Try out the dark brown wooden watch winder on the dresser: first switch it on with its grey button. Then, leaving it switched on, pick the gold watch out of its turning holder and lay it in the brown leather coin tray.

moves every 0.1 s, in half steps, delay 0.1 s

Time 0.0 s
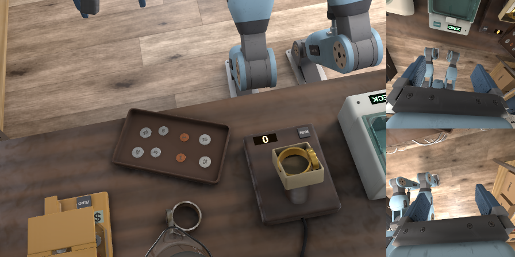C562 R452643390500600500402500482094e394576469 L578619364500600500402500482094e663594411

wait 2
R500502500498502499500
R500506497500504497500e494516500
R501510496500506494500e492528501
R501516493499508492500e489532504
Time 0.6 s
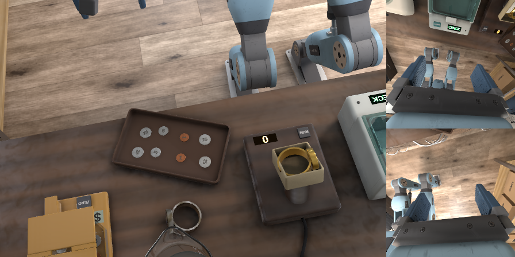C562 R452644390502600499401502485094e394579470 L578619364500600500402500482094e663594411

R502520491498510490500e489540501
R508524491499512489500e488552495
R513528488499514486500e488558495
R518530481499514486500e489562491
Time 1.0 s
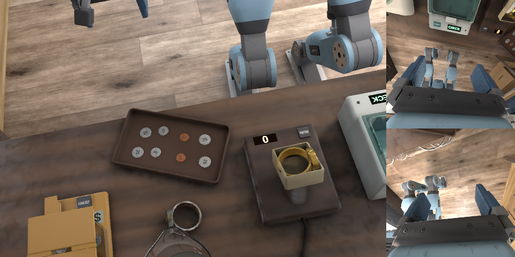C562 R453648388510600498401510493094e392586469 L578619364500600500402500482094e663594411

R527532478500514484500e493572481
R538536477501514483500e496576473
R546536474501514483500e500576466
R557536470501512483500e505580457
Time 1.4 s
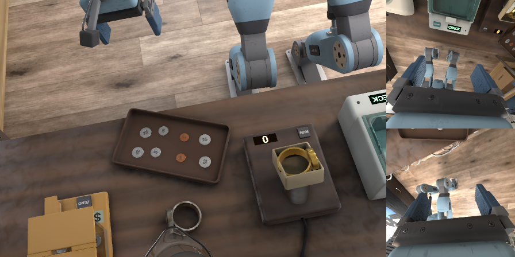C562 R462657382523597497403523505094e390606463 L578619364500600500402500482094e663594411

R570532467501508483500e514576446
R581528464500506484500e522568437
R589522463502506486500e528560430
R596518464503502490500e536552420
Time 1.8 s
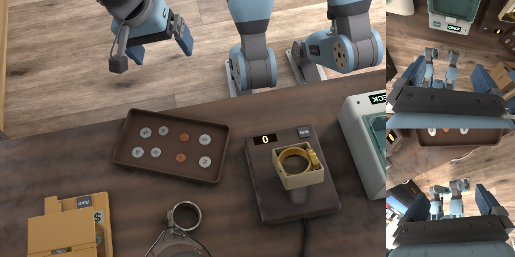C562 R479663375535594497407535511094e395621450 L577619364500600500402500482094e663594411

R599512464504498493500e544546414
R599506466502496494500e550534414
R595500468503492500500e554522412
R588496470500488506500e559508411
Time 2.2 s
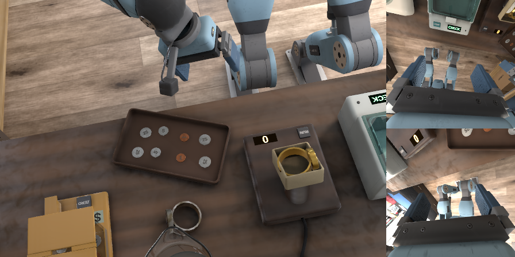C562 R498665368538592500408538509094e403628435 L577619364500600500402500482094e663594411

R583492471499486510500e564498412
R574488471500486513500e561482418
R567484473500486516500e562474424
R560482475497486519500e565472429
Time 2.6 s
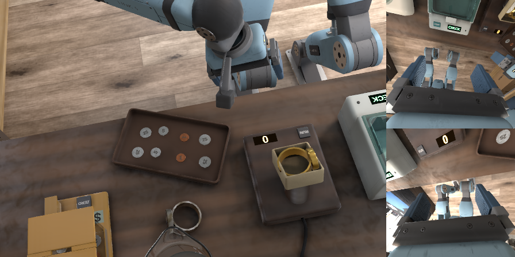C562 R517662361528596504404528498094e420626412 L578619364500600500402500482094e663594411

R553480477496486520500e560466438
R547478479496486520500e557460446
R540478481497488519500e552460455
R533478483496492517500e548460462
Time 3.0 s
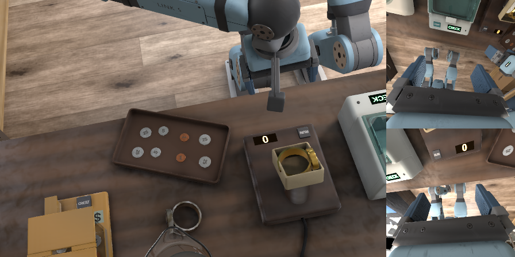C562 R528658356513599504402513488094e433618400 L578619364500600500402500482094e663594411

R527480486494492516500e542464470
R523482488494494513500e536472476
R518484491497496510500e528476482
R512488492498498509500e518480489
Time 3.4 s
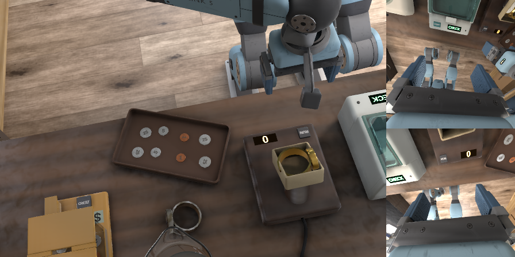C562 R533654353502600501401502483094e441611394 L578619364500600500402500482094e663593411

R507494495498498506500e512484492
Re504496498
R500498500
hold
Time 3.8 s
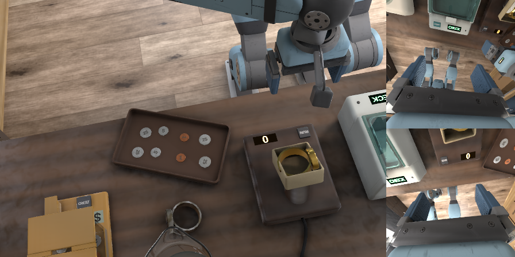C562 R534653353500600500402500482094e443610393 L578619364500600500402500482094e663594411

hold
R507512498501500498460
R514526493501500498460
R518552489500500500460
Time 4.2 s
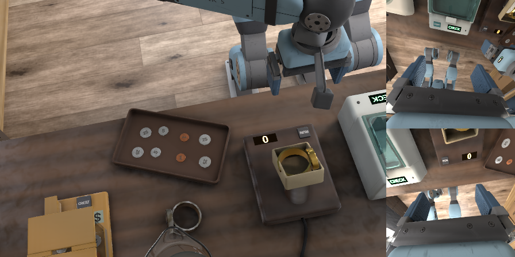C562 R536656352500600500402500482077e444611393 L578619364500600500402500482094e663594411

R519572484500500500460
R516584482500500500460e519534493
R510582482500500500460e519528493
R505560488498500499469
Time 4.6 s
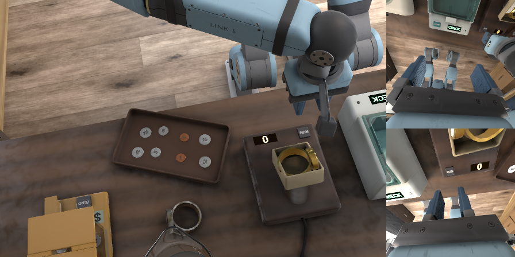C562 R539673348500600501402500482012e449618391 L578619364500600500402500482094e663594411

R502536494
R500516497
hold
R500500500
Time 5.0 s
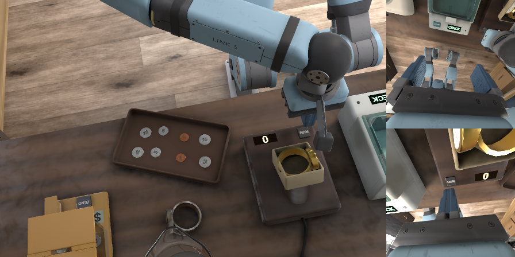C562 R539678348501600500402501482000e449621391 L578619364500600500402500482094e663594411

hold
R500502500
R500508500
R500518497
R500526497
R500530497
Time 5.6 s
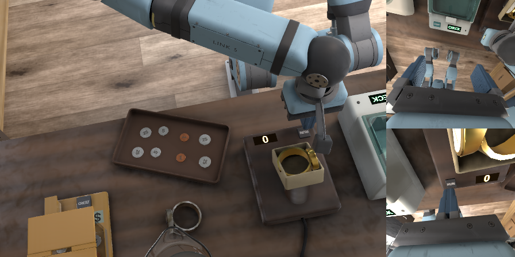C562 R539681347501600500402501482000e450623391 L578619364500600500402500482094e663594411

R500524497
R498518499
R498514499
R500512500
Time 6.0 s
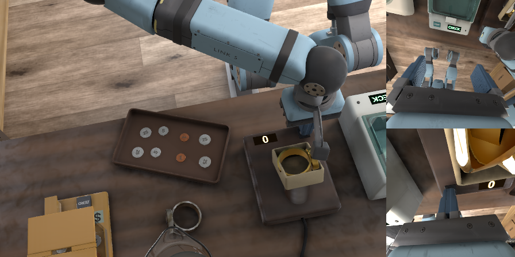C562 R539686347501600500402501482000e450625391 L578619364500600500402500482094e663594411

R500508500
hold
hold
hold
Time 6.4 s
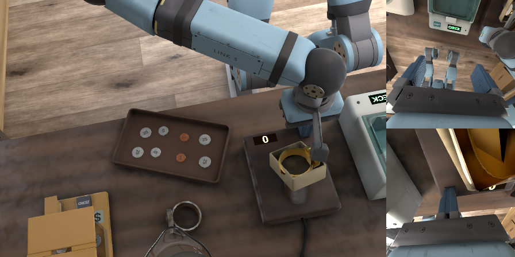C562 R539686347501600500402501482000e450625391 L578619364500600500402500482094e663594411

hold
R500502500
R500492500500504500500
R500476500500506500510
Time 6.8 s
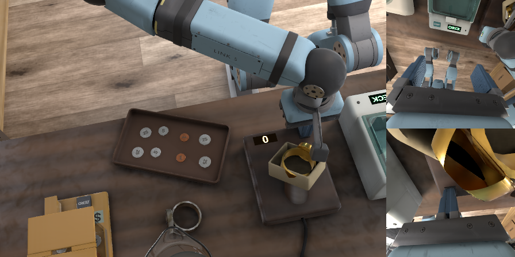C562 R539686347501600500402501483000e450625391 L578619364500600500402500482094e663594411

R500452500498512496506
R500432500497522495525e483472504
R501430498493540489500e483470504
R504438498492556485540e477478509
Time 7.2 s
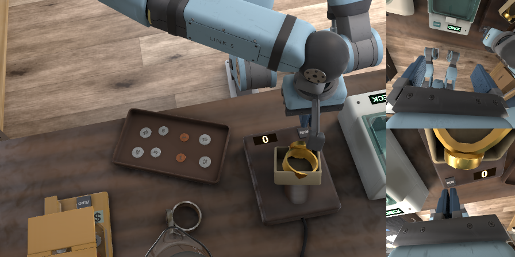C562 R539673347505600496400505502025e447620392 L578619364500600500402500482094e663594411

R501444496490564484524e479484509
R499448492490566484521
R496458483490566484500
R494468474490564484510
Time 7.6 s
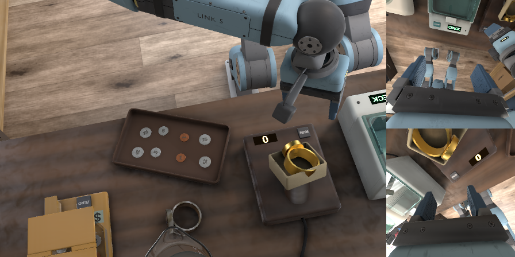C562 R539662345513598484414519548065e442617394 L578619364500600500402500482094e663594411

R487482460490564484500
R482494450490564484509e495500503
R480500446489566485500
R482500448489564485504
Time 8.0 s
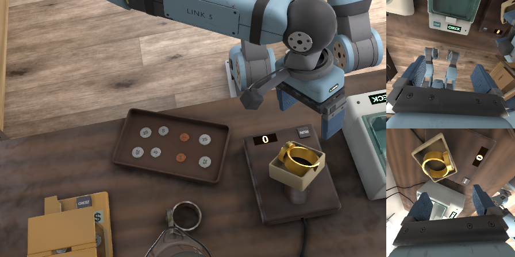C562 R535659335513595470450532581084e441618395 L577619364500600500402500482094e663594411

R485506456489560485500
R489512467490552487500
R494512479493538489500
R498510490497522495500
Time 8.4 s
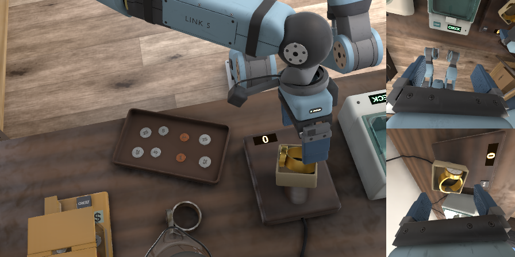C562 R533661327509591460488541590088e442621395 L578619364500600500402500482094e663594411

R500506497497510497500
hold
hold
hold
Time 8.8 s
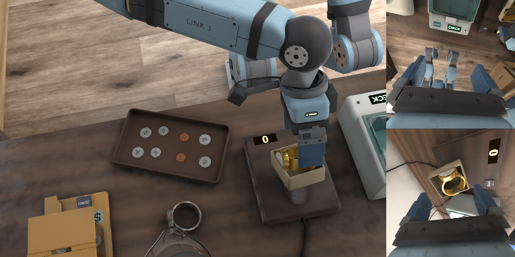C562 R533662327508591458492542590088e442622395 L578619364500600500402500482094e663594411

hold
hold
hold
hold
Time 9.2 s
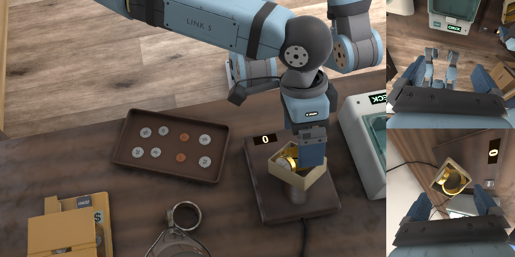C562 R533662327508591458492542590088e442622395 L578619364500600500402500482094e663594411

hold
hold
hold
hold
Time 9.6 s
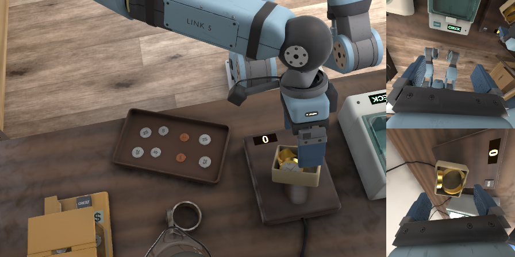C562 R533662327508591458492542590088e442622395 L578619364500600500402500482094e663594411

hold
hold
hold
hold
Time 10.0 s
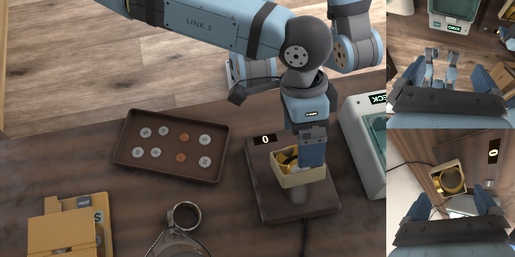C562 R533662327508591458492542590088e442622395 L578619364500600500402500482094e663594411

hold
hold
hold
hold
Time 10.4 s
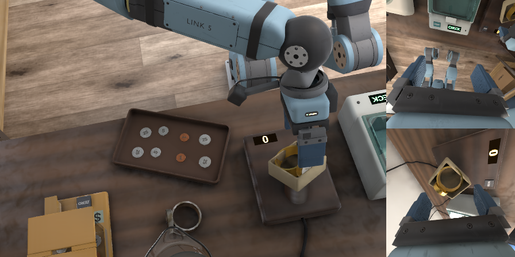C562 R533662327508591458492542590088e442622395 L578619364500600500402500482094e663594411

hold
hold
hold
hold
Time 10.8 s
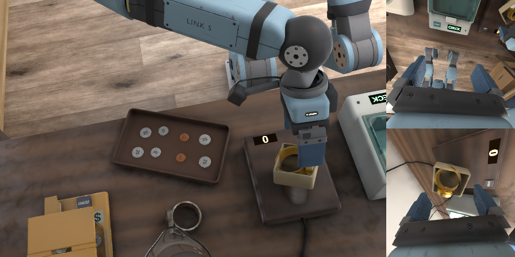C562 R533662327508591458492542590088e442622395 L578619364500600500402500482094e663594411

hold
hold
hold
hold
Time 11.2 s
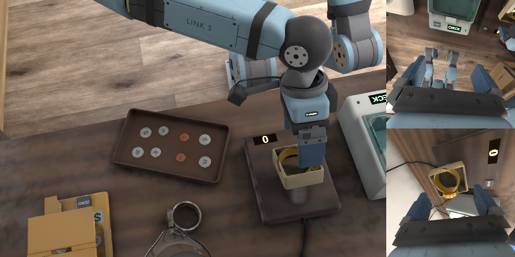C562 R533662327508591458492542590088e442622395 L578619364500600500402500482094e663594411

hold
hold
hold
hold
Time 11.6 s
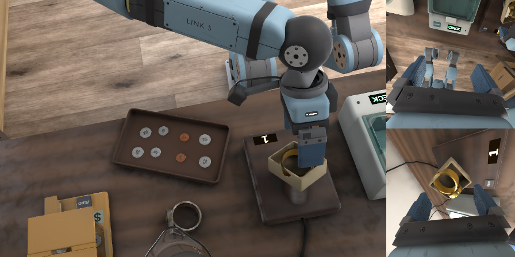C562 R533662327508591458492542590088e442622395 L578619364500600500402500482094e663594411

hold
hold
hold
hold
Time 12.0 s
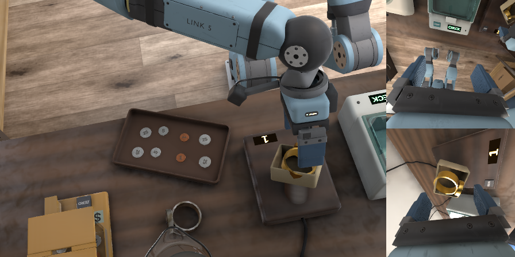C562 R533662327508591458492542590088e442622395 L578619364500600500402500482094e663594411

hold
hold
hold
hold
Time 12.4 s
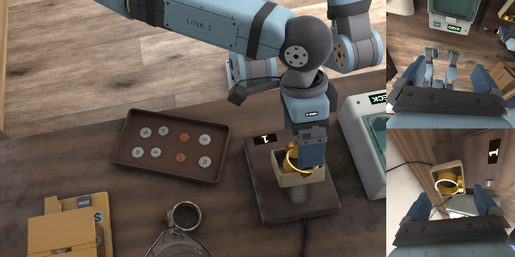C562 R533662327508591458492542590088e442622395 L578619364500600500402500482094e663594411

hold
hold
hold
hold
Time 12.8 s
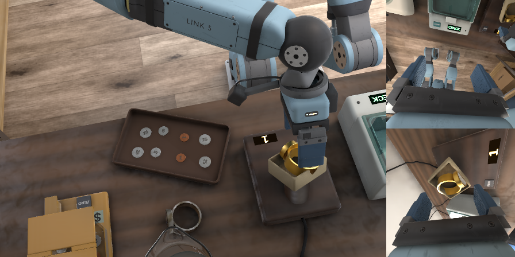C562 R533662327508591458492542590088e442622395 L578619364500600500402500482094e663594411

hold
hold
hold
hold
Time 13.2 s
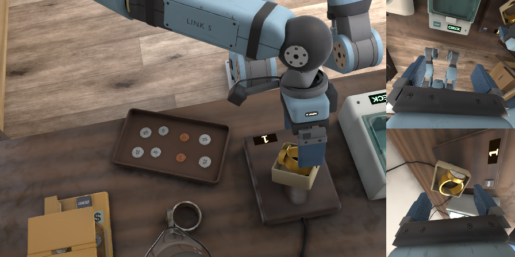C562 R533662327508591458492542590088e442622395 L578619364500600500402500482094e663594411

hold
hold
hold
hold
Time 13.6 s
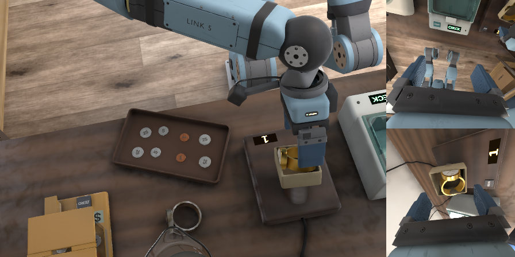C562 R533662327508591458492542590088e442622395 L578619364500600500402500482094e663594411

hold
hold
hold
hold
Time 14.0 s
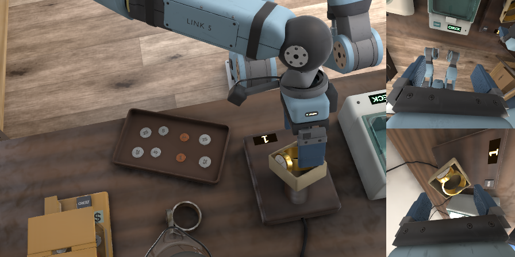C562 R533662327508591458492542590088e442622395 L578619364500600500402500482094e663594411

hold
hold
hold
hold
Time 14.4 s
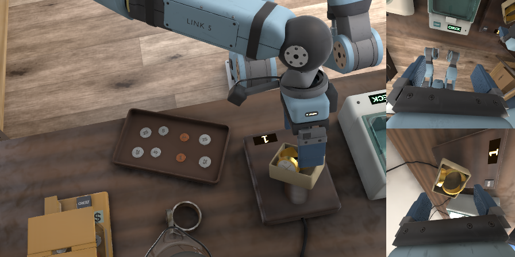C562 R533662327508591458492542590088e442622395 L578619364500600500402500482094e663594411

R500502500499486507500e503488497
R500506500498470514500
R501510498496456520500
R500518497495446525496
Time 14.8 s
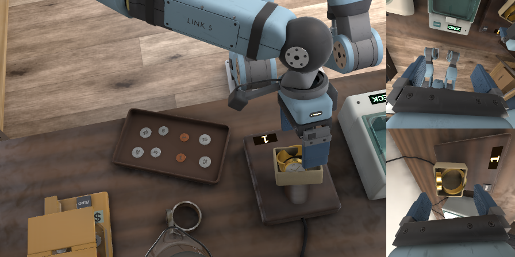C562 R533663327508591459475542587088e442620394 L578619364500600500402500482094e663594411

R500522494495442527500
R498522493495442527500e501492498
R498518496496442526500e503486497
R498512496496440526460e503486497
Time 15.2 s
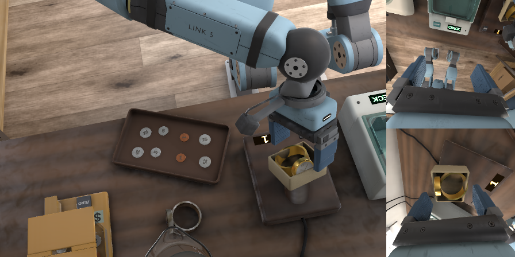C562 R533668325507591459433535565084e443619394 L578619364500600500402500482094e663594411

R498508499495440527460e497486500
R499504502494440526460e497486500
R499504504495440527490
R499504504495440527490
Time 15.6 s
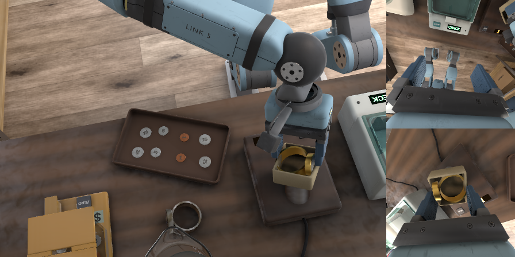C562 R532669325508591459404518520061e442615394 L578619364500600500402500482094e663594411

R499504504495440527490
R497504503495446525500e501486498
R500504503497466516500
hold
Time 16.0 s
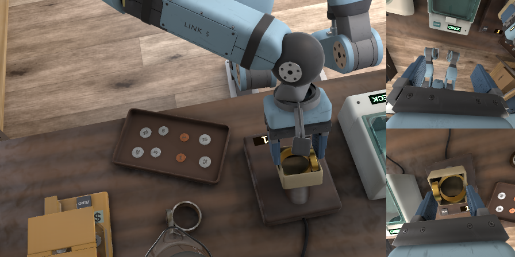C562 R531669325508591459401501483061e442612394 L578619364500600500402500482094e663594411

hold
hold
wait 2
R502504504500500500509
R502504504500498500500
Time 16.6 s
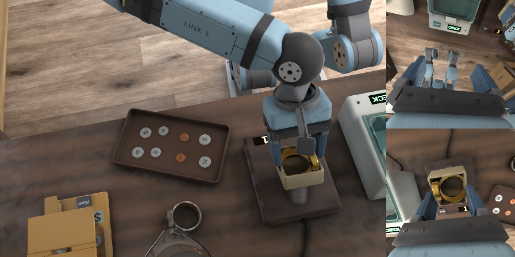C562 R531669325508591458402500482062e442612394 L577619364500600500402500482094e663594411

R502506507
R501506508
R500508513
R501510514
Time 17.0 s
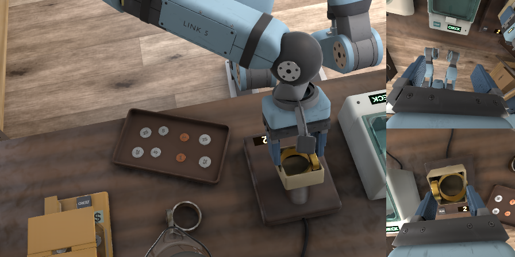C562 R531669326508590458402500481062e441613394 L578619364500600500402500482094e663594411

R501510514
R501510514
R501510511
R502512507
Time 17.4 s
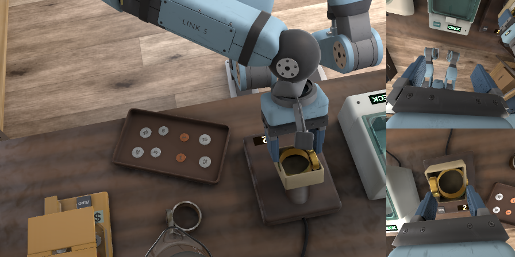C562 R530670327508590458402500481062e440613395 L578619364500600500402500482094e663594411

R503516505
R503522503
R503522503
hold
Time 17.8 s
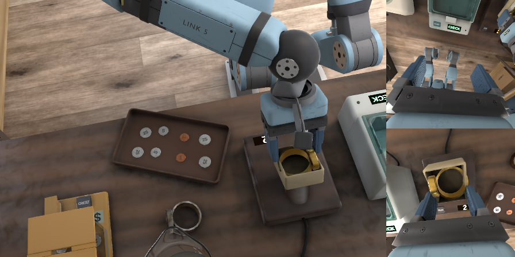C562 R530671328508590458402500481062e440614395 L577619364500600500402500482094e663594411

hold
R503516500501500498492
R504516501498500499500
R504514501497502497500
R504514501494502498500
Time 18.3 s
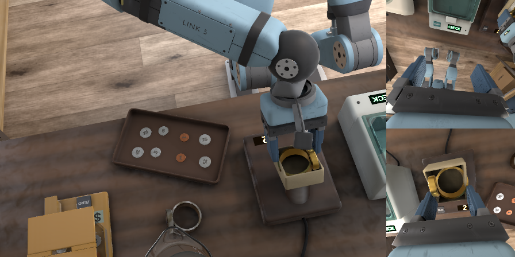C562 R530671328508590458402500481062e440614395 L577619364500600500402500482094e663594411

hold
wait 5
R503514500496500499500
hold
hold
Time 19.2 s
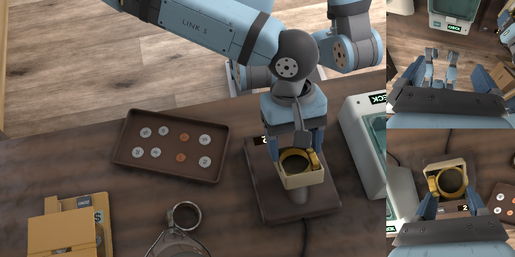C562 R530671328508590456402500481062e440614395 L578619364500600500402500482094e663594411

hold
hold
hold
R503514500494500498500
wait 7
R504514501494502498500
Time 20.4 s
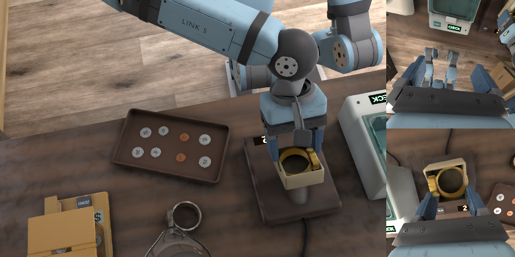C562 R530671328508589456402500481062e440614395 L578619364500600500402500482094e663594411

hold
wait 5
R503514500494500498500
hold
hold
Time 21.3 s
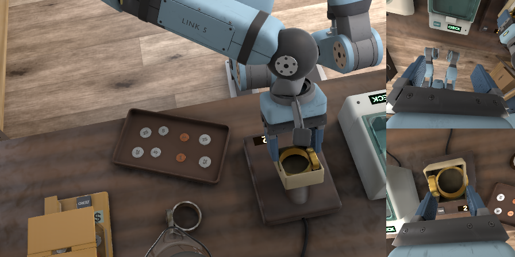C562 R530671328509589455402500481062e439614395 L578619364500600500402500482094e663594411

hold
hold
hold
hold
R503514500494500498500
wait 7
R503514500494500498500
hold
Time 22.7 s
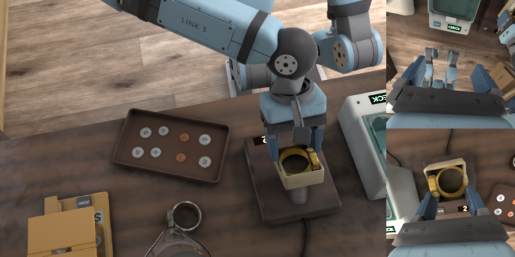C562 R530671328509588454402500481062e439614396 L578619364500600500402500482094e663594411

hold
R503514500494502498500
hold
hold
hold
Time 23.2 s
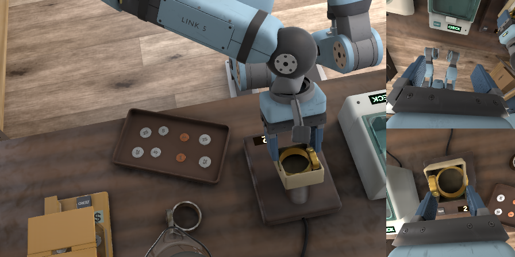C562 R530671328509588453402500481062e439614396 L577619364500600500402500482094e663594411

hold
R503514500494500498500
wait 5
R503514500494500498500
hold
hold
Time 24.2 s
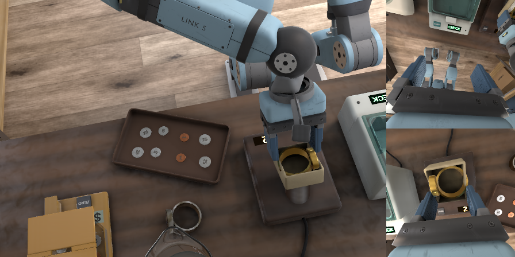C562 R530671328509587452402500481062e439614396 L578619364500600500402500482094e663594411

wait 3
R503514500494502498500
hold
hold
R503514500494500498500
hold
hold
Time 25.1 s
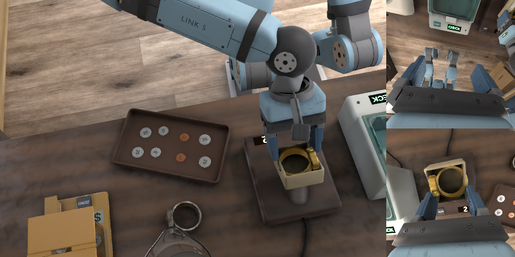C562 R530671328509587451402500481062e438615396 L578619364500600500402500482094e663594411

hold
hold
hold
R503514500494500498500
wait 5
R503514500494502498500
Re500500500
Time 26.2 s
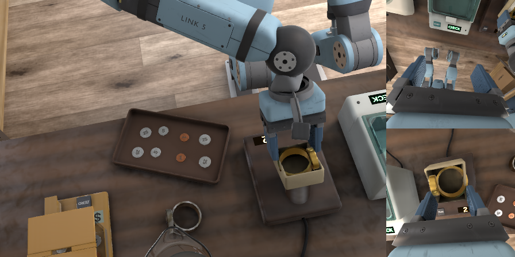C562 R530671328510586450402500481062e438615396 L578619364500600500402500482094e663594411

hold
R503514500494500498500
hold
hold
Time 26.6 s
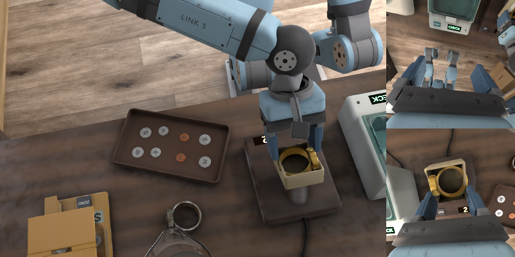C562 R530671328510586449402500481062e438614396 L578619364500600500402500482094e663594411

hold
R503514500494500498500
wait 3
R503514500494500498500
hold
hold
R503514500494502498500
hold
R503514500494500498500
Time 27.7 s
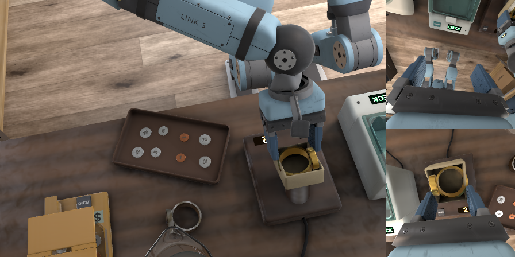C562 R530671328510585448402500481062e438614396 L577619364500600500402500482094e663594411

hold
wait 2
R503514500494502498500
hold
R503514500494500498500
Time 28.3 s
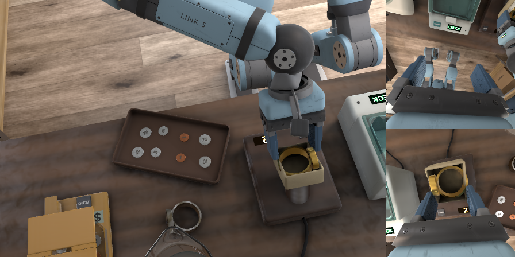C562 R530671328510585448402500481062e438614396 L578619364500600500402500482094e663594411

hold
hold
R503514500494500498500
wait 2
R503514500494502498500
hold
R503514500494500498500
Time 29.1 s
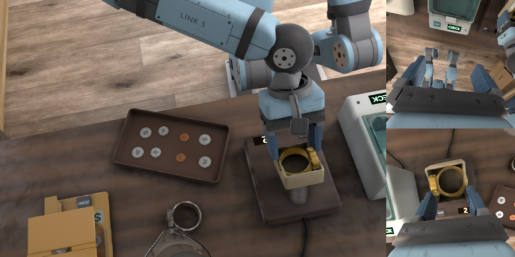C562 R530671328510584447402500481062e438614396 L578619364500600500402500482094e663594411

hold
hold
R503514500494500498500
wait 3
R503514500494502498500
hold
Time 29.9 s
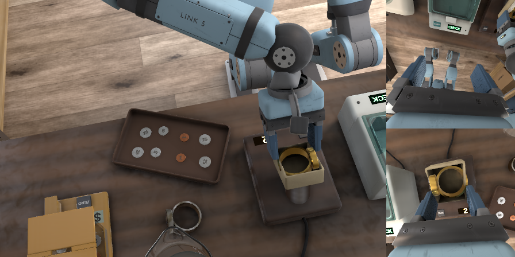C562 R530670328510583446402500481062e437614397 L578619364500600500402500482094e663594411

R503514500494500498500
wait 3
R503514500494500498500
hold
R503514500494502498500
hold
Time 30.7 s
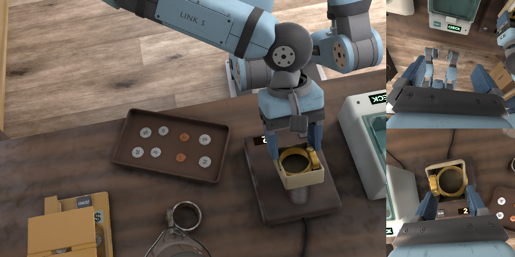C562 R530670328511583445402500481062e437614397 L578619364500600500402500482094e663594411

R503514500494500498500
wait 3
R503514500494502498500
hold
R503514500494500498500
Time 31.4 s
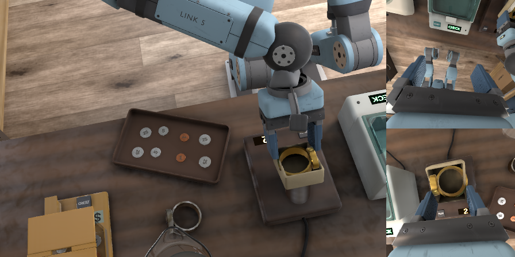C562 R530670328511582444402500481062e437615397 L578619364500600500402500482094e663594411

hold
hold
R503514500496500499500
hold
hold
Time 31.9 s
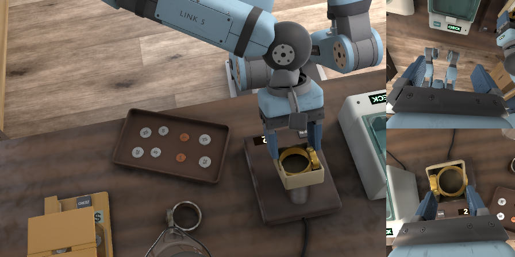C562 R530670328511581443402500481062e437615397 L577619364500600500402500482094e663594411

hold
R503514500494502498500
hold
hold
R503514500496500499500
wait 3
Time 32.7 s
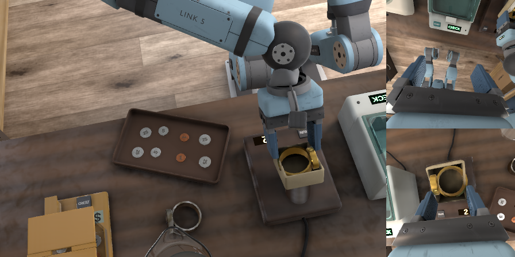C562 R530670328511581442402500481062e436615397 L577619364500600500402500482094e663594411

R503514500496500499500
hold
hold
R503514500494502498500
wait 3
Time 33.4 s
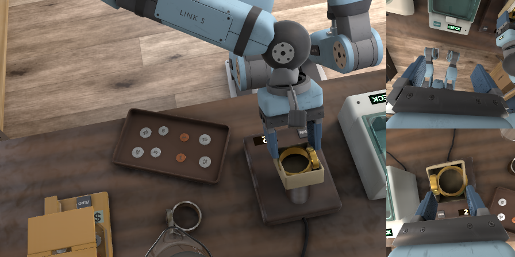C562 R530670328511580441402500481062e436615397 L577619364500600500402500482094e663594411

R503514500496500499500
hold
hold
R503514500496500499500
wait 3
R503514500494500498500
hold
hold
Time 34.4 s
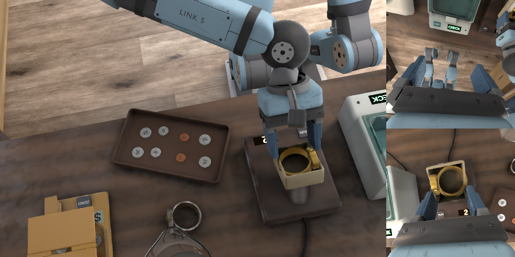C562 R530670328512579440402500481062e436615398 L578619364500600500402500482094e663594411

hold
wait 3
R503514500494502498500
hold
hold
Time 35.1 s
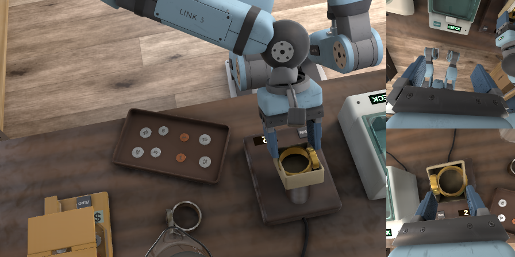C562 R530670328512579439402500481061e436616398 L578619364500600500402500482094e663594411

hold
R503514500496500499500
hold
hold
R503514500494500498500
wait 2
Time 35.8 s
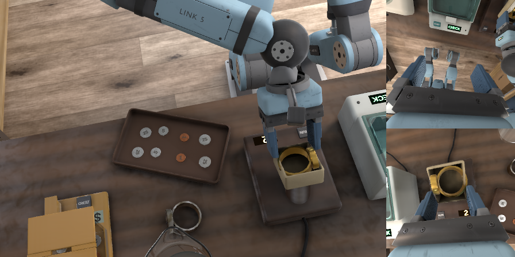C562 R530670328512578438402500481061e436616398 L578619364500600500402500482094e663594411

hold
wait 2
R503514500494500498500
hold
hold
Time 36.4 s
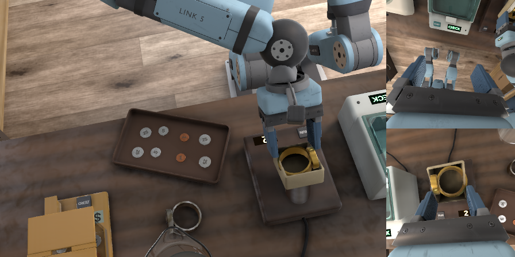C562 R530670328512577438402500481061e435616398 L578619364500600500402500482094e663594411

hold
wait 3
R503514500494500498500
hold
hold
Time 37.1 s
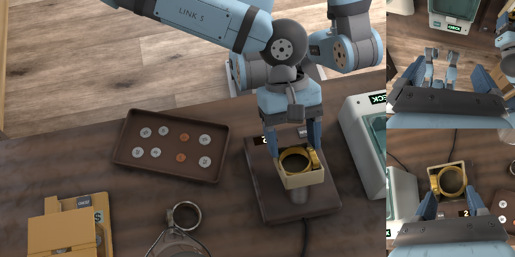C562 R530670328512576437402500481061e435616398 L578619364500600500402500482094e663594411

hold
hold
hold
R503514500494502498500
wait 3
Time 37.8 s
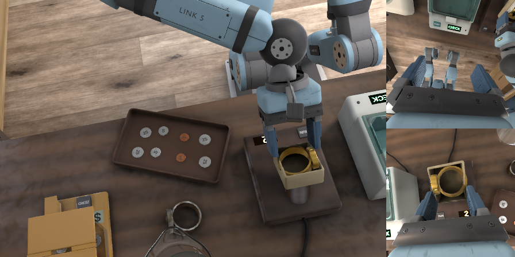C562 R530670328512576436402500481061e435617398 L578619364500600500402500482094e663594411

R503514500496500499500
hold
hold
R503514500494500498500
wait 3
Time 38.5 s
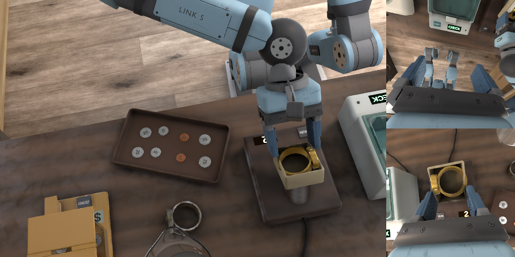C562 R530670328513575435402500481061e435617398 L578619364500600500402500482094e663594411

hold
hold
hold
R503514500494500498500
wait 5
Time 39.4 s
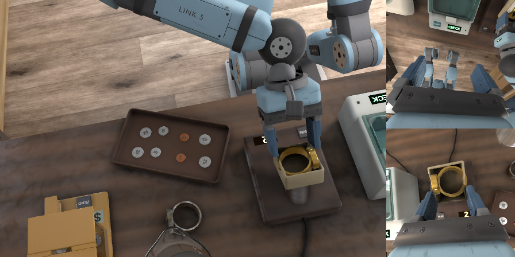C562 R530670329513574434402500481061e435617399 L578619364500600500402500482094e663594411

R503514500494502498500
hold
hold
R503514500496500499500
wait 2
R503514500496500499500
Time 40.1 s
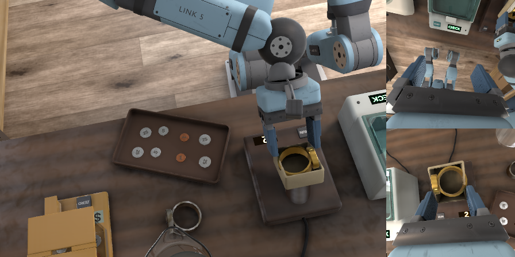C562 R530670329513573433402500481061e435617399 L578619364500600500402500482094e663594411

hold
R503514500494500498500
hold
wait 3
R503514500494502498500
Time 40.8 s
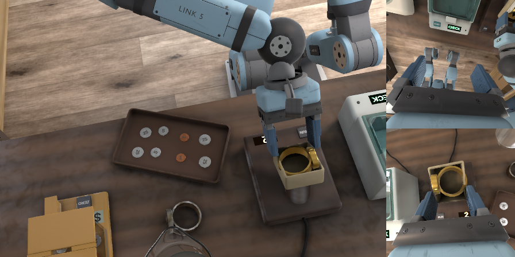C562 R530670329513573433402500481061e434617399 L578619364500600500402500482094e663594411

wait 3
R503514500496500499500
hold
R503514500496500499500
hold
hold
R503514500494500498500
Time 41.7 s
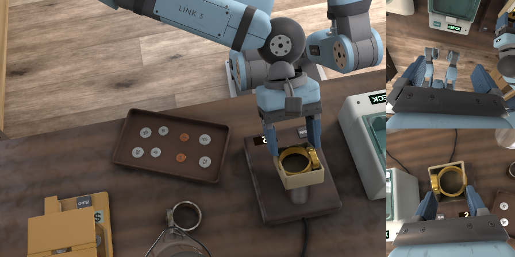C562 R530670329513572432402500481061e434618399 L577619364500600500402500482094e663594411

hold
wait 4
R503514500496500499500
hold
hold
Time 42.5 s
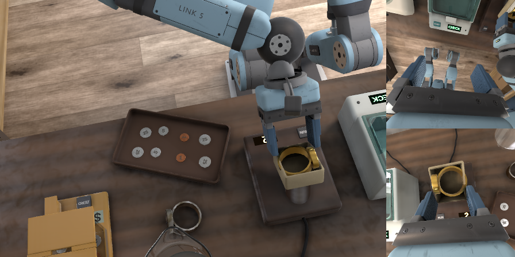C562 R530670329514571431402500481061e434618399 L577619364500600500402500482094e663594411

R503514500494502498500
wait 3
R503514500496500499500
hold
R503514500496500499500
hold
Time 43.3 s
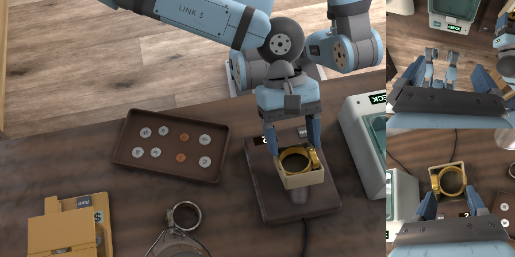C562 R530670329514570430402500481061e434618399 L577619364500600500402500482094e663594411

R503514500494500498500
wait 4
R503514500496500499500
hold
R503514500494500498500
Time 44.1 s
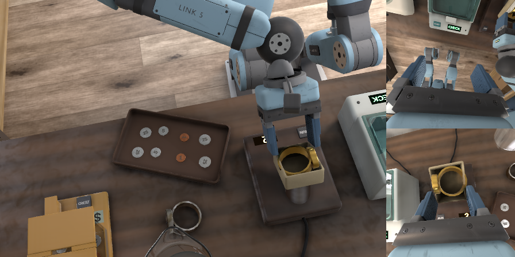C562 R530670329514569429402500481061e434619399 L577619364500600500402500482094e663594411

hold
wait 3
R503514500496500499500
hold
hold
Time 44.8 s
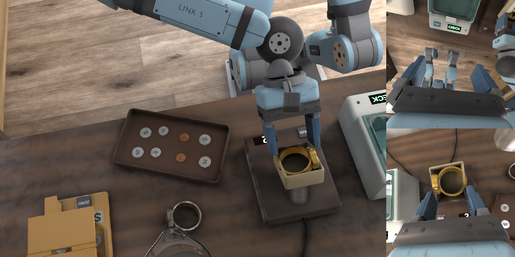C562 R530670329514568428402500481061e433619400 L577619364500600500402500482094e663594411

R503514500494502498500
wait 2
R501514498496500499500
hold
R503514500496500499500
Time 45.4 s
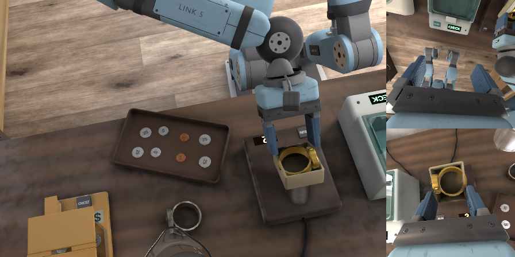C562 R530670329514567427402500481061e433619400 L577619364500600500402500482094e663594411

hold
hold
R503514500494500498500
hold
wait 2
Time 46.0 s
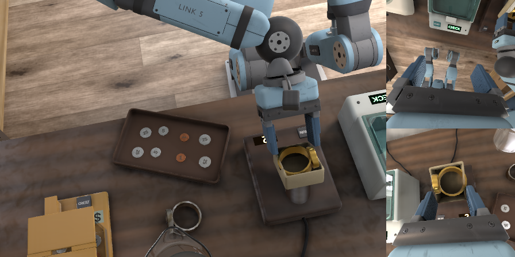C562 R530670329514566427402500481061e433619400 L578619364500600500402500482094e663594411

hold
R503514500496500499500
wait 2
R503514500494502498500
hold
R503514497496500499500
hold
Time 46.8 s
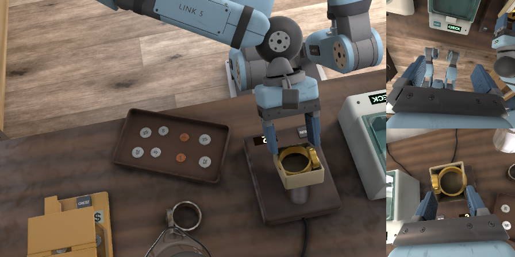C562 R530670329514566426402500481061e433620400 L577618364500600500402500482094e663594411

R501514498496500499500
hold
hold
R503514500494500498500
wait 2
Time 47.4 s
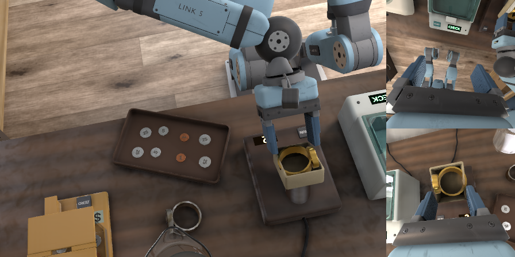C562 R530670329515565425402500481061e433620400 L577619364500600500402500482094e663594411

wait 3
R503514500494502498500
Re500504500
R503516497496500499500
hold
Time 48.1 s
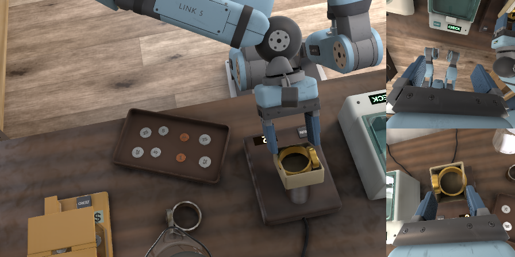C562 R530670329514564424402500482061e433619400 L577619364500600500402500482094e663594411

R501514498496500499500
hold
hold
hold
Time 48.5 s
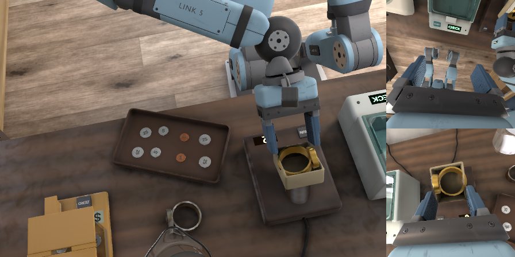C562 R530670329515564424402500481061e433619400 L578619364500600500402500482094e663594411

R501514498494500498500
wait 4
R503514497496502499500
hold
R501514498494500498500
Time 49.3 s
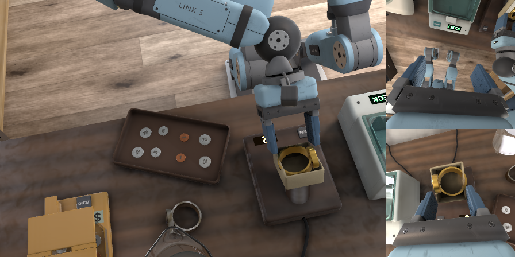C562 R530670329515563423402500481061e433620400 L577618364500600500402500482094e663594411

hold
hold
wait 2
R503514497496502499500
hold
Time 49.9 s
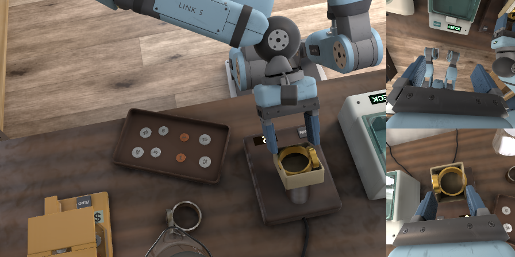C562 R530669329515562423402500481061e432620400 L578618364500600500402500482094e663594411

R503514497494500498500
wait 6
R503514497494500498500
hold
hold
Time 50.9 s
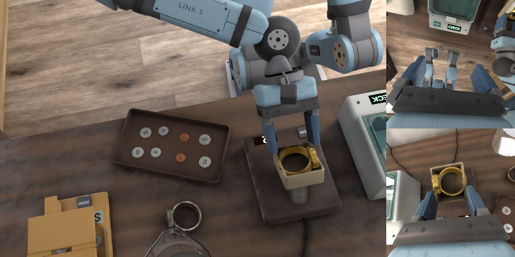C562 R530669329515561422402500481061e432620401 L578618364500600500402500482094e663594411

hold
hold
hold
R503514497494502498500
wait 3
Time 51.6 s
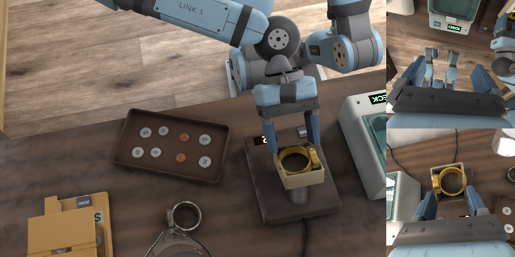C562 R530669329515560421402500481061e432621401 L578618364500600500402500482094e663594411

hold
R503514497496500499500
hold
R503514497494500498500
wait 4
R503516497497500500509
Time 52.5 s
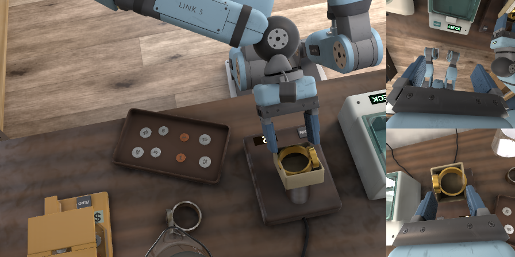C562 R530669329515559421402500481061e432621401 L578618364500600500402500482094e663594411

R503516497500500500500
R503516497507500501500
R503516497514502502500
R504516495519502503500
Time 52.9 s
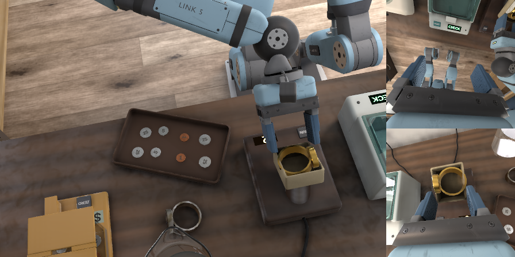C562 R530670329515561422402500481062e432620400 L577618364500600500402500482094e663594411

R504516493521500502500
R504516493525500505500
R504514493527500505500e517480486
R505514491527500505500e517478486
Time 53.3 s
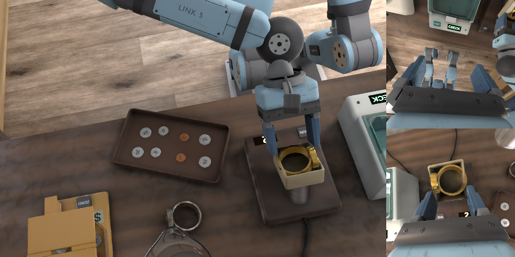C562 R530670329513572432402500481062e434618399 L577618364500600500402500482094e663594411

R504514493526500504500
R505514491523502504500
R505514491523502504500
R504514493520500504500
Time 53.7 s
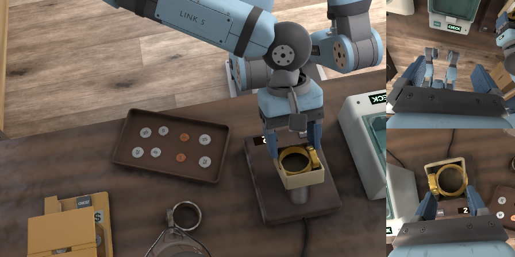C562 R530671329510585448402500481062e438614396 L577618364500600500402500482094e663594411

R504514493516500503500
R504514493512502502500
R504512493507502501500
hold
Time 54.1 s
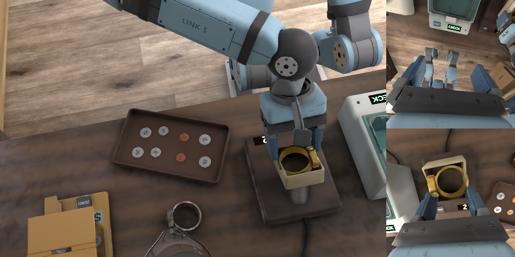C562 R530671329508590458402500481062e440613395 L577618364500600500402500482094e663594411

hold
R502512494498502499492
R502512494497502497500
R502512494496500499500
R502512494494500498500
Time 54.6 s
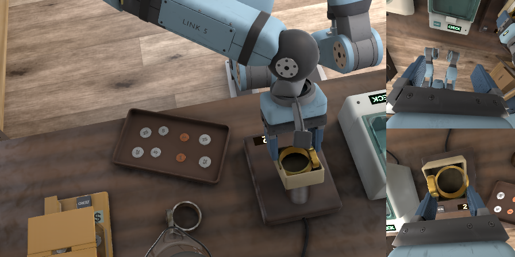C562 R530671329508590458402500481062e440613395 L578618364500600500402500482094e663594411

hold
R502512494494502498500
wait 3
R502512494493500496500
hold
hold
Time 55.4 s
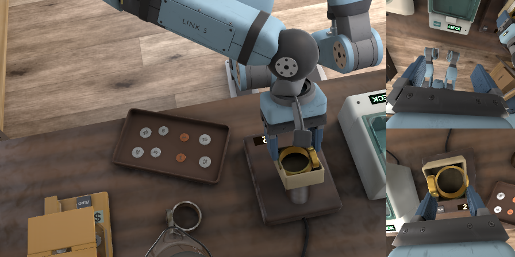C562 R530671329508590457402500481062e440613395 L578618364500600500402500482094e663594411

R504512495493502496500
hold
hold
hold
R502512494491500498500
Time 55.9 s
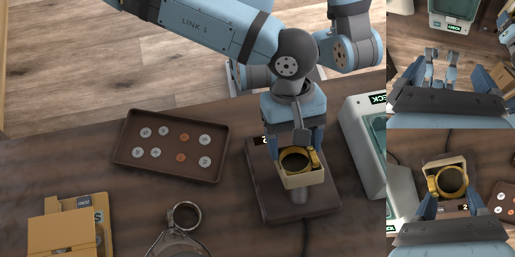C562 R530671329508590456402500481062e440614395 L577619364500600500402500482094e663594411

hold
hold
hold
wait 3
R502512494491502498500
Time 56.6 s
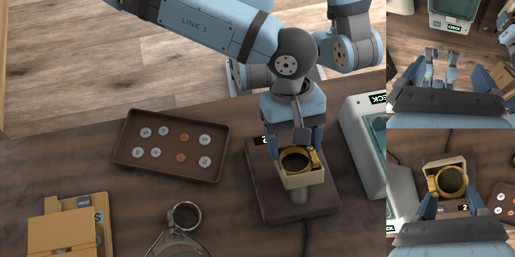C562 R530671329509589455402500481062e439614395 L577618364500600500402500482094e663594411

hold
hold
hold
R502512494491500498500
hold
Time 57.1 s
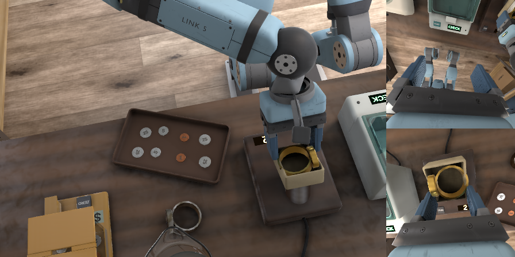C562 R530671329509589454402500481062e439614395 L577618364500600500402500482094e663594411

hold
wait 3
R502510494491502498500
hold
hold
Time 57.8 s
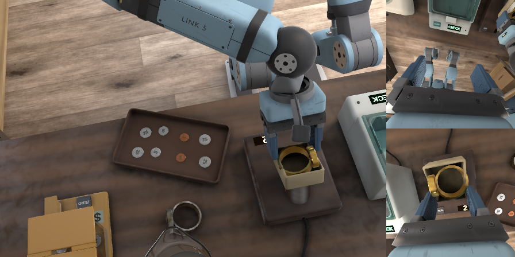C562 R530671329509588453402500481062e439614396 L577619364500600500402500482094e663594411

hold
R502510494491500498500
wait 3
R504510495491502498500
hold
hold
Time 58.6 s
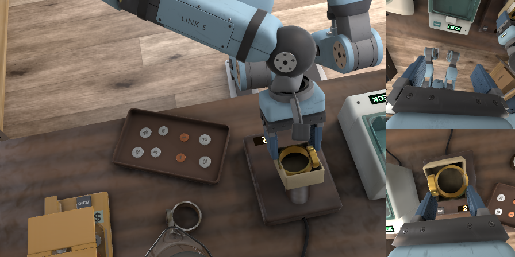C562 R530671329509587452402500481062e439614396 L577619364500600500402500482094e663594411

R502510494491500498500
hold
hold
R504510495491502498500
hold
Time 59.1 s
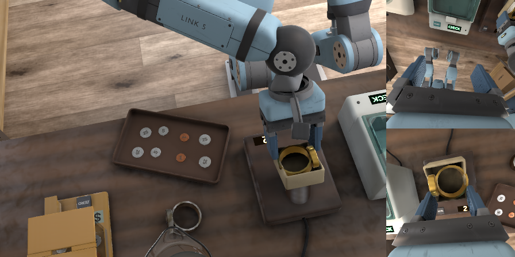C562 R530671329510587451402500481062e438614396 L577619364500600500402500482094e663594411

hold
hold
R502510494491500498500
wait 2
R502510494491502498500
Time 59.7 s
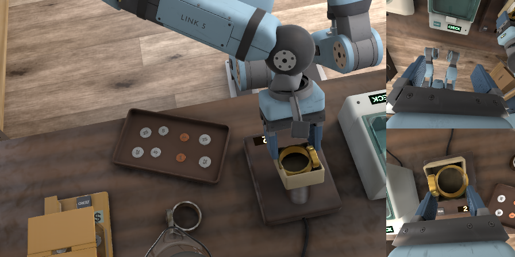C562 R530671329510586450402500481062e438614396 L577619364500600500402500482094e663594411

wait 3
R502510494491502498500
hold
hold
R502510494491500498500
hold
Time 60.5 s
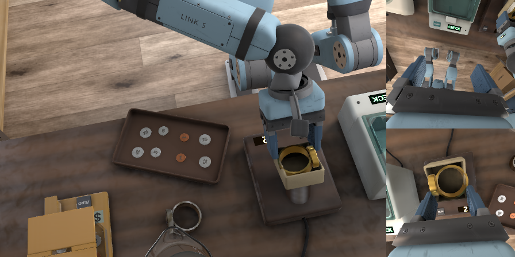C562 R530671329510585449402500481062e438615396 L577619364500600500402500482094e663594411

hold
hold
R502510494491502498500
hold
hold
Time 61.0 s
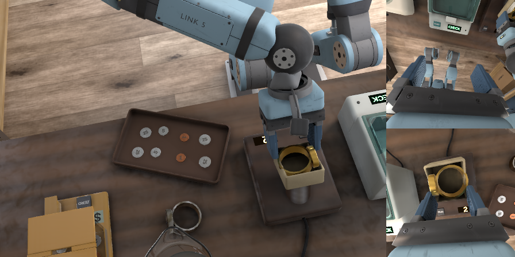C562 R530671329510585448402500481062e438615396 L577619364500600500402500482094e663594411

hold
R502510494491502498500
hold
hold
R502510494491500498500
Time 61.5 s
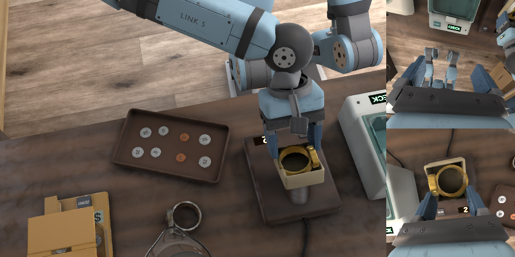C562 R530671329510584447402500481062e437615397 L577619364500600500402500482094e663594411

hold
hold
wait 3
R502510494493502496500
hold
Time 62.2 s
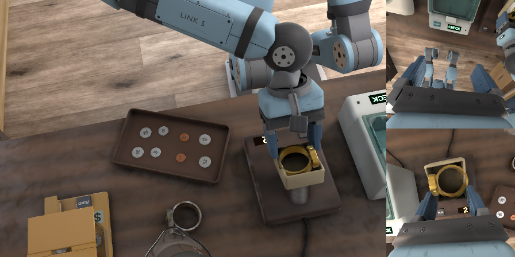C562 R530671329511583446402500481062e437615397 L578619364500600500402500482094e663594411

hold
hold
R502510494493500499500
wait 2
R502510494493502496500
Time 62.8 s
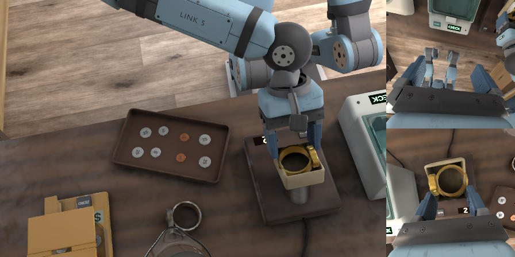C562 R530671329511583445402500481062e437615397 L577619364500600500402500482094e663594411

hold
hold
Re500500500
hold
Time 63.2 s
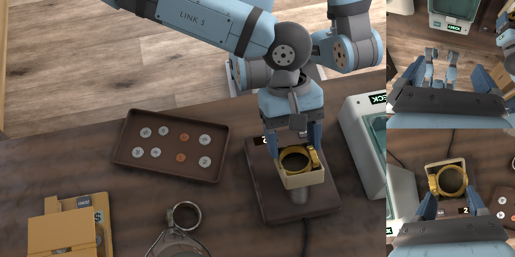C562 R530671329511582444402500481062e437615397 L577618364500600500402500482094e663594411

R502510494491500498500
hold
hold
hold
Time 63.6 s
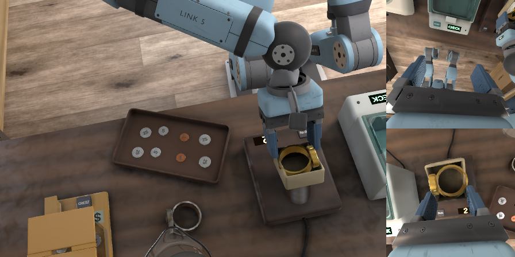C562 R530671329511582443402500481062e437614397 L577619364500600500402500482094e663594411

hold
hold
R502510494493502496500
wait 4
R502510494491500498500
hold
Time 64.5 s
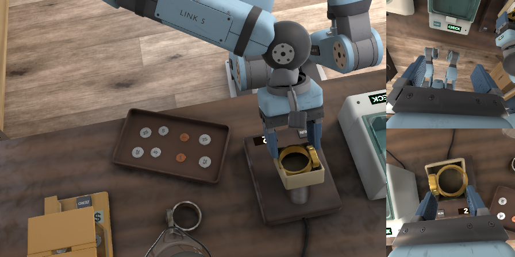C562 R530671329511581443402500481062e436615397 L578619364500600500402500482094e663594411

hold
hold
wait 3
R502510494493502496500
hold
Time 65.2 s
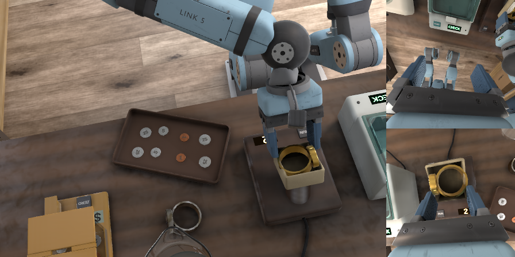C562 R530671329511580442402500481062e436615397 L577618364500600500402500482094e663594411

hold
hold
R502510494491500498500
hold
hold
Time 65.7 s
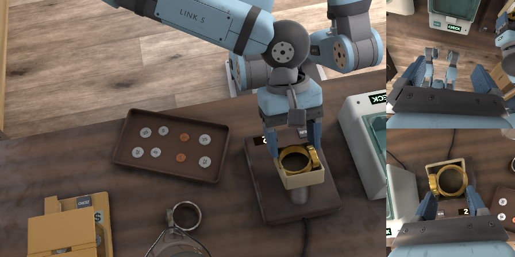C562 R530671329512580441402500481062e436615397 L577619364500600500402500482094e663594411

hold
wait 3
R502510494493502496500
hold
hold
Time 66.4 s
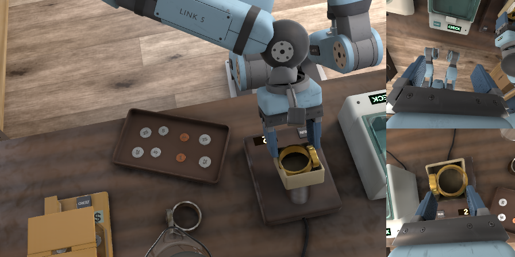C562 R530671329512579440402500481062e436615398 L577619364500600500402500482094e663594411

R502510494491500498500
hold
hold
hold
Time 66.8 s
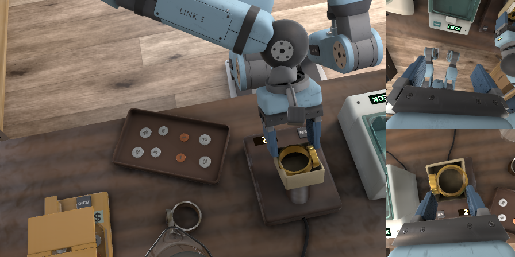C562 R530671329512578439402500481062e436615398 L577619364500600500402500482094e663594411

hold
hold
hold
R502510494491502498500
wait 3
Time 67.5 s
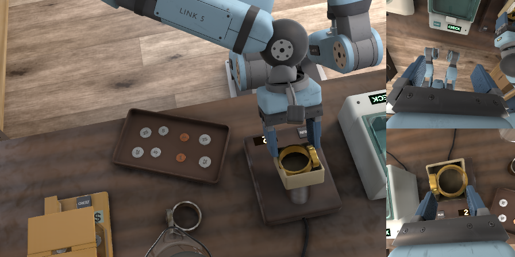C562 R530671329512577438402500481062e435616398 L577619364500600500402500482094e663594411

hold
hold
hold
R502510494491500498500
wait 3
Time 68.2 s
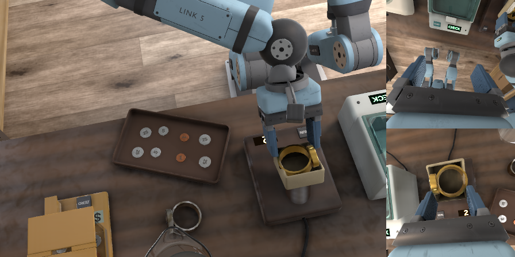C562 R530671329512576437402500481062e435616398 L577619364500600500402500482094e663594411

hold
hold
hold
R502510494493502496500
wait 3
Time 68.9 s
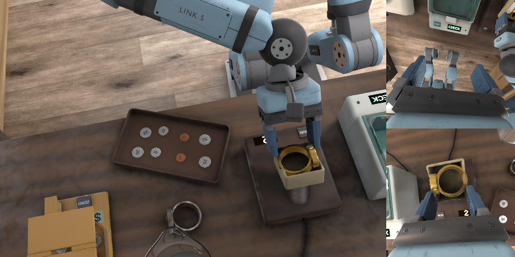C562 R530671329512576436402500481062e435616398 L578619364500600500402500482094e663594411

R502510494491500498500
hold
hold
hold
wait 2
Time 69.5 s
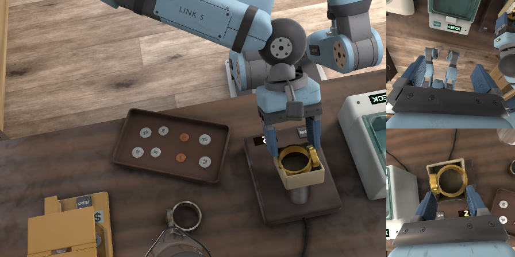C562 R530671329513575435402500481062e435616398 L577618364500600500402500482094e663594411

hold
R502510494493502496500
hold
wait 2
R502510494491500498500
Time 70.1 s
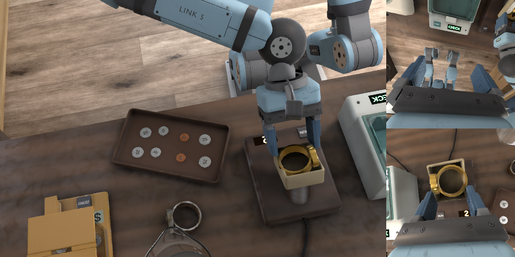C562 R530671329513574434402500481062e435617398 L578618364500600500402500482094e663594411

hold
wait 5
R502510494494502498500
hold
hold
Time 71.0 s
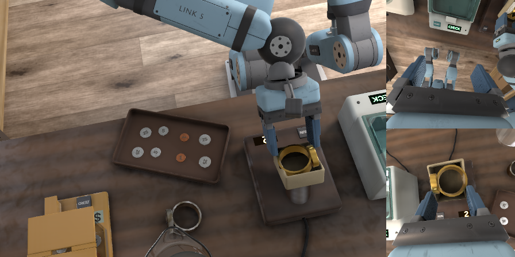C562 R530671329513573433402500481062e434617399 L577618364500600500402500482094e663594411

hold
R502510494494500498500
hold
hold
R502510494494502498500
hold
R502510494494500498500
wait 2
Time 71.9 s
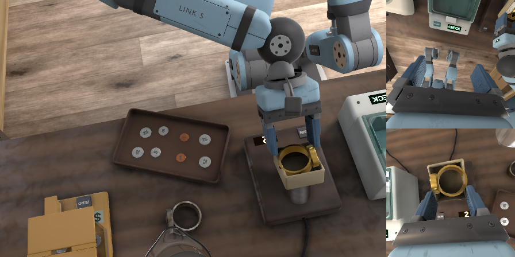C562 R530670329513572432402500481062e434617399 L577619364500600500402500482094e663594411

R502510494494502498500
hold
R502510494494500498500
R502510494493500499500
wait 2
R502510494494502498500
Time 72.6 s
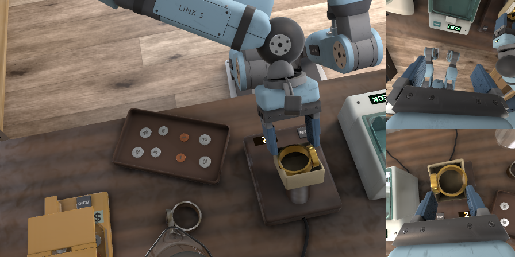C562 R530670329513571431402500481061e434618399 L577619364500600500402500482094e663594411

hold
hold
R502510494494500498500
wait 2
R502510494494502498500
hold
R502510494493500499500
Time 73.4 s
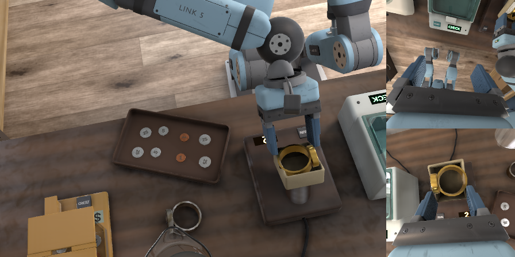C562 R530670329514570430402500481061e434618399 L578619364500600500402500482094e663594411

hold
hold
R502510494494502498500
hold
hold
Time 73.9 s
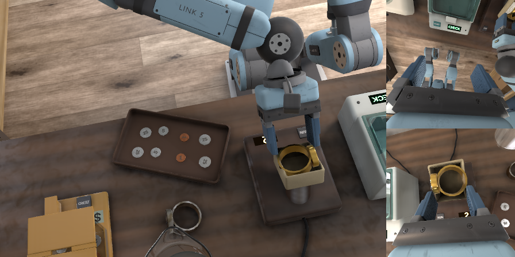C562 R530670329514569429402500481061e434618399 L577618364500600500402500482094e663594411

R502510494491500498500
hold
hold
hold
hold
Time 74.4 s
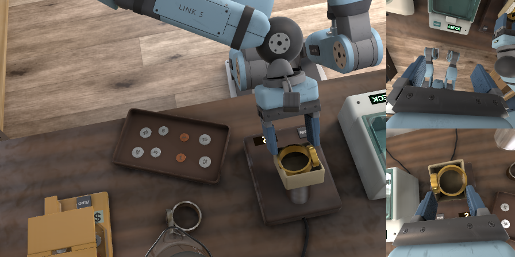C562 R530670329514568428402500481061e433619400 L577618364500600500402500482094e663594411

R502510494494502498500
hold
hold
R502510494494500498500
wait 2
R502510494494502498500
hold
R502510494493500499500
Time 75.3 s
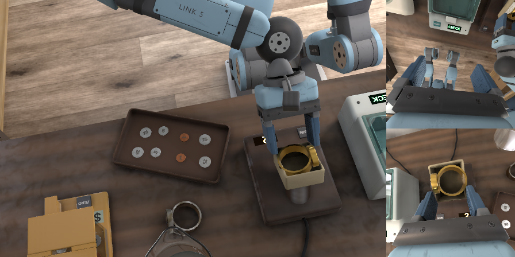C562 R530670329514567427402500481061e433619400 L577618364500600500402500482094e663594411

hold
hold
R502510494494502498500
hold
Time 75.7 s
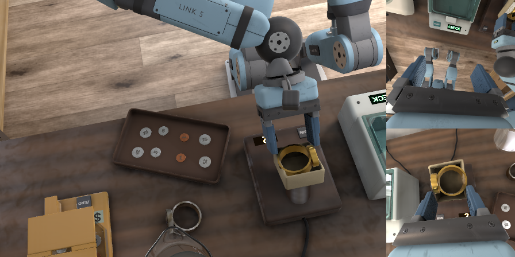C562 R530670329514567427402500481061e433619400 L577619364500600500402500482094e663594411

R502510494494500498500
R502510494493500499500
hold
hold
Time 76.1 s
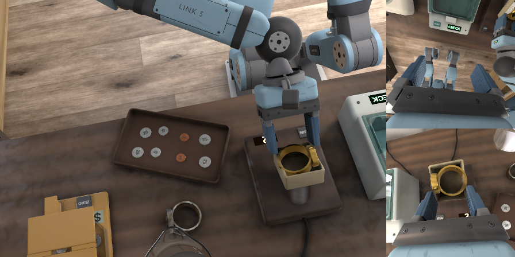C562 R530670329514566426402500481061e433619400 L577618364500600500402500482094e663594411

hold
R502510494494502498500
hold
R502510494493500499500
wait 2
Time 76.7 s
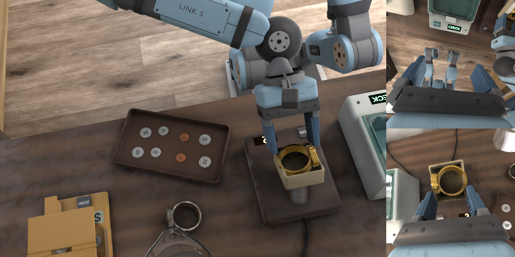C562 R530670329515565426402500481061e433620400 L577618364500600500402500482094e663594411

R502510494494502498500
hold
hold
R502510494493500499500
hold
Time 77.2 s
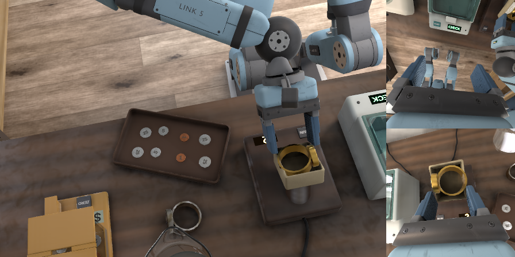C562 R530670329514565425402500481061e433620400 L577619364500600500402500482094e663594411

hold
hold
R502510494494502498500
hold
R502510494493500499500
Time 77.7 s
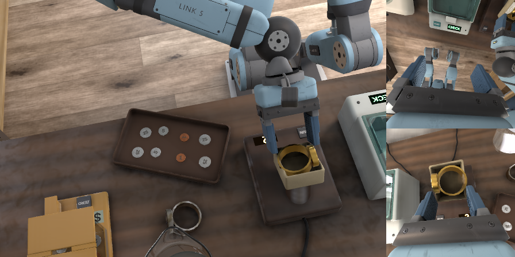C562 R530670329514564424402500481061e433620400 L578619364500600500402500482094e663594411

hold
hold
R502510494494502498500
hold
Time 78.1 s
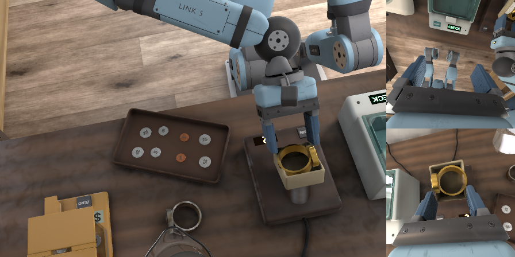C562 R530670329515563424402500481061e433620400 L577618364500600500402500482094e663594411

R502510494494500498500
hold
hold
R502510494494502498500
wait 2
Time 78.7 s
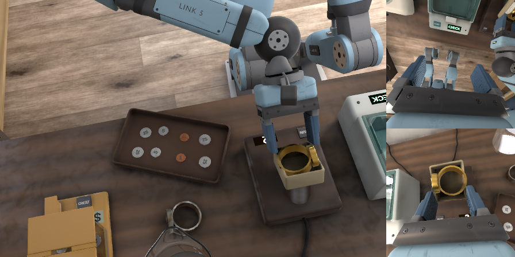C562 R530670330515562423402500481061e432621401 L578618364500600500402500482094e663594411

hold
R502510494494500498500
hold
hold
R502510494494500498500
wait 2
R502510494494502498500
Re505502497
R502510494494500498500
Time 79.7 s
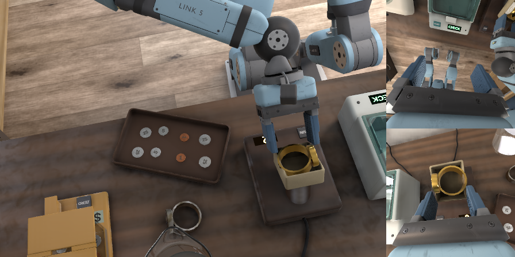C562 R530670330515561422402500481061e432621401 L578618364500600500402500482094e663594411

R502510494493500499500
hold
hold
hold
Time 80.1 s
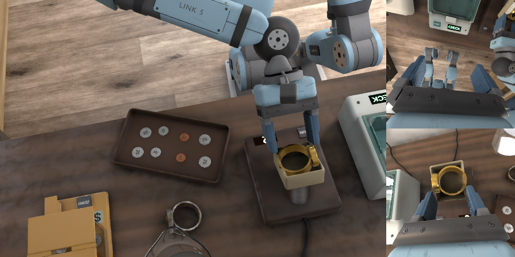C562 R530670330515560422402500481061e432620401 L577618364500600500402500482094e663594411

R502510494494502498500
hold
R502510494494500498500
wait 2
R502510494496502499509
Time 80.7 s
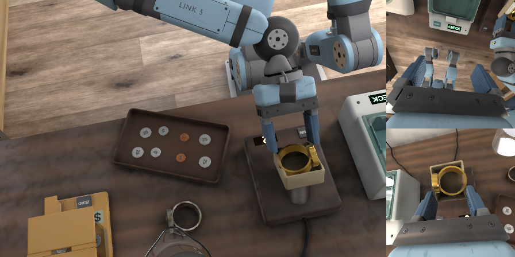C562 R530670330515560421402500481061e432620401 L577618364500600500402500482094e663594411

R502510494498502499500
R502510494506500500500
R504512493512500502500
R504512493519502503500
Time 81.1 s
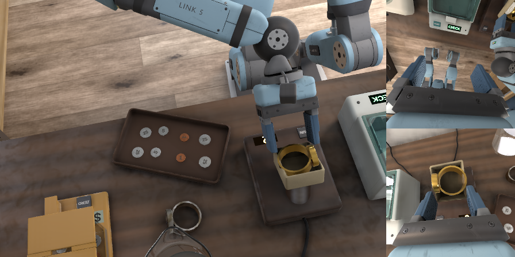C562 R530670330515562423402500481062e433620400 L577618364500600500402500482094e663594411

R504512493523502504500
R503512490525500505500
R503512490526500504500
R505512491526502504500
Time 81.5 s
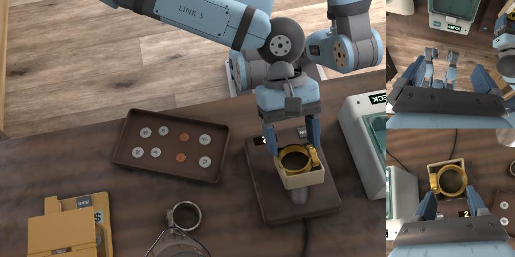C562 R530671329513574434402500481062e434617399 L577618364500600500402500482094e663594411

R505512491526502504500e520486486
R505512491525500505500e520484486
R502514491521500502500
R504514493519502503500
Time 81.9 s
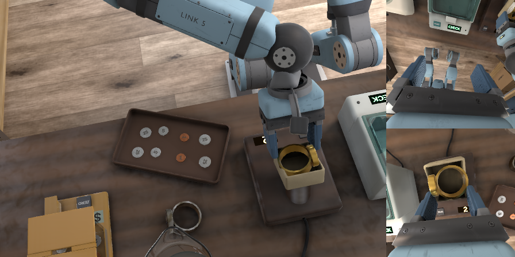C562 R530671329510585449402500481062e438614396 L577619364500600500402500482094e663594411

R504514493516502503500
R504514493512500502500
R504512493507500501500
hold
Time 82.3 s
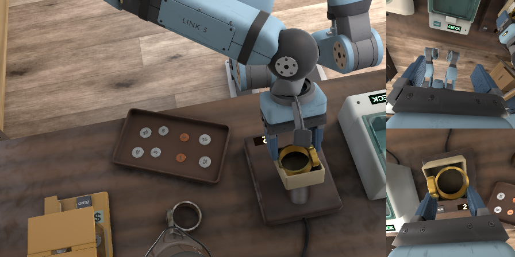C562 R530671329508590458402500481062e440613395 L577618364500600500402500482094e663594411

R504512493503502500500
hold
hold
R502512494498500499492
hold
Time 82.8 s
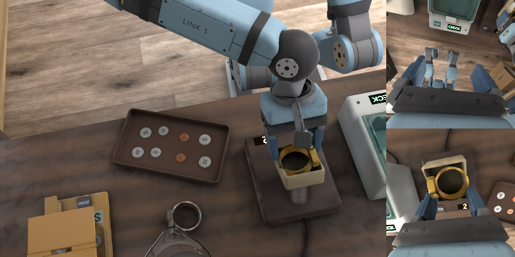C562 R530671329508591458402500481062e440613395 L577618364500600500402500482094e663594411

R502512494496502499500
R504512493494502498500
hold
R502510494
R502510494493502496500
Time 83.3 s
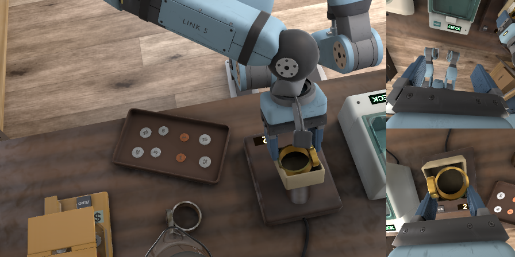C562 R530671329508590458402500481062e440613395 L577618364500600500402500482094e663594411

hold
hold
R502510494493500499500
hold
hold
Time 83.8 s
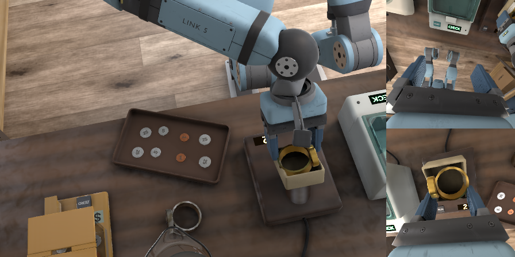C562 R530671329508590457402500481062e440613395 L577619364500600500402500482094e663594411

R502510494493502496500
hold
hold
R502510494491500498500
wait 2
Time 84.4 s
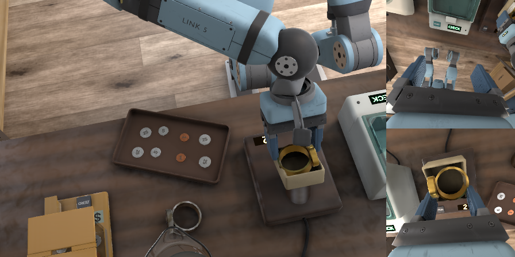C562 R530671329509589456402500481062e440613395 L577619364500600500402500482094e663594411

hold
hold
R502510494493502496500
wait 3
R502510494491500498500
hold
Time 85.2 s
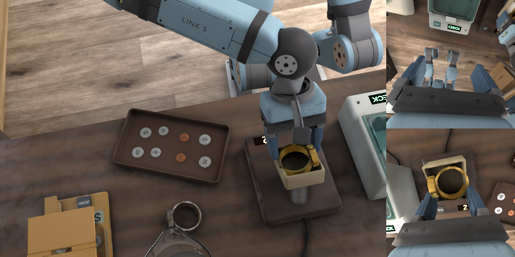C562 R530671329509589455402500481062e439613395 L577619364500600500402500482094e663594411

hold
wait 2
R502510494493502496500
hold
R502510494491502498500
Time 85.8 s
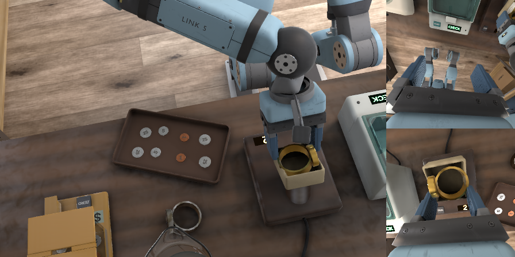C562 R530671329509588454402500481062e439613395 L578619364500600500402500482094e663594411

hold
hold
hold
R502510494491500498500
hold
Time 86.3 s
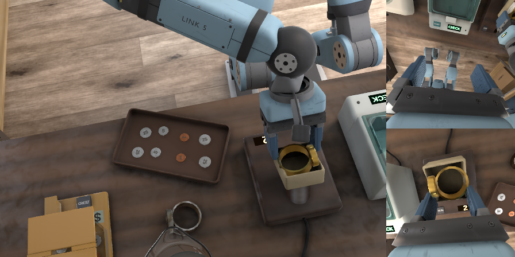C562 R530671329509588453402500481062e439613396 L577619364500600500402500482094e663594411

hold
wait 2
R502510494491502498500
hold
hold
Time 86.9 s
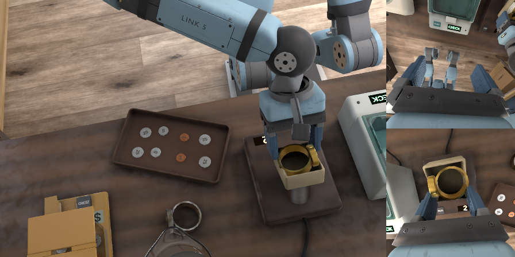C562 R530671329509587452402500481062e439614396 L577619364500600500402500482094e663594411

hold
hold
R502510494491502498500
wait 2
R502510494491500498500
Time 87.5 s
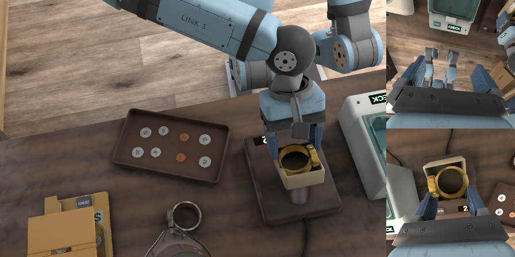C562 R530671329509587451402500481062e438614396 L577619364500600500402500482094e663594411

hold
hold
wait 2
R502510494491502498500
hold
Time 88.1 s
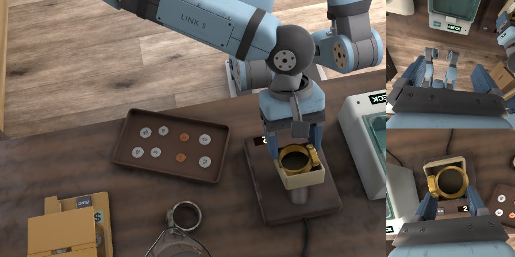C562 R530671329510586450402500481062e438614396 L577619364500600500402500482094e663594411

hold
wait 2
R502510494491502498500
hold
hold
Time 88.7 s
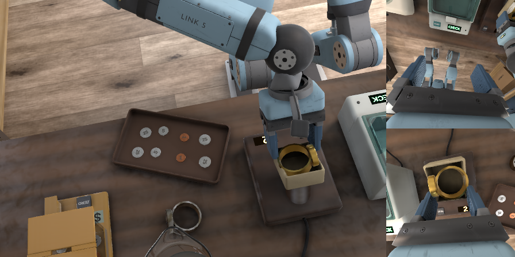C562 R530671329510586449402500481062e438614396 L577619364500600500402500482094e663594411

R502510494491500498500
hold
hold
hold
hold
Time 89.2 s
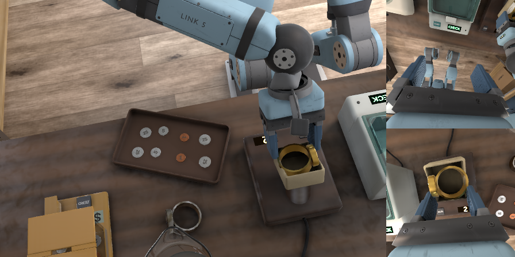C562 R530671329510585448402500481062e438614396 L577619364500600500402500482094e663594411

R502510494491502498500
hold
hold
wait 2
R502510494491502498500
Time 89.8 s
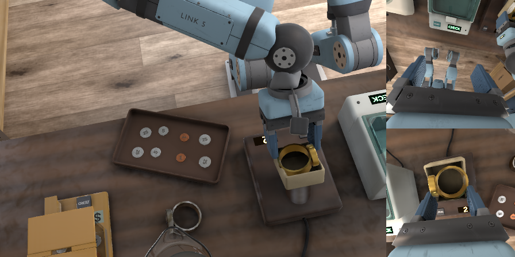C562 R530671329510584447402500481062e438614396 L577619364500600500402500482094e663594411

hold
hold
R502510494491500498500
hold
hold
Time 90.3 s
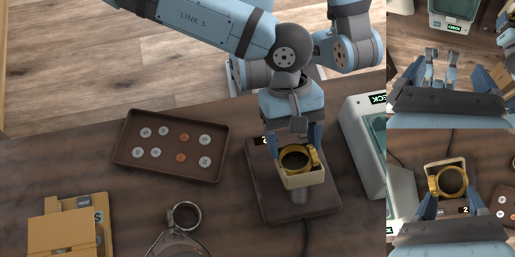C562 R530671329510584446402500481062e437614397 L578619364500600500402500482094e663594411

hold
R502510494491502498500
hold
hold
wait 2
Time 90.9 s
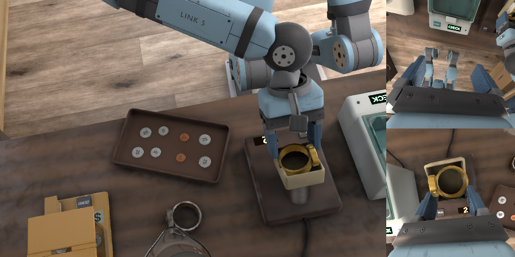C562 R530671329511583445402500481062e437615397 L577619364500600500402500482094e663594411

hold
R502510494491502498500
hold
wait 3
R502510494491500498500
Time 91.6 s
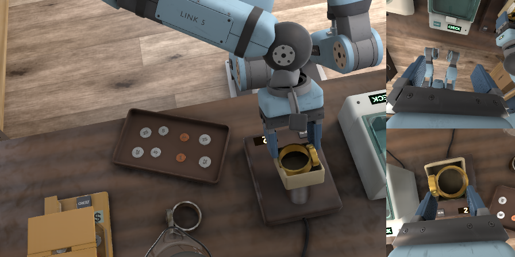C562 R530671329511582444402500481062e437615397 L577619364500600500402500482094e663594411

hold
hold
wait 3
R502510494491502498500
hold
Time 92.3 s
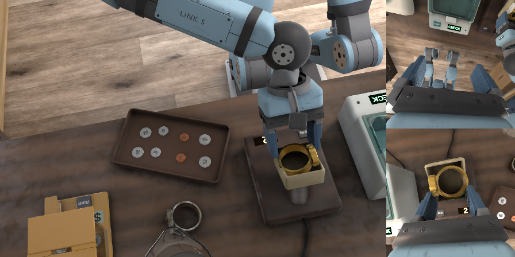C562 R530671329511582444402500481062e437615397 L577619364500600500402500482094e663594411

hold
hold
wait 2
R502510494491500498500
Re499504502
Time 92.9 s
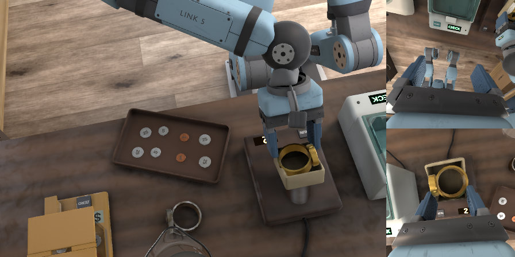C562 R530671329511581443402500481062e436615397 L577619364500600500402500482094e663594411

hold
hold
R502510494493502496500
hold
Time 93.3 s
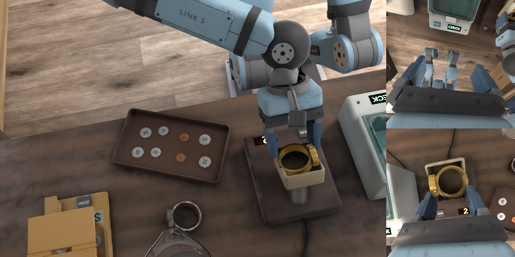C562 R530671329511581442402500481062e436615397 L578619364500600500402500482094e663594411

hold
R502510494491500498500
hold
hold
hold
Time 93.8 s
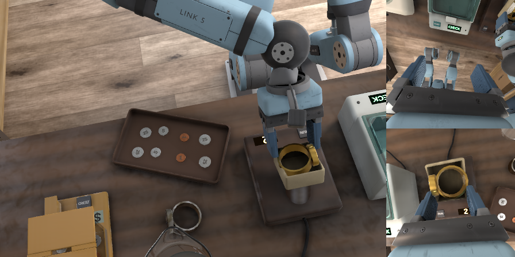C562 R530671329512580441402500481062e436615397 L577619364500600500402500482094e663594411

hold
R502510494491502498500
hold
hold
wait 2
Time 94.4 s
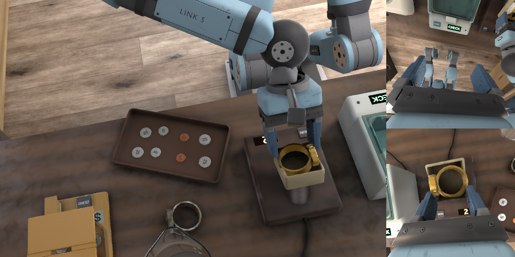C562 R530671329512579440402500481062e436615398 L577618364500600500402500482094e663594411

hold
R502510494491500498500
hold
hold
hold
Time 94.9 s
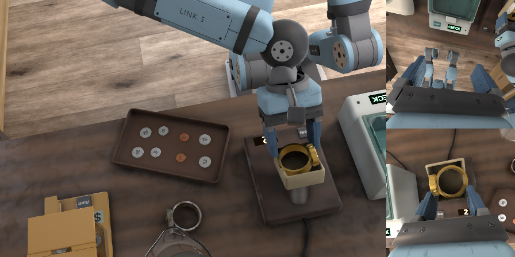C562 R530671329512578439402500481062e436615398 L577619364500600500402500482094e663594411

hold
hold
R502510494494502498500
hold
hold
R502510494491500498500
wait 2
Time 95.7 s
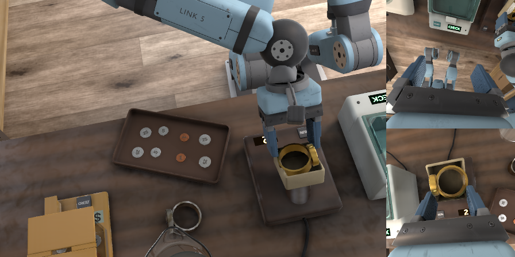C562 R530671329512578438402500481062e436615398 L577619364500600500402500482094e663594411

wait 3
R502510494494502498500
hold
R502510494491502498500
hold
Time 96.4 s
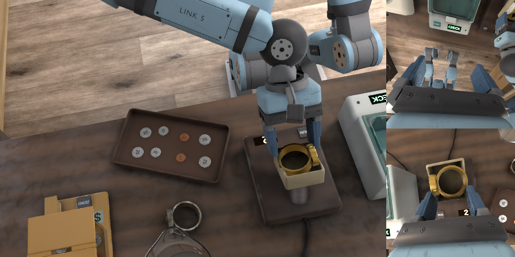C562 R530671329512577437402500481062e435616398 L577619364500600500402500482094e663594411

hold
hold
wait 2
R502510494493500499500
hold
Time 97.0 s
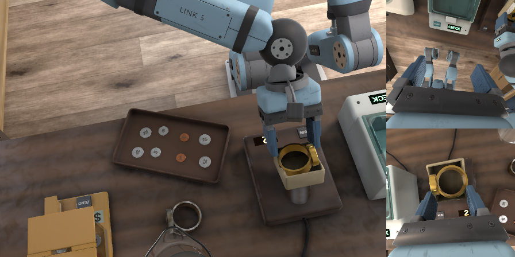C562 R530671329512576436402500481062e435616398 L577618364500600500402500482094e663594411

hold
R502510494494502498500
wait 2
R502510494491500498500
hold
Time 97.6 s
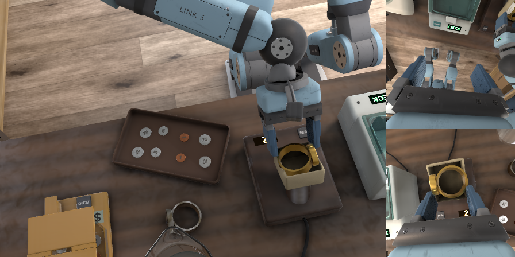C562 R530671329512575436402500481062e435616398 L578618364500600500402500482094e663594411

hold
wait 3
R502510494494502498500
hold
hold
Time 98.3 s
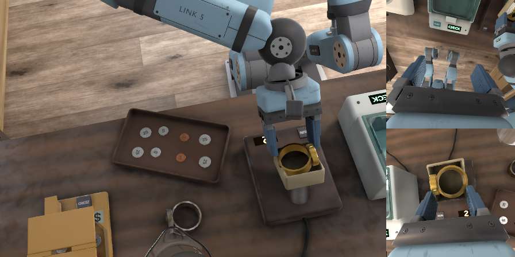C562 R530671329513574434402500481062e435617398 L578619364500600500402500482094e663594411

R502510494491500498500
hold
hold
hold
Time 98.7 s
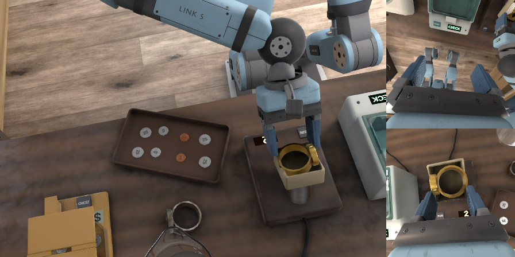C562 R530671329513573433402500481062e435617399 L577618364500600500402500482094e663594411

hold
R502510494494502498500
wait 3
R502510494493500499500
hold
hold
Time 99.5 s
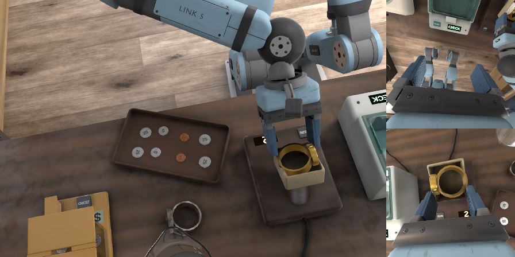C562 R530671329513573433402500481062e434617399 L577618364500600500402500482094e663594411

R502510494493502496500
hold
hold
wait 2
R502510494493500499500
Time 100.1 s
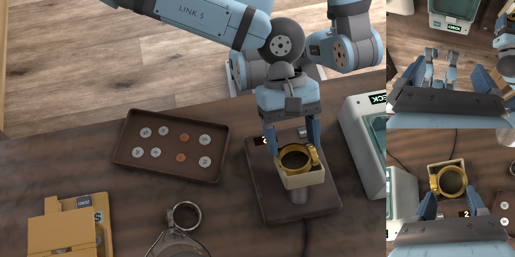C562 R530671329513572432402500481062e434617399 L578618364500600500402500482094e663594411

hold
hold
R502510494493502496500
hold
hold
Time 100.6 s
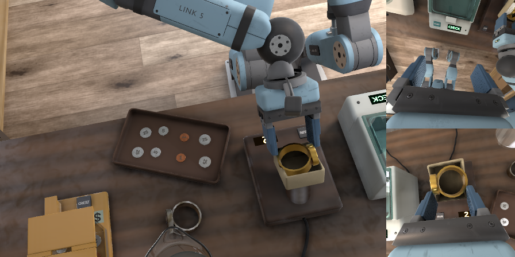C562 R530671329513571431402500481062e434618399 L578619364500600500402500482094e663594411

hold
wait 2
R502510494493500499500
hold
R502510494493502496500
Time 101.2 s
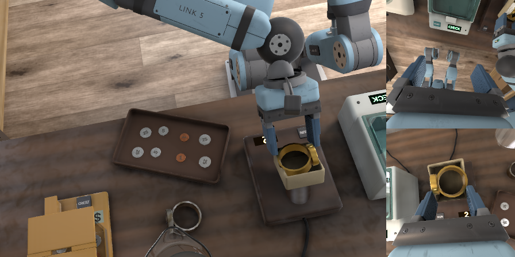C562 R530671329514571430402500481062e434618399 L577618364500600500402500482094e663594411

hold
hold
R502510494493500499500
hold
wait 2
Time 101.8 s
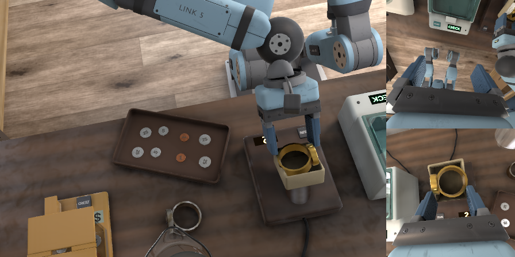C562 R530670329514570430402500481062e434618399 L577618364500600500402500482094e663594411

hold
R502508494491502498500
hold
hold
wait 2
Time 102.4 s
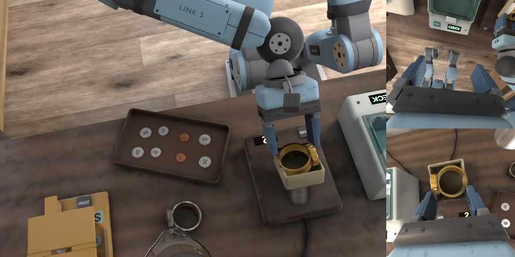C562 R530670329514569429402500481062e434618399 L577619364500600500402500482094e663594411

hold
R502508494493500499500
Re500504500
hold
R502508494493502496500
hold
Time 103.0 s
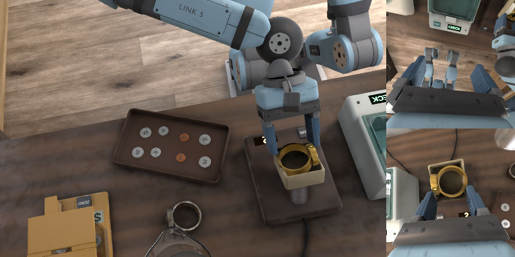C562 R530670329514568428402500481062e433618399 L578619364500600500402500482094e663594411

hold
R502508494493500499500
hold
hold
R502508494491502498500
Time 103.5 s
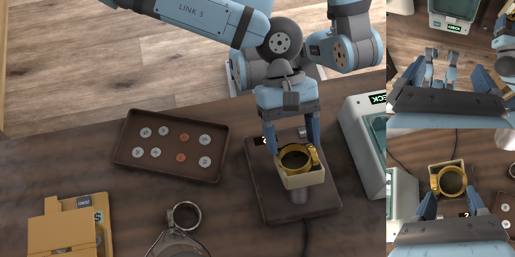C562 R530670329514568428402500481062e433618400 L577619364500600500402500482094e663594411

hold
hold
hold
hold
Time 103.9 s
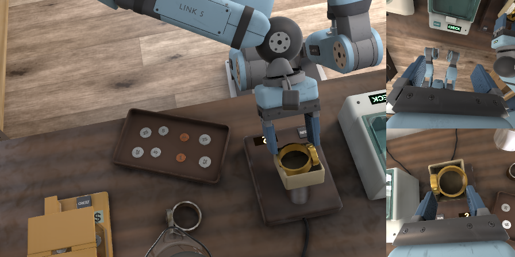C562 R530670329514566427402500481062e433619400 L577619364500600500402500482094e663594411

R502508494494500498500
hold
hold
R502508494494502498500
hold
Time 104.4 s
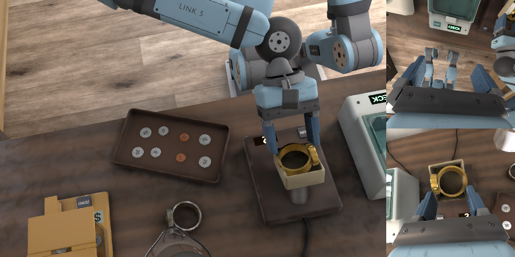C562 R530670329514566426402500481062e433619400 L577619364500600500402500482094e663594411

hold
R502508494494500498500
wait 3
R502508494494500498500
hold
hold
R502508494494502498500
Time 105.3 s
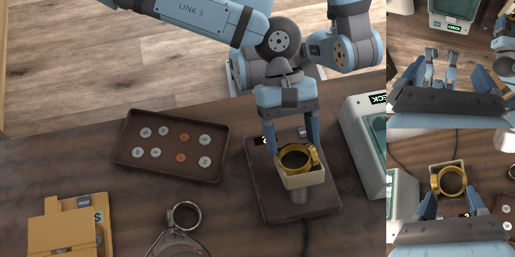C562 R530670329515564425402500481062e433619400 L577619364500600500402500482094e663594411

hold
hold
R502508494494500498500
hold
hold
R502508494494500498500
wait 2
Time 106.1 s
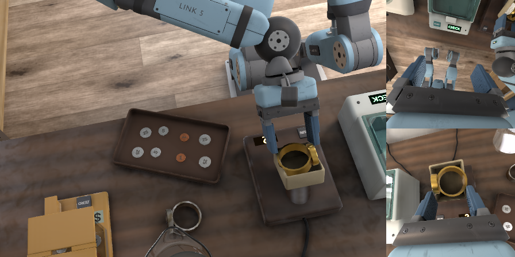C562 R530670330515563424402500481062e433620400 L577619364500600500402500482094e663594411

R502508494494502498500
hold
hold
R502508494494500498500
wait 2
R502508494494500498500
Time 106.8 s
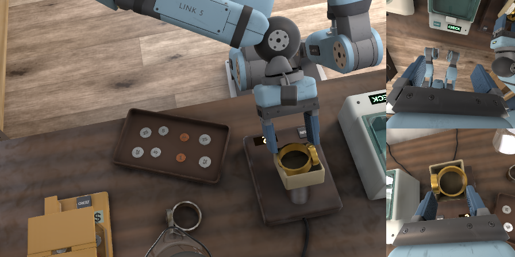C562 R530670330515562423402500481062e433620400 L577619364500600500402500482094e663594411

hold
hold
R502508494494502498500
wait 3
R502508494494500498500
hold
hold
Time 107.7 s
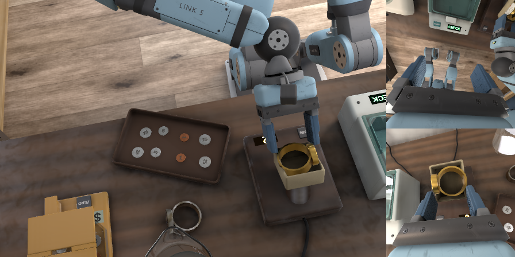C562 R530670330515561422402500481062e432620401 L577619364500600500402500482094e663594411

R502508494494502498500
hold
R502508494494500498500
hold
R502508494494500498500
hold
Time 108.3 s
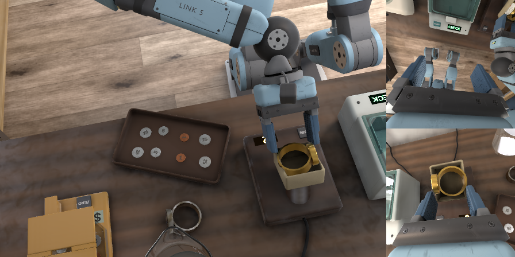C562 R530670330515560422402500481062e432621401 L577619364500600500402500482094e663594411

R502508494494502498500
hold
hold
R502508494494500498500
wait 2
R502508494498500499509
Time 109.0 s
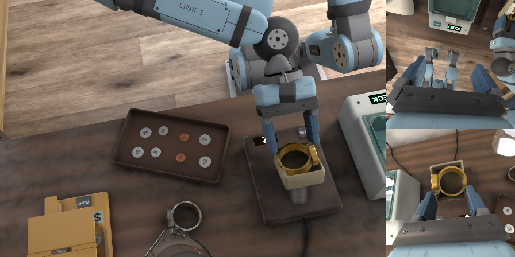C562 R530670330515559421402500481062e432621401 L577619364500600500402500482094e663594411

R502510494500500500500
R502510494506502500500e509490492
R504510493513502500500e511486491
R504510493519500503500
R502510491521500502500
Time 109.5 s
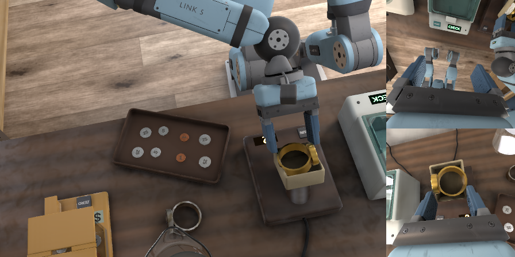C562 R530670330515564425402500481062e433618400 L577618364500600500402500482094e663594411

R503512490523502504500
R503512490526502504500
R503512490527500505500
R502512491526500504500
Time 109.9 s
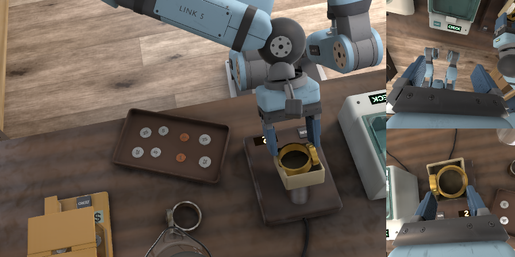C562 R530671329512577437402500481062e436615398 L577618364500600500402500482094e663594411

R502512491523502504500
R504512493523502504500
R502512491519502503500e518492489
R502514491517502501500e518490489
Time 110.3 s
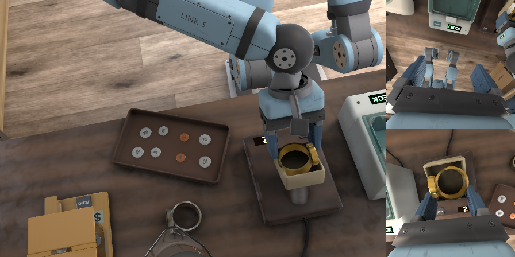C562 R530671329509587452402500481062e439613395 L577618364500600500402500482094e663594411

R504512493512500502500e511500493
R504512493507500501500e510506495
Re505500497
R502512494
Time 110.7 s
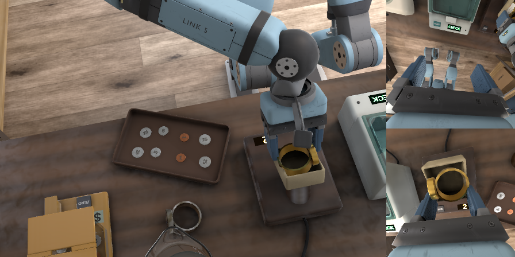C562 R530671329508591458402500481062e440612395 L577618364500600500402500482094e663594411

hold
hold
R502512494498502499492
hold
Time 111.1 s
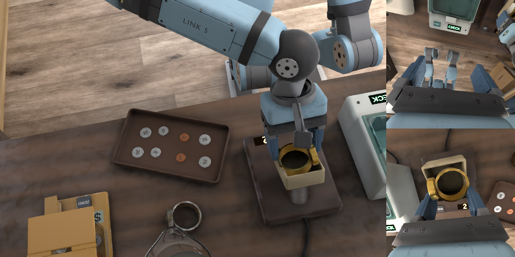C562 R530671329508591458402500481062e440612395 L577618364500600500402500482094e663594411

R502512494496500499500
R502510494494500498500
hold
R502510494494502498500
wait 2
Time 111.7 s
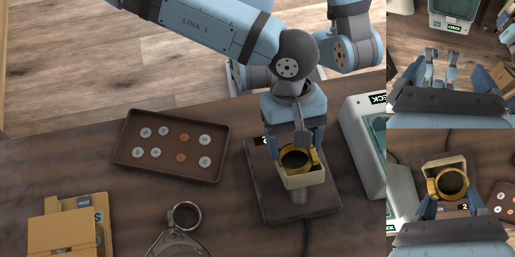C562 R530671329508590458402500481062e440612395 L577619364500600500402500482094e663594411

R502510494491502498500
hold
hold
hold
hold
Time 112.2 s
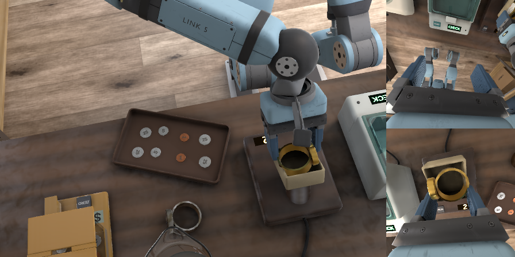C562 R530671329508590457402500481062e440612395 L577619364500600500402500482094e663594411

hold
R502510494491500498500
hold
hold
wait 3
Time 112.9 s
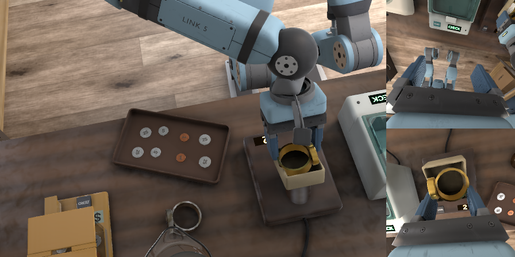C562 R530671329509589456402500481062e440612395 L577619364500600500402500482094e663594411

R502510494493502496500
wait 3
R502510494491500498500
hold
hold
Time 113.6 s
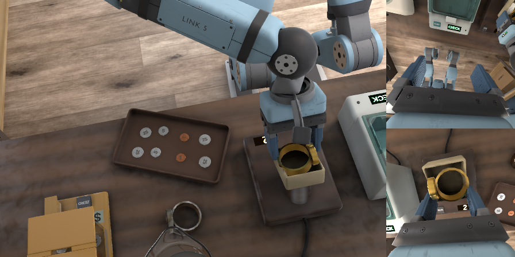C562 R530671329509589455402500481062e439612395 L577619364500600500402500482094e663594411

hold
hold
R502510494493502496500
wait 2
R502510494491500498500
hold
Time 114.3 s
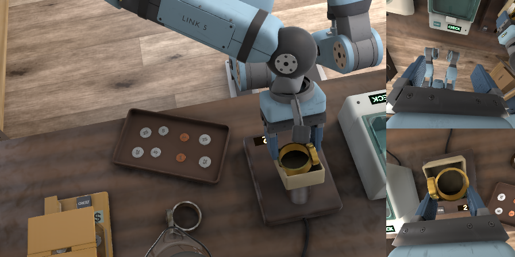C562 R530671329509588454402500481062e439612395 L577619364500600500402500482094e663594411

hold
hold
hold
R502510494491502498500
hold
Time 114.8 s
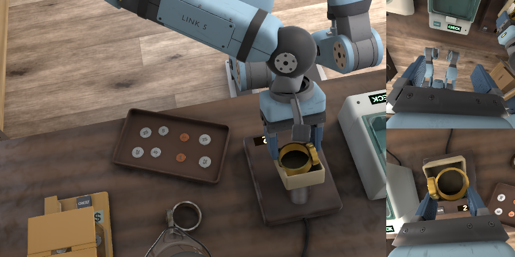C562 R530671329509588453402500481062e439612395 L577619364500600500402500482094e663594411

hold
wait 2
R502510494491500498500
hold
hold
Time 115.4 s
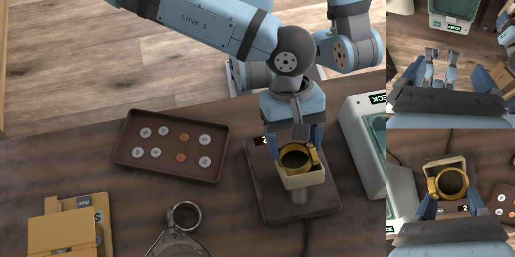C562 R530671329509587452402500481062e439612396 L577619364500600500402500482094e663594411

hold
R502510494491502498500
hold
hold
hold
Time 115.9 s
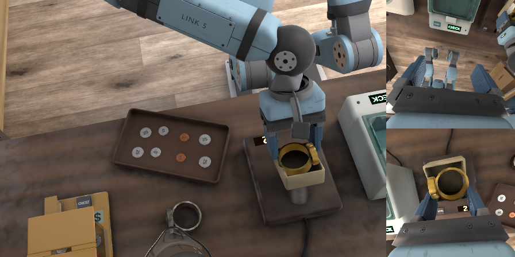C562 R530671329510587451402500481062e439613396 L577619364500600500402500482094e663594411

hold
R502510494491502498500
hold
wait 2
R502510494491500498500
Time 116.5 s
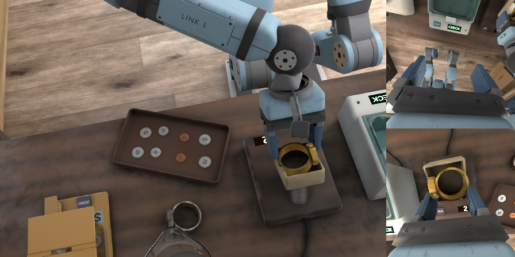C562 R530671329510586450402500481062e438613396 L577619364500600500402500482094e663594411

hold
hold
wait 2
R502510494491502498500
hold
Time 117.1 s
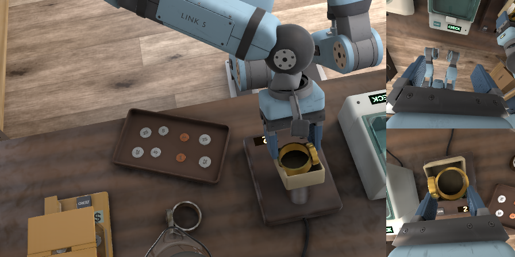C562 R530671329510585449402500481062e438613396 L577619364500600500402500482094e663594411

hold
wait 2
R502510494491500498500
hold
hold
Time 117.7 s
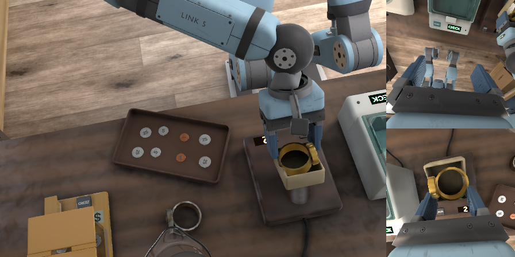C562 R530671329510585448402500481062e438613396 L578619364500600500402500482094e663594411

hold
R502510494493502496500
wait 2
R502510494491500498500
hold
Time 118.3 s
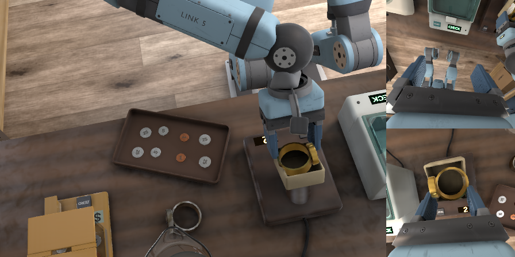C562 R530671329510584447402500481062e438613396 L578619364500600500402500482094e663594411

hold
hold
R502510494493502496500
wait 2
R502510494491500498500
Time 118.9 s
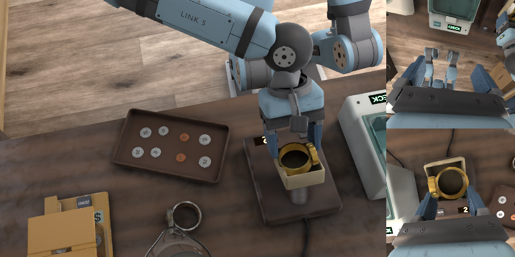C562 R530671329511584446402500481062e437613396 L578619364500600500402500482094e663594411

hold
hold
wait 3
R502510494493502496500
hold
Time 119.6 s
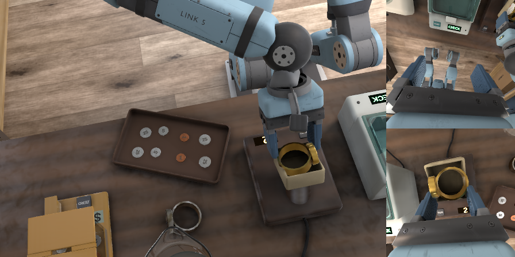C562 R530671329511583445402500481062e437614397 L577619364500600500402500482094e663594411

hold
hold
R502510494491500498500
hold
hold
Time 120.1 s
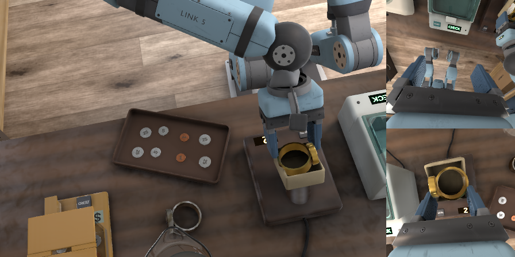C562 R530671329511582444402500481062e437614397 L577619364500600500402500482094e663594411

hold
hold
R502510494491502498500
hold
hold
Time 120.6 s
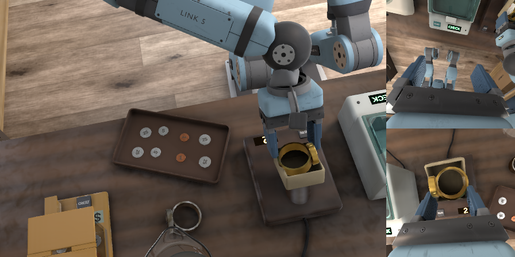C562 R530671329511582443402500481062e437614397 L577619364500600500402500482094e663594411

hold
hold
hold
R502510494491502498500
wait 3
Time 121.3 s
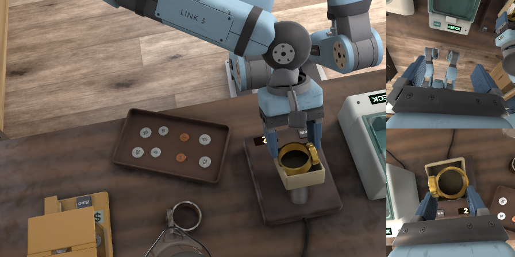C562 R530671329511581442402500481062e437614397 L577619364500600500402500482094e663594411

hold
R502510494491500498500
hold
hold
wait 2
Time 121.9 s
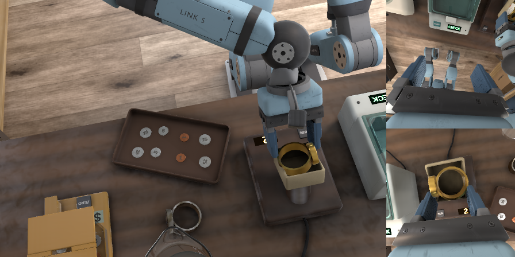C562 R530671329511580441402500481062e436614397 L577619364500600500402500482094e663594411

hold
R502510494491502498500
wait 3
R502510494491500498500
hold
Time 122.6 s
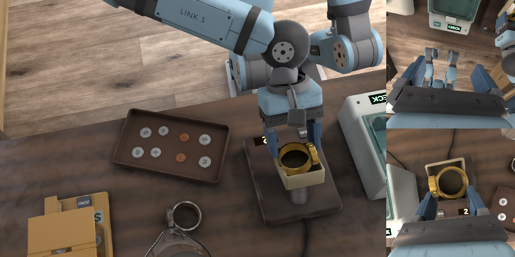C562 R530671329512579440402500481062e436614397 L577619364500600500402500482094e663594411

hold
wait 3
R502510494491502498500
hold
hold
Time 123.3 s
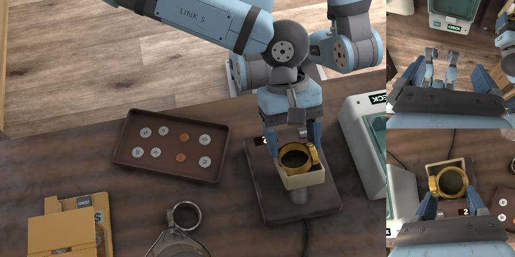C562 R530671329512579439402500481062e436615397 L577619364500600500402500482094e663594411

hold
hold
R502510494491500498500
hold
hold
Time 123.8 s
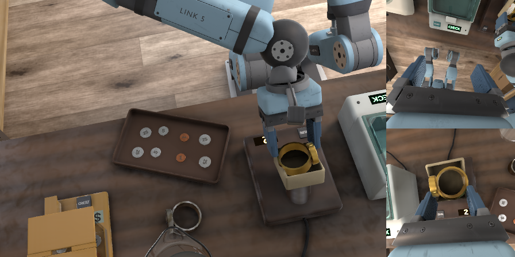C562 R530671329512578439402500481062e436615398 L577619364500600500402500482094e663594411

hold
hold
hold
R502510494491502498500
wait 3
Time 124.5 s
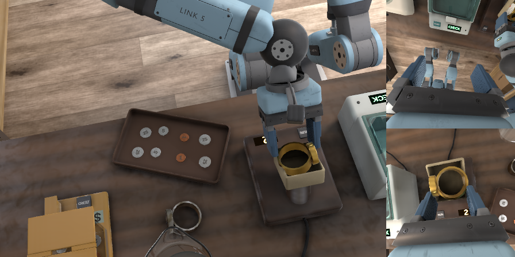C562 R530671329512577437402500481062e436615398 L577619364500600500402500482094e663594411

hold
R502510494491500498500
hold
hold
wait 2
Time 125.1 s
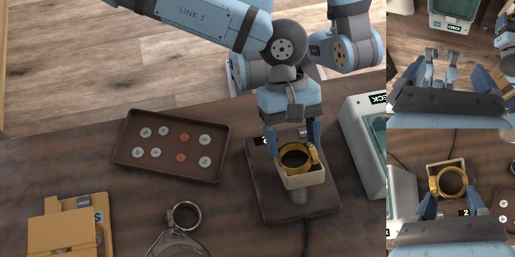C562 R530671329512576437402500481062e435615398 L577619364500600500402500482094e663594411

hold
R502508494491502498500
hold
hold
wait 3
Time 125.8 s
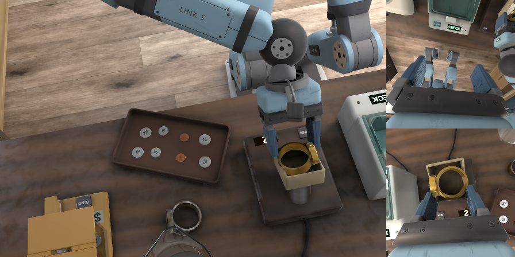C562 R530671329512576436402500481062e435616398 L577619364500600500402500482094e663594411

R502510494491500498500
hold
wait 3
R502508494491502498500
hold
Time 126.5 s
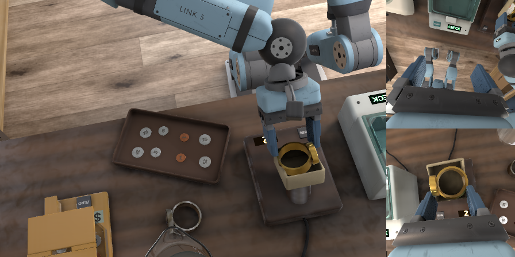C562 R530671329513575435402500481062e435616398 L577619364500600500402500482094e663594411

hold
hold
hold
hold
R502508494491500498500
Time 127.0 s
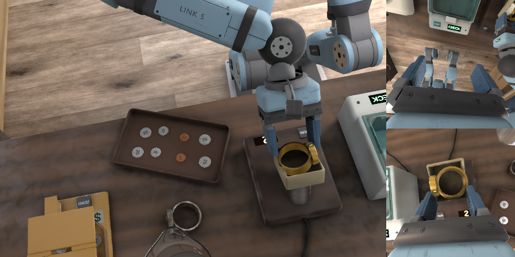C562 R530671329513574434402500481062e435616398 L577619364500600500402500482094e663594411

hold
hold
hold
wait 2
R502508494494502498500
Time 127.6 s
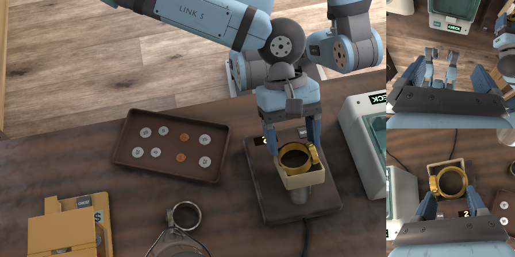C562 R530671329513573433402500481062e434616399 L577619364500600500402500482094e663594411

hold
hold
R502508494493500499500
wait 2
R502508494493502496500
hold
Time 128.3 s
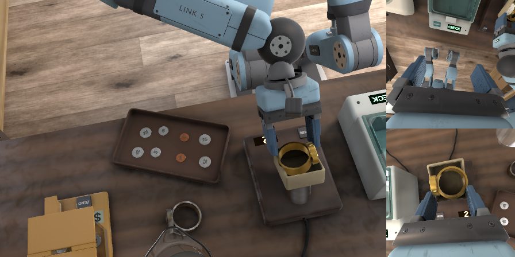C562 R530671329513572432402500481062e434617399 L577619364500600500402500482094e663594411

hold
hold
hold
R502508494491500498500
hold
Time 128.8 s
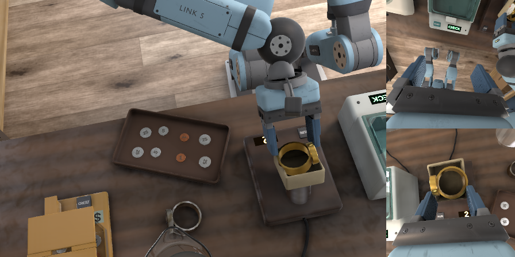C562 R530671329513572431402500481062e434617399 L577619364500600500402500482094e663594411

hold
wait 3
R502508494494502498500
hold
R502508494491502498500
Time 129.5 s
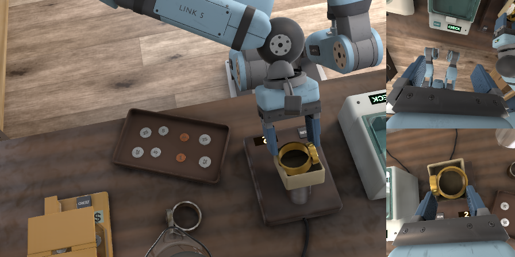C562 R530671329514571431402500481062e434617399 L577619364500600500402500482094e663594411

hold
hold
hold
hold
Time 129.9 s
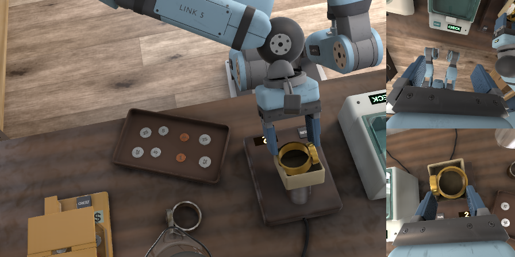C562 R530671329514570430402500481062e434617399 L577619364500600500402500482094e663594411

hold
R502508494493500499500
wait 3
R502508494493502496500
hold
hold
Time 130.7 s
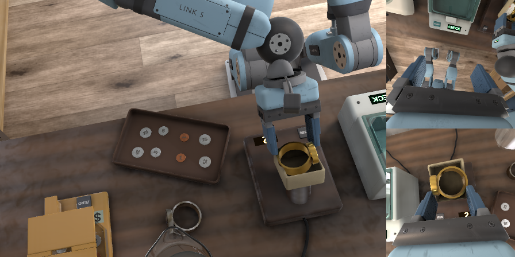C562 R530671329514569429402500481062e434618399 L577619364500600500402500482094e663594411

R502508494493500499500
hold
hold
hold
R502508494491502498500
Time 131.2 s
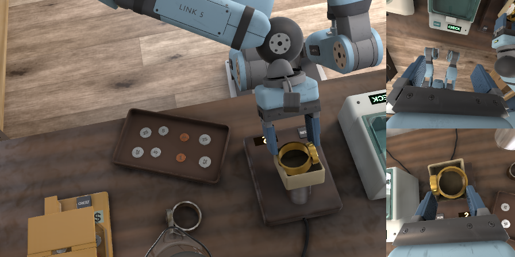C562 R530671329514568428402500481062e434618399 L577619364500600500402500482094e663594411

hold
hold
hold
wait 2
R502508494493500499500
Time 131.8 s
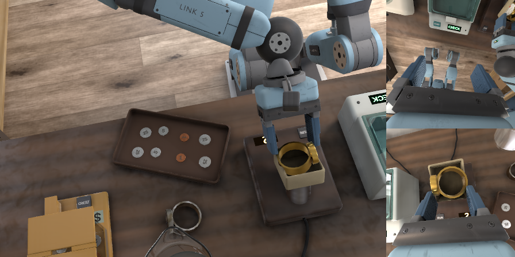C562 R530670329514567427402500481062e433618399 L577619364500600500402500482094e663594411

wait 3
R502508494493502496500
hold
hold
R502508494493500499500
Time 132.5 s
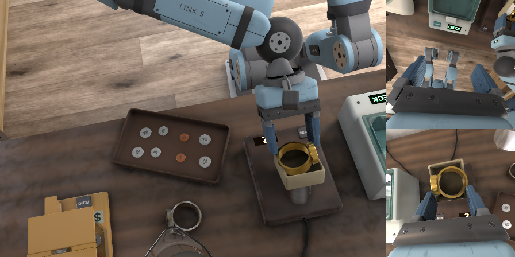C562 R530670329514566427402500481062e433619400 L577619364500600500402500482094e663594411

hold
Re500502500
hold
R502508494491502498500
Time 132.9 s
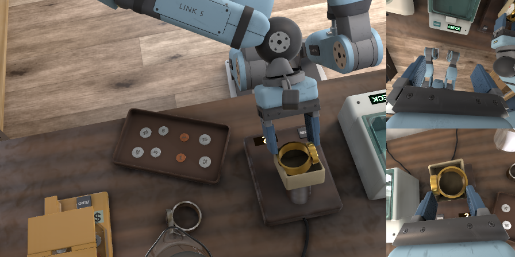C562 R530670329514566426402500481062e433618400 L577618364500600500402500482094e663594411

hold
hold
hold
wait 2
R502508494493500499500
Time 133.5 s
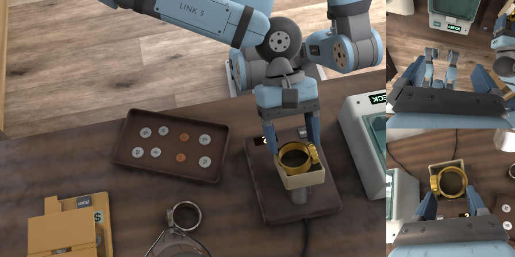C562 R530670329515565425402500481062e433618400 L577619364500600500402500482094e663594411

hold
hold
hold
R502508494491502498500
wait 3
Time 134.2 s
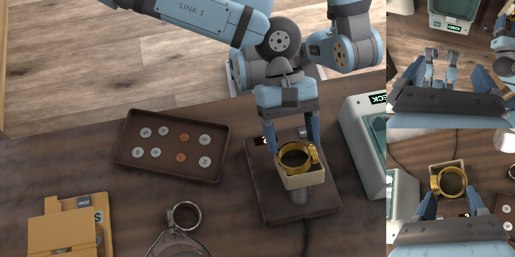C562 R530670329515564424402500481062e433619400 L577619364500600500402500482094e663594411

hold
hold
R502508494493500499500
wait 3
R502508494491502498500
hold
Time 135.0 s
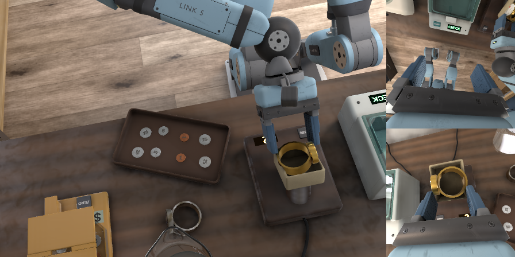C562 R530670329515563424402500481062e433619400 L577619364500600500402500482094e663594411

hold
hold
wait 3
R502508494493500499500
hold
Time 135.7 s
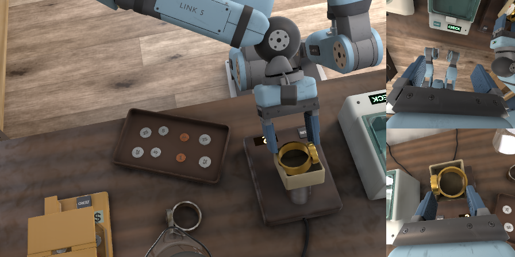C562 R530670330515562423402500481062e433620400 L577619364500600500402500482094e663594411

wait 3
R502508494494502498500
hold
R502508494491500498500
hold
hold
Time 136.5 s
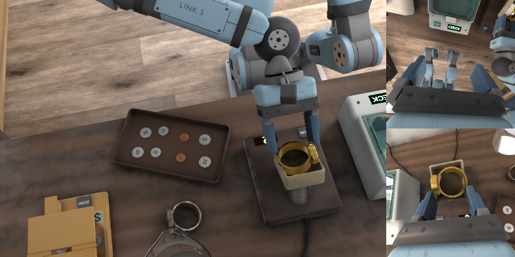C562 R530670330515561422402500481062e432620400 L577619364500600500402500482094e663594411

hold
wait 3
R502508494494502498500
hold
hold
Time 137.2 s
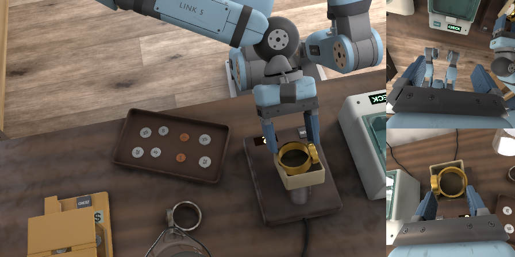C562 R530670330515560421402500481062e432620401 L578619364500600500402500482094e663594411

R502508494496500499509
R502508494498500499500
R502510494504502501500
R502510494512502502500
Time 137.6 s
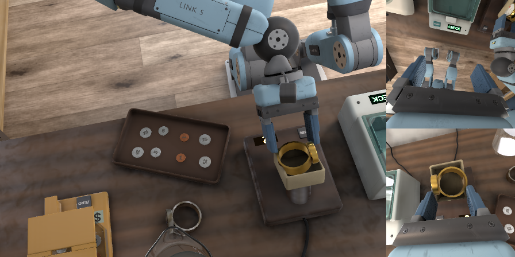C562 R530670330515561422402500481062e432620400 L577618364500600500402500482094e663594411

R504510493519500503500
R502510491521500502500e516480487
R502510491523502504500
R502510491526502504500
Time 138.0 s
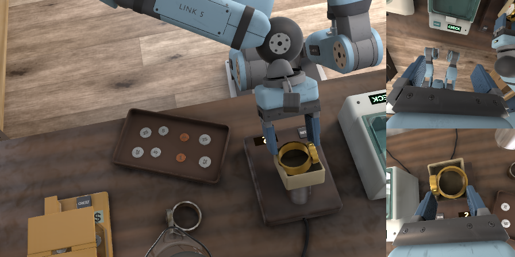C562 R530671329514570430402500481062e434617399 L577618364500600500402500482094e663594411

R503512490526500504500
R503512490526500504500
R502512491526502504500
R502512491523502504500
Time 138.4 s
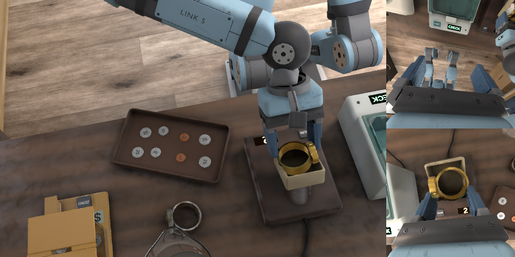C562 R530671329510584447402500481062e438613396 L577618364500600500402500482094e663594411

R502512491519500503500
R502512491514502502500
R502512494513502500500
R502512494
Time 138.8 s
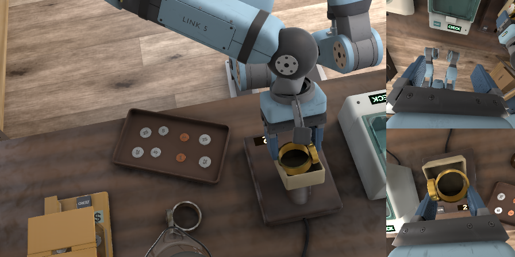C562 R530671329509589456402500481062e440613395 L577618364500600500402500482094e663594411

hold
R502512494503502500500
hold
hold
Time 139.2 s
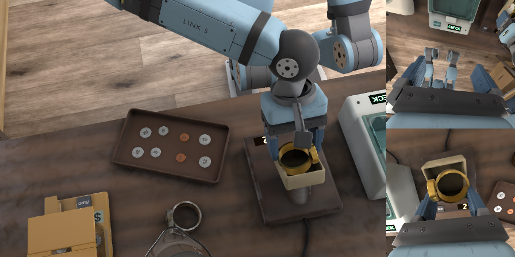C562 R530671329508591458402500481062e440612395 L577618364500600500402500482094e663594411

R502512494498500499492
hold
R502510494496502499500e500500500
R502510494494502498500e500498500
hold
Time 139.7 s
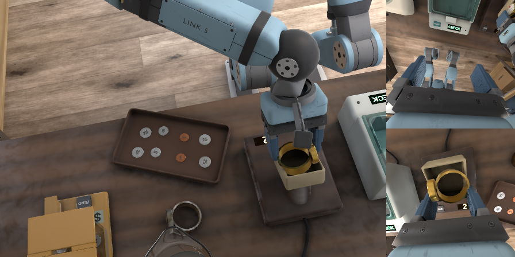C562 R530671329508590458402500481062e440612395 L577618364500600500402500482094e663594411

hold
R502510494494500498500
hold
R502510494493502496500
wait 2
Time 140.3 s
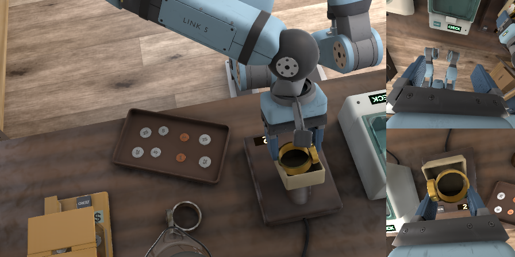C562 R530671329508590457402500481062e440612395 L578619364500600500402500482094e663594411

hold
R502510494491500498500
hold
hold
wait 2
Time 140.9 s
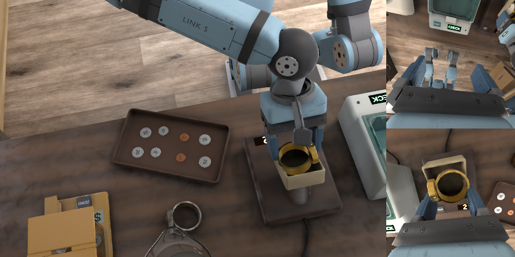C562 R530671329508589456402500481062e440612395 L578619364500600500402500482094e663594411

hold
R502510494493502496500
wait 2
R502510494491500498500
hold
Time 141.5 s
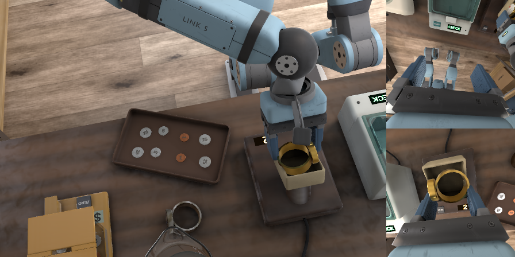C562 R530671329509589455402500481062e440612395 L578619364500600500402500482094e663594411

hold
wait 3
R502510494491502498500
hold
hold
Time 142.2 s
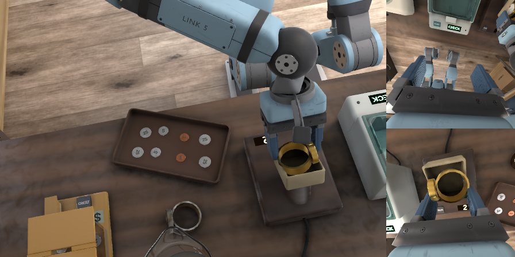C562 R530671329509588454402500481062e439612395 L577619364500600500402500482094e663594411

hold
hold
R502510494491500498500
hold
hold
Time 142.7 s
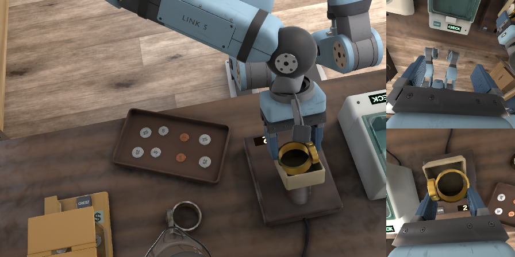C562 R530671329509588453402500481062e439612395 L577619364500600500402500482094e663594411

hold
R502510494493502496500
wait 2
R502510494491500498500
hold
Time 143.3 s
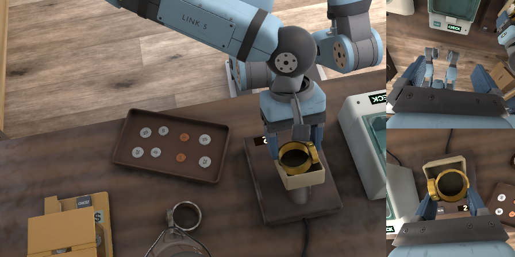C562 R530671329509588452402500481062e439612395 L577619364500600500402500482094e663594411

hold
hold
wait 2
R502510494491502498500
hold
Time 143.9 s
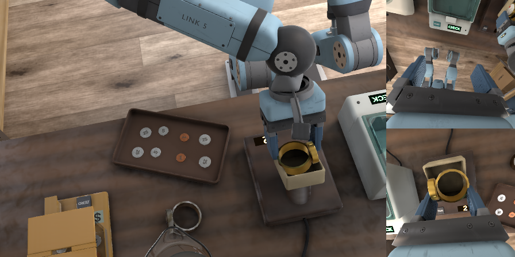C562 R530671329509587451402500481062e439612396 L577619364500600500402500482094e663594411

hold
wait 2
R502510494491500498500
hold
hold
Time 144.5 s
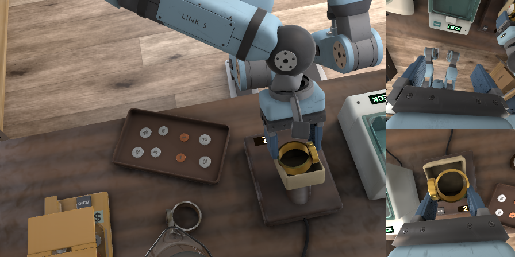C562 R530671329510586450402500481062e439612396 L577619364500600500402500482094e663594411

hold
R502510494493502496500
hold
hold
R502510494491500498500
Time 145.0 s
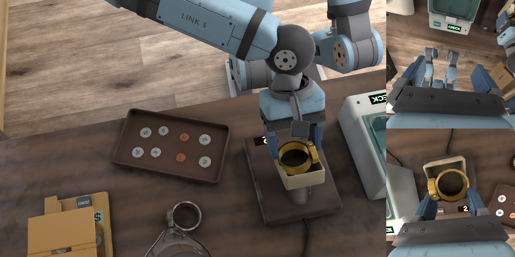C562 R530671329510586450402500481062e438612396 L578619364500600500402500482094e663594411

hold
hold
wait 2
R502510494491502498500
hold
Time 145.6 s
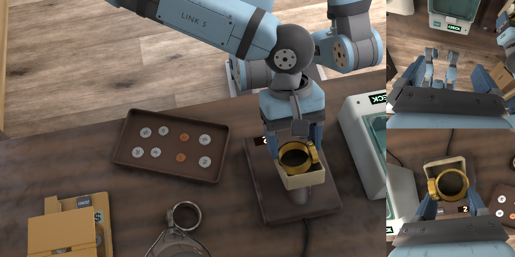C562 R530671329510585449402500481062e438613396 L577619364500600500402500482094e663594411

hold
hold
hold
R502510494491500498500
hold
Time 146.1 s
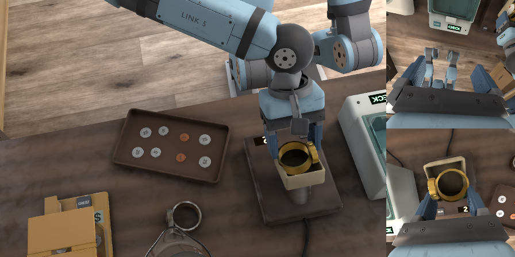C562 R530671329510585448402500481062e438613396 L577619364500600500402500482094e663594411

hold
hold
R502510494493502496500
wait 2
R502510494491500498500
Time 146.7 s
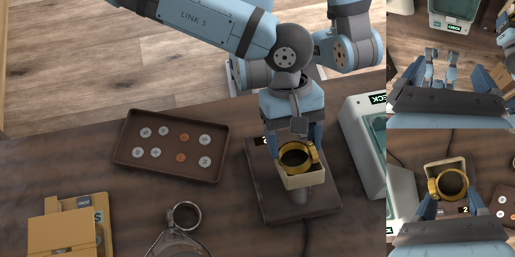C562 R530671329510584447402500481062e438613396 L578619364500600500402500482094e663594411

hold
hold
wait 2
R502510494493502496500
hold
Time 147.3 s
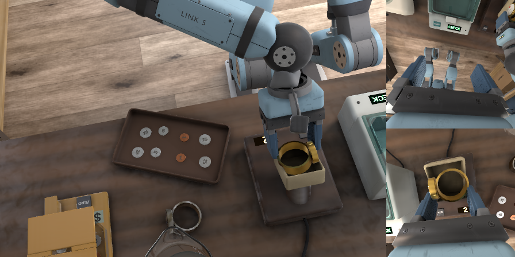C562 R530671329511583446402500481062e437613396 L577619364500600500402500482094e663594411

hold
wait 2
R502510494491500498500
hold
hold
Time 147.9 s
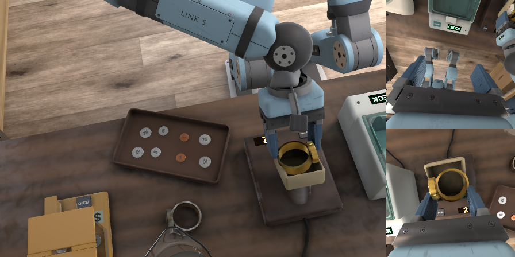C562 R530671329511583445402500481062e437613397 L578619364500600500402500482094e663594411

hold
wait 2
R502510494493502496500
hold
R502510494491500498500
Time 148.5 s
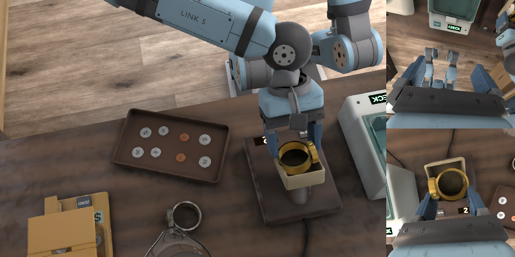C562 R530671329511582444402500481062e437613397 L578619364500600500402500482094e663594411

hold
hold
hold
R502510494493502496500
hold
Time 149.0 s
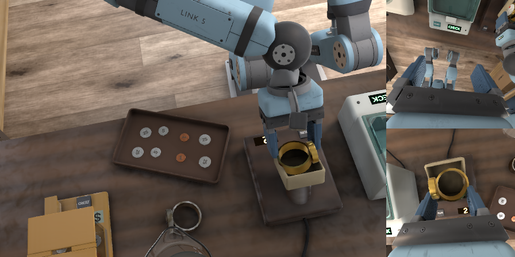C562 R530671329511582443402500481062e437613397 L577619364500600500402500482094e663594411

hold
R502510494491500498500
hold
hold
hold
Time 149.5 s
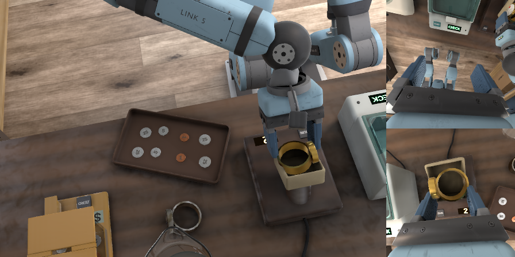C562 R530671329511581442402500481062e437614397 L577619364500600500402500482094e663594411

hold
R502510494491502498500
hold
hold
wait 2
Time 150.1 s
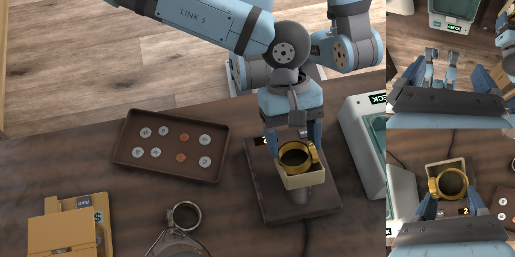C562 R530671329511580441402500481062e437614397 L577619364500600500402500482094e663594411

R502510494491500498500
hold
hold
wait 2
R502510494493502496500
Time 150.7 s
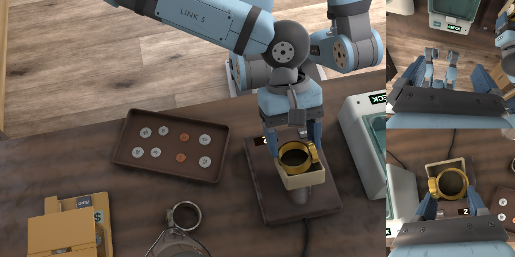C562 R530671329512580441402500481062e436614397 L577619364500600500402500482094e663594411

hold
hold
R502510494491500498500
hold
hold
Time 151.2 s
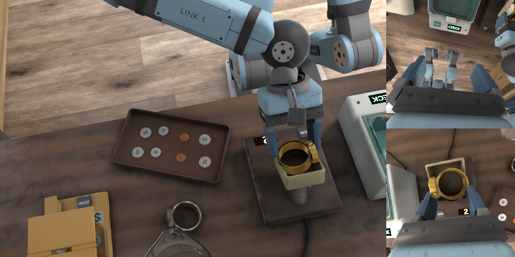C562 R530671329512579440402500481062e436614397 L577619364500600500402500482094e663594411

hold
hold
R502510494491502498500
hold
hold
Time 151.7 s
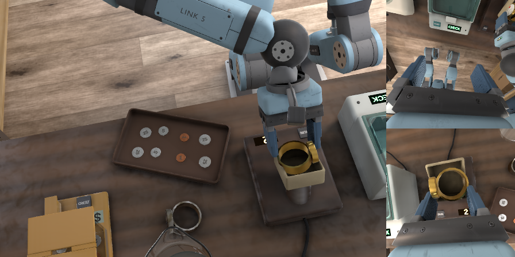C562 R530671329512578439402500481062e436614397 L577619364500600500402500482094e663594411

hold
R502508494491500498500
hold
hold
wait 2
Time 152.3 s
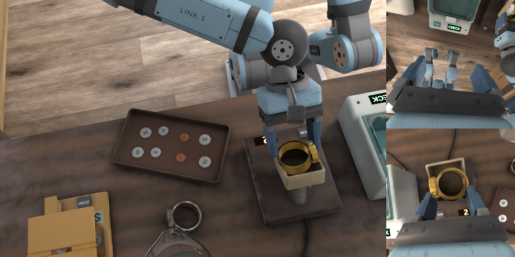C562 R530671329512577438402500481062e436615398 L577619364500600500402500482094e663594411

hold
R502508494491502498500
hold
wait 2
R501508496491500498500
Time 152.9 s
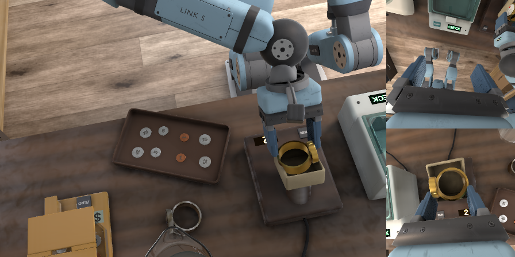C562 R530671329512577437402500481062e436615398 L577619364500600500402500482094e663594411

hold
hold
hold
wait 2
R502508494491502498500
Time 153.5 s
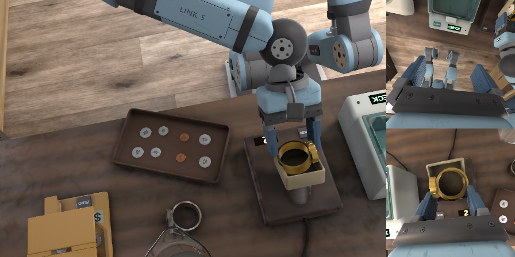C562 R530671329512576436402500481062e435615398 L578619364500600500402500482094e663594411

hold
hold
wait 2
R502508494491500498500
hold
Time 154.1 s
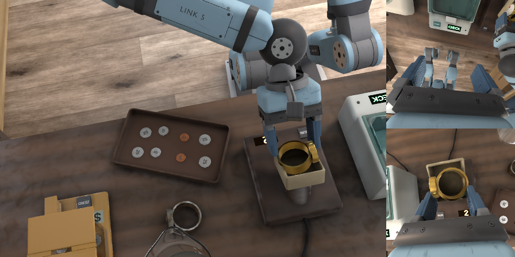C562 R530671329513575435402500481062e435615398 L577619364500600500402500482094e663594411

hold
hold
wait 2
R502508494491502498500
hold
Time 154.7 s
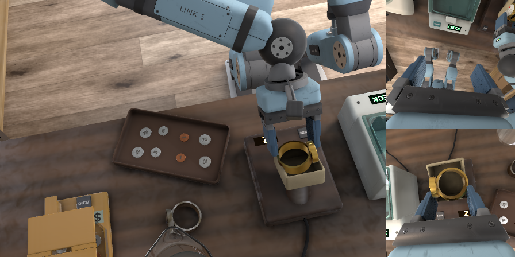C562 R530671329513575435402500481062e435616398 L577619364500600500402500482094e663594411

hold
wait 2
R501508496491500498500
hold
hold
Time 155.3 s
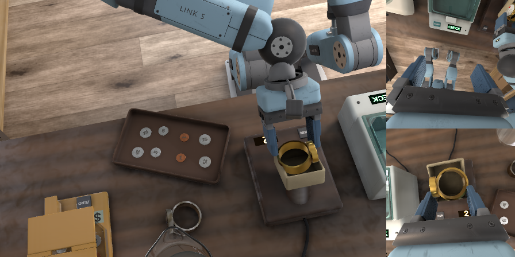C562 R530671329513574433402500481062e435616398 L578619364500600500402500482094e663594411

hold
hold
R502508494493502496500
hold
hold
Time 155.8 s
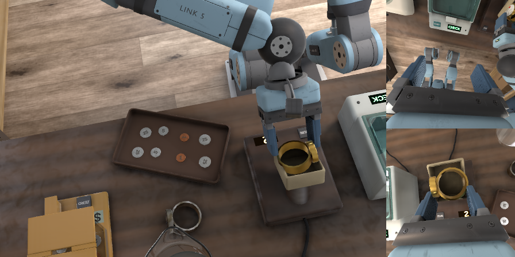C562 R530671329513573433402500481062e435616399 L577619364500600500402500482094e663594411

hold
R501508496491500498500
hold
hold
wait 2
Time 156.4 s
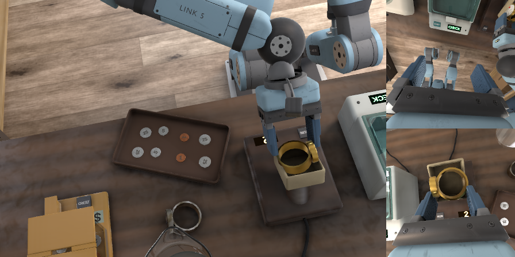C562 R530671329513572432402500481062e434616399 L578619364500600500402500482094e663594411

R502508494493502496500
hold
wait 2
R501508496491500498500
hold
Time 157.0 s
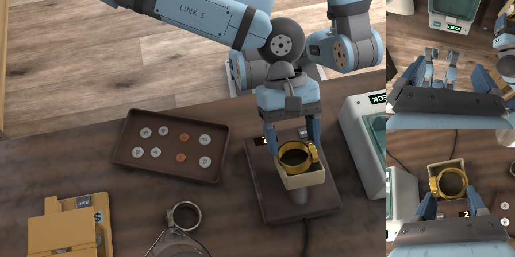C562 R530671329513571431402500481062e434617399 L577619364500600500402500482094e663594411

hold
hold
hold
R502508494493502496500
hold
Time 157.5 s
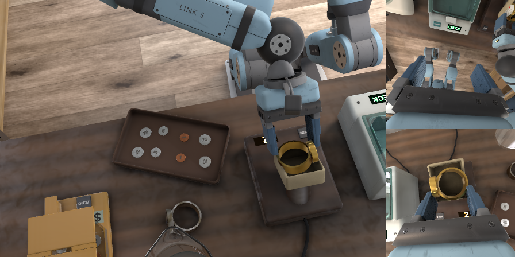C562 R530671329514570430402500481062e434617399 L578619364500600500402500482094e663594411

hold
R501508496491500498500
hold
hold
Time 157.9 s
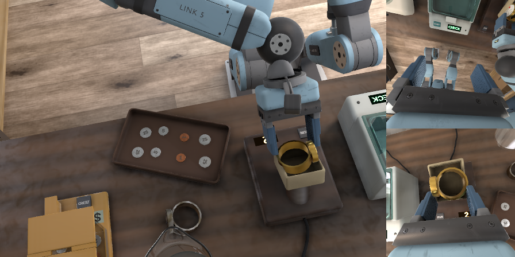C562 R530671329514570430402500481062e434617399 L578619364500600500402500482094e663594411

hold
hold
R502508494494502498500
Re501500498
hold
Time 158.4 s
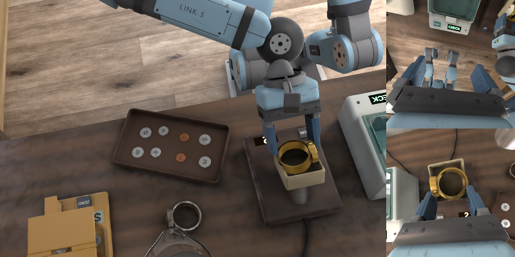C562 R530671329514569429402500481062e434617399 L577619364500600500402500482094e663594411

R501508496493500499500
hold
R501508496493502496500
hold
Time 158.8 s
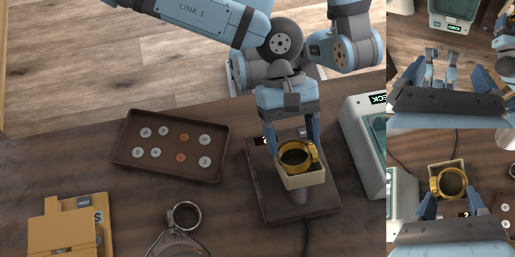C562 R530671329514568428402500481062e434616399 L577619364500600500402500482094e663594411

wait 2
R502508494494500498500
hold
R502508494494502498500
hold
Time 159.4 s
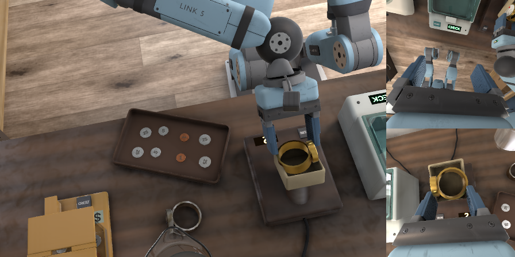C562 R530670329514567427402500481062e434617399 L577619364500600500402500482094e663594411

R501508496493500499500
hold
R501508496494502498500
R502508494494502498500
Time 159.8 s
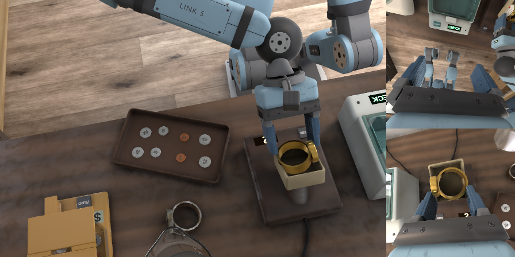C562 R530670329514567427402500481062e433617399 L577619364500600500402500482094e663594411

hold
hold
R501508496491500498500
hold
hold
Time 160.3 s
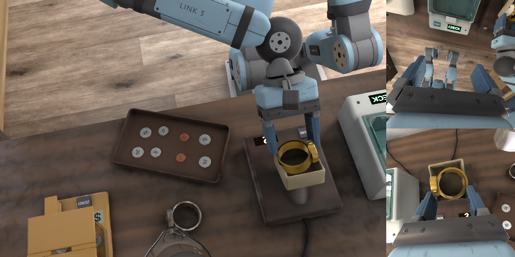C562 R530670329515566426402500481062e433617400 L578619364500600500402500482094e663594411

R502508494494502498500
R502508494494502498500
hold
hold
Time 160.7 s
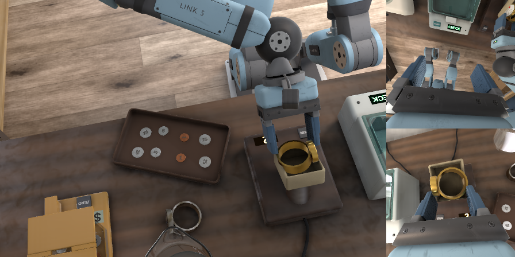C562 R530670329514565425402500481062e433618400 L577619364500600500402500482094e663594411

R501508496494500498500
hold
R501508496494502498500
hold
R501508496494500498500
R501508496493500499500
hold
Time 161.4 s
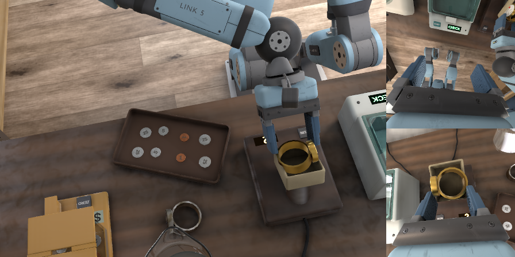C562 R530670329515564425402500481062e433618400 L578619364500600500402500482094e663594411

R502508494494502498500
R501508496494502498500
hold
hold
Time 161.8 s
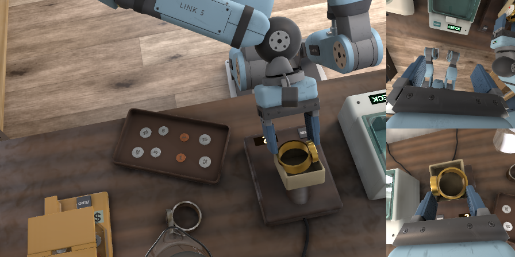C562 R530670329515563424402500481062e433618400 L578619364500600500402500482094e663594411

R501508496494500498500
hold
R501508496493502496500
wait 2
R501508496493500499500
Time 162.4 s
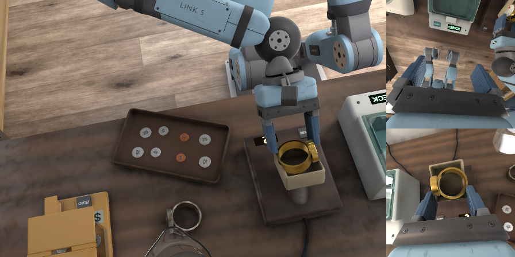C562 R530670329515562423402500481062e433619400 L578619364500600500402500482094e663594411

hold
hold
R501508496494502498500
hold
hold
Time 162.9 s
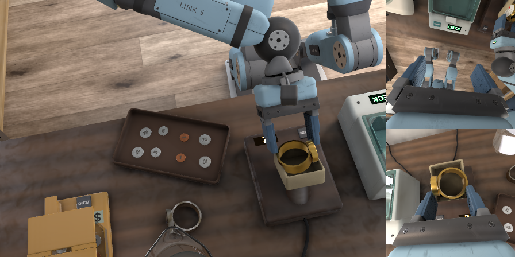C562 R530670330515562423402500481062e433619400 L578619364500600500402500482094e663594411

R501508496494500498500
hold
R501508496494502498500
hold
R501508496494502498500
hold
R501508496494500498500
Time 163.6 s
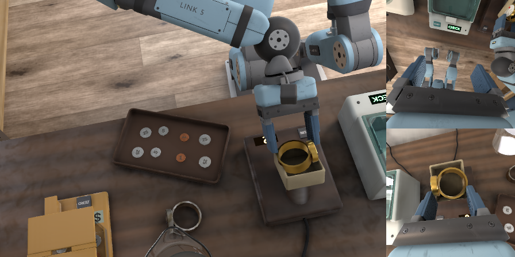C562 R530670330515560422402500481062e433619400 L578619364500600500402500482094e663594411

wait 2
R502508494497502497509
R502508494501502498500
R502510494507500501500
R501510493516500503500
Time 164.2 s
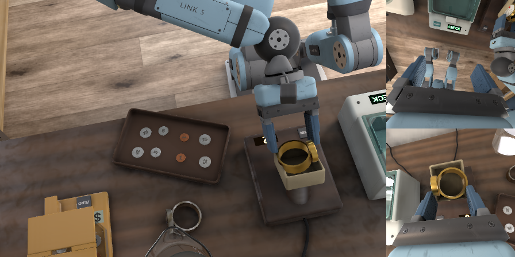C562 R530670330515561422402500481062e433619400 L577619364500600500402500482094e663594411

R502510491523500504500
R502510491526502504500e517476486
R502512491529502503500
R503512490530502505500
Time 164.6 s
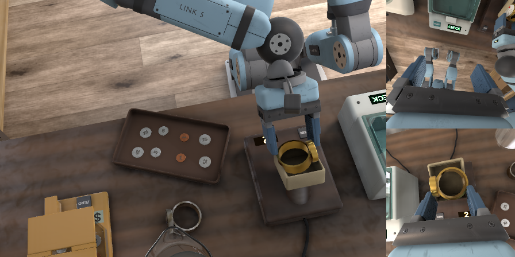C562 R530671329513573433402500481062e435614398 L577618364500600500402500482094e663594411

R503512490530502505500
R502512491527500505500
R502512491523500504500
R502512491520502501500
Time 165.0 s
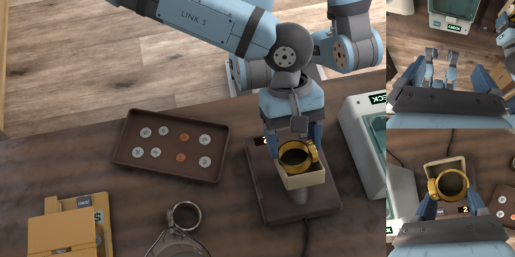C562 R530671329510585449402500481062e438612396 L577618364500600500402500482094e663594411

R502512491514502502500
R501512493510502501500
R502512494
hold
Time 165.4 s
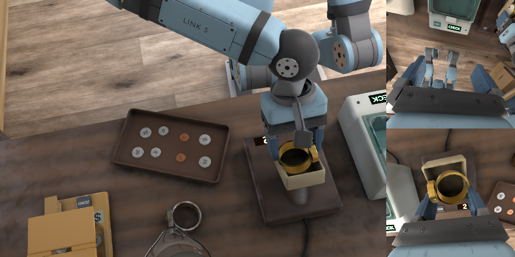C562 R531672329508591458402500481062e441612394 L578618364500600500402500482094e663594411

hold
R502512494498500499492
hold
R502512494496502499500
R502510494494502498500
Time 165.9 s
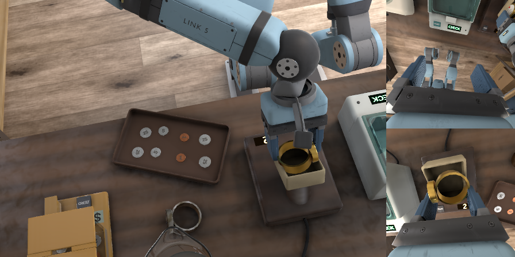C562 R531672329508590458402500481062e441612395 L577618364500600500402500482094e663594411

hold
R502510494493500496500
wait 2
R502510494493502496500
hold
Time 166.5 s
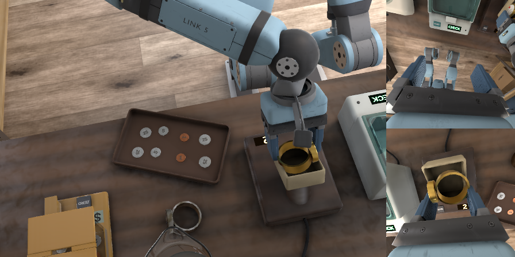C562 R531671329508590457402500481062e440612395 L577619364500600500402500482094e663594411

hold
R502510494491500498500
hold
hold
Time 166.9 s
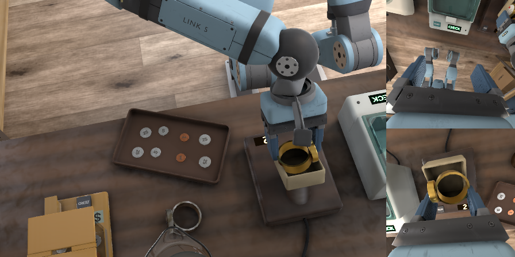C562 R530671329508590456402500481062e440612395 L577619364500600500402500482094e663594411

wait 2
R502510494493502496500
hold
R501510496491500498500
hold
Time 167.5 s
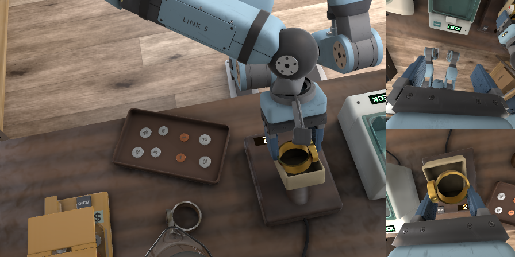C562 R531671329509589455402500481062e440612395 L578619364500600500402500482094e663594411

hold
R502510494493502496500
hold
R502510494491502498500
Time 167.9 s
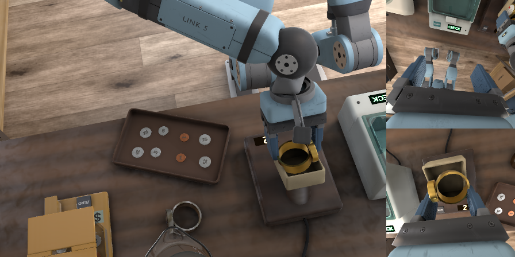C562 R531671329509589454402500481062e440612395 L578619364500600500402500482094e663594411

hold
hold
R501510496491500498500
hold
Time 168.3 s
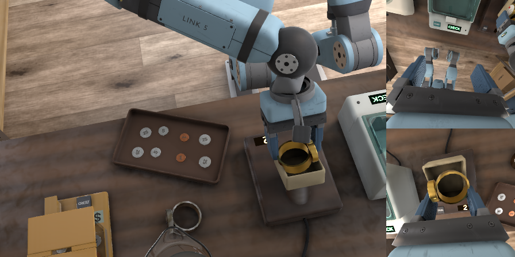C562 R531671329509588453402500481062e439612395 L577619364500600500402500482094e663594411

hold
R502510494493502496500
hold
hold
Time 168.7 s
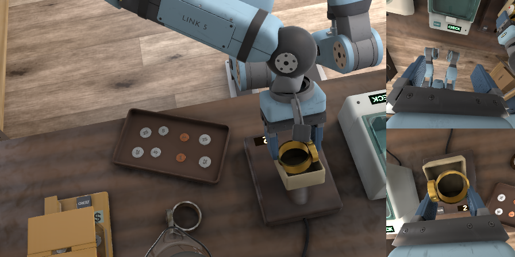C562 R531671329509588453402500481062e439612395 L578619364500600500402500482094e663594411

R501510496491500498500
Re500498500
hold
hold
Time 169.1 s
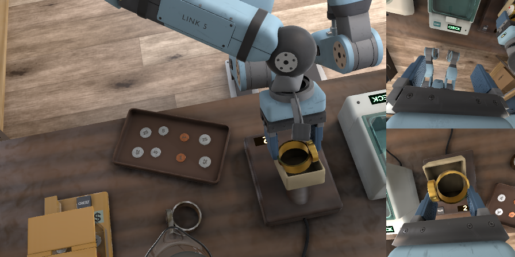C562 R530671329509587452402500481062e439612395 L578619364500600500402500482094e663594411

R502510494491502498500
hold
hold
hold
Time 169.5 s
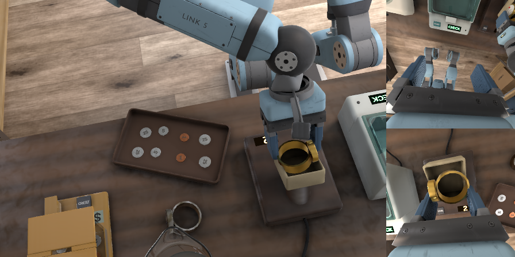C562 R531671329509587451402500481062e439611395 L577618364500600500402500482094e663594411

R501510496491500498500
hold
hold
R502510494493502496500
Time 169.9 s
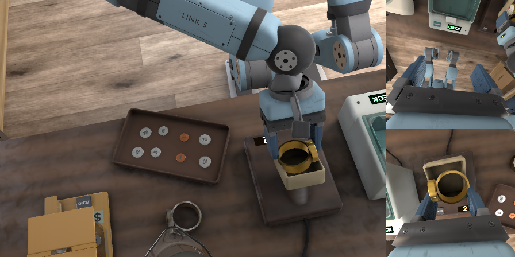C562 R530671329510586450402500480062e439611396 L578619364500600500402500482094e663594411

hold
R501510496491502498500
hold
hold
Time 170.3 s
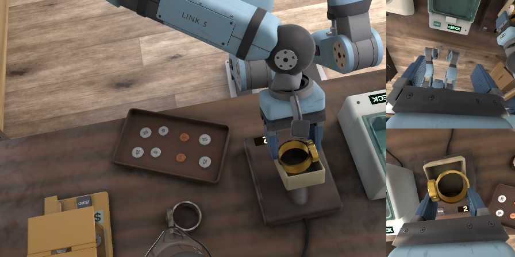C562 R531671329510586449402500481062e438612396 L577619364500600500402500482094e663594411

R501510496491500498500
hold
hold
R502510494493502496500
hold
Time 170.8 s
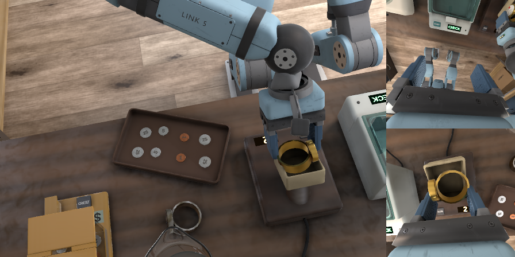C562 R530671329510585448402500481062e438612396 L577619364500600500402500482094e663594411

hold
R501510496491500498500
hold
hold
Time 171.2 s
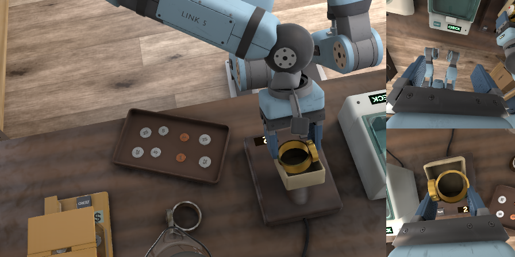C562 R530671329510584447402500481062e438612396 L578619364500600500402500482094e663594411

R502510494493502496500
hold
hold
R501510496491500498500
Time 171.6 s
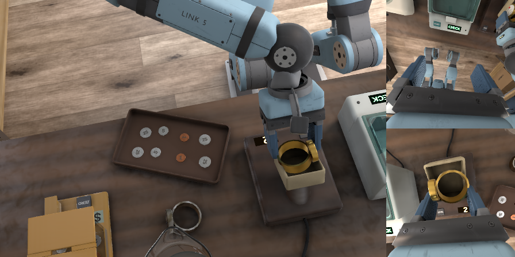C562 R530671329510584446402500481062e438612396 L577619364500600500402500482094e663594411

hold
hold
R502510494493502496500
hold
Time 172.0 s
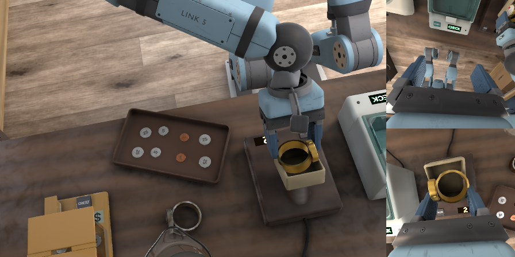C562 R530671329511583446402500481062e438612396 L578619364500600500402500482094e663594411

hold
R501510496491500498500
hold
hold
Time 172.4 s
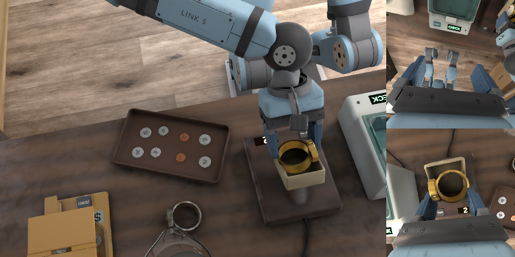C562 R530671329511583445402500481062e437612396 L578619364500600500402500482094e663594411

R501510496493502496500
hold
R501510496493502496500
hold
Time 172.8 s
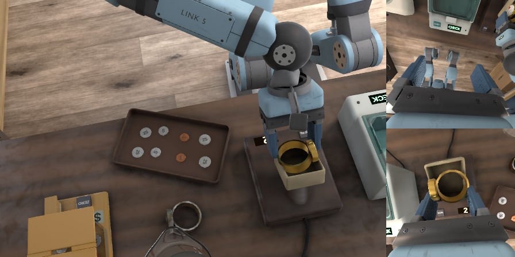C562 R530671329511582444402500481062e437613397 L578619364500600500402500482094e663594411

hold
R501510496491500498500
hold
hold
hold
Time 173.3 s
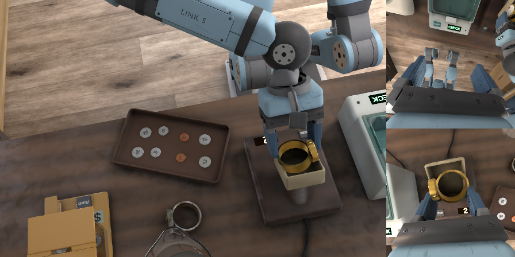C562 R530671329511581443402500481062e437613397 L578619364500600500402500482094e663594411

R501510496493502496500
hold
hold
hold
hold
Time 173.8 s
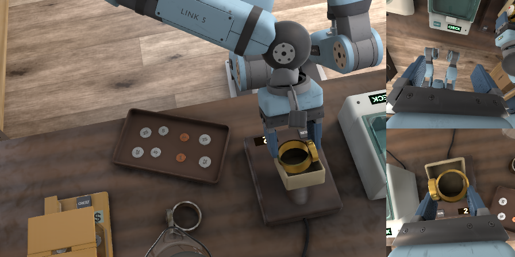C562 R530671329511581442402500481062e437613397 L578619364500600500402500482094e663594411

R501510496491500498500
hold
hold
hold
R501510496493502496500
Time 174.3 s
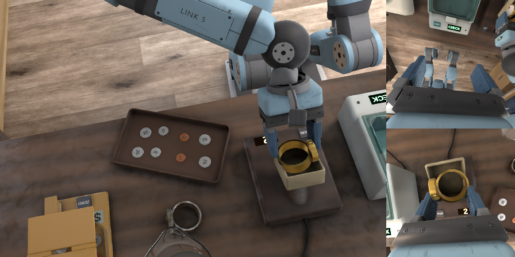C562 R530671329512580441402500481062e437613397 L578619364500600500402500482094e663594411

hold
hold
hold
R501510496491502498500
hold
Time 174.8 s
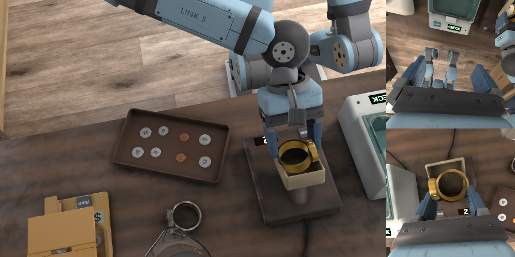C562 R530671329512579440402500481062e436613397 L578619364500600500402500482094e663594411

hold
hold
hold
R501510496491500498500
hold
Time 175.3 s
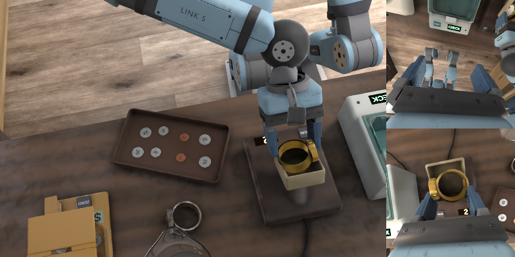C562 R530671329512578439402500481062e436614397 L578619364500600500402500482094e663594411

hold
hold
hold
R501508496493502496500
hold
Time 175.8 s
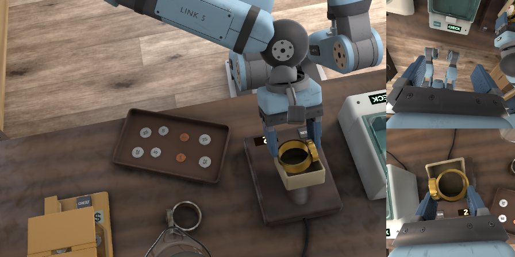C562 R530671329512578438402500481062e436614397 L578619364500600500402500482094e663594411

hold
hold
R501508496491500498500
hold
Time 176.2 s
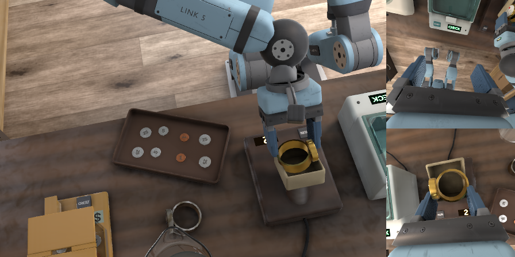C562 R530671329512577437402500481062e436614398 L578619364500600500402500482094e663594411

hold
hold
R501508496493502496500
hold
hold
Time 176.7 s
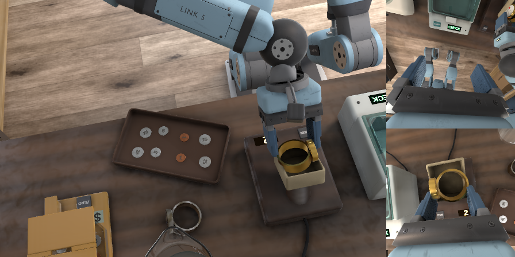C562 R530671329512576436402500481062e436614398 L578619364500600500402500482094e663594411

R501508496491500498500
hold
hold
hold
R501508496493502496500
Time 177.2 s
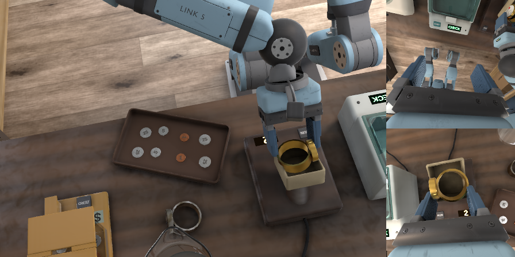C562 R530671329513575435402500481062e435614398 L578619364500600500402500482094e663594411

hold
hold
hold
R501508496491502498500
hold
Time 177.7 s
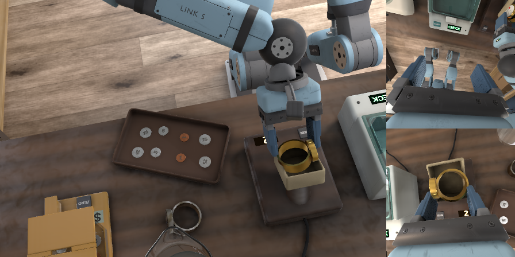C562 R530671329513574434402500481062e435615398 L578619364500600500402500482094e663594411

hold
hold
R501508496491500498500
hold
hold
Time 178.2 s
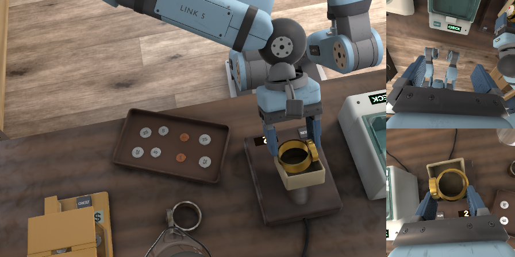C562 R530671329513574434402500481062e435615398 L578619364500600500402500482094e663594411

hold
R501508496493502496500
hold
hold
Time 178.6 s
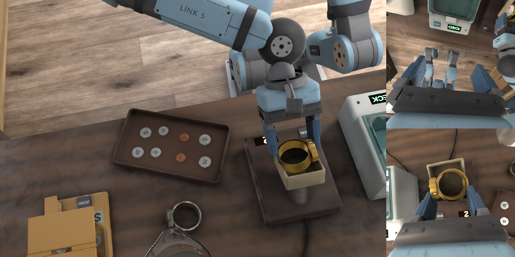C562 R530671329513573432402500481062e435615398 L578619364500600500402500482094e663594411

hold
R501508496491500498500
hold
hold
R501508496493502496500
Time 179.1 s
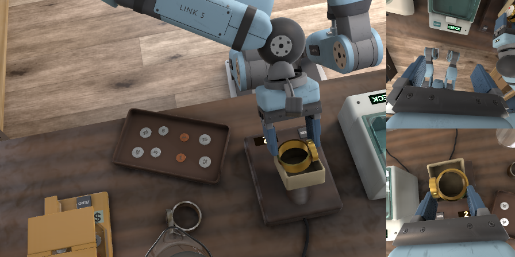C562 R530671329513572432402500480062e434616399 L578619364500600500402500482094e663594411

hold
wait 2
R501508496493502496500
hold
hold
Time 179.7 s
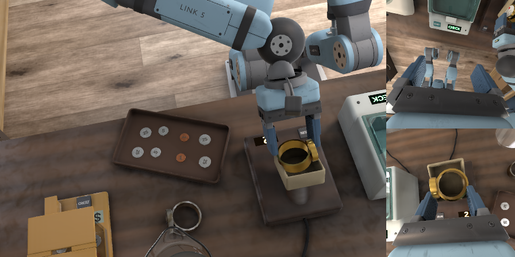C562 R530671329513571431402500481062e434616399 L578619364500600500402500482094e663594411

R501508496491500498500
hold
hold
hold
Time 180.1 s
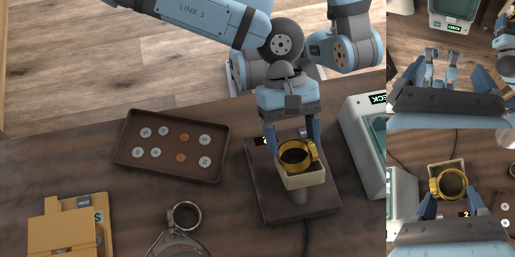C562 R530671329514570430402500481062e434616399 L578619364500600500402500482094e663594411

hold
R501508496493502496500
hold
hold
R501508496491500498500
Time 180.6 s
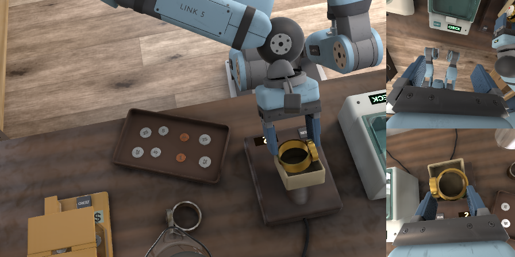C562 R530671329514569429402500481062e434617399 L578619364500600500402500482094e663594411

hold
hold
hold
R501508496493502496500
hold
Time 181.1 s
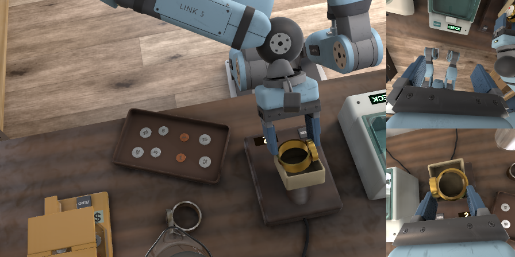C562 R530671329514568428402500481062e434617399 L578619364500600500402500482094e663594411

hold
hold
R501508496491500498500
hold
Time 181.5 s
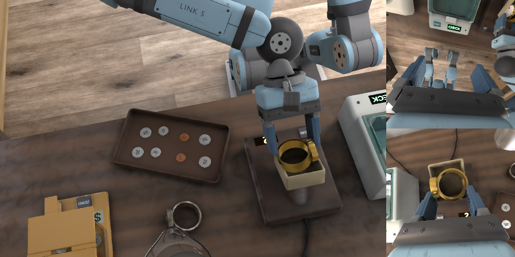C562 R530671329514567428402500481062e434617399 L578619364500600500402500482094e663594411

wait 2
R501508496494502498500
hold
R501508496494502498500
hold
R501508496491500498500
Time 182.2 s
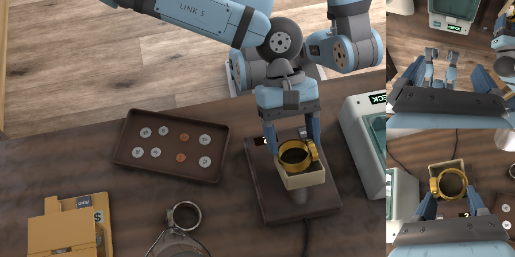C562 R530670329514566427402500481062e433617399 L578619364500600500402500482094e663594411

hold
hold
hold
R501508496494502498500
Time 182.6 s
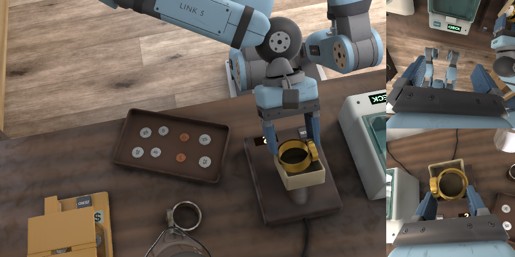C562 R530670329515565426402500481062e433618400 L577619364500600500402500482094e663594411

R501508496494502498500
hold
R501508496494502498500
hold
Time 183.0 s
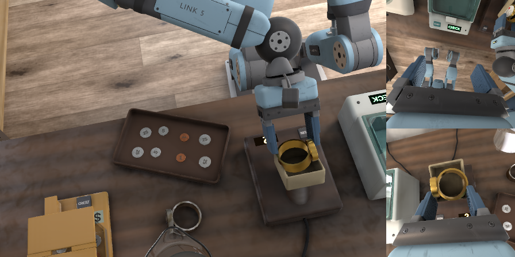C562 R530670329515565425402500481062e433618400 L578619364500600500402500482094e663594411

R501508496494500498500
R501508496493500499500
hold
R501508496493502496500
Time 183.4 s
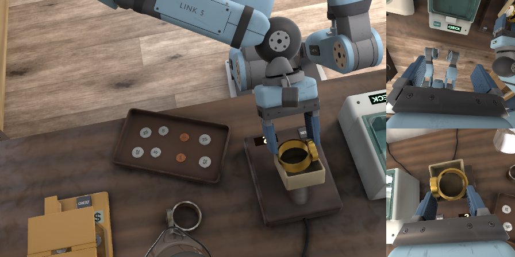C562 R530670329515564424402500481062e433618400 L577619364500600500402500482094e663594411

hold
hold
R501508496494500498500
hold
R501508496494502498500
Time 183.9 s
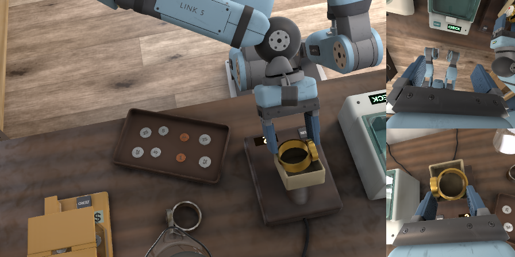C562 R530670329515562423402500481062e433619400 L577619364500600500402500482094e663594411

hold
R501508496494500498500
R501508496493500499500
hold
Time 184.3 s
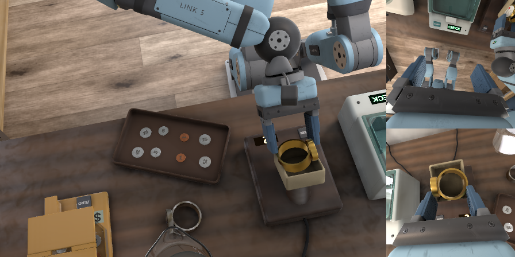C562 R530670329515562423402500481062e433619400 L578619364500600500402500482094e663594411

R501508496493502496500
hold
hold
R501508496494500498500
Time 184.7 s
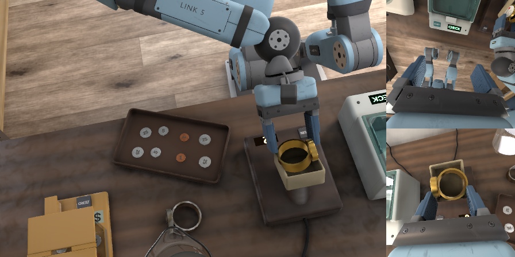C562 R530670330515560422402500481062e433620400 L578619364500600500402500482094e663594411

hold
R501508496494500498500
hold
R501508496494502498500e504502498
R501508496493502496500
hold
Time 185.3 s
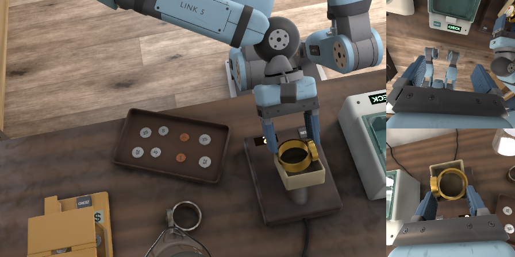C562 R530670330515559421402500481062e433619400 L578618364500600500402500482094e663594411

hold
hold
R501508496498500499509
R501508496500500500500
R502508494506502500500
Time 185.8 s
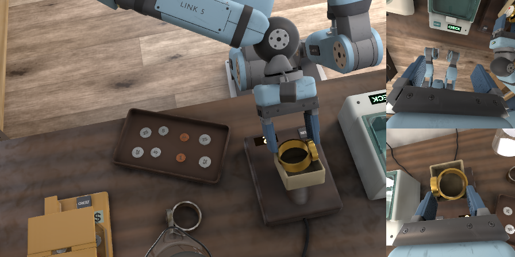C562 R530670330515559421402500481062e432619400 L578619364500600500402500482094e663594411

R502510494513502500500
R501510493519500503500
R502510491521500502500
R502510491526502504500
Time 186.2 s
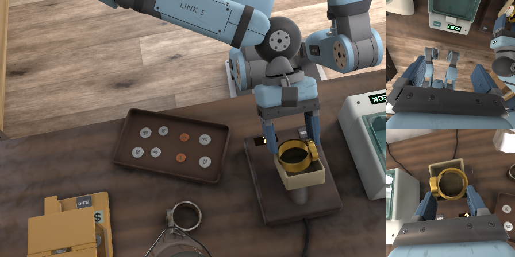C562 R530671330515565426402500481062e433618400 L577618364500600500402500482094e663594411

R502510491526502504500
R502510491526500504500
R502512491526500504500e520480486
R502512491526502504500e519486487
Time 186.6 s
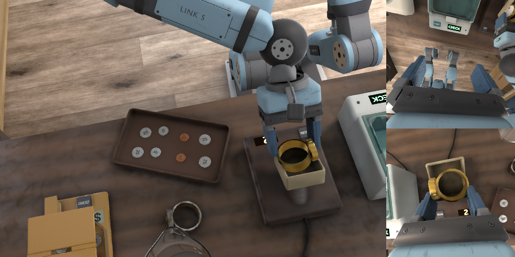C562 R530671329512580441402500480062e437613397 L577618364500600500402500482094e663594411

R502512491524502502500e518494489
R502512491521502502500
R502512491516502503500
R501512493512500502500
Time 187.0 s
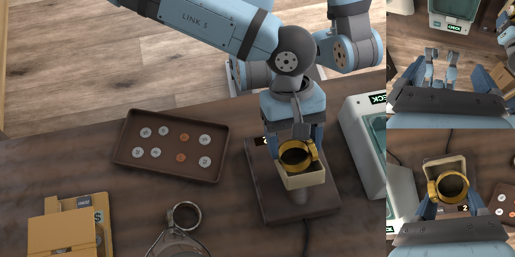C562 R531671329509589455402500481062e440611395 L577618364500600500402500482094e663594411

R501512493507500501500
hold
R501512493501502498500
hold
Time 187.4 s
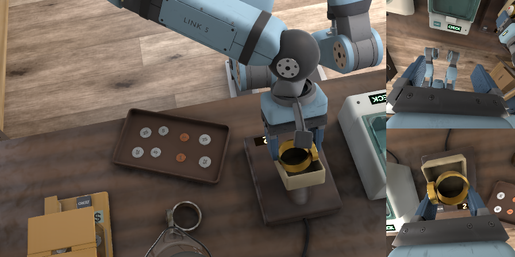C562 R531672329508591458402500481062e441611394 L578618364500600500402500482094e663594411

hold
R501510493498502499492
R501510493497502497500
hold
R501510493494502498500
hold
R501510493493502496500
hold
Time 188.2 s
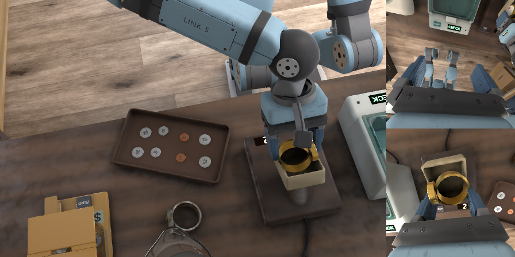C562 R531672329508590458402500481062e441611394 L578618364500600500402500482094e663594411

R501510493491500498500
hold
R502510494493502496500
R502510494493502496500
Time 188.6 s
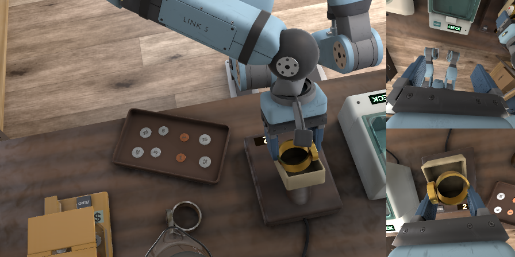C562 R530672329508590457402500480062e440611395 L578618364500600500402500482094e663594411

hold
R501510493491502498500
hold
hold
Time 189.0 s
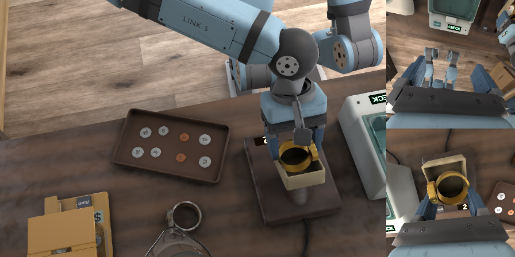C562 R531672329508589456402500481062e440611395 L578619364500600500402500482094e663594411

R501510493491500498500
hold
R502510494493502496500
R502510494493502496500
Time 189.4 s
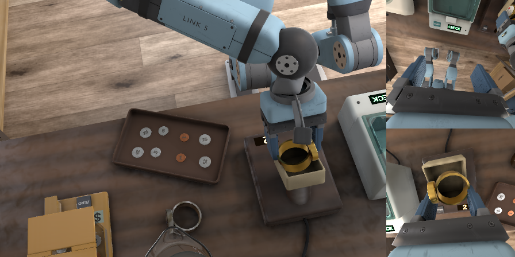C562 R530672329509589455402500480062e440611395 L578618364500600500402500482094e663594411

R502510494491502498500
hold
R501510493491502498500
hold
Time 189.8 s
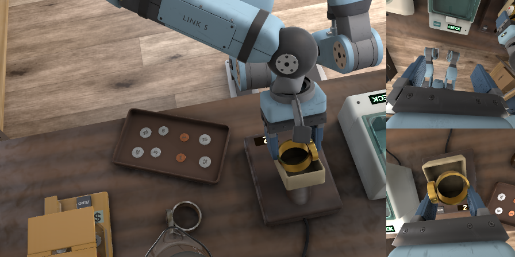C562 R531671329509588454402500481062e440611395 L577619364500600500402500482094e663594411

R501510493491500498500
hold
R502510494491502498500
hold
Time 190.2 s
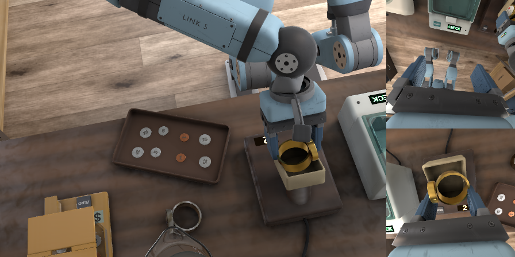C562 R530671329509588453402500481062e439611395 L577618364500600500402500482094e663594411

R502508494491502498500
hold
R501508493491500498500
hold
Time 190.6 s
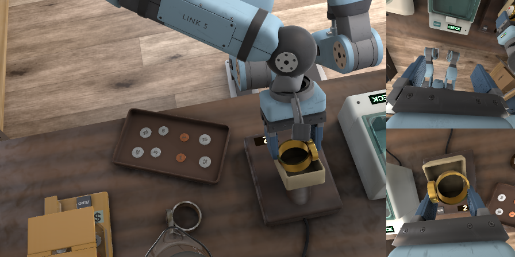C562 R531671329509587452402500481062e439612395 L577619364500600500402500482094e663594411

R502508494490502497500
hold
hold
hold
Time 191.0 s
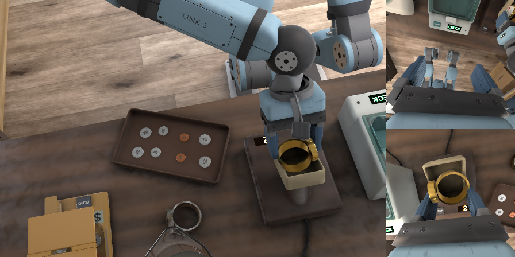C562 R531671329509587451402500481062e439612396 L577619364500600500402500482094e663594411

hold
R501508493491500498500
hold
R502508494491502498500
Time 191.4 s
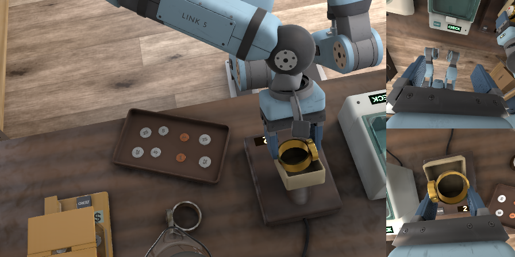C562 R530671329510586450402500480062e438612396 L578619364500600500402500482094e663594411

hold
R502508494491502498500
hold
R501508493491500498500
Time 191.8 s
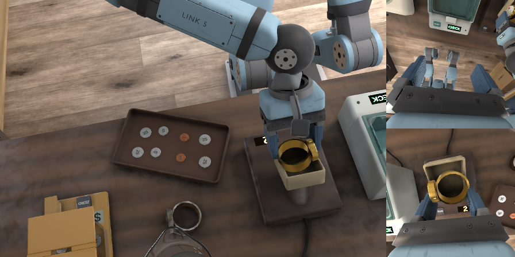C562 R531671329510585449402500481062e438612396 L577619364500600500402500482094e663594411

hold
R502508494491502498500
hold
R502508494491502498500
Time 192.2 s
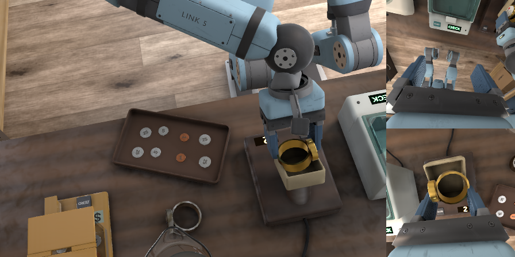C562 R531671329510585448402500481062e438612396 L577619364500600500402500482094e663594411

hold
R501508493491502498500
hold
R501508493491500498500
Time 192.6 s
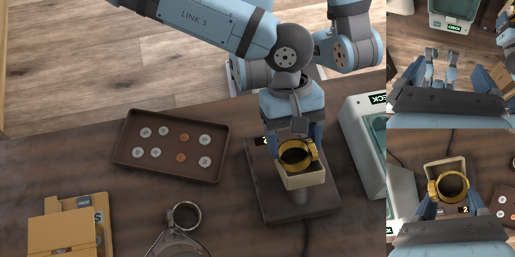C562 R531671329510584447402500481062e438612396 L578619364500600500402500482094e663594411

hold
R502508494493502496500
R502508494493502496500
R502508494491502498500
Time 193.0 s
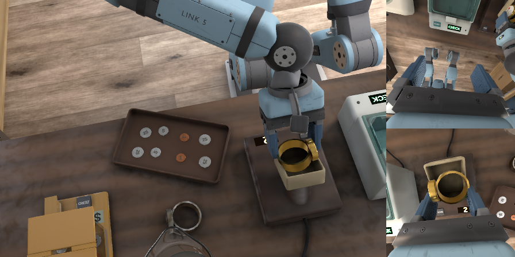C562 R531671329510583446402500481062e438612396 L578619364500600500402500482094e663594411

hold
R501508493491500498500
hold
R502508494491502498500
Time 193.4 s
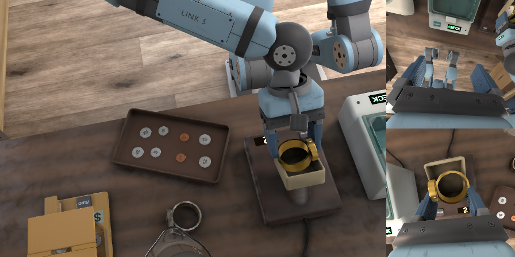C562 R530671329511583445402500480062e437613396 L578619364500600500402500482094e663594411

hold
R502508494491502498500
hold
R501508493491502498500
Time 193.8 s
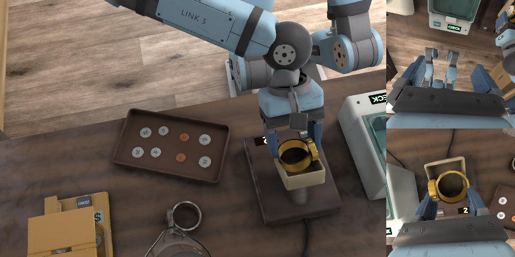C562 R531671329511582444402500481062e437613397 L578619364500600500402500482094e663594411

hold
R501508493491500498500
hold
R502508494493502496500
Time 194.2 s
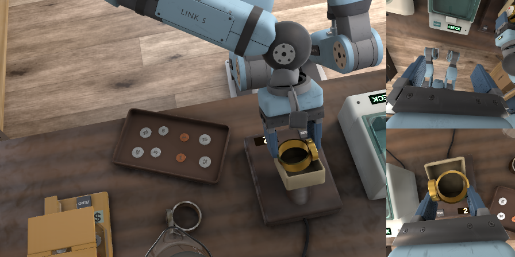C562 R530671329511581443402500480062e437613397 L578619364500600500402500482094e663594411

R502508494493502496500
hold
R501508493491500498500
hold
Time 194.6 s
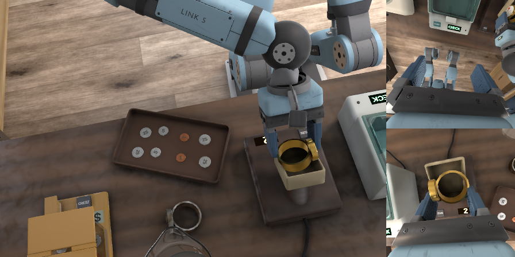C562 R530671329511580442402500481062e437613397 L578619364500600500402500482094e663594411

R502508494491502498500
hold
R502508494491502498500
hold
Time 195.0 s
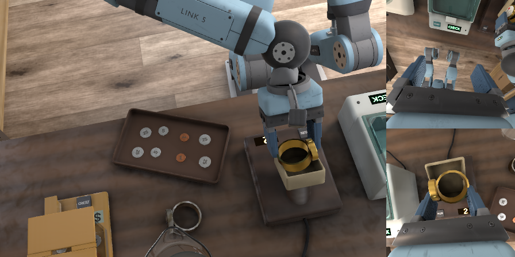C562 R530671329511580441402500481062e436614397 L577619364500600500402500482094e663594411

R501508493491500498500
hold
R502508494493502496500
R502508494493502496500e500500500
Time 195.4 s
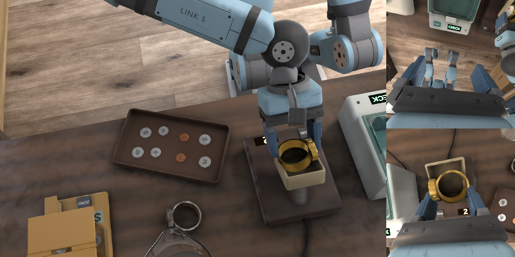C562 R530671329512579440402500481062e436614397 L578619364500600500402500482094e663594411

hold
hold
R502508494493502496500
hold
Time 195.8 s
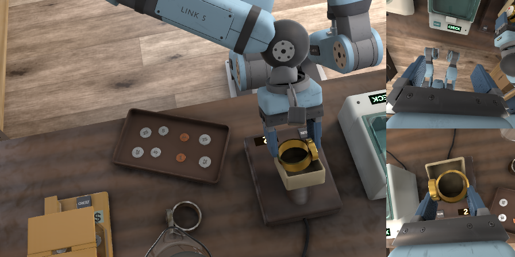C562 R530671329512578439402500481062e436613397 L577619364500600500402500482094e663594411

hold
hold
R501508493494500498500
R501508493491500498500
hold
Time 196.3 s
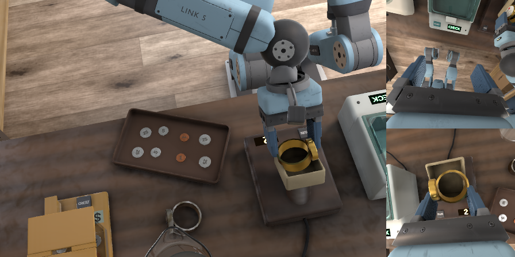C562 R530671329512578438402500481062e436613397 L578619364500600500402500482094e663594411

hold
hold
hold
R502508494491502498500
hold
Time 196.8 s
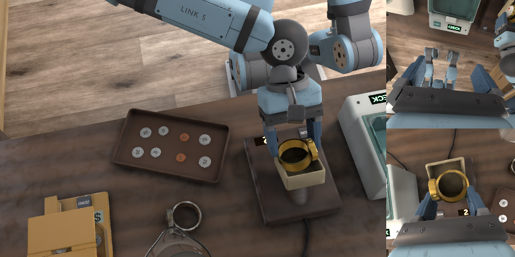C562 R530671329512577437402500481062e436613397 L577619364500600500402500482094e663594411

R502508494491500498500
hold
hold
R502508494491502498500
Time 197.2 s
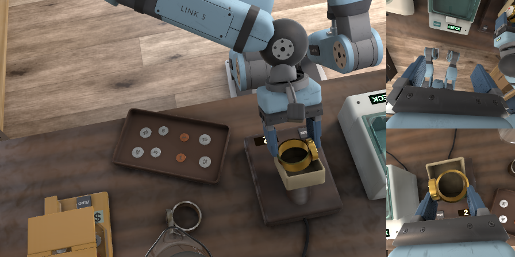C562 R530671329512576436402500481062e436613398 L577619364500600500402500482094e663594411

hold
R502508494491500498500
R501508496491500498500
hold
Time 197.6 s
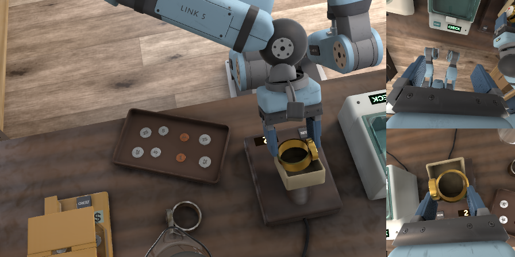C562 R530671329513575435402500481062e435614398 L578619364500600500402500482094e663594411

R502508494493502496500
hold
R502508494491500498500
hold
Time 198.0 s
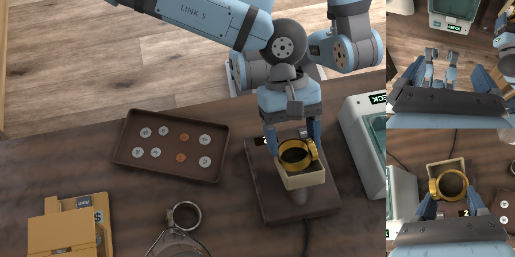C562 R530671329513574434402500481062e435614398 L577619364500600500402500482094e663594411

hold
R502508494493502496500
R502508494491502498500
hold
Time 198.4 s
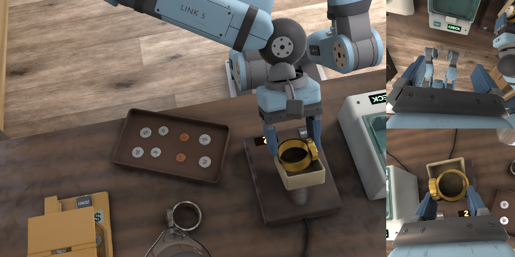C562 R530671329513574434402500481062e435614398 L578619364500600500402500482094e663594411

R501508496491500498500
hold
R501508496493502496500
R502508494493502496500
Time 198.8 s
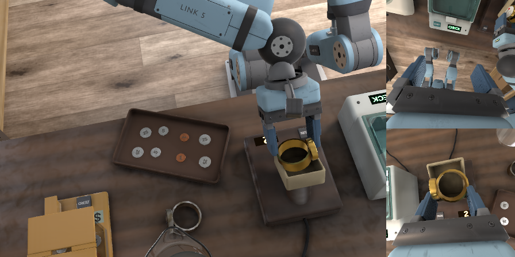C562 R530671329513573432402500481062e435615398 L578619364500600500402500482094e663594411

hold
R501508496491500498500
hold
hold
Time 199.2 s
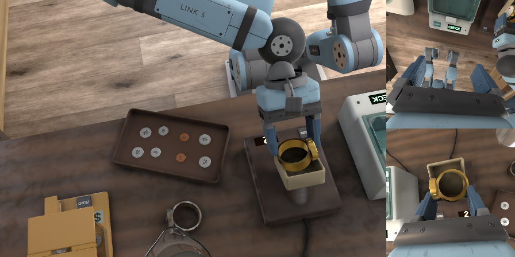C562 R530671329513572432402500481062e435615398 L578619364500600500402500482094e663594411

R502508494493502496500
hold
R501508496491500498500
hold
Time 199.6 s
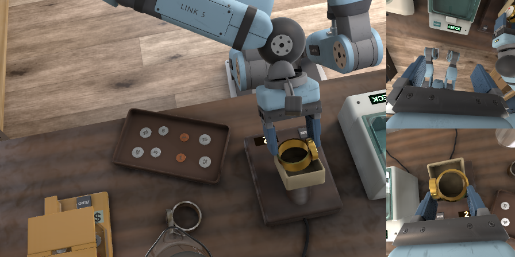C562 R530671329513571431402500481062e434615399 L578619364500600500402500482094e663594411

hold
R502508494493502496500
hold
R501508496493502496500
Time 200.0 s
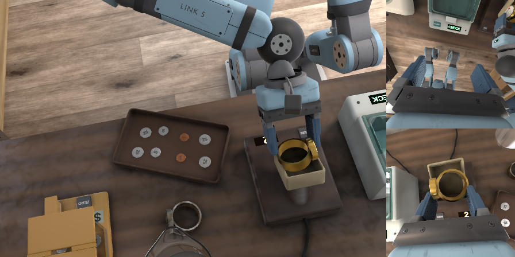C562 R530671329513570430402500481062e434615399 L578619364500600500402500482094e663594411

R501508496491500498500
hold
hold
R502508494493502496500
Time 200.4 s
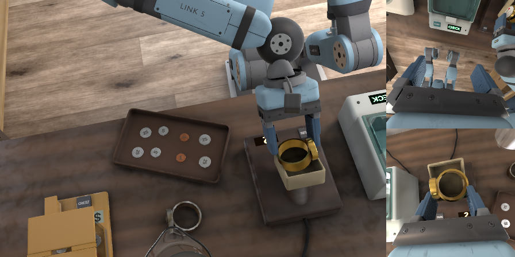C562 R530671329514569429402500481062e434616399 L577619364500600500402500482094e663594411

hold
hold
R501506496491500498500
hold
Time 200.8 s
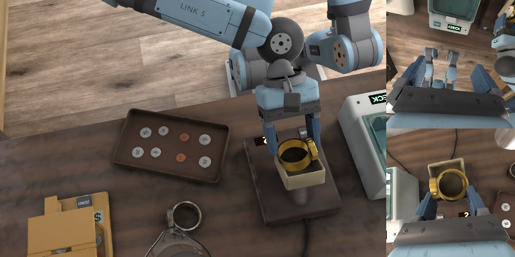C562 R530671329514568428402500481062e434616399 L578619364500600500402500482094e663594411

hold
R501506496493502496500
R501506496493502496500
R501506496491502498500
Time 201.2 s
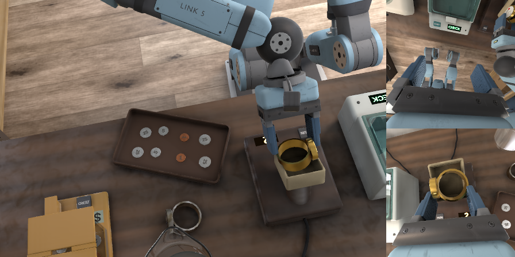C562 R530671329514567427402500481062e434616399 L578619364500600500402500482094e663594411

hold
R501506496491500498500
hold
hold
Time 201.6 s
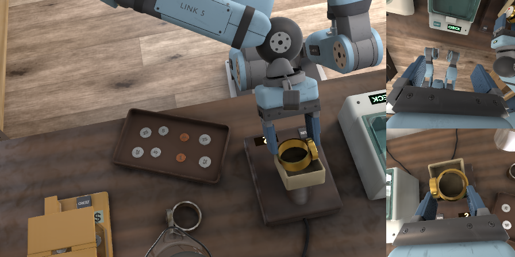C562 R530671329514566426402500481062e434617399 L578619364500600500402500482094e663594411

R501506496493502496500
hold
R501506496491500498500
hold
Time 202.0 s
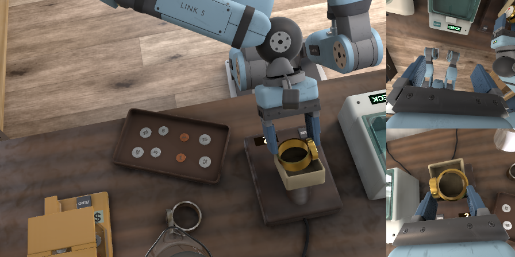C562 R530671329514565426402500481062e433617399 L578619364500600500402500482094e663594411

R501506496493502496500
R501506496493502496500
hold
R501506496491500498500
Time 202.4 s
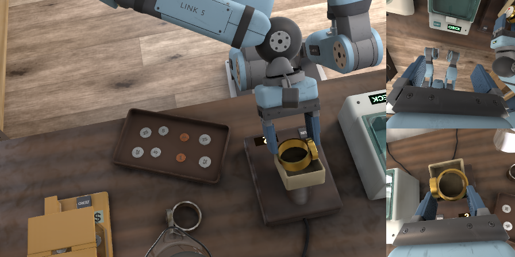C562 R530671329515564425402500481062e433617400 L578619364500600500402500482094e663594411

hold
hold
R501506496493502496500
hold
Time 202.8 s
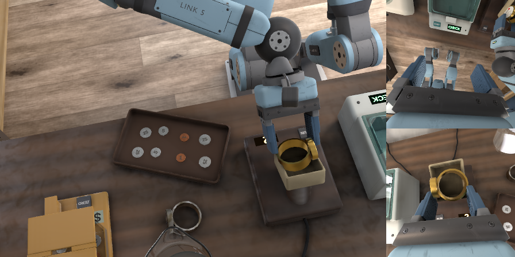C562 R530671329515563424402500481062e433618400 L578619364500600500402500482094e663594411

hold
R501506496491500498500
hold
hold
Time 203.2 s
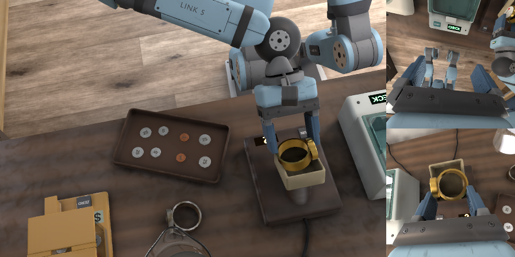C562 R530671330515562423402500481062e433618400 L578619364500600500402500482094e663594411

R501506496493502496500
hold
hold
R501506496491500498500
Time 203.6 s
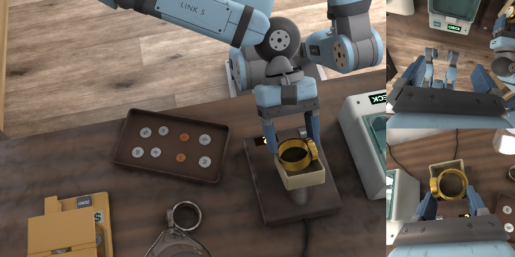C562 R530670330515561422402500481062e433619400 L578619364500600500402500482094e663594411

hold
hold
R501506496493502496500
hold
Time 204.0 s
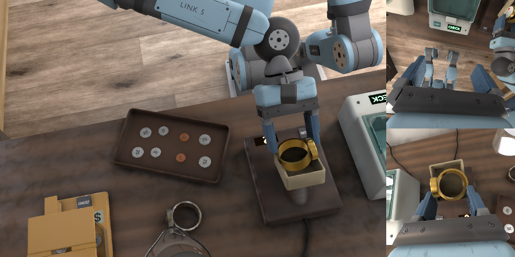C562 R530670330515560421402500481062e433619400 L578619364500600500402500482094e663594411

hold
R502506494498500499509
R501508493503500500500
R501508493510502501500
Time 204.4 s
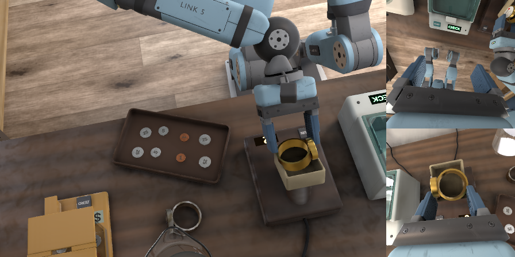C562 R530670330515560421402500481062e433619400 L577619364500600500402500482094e663594411

R501508493517502501500e511482491
R502510491521500502500
R502510491526500504500
R502510491529502503500
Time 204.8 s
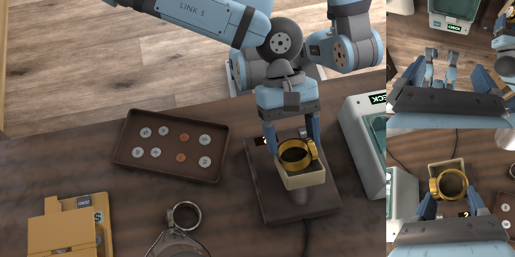C562 R530671329514572431402500480062e435615398 L577618364500600500402500482094e663594411

R501510490530502505500
R502512491530502505500
R502512491529502503500
R502512491524502502500
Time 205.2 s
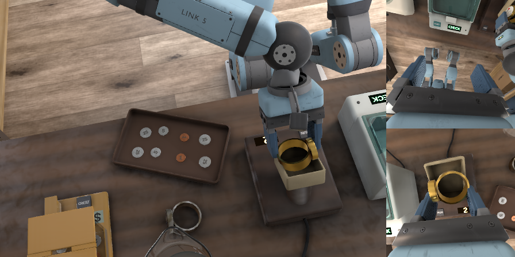C562 R531671329510585448402500481062e438612396 L577618364500600500402500482094e663594411

R502512491520500501500e516494490
R501512493514500502500e516490490
R501512493510502501500e511496493
Re505504497
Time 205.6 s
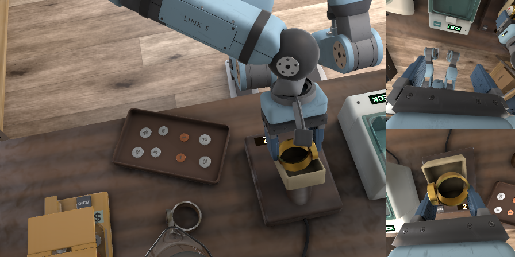C562 R531672329508590458402500481062e441610394 L578619364500600500402500482094e663594411

hold
hold
hold
R501510493498502499492
R501510493497502497500
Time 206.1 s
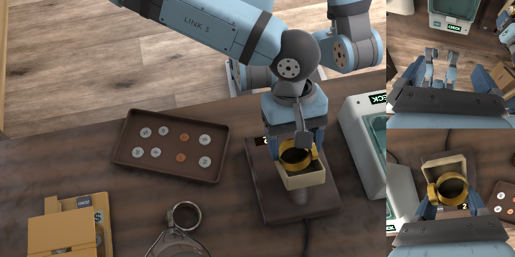C562 R531672329508591458402500481062e441610394 L578618364500600500402500482094e663594411

hold
R501510493494500498500
R501510493493500496500
R501510493493502496500
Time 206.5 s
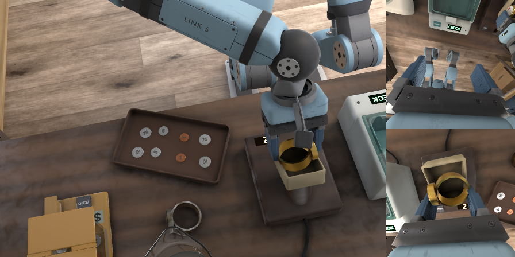C562 R531672329508590458402499481062e441610394 L578618364500600500402500482094e663594411

hold
R502510494493502496500
hold
R500510494493500496500
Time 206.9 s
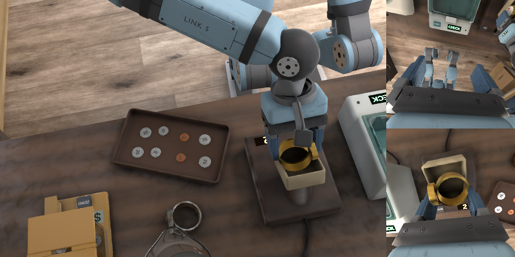C562 R531672329508590457402500481062e441610394 L577619364500600500402500482094e663594411

hold
R500510494493502496500
R501510496493502496500
hold
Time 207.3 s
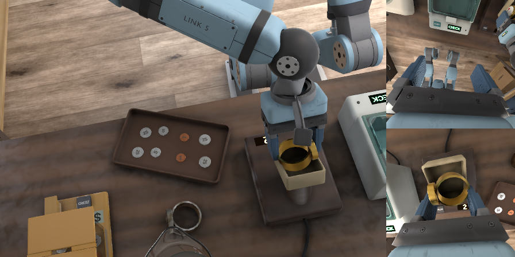C562 R531672329508589456402500481062e440610395 L578619364500600500402500482094e663594411

R500510494493500496500
hold
R501510496493502496500
R501510496493502496500
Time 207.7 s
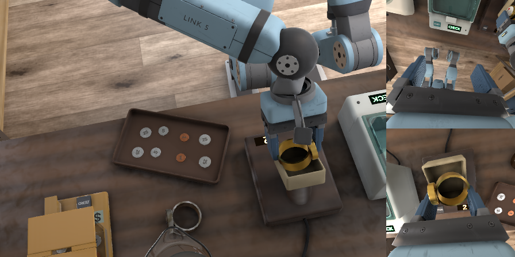C562 R531671329508589455402500481062e440610395 L578619364500600500402500482094e663594411

hold
R500510494491500498500
hold
R501510496491502495500
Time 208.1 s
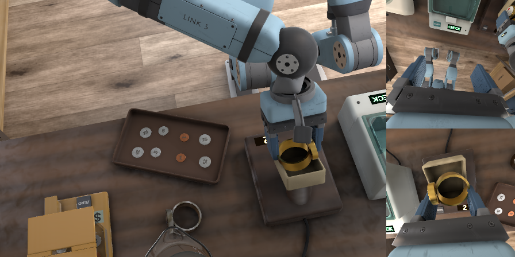C562 R531671329509588454402499480062e440610395 L578619364500600500402500482094e663594411

hold
R501510496493502496500
hold
R500510494493500496500
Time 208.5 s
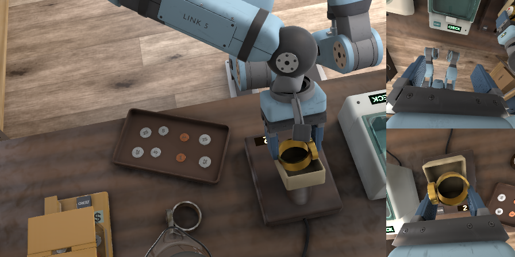C562 R531671329509587452402500481062e439610395 L578619364500600500402500482094e663594411

hold
R501510496493502496500
R501510496493502496500
hold
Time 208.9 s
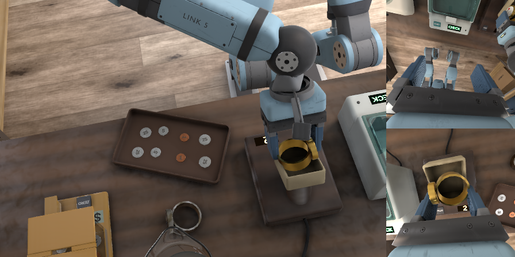C562 R531671329509587451402500481062e439611395 L578619364500600500402500482094e663594411

R500510494493500496500
hold
R501510496493502496500
R501510496493502496500
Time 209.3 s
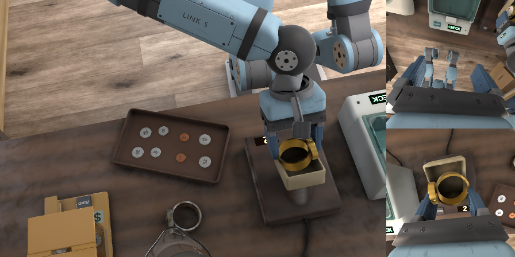C562 R531671329509586450402500481062e439611395 L578619364500600500402500482094e663594411

hold
hold
R501510496493500496500
hold
R501510496493502496500
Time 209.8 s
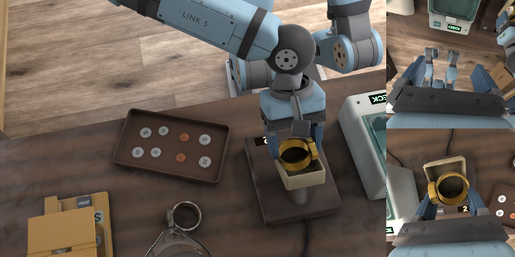C562 R531671329510585449402500481062e439611396 L578619364500600500402500482094e663594411

hold
R501510496493500496500
hold
hold
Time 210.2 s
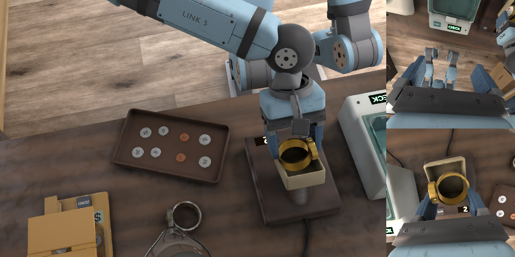C562 R531671329510585448402500481062e438611396 L578619364500600500402500482094e663594411

R501510496493502496500
hold
hold
R501510496494500498500
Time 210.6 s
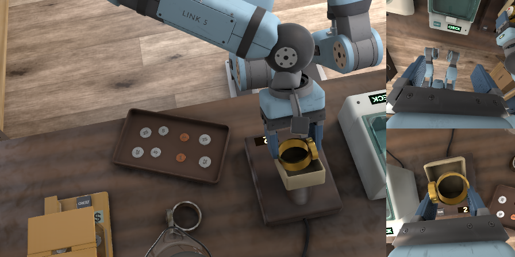C562 R531671329510584446402500481062e438611396 L578619364500600500402500482094e663594411

R501510496493500496500
hold
hold
R501510496493500496500
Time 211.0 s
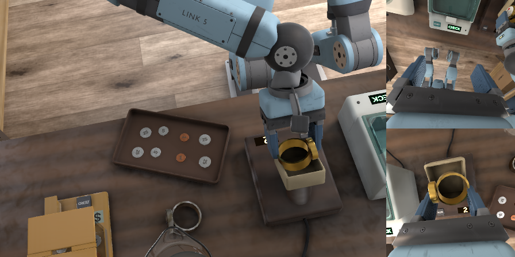C562 R531671329510583446402500481062e438611396 L578619364500600500402500482094e663594411

hold
R501510496493502496500
hold
hold
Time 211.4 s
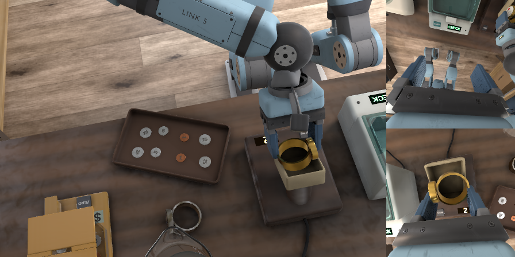C562 R531671329510582444402500481062e438612396 L578619364500600500402500482094e663594411

R501510496493500496500
hold
hold
R501510496493502496500
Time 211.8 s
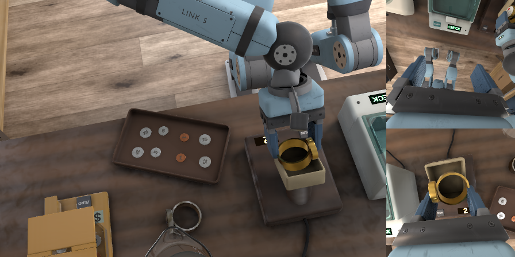C562 R531671329511582443402500481062e437612396 L578619364500600500402500482094e663594411

hold
hold
R501510496493500496500
hold
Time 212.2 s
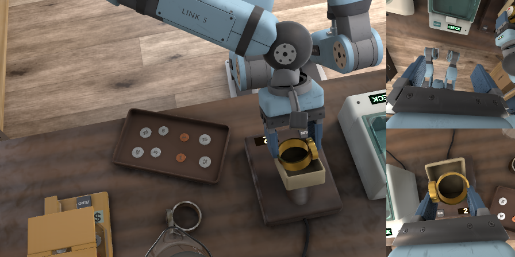C562 R531671329511581442402500481062e437612397 L578619364500600500402500482094e663594411

hold
hold
R501510496493502496500
hold
R500510497493500496500
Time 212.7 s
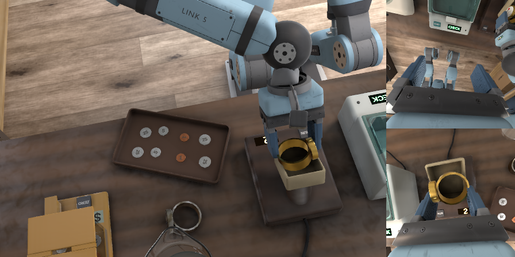C562 R531671329511580441402500481062e437612397 L578619364500600500402500482094e663594411

hold
hold
R501510496493502496500
hold
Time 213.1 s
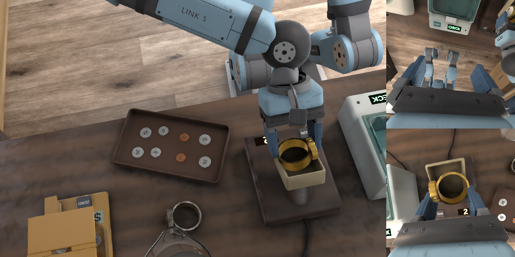C562 R531671329511579440402500481062e437613397 L578619364500600500402500482094e663594411

hold
R500510497494500498500
hold
R500510497493502496500
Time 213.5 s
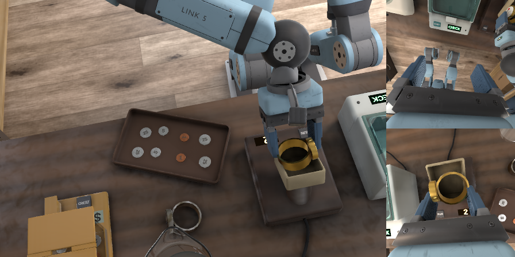C562 R531671329512579439402500481062e436613397 L578619364500600500402500482094e663594411

hold
hold
R500510497494500498500
hold
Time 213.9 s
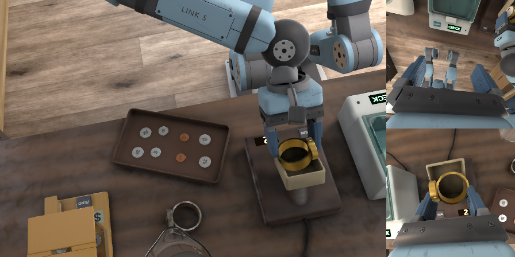C562 R531671329512578438402500481062e436613397 L578619364500600500402500482094e663594411

hold
R500510497493502496500
hold
hold
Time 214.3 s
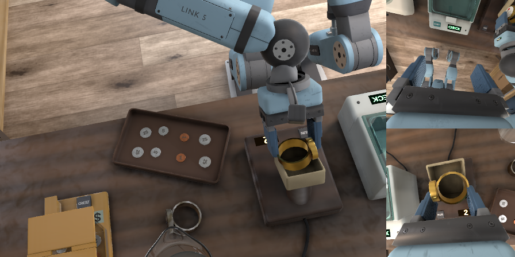C562 R531671329512577437402500481062e436613397 L578619364500600500402500482094e663594411

R500510497494500498500
hold
R500510497493502496500
hold
hold
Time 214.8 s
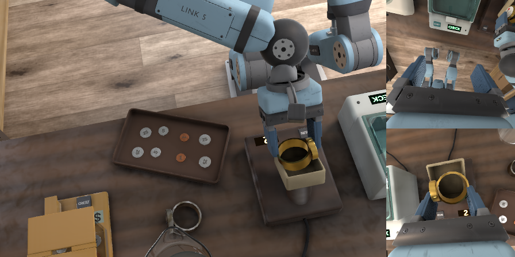C562 R531671329512576436402500481062e436613397 L578619364500600500402500482094e663594411

R500510497494500498500
hold
R500510497493502496500
hold
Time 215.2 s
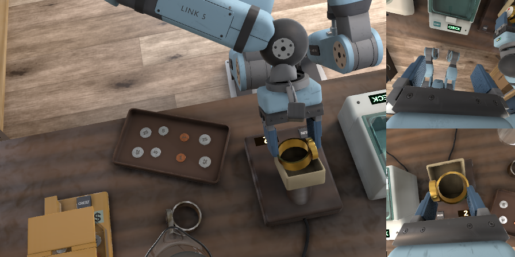C562 R531671329512576436402499481062e436614398 L578619364500600500402500482094e663594411

hold
R500510497494500498500
R500510497493500496500
hold
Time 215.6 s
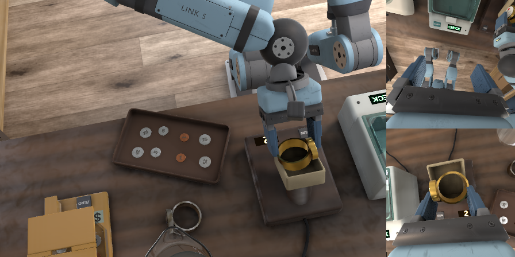C562 R531671329512575435402500481062e436614398 L578619364500600500402500482094e663594411

hold
hold
R500510497493502496500
hold
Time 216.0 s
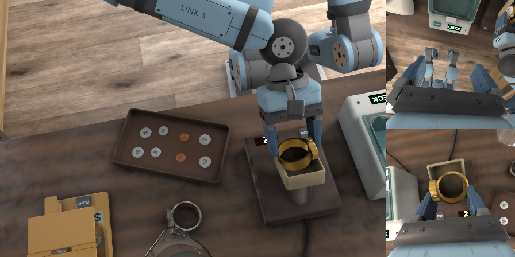C562 R531670329513573433402500481062e435614398 L578619364500600500402500482094e663594411

hold
R500510497494500498500
R500510497493500496500
hold
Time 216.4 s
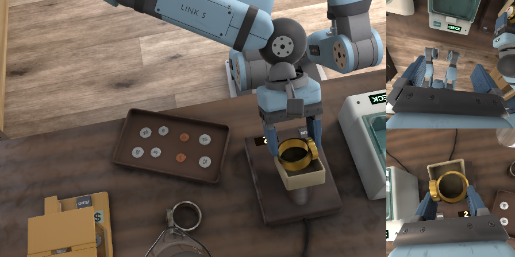C562 R531670329513573433402499481062e435614398 L578619364500600500402500482094e663594411

hold
hold
R500510497493502496500
hold
hold
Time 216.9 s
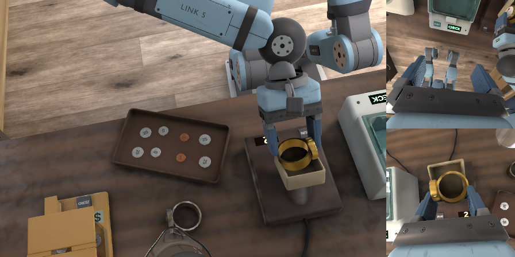C562 R531670329513572431402500481062e435615398 L578619364500600500402500482094e663594411

R500510497494500498500
hold
R500510497493502496500
hold
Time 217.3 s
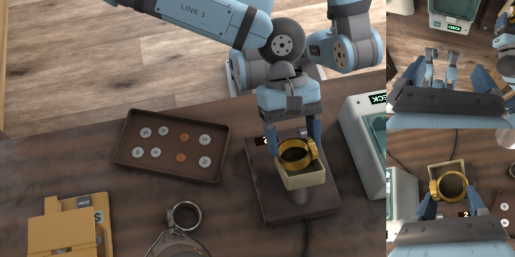C562 R531670329513571431402500481062e435615398 L578619364500600500402500482094e663594411

hold
R500510497494500498500
hold
R500510497493502496500
hold
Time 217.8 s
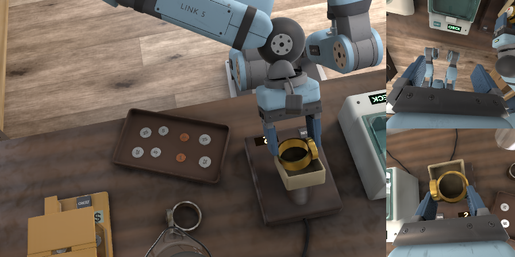C562 R531670329513570430402499481062e434615399 L578619364500600500402500482094e663594411

hold
R500510497494500498500
R500510497493500496500
hold
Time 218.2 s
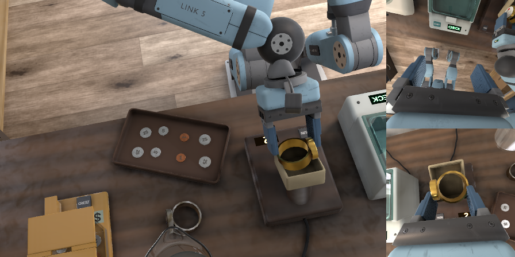C562 R531670329514569429402499481062e434616399 L578619364500600500402500482094e663594411

hold
R500510497493502496500
Re500502500
hold
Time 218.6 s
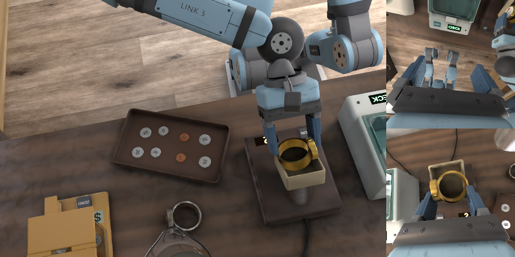C562 R531670329514567427402500481062e434615399 L578619364500600500402500482094e663594411

hold
R500510497494500498500
R500510497493500496500
hold
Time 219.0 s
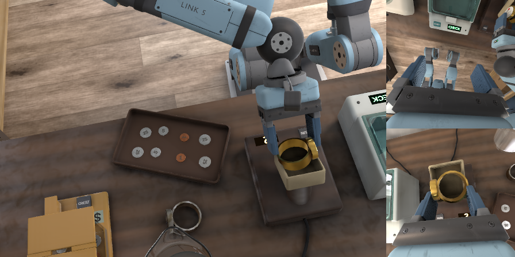C562 R531670329514567427402499481062e434615399 L578619364500600500402500482094e663594411

hold
hold
R500510497493502496500
hold
hold
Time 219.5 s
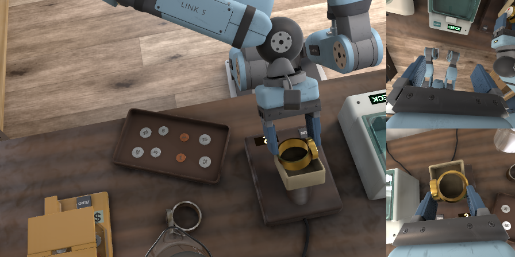C562 R531670329514566426402500481062e434616399 L578619364500600500402500482094e663594411

hold
R500510497493500496500
hold
hold
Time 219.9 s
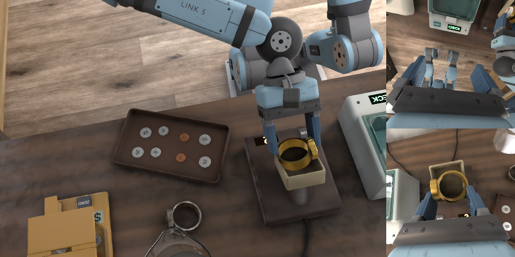C562 R531670329514564425402499481062e434616399 L578619364500600500402500482094e663594411

hold
R500510497494502498500
R500510497493502496500
hold
hold
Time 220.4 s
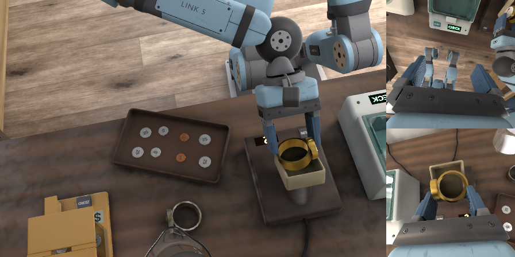C562 R531670329514563424402500481062e433617399 L578619364500600500402500482094e663594411

hold
R500510497494500498500
hold
R500510497493502496500
hold
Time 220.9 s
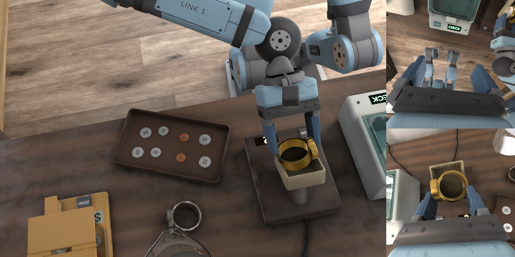C562 R531670329515562423402499481062e433617399 L578619364500600500402500482094e663594411

hold
R500510497494500498500
hold
hold
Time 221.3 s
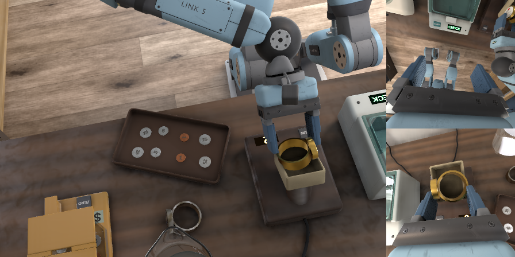C562 R531670329515561422402499481062e433617400 L578619364500600500402500482094e663594411

R500510497493502496500
hold
hold
hold
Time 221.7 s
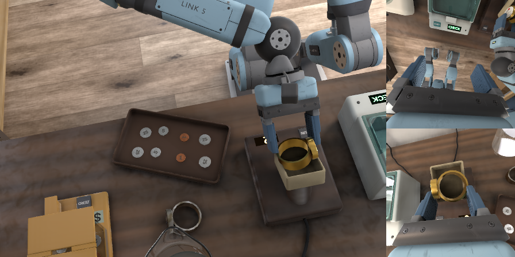C562 R531670329515560421402500481062e433618400 L578619364500600500402500482094e663594411

R500510497494500498500
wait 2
R500512497497502497509
R500512497501502498500
R500512497507502498500
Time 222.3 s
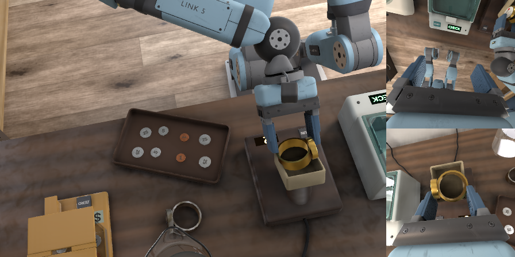C562 R531670329515559421402499481062e433618400 L578619364500600500402500482094e663594411

R501512496513502500500
R500512494519500503500
R501510493521500502500
R501510493524502502500
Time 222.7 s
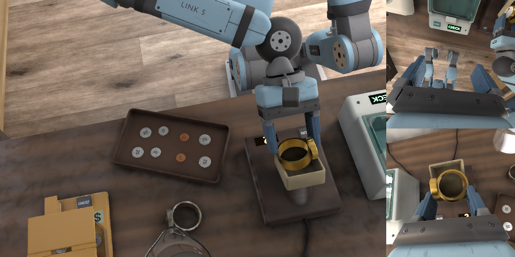C562 R530671329514565426402499481062e434616399 L577619364500600500402500482094e663594411

R502510491527502502500
R502510491527500502500e519482487
R502510491526500504500e519484487
R501512493526502504500e518490489
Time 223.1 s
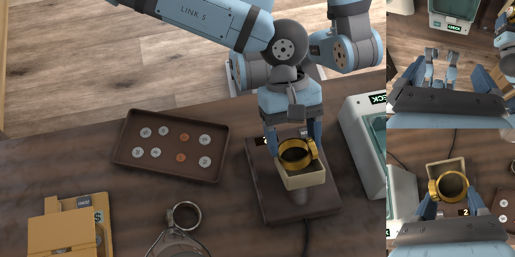C562 R531671329511580441402500481062e437612396 L577618364500600500402500482094e663594411

R501512493524502502500e518492489
R501512493520502501500
R501512493517502501500
R501512493512500502500
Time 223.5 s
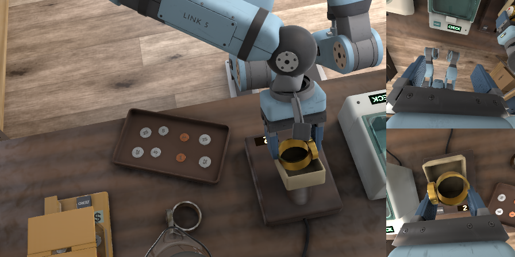C562 R531672329509588453402500481062e440610395 L578619364500600500402500482094e663594411

R501512493506500500500
R501512493504502498500
hold
hold
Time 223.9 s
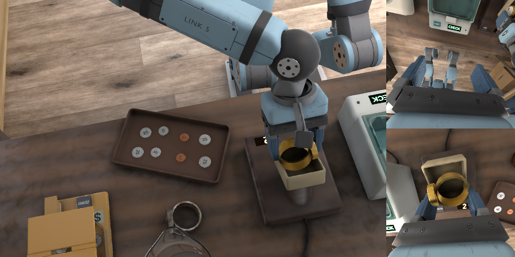C562 R531672329508591458402500481062e441610394 L578618364500600500402500482094e663594411

R501510493500502497492
R501510493497502497500
hold
R500510494494500498500
hold
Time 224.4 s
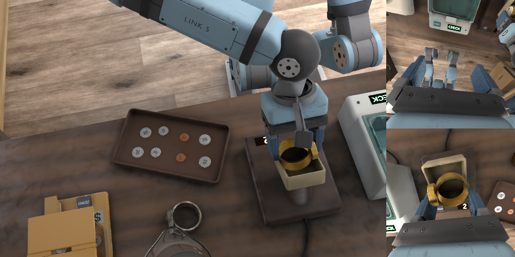C562 R531672329508590458402500481062e441610394 L578618364500600500402500482094e663594411

R500510494494502498500
R500510494493502496500
hold
hold
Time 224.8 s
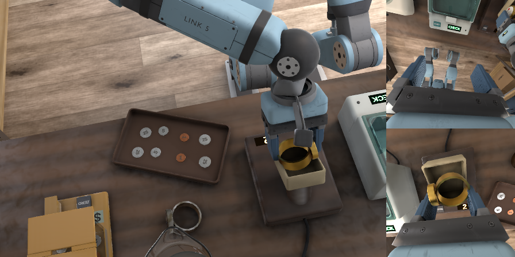C562 R531672329508590457402500481062e441610394 L578619364500600500402500482094e663594411

R500510494493502496500
hold
hold
hold
R500510494493502496500
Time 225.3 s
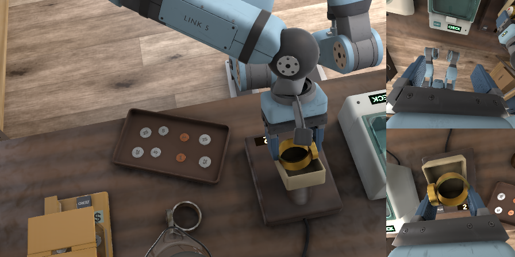C562 R531671329508589456402500481062e440610395 L578619364500600500402500482094e663594411

hold
R500510494493500496500
hold
R501510496493502496500
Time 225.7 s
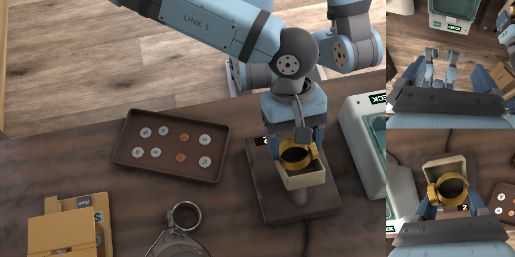C562 R531671329509589455402499481062e440610395 L578619364500600500402500482094e663594411

R501510496493502496500
hold
R500510494493502496500
hold
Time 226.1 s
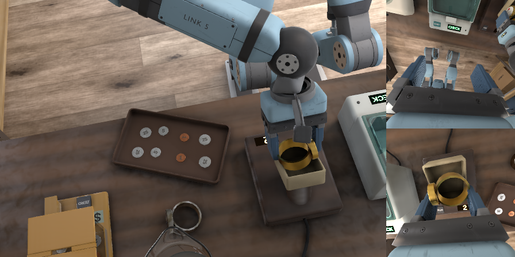C562 R531671329509588454402500481062e440610395 L578619364500600500402500482094e663594411

R500510494493500496500
hold
R501510496493502496500
R501510496493502496500
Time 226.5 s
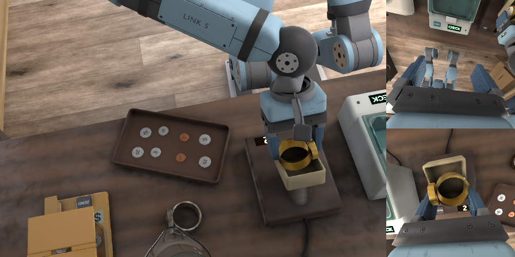C562 R531671329509587452402500481062e439610395 L578619364500600500402500482094e663594411

hold
hold
R501510496493500496500
hold
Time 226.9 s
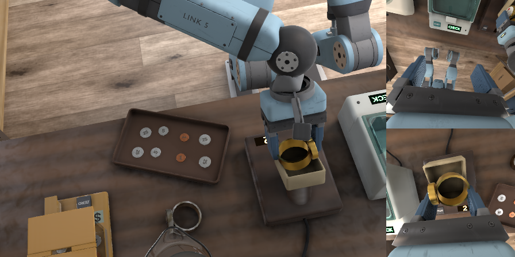C562 R531671329509587451402500481062e439610395 L578619364500600500402500482094e663594411

R501510496493502496500
hold
hold
R501510496493500496500
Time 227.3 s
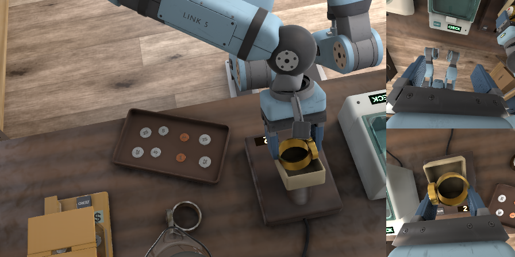C562 R531671329509586450402500481062e439611395 L578619364500600500402500482094e663594411

hold
hold
R501510496493500496500
hold
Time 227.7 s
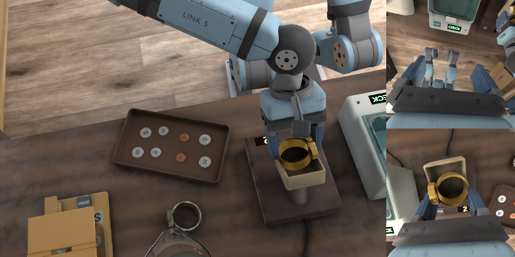C562 R531671329510585449402500481062e439611396 L578619364500600500402500482094e663594411

R501510496493502496500
hold
hold
R500510497493500496500
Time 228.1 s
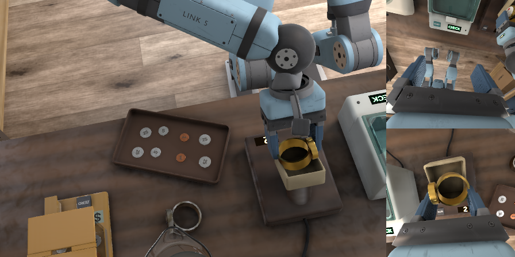C562 R531671329510585448402500481062e439611396 L578619364500600500402500482094e663594411

hold
hold
R501510496493502496500
hold
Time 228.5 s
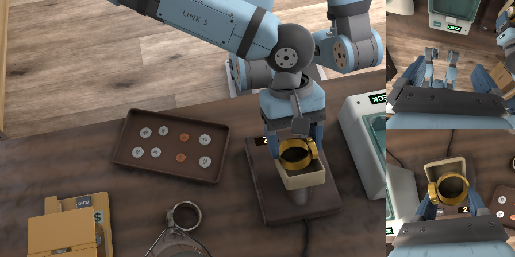C562 R531671329510584447402500481062e438611396 L578619364500600500402500482094e663594411

hold
R500510497494500498500
R500510497493500496500
hold
hold
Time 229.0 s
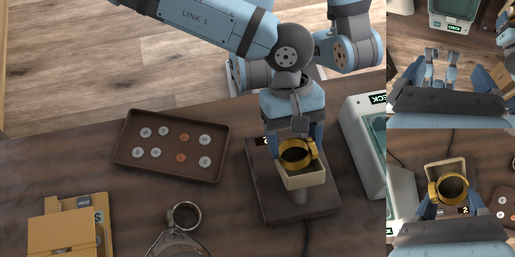C562 R531671329510583445402500481062e438611396 L578619364500600500402500482094e663594411

R500510497493500496500
hold
hold
R500510497493502496500
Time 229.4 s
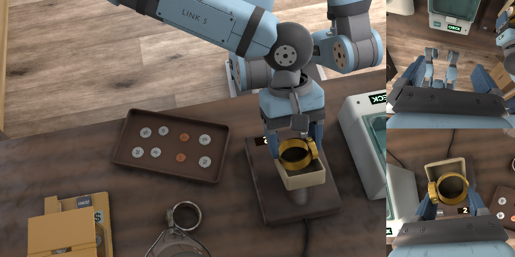C562 R531671329511582444402499481062e438611396 L578619364500600500402500482094e663594411

hold
hold
hold
R500510497493502496500
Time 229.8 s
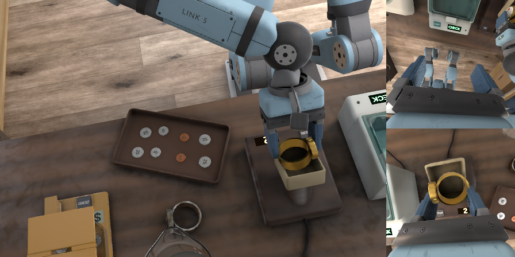C562 R531671329511582443402500481062e437612396 L578619364500600500402500482094e663594411

hold
hold
R500510497494500498500
hold
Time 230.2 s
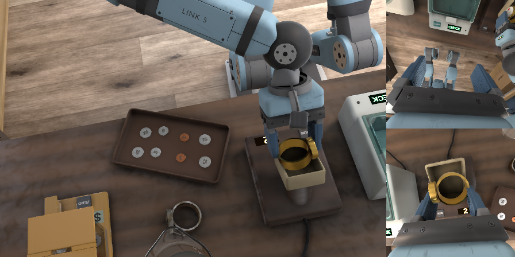C562 R531671329511581442402499481062e437612397 L578619364500600500402500482094e663594411

R500510497493502496500
hold
hold
hold
R500510497493500496500
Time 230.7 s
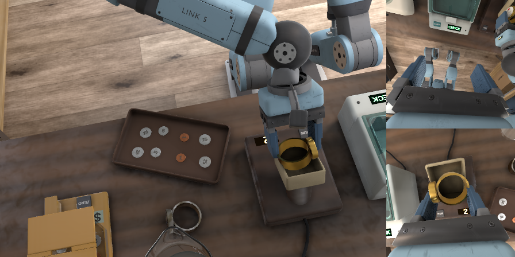C562 R531671329511580441402500481062e437612397 L578619364500600500402500482094e663594411

hold
hold
hold
R500510497493502496500
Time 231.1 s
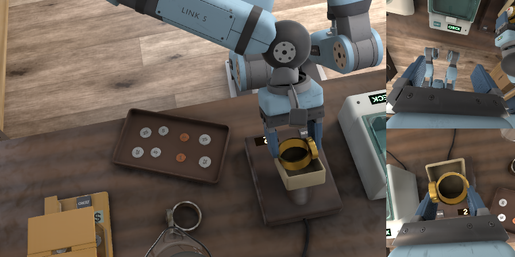C562 R531671329511579440402499481062e437612397 L578619364500600500402500482094e663594411

hold
hold
hold
R500510497493500496500
hold
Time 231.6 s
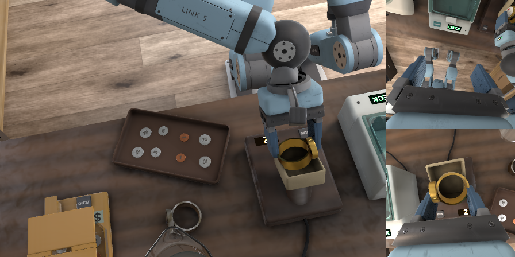C562 R531671329512578439402500481062e436613397 L578619364500600500402500482094e663594411

hold
hold
R500510497493502496500
hold
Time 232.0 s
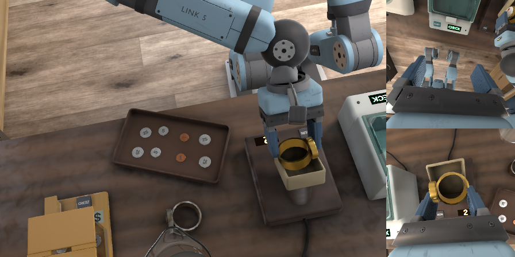C562 R531671329512577438402500481062e436613397 L578619364500600500402500482094e663594411

hold
hold
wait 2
R500510497494500498500
Re499504502
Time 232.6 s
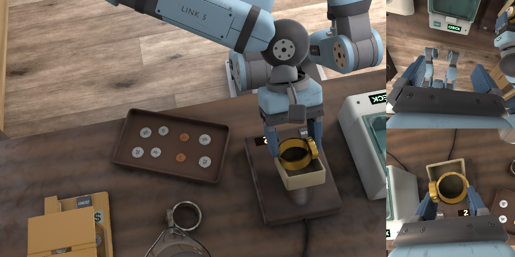C562 R531671329512577437402500481062e436613397 L578619364500600500402500482094e663594411

R500510497493502496500
hold
hold
hold
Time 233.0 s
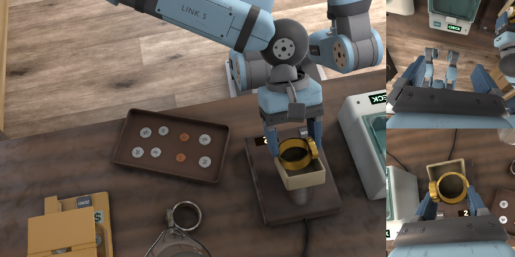C562 R531671329512576436402500481062e436613397 L578619364500600500402500482094e663594411

R500510497494500498500
R500510497493500496500
hold
hold
R500510497493502496500
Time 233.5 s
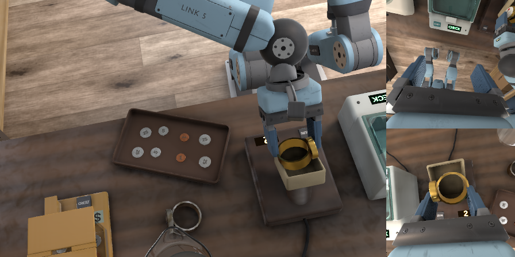C562 R531671329512575435402499481062e436613398 L578619364500600500402500482094e663594411

hold
hold
hold
R500510497493500496500
hold
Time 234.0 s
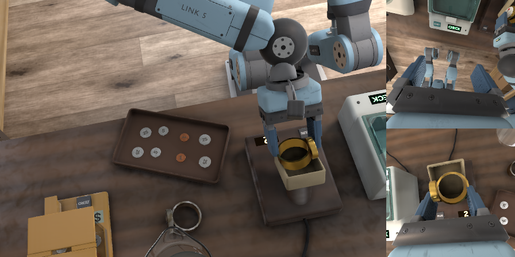C562 R531670329512574434402500481062e436613398 L578619364500600500402500482094e663594411

hold
hold
R500510497493502496500
hold
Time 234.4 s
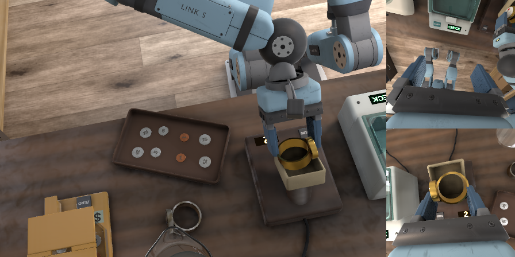C562 R531670329513573433402499481062e435614398 L578619364500600500402500482094e663594411

hold
hold
R500510497493500496500
hold
hold
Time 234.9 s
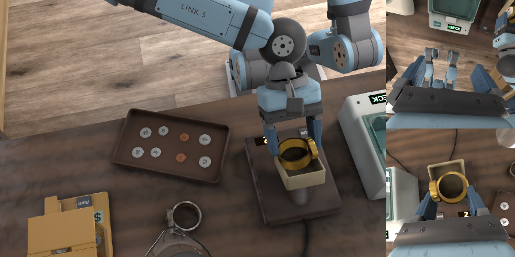C562 R531670329513572431402499481062e435614398 L578619364500600500402500482094e663594411

R500510497493502496500
hold
hold
hold
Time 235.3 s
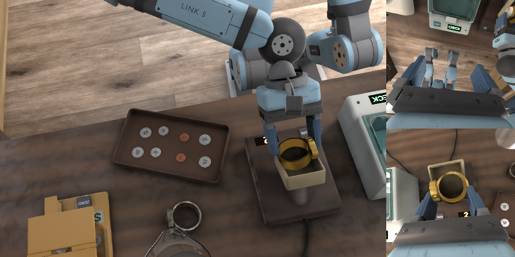C562 R531670329513571430402500481062e435614398 L578619364500600500402500482094e663594411

R500510497494502498500
R500510497493502496500
hold
hold
R500510497494500498500
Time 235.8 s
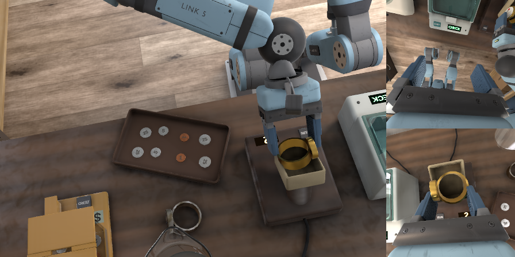C562 R531670329513570430402500481062e435615398 L578619364500600500402500482094e663594411

R500510497493500496500
hold
hold
R500510497493502496500
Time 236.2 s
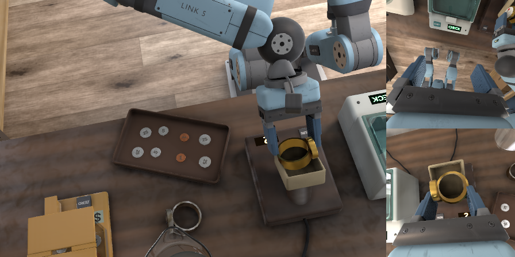C562 R531670329514569429402499481062e434615399 L578619364500600500402500482094e663594411

hold
hold
R500510497494500498500
hold
R500510497493502496500
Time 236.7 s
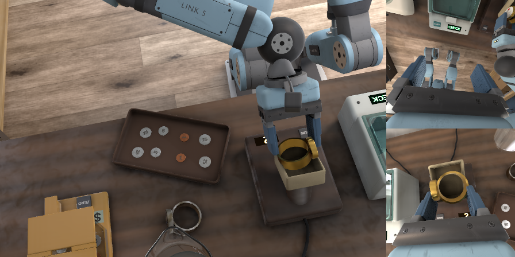C562 R531670329514568428402499481062e434615399 L578619364500600500402500482094e663594411

hold
hold
R500510497494500498500
R500510497493500496500
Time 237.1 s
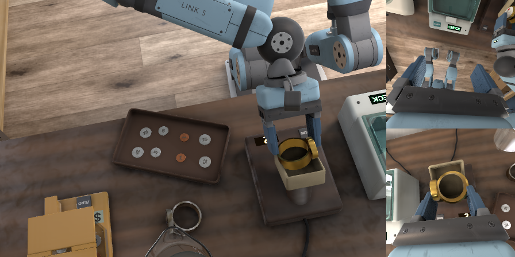C562 R531670329514567427402500481062e434616399 L578619364500600500402500482094e663594411

hold
hold
hold
R500510497493502496500
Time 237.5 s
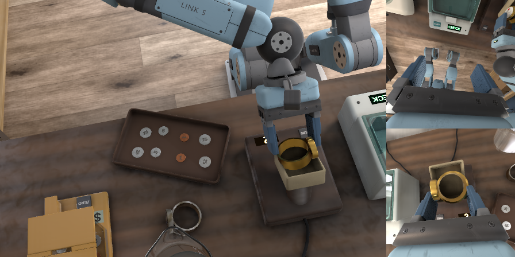C562 R531670329514566426402499481062e434616399 L578619364500600500402500482094e663594411

hold
hold
R498510499494500498500
R498510499493500496500
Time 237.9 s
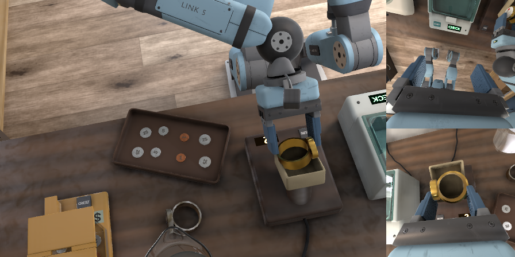C562 R531670329514565425402499481062e434616399 L578619364500600500402500482094e663594411

hold
hold
hold
R500510497493502496500
Re500502500
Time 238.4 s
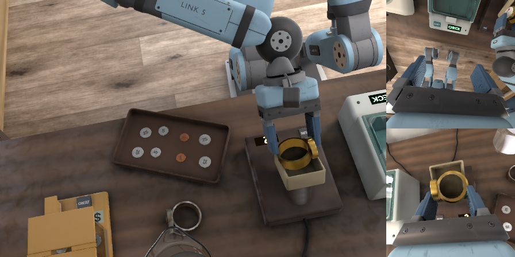C562 R531670329514564424402500481062e434617399 L578619364500600500402500482094e663594411

hold
R500510497494500498500
hold
hold
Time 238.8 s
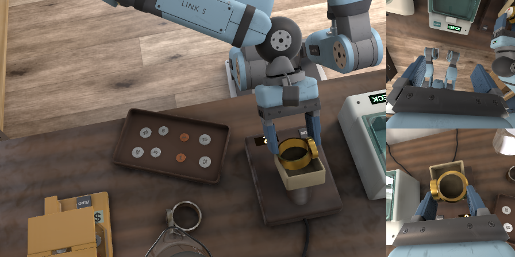C562 R531670329515562423402499481062e434616399 L578619364500600500402500482094e663594411

R500510497493502496500
hold
hold
hold
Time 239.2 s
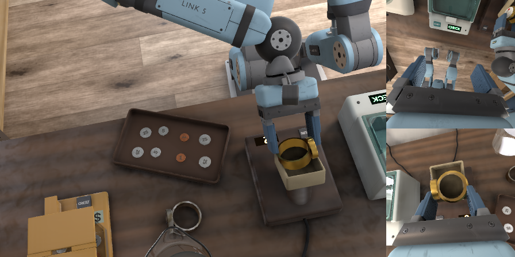C562 R531670329515561422402500481062e433616399 L578619364500600500402500482094e663594411

R498510499494500498500
hold
R500510497494502498500
hold
R500510497493502496500
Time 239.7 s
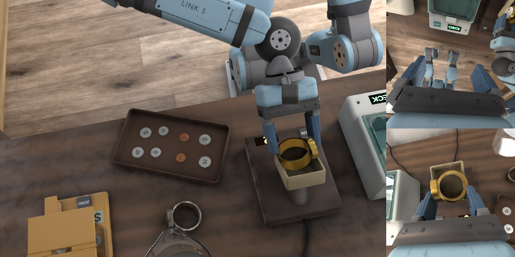C562 R531670329515560422402499481062e433617399 L578619364500600500402500482094e663594411

hold
hold
hold
hold
R500512497497500497509
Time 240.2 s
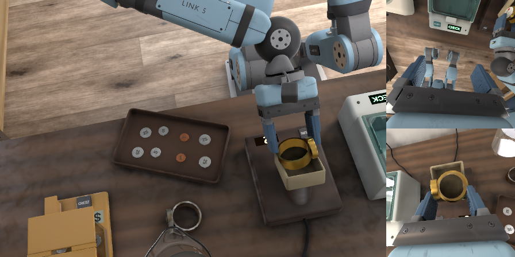C562 R531670329515559421402500481062e433617400 L578619364500600500402500482094e663594411

R500512497501500498500
R500512497508500499500
R501512496513502500500
R500512494517502501500
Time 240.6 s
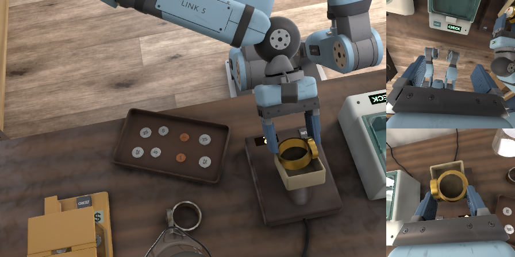C562 R531670329515560422402500481062e433617400 L578619364500600500402500482094e663594411

R501510493521500502500
R501510493526500504500
R502510491527502502500
R502510491527502502500
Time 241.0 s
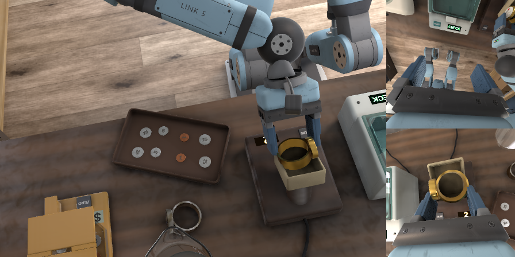C562 R531671329513574434402500481062e436613398 L578618364500600500402500482094e663594411

R502510491526502504500
R501510490526502504500e519486487 Le500500500
R502512491524502502500e518488489
R501512493520502501500e516496490
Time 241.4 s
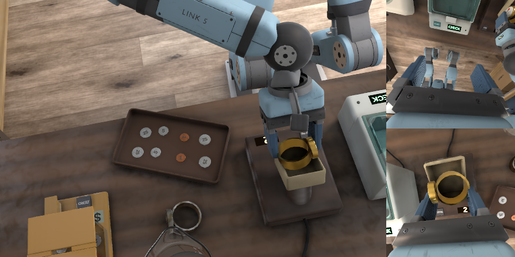C562 R531671329510584447402500481062e438611396 L577618364500600500402500482094e663594411

R501512493516500500500e511498493
R501512493512500502500
R501512493508502499500
hold
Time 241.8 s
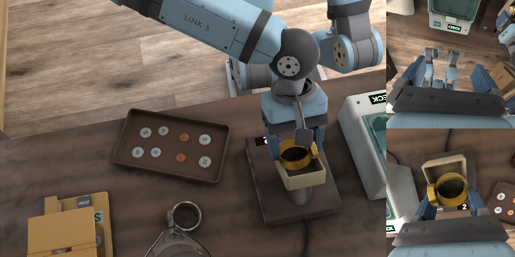C562 R531672329508590457402499481062e441609394 L578618364500600500402500482094e663594411

hold
R500510494500500497492
R500510494497500497500
R500510494495502496500
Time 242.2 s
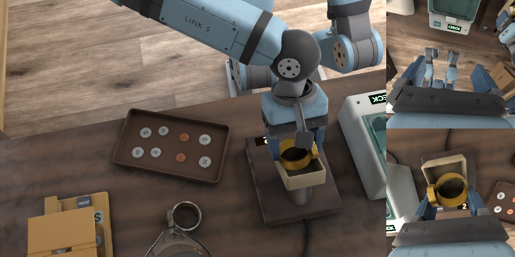C562 R531672329508590458402499480062e441609394 L578619364500600500402500482094e663594411

R500510494495502496500
R500510494493502496500
hold
hold
hold
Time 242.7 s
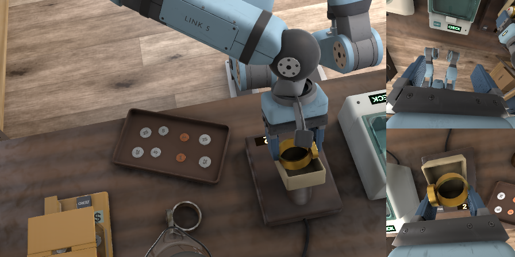C562 R531672329508590457402500481062e441609394 L578619364500600500402500482094e663594411

R500510494493500496500
hold
hold
R501510496493502496500
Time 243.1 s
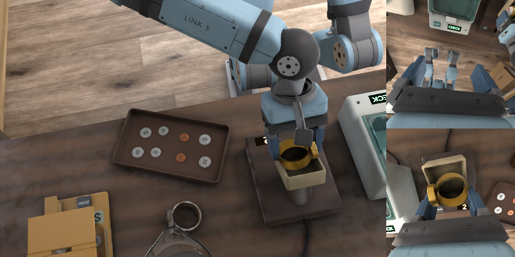C562 R531671329508589456402499481062e441609394 L578619364500600500402500482094e663594411

hold
hold
hold
R500510494493500496500
hold
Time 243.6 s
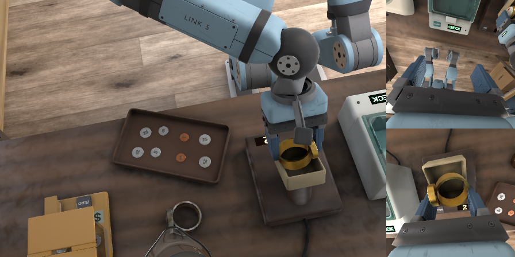C562 R531671329508589455402500481062e440609395 L578619364500600500402500482094e663594411

R501510496493502496500
hold
R501510496493502496500
hold
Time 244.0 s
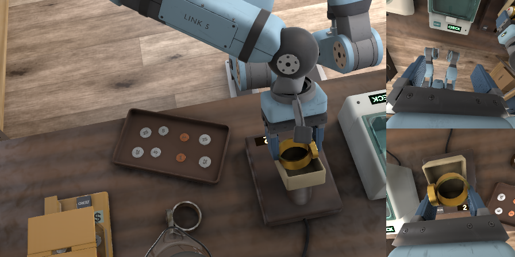C562 R531671329508588454402500481062e440609395 L578619364500600500402500482094e663594411

R500510494493500496500
hold
hold
R501510496493502496500
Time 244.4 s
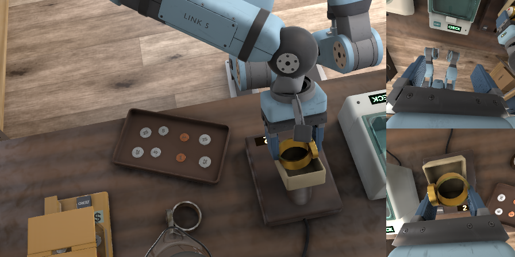C562 R531671329509588453402499481062e440609395 L578619364500600500402500482094e663594411

hold
hold
R500510497493500496500
hold
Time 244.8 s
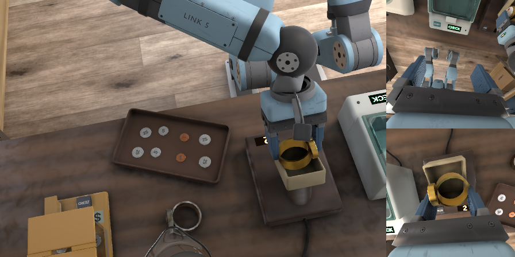C562 R531671329509587452402500481062e440610395 L578619364500600500402500482094e663594411

R500510497493502496500
hold
hold
R500510497493500496500
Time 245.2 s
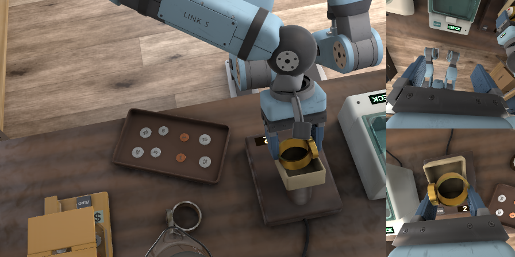C562 R531671329509586450402500481062e439610395 L578619364500600500402500482094e663594411

hold
hold
hold
R500510497493502496500
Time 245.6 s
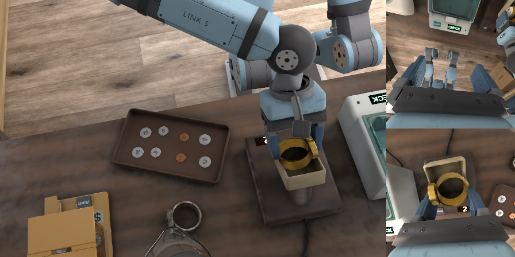C562 R531671329509586449402499481062e439610395 L578619364500600500402500482094e663594411

hold
hold
hold
R500510497494500498500
R500510497493500496500
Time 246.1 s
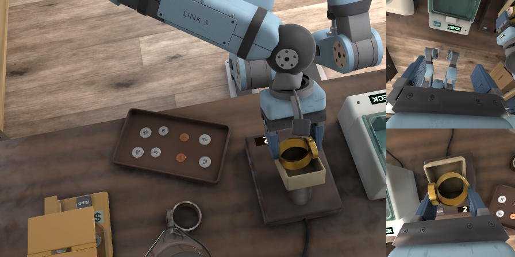C562 R531671329510585448402500481062e439610395 L578619364500600500402500482094e663594411

hold
hold
hold
R500510497493502496500
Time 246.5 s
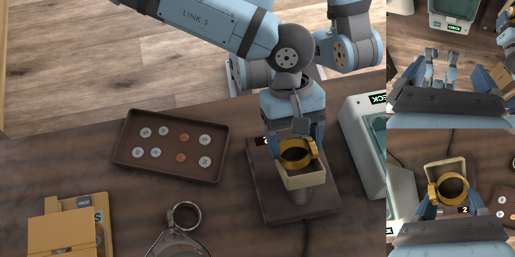C562 R531671329510584447402499481062e439610396 L578619364500600500402500482094e663594411

hold
hold
hold
R500510497493500496500
hold
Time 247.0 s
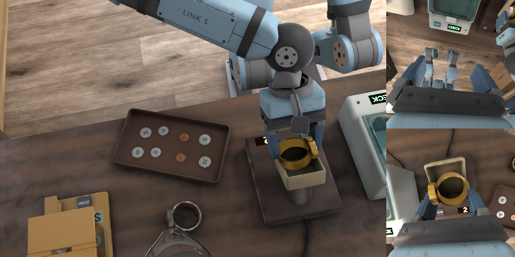C562 R531671329510583446402500481062e438611396 L578619364500600500402500482094e663594411

hold
hold
R500510497493502496500
hold
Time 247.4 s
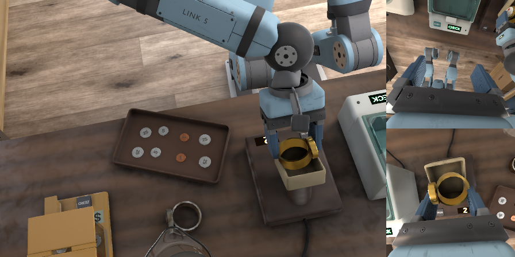C562 R531671329510583445402499481062e438611396 L578619364500600500402500482094e663594411

hold
hold
R500510497494500498500
R500510497493500496500
hold
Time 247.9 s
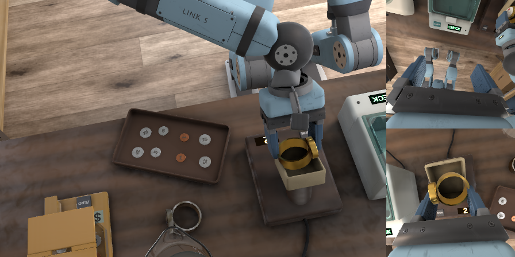C562 R531671329510582444402499481062e438611396 L578619364500600500402500482094e663594411

hold
hold
R500510497493502496500
hold
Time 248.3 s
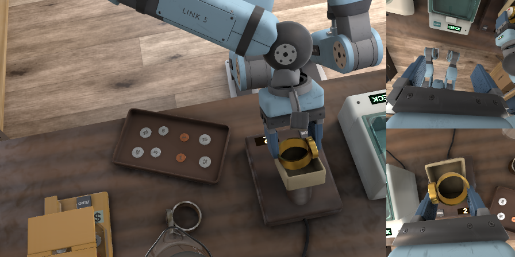C562 R531671329511581443402499481062e438611396 L578619364500600500402500482094e663594411

hold
hold
R500510497493500496500
hold
hold
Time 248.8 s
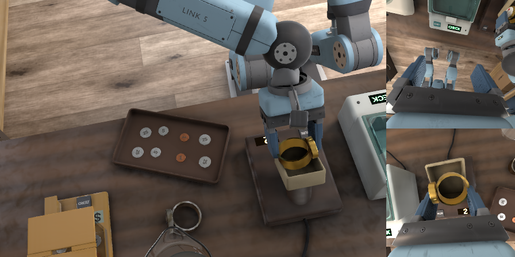C562 R531671329511580441402499481062e437611397 L578619364500600500402500482094e663594411

hold
R500510497493502496500
hold
hold
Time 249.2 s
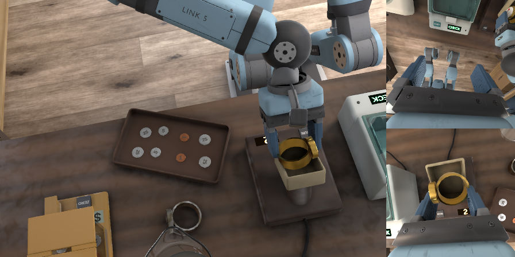C562 R531671329511579440402499481062e437612397 L578619364500600500402500482094e663594411

hold
hold
R500510497493500496500
hold
hold
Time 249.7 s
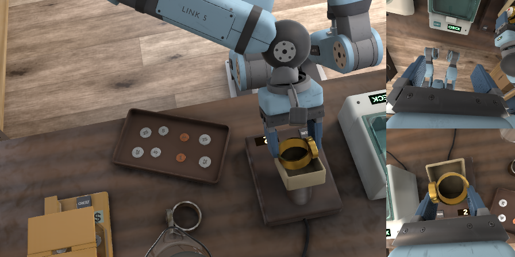C562 R531671329512578439402499481062e437612397 L578619364500600500402500482094e663594411

R500510497493502496500
hold
hold
hold
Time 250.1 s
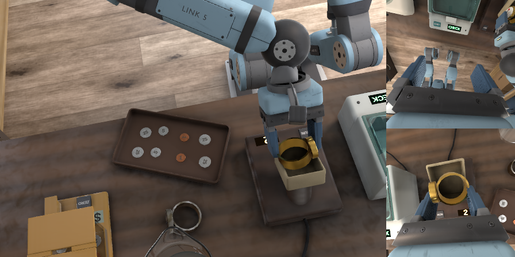C562 R531671329512577438402499481062e437612397 L578619364500600500402500482094e663594411

hold
R500510497494502498500
R500510497493502496500
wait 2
R500510497494500498500
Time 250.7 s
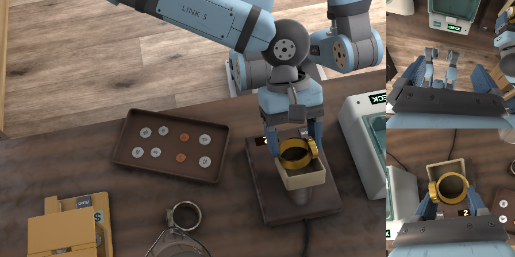C562 R531671329512577437402500481062e436612397 L578619364500600500402500482094e663594411

hold
R500510497493502496500
hold
hold
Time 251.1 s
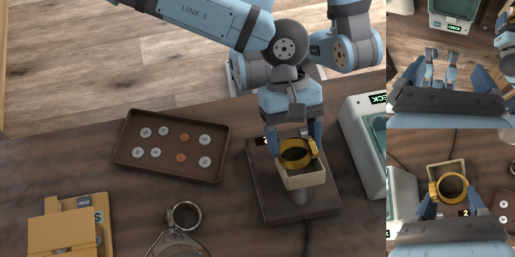C562 R531671329512576436402500481062e436613397 L578619364500600500402500482094e663594411

R500510497494500498500
hold
R500510497493500496500
hold
hold
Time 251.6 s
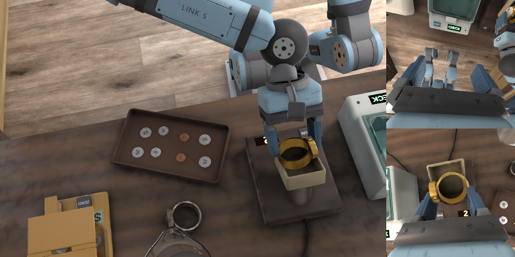C562 R531671329512575435402499481062e436613397 L578619364500600500402500482094e663594411

hold
R500510497493502496500
hold
hold
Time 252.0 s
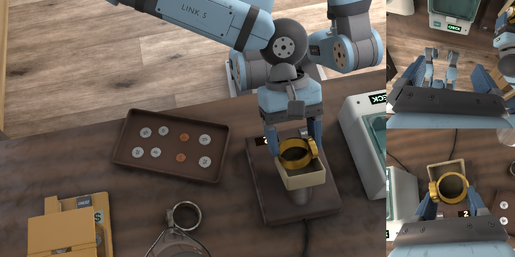C562 R531670329512574434402499481062e436613398 L578619364500600500402500482094e663594411

hold
R500510497493500496500
hold
hold
hold
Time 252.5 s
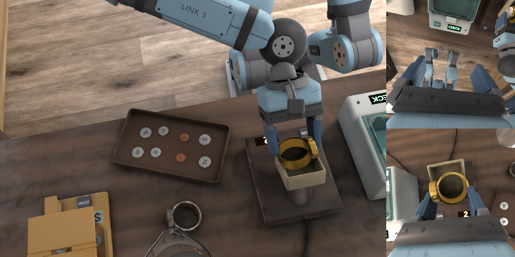C562 R531670329513573433402499481062e435613398 L578619364500600500402500482094e663594411

R500510497493502496500
hold
hold
hold
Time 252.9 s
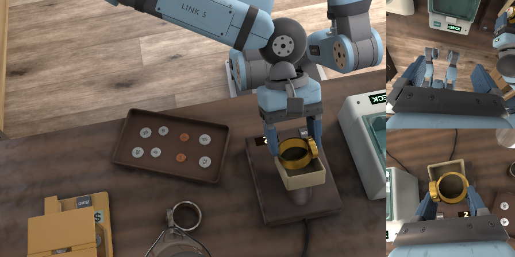C562 R531670329513572432402499481062e435614398 L578619364500600500402500482094e663594411

hold
R500510497493500496500
hold
hold
Re499506502
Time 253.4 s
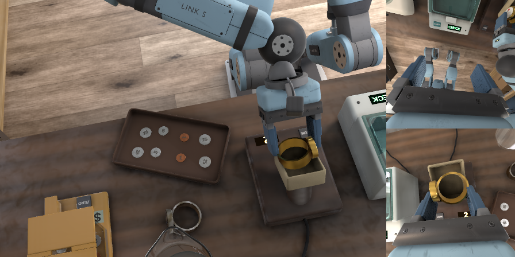C562 R531670329513571431402499481062e435614398 L578619364500600500402500482094e663594411

R500510497493502496500
hold
hold
hold
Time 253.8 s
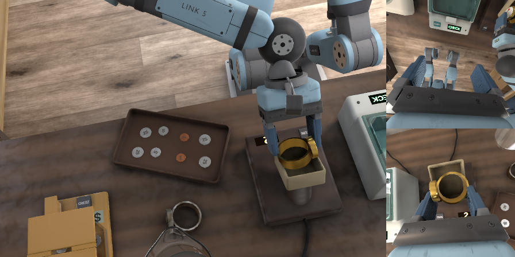C562 R531670329513570430402499481062e435614398 L578619364500600500402500482094e663593411

R498510499493500496500
hold
hold
R500510497495502496500
hold
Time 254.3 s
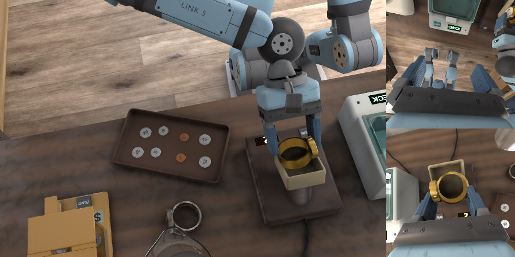C562 R531670329514569429402499481062e435614398 L578619364500600500402500482094e663593411

R500510497493502496500
hold
hold
hold
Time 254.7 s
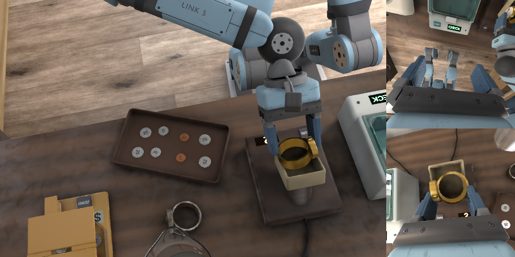C562 R531670329514568428402499481062e435615398 L578619364500600500402500482094e663593411

R498510499493500496500
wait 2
R500510497495502496500
hold
R498510499493502496500
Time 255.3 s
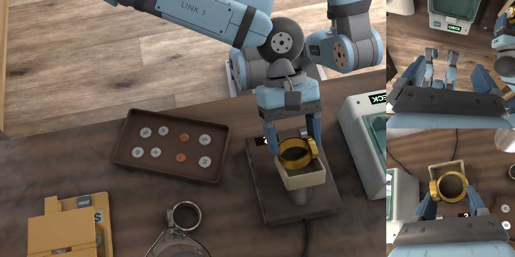C562 R531670329514567427402499481062e434615399 L578619364500600500402500482094e663593411

hold
hold
hold
R498510499494500498500
R498510499493500496500
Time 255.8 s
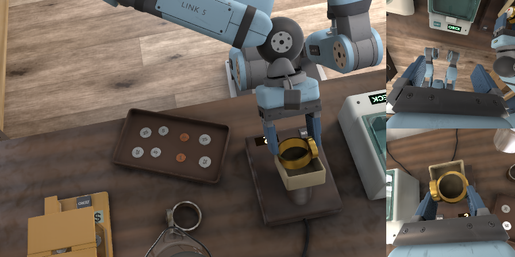C562 R531670329514566426402499481062e434616399 L578619364500600500402500482094e663593411

hold
hold
R500510497495502496500
hold
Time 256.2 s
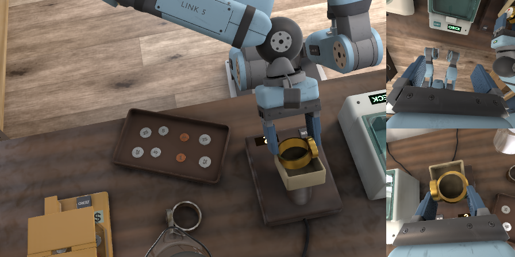C562 R531670329514565425402499481062e434616399 L578619364500600500402500482094e663593411

R498510499493502496500
hold
hold
hold
R498510499494500498500
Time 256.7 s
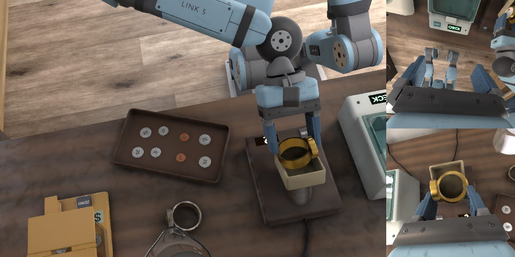C562 R531670329514563424402499481062e434616399 L578619364500600500402500482094e663593411

R498510499493500496500
hold
hold
R500510497495502496500
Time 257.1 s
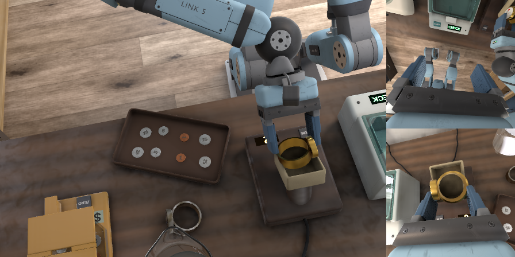C562 R531670329515562423402499481062e433617399 L578619364500600500402500482094e663593411

hold
R498510499493502496500
hold
hold
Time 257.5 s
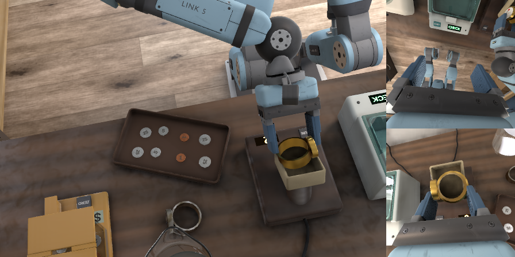C562 R531670329515561422402500481062e433617399 L578619364500600500402500482094e663593411

R500510497494500498500
hold
hold
R498510499493502496500
Re500502500
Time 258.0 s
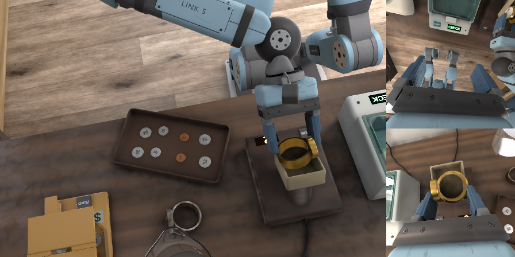C562 R531670329515560422402499481062e433617400 L578619364500600500402500482094e663593411

hold
hold
hold
R500512497500500497509
R500512497504500498500
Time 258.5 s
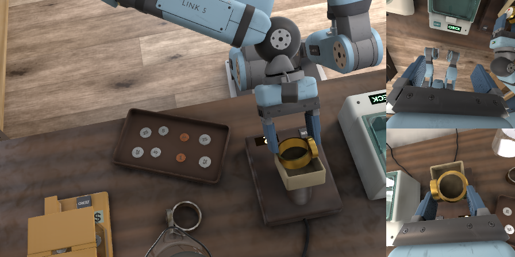C562 R531670329515559421402499481062e433617399 L578619364500600500402500482094e663594411

R500512497511500499500
R500512497518502500500
R500512494524502502500
R501510493527502505500
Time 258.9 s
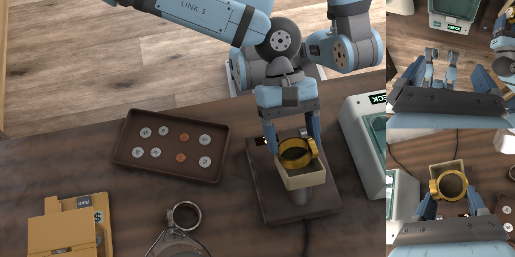C562 R531671329514566426402500481062e434614399 L578619364500600500402500482094e663594411

R501510490529502503500
R501510490530502505500
R499510492529502503500
R501512493527502502500
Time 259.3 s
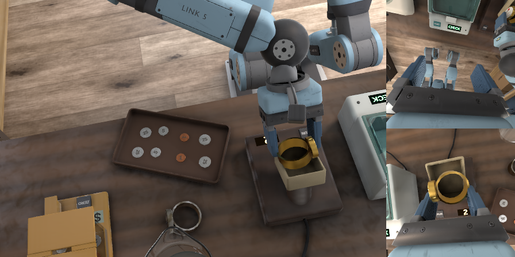C562 R531671329511581442402499481062e438611396 L578618364500600500402500482094e663594411

R501512493524502502500e518488489
R499512492521500502500
R499510492516500500500
R501510493510502498500
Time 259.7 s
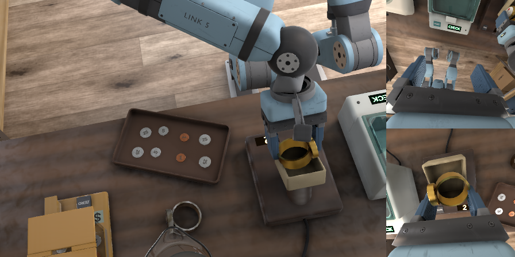C562 R531672329508589455402499481062e440609394 L578618364500600500402500482094e663594411

R501510493504502498500
hold
hold
R500510494500500497492
R500510494497500497500
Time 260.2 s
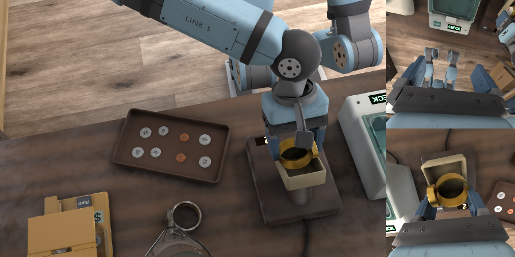C562 R531672329507591458402499481062e441608394 L578618364500600500402500482094e663594411

R500510494495502496500
R500510494494502495500
hold
R500510494493500496500
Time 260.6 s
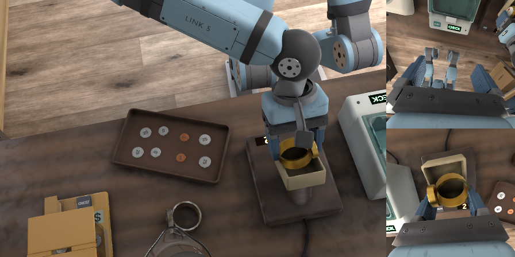C562 R531672329508590457402499481062e441609394 L578619364500600500402500482094e663594411

hold
hold
hold
R500510494493502496500
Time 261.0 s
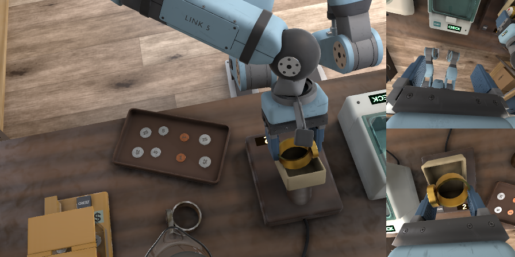C562 R531672329508590457402499481062e441609394 L578619364500600500402500482094e663594411

hold
hold
R500510494493500496500
hold
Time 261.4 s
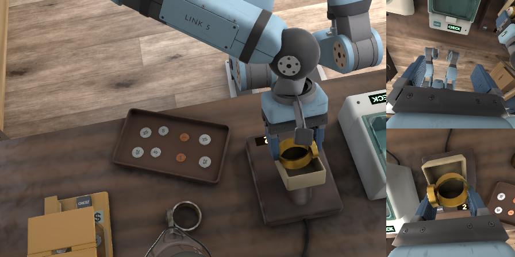C562 R531672329508589456402499481062e441609394 L578619364500600500402500482094e663594411

hold
R500510494494502495500
R500510494493502496500
hold
R500510494493502496500
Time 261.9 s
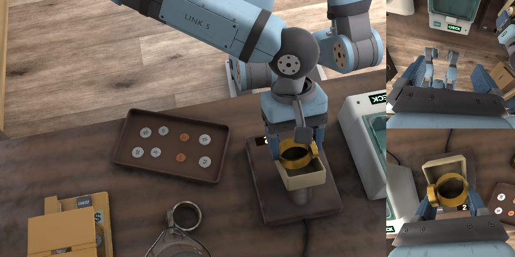C562 R531671329508589454402499481062e440609395 L578619364500600500402500482094e663594411

hold
hold
R500510494493500496500
hold
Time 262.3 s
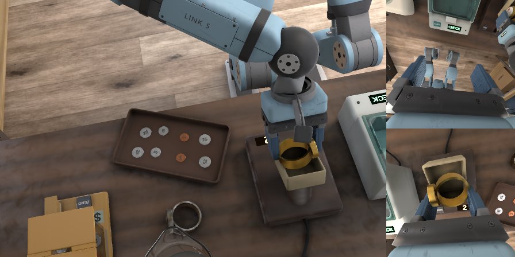C562 R531671329508588454402499481062e440609395 L578619364500600500402500482094e663594411

R500510494493502496500
hold
hold
R500510494493500496500
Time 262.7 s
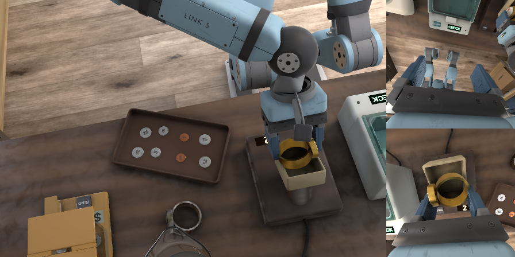C562 R531671329509588452402499481062e440609395 L578619364500600500402500482094e663594411

hold
R500510494493502496500
hold
R498510496493502496500
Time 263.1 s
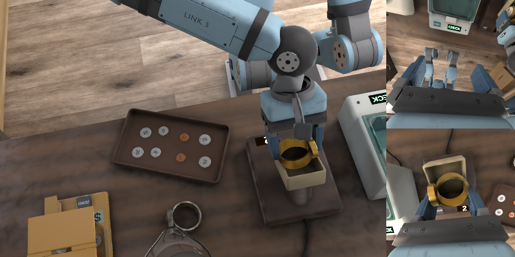C562 R531671329509587451402499481062e440609395 L578619364500600500402500482094e663594411

hold
hold
R498510496493500496500
hold
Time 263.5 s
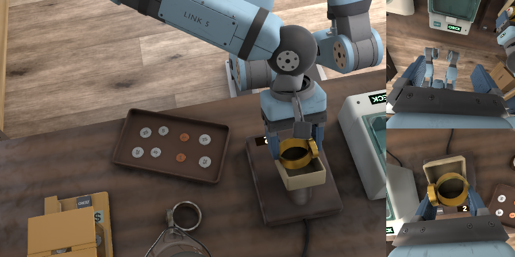C562 R531671329509586450402499481062e439609395 L578619364500600500402500482094e663594411

hold
R500510497494502495500
hold
R498510496493502496500
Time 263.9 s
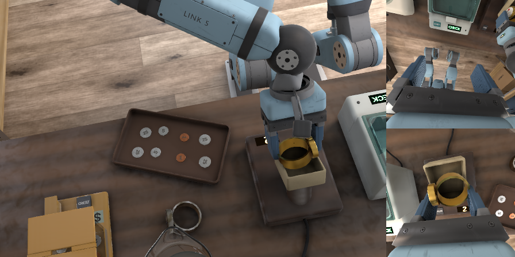C562 R531671329509585449402499481062e439610395 L578619364500600500402500482094e663594411

hold
hold
hold
R498510496493502496500
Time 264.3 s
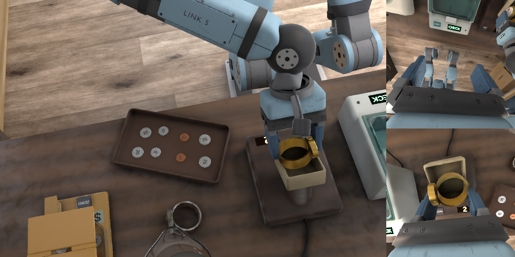C562 R531671329509585448402499481062e439610395 L578619364500600500402500482094e663594411

hold
hold
hold
R498510496493500496500
hold
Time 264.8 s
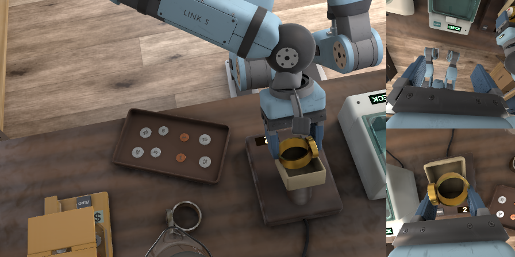C562 R531671329510584447402499481062e439610396 L578619364500600500402500482094e663594411

hold
R500510497494502495500
hold
hold
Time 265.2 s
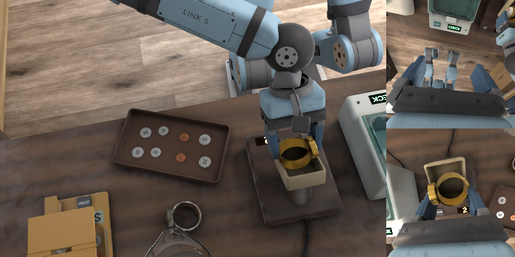C562 R531671329510583446402499481062e438610396 L578619364500600500402500482094e663594411

R500510497493500496500
hold
hold
hold
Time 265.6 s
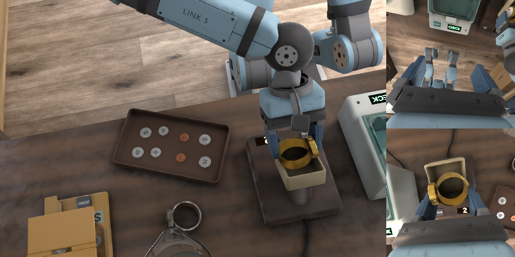C562 R531671329510583444402499481062e438610396 L578619364500600500402500482094e663594411

R500510497494502495500
hold
R500510497493500496500
hold
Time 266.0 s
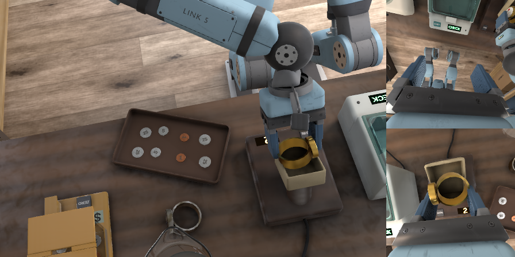C562 R531671329510582443402499481062e438610396 L578619364500600500402500482094e663594411

hold
hold
R500510497494502495500
hold
hold
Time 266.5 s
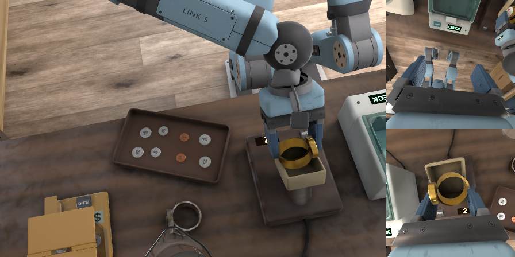C562 R531671329511581442402499481062e438611396 L578619364500600500402500482094e663594411

R500510497493500496500
hold
hold
hold
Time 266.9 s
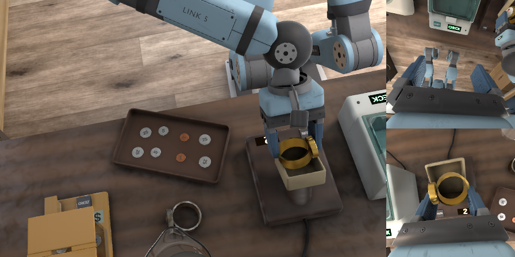C562 R531671329511580441402499481062e437611396 L578619364500600500402500482094e663594411

hold
R500510497493500496500
hold
hold
R500510497494502495500
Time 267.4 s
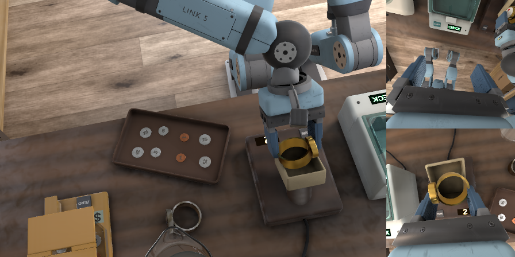C562 R531671329511579440402499481062e437611397 L578619364500600500402500482094e663594411

hold
hold
R500510497493500496500
hold
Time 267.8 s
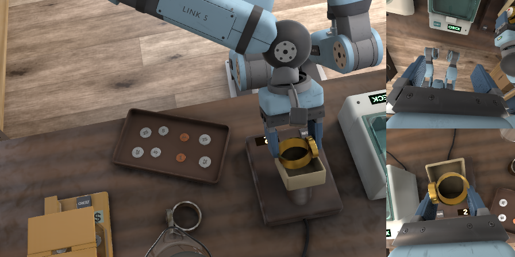C562 R531671329511579439402499481062e437611397 L578619364500600500402500482094e663594411

hold
R500510497
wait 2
R500510497495502496500
hold
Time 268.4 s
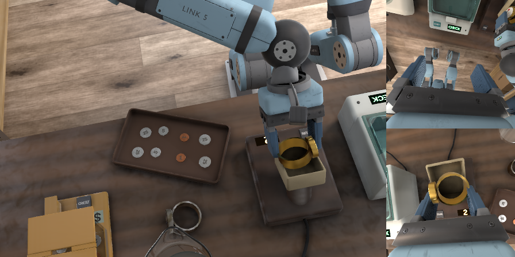C562 R531671329511578438402499481062e437612397 L578619364500600500402500482094e663594411

R500510497493500496500
hold
hold
R500510497
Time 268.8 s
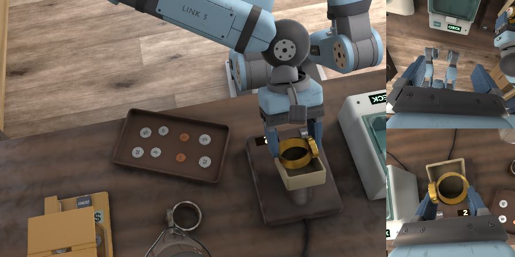C562 R531671329512577437402499481062e437612397 L578619364500600500402500482094e663594411

R500510497494502495500
hold
hold
R500510497493500496500
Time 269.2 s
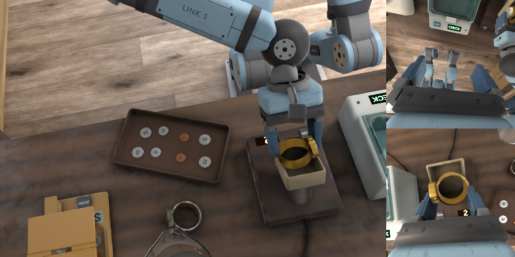C562 R531671329512576436402499481062e436612397 L578619364500600500402500482094e663594411

hold
hold
hold
hold
R500510497493500496500
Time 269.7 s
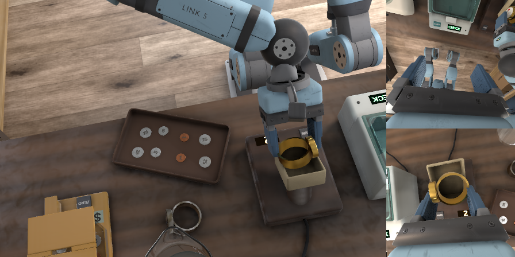C562 R531671329512575435402499481062e436612397 L578619364500600500402500482094e663594411

hold
hold
R500510497494502495500
hold
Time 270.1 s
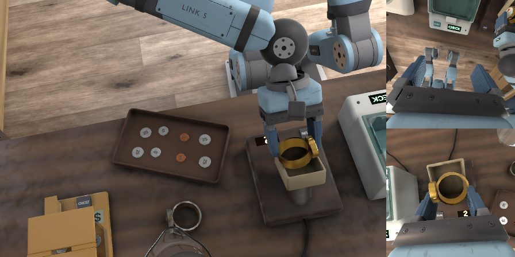C562 R531671329512574434402499481062e436613397 L578619364500600500402500482094e663594411

hold
R498510499493500496500e499502502
hold
hold
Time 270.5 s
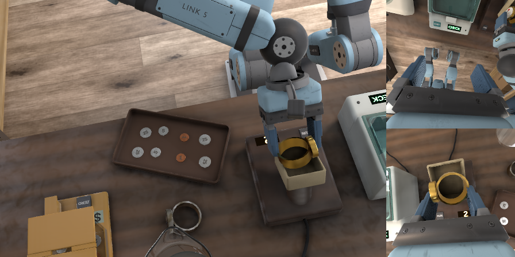C562 R531671329512573433402499481062e436612397 L578619364500600500402500482094e663594411

hold
hold
R498510499494502495500
hold
hold
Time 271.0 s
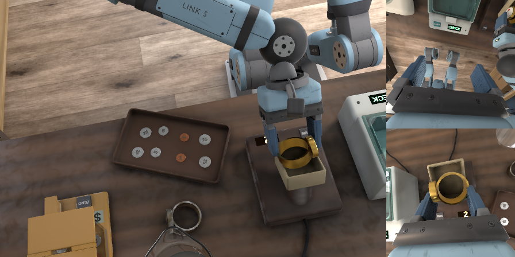C562 R531670329513572432402499481062e436612398 L578619364500600500402500482094e663594411

R500510497494500498500
R498510499493500496500
hold
hold
hold
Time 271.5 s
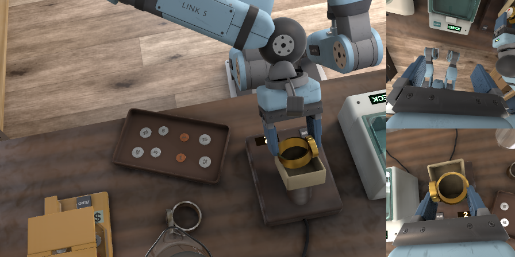C562 R531670329513571431402499481062e435613398 L578619364500600500402500482094e663594411

R498510499494502495500
hold
hold
R500510497495500496500
hold
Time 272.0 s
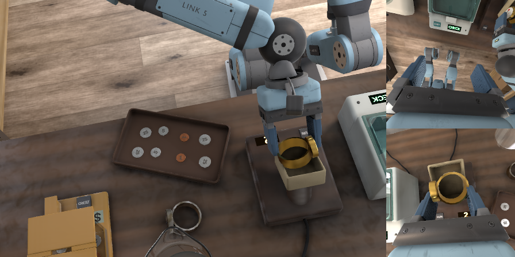C562 R531670329513570430402499481062e435613398 L578619364500600500402500482094e663594411

R498510499493500496500
hold
hold
R500510497495502496500
R498510499494502495500
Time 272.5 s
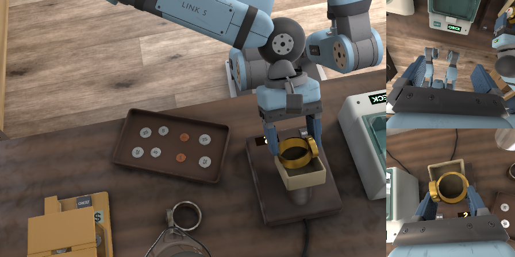C562 R531670329513569429402499481062e435613398 L578619364500600500402500482094e663594411

hold
hold
hold
R498510499493500496500
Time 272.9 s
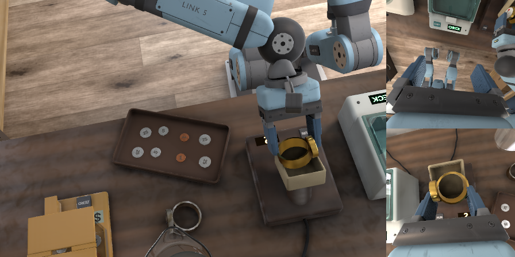C562 R531670329513568428402499481062e435613398 L578619364500600500402500482094e663594411

hold
hold
R500510497494502495500
hold
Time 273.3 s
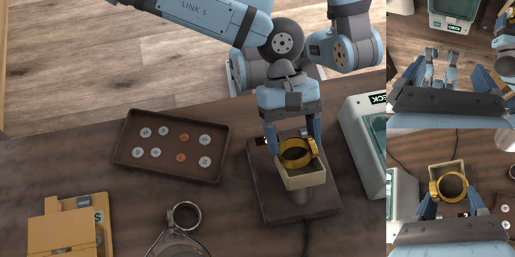C562 R531670329514567427402499481062e435614398 L578619364500600500402500482094e663594411

hold
hold
R498510499493502496500
hold
hold
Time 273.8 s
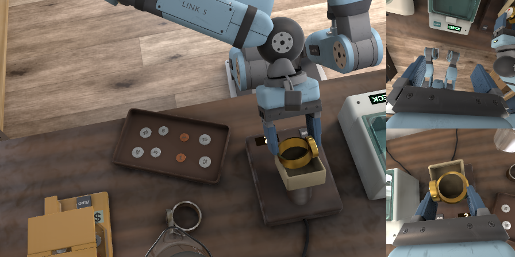C562 R531670329514566426402499481062e434614399 L578619364500600500402500482094e663594411

hold
R498510499494500498500
R498510499493500496500
hold
hold
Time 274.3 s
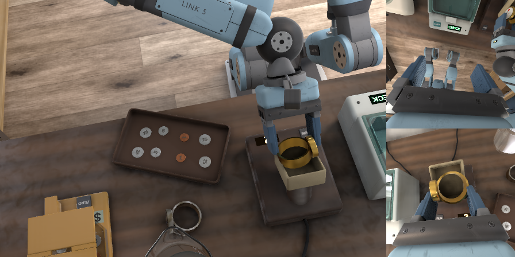C562 R531670329514565425402499481062e434615399 L578619364500600500402500482094e663594411

hold
R498510499494502495500
R498510499493502496500
hold
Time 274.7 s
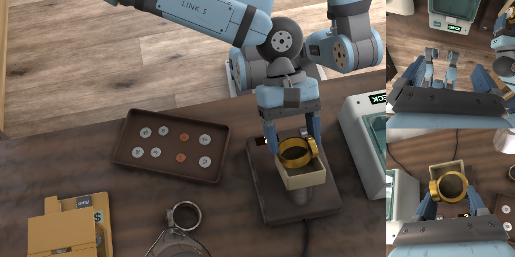C562 R531670329514564425402499481062e434615399 L578619364500600500402500482094e663594411

hold
hold
R498510499493502496500
hold
hold
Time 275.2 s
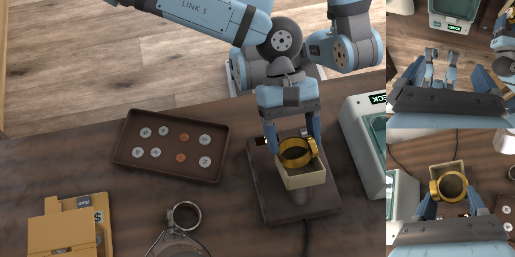C562 R531670329514563423402499481062e434616399 L578619364500600500402500482094e663594411

R500510497494500498500
R500510497493500496500
hold
hold
hold
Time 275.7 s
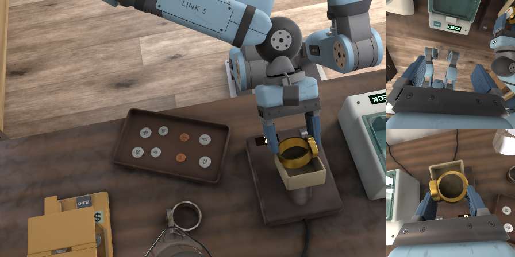C562 R531670329515562423402499481062e434616399 L578619364500600500402500482094e663594411

R498510499493502496500
hold
hold
R500510497493500496500
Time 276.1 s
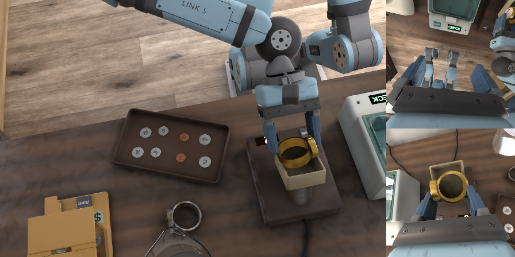C562 R531670329515561422402499481062e434616399 L578619364500600500402500482094e663594411

hold
hold
R500504500497500497509
R500498503501500498532
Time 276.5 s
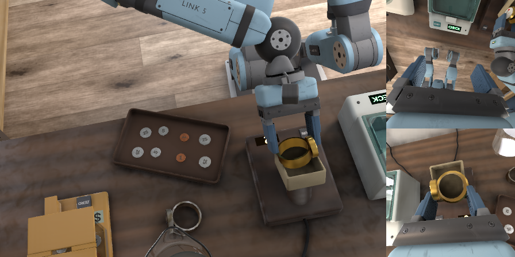C562 R531670329515560422402499481062e433616399 L578619364500600500402500482094e663594411

R500496503
R500494503
R500494503
R499492504
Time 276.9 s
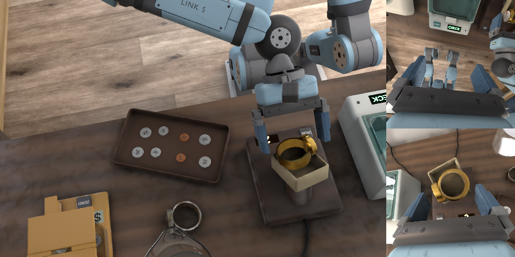C562 R531669330515561422402500481094e433616400 L578619364500600500402500482094e663594411

R499484507
R498474512
R497460516503506497500e492474504
R497452519505514491500
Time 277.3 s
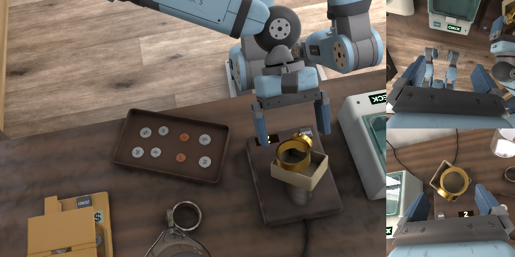C562 R530663332515561422402501483094e431613400 L577619364500600500402500482094e663594411

R501466508514530478500
R501490496520546464500
R502502488522554461500
R505502488522554461497e523516485
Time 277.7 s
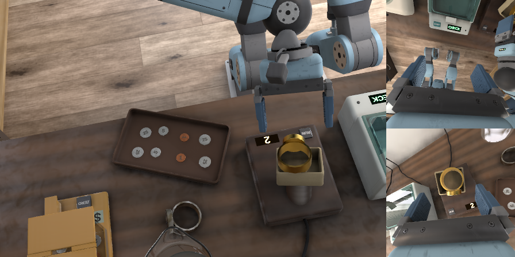C562 R530659333507567426403521509094e433613400 L578619364500600500402500482094e663594411

R505502491522554461496e522514487
R505502491522554461500e522512487
R503504490522552461500
R506500490522552461500
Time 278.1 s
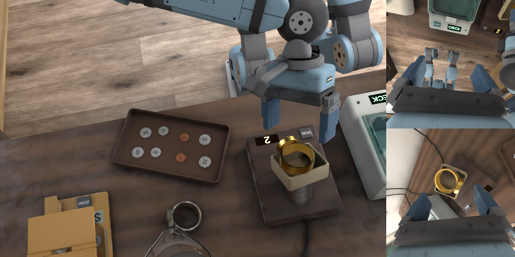C562 R531659330501580439429543556090e439618396 L578619364500600500402500482094e663594411

R506502490522554461500
R506500490522554461500
R508502491521550463500e512512495
R506500492517544467500e507512498
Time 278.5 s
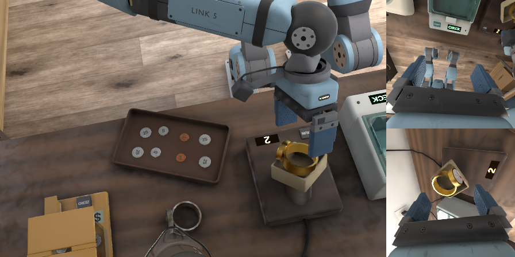C562 R533660328503588452467546582090e441622395 L578619364500600500402500482094e663594411

R505500494512532476500e507512498
R503502497509518487500
R501500498504508493500
hold
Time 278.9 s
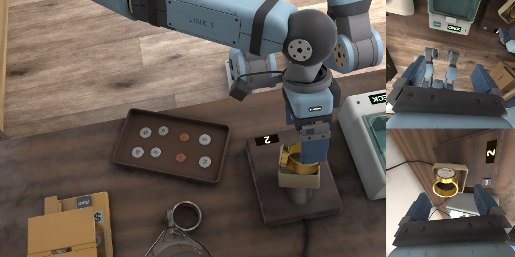C562 R533660327507591459492542591090e443624395 L578619364500600500402500482094e663594411

hold
hold
hold
hold
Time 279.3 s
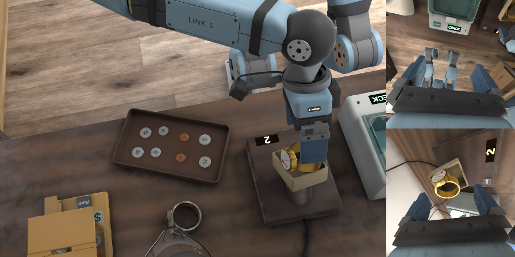C562 R534660327508591459493542591090e443624395 L578619364500600500402500482094e663594411

hold
hold
hold
hold
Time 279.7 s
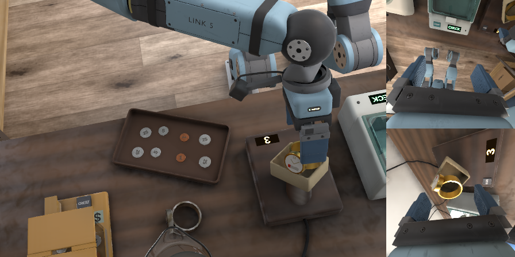C562 R533660327508591459493542590090e443624395 L578619364500600500402500482094e663594411

hold
hold
hold
hold
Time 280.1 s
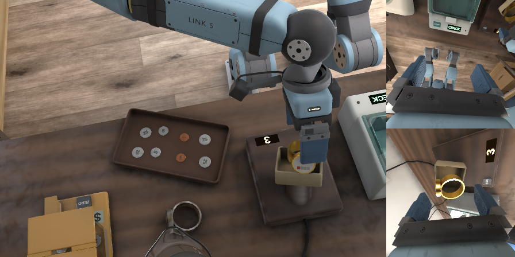C562 R533660327508591459493542590090e443624395 L578619364500600500402500482094e663594411

hold
hold
hold
hold
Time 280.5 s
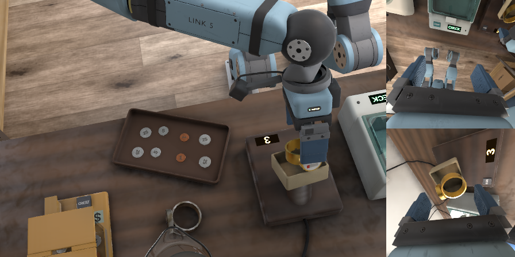C562 R533660327508591459493542590090e443624395 L578619364500600500402500482094e663594411

hold
hold
hold
hold
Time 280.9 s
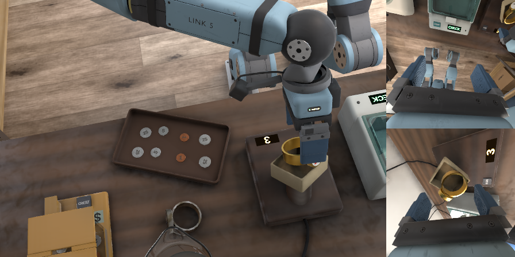C562 R533660327508591459493542590090e443624395 L578619364500600500402500482094e663594411

hold
hold
hold
hold
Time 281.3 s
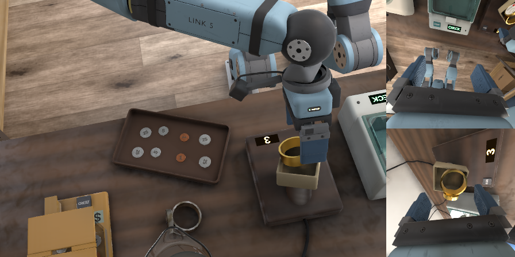C562 R533660327508591459493542590090e443624395 L578619364500600500402500482094e663594411

hold
hold
hold
hold
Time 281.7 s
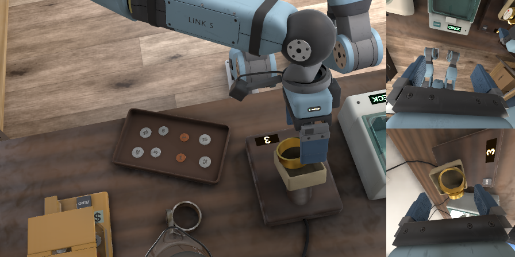C562 R533660327508591459493542590090e443624395 L578619364500600500402500482094e663594411

hold
hold
hold
hold
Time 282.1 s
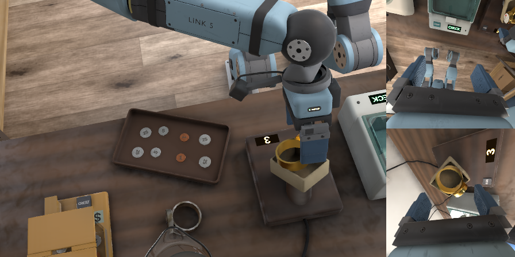C562 R533660327508591459493542590090e443624395 L578619364500600500402500482094e663594411

hold
hold
hold
hold
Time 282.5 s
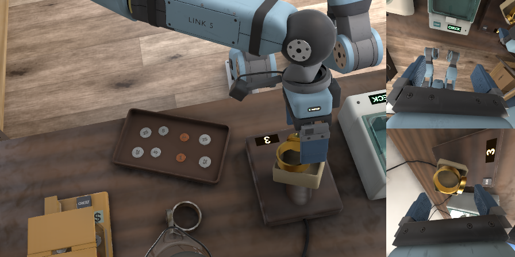C562 R533660327508591459493542590090e443624395 L578619364500600500402500482094e663594411

hold
hold
hold
hold
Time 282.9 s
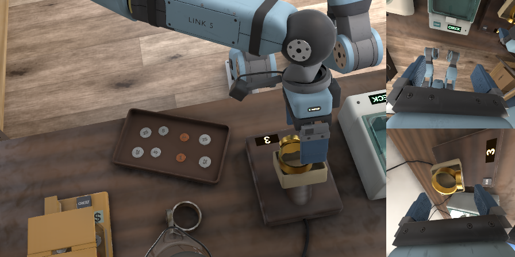C562 R533660327508591459493542590090e443624395 L578619364500600500402500482094e663594411

hold
hold
hold
hold
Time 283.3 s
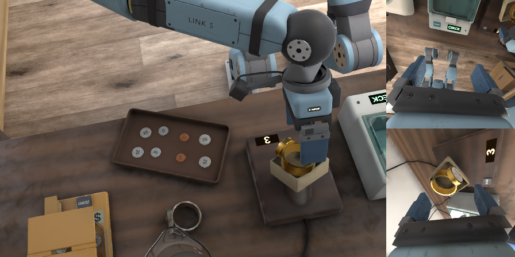C562 R533660327508591459493542590090e443624395 L578619364500600500402500482094e663594411

hold
hold
hold
hold
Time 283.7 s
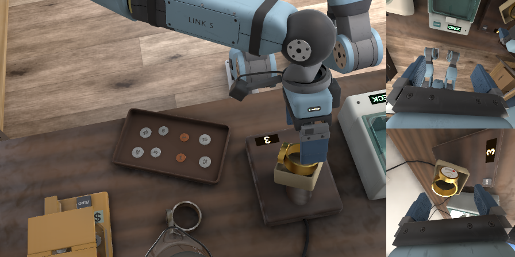C562 R533660327508591459493542590090e443624395 L578619364500600500402500482094e663594411

hold
hold
hold
hold
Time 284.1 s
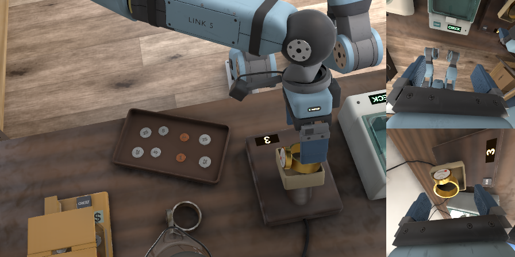C562 R533660327508591459493542590090e443624395 L578619364500600500402500482094e663594411

hold
hold
hold
hold
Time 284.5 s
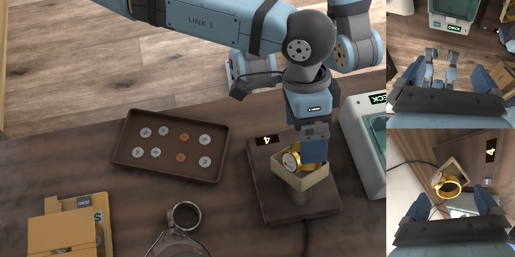C562 R533660327508591459493542590090e443624395 L578619364500600500402500482094e663594411

hold
hold
hold
hold
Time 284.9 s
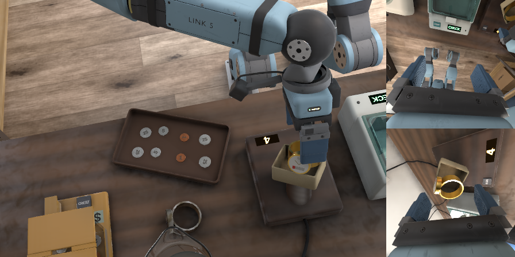C562 R533660327508591459493542590090e443624395 L578619364500600500402500482094e663594411

hold
hold
hold
hold
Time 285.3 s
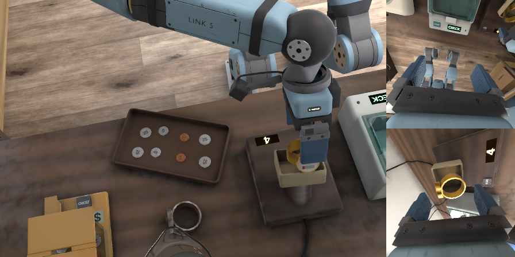C562 R533660327508591459493542590090e443624395 L578619364500600500402500482094e663594411

hold
hold
hold
hold
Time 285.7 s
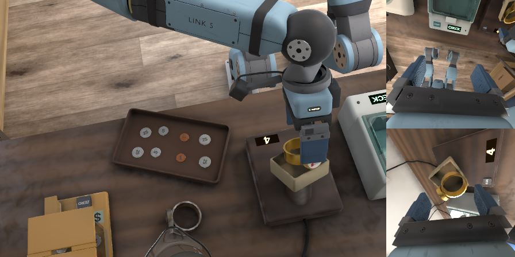C562 R533660327508591459493542590090e443624395 L578619364500600500402500482094e663594411

hold
hold
hold
hold
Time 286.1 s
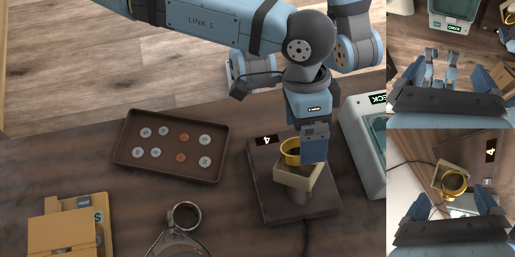C562 R533660327508591459493542590090e443624395 L578619364500600500402500482094e663594411

hold
hold
hold
hold
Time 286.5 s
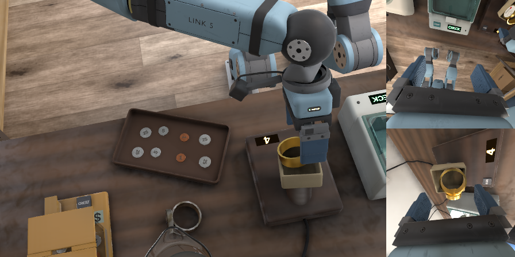C562 R533660327508591459493542590090e443624395 L578619364500600500402500482094e663594411

hold
hold
hold
hold
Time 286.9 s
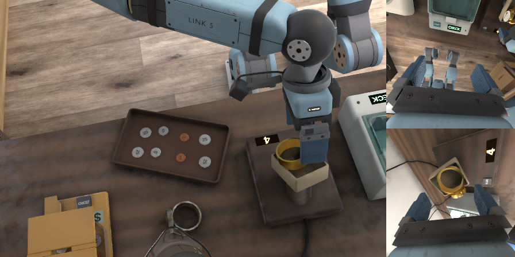C562 R533660327508591459493542590090e443624395 L578619364500600500402500482094e663594411

hold
hold
hold
hold
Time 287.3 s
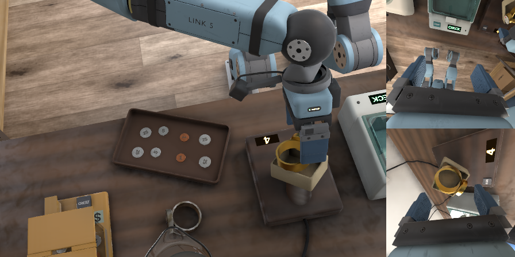C562 R533660327508591459493542590090e443624395 L578619364500600500402500482094e663594411

hold
R500502500499486507500
R501506498498470514500
R501514496496456520500
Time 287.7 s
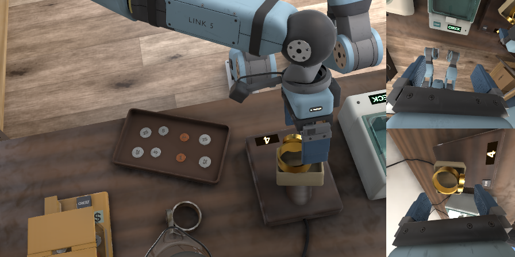C562 R534660327508591459480542589090e443624395 L578619364500600500402500482094e663594411

R501524493495446525494
R499530492495442527500e503490497
R501530490495440527500
R499524492495440527500
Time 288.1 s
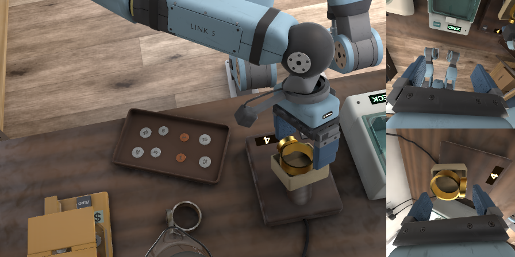C562 R534666325507591459437537569084e443622394 L578619364500600500402500482094e663594411

R498518496495440527492
R496510499495440525500
R494504500496442526492e494480500
R496500502495442527500
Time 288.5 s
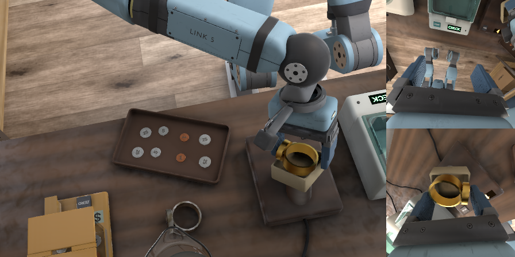C562 R533669325508591459410525537068e443622394 L578619364500600500402500482094e663594411

R497500500495440527492
R496500502495440527500
R497500500495444525500e498480499
R500498500497466516500
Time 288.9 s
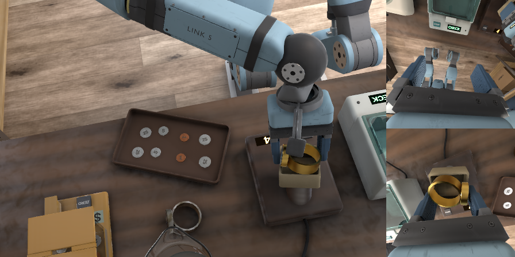C562 R532669325507591459400505493065e442618394 L577619364500600500402500482094e663594411

R502498501499488504492
hold
hold
R503498500501502498509
R502500501
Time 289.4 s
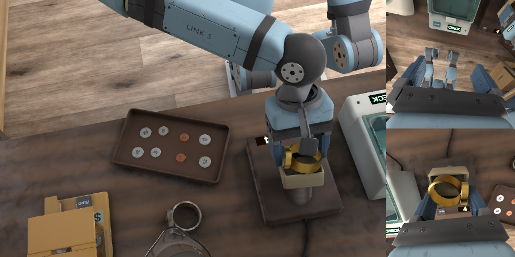C562 R532669325507591458402500482065e442616394 L577619364500600500402500482094e663594411

R500500503
R499504507500500500497
R499506510
R499506510
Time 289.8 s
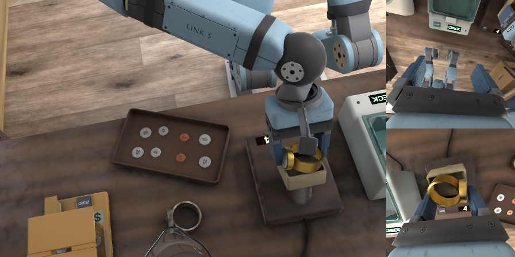C562 R532669326507591458402500482064e442616394 L577619364500600500402500482094e663594411

R501508511
R501508511
R502508510
R503508505
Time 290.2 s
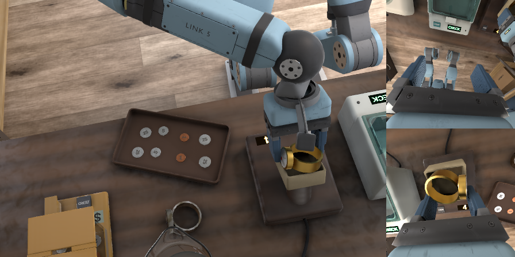C562 R531670327507591458401500483062e441616395 L577619364500600500402500482094e663594411

R504512501
R504516498
R504514498
R504514498
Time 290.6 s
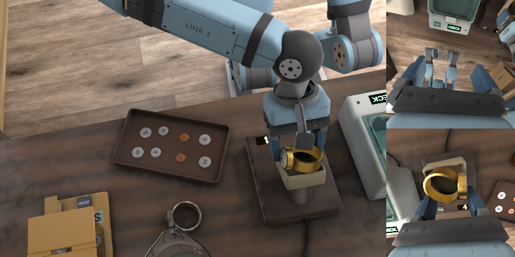C562 R531671328507591458401500483062e441617395 L577619364500600500402500482094e663594411

hold
hold
R504514498498500499492
R504514498497500497500
R504514498497500497500
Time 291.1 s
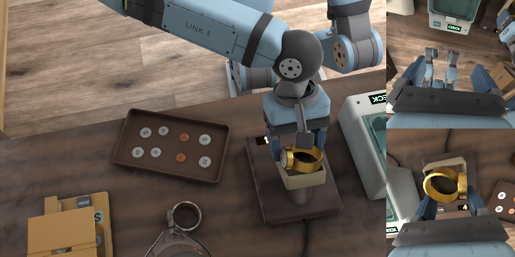C562 R531671328507590457401500483062e441617395 L577619364500600500402500482094e663594411

R504514498496500499500
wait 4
R504514498496500499500
hold
hold
R504514498496498499500
hold
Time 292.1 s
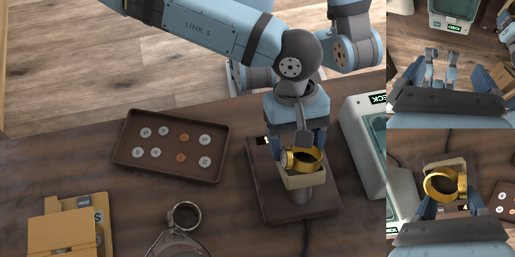C562 R531671328507590456401500484062e441617395 L577619364500600500402500482094e663594411

R503514500496500499500
hold
hold
R503514500496500499500
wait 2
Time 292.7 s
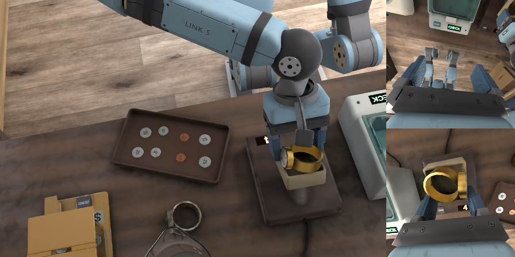C562 R531671328508589456401500483062e440617395 L578619364500600500402500482094e663594411

hold
R504514498496500499500
hold
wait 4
R504514498496500499500
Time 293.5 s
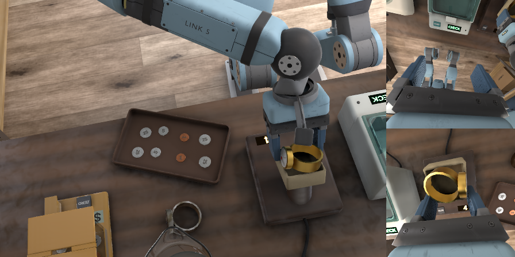C562 R531671328508589455401500483062e440617395 L577619364500600500402500482094e663594411

hold
hold
hold
hold
hold
R504514498496500499500
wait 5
R503514500494500498500
hold
hold
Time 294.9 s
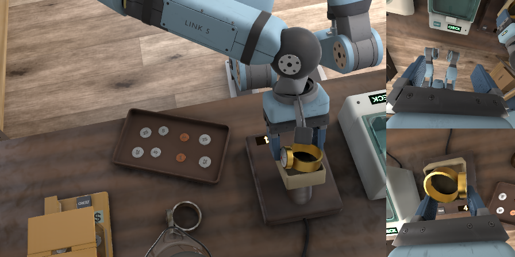C562 R531671328508588454401500484062e440618395 L578619364500600500402500482094e663594411

hold
hold
hold
R503514497493498499500
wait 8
R503512500491500498500
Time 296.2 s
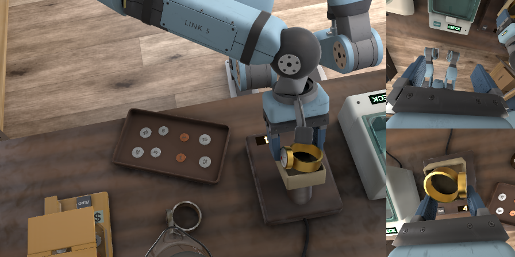C562 R531671328508588454401500483062e440618395 L577619364500600500402500482094e663594411

hold
R503514497
hold
hold
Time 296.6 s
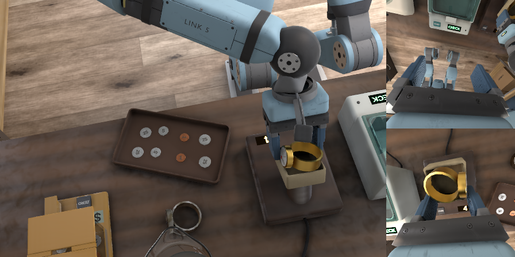C562 R531671328508588453401500483062e440618395 L577619364500600500402500482094e663594411

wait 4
R503514497491500498500
hold
hold
R503514497
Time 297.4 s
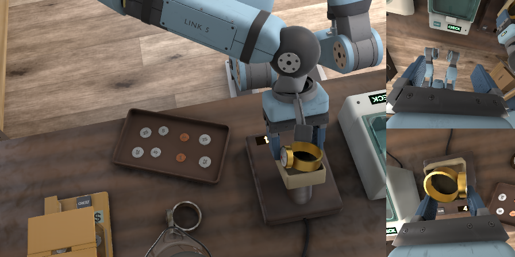C562 R531671328508587452401500483062e439618396 L577619364500600500402500482094e663594411

hold
hold
hold
R503514497491500498500
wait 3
R503514497
hold
hold
R503514497491500498500
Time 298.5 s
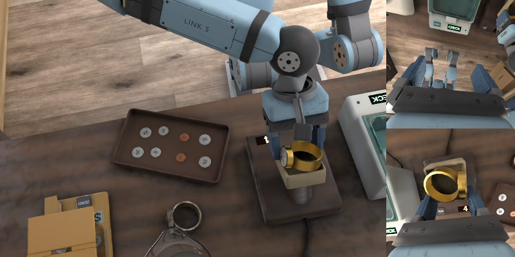C562 R531671328508587451401500483062e439618396 L577619364500600500402500482094e663594411

hold
hold
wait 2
R503510497491500498507
R503508500
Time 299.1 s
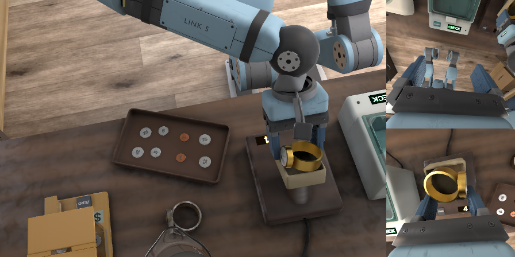C562 R531671328509587451401500483062e439618396 L577619364500600500402500482094e663594411

hold
R503508500
hold
hold
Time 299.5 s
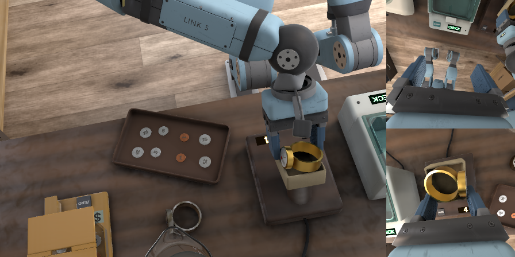C562 R531671328509585448401500483062e439618396 L577619364500600500402500482094e663594411

hold
hold
hold
hold
R503508500497500497500
hold
hold
hold
hold
R503508500496500499500
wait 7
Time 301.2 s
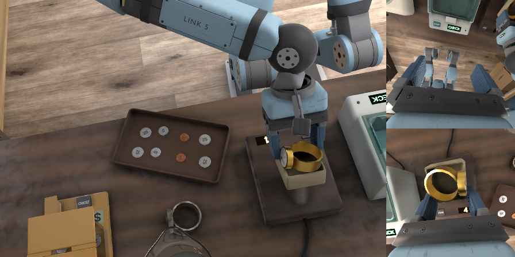C562 R531671328509584447401500483062e438618396 L577619364500600500402500482094e663594411

hold
hold
R503508500496500499500
hold
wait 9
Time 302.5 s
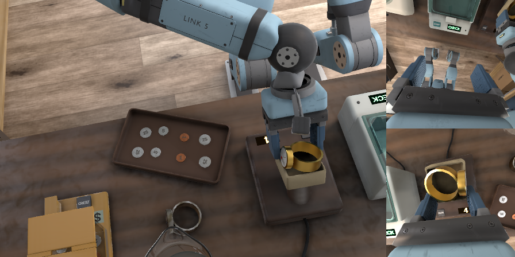C562 R531671328509584446401500483062e438619396 L577619364500600500402500482094e663594411

R503508500496500499500
hold
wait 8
R503508500496500499500
hold
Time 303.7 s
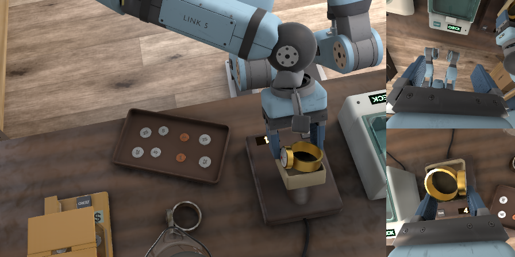C562 R531671328510583445401500483062e438619397 L577619364500600500402500482094e663594411

hold
hold
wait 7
R503508500496500499500
hold
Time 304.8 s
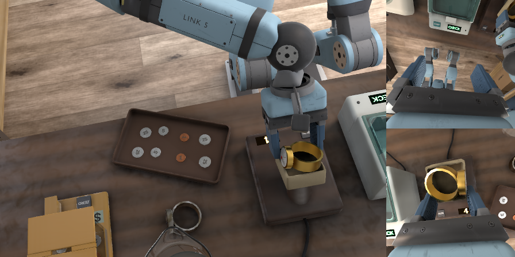C562 R531671328510582444401500483062e438619397 L577619364500600500402500482094e663594411

hold
hold
hold
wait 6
R506510500500498497500
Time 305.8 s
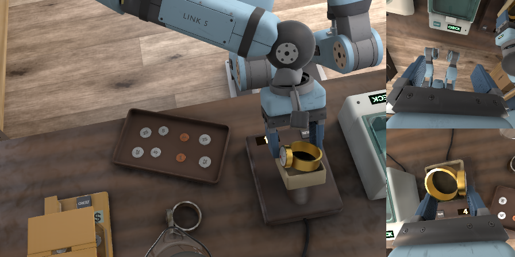C562 R531670328509581442401499484062e437619397 L577619364500600500402500482094e663594411

hold
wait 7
R506508500500498497500
hold
hold
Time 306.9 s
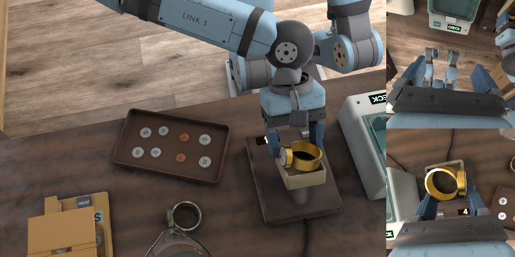C562 R531670328510580440401500484062e437619397 L577619364500600500402500482094e663594411

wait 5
R506508500498498499500
hold
hold
hold
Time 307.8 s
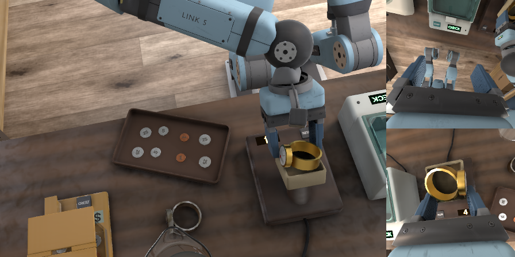C562 R531670328510579440401500483062e437620398 L577619364500600500402500482094e663594411

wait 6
R506508500498500499500
hold
hold
R505500504500498500492
R504490508
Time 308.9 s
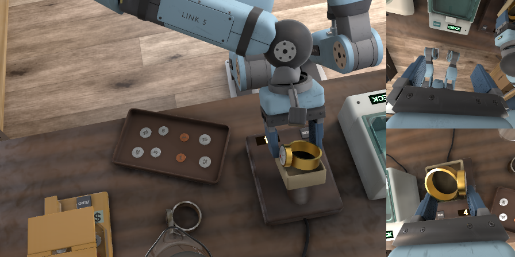C562 R531670328510579439401500484062e436620398 L577619364500600500402500482094e663594411

R501470514e492480504
R497452519501500498500
R494460516
R497476510
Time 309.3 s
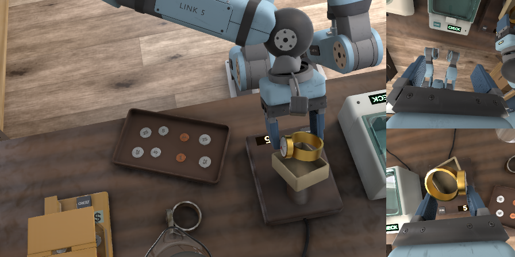C562 R531665331511579439401500483062e435616399 L578619364500600500402500482094e663594411

R499488504
hold
hold
hold
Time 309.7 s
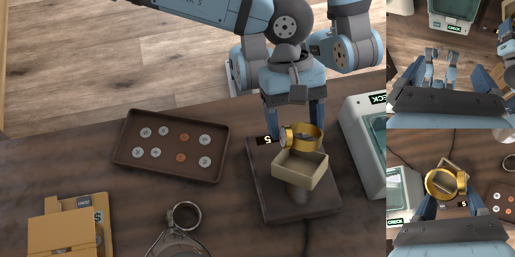C562 R530661333511579440401500483062e434615399 L578619364500600500402500482094e663594411

hold
hold
R500500500
hold
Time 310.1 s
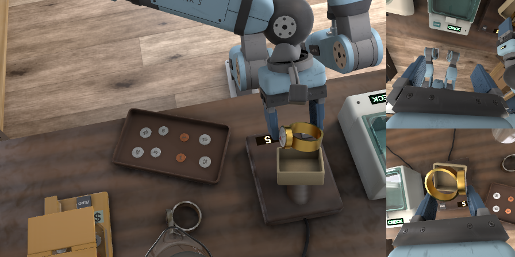C562 R530661332511579440401500483062e434615399 L578619364500600500402500482094e663594411

hold
hold
hold
hold
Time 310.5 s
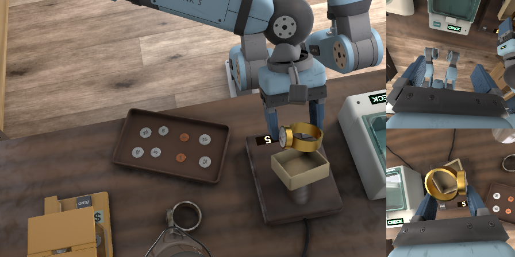C562 R530661332511579440401500483062e434615399 L578619364500600500402500482094e663594411

hold
hold
hold
hold
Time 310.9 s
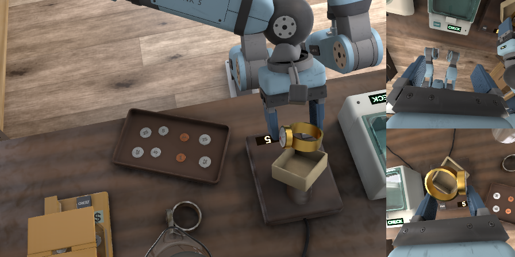C562 R530661332511579440401500483062e434615399 L578619364500600500402500482094e663594411

hold
hold
hold
hold
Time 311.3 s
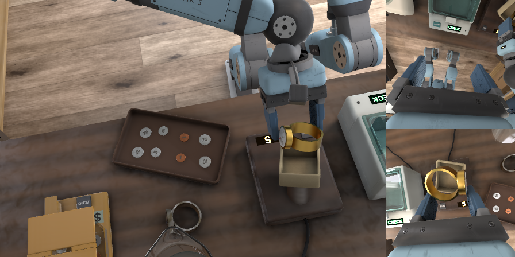C562 R530661332511579440401500483062e434615399 L578619364500600500402500482094e663594411

hold
hold
hold
hold
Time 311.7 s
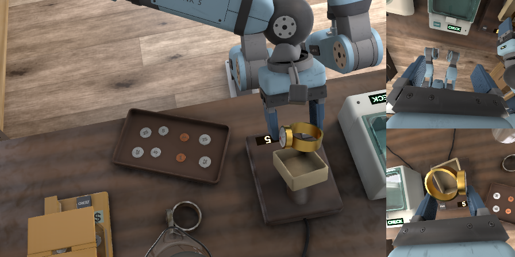C562 R530661332511579440401500483062e434615399 L578619364500600500402500482094e663594411

hold
hold
hold
hold
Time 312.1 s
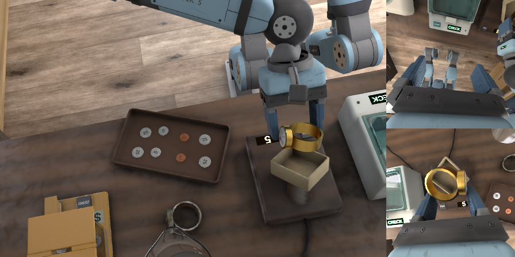C562 R530661332511579440401500483062e434615399 L578619364500600500402500482094e663594411

hold
hold
hold
hold
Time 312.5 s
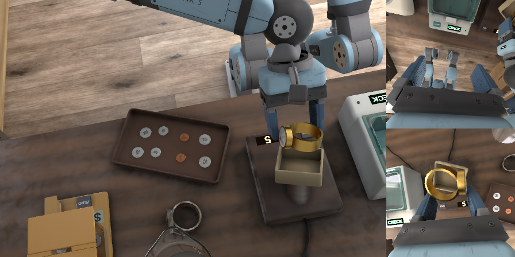C562 R530661332511579440401500483062e434615399 L578619364500600500402500482094e663594411

hold
hold
hold
hold
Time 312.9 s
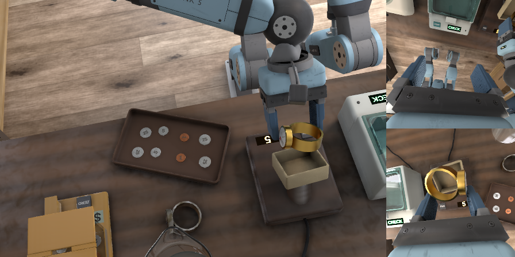C562 R530661332511579440401500483062e434615399 L578619364500600500402500482094e663594411

hold
hold
hold
hold
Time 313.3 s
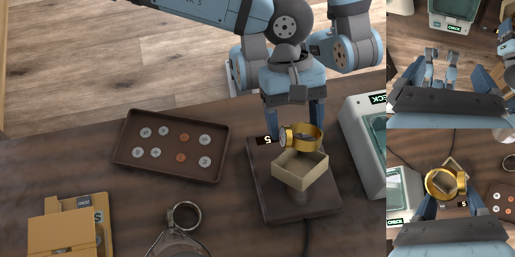C562 R530661332511579440401500483062e434615399 L578619364500600500402500482094e663594411

hold
hold
hold
hold
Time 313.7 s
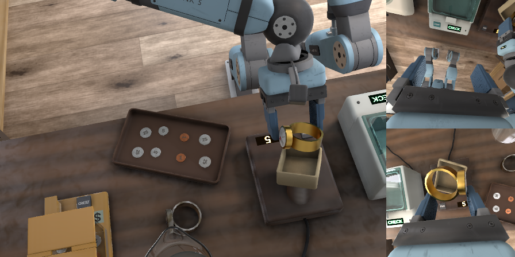C562 R530661332511579440401500483062e434615399 L578619364500600500402500482094e663594411

hold
hold
hold
hold
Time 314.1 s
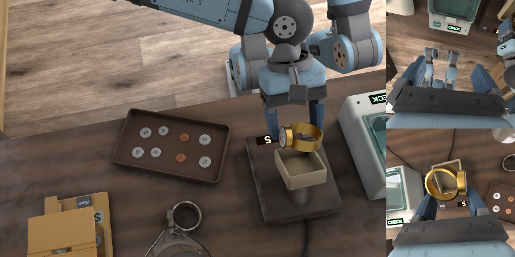C562 R530661332511579440401500483062e434615399 L578619364500600500402500482094e663594411

hold
hold
hold
hold
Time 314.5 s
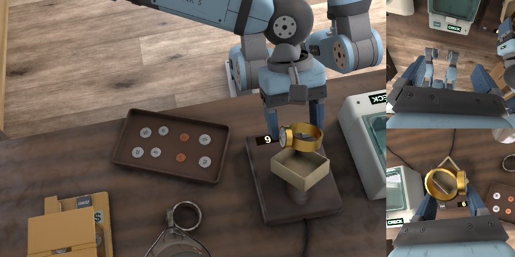C562 R530661332511579440401500483062e434615399 L578619364500600500402500482094e663594411

hold
hold
hold
hold
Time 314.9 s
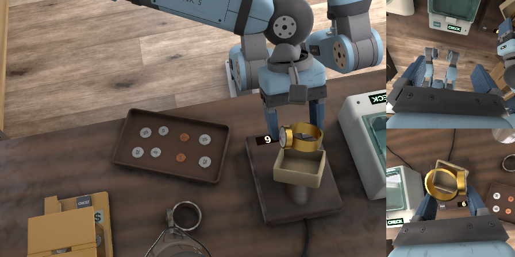C562 R530661332511579440401500483062e434615399 L578619364500600500402500482094e663594411

hold
hold
hold
hold
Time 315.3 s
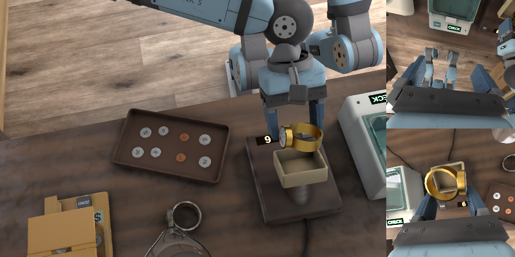C562 R530661332511579440401500483062e434615399 L578619364500600500402500482094e663594411

hold
hold
hold
hold
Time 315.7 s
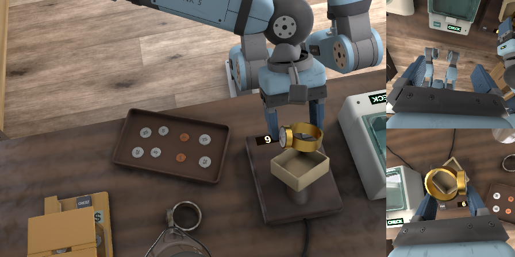C562 R530661332511579440401500483062e434615399 L578619364500600500402500482094e663594411

hold
hold
hold
hold
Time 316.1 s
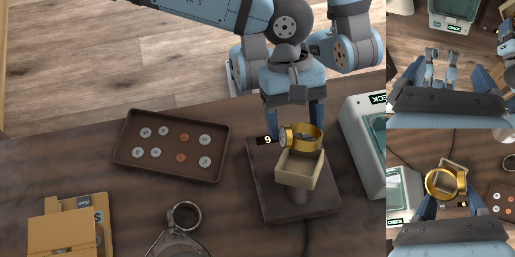C562 R530661332511579440401500483062e434615399 L578619364500600500402500482094e663594411

hold
hold
hold
hold
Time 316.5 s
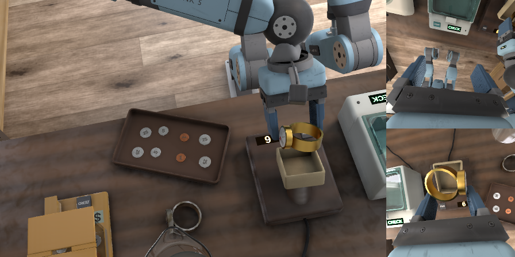C562 R530661332511579440401500483062e434615399 L578619364500600500402500482094e663594411

hold
hold
hold
hold
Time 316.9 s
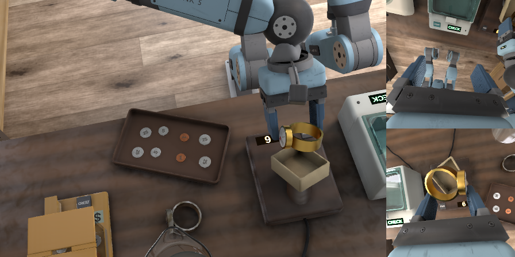C562 R530661332511579440401500483062e434615399 L578619364500600500402500482094e663594411

hold
hold
hold
hold
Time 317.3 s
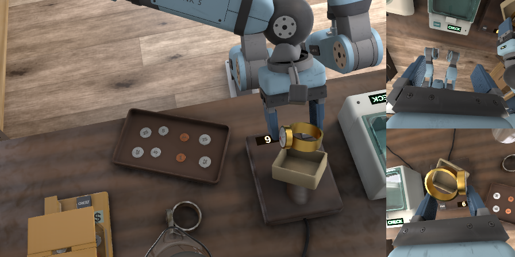C562 R530661332511579440401500483062e434615399 L578619364500600500402500482094e663594411

hold
hold
hold
hold
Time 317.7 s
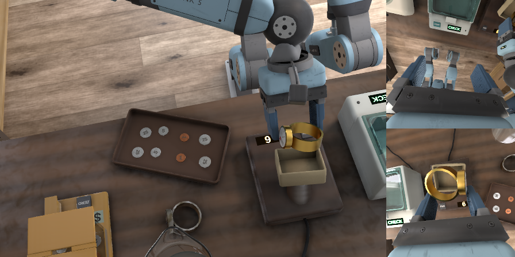C562 R530661332511579440401500483062e434615399 L578619364500600500402500482094e663594411

hold
hold
hold
hold
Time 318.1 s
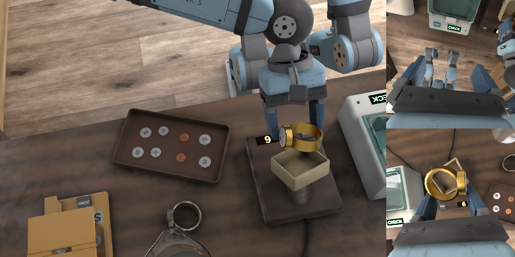C562 R530661332511579440401500483062e434615399 L578619364500600500402500482094e663594411

hold
hold
hold
hold
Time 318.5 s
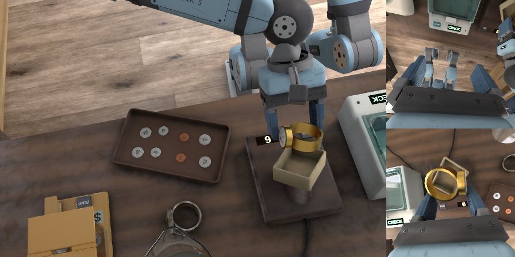C562 R530661332511579440401500483062e434615399 L578619364500600500402500482094e663594411

hold
hold
hold
hold
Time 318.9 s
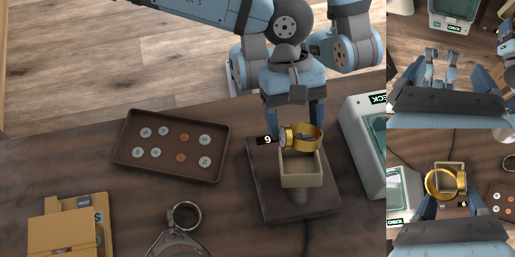C562 R530661332511579440401500483062e434615399 L578619364500600500402500482094e663594411

R487500502503502500500
R472502508506504500500
R447502516511508499500
R427504522516512500500e455488535
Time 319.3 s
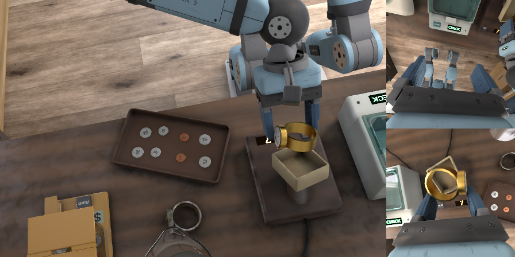C562 R526662334510581442401501485062e429615402 L578619364500600500402500482094e663594411

R411508524521514500500
R404512526523516501500
R400516528524516499500
R400520528524516499500
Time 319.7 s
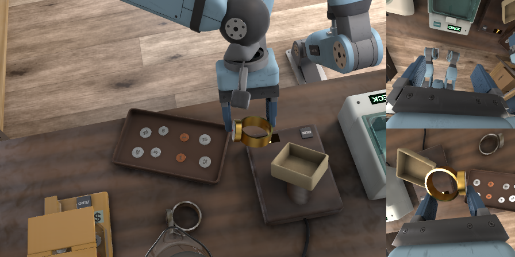C562 R509664338504588453400502495062e420614410 L578619364500600500402500482094e663594411

R401524527523516501500e454492551
R404528526523514501500
R407534526523514501500
R410540526523514501500
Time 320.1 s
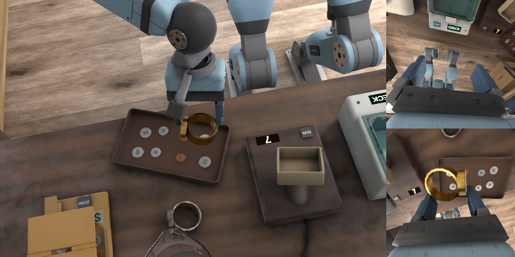C562 R487669344500595469400502507062e410613421 L578619364500600500402500482094e663594411

R429552521518512500500
R451560514513508500500
R475550508
R490532502502502501500
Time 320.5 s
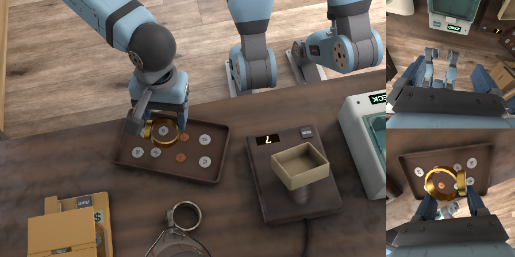C562 R471682349498599484401500516062e405616429 L577619364500600500402500482094e663594411

R500514500
hold
hold
R500498500
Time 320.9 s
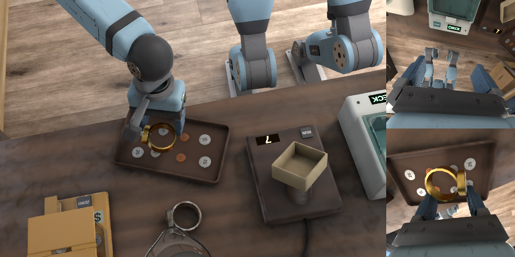C562 R470685349497599484401500517062e405616428 L577619364500600500402500482094e663594411

hold
hold
R500500500
hold
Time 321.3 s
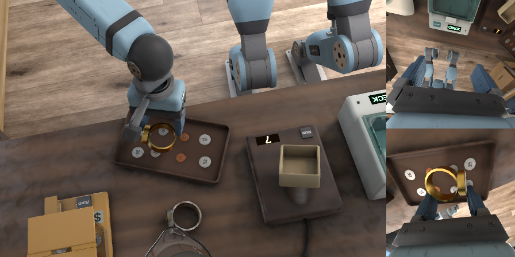C562 R470685349497599484401500517062e405616428 L578619364500600500402500482094e663594411

hold
hold
hold
hold
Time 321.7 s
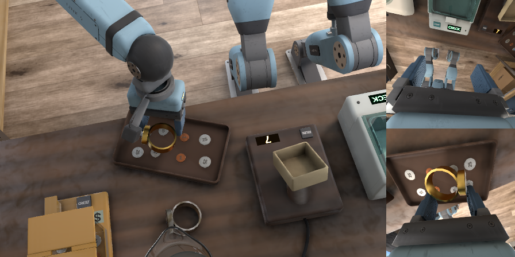C562 R470685349497599484401500517062e405616428 L578619364500600500402500482094e663594411

hold
hold
hold
hold
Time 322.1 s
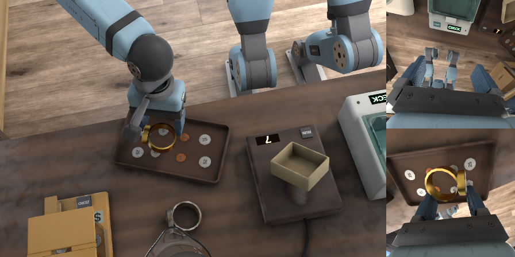C562 R470685349497599484401500517062e405616428 L578619364500600500402500482094e663594411

hold
hold
hold
hold
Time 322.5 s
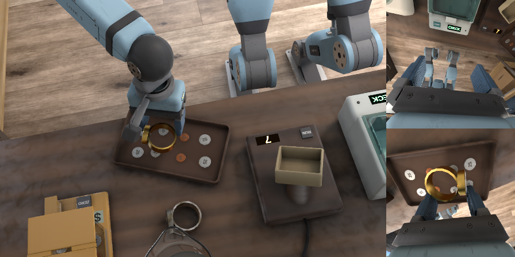C562 R470685349497599484401500517062e405616428 L578619364500600500402500482094e663594411

hold
hold
hold
hold
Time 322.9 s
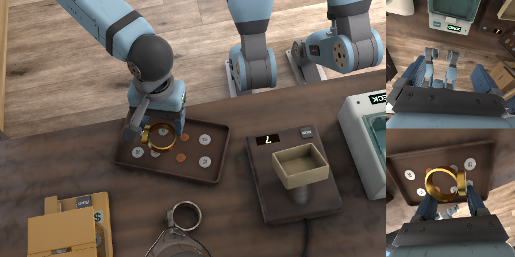C562 R470685349497599484401500517062e405616428 L578619364500600500402500482094e663594411

hold
hold
hold
hold
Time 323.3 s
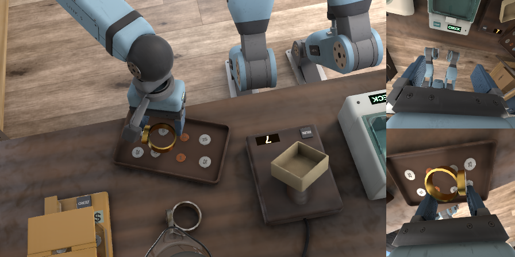C562 R470685349497599484401500517062e405616428 L578619364500600500402500482094e663594411

R500508500
R499520502
R499530502e503502497
R499534502e504504495
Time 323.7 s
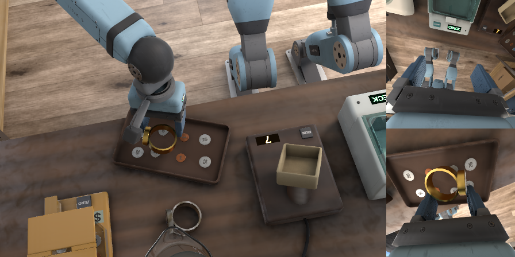C562 R470687349497599484401500517062e405617428 L578619364500600500402500482094e663594411

R502528501e504506495
R502520501e503506497
R500512500e501502498
R500510500
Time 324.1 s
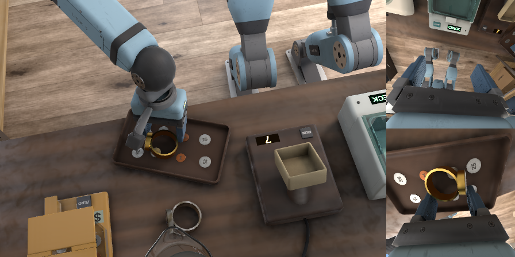C562 R470693349497599484401500517062e406618427 L578619364500600500402500482094e663594411

R502506501
hold
hold
hold
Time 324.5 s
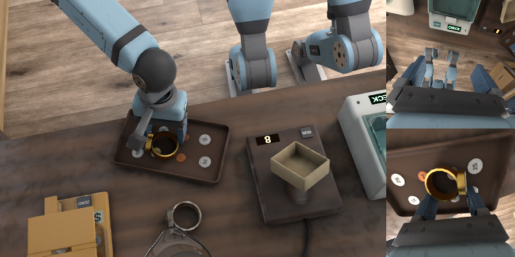C562 R470694349497599483401500517062e406618427 L578619364500600500402500482094e663594411

hold
hold
R500502500500500500511
hold
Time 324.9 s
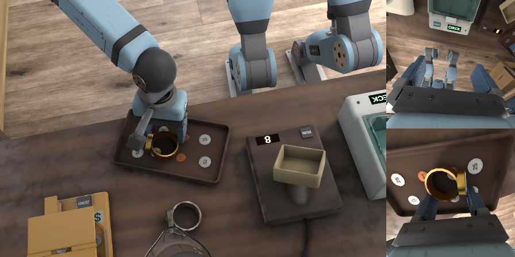C562 R470694350497599483401500517062e406618427 L578619364500600500402500482094e663594411

hold
hold
R500500500
R500494500
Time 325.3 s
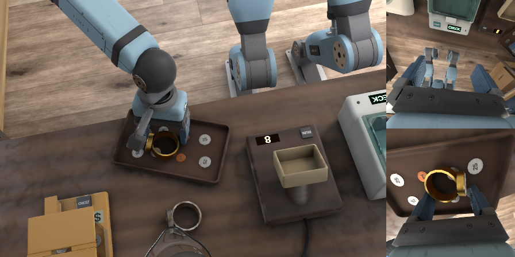C562 R470695350497599483401500517073e406618427 L578619364500600500402500482094e663594411

R500484500
R499462502
R499440504500500500506
R498424512
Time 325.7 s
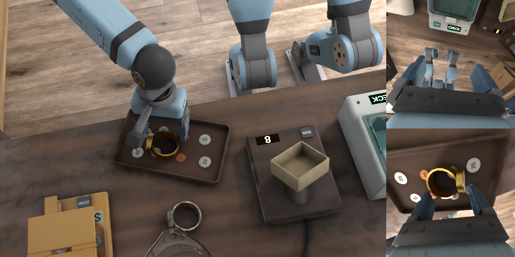C562 R470689350497599483401500517073e405616429 L577619364500600500402500482094e663594411

R495418525500500500508
R492418538
R490420549501500498506
R490428552
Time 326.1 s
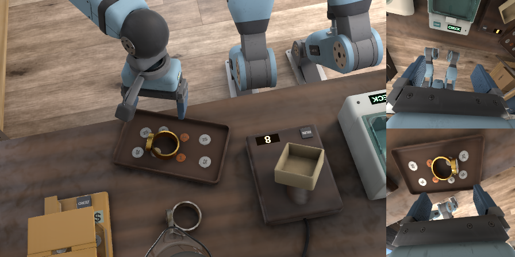C562 R469671356497598483401500517092e400612437 L578619364500600500402500482094e663594411

R491438548
R493452536
R495470525
R497486513
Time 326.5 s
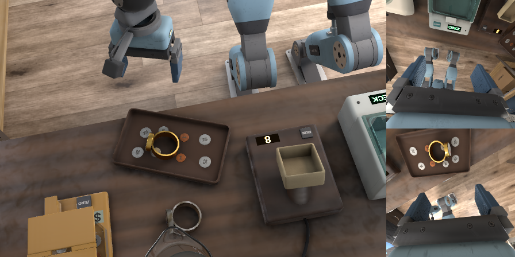C562 R467658366498599483401501517092e397610444 L578619364500600500402500482094e663594411

hold
hold
hold
hold
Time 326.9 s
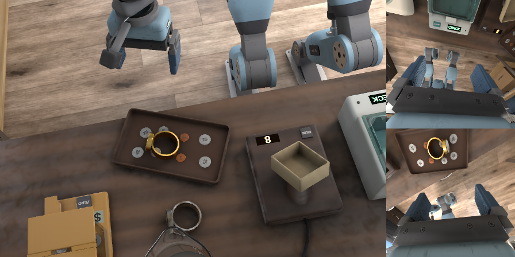C562 R467657367498599483401501517092e396610444 L578619364500600500402500482094e663594411

hold
hold
hold
hold
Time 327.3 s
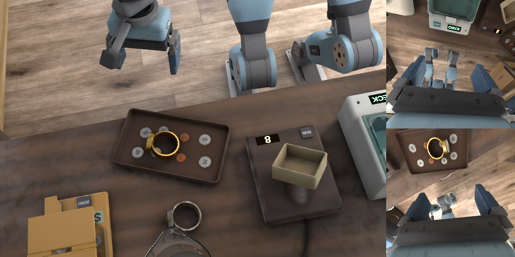C562 R467657367498599483401501517092e396610444 L578619364500600500402500482094e663594411

hold
hold
hold
hold
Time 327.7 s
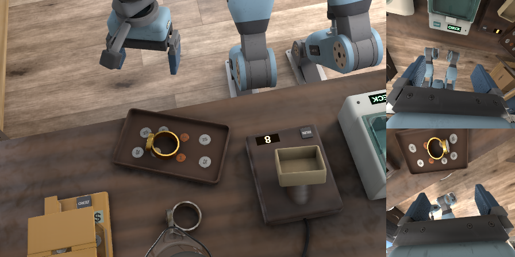C562 R467657367498599483401501517092e396610444 L578619364500600500402500482094e663594411

hold
hold
hold
hold
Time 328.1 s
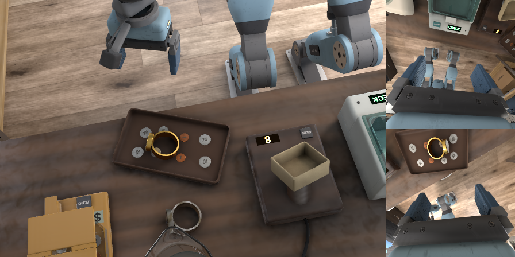C562 R467657367498599483401501517092e396610444 L578619364500600500402500482094e663594411

hold
hold
hold
hold
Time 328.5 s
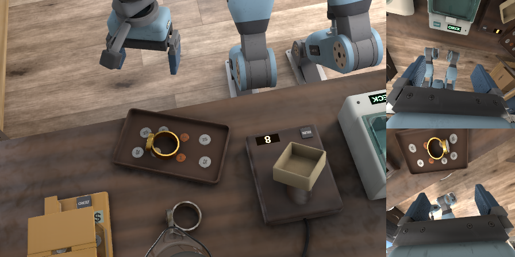C562 R467657367498599483401501517092e396610444 L578619364500600500402500482094e663594411

hold
hold
hold
hold
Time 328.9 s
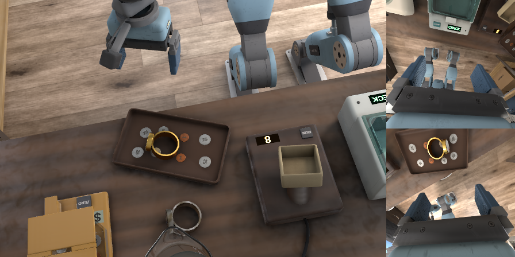C562 R467657367498599483401501517092e396610444 L578619364500600500402500482094e663594411

hold
hold
hold
hold
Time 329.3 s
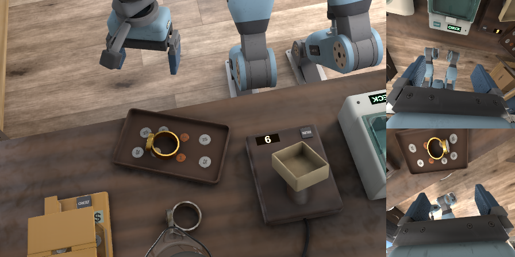C562 R467657367498599483401501517092e396610444 L578619364500600500402500482094e663594411

hold
hold
hold
hold
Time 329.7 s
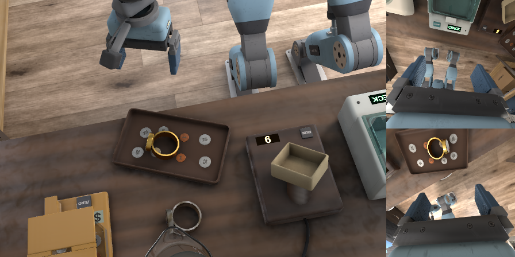C562 R467657367498599483401501517092e396610444 L578619364500600500402500482094e663594411

hold
hold
hold
hold
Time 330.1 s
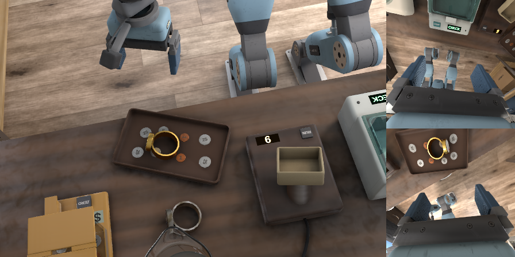C562 R467657367498599483401501517092e396610444 L578619364500600500402500482094e663594411

hold
hold
hold
hold
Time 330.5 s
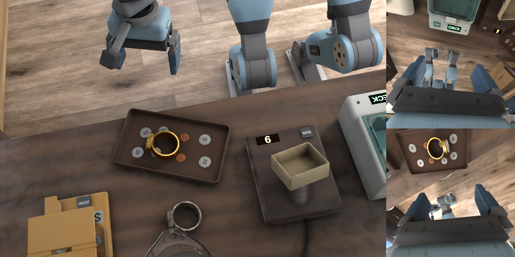C562 R467657367498599483401501517092e396610444 L578619364500600500402500482094e663594411

hold
hold
hold
hold
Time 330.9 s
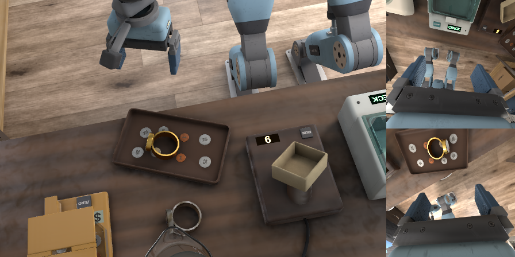C562 R467657367498599483401501517092e396610444 L578619364500600500402500482094e663594411

hold
hold
hold
hold
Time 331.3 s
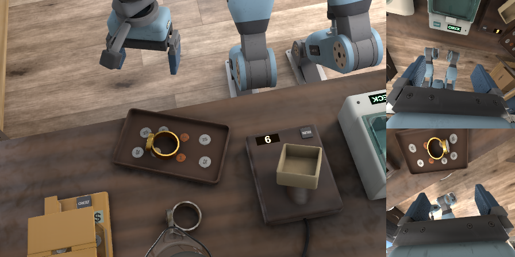C562 R467657367498599483401501517092e396610444 L578619364500600500402500482094e663594411

done
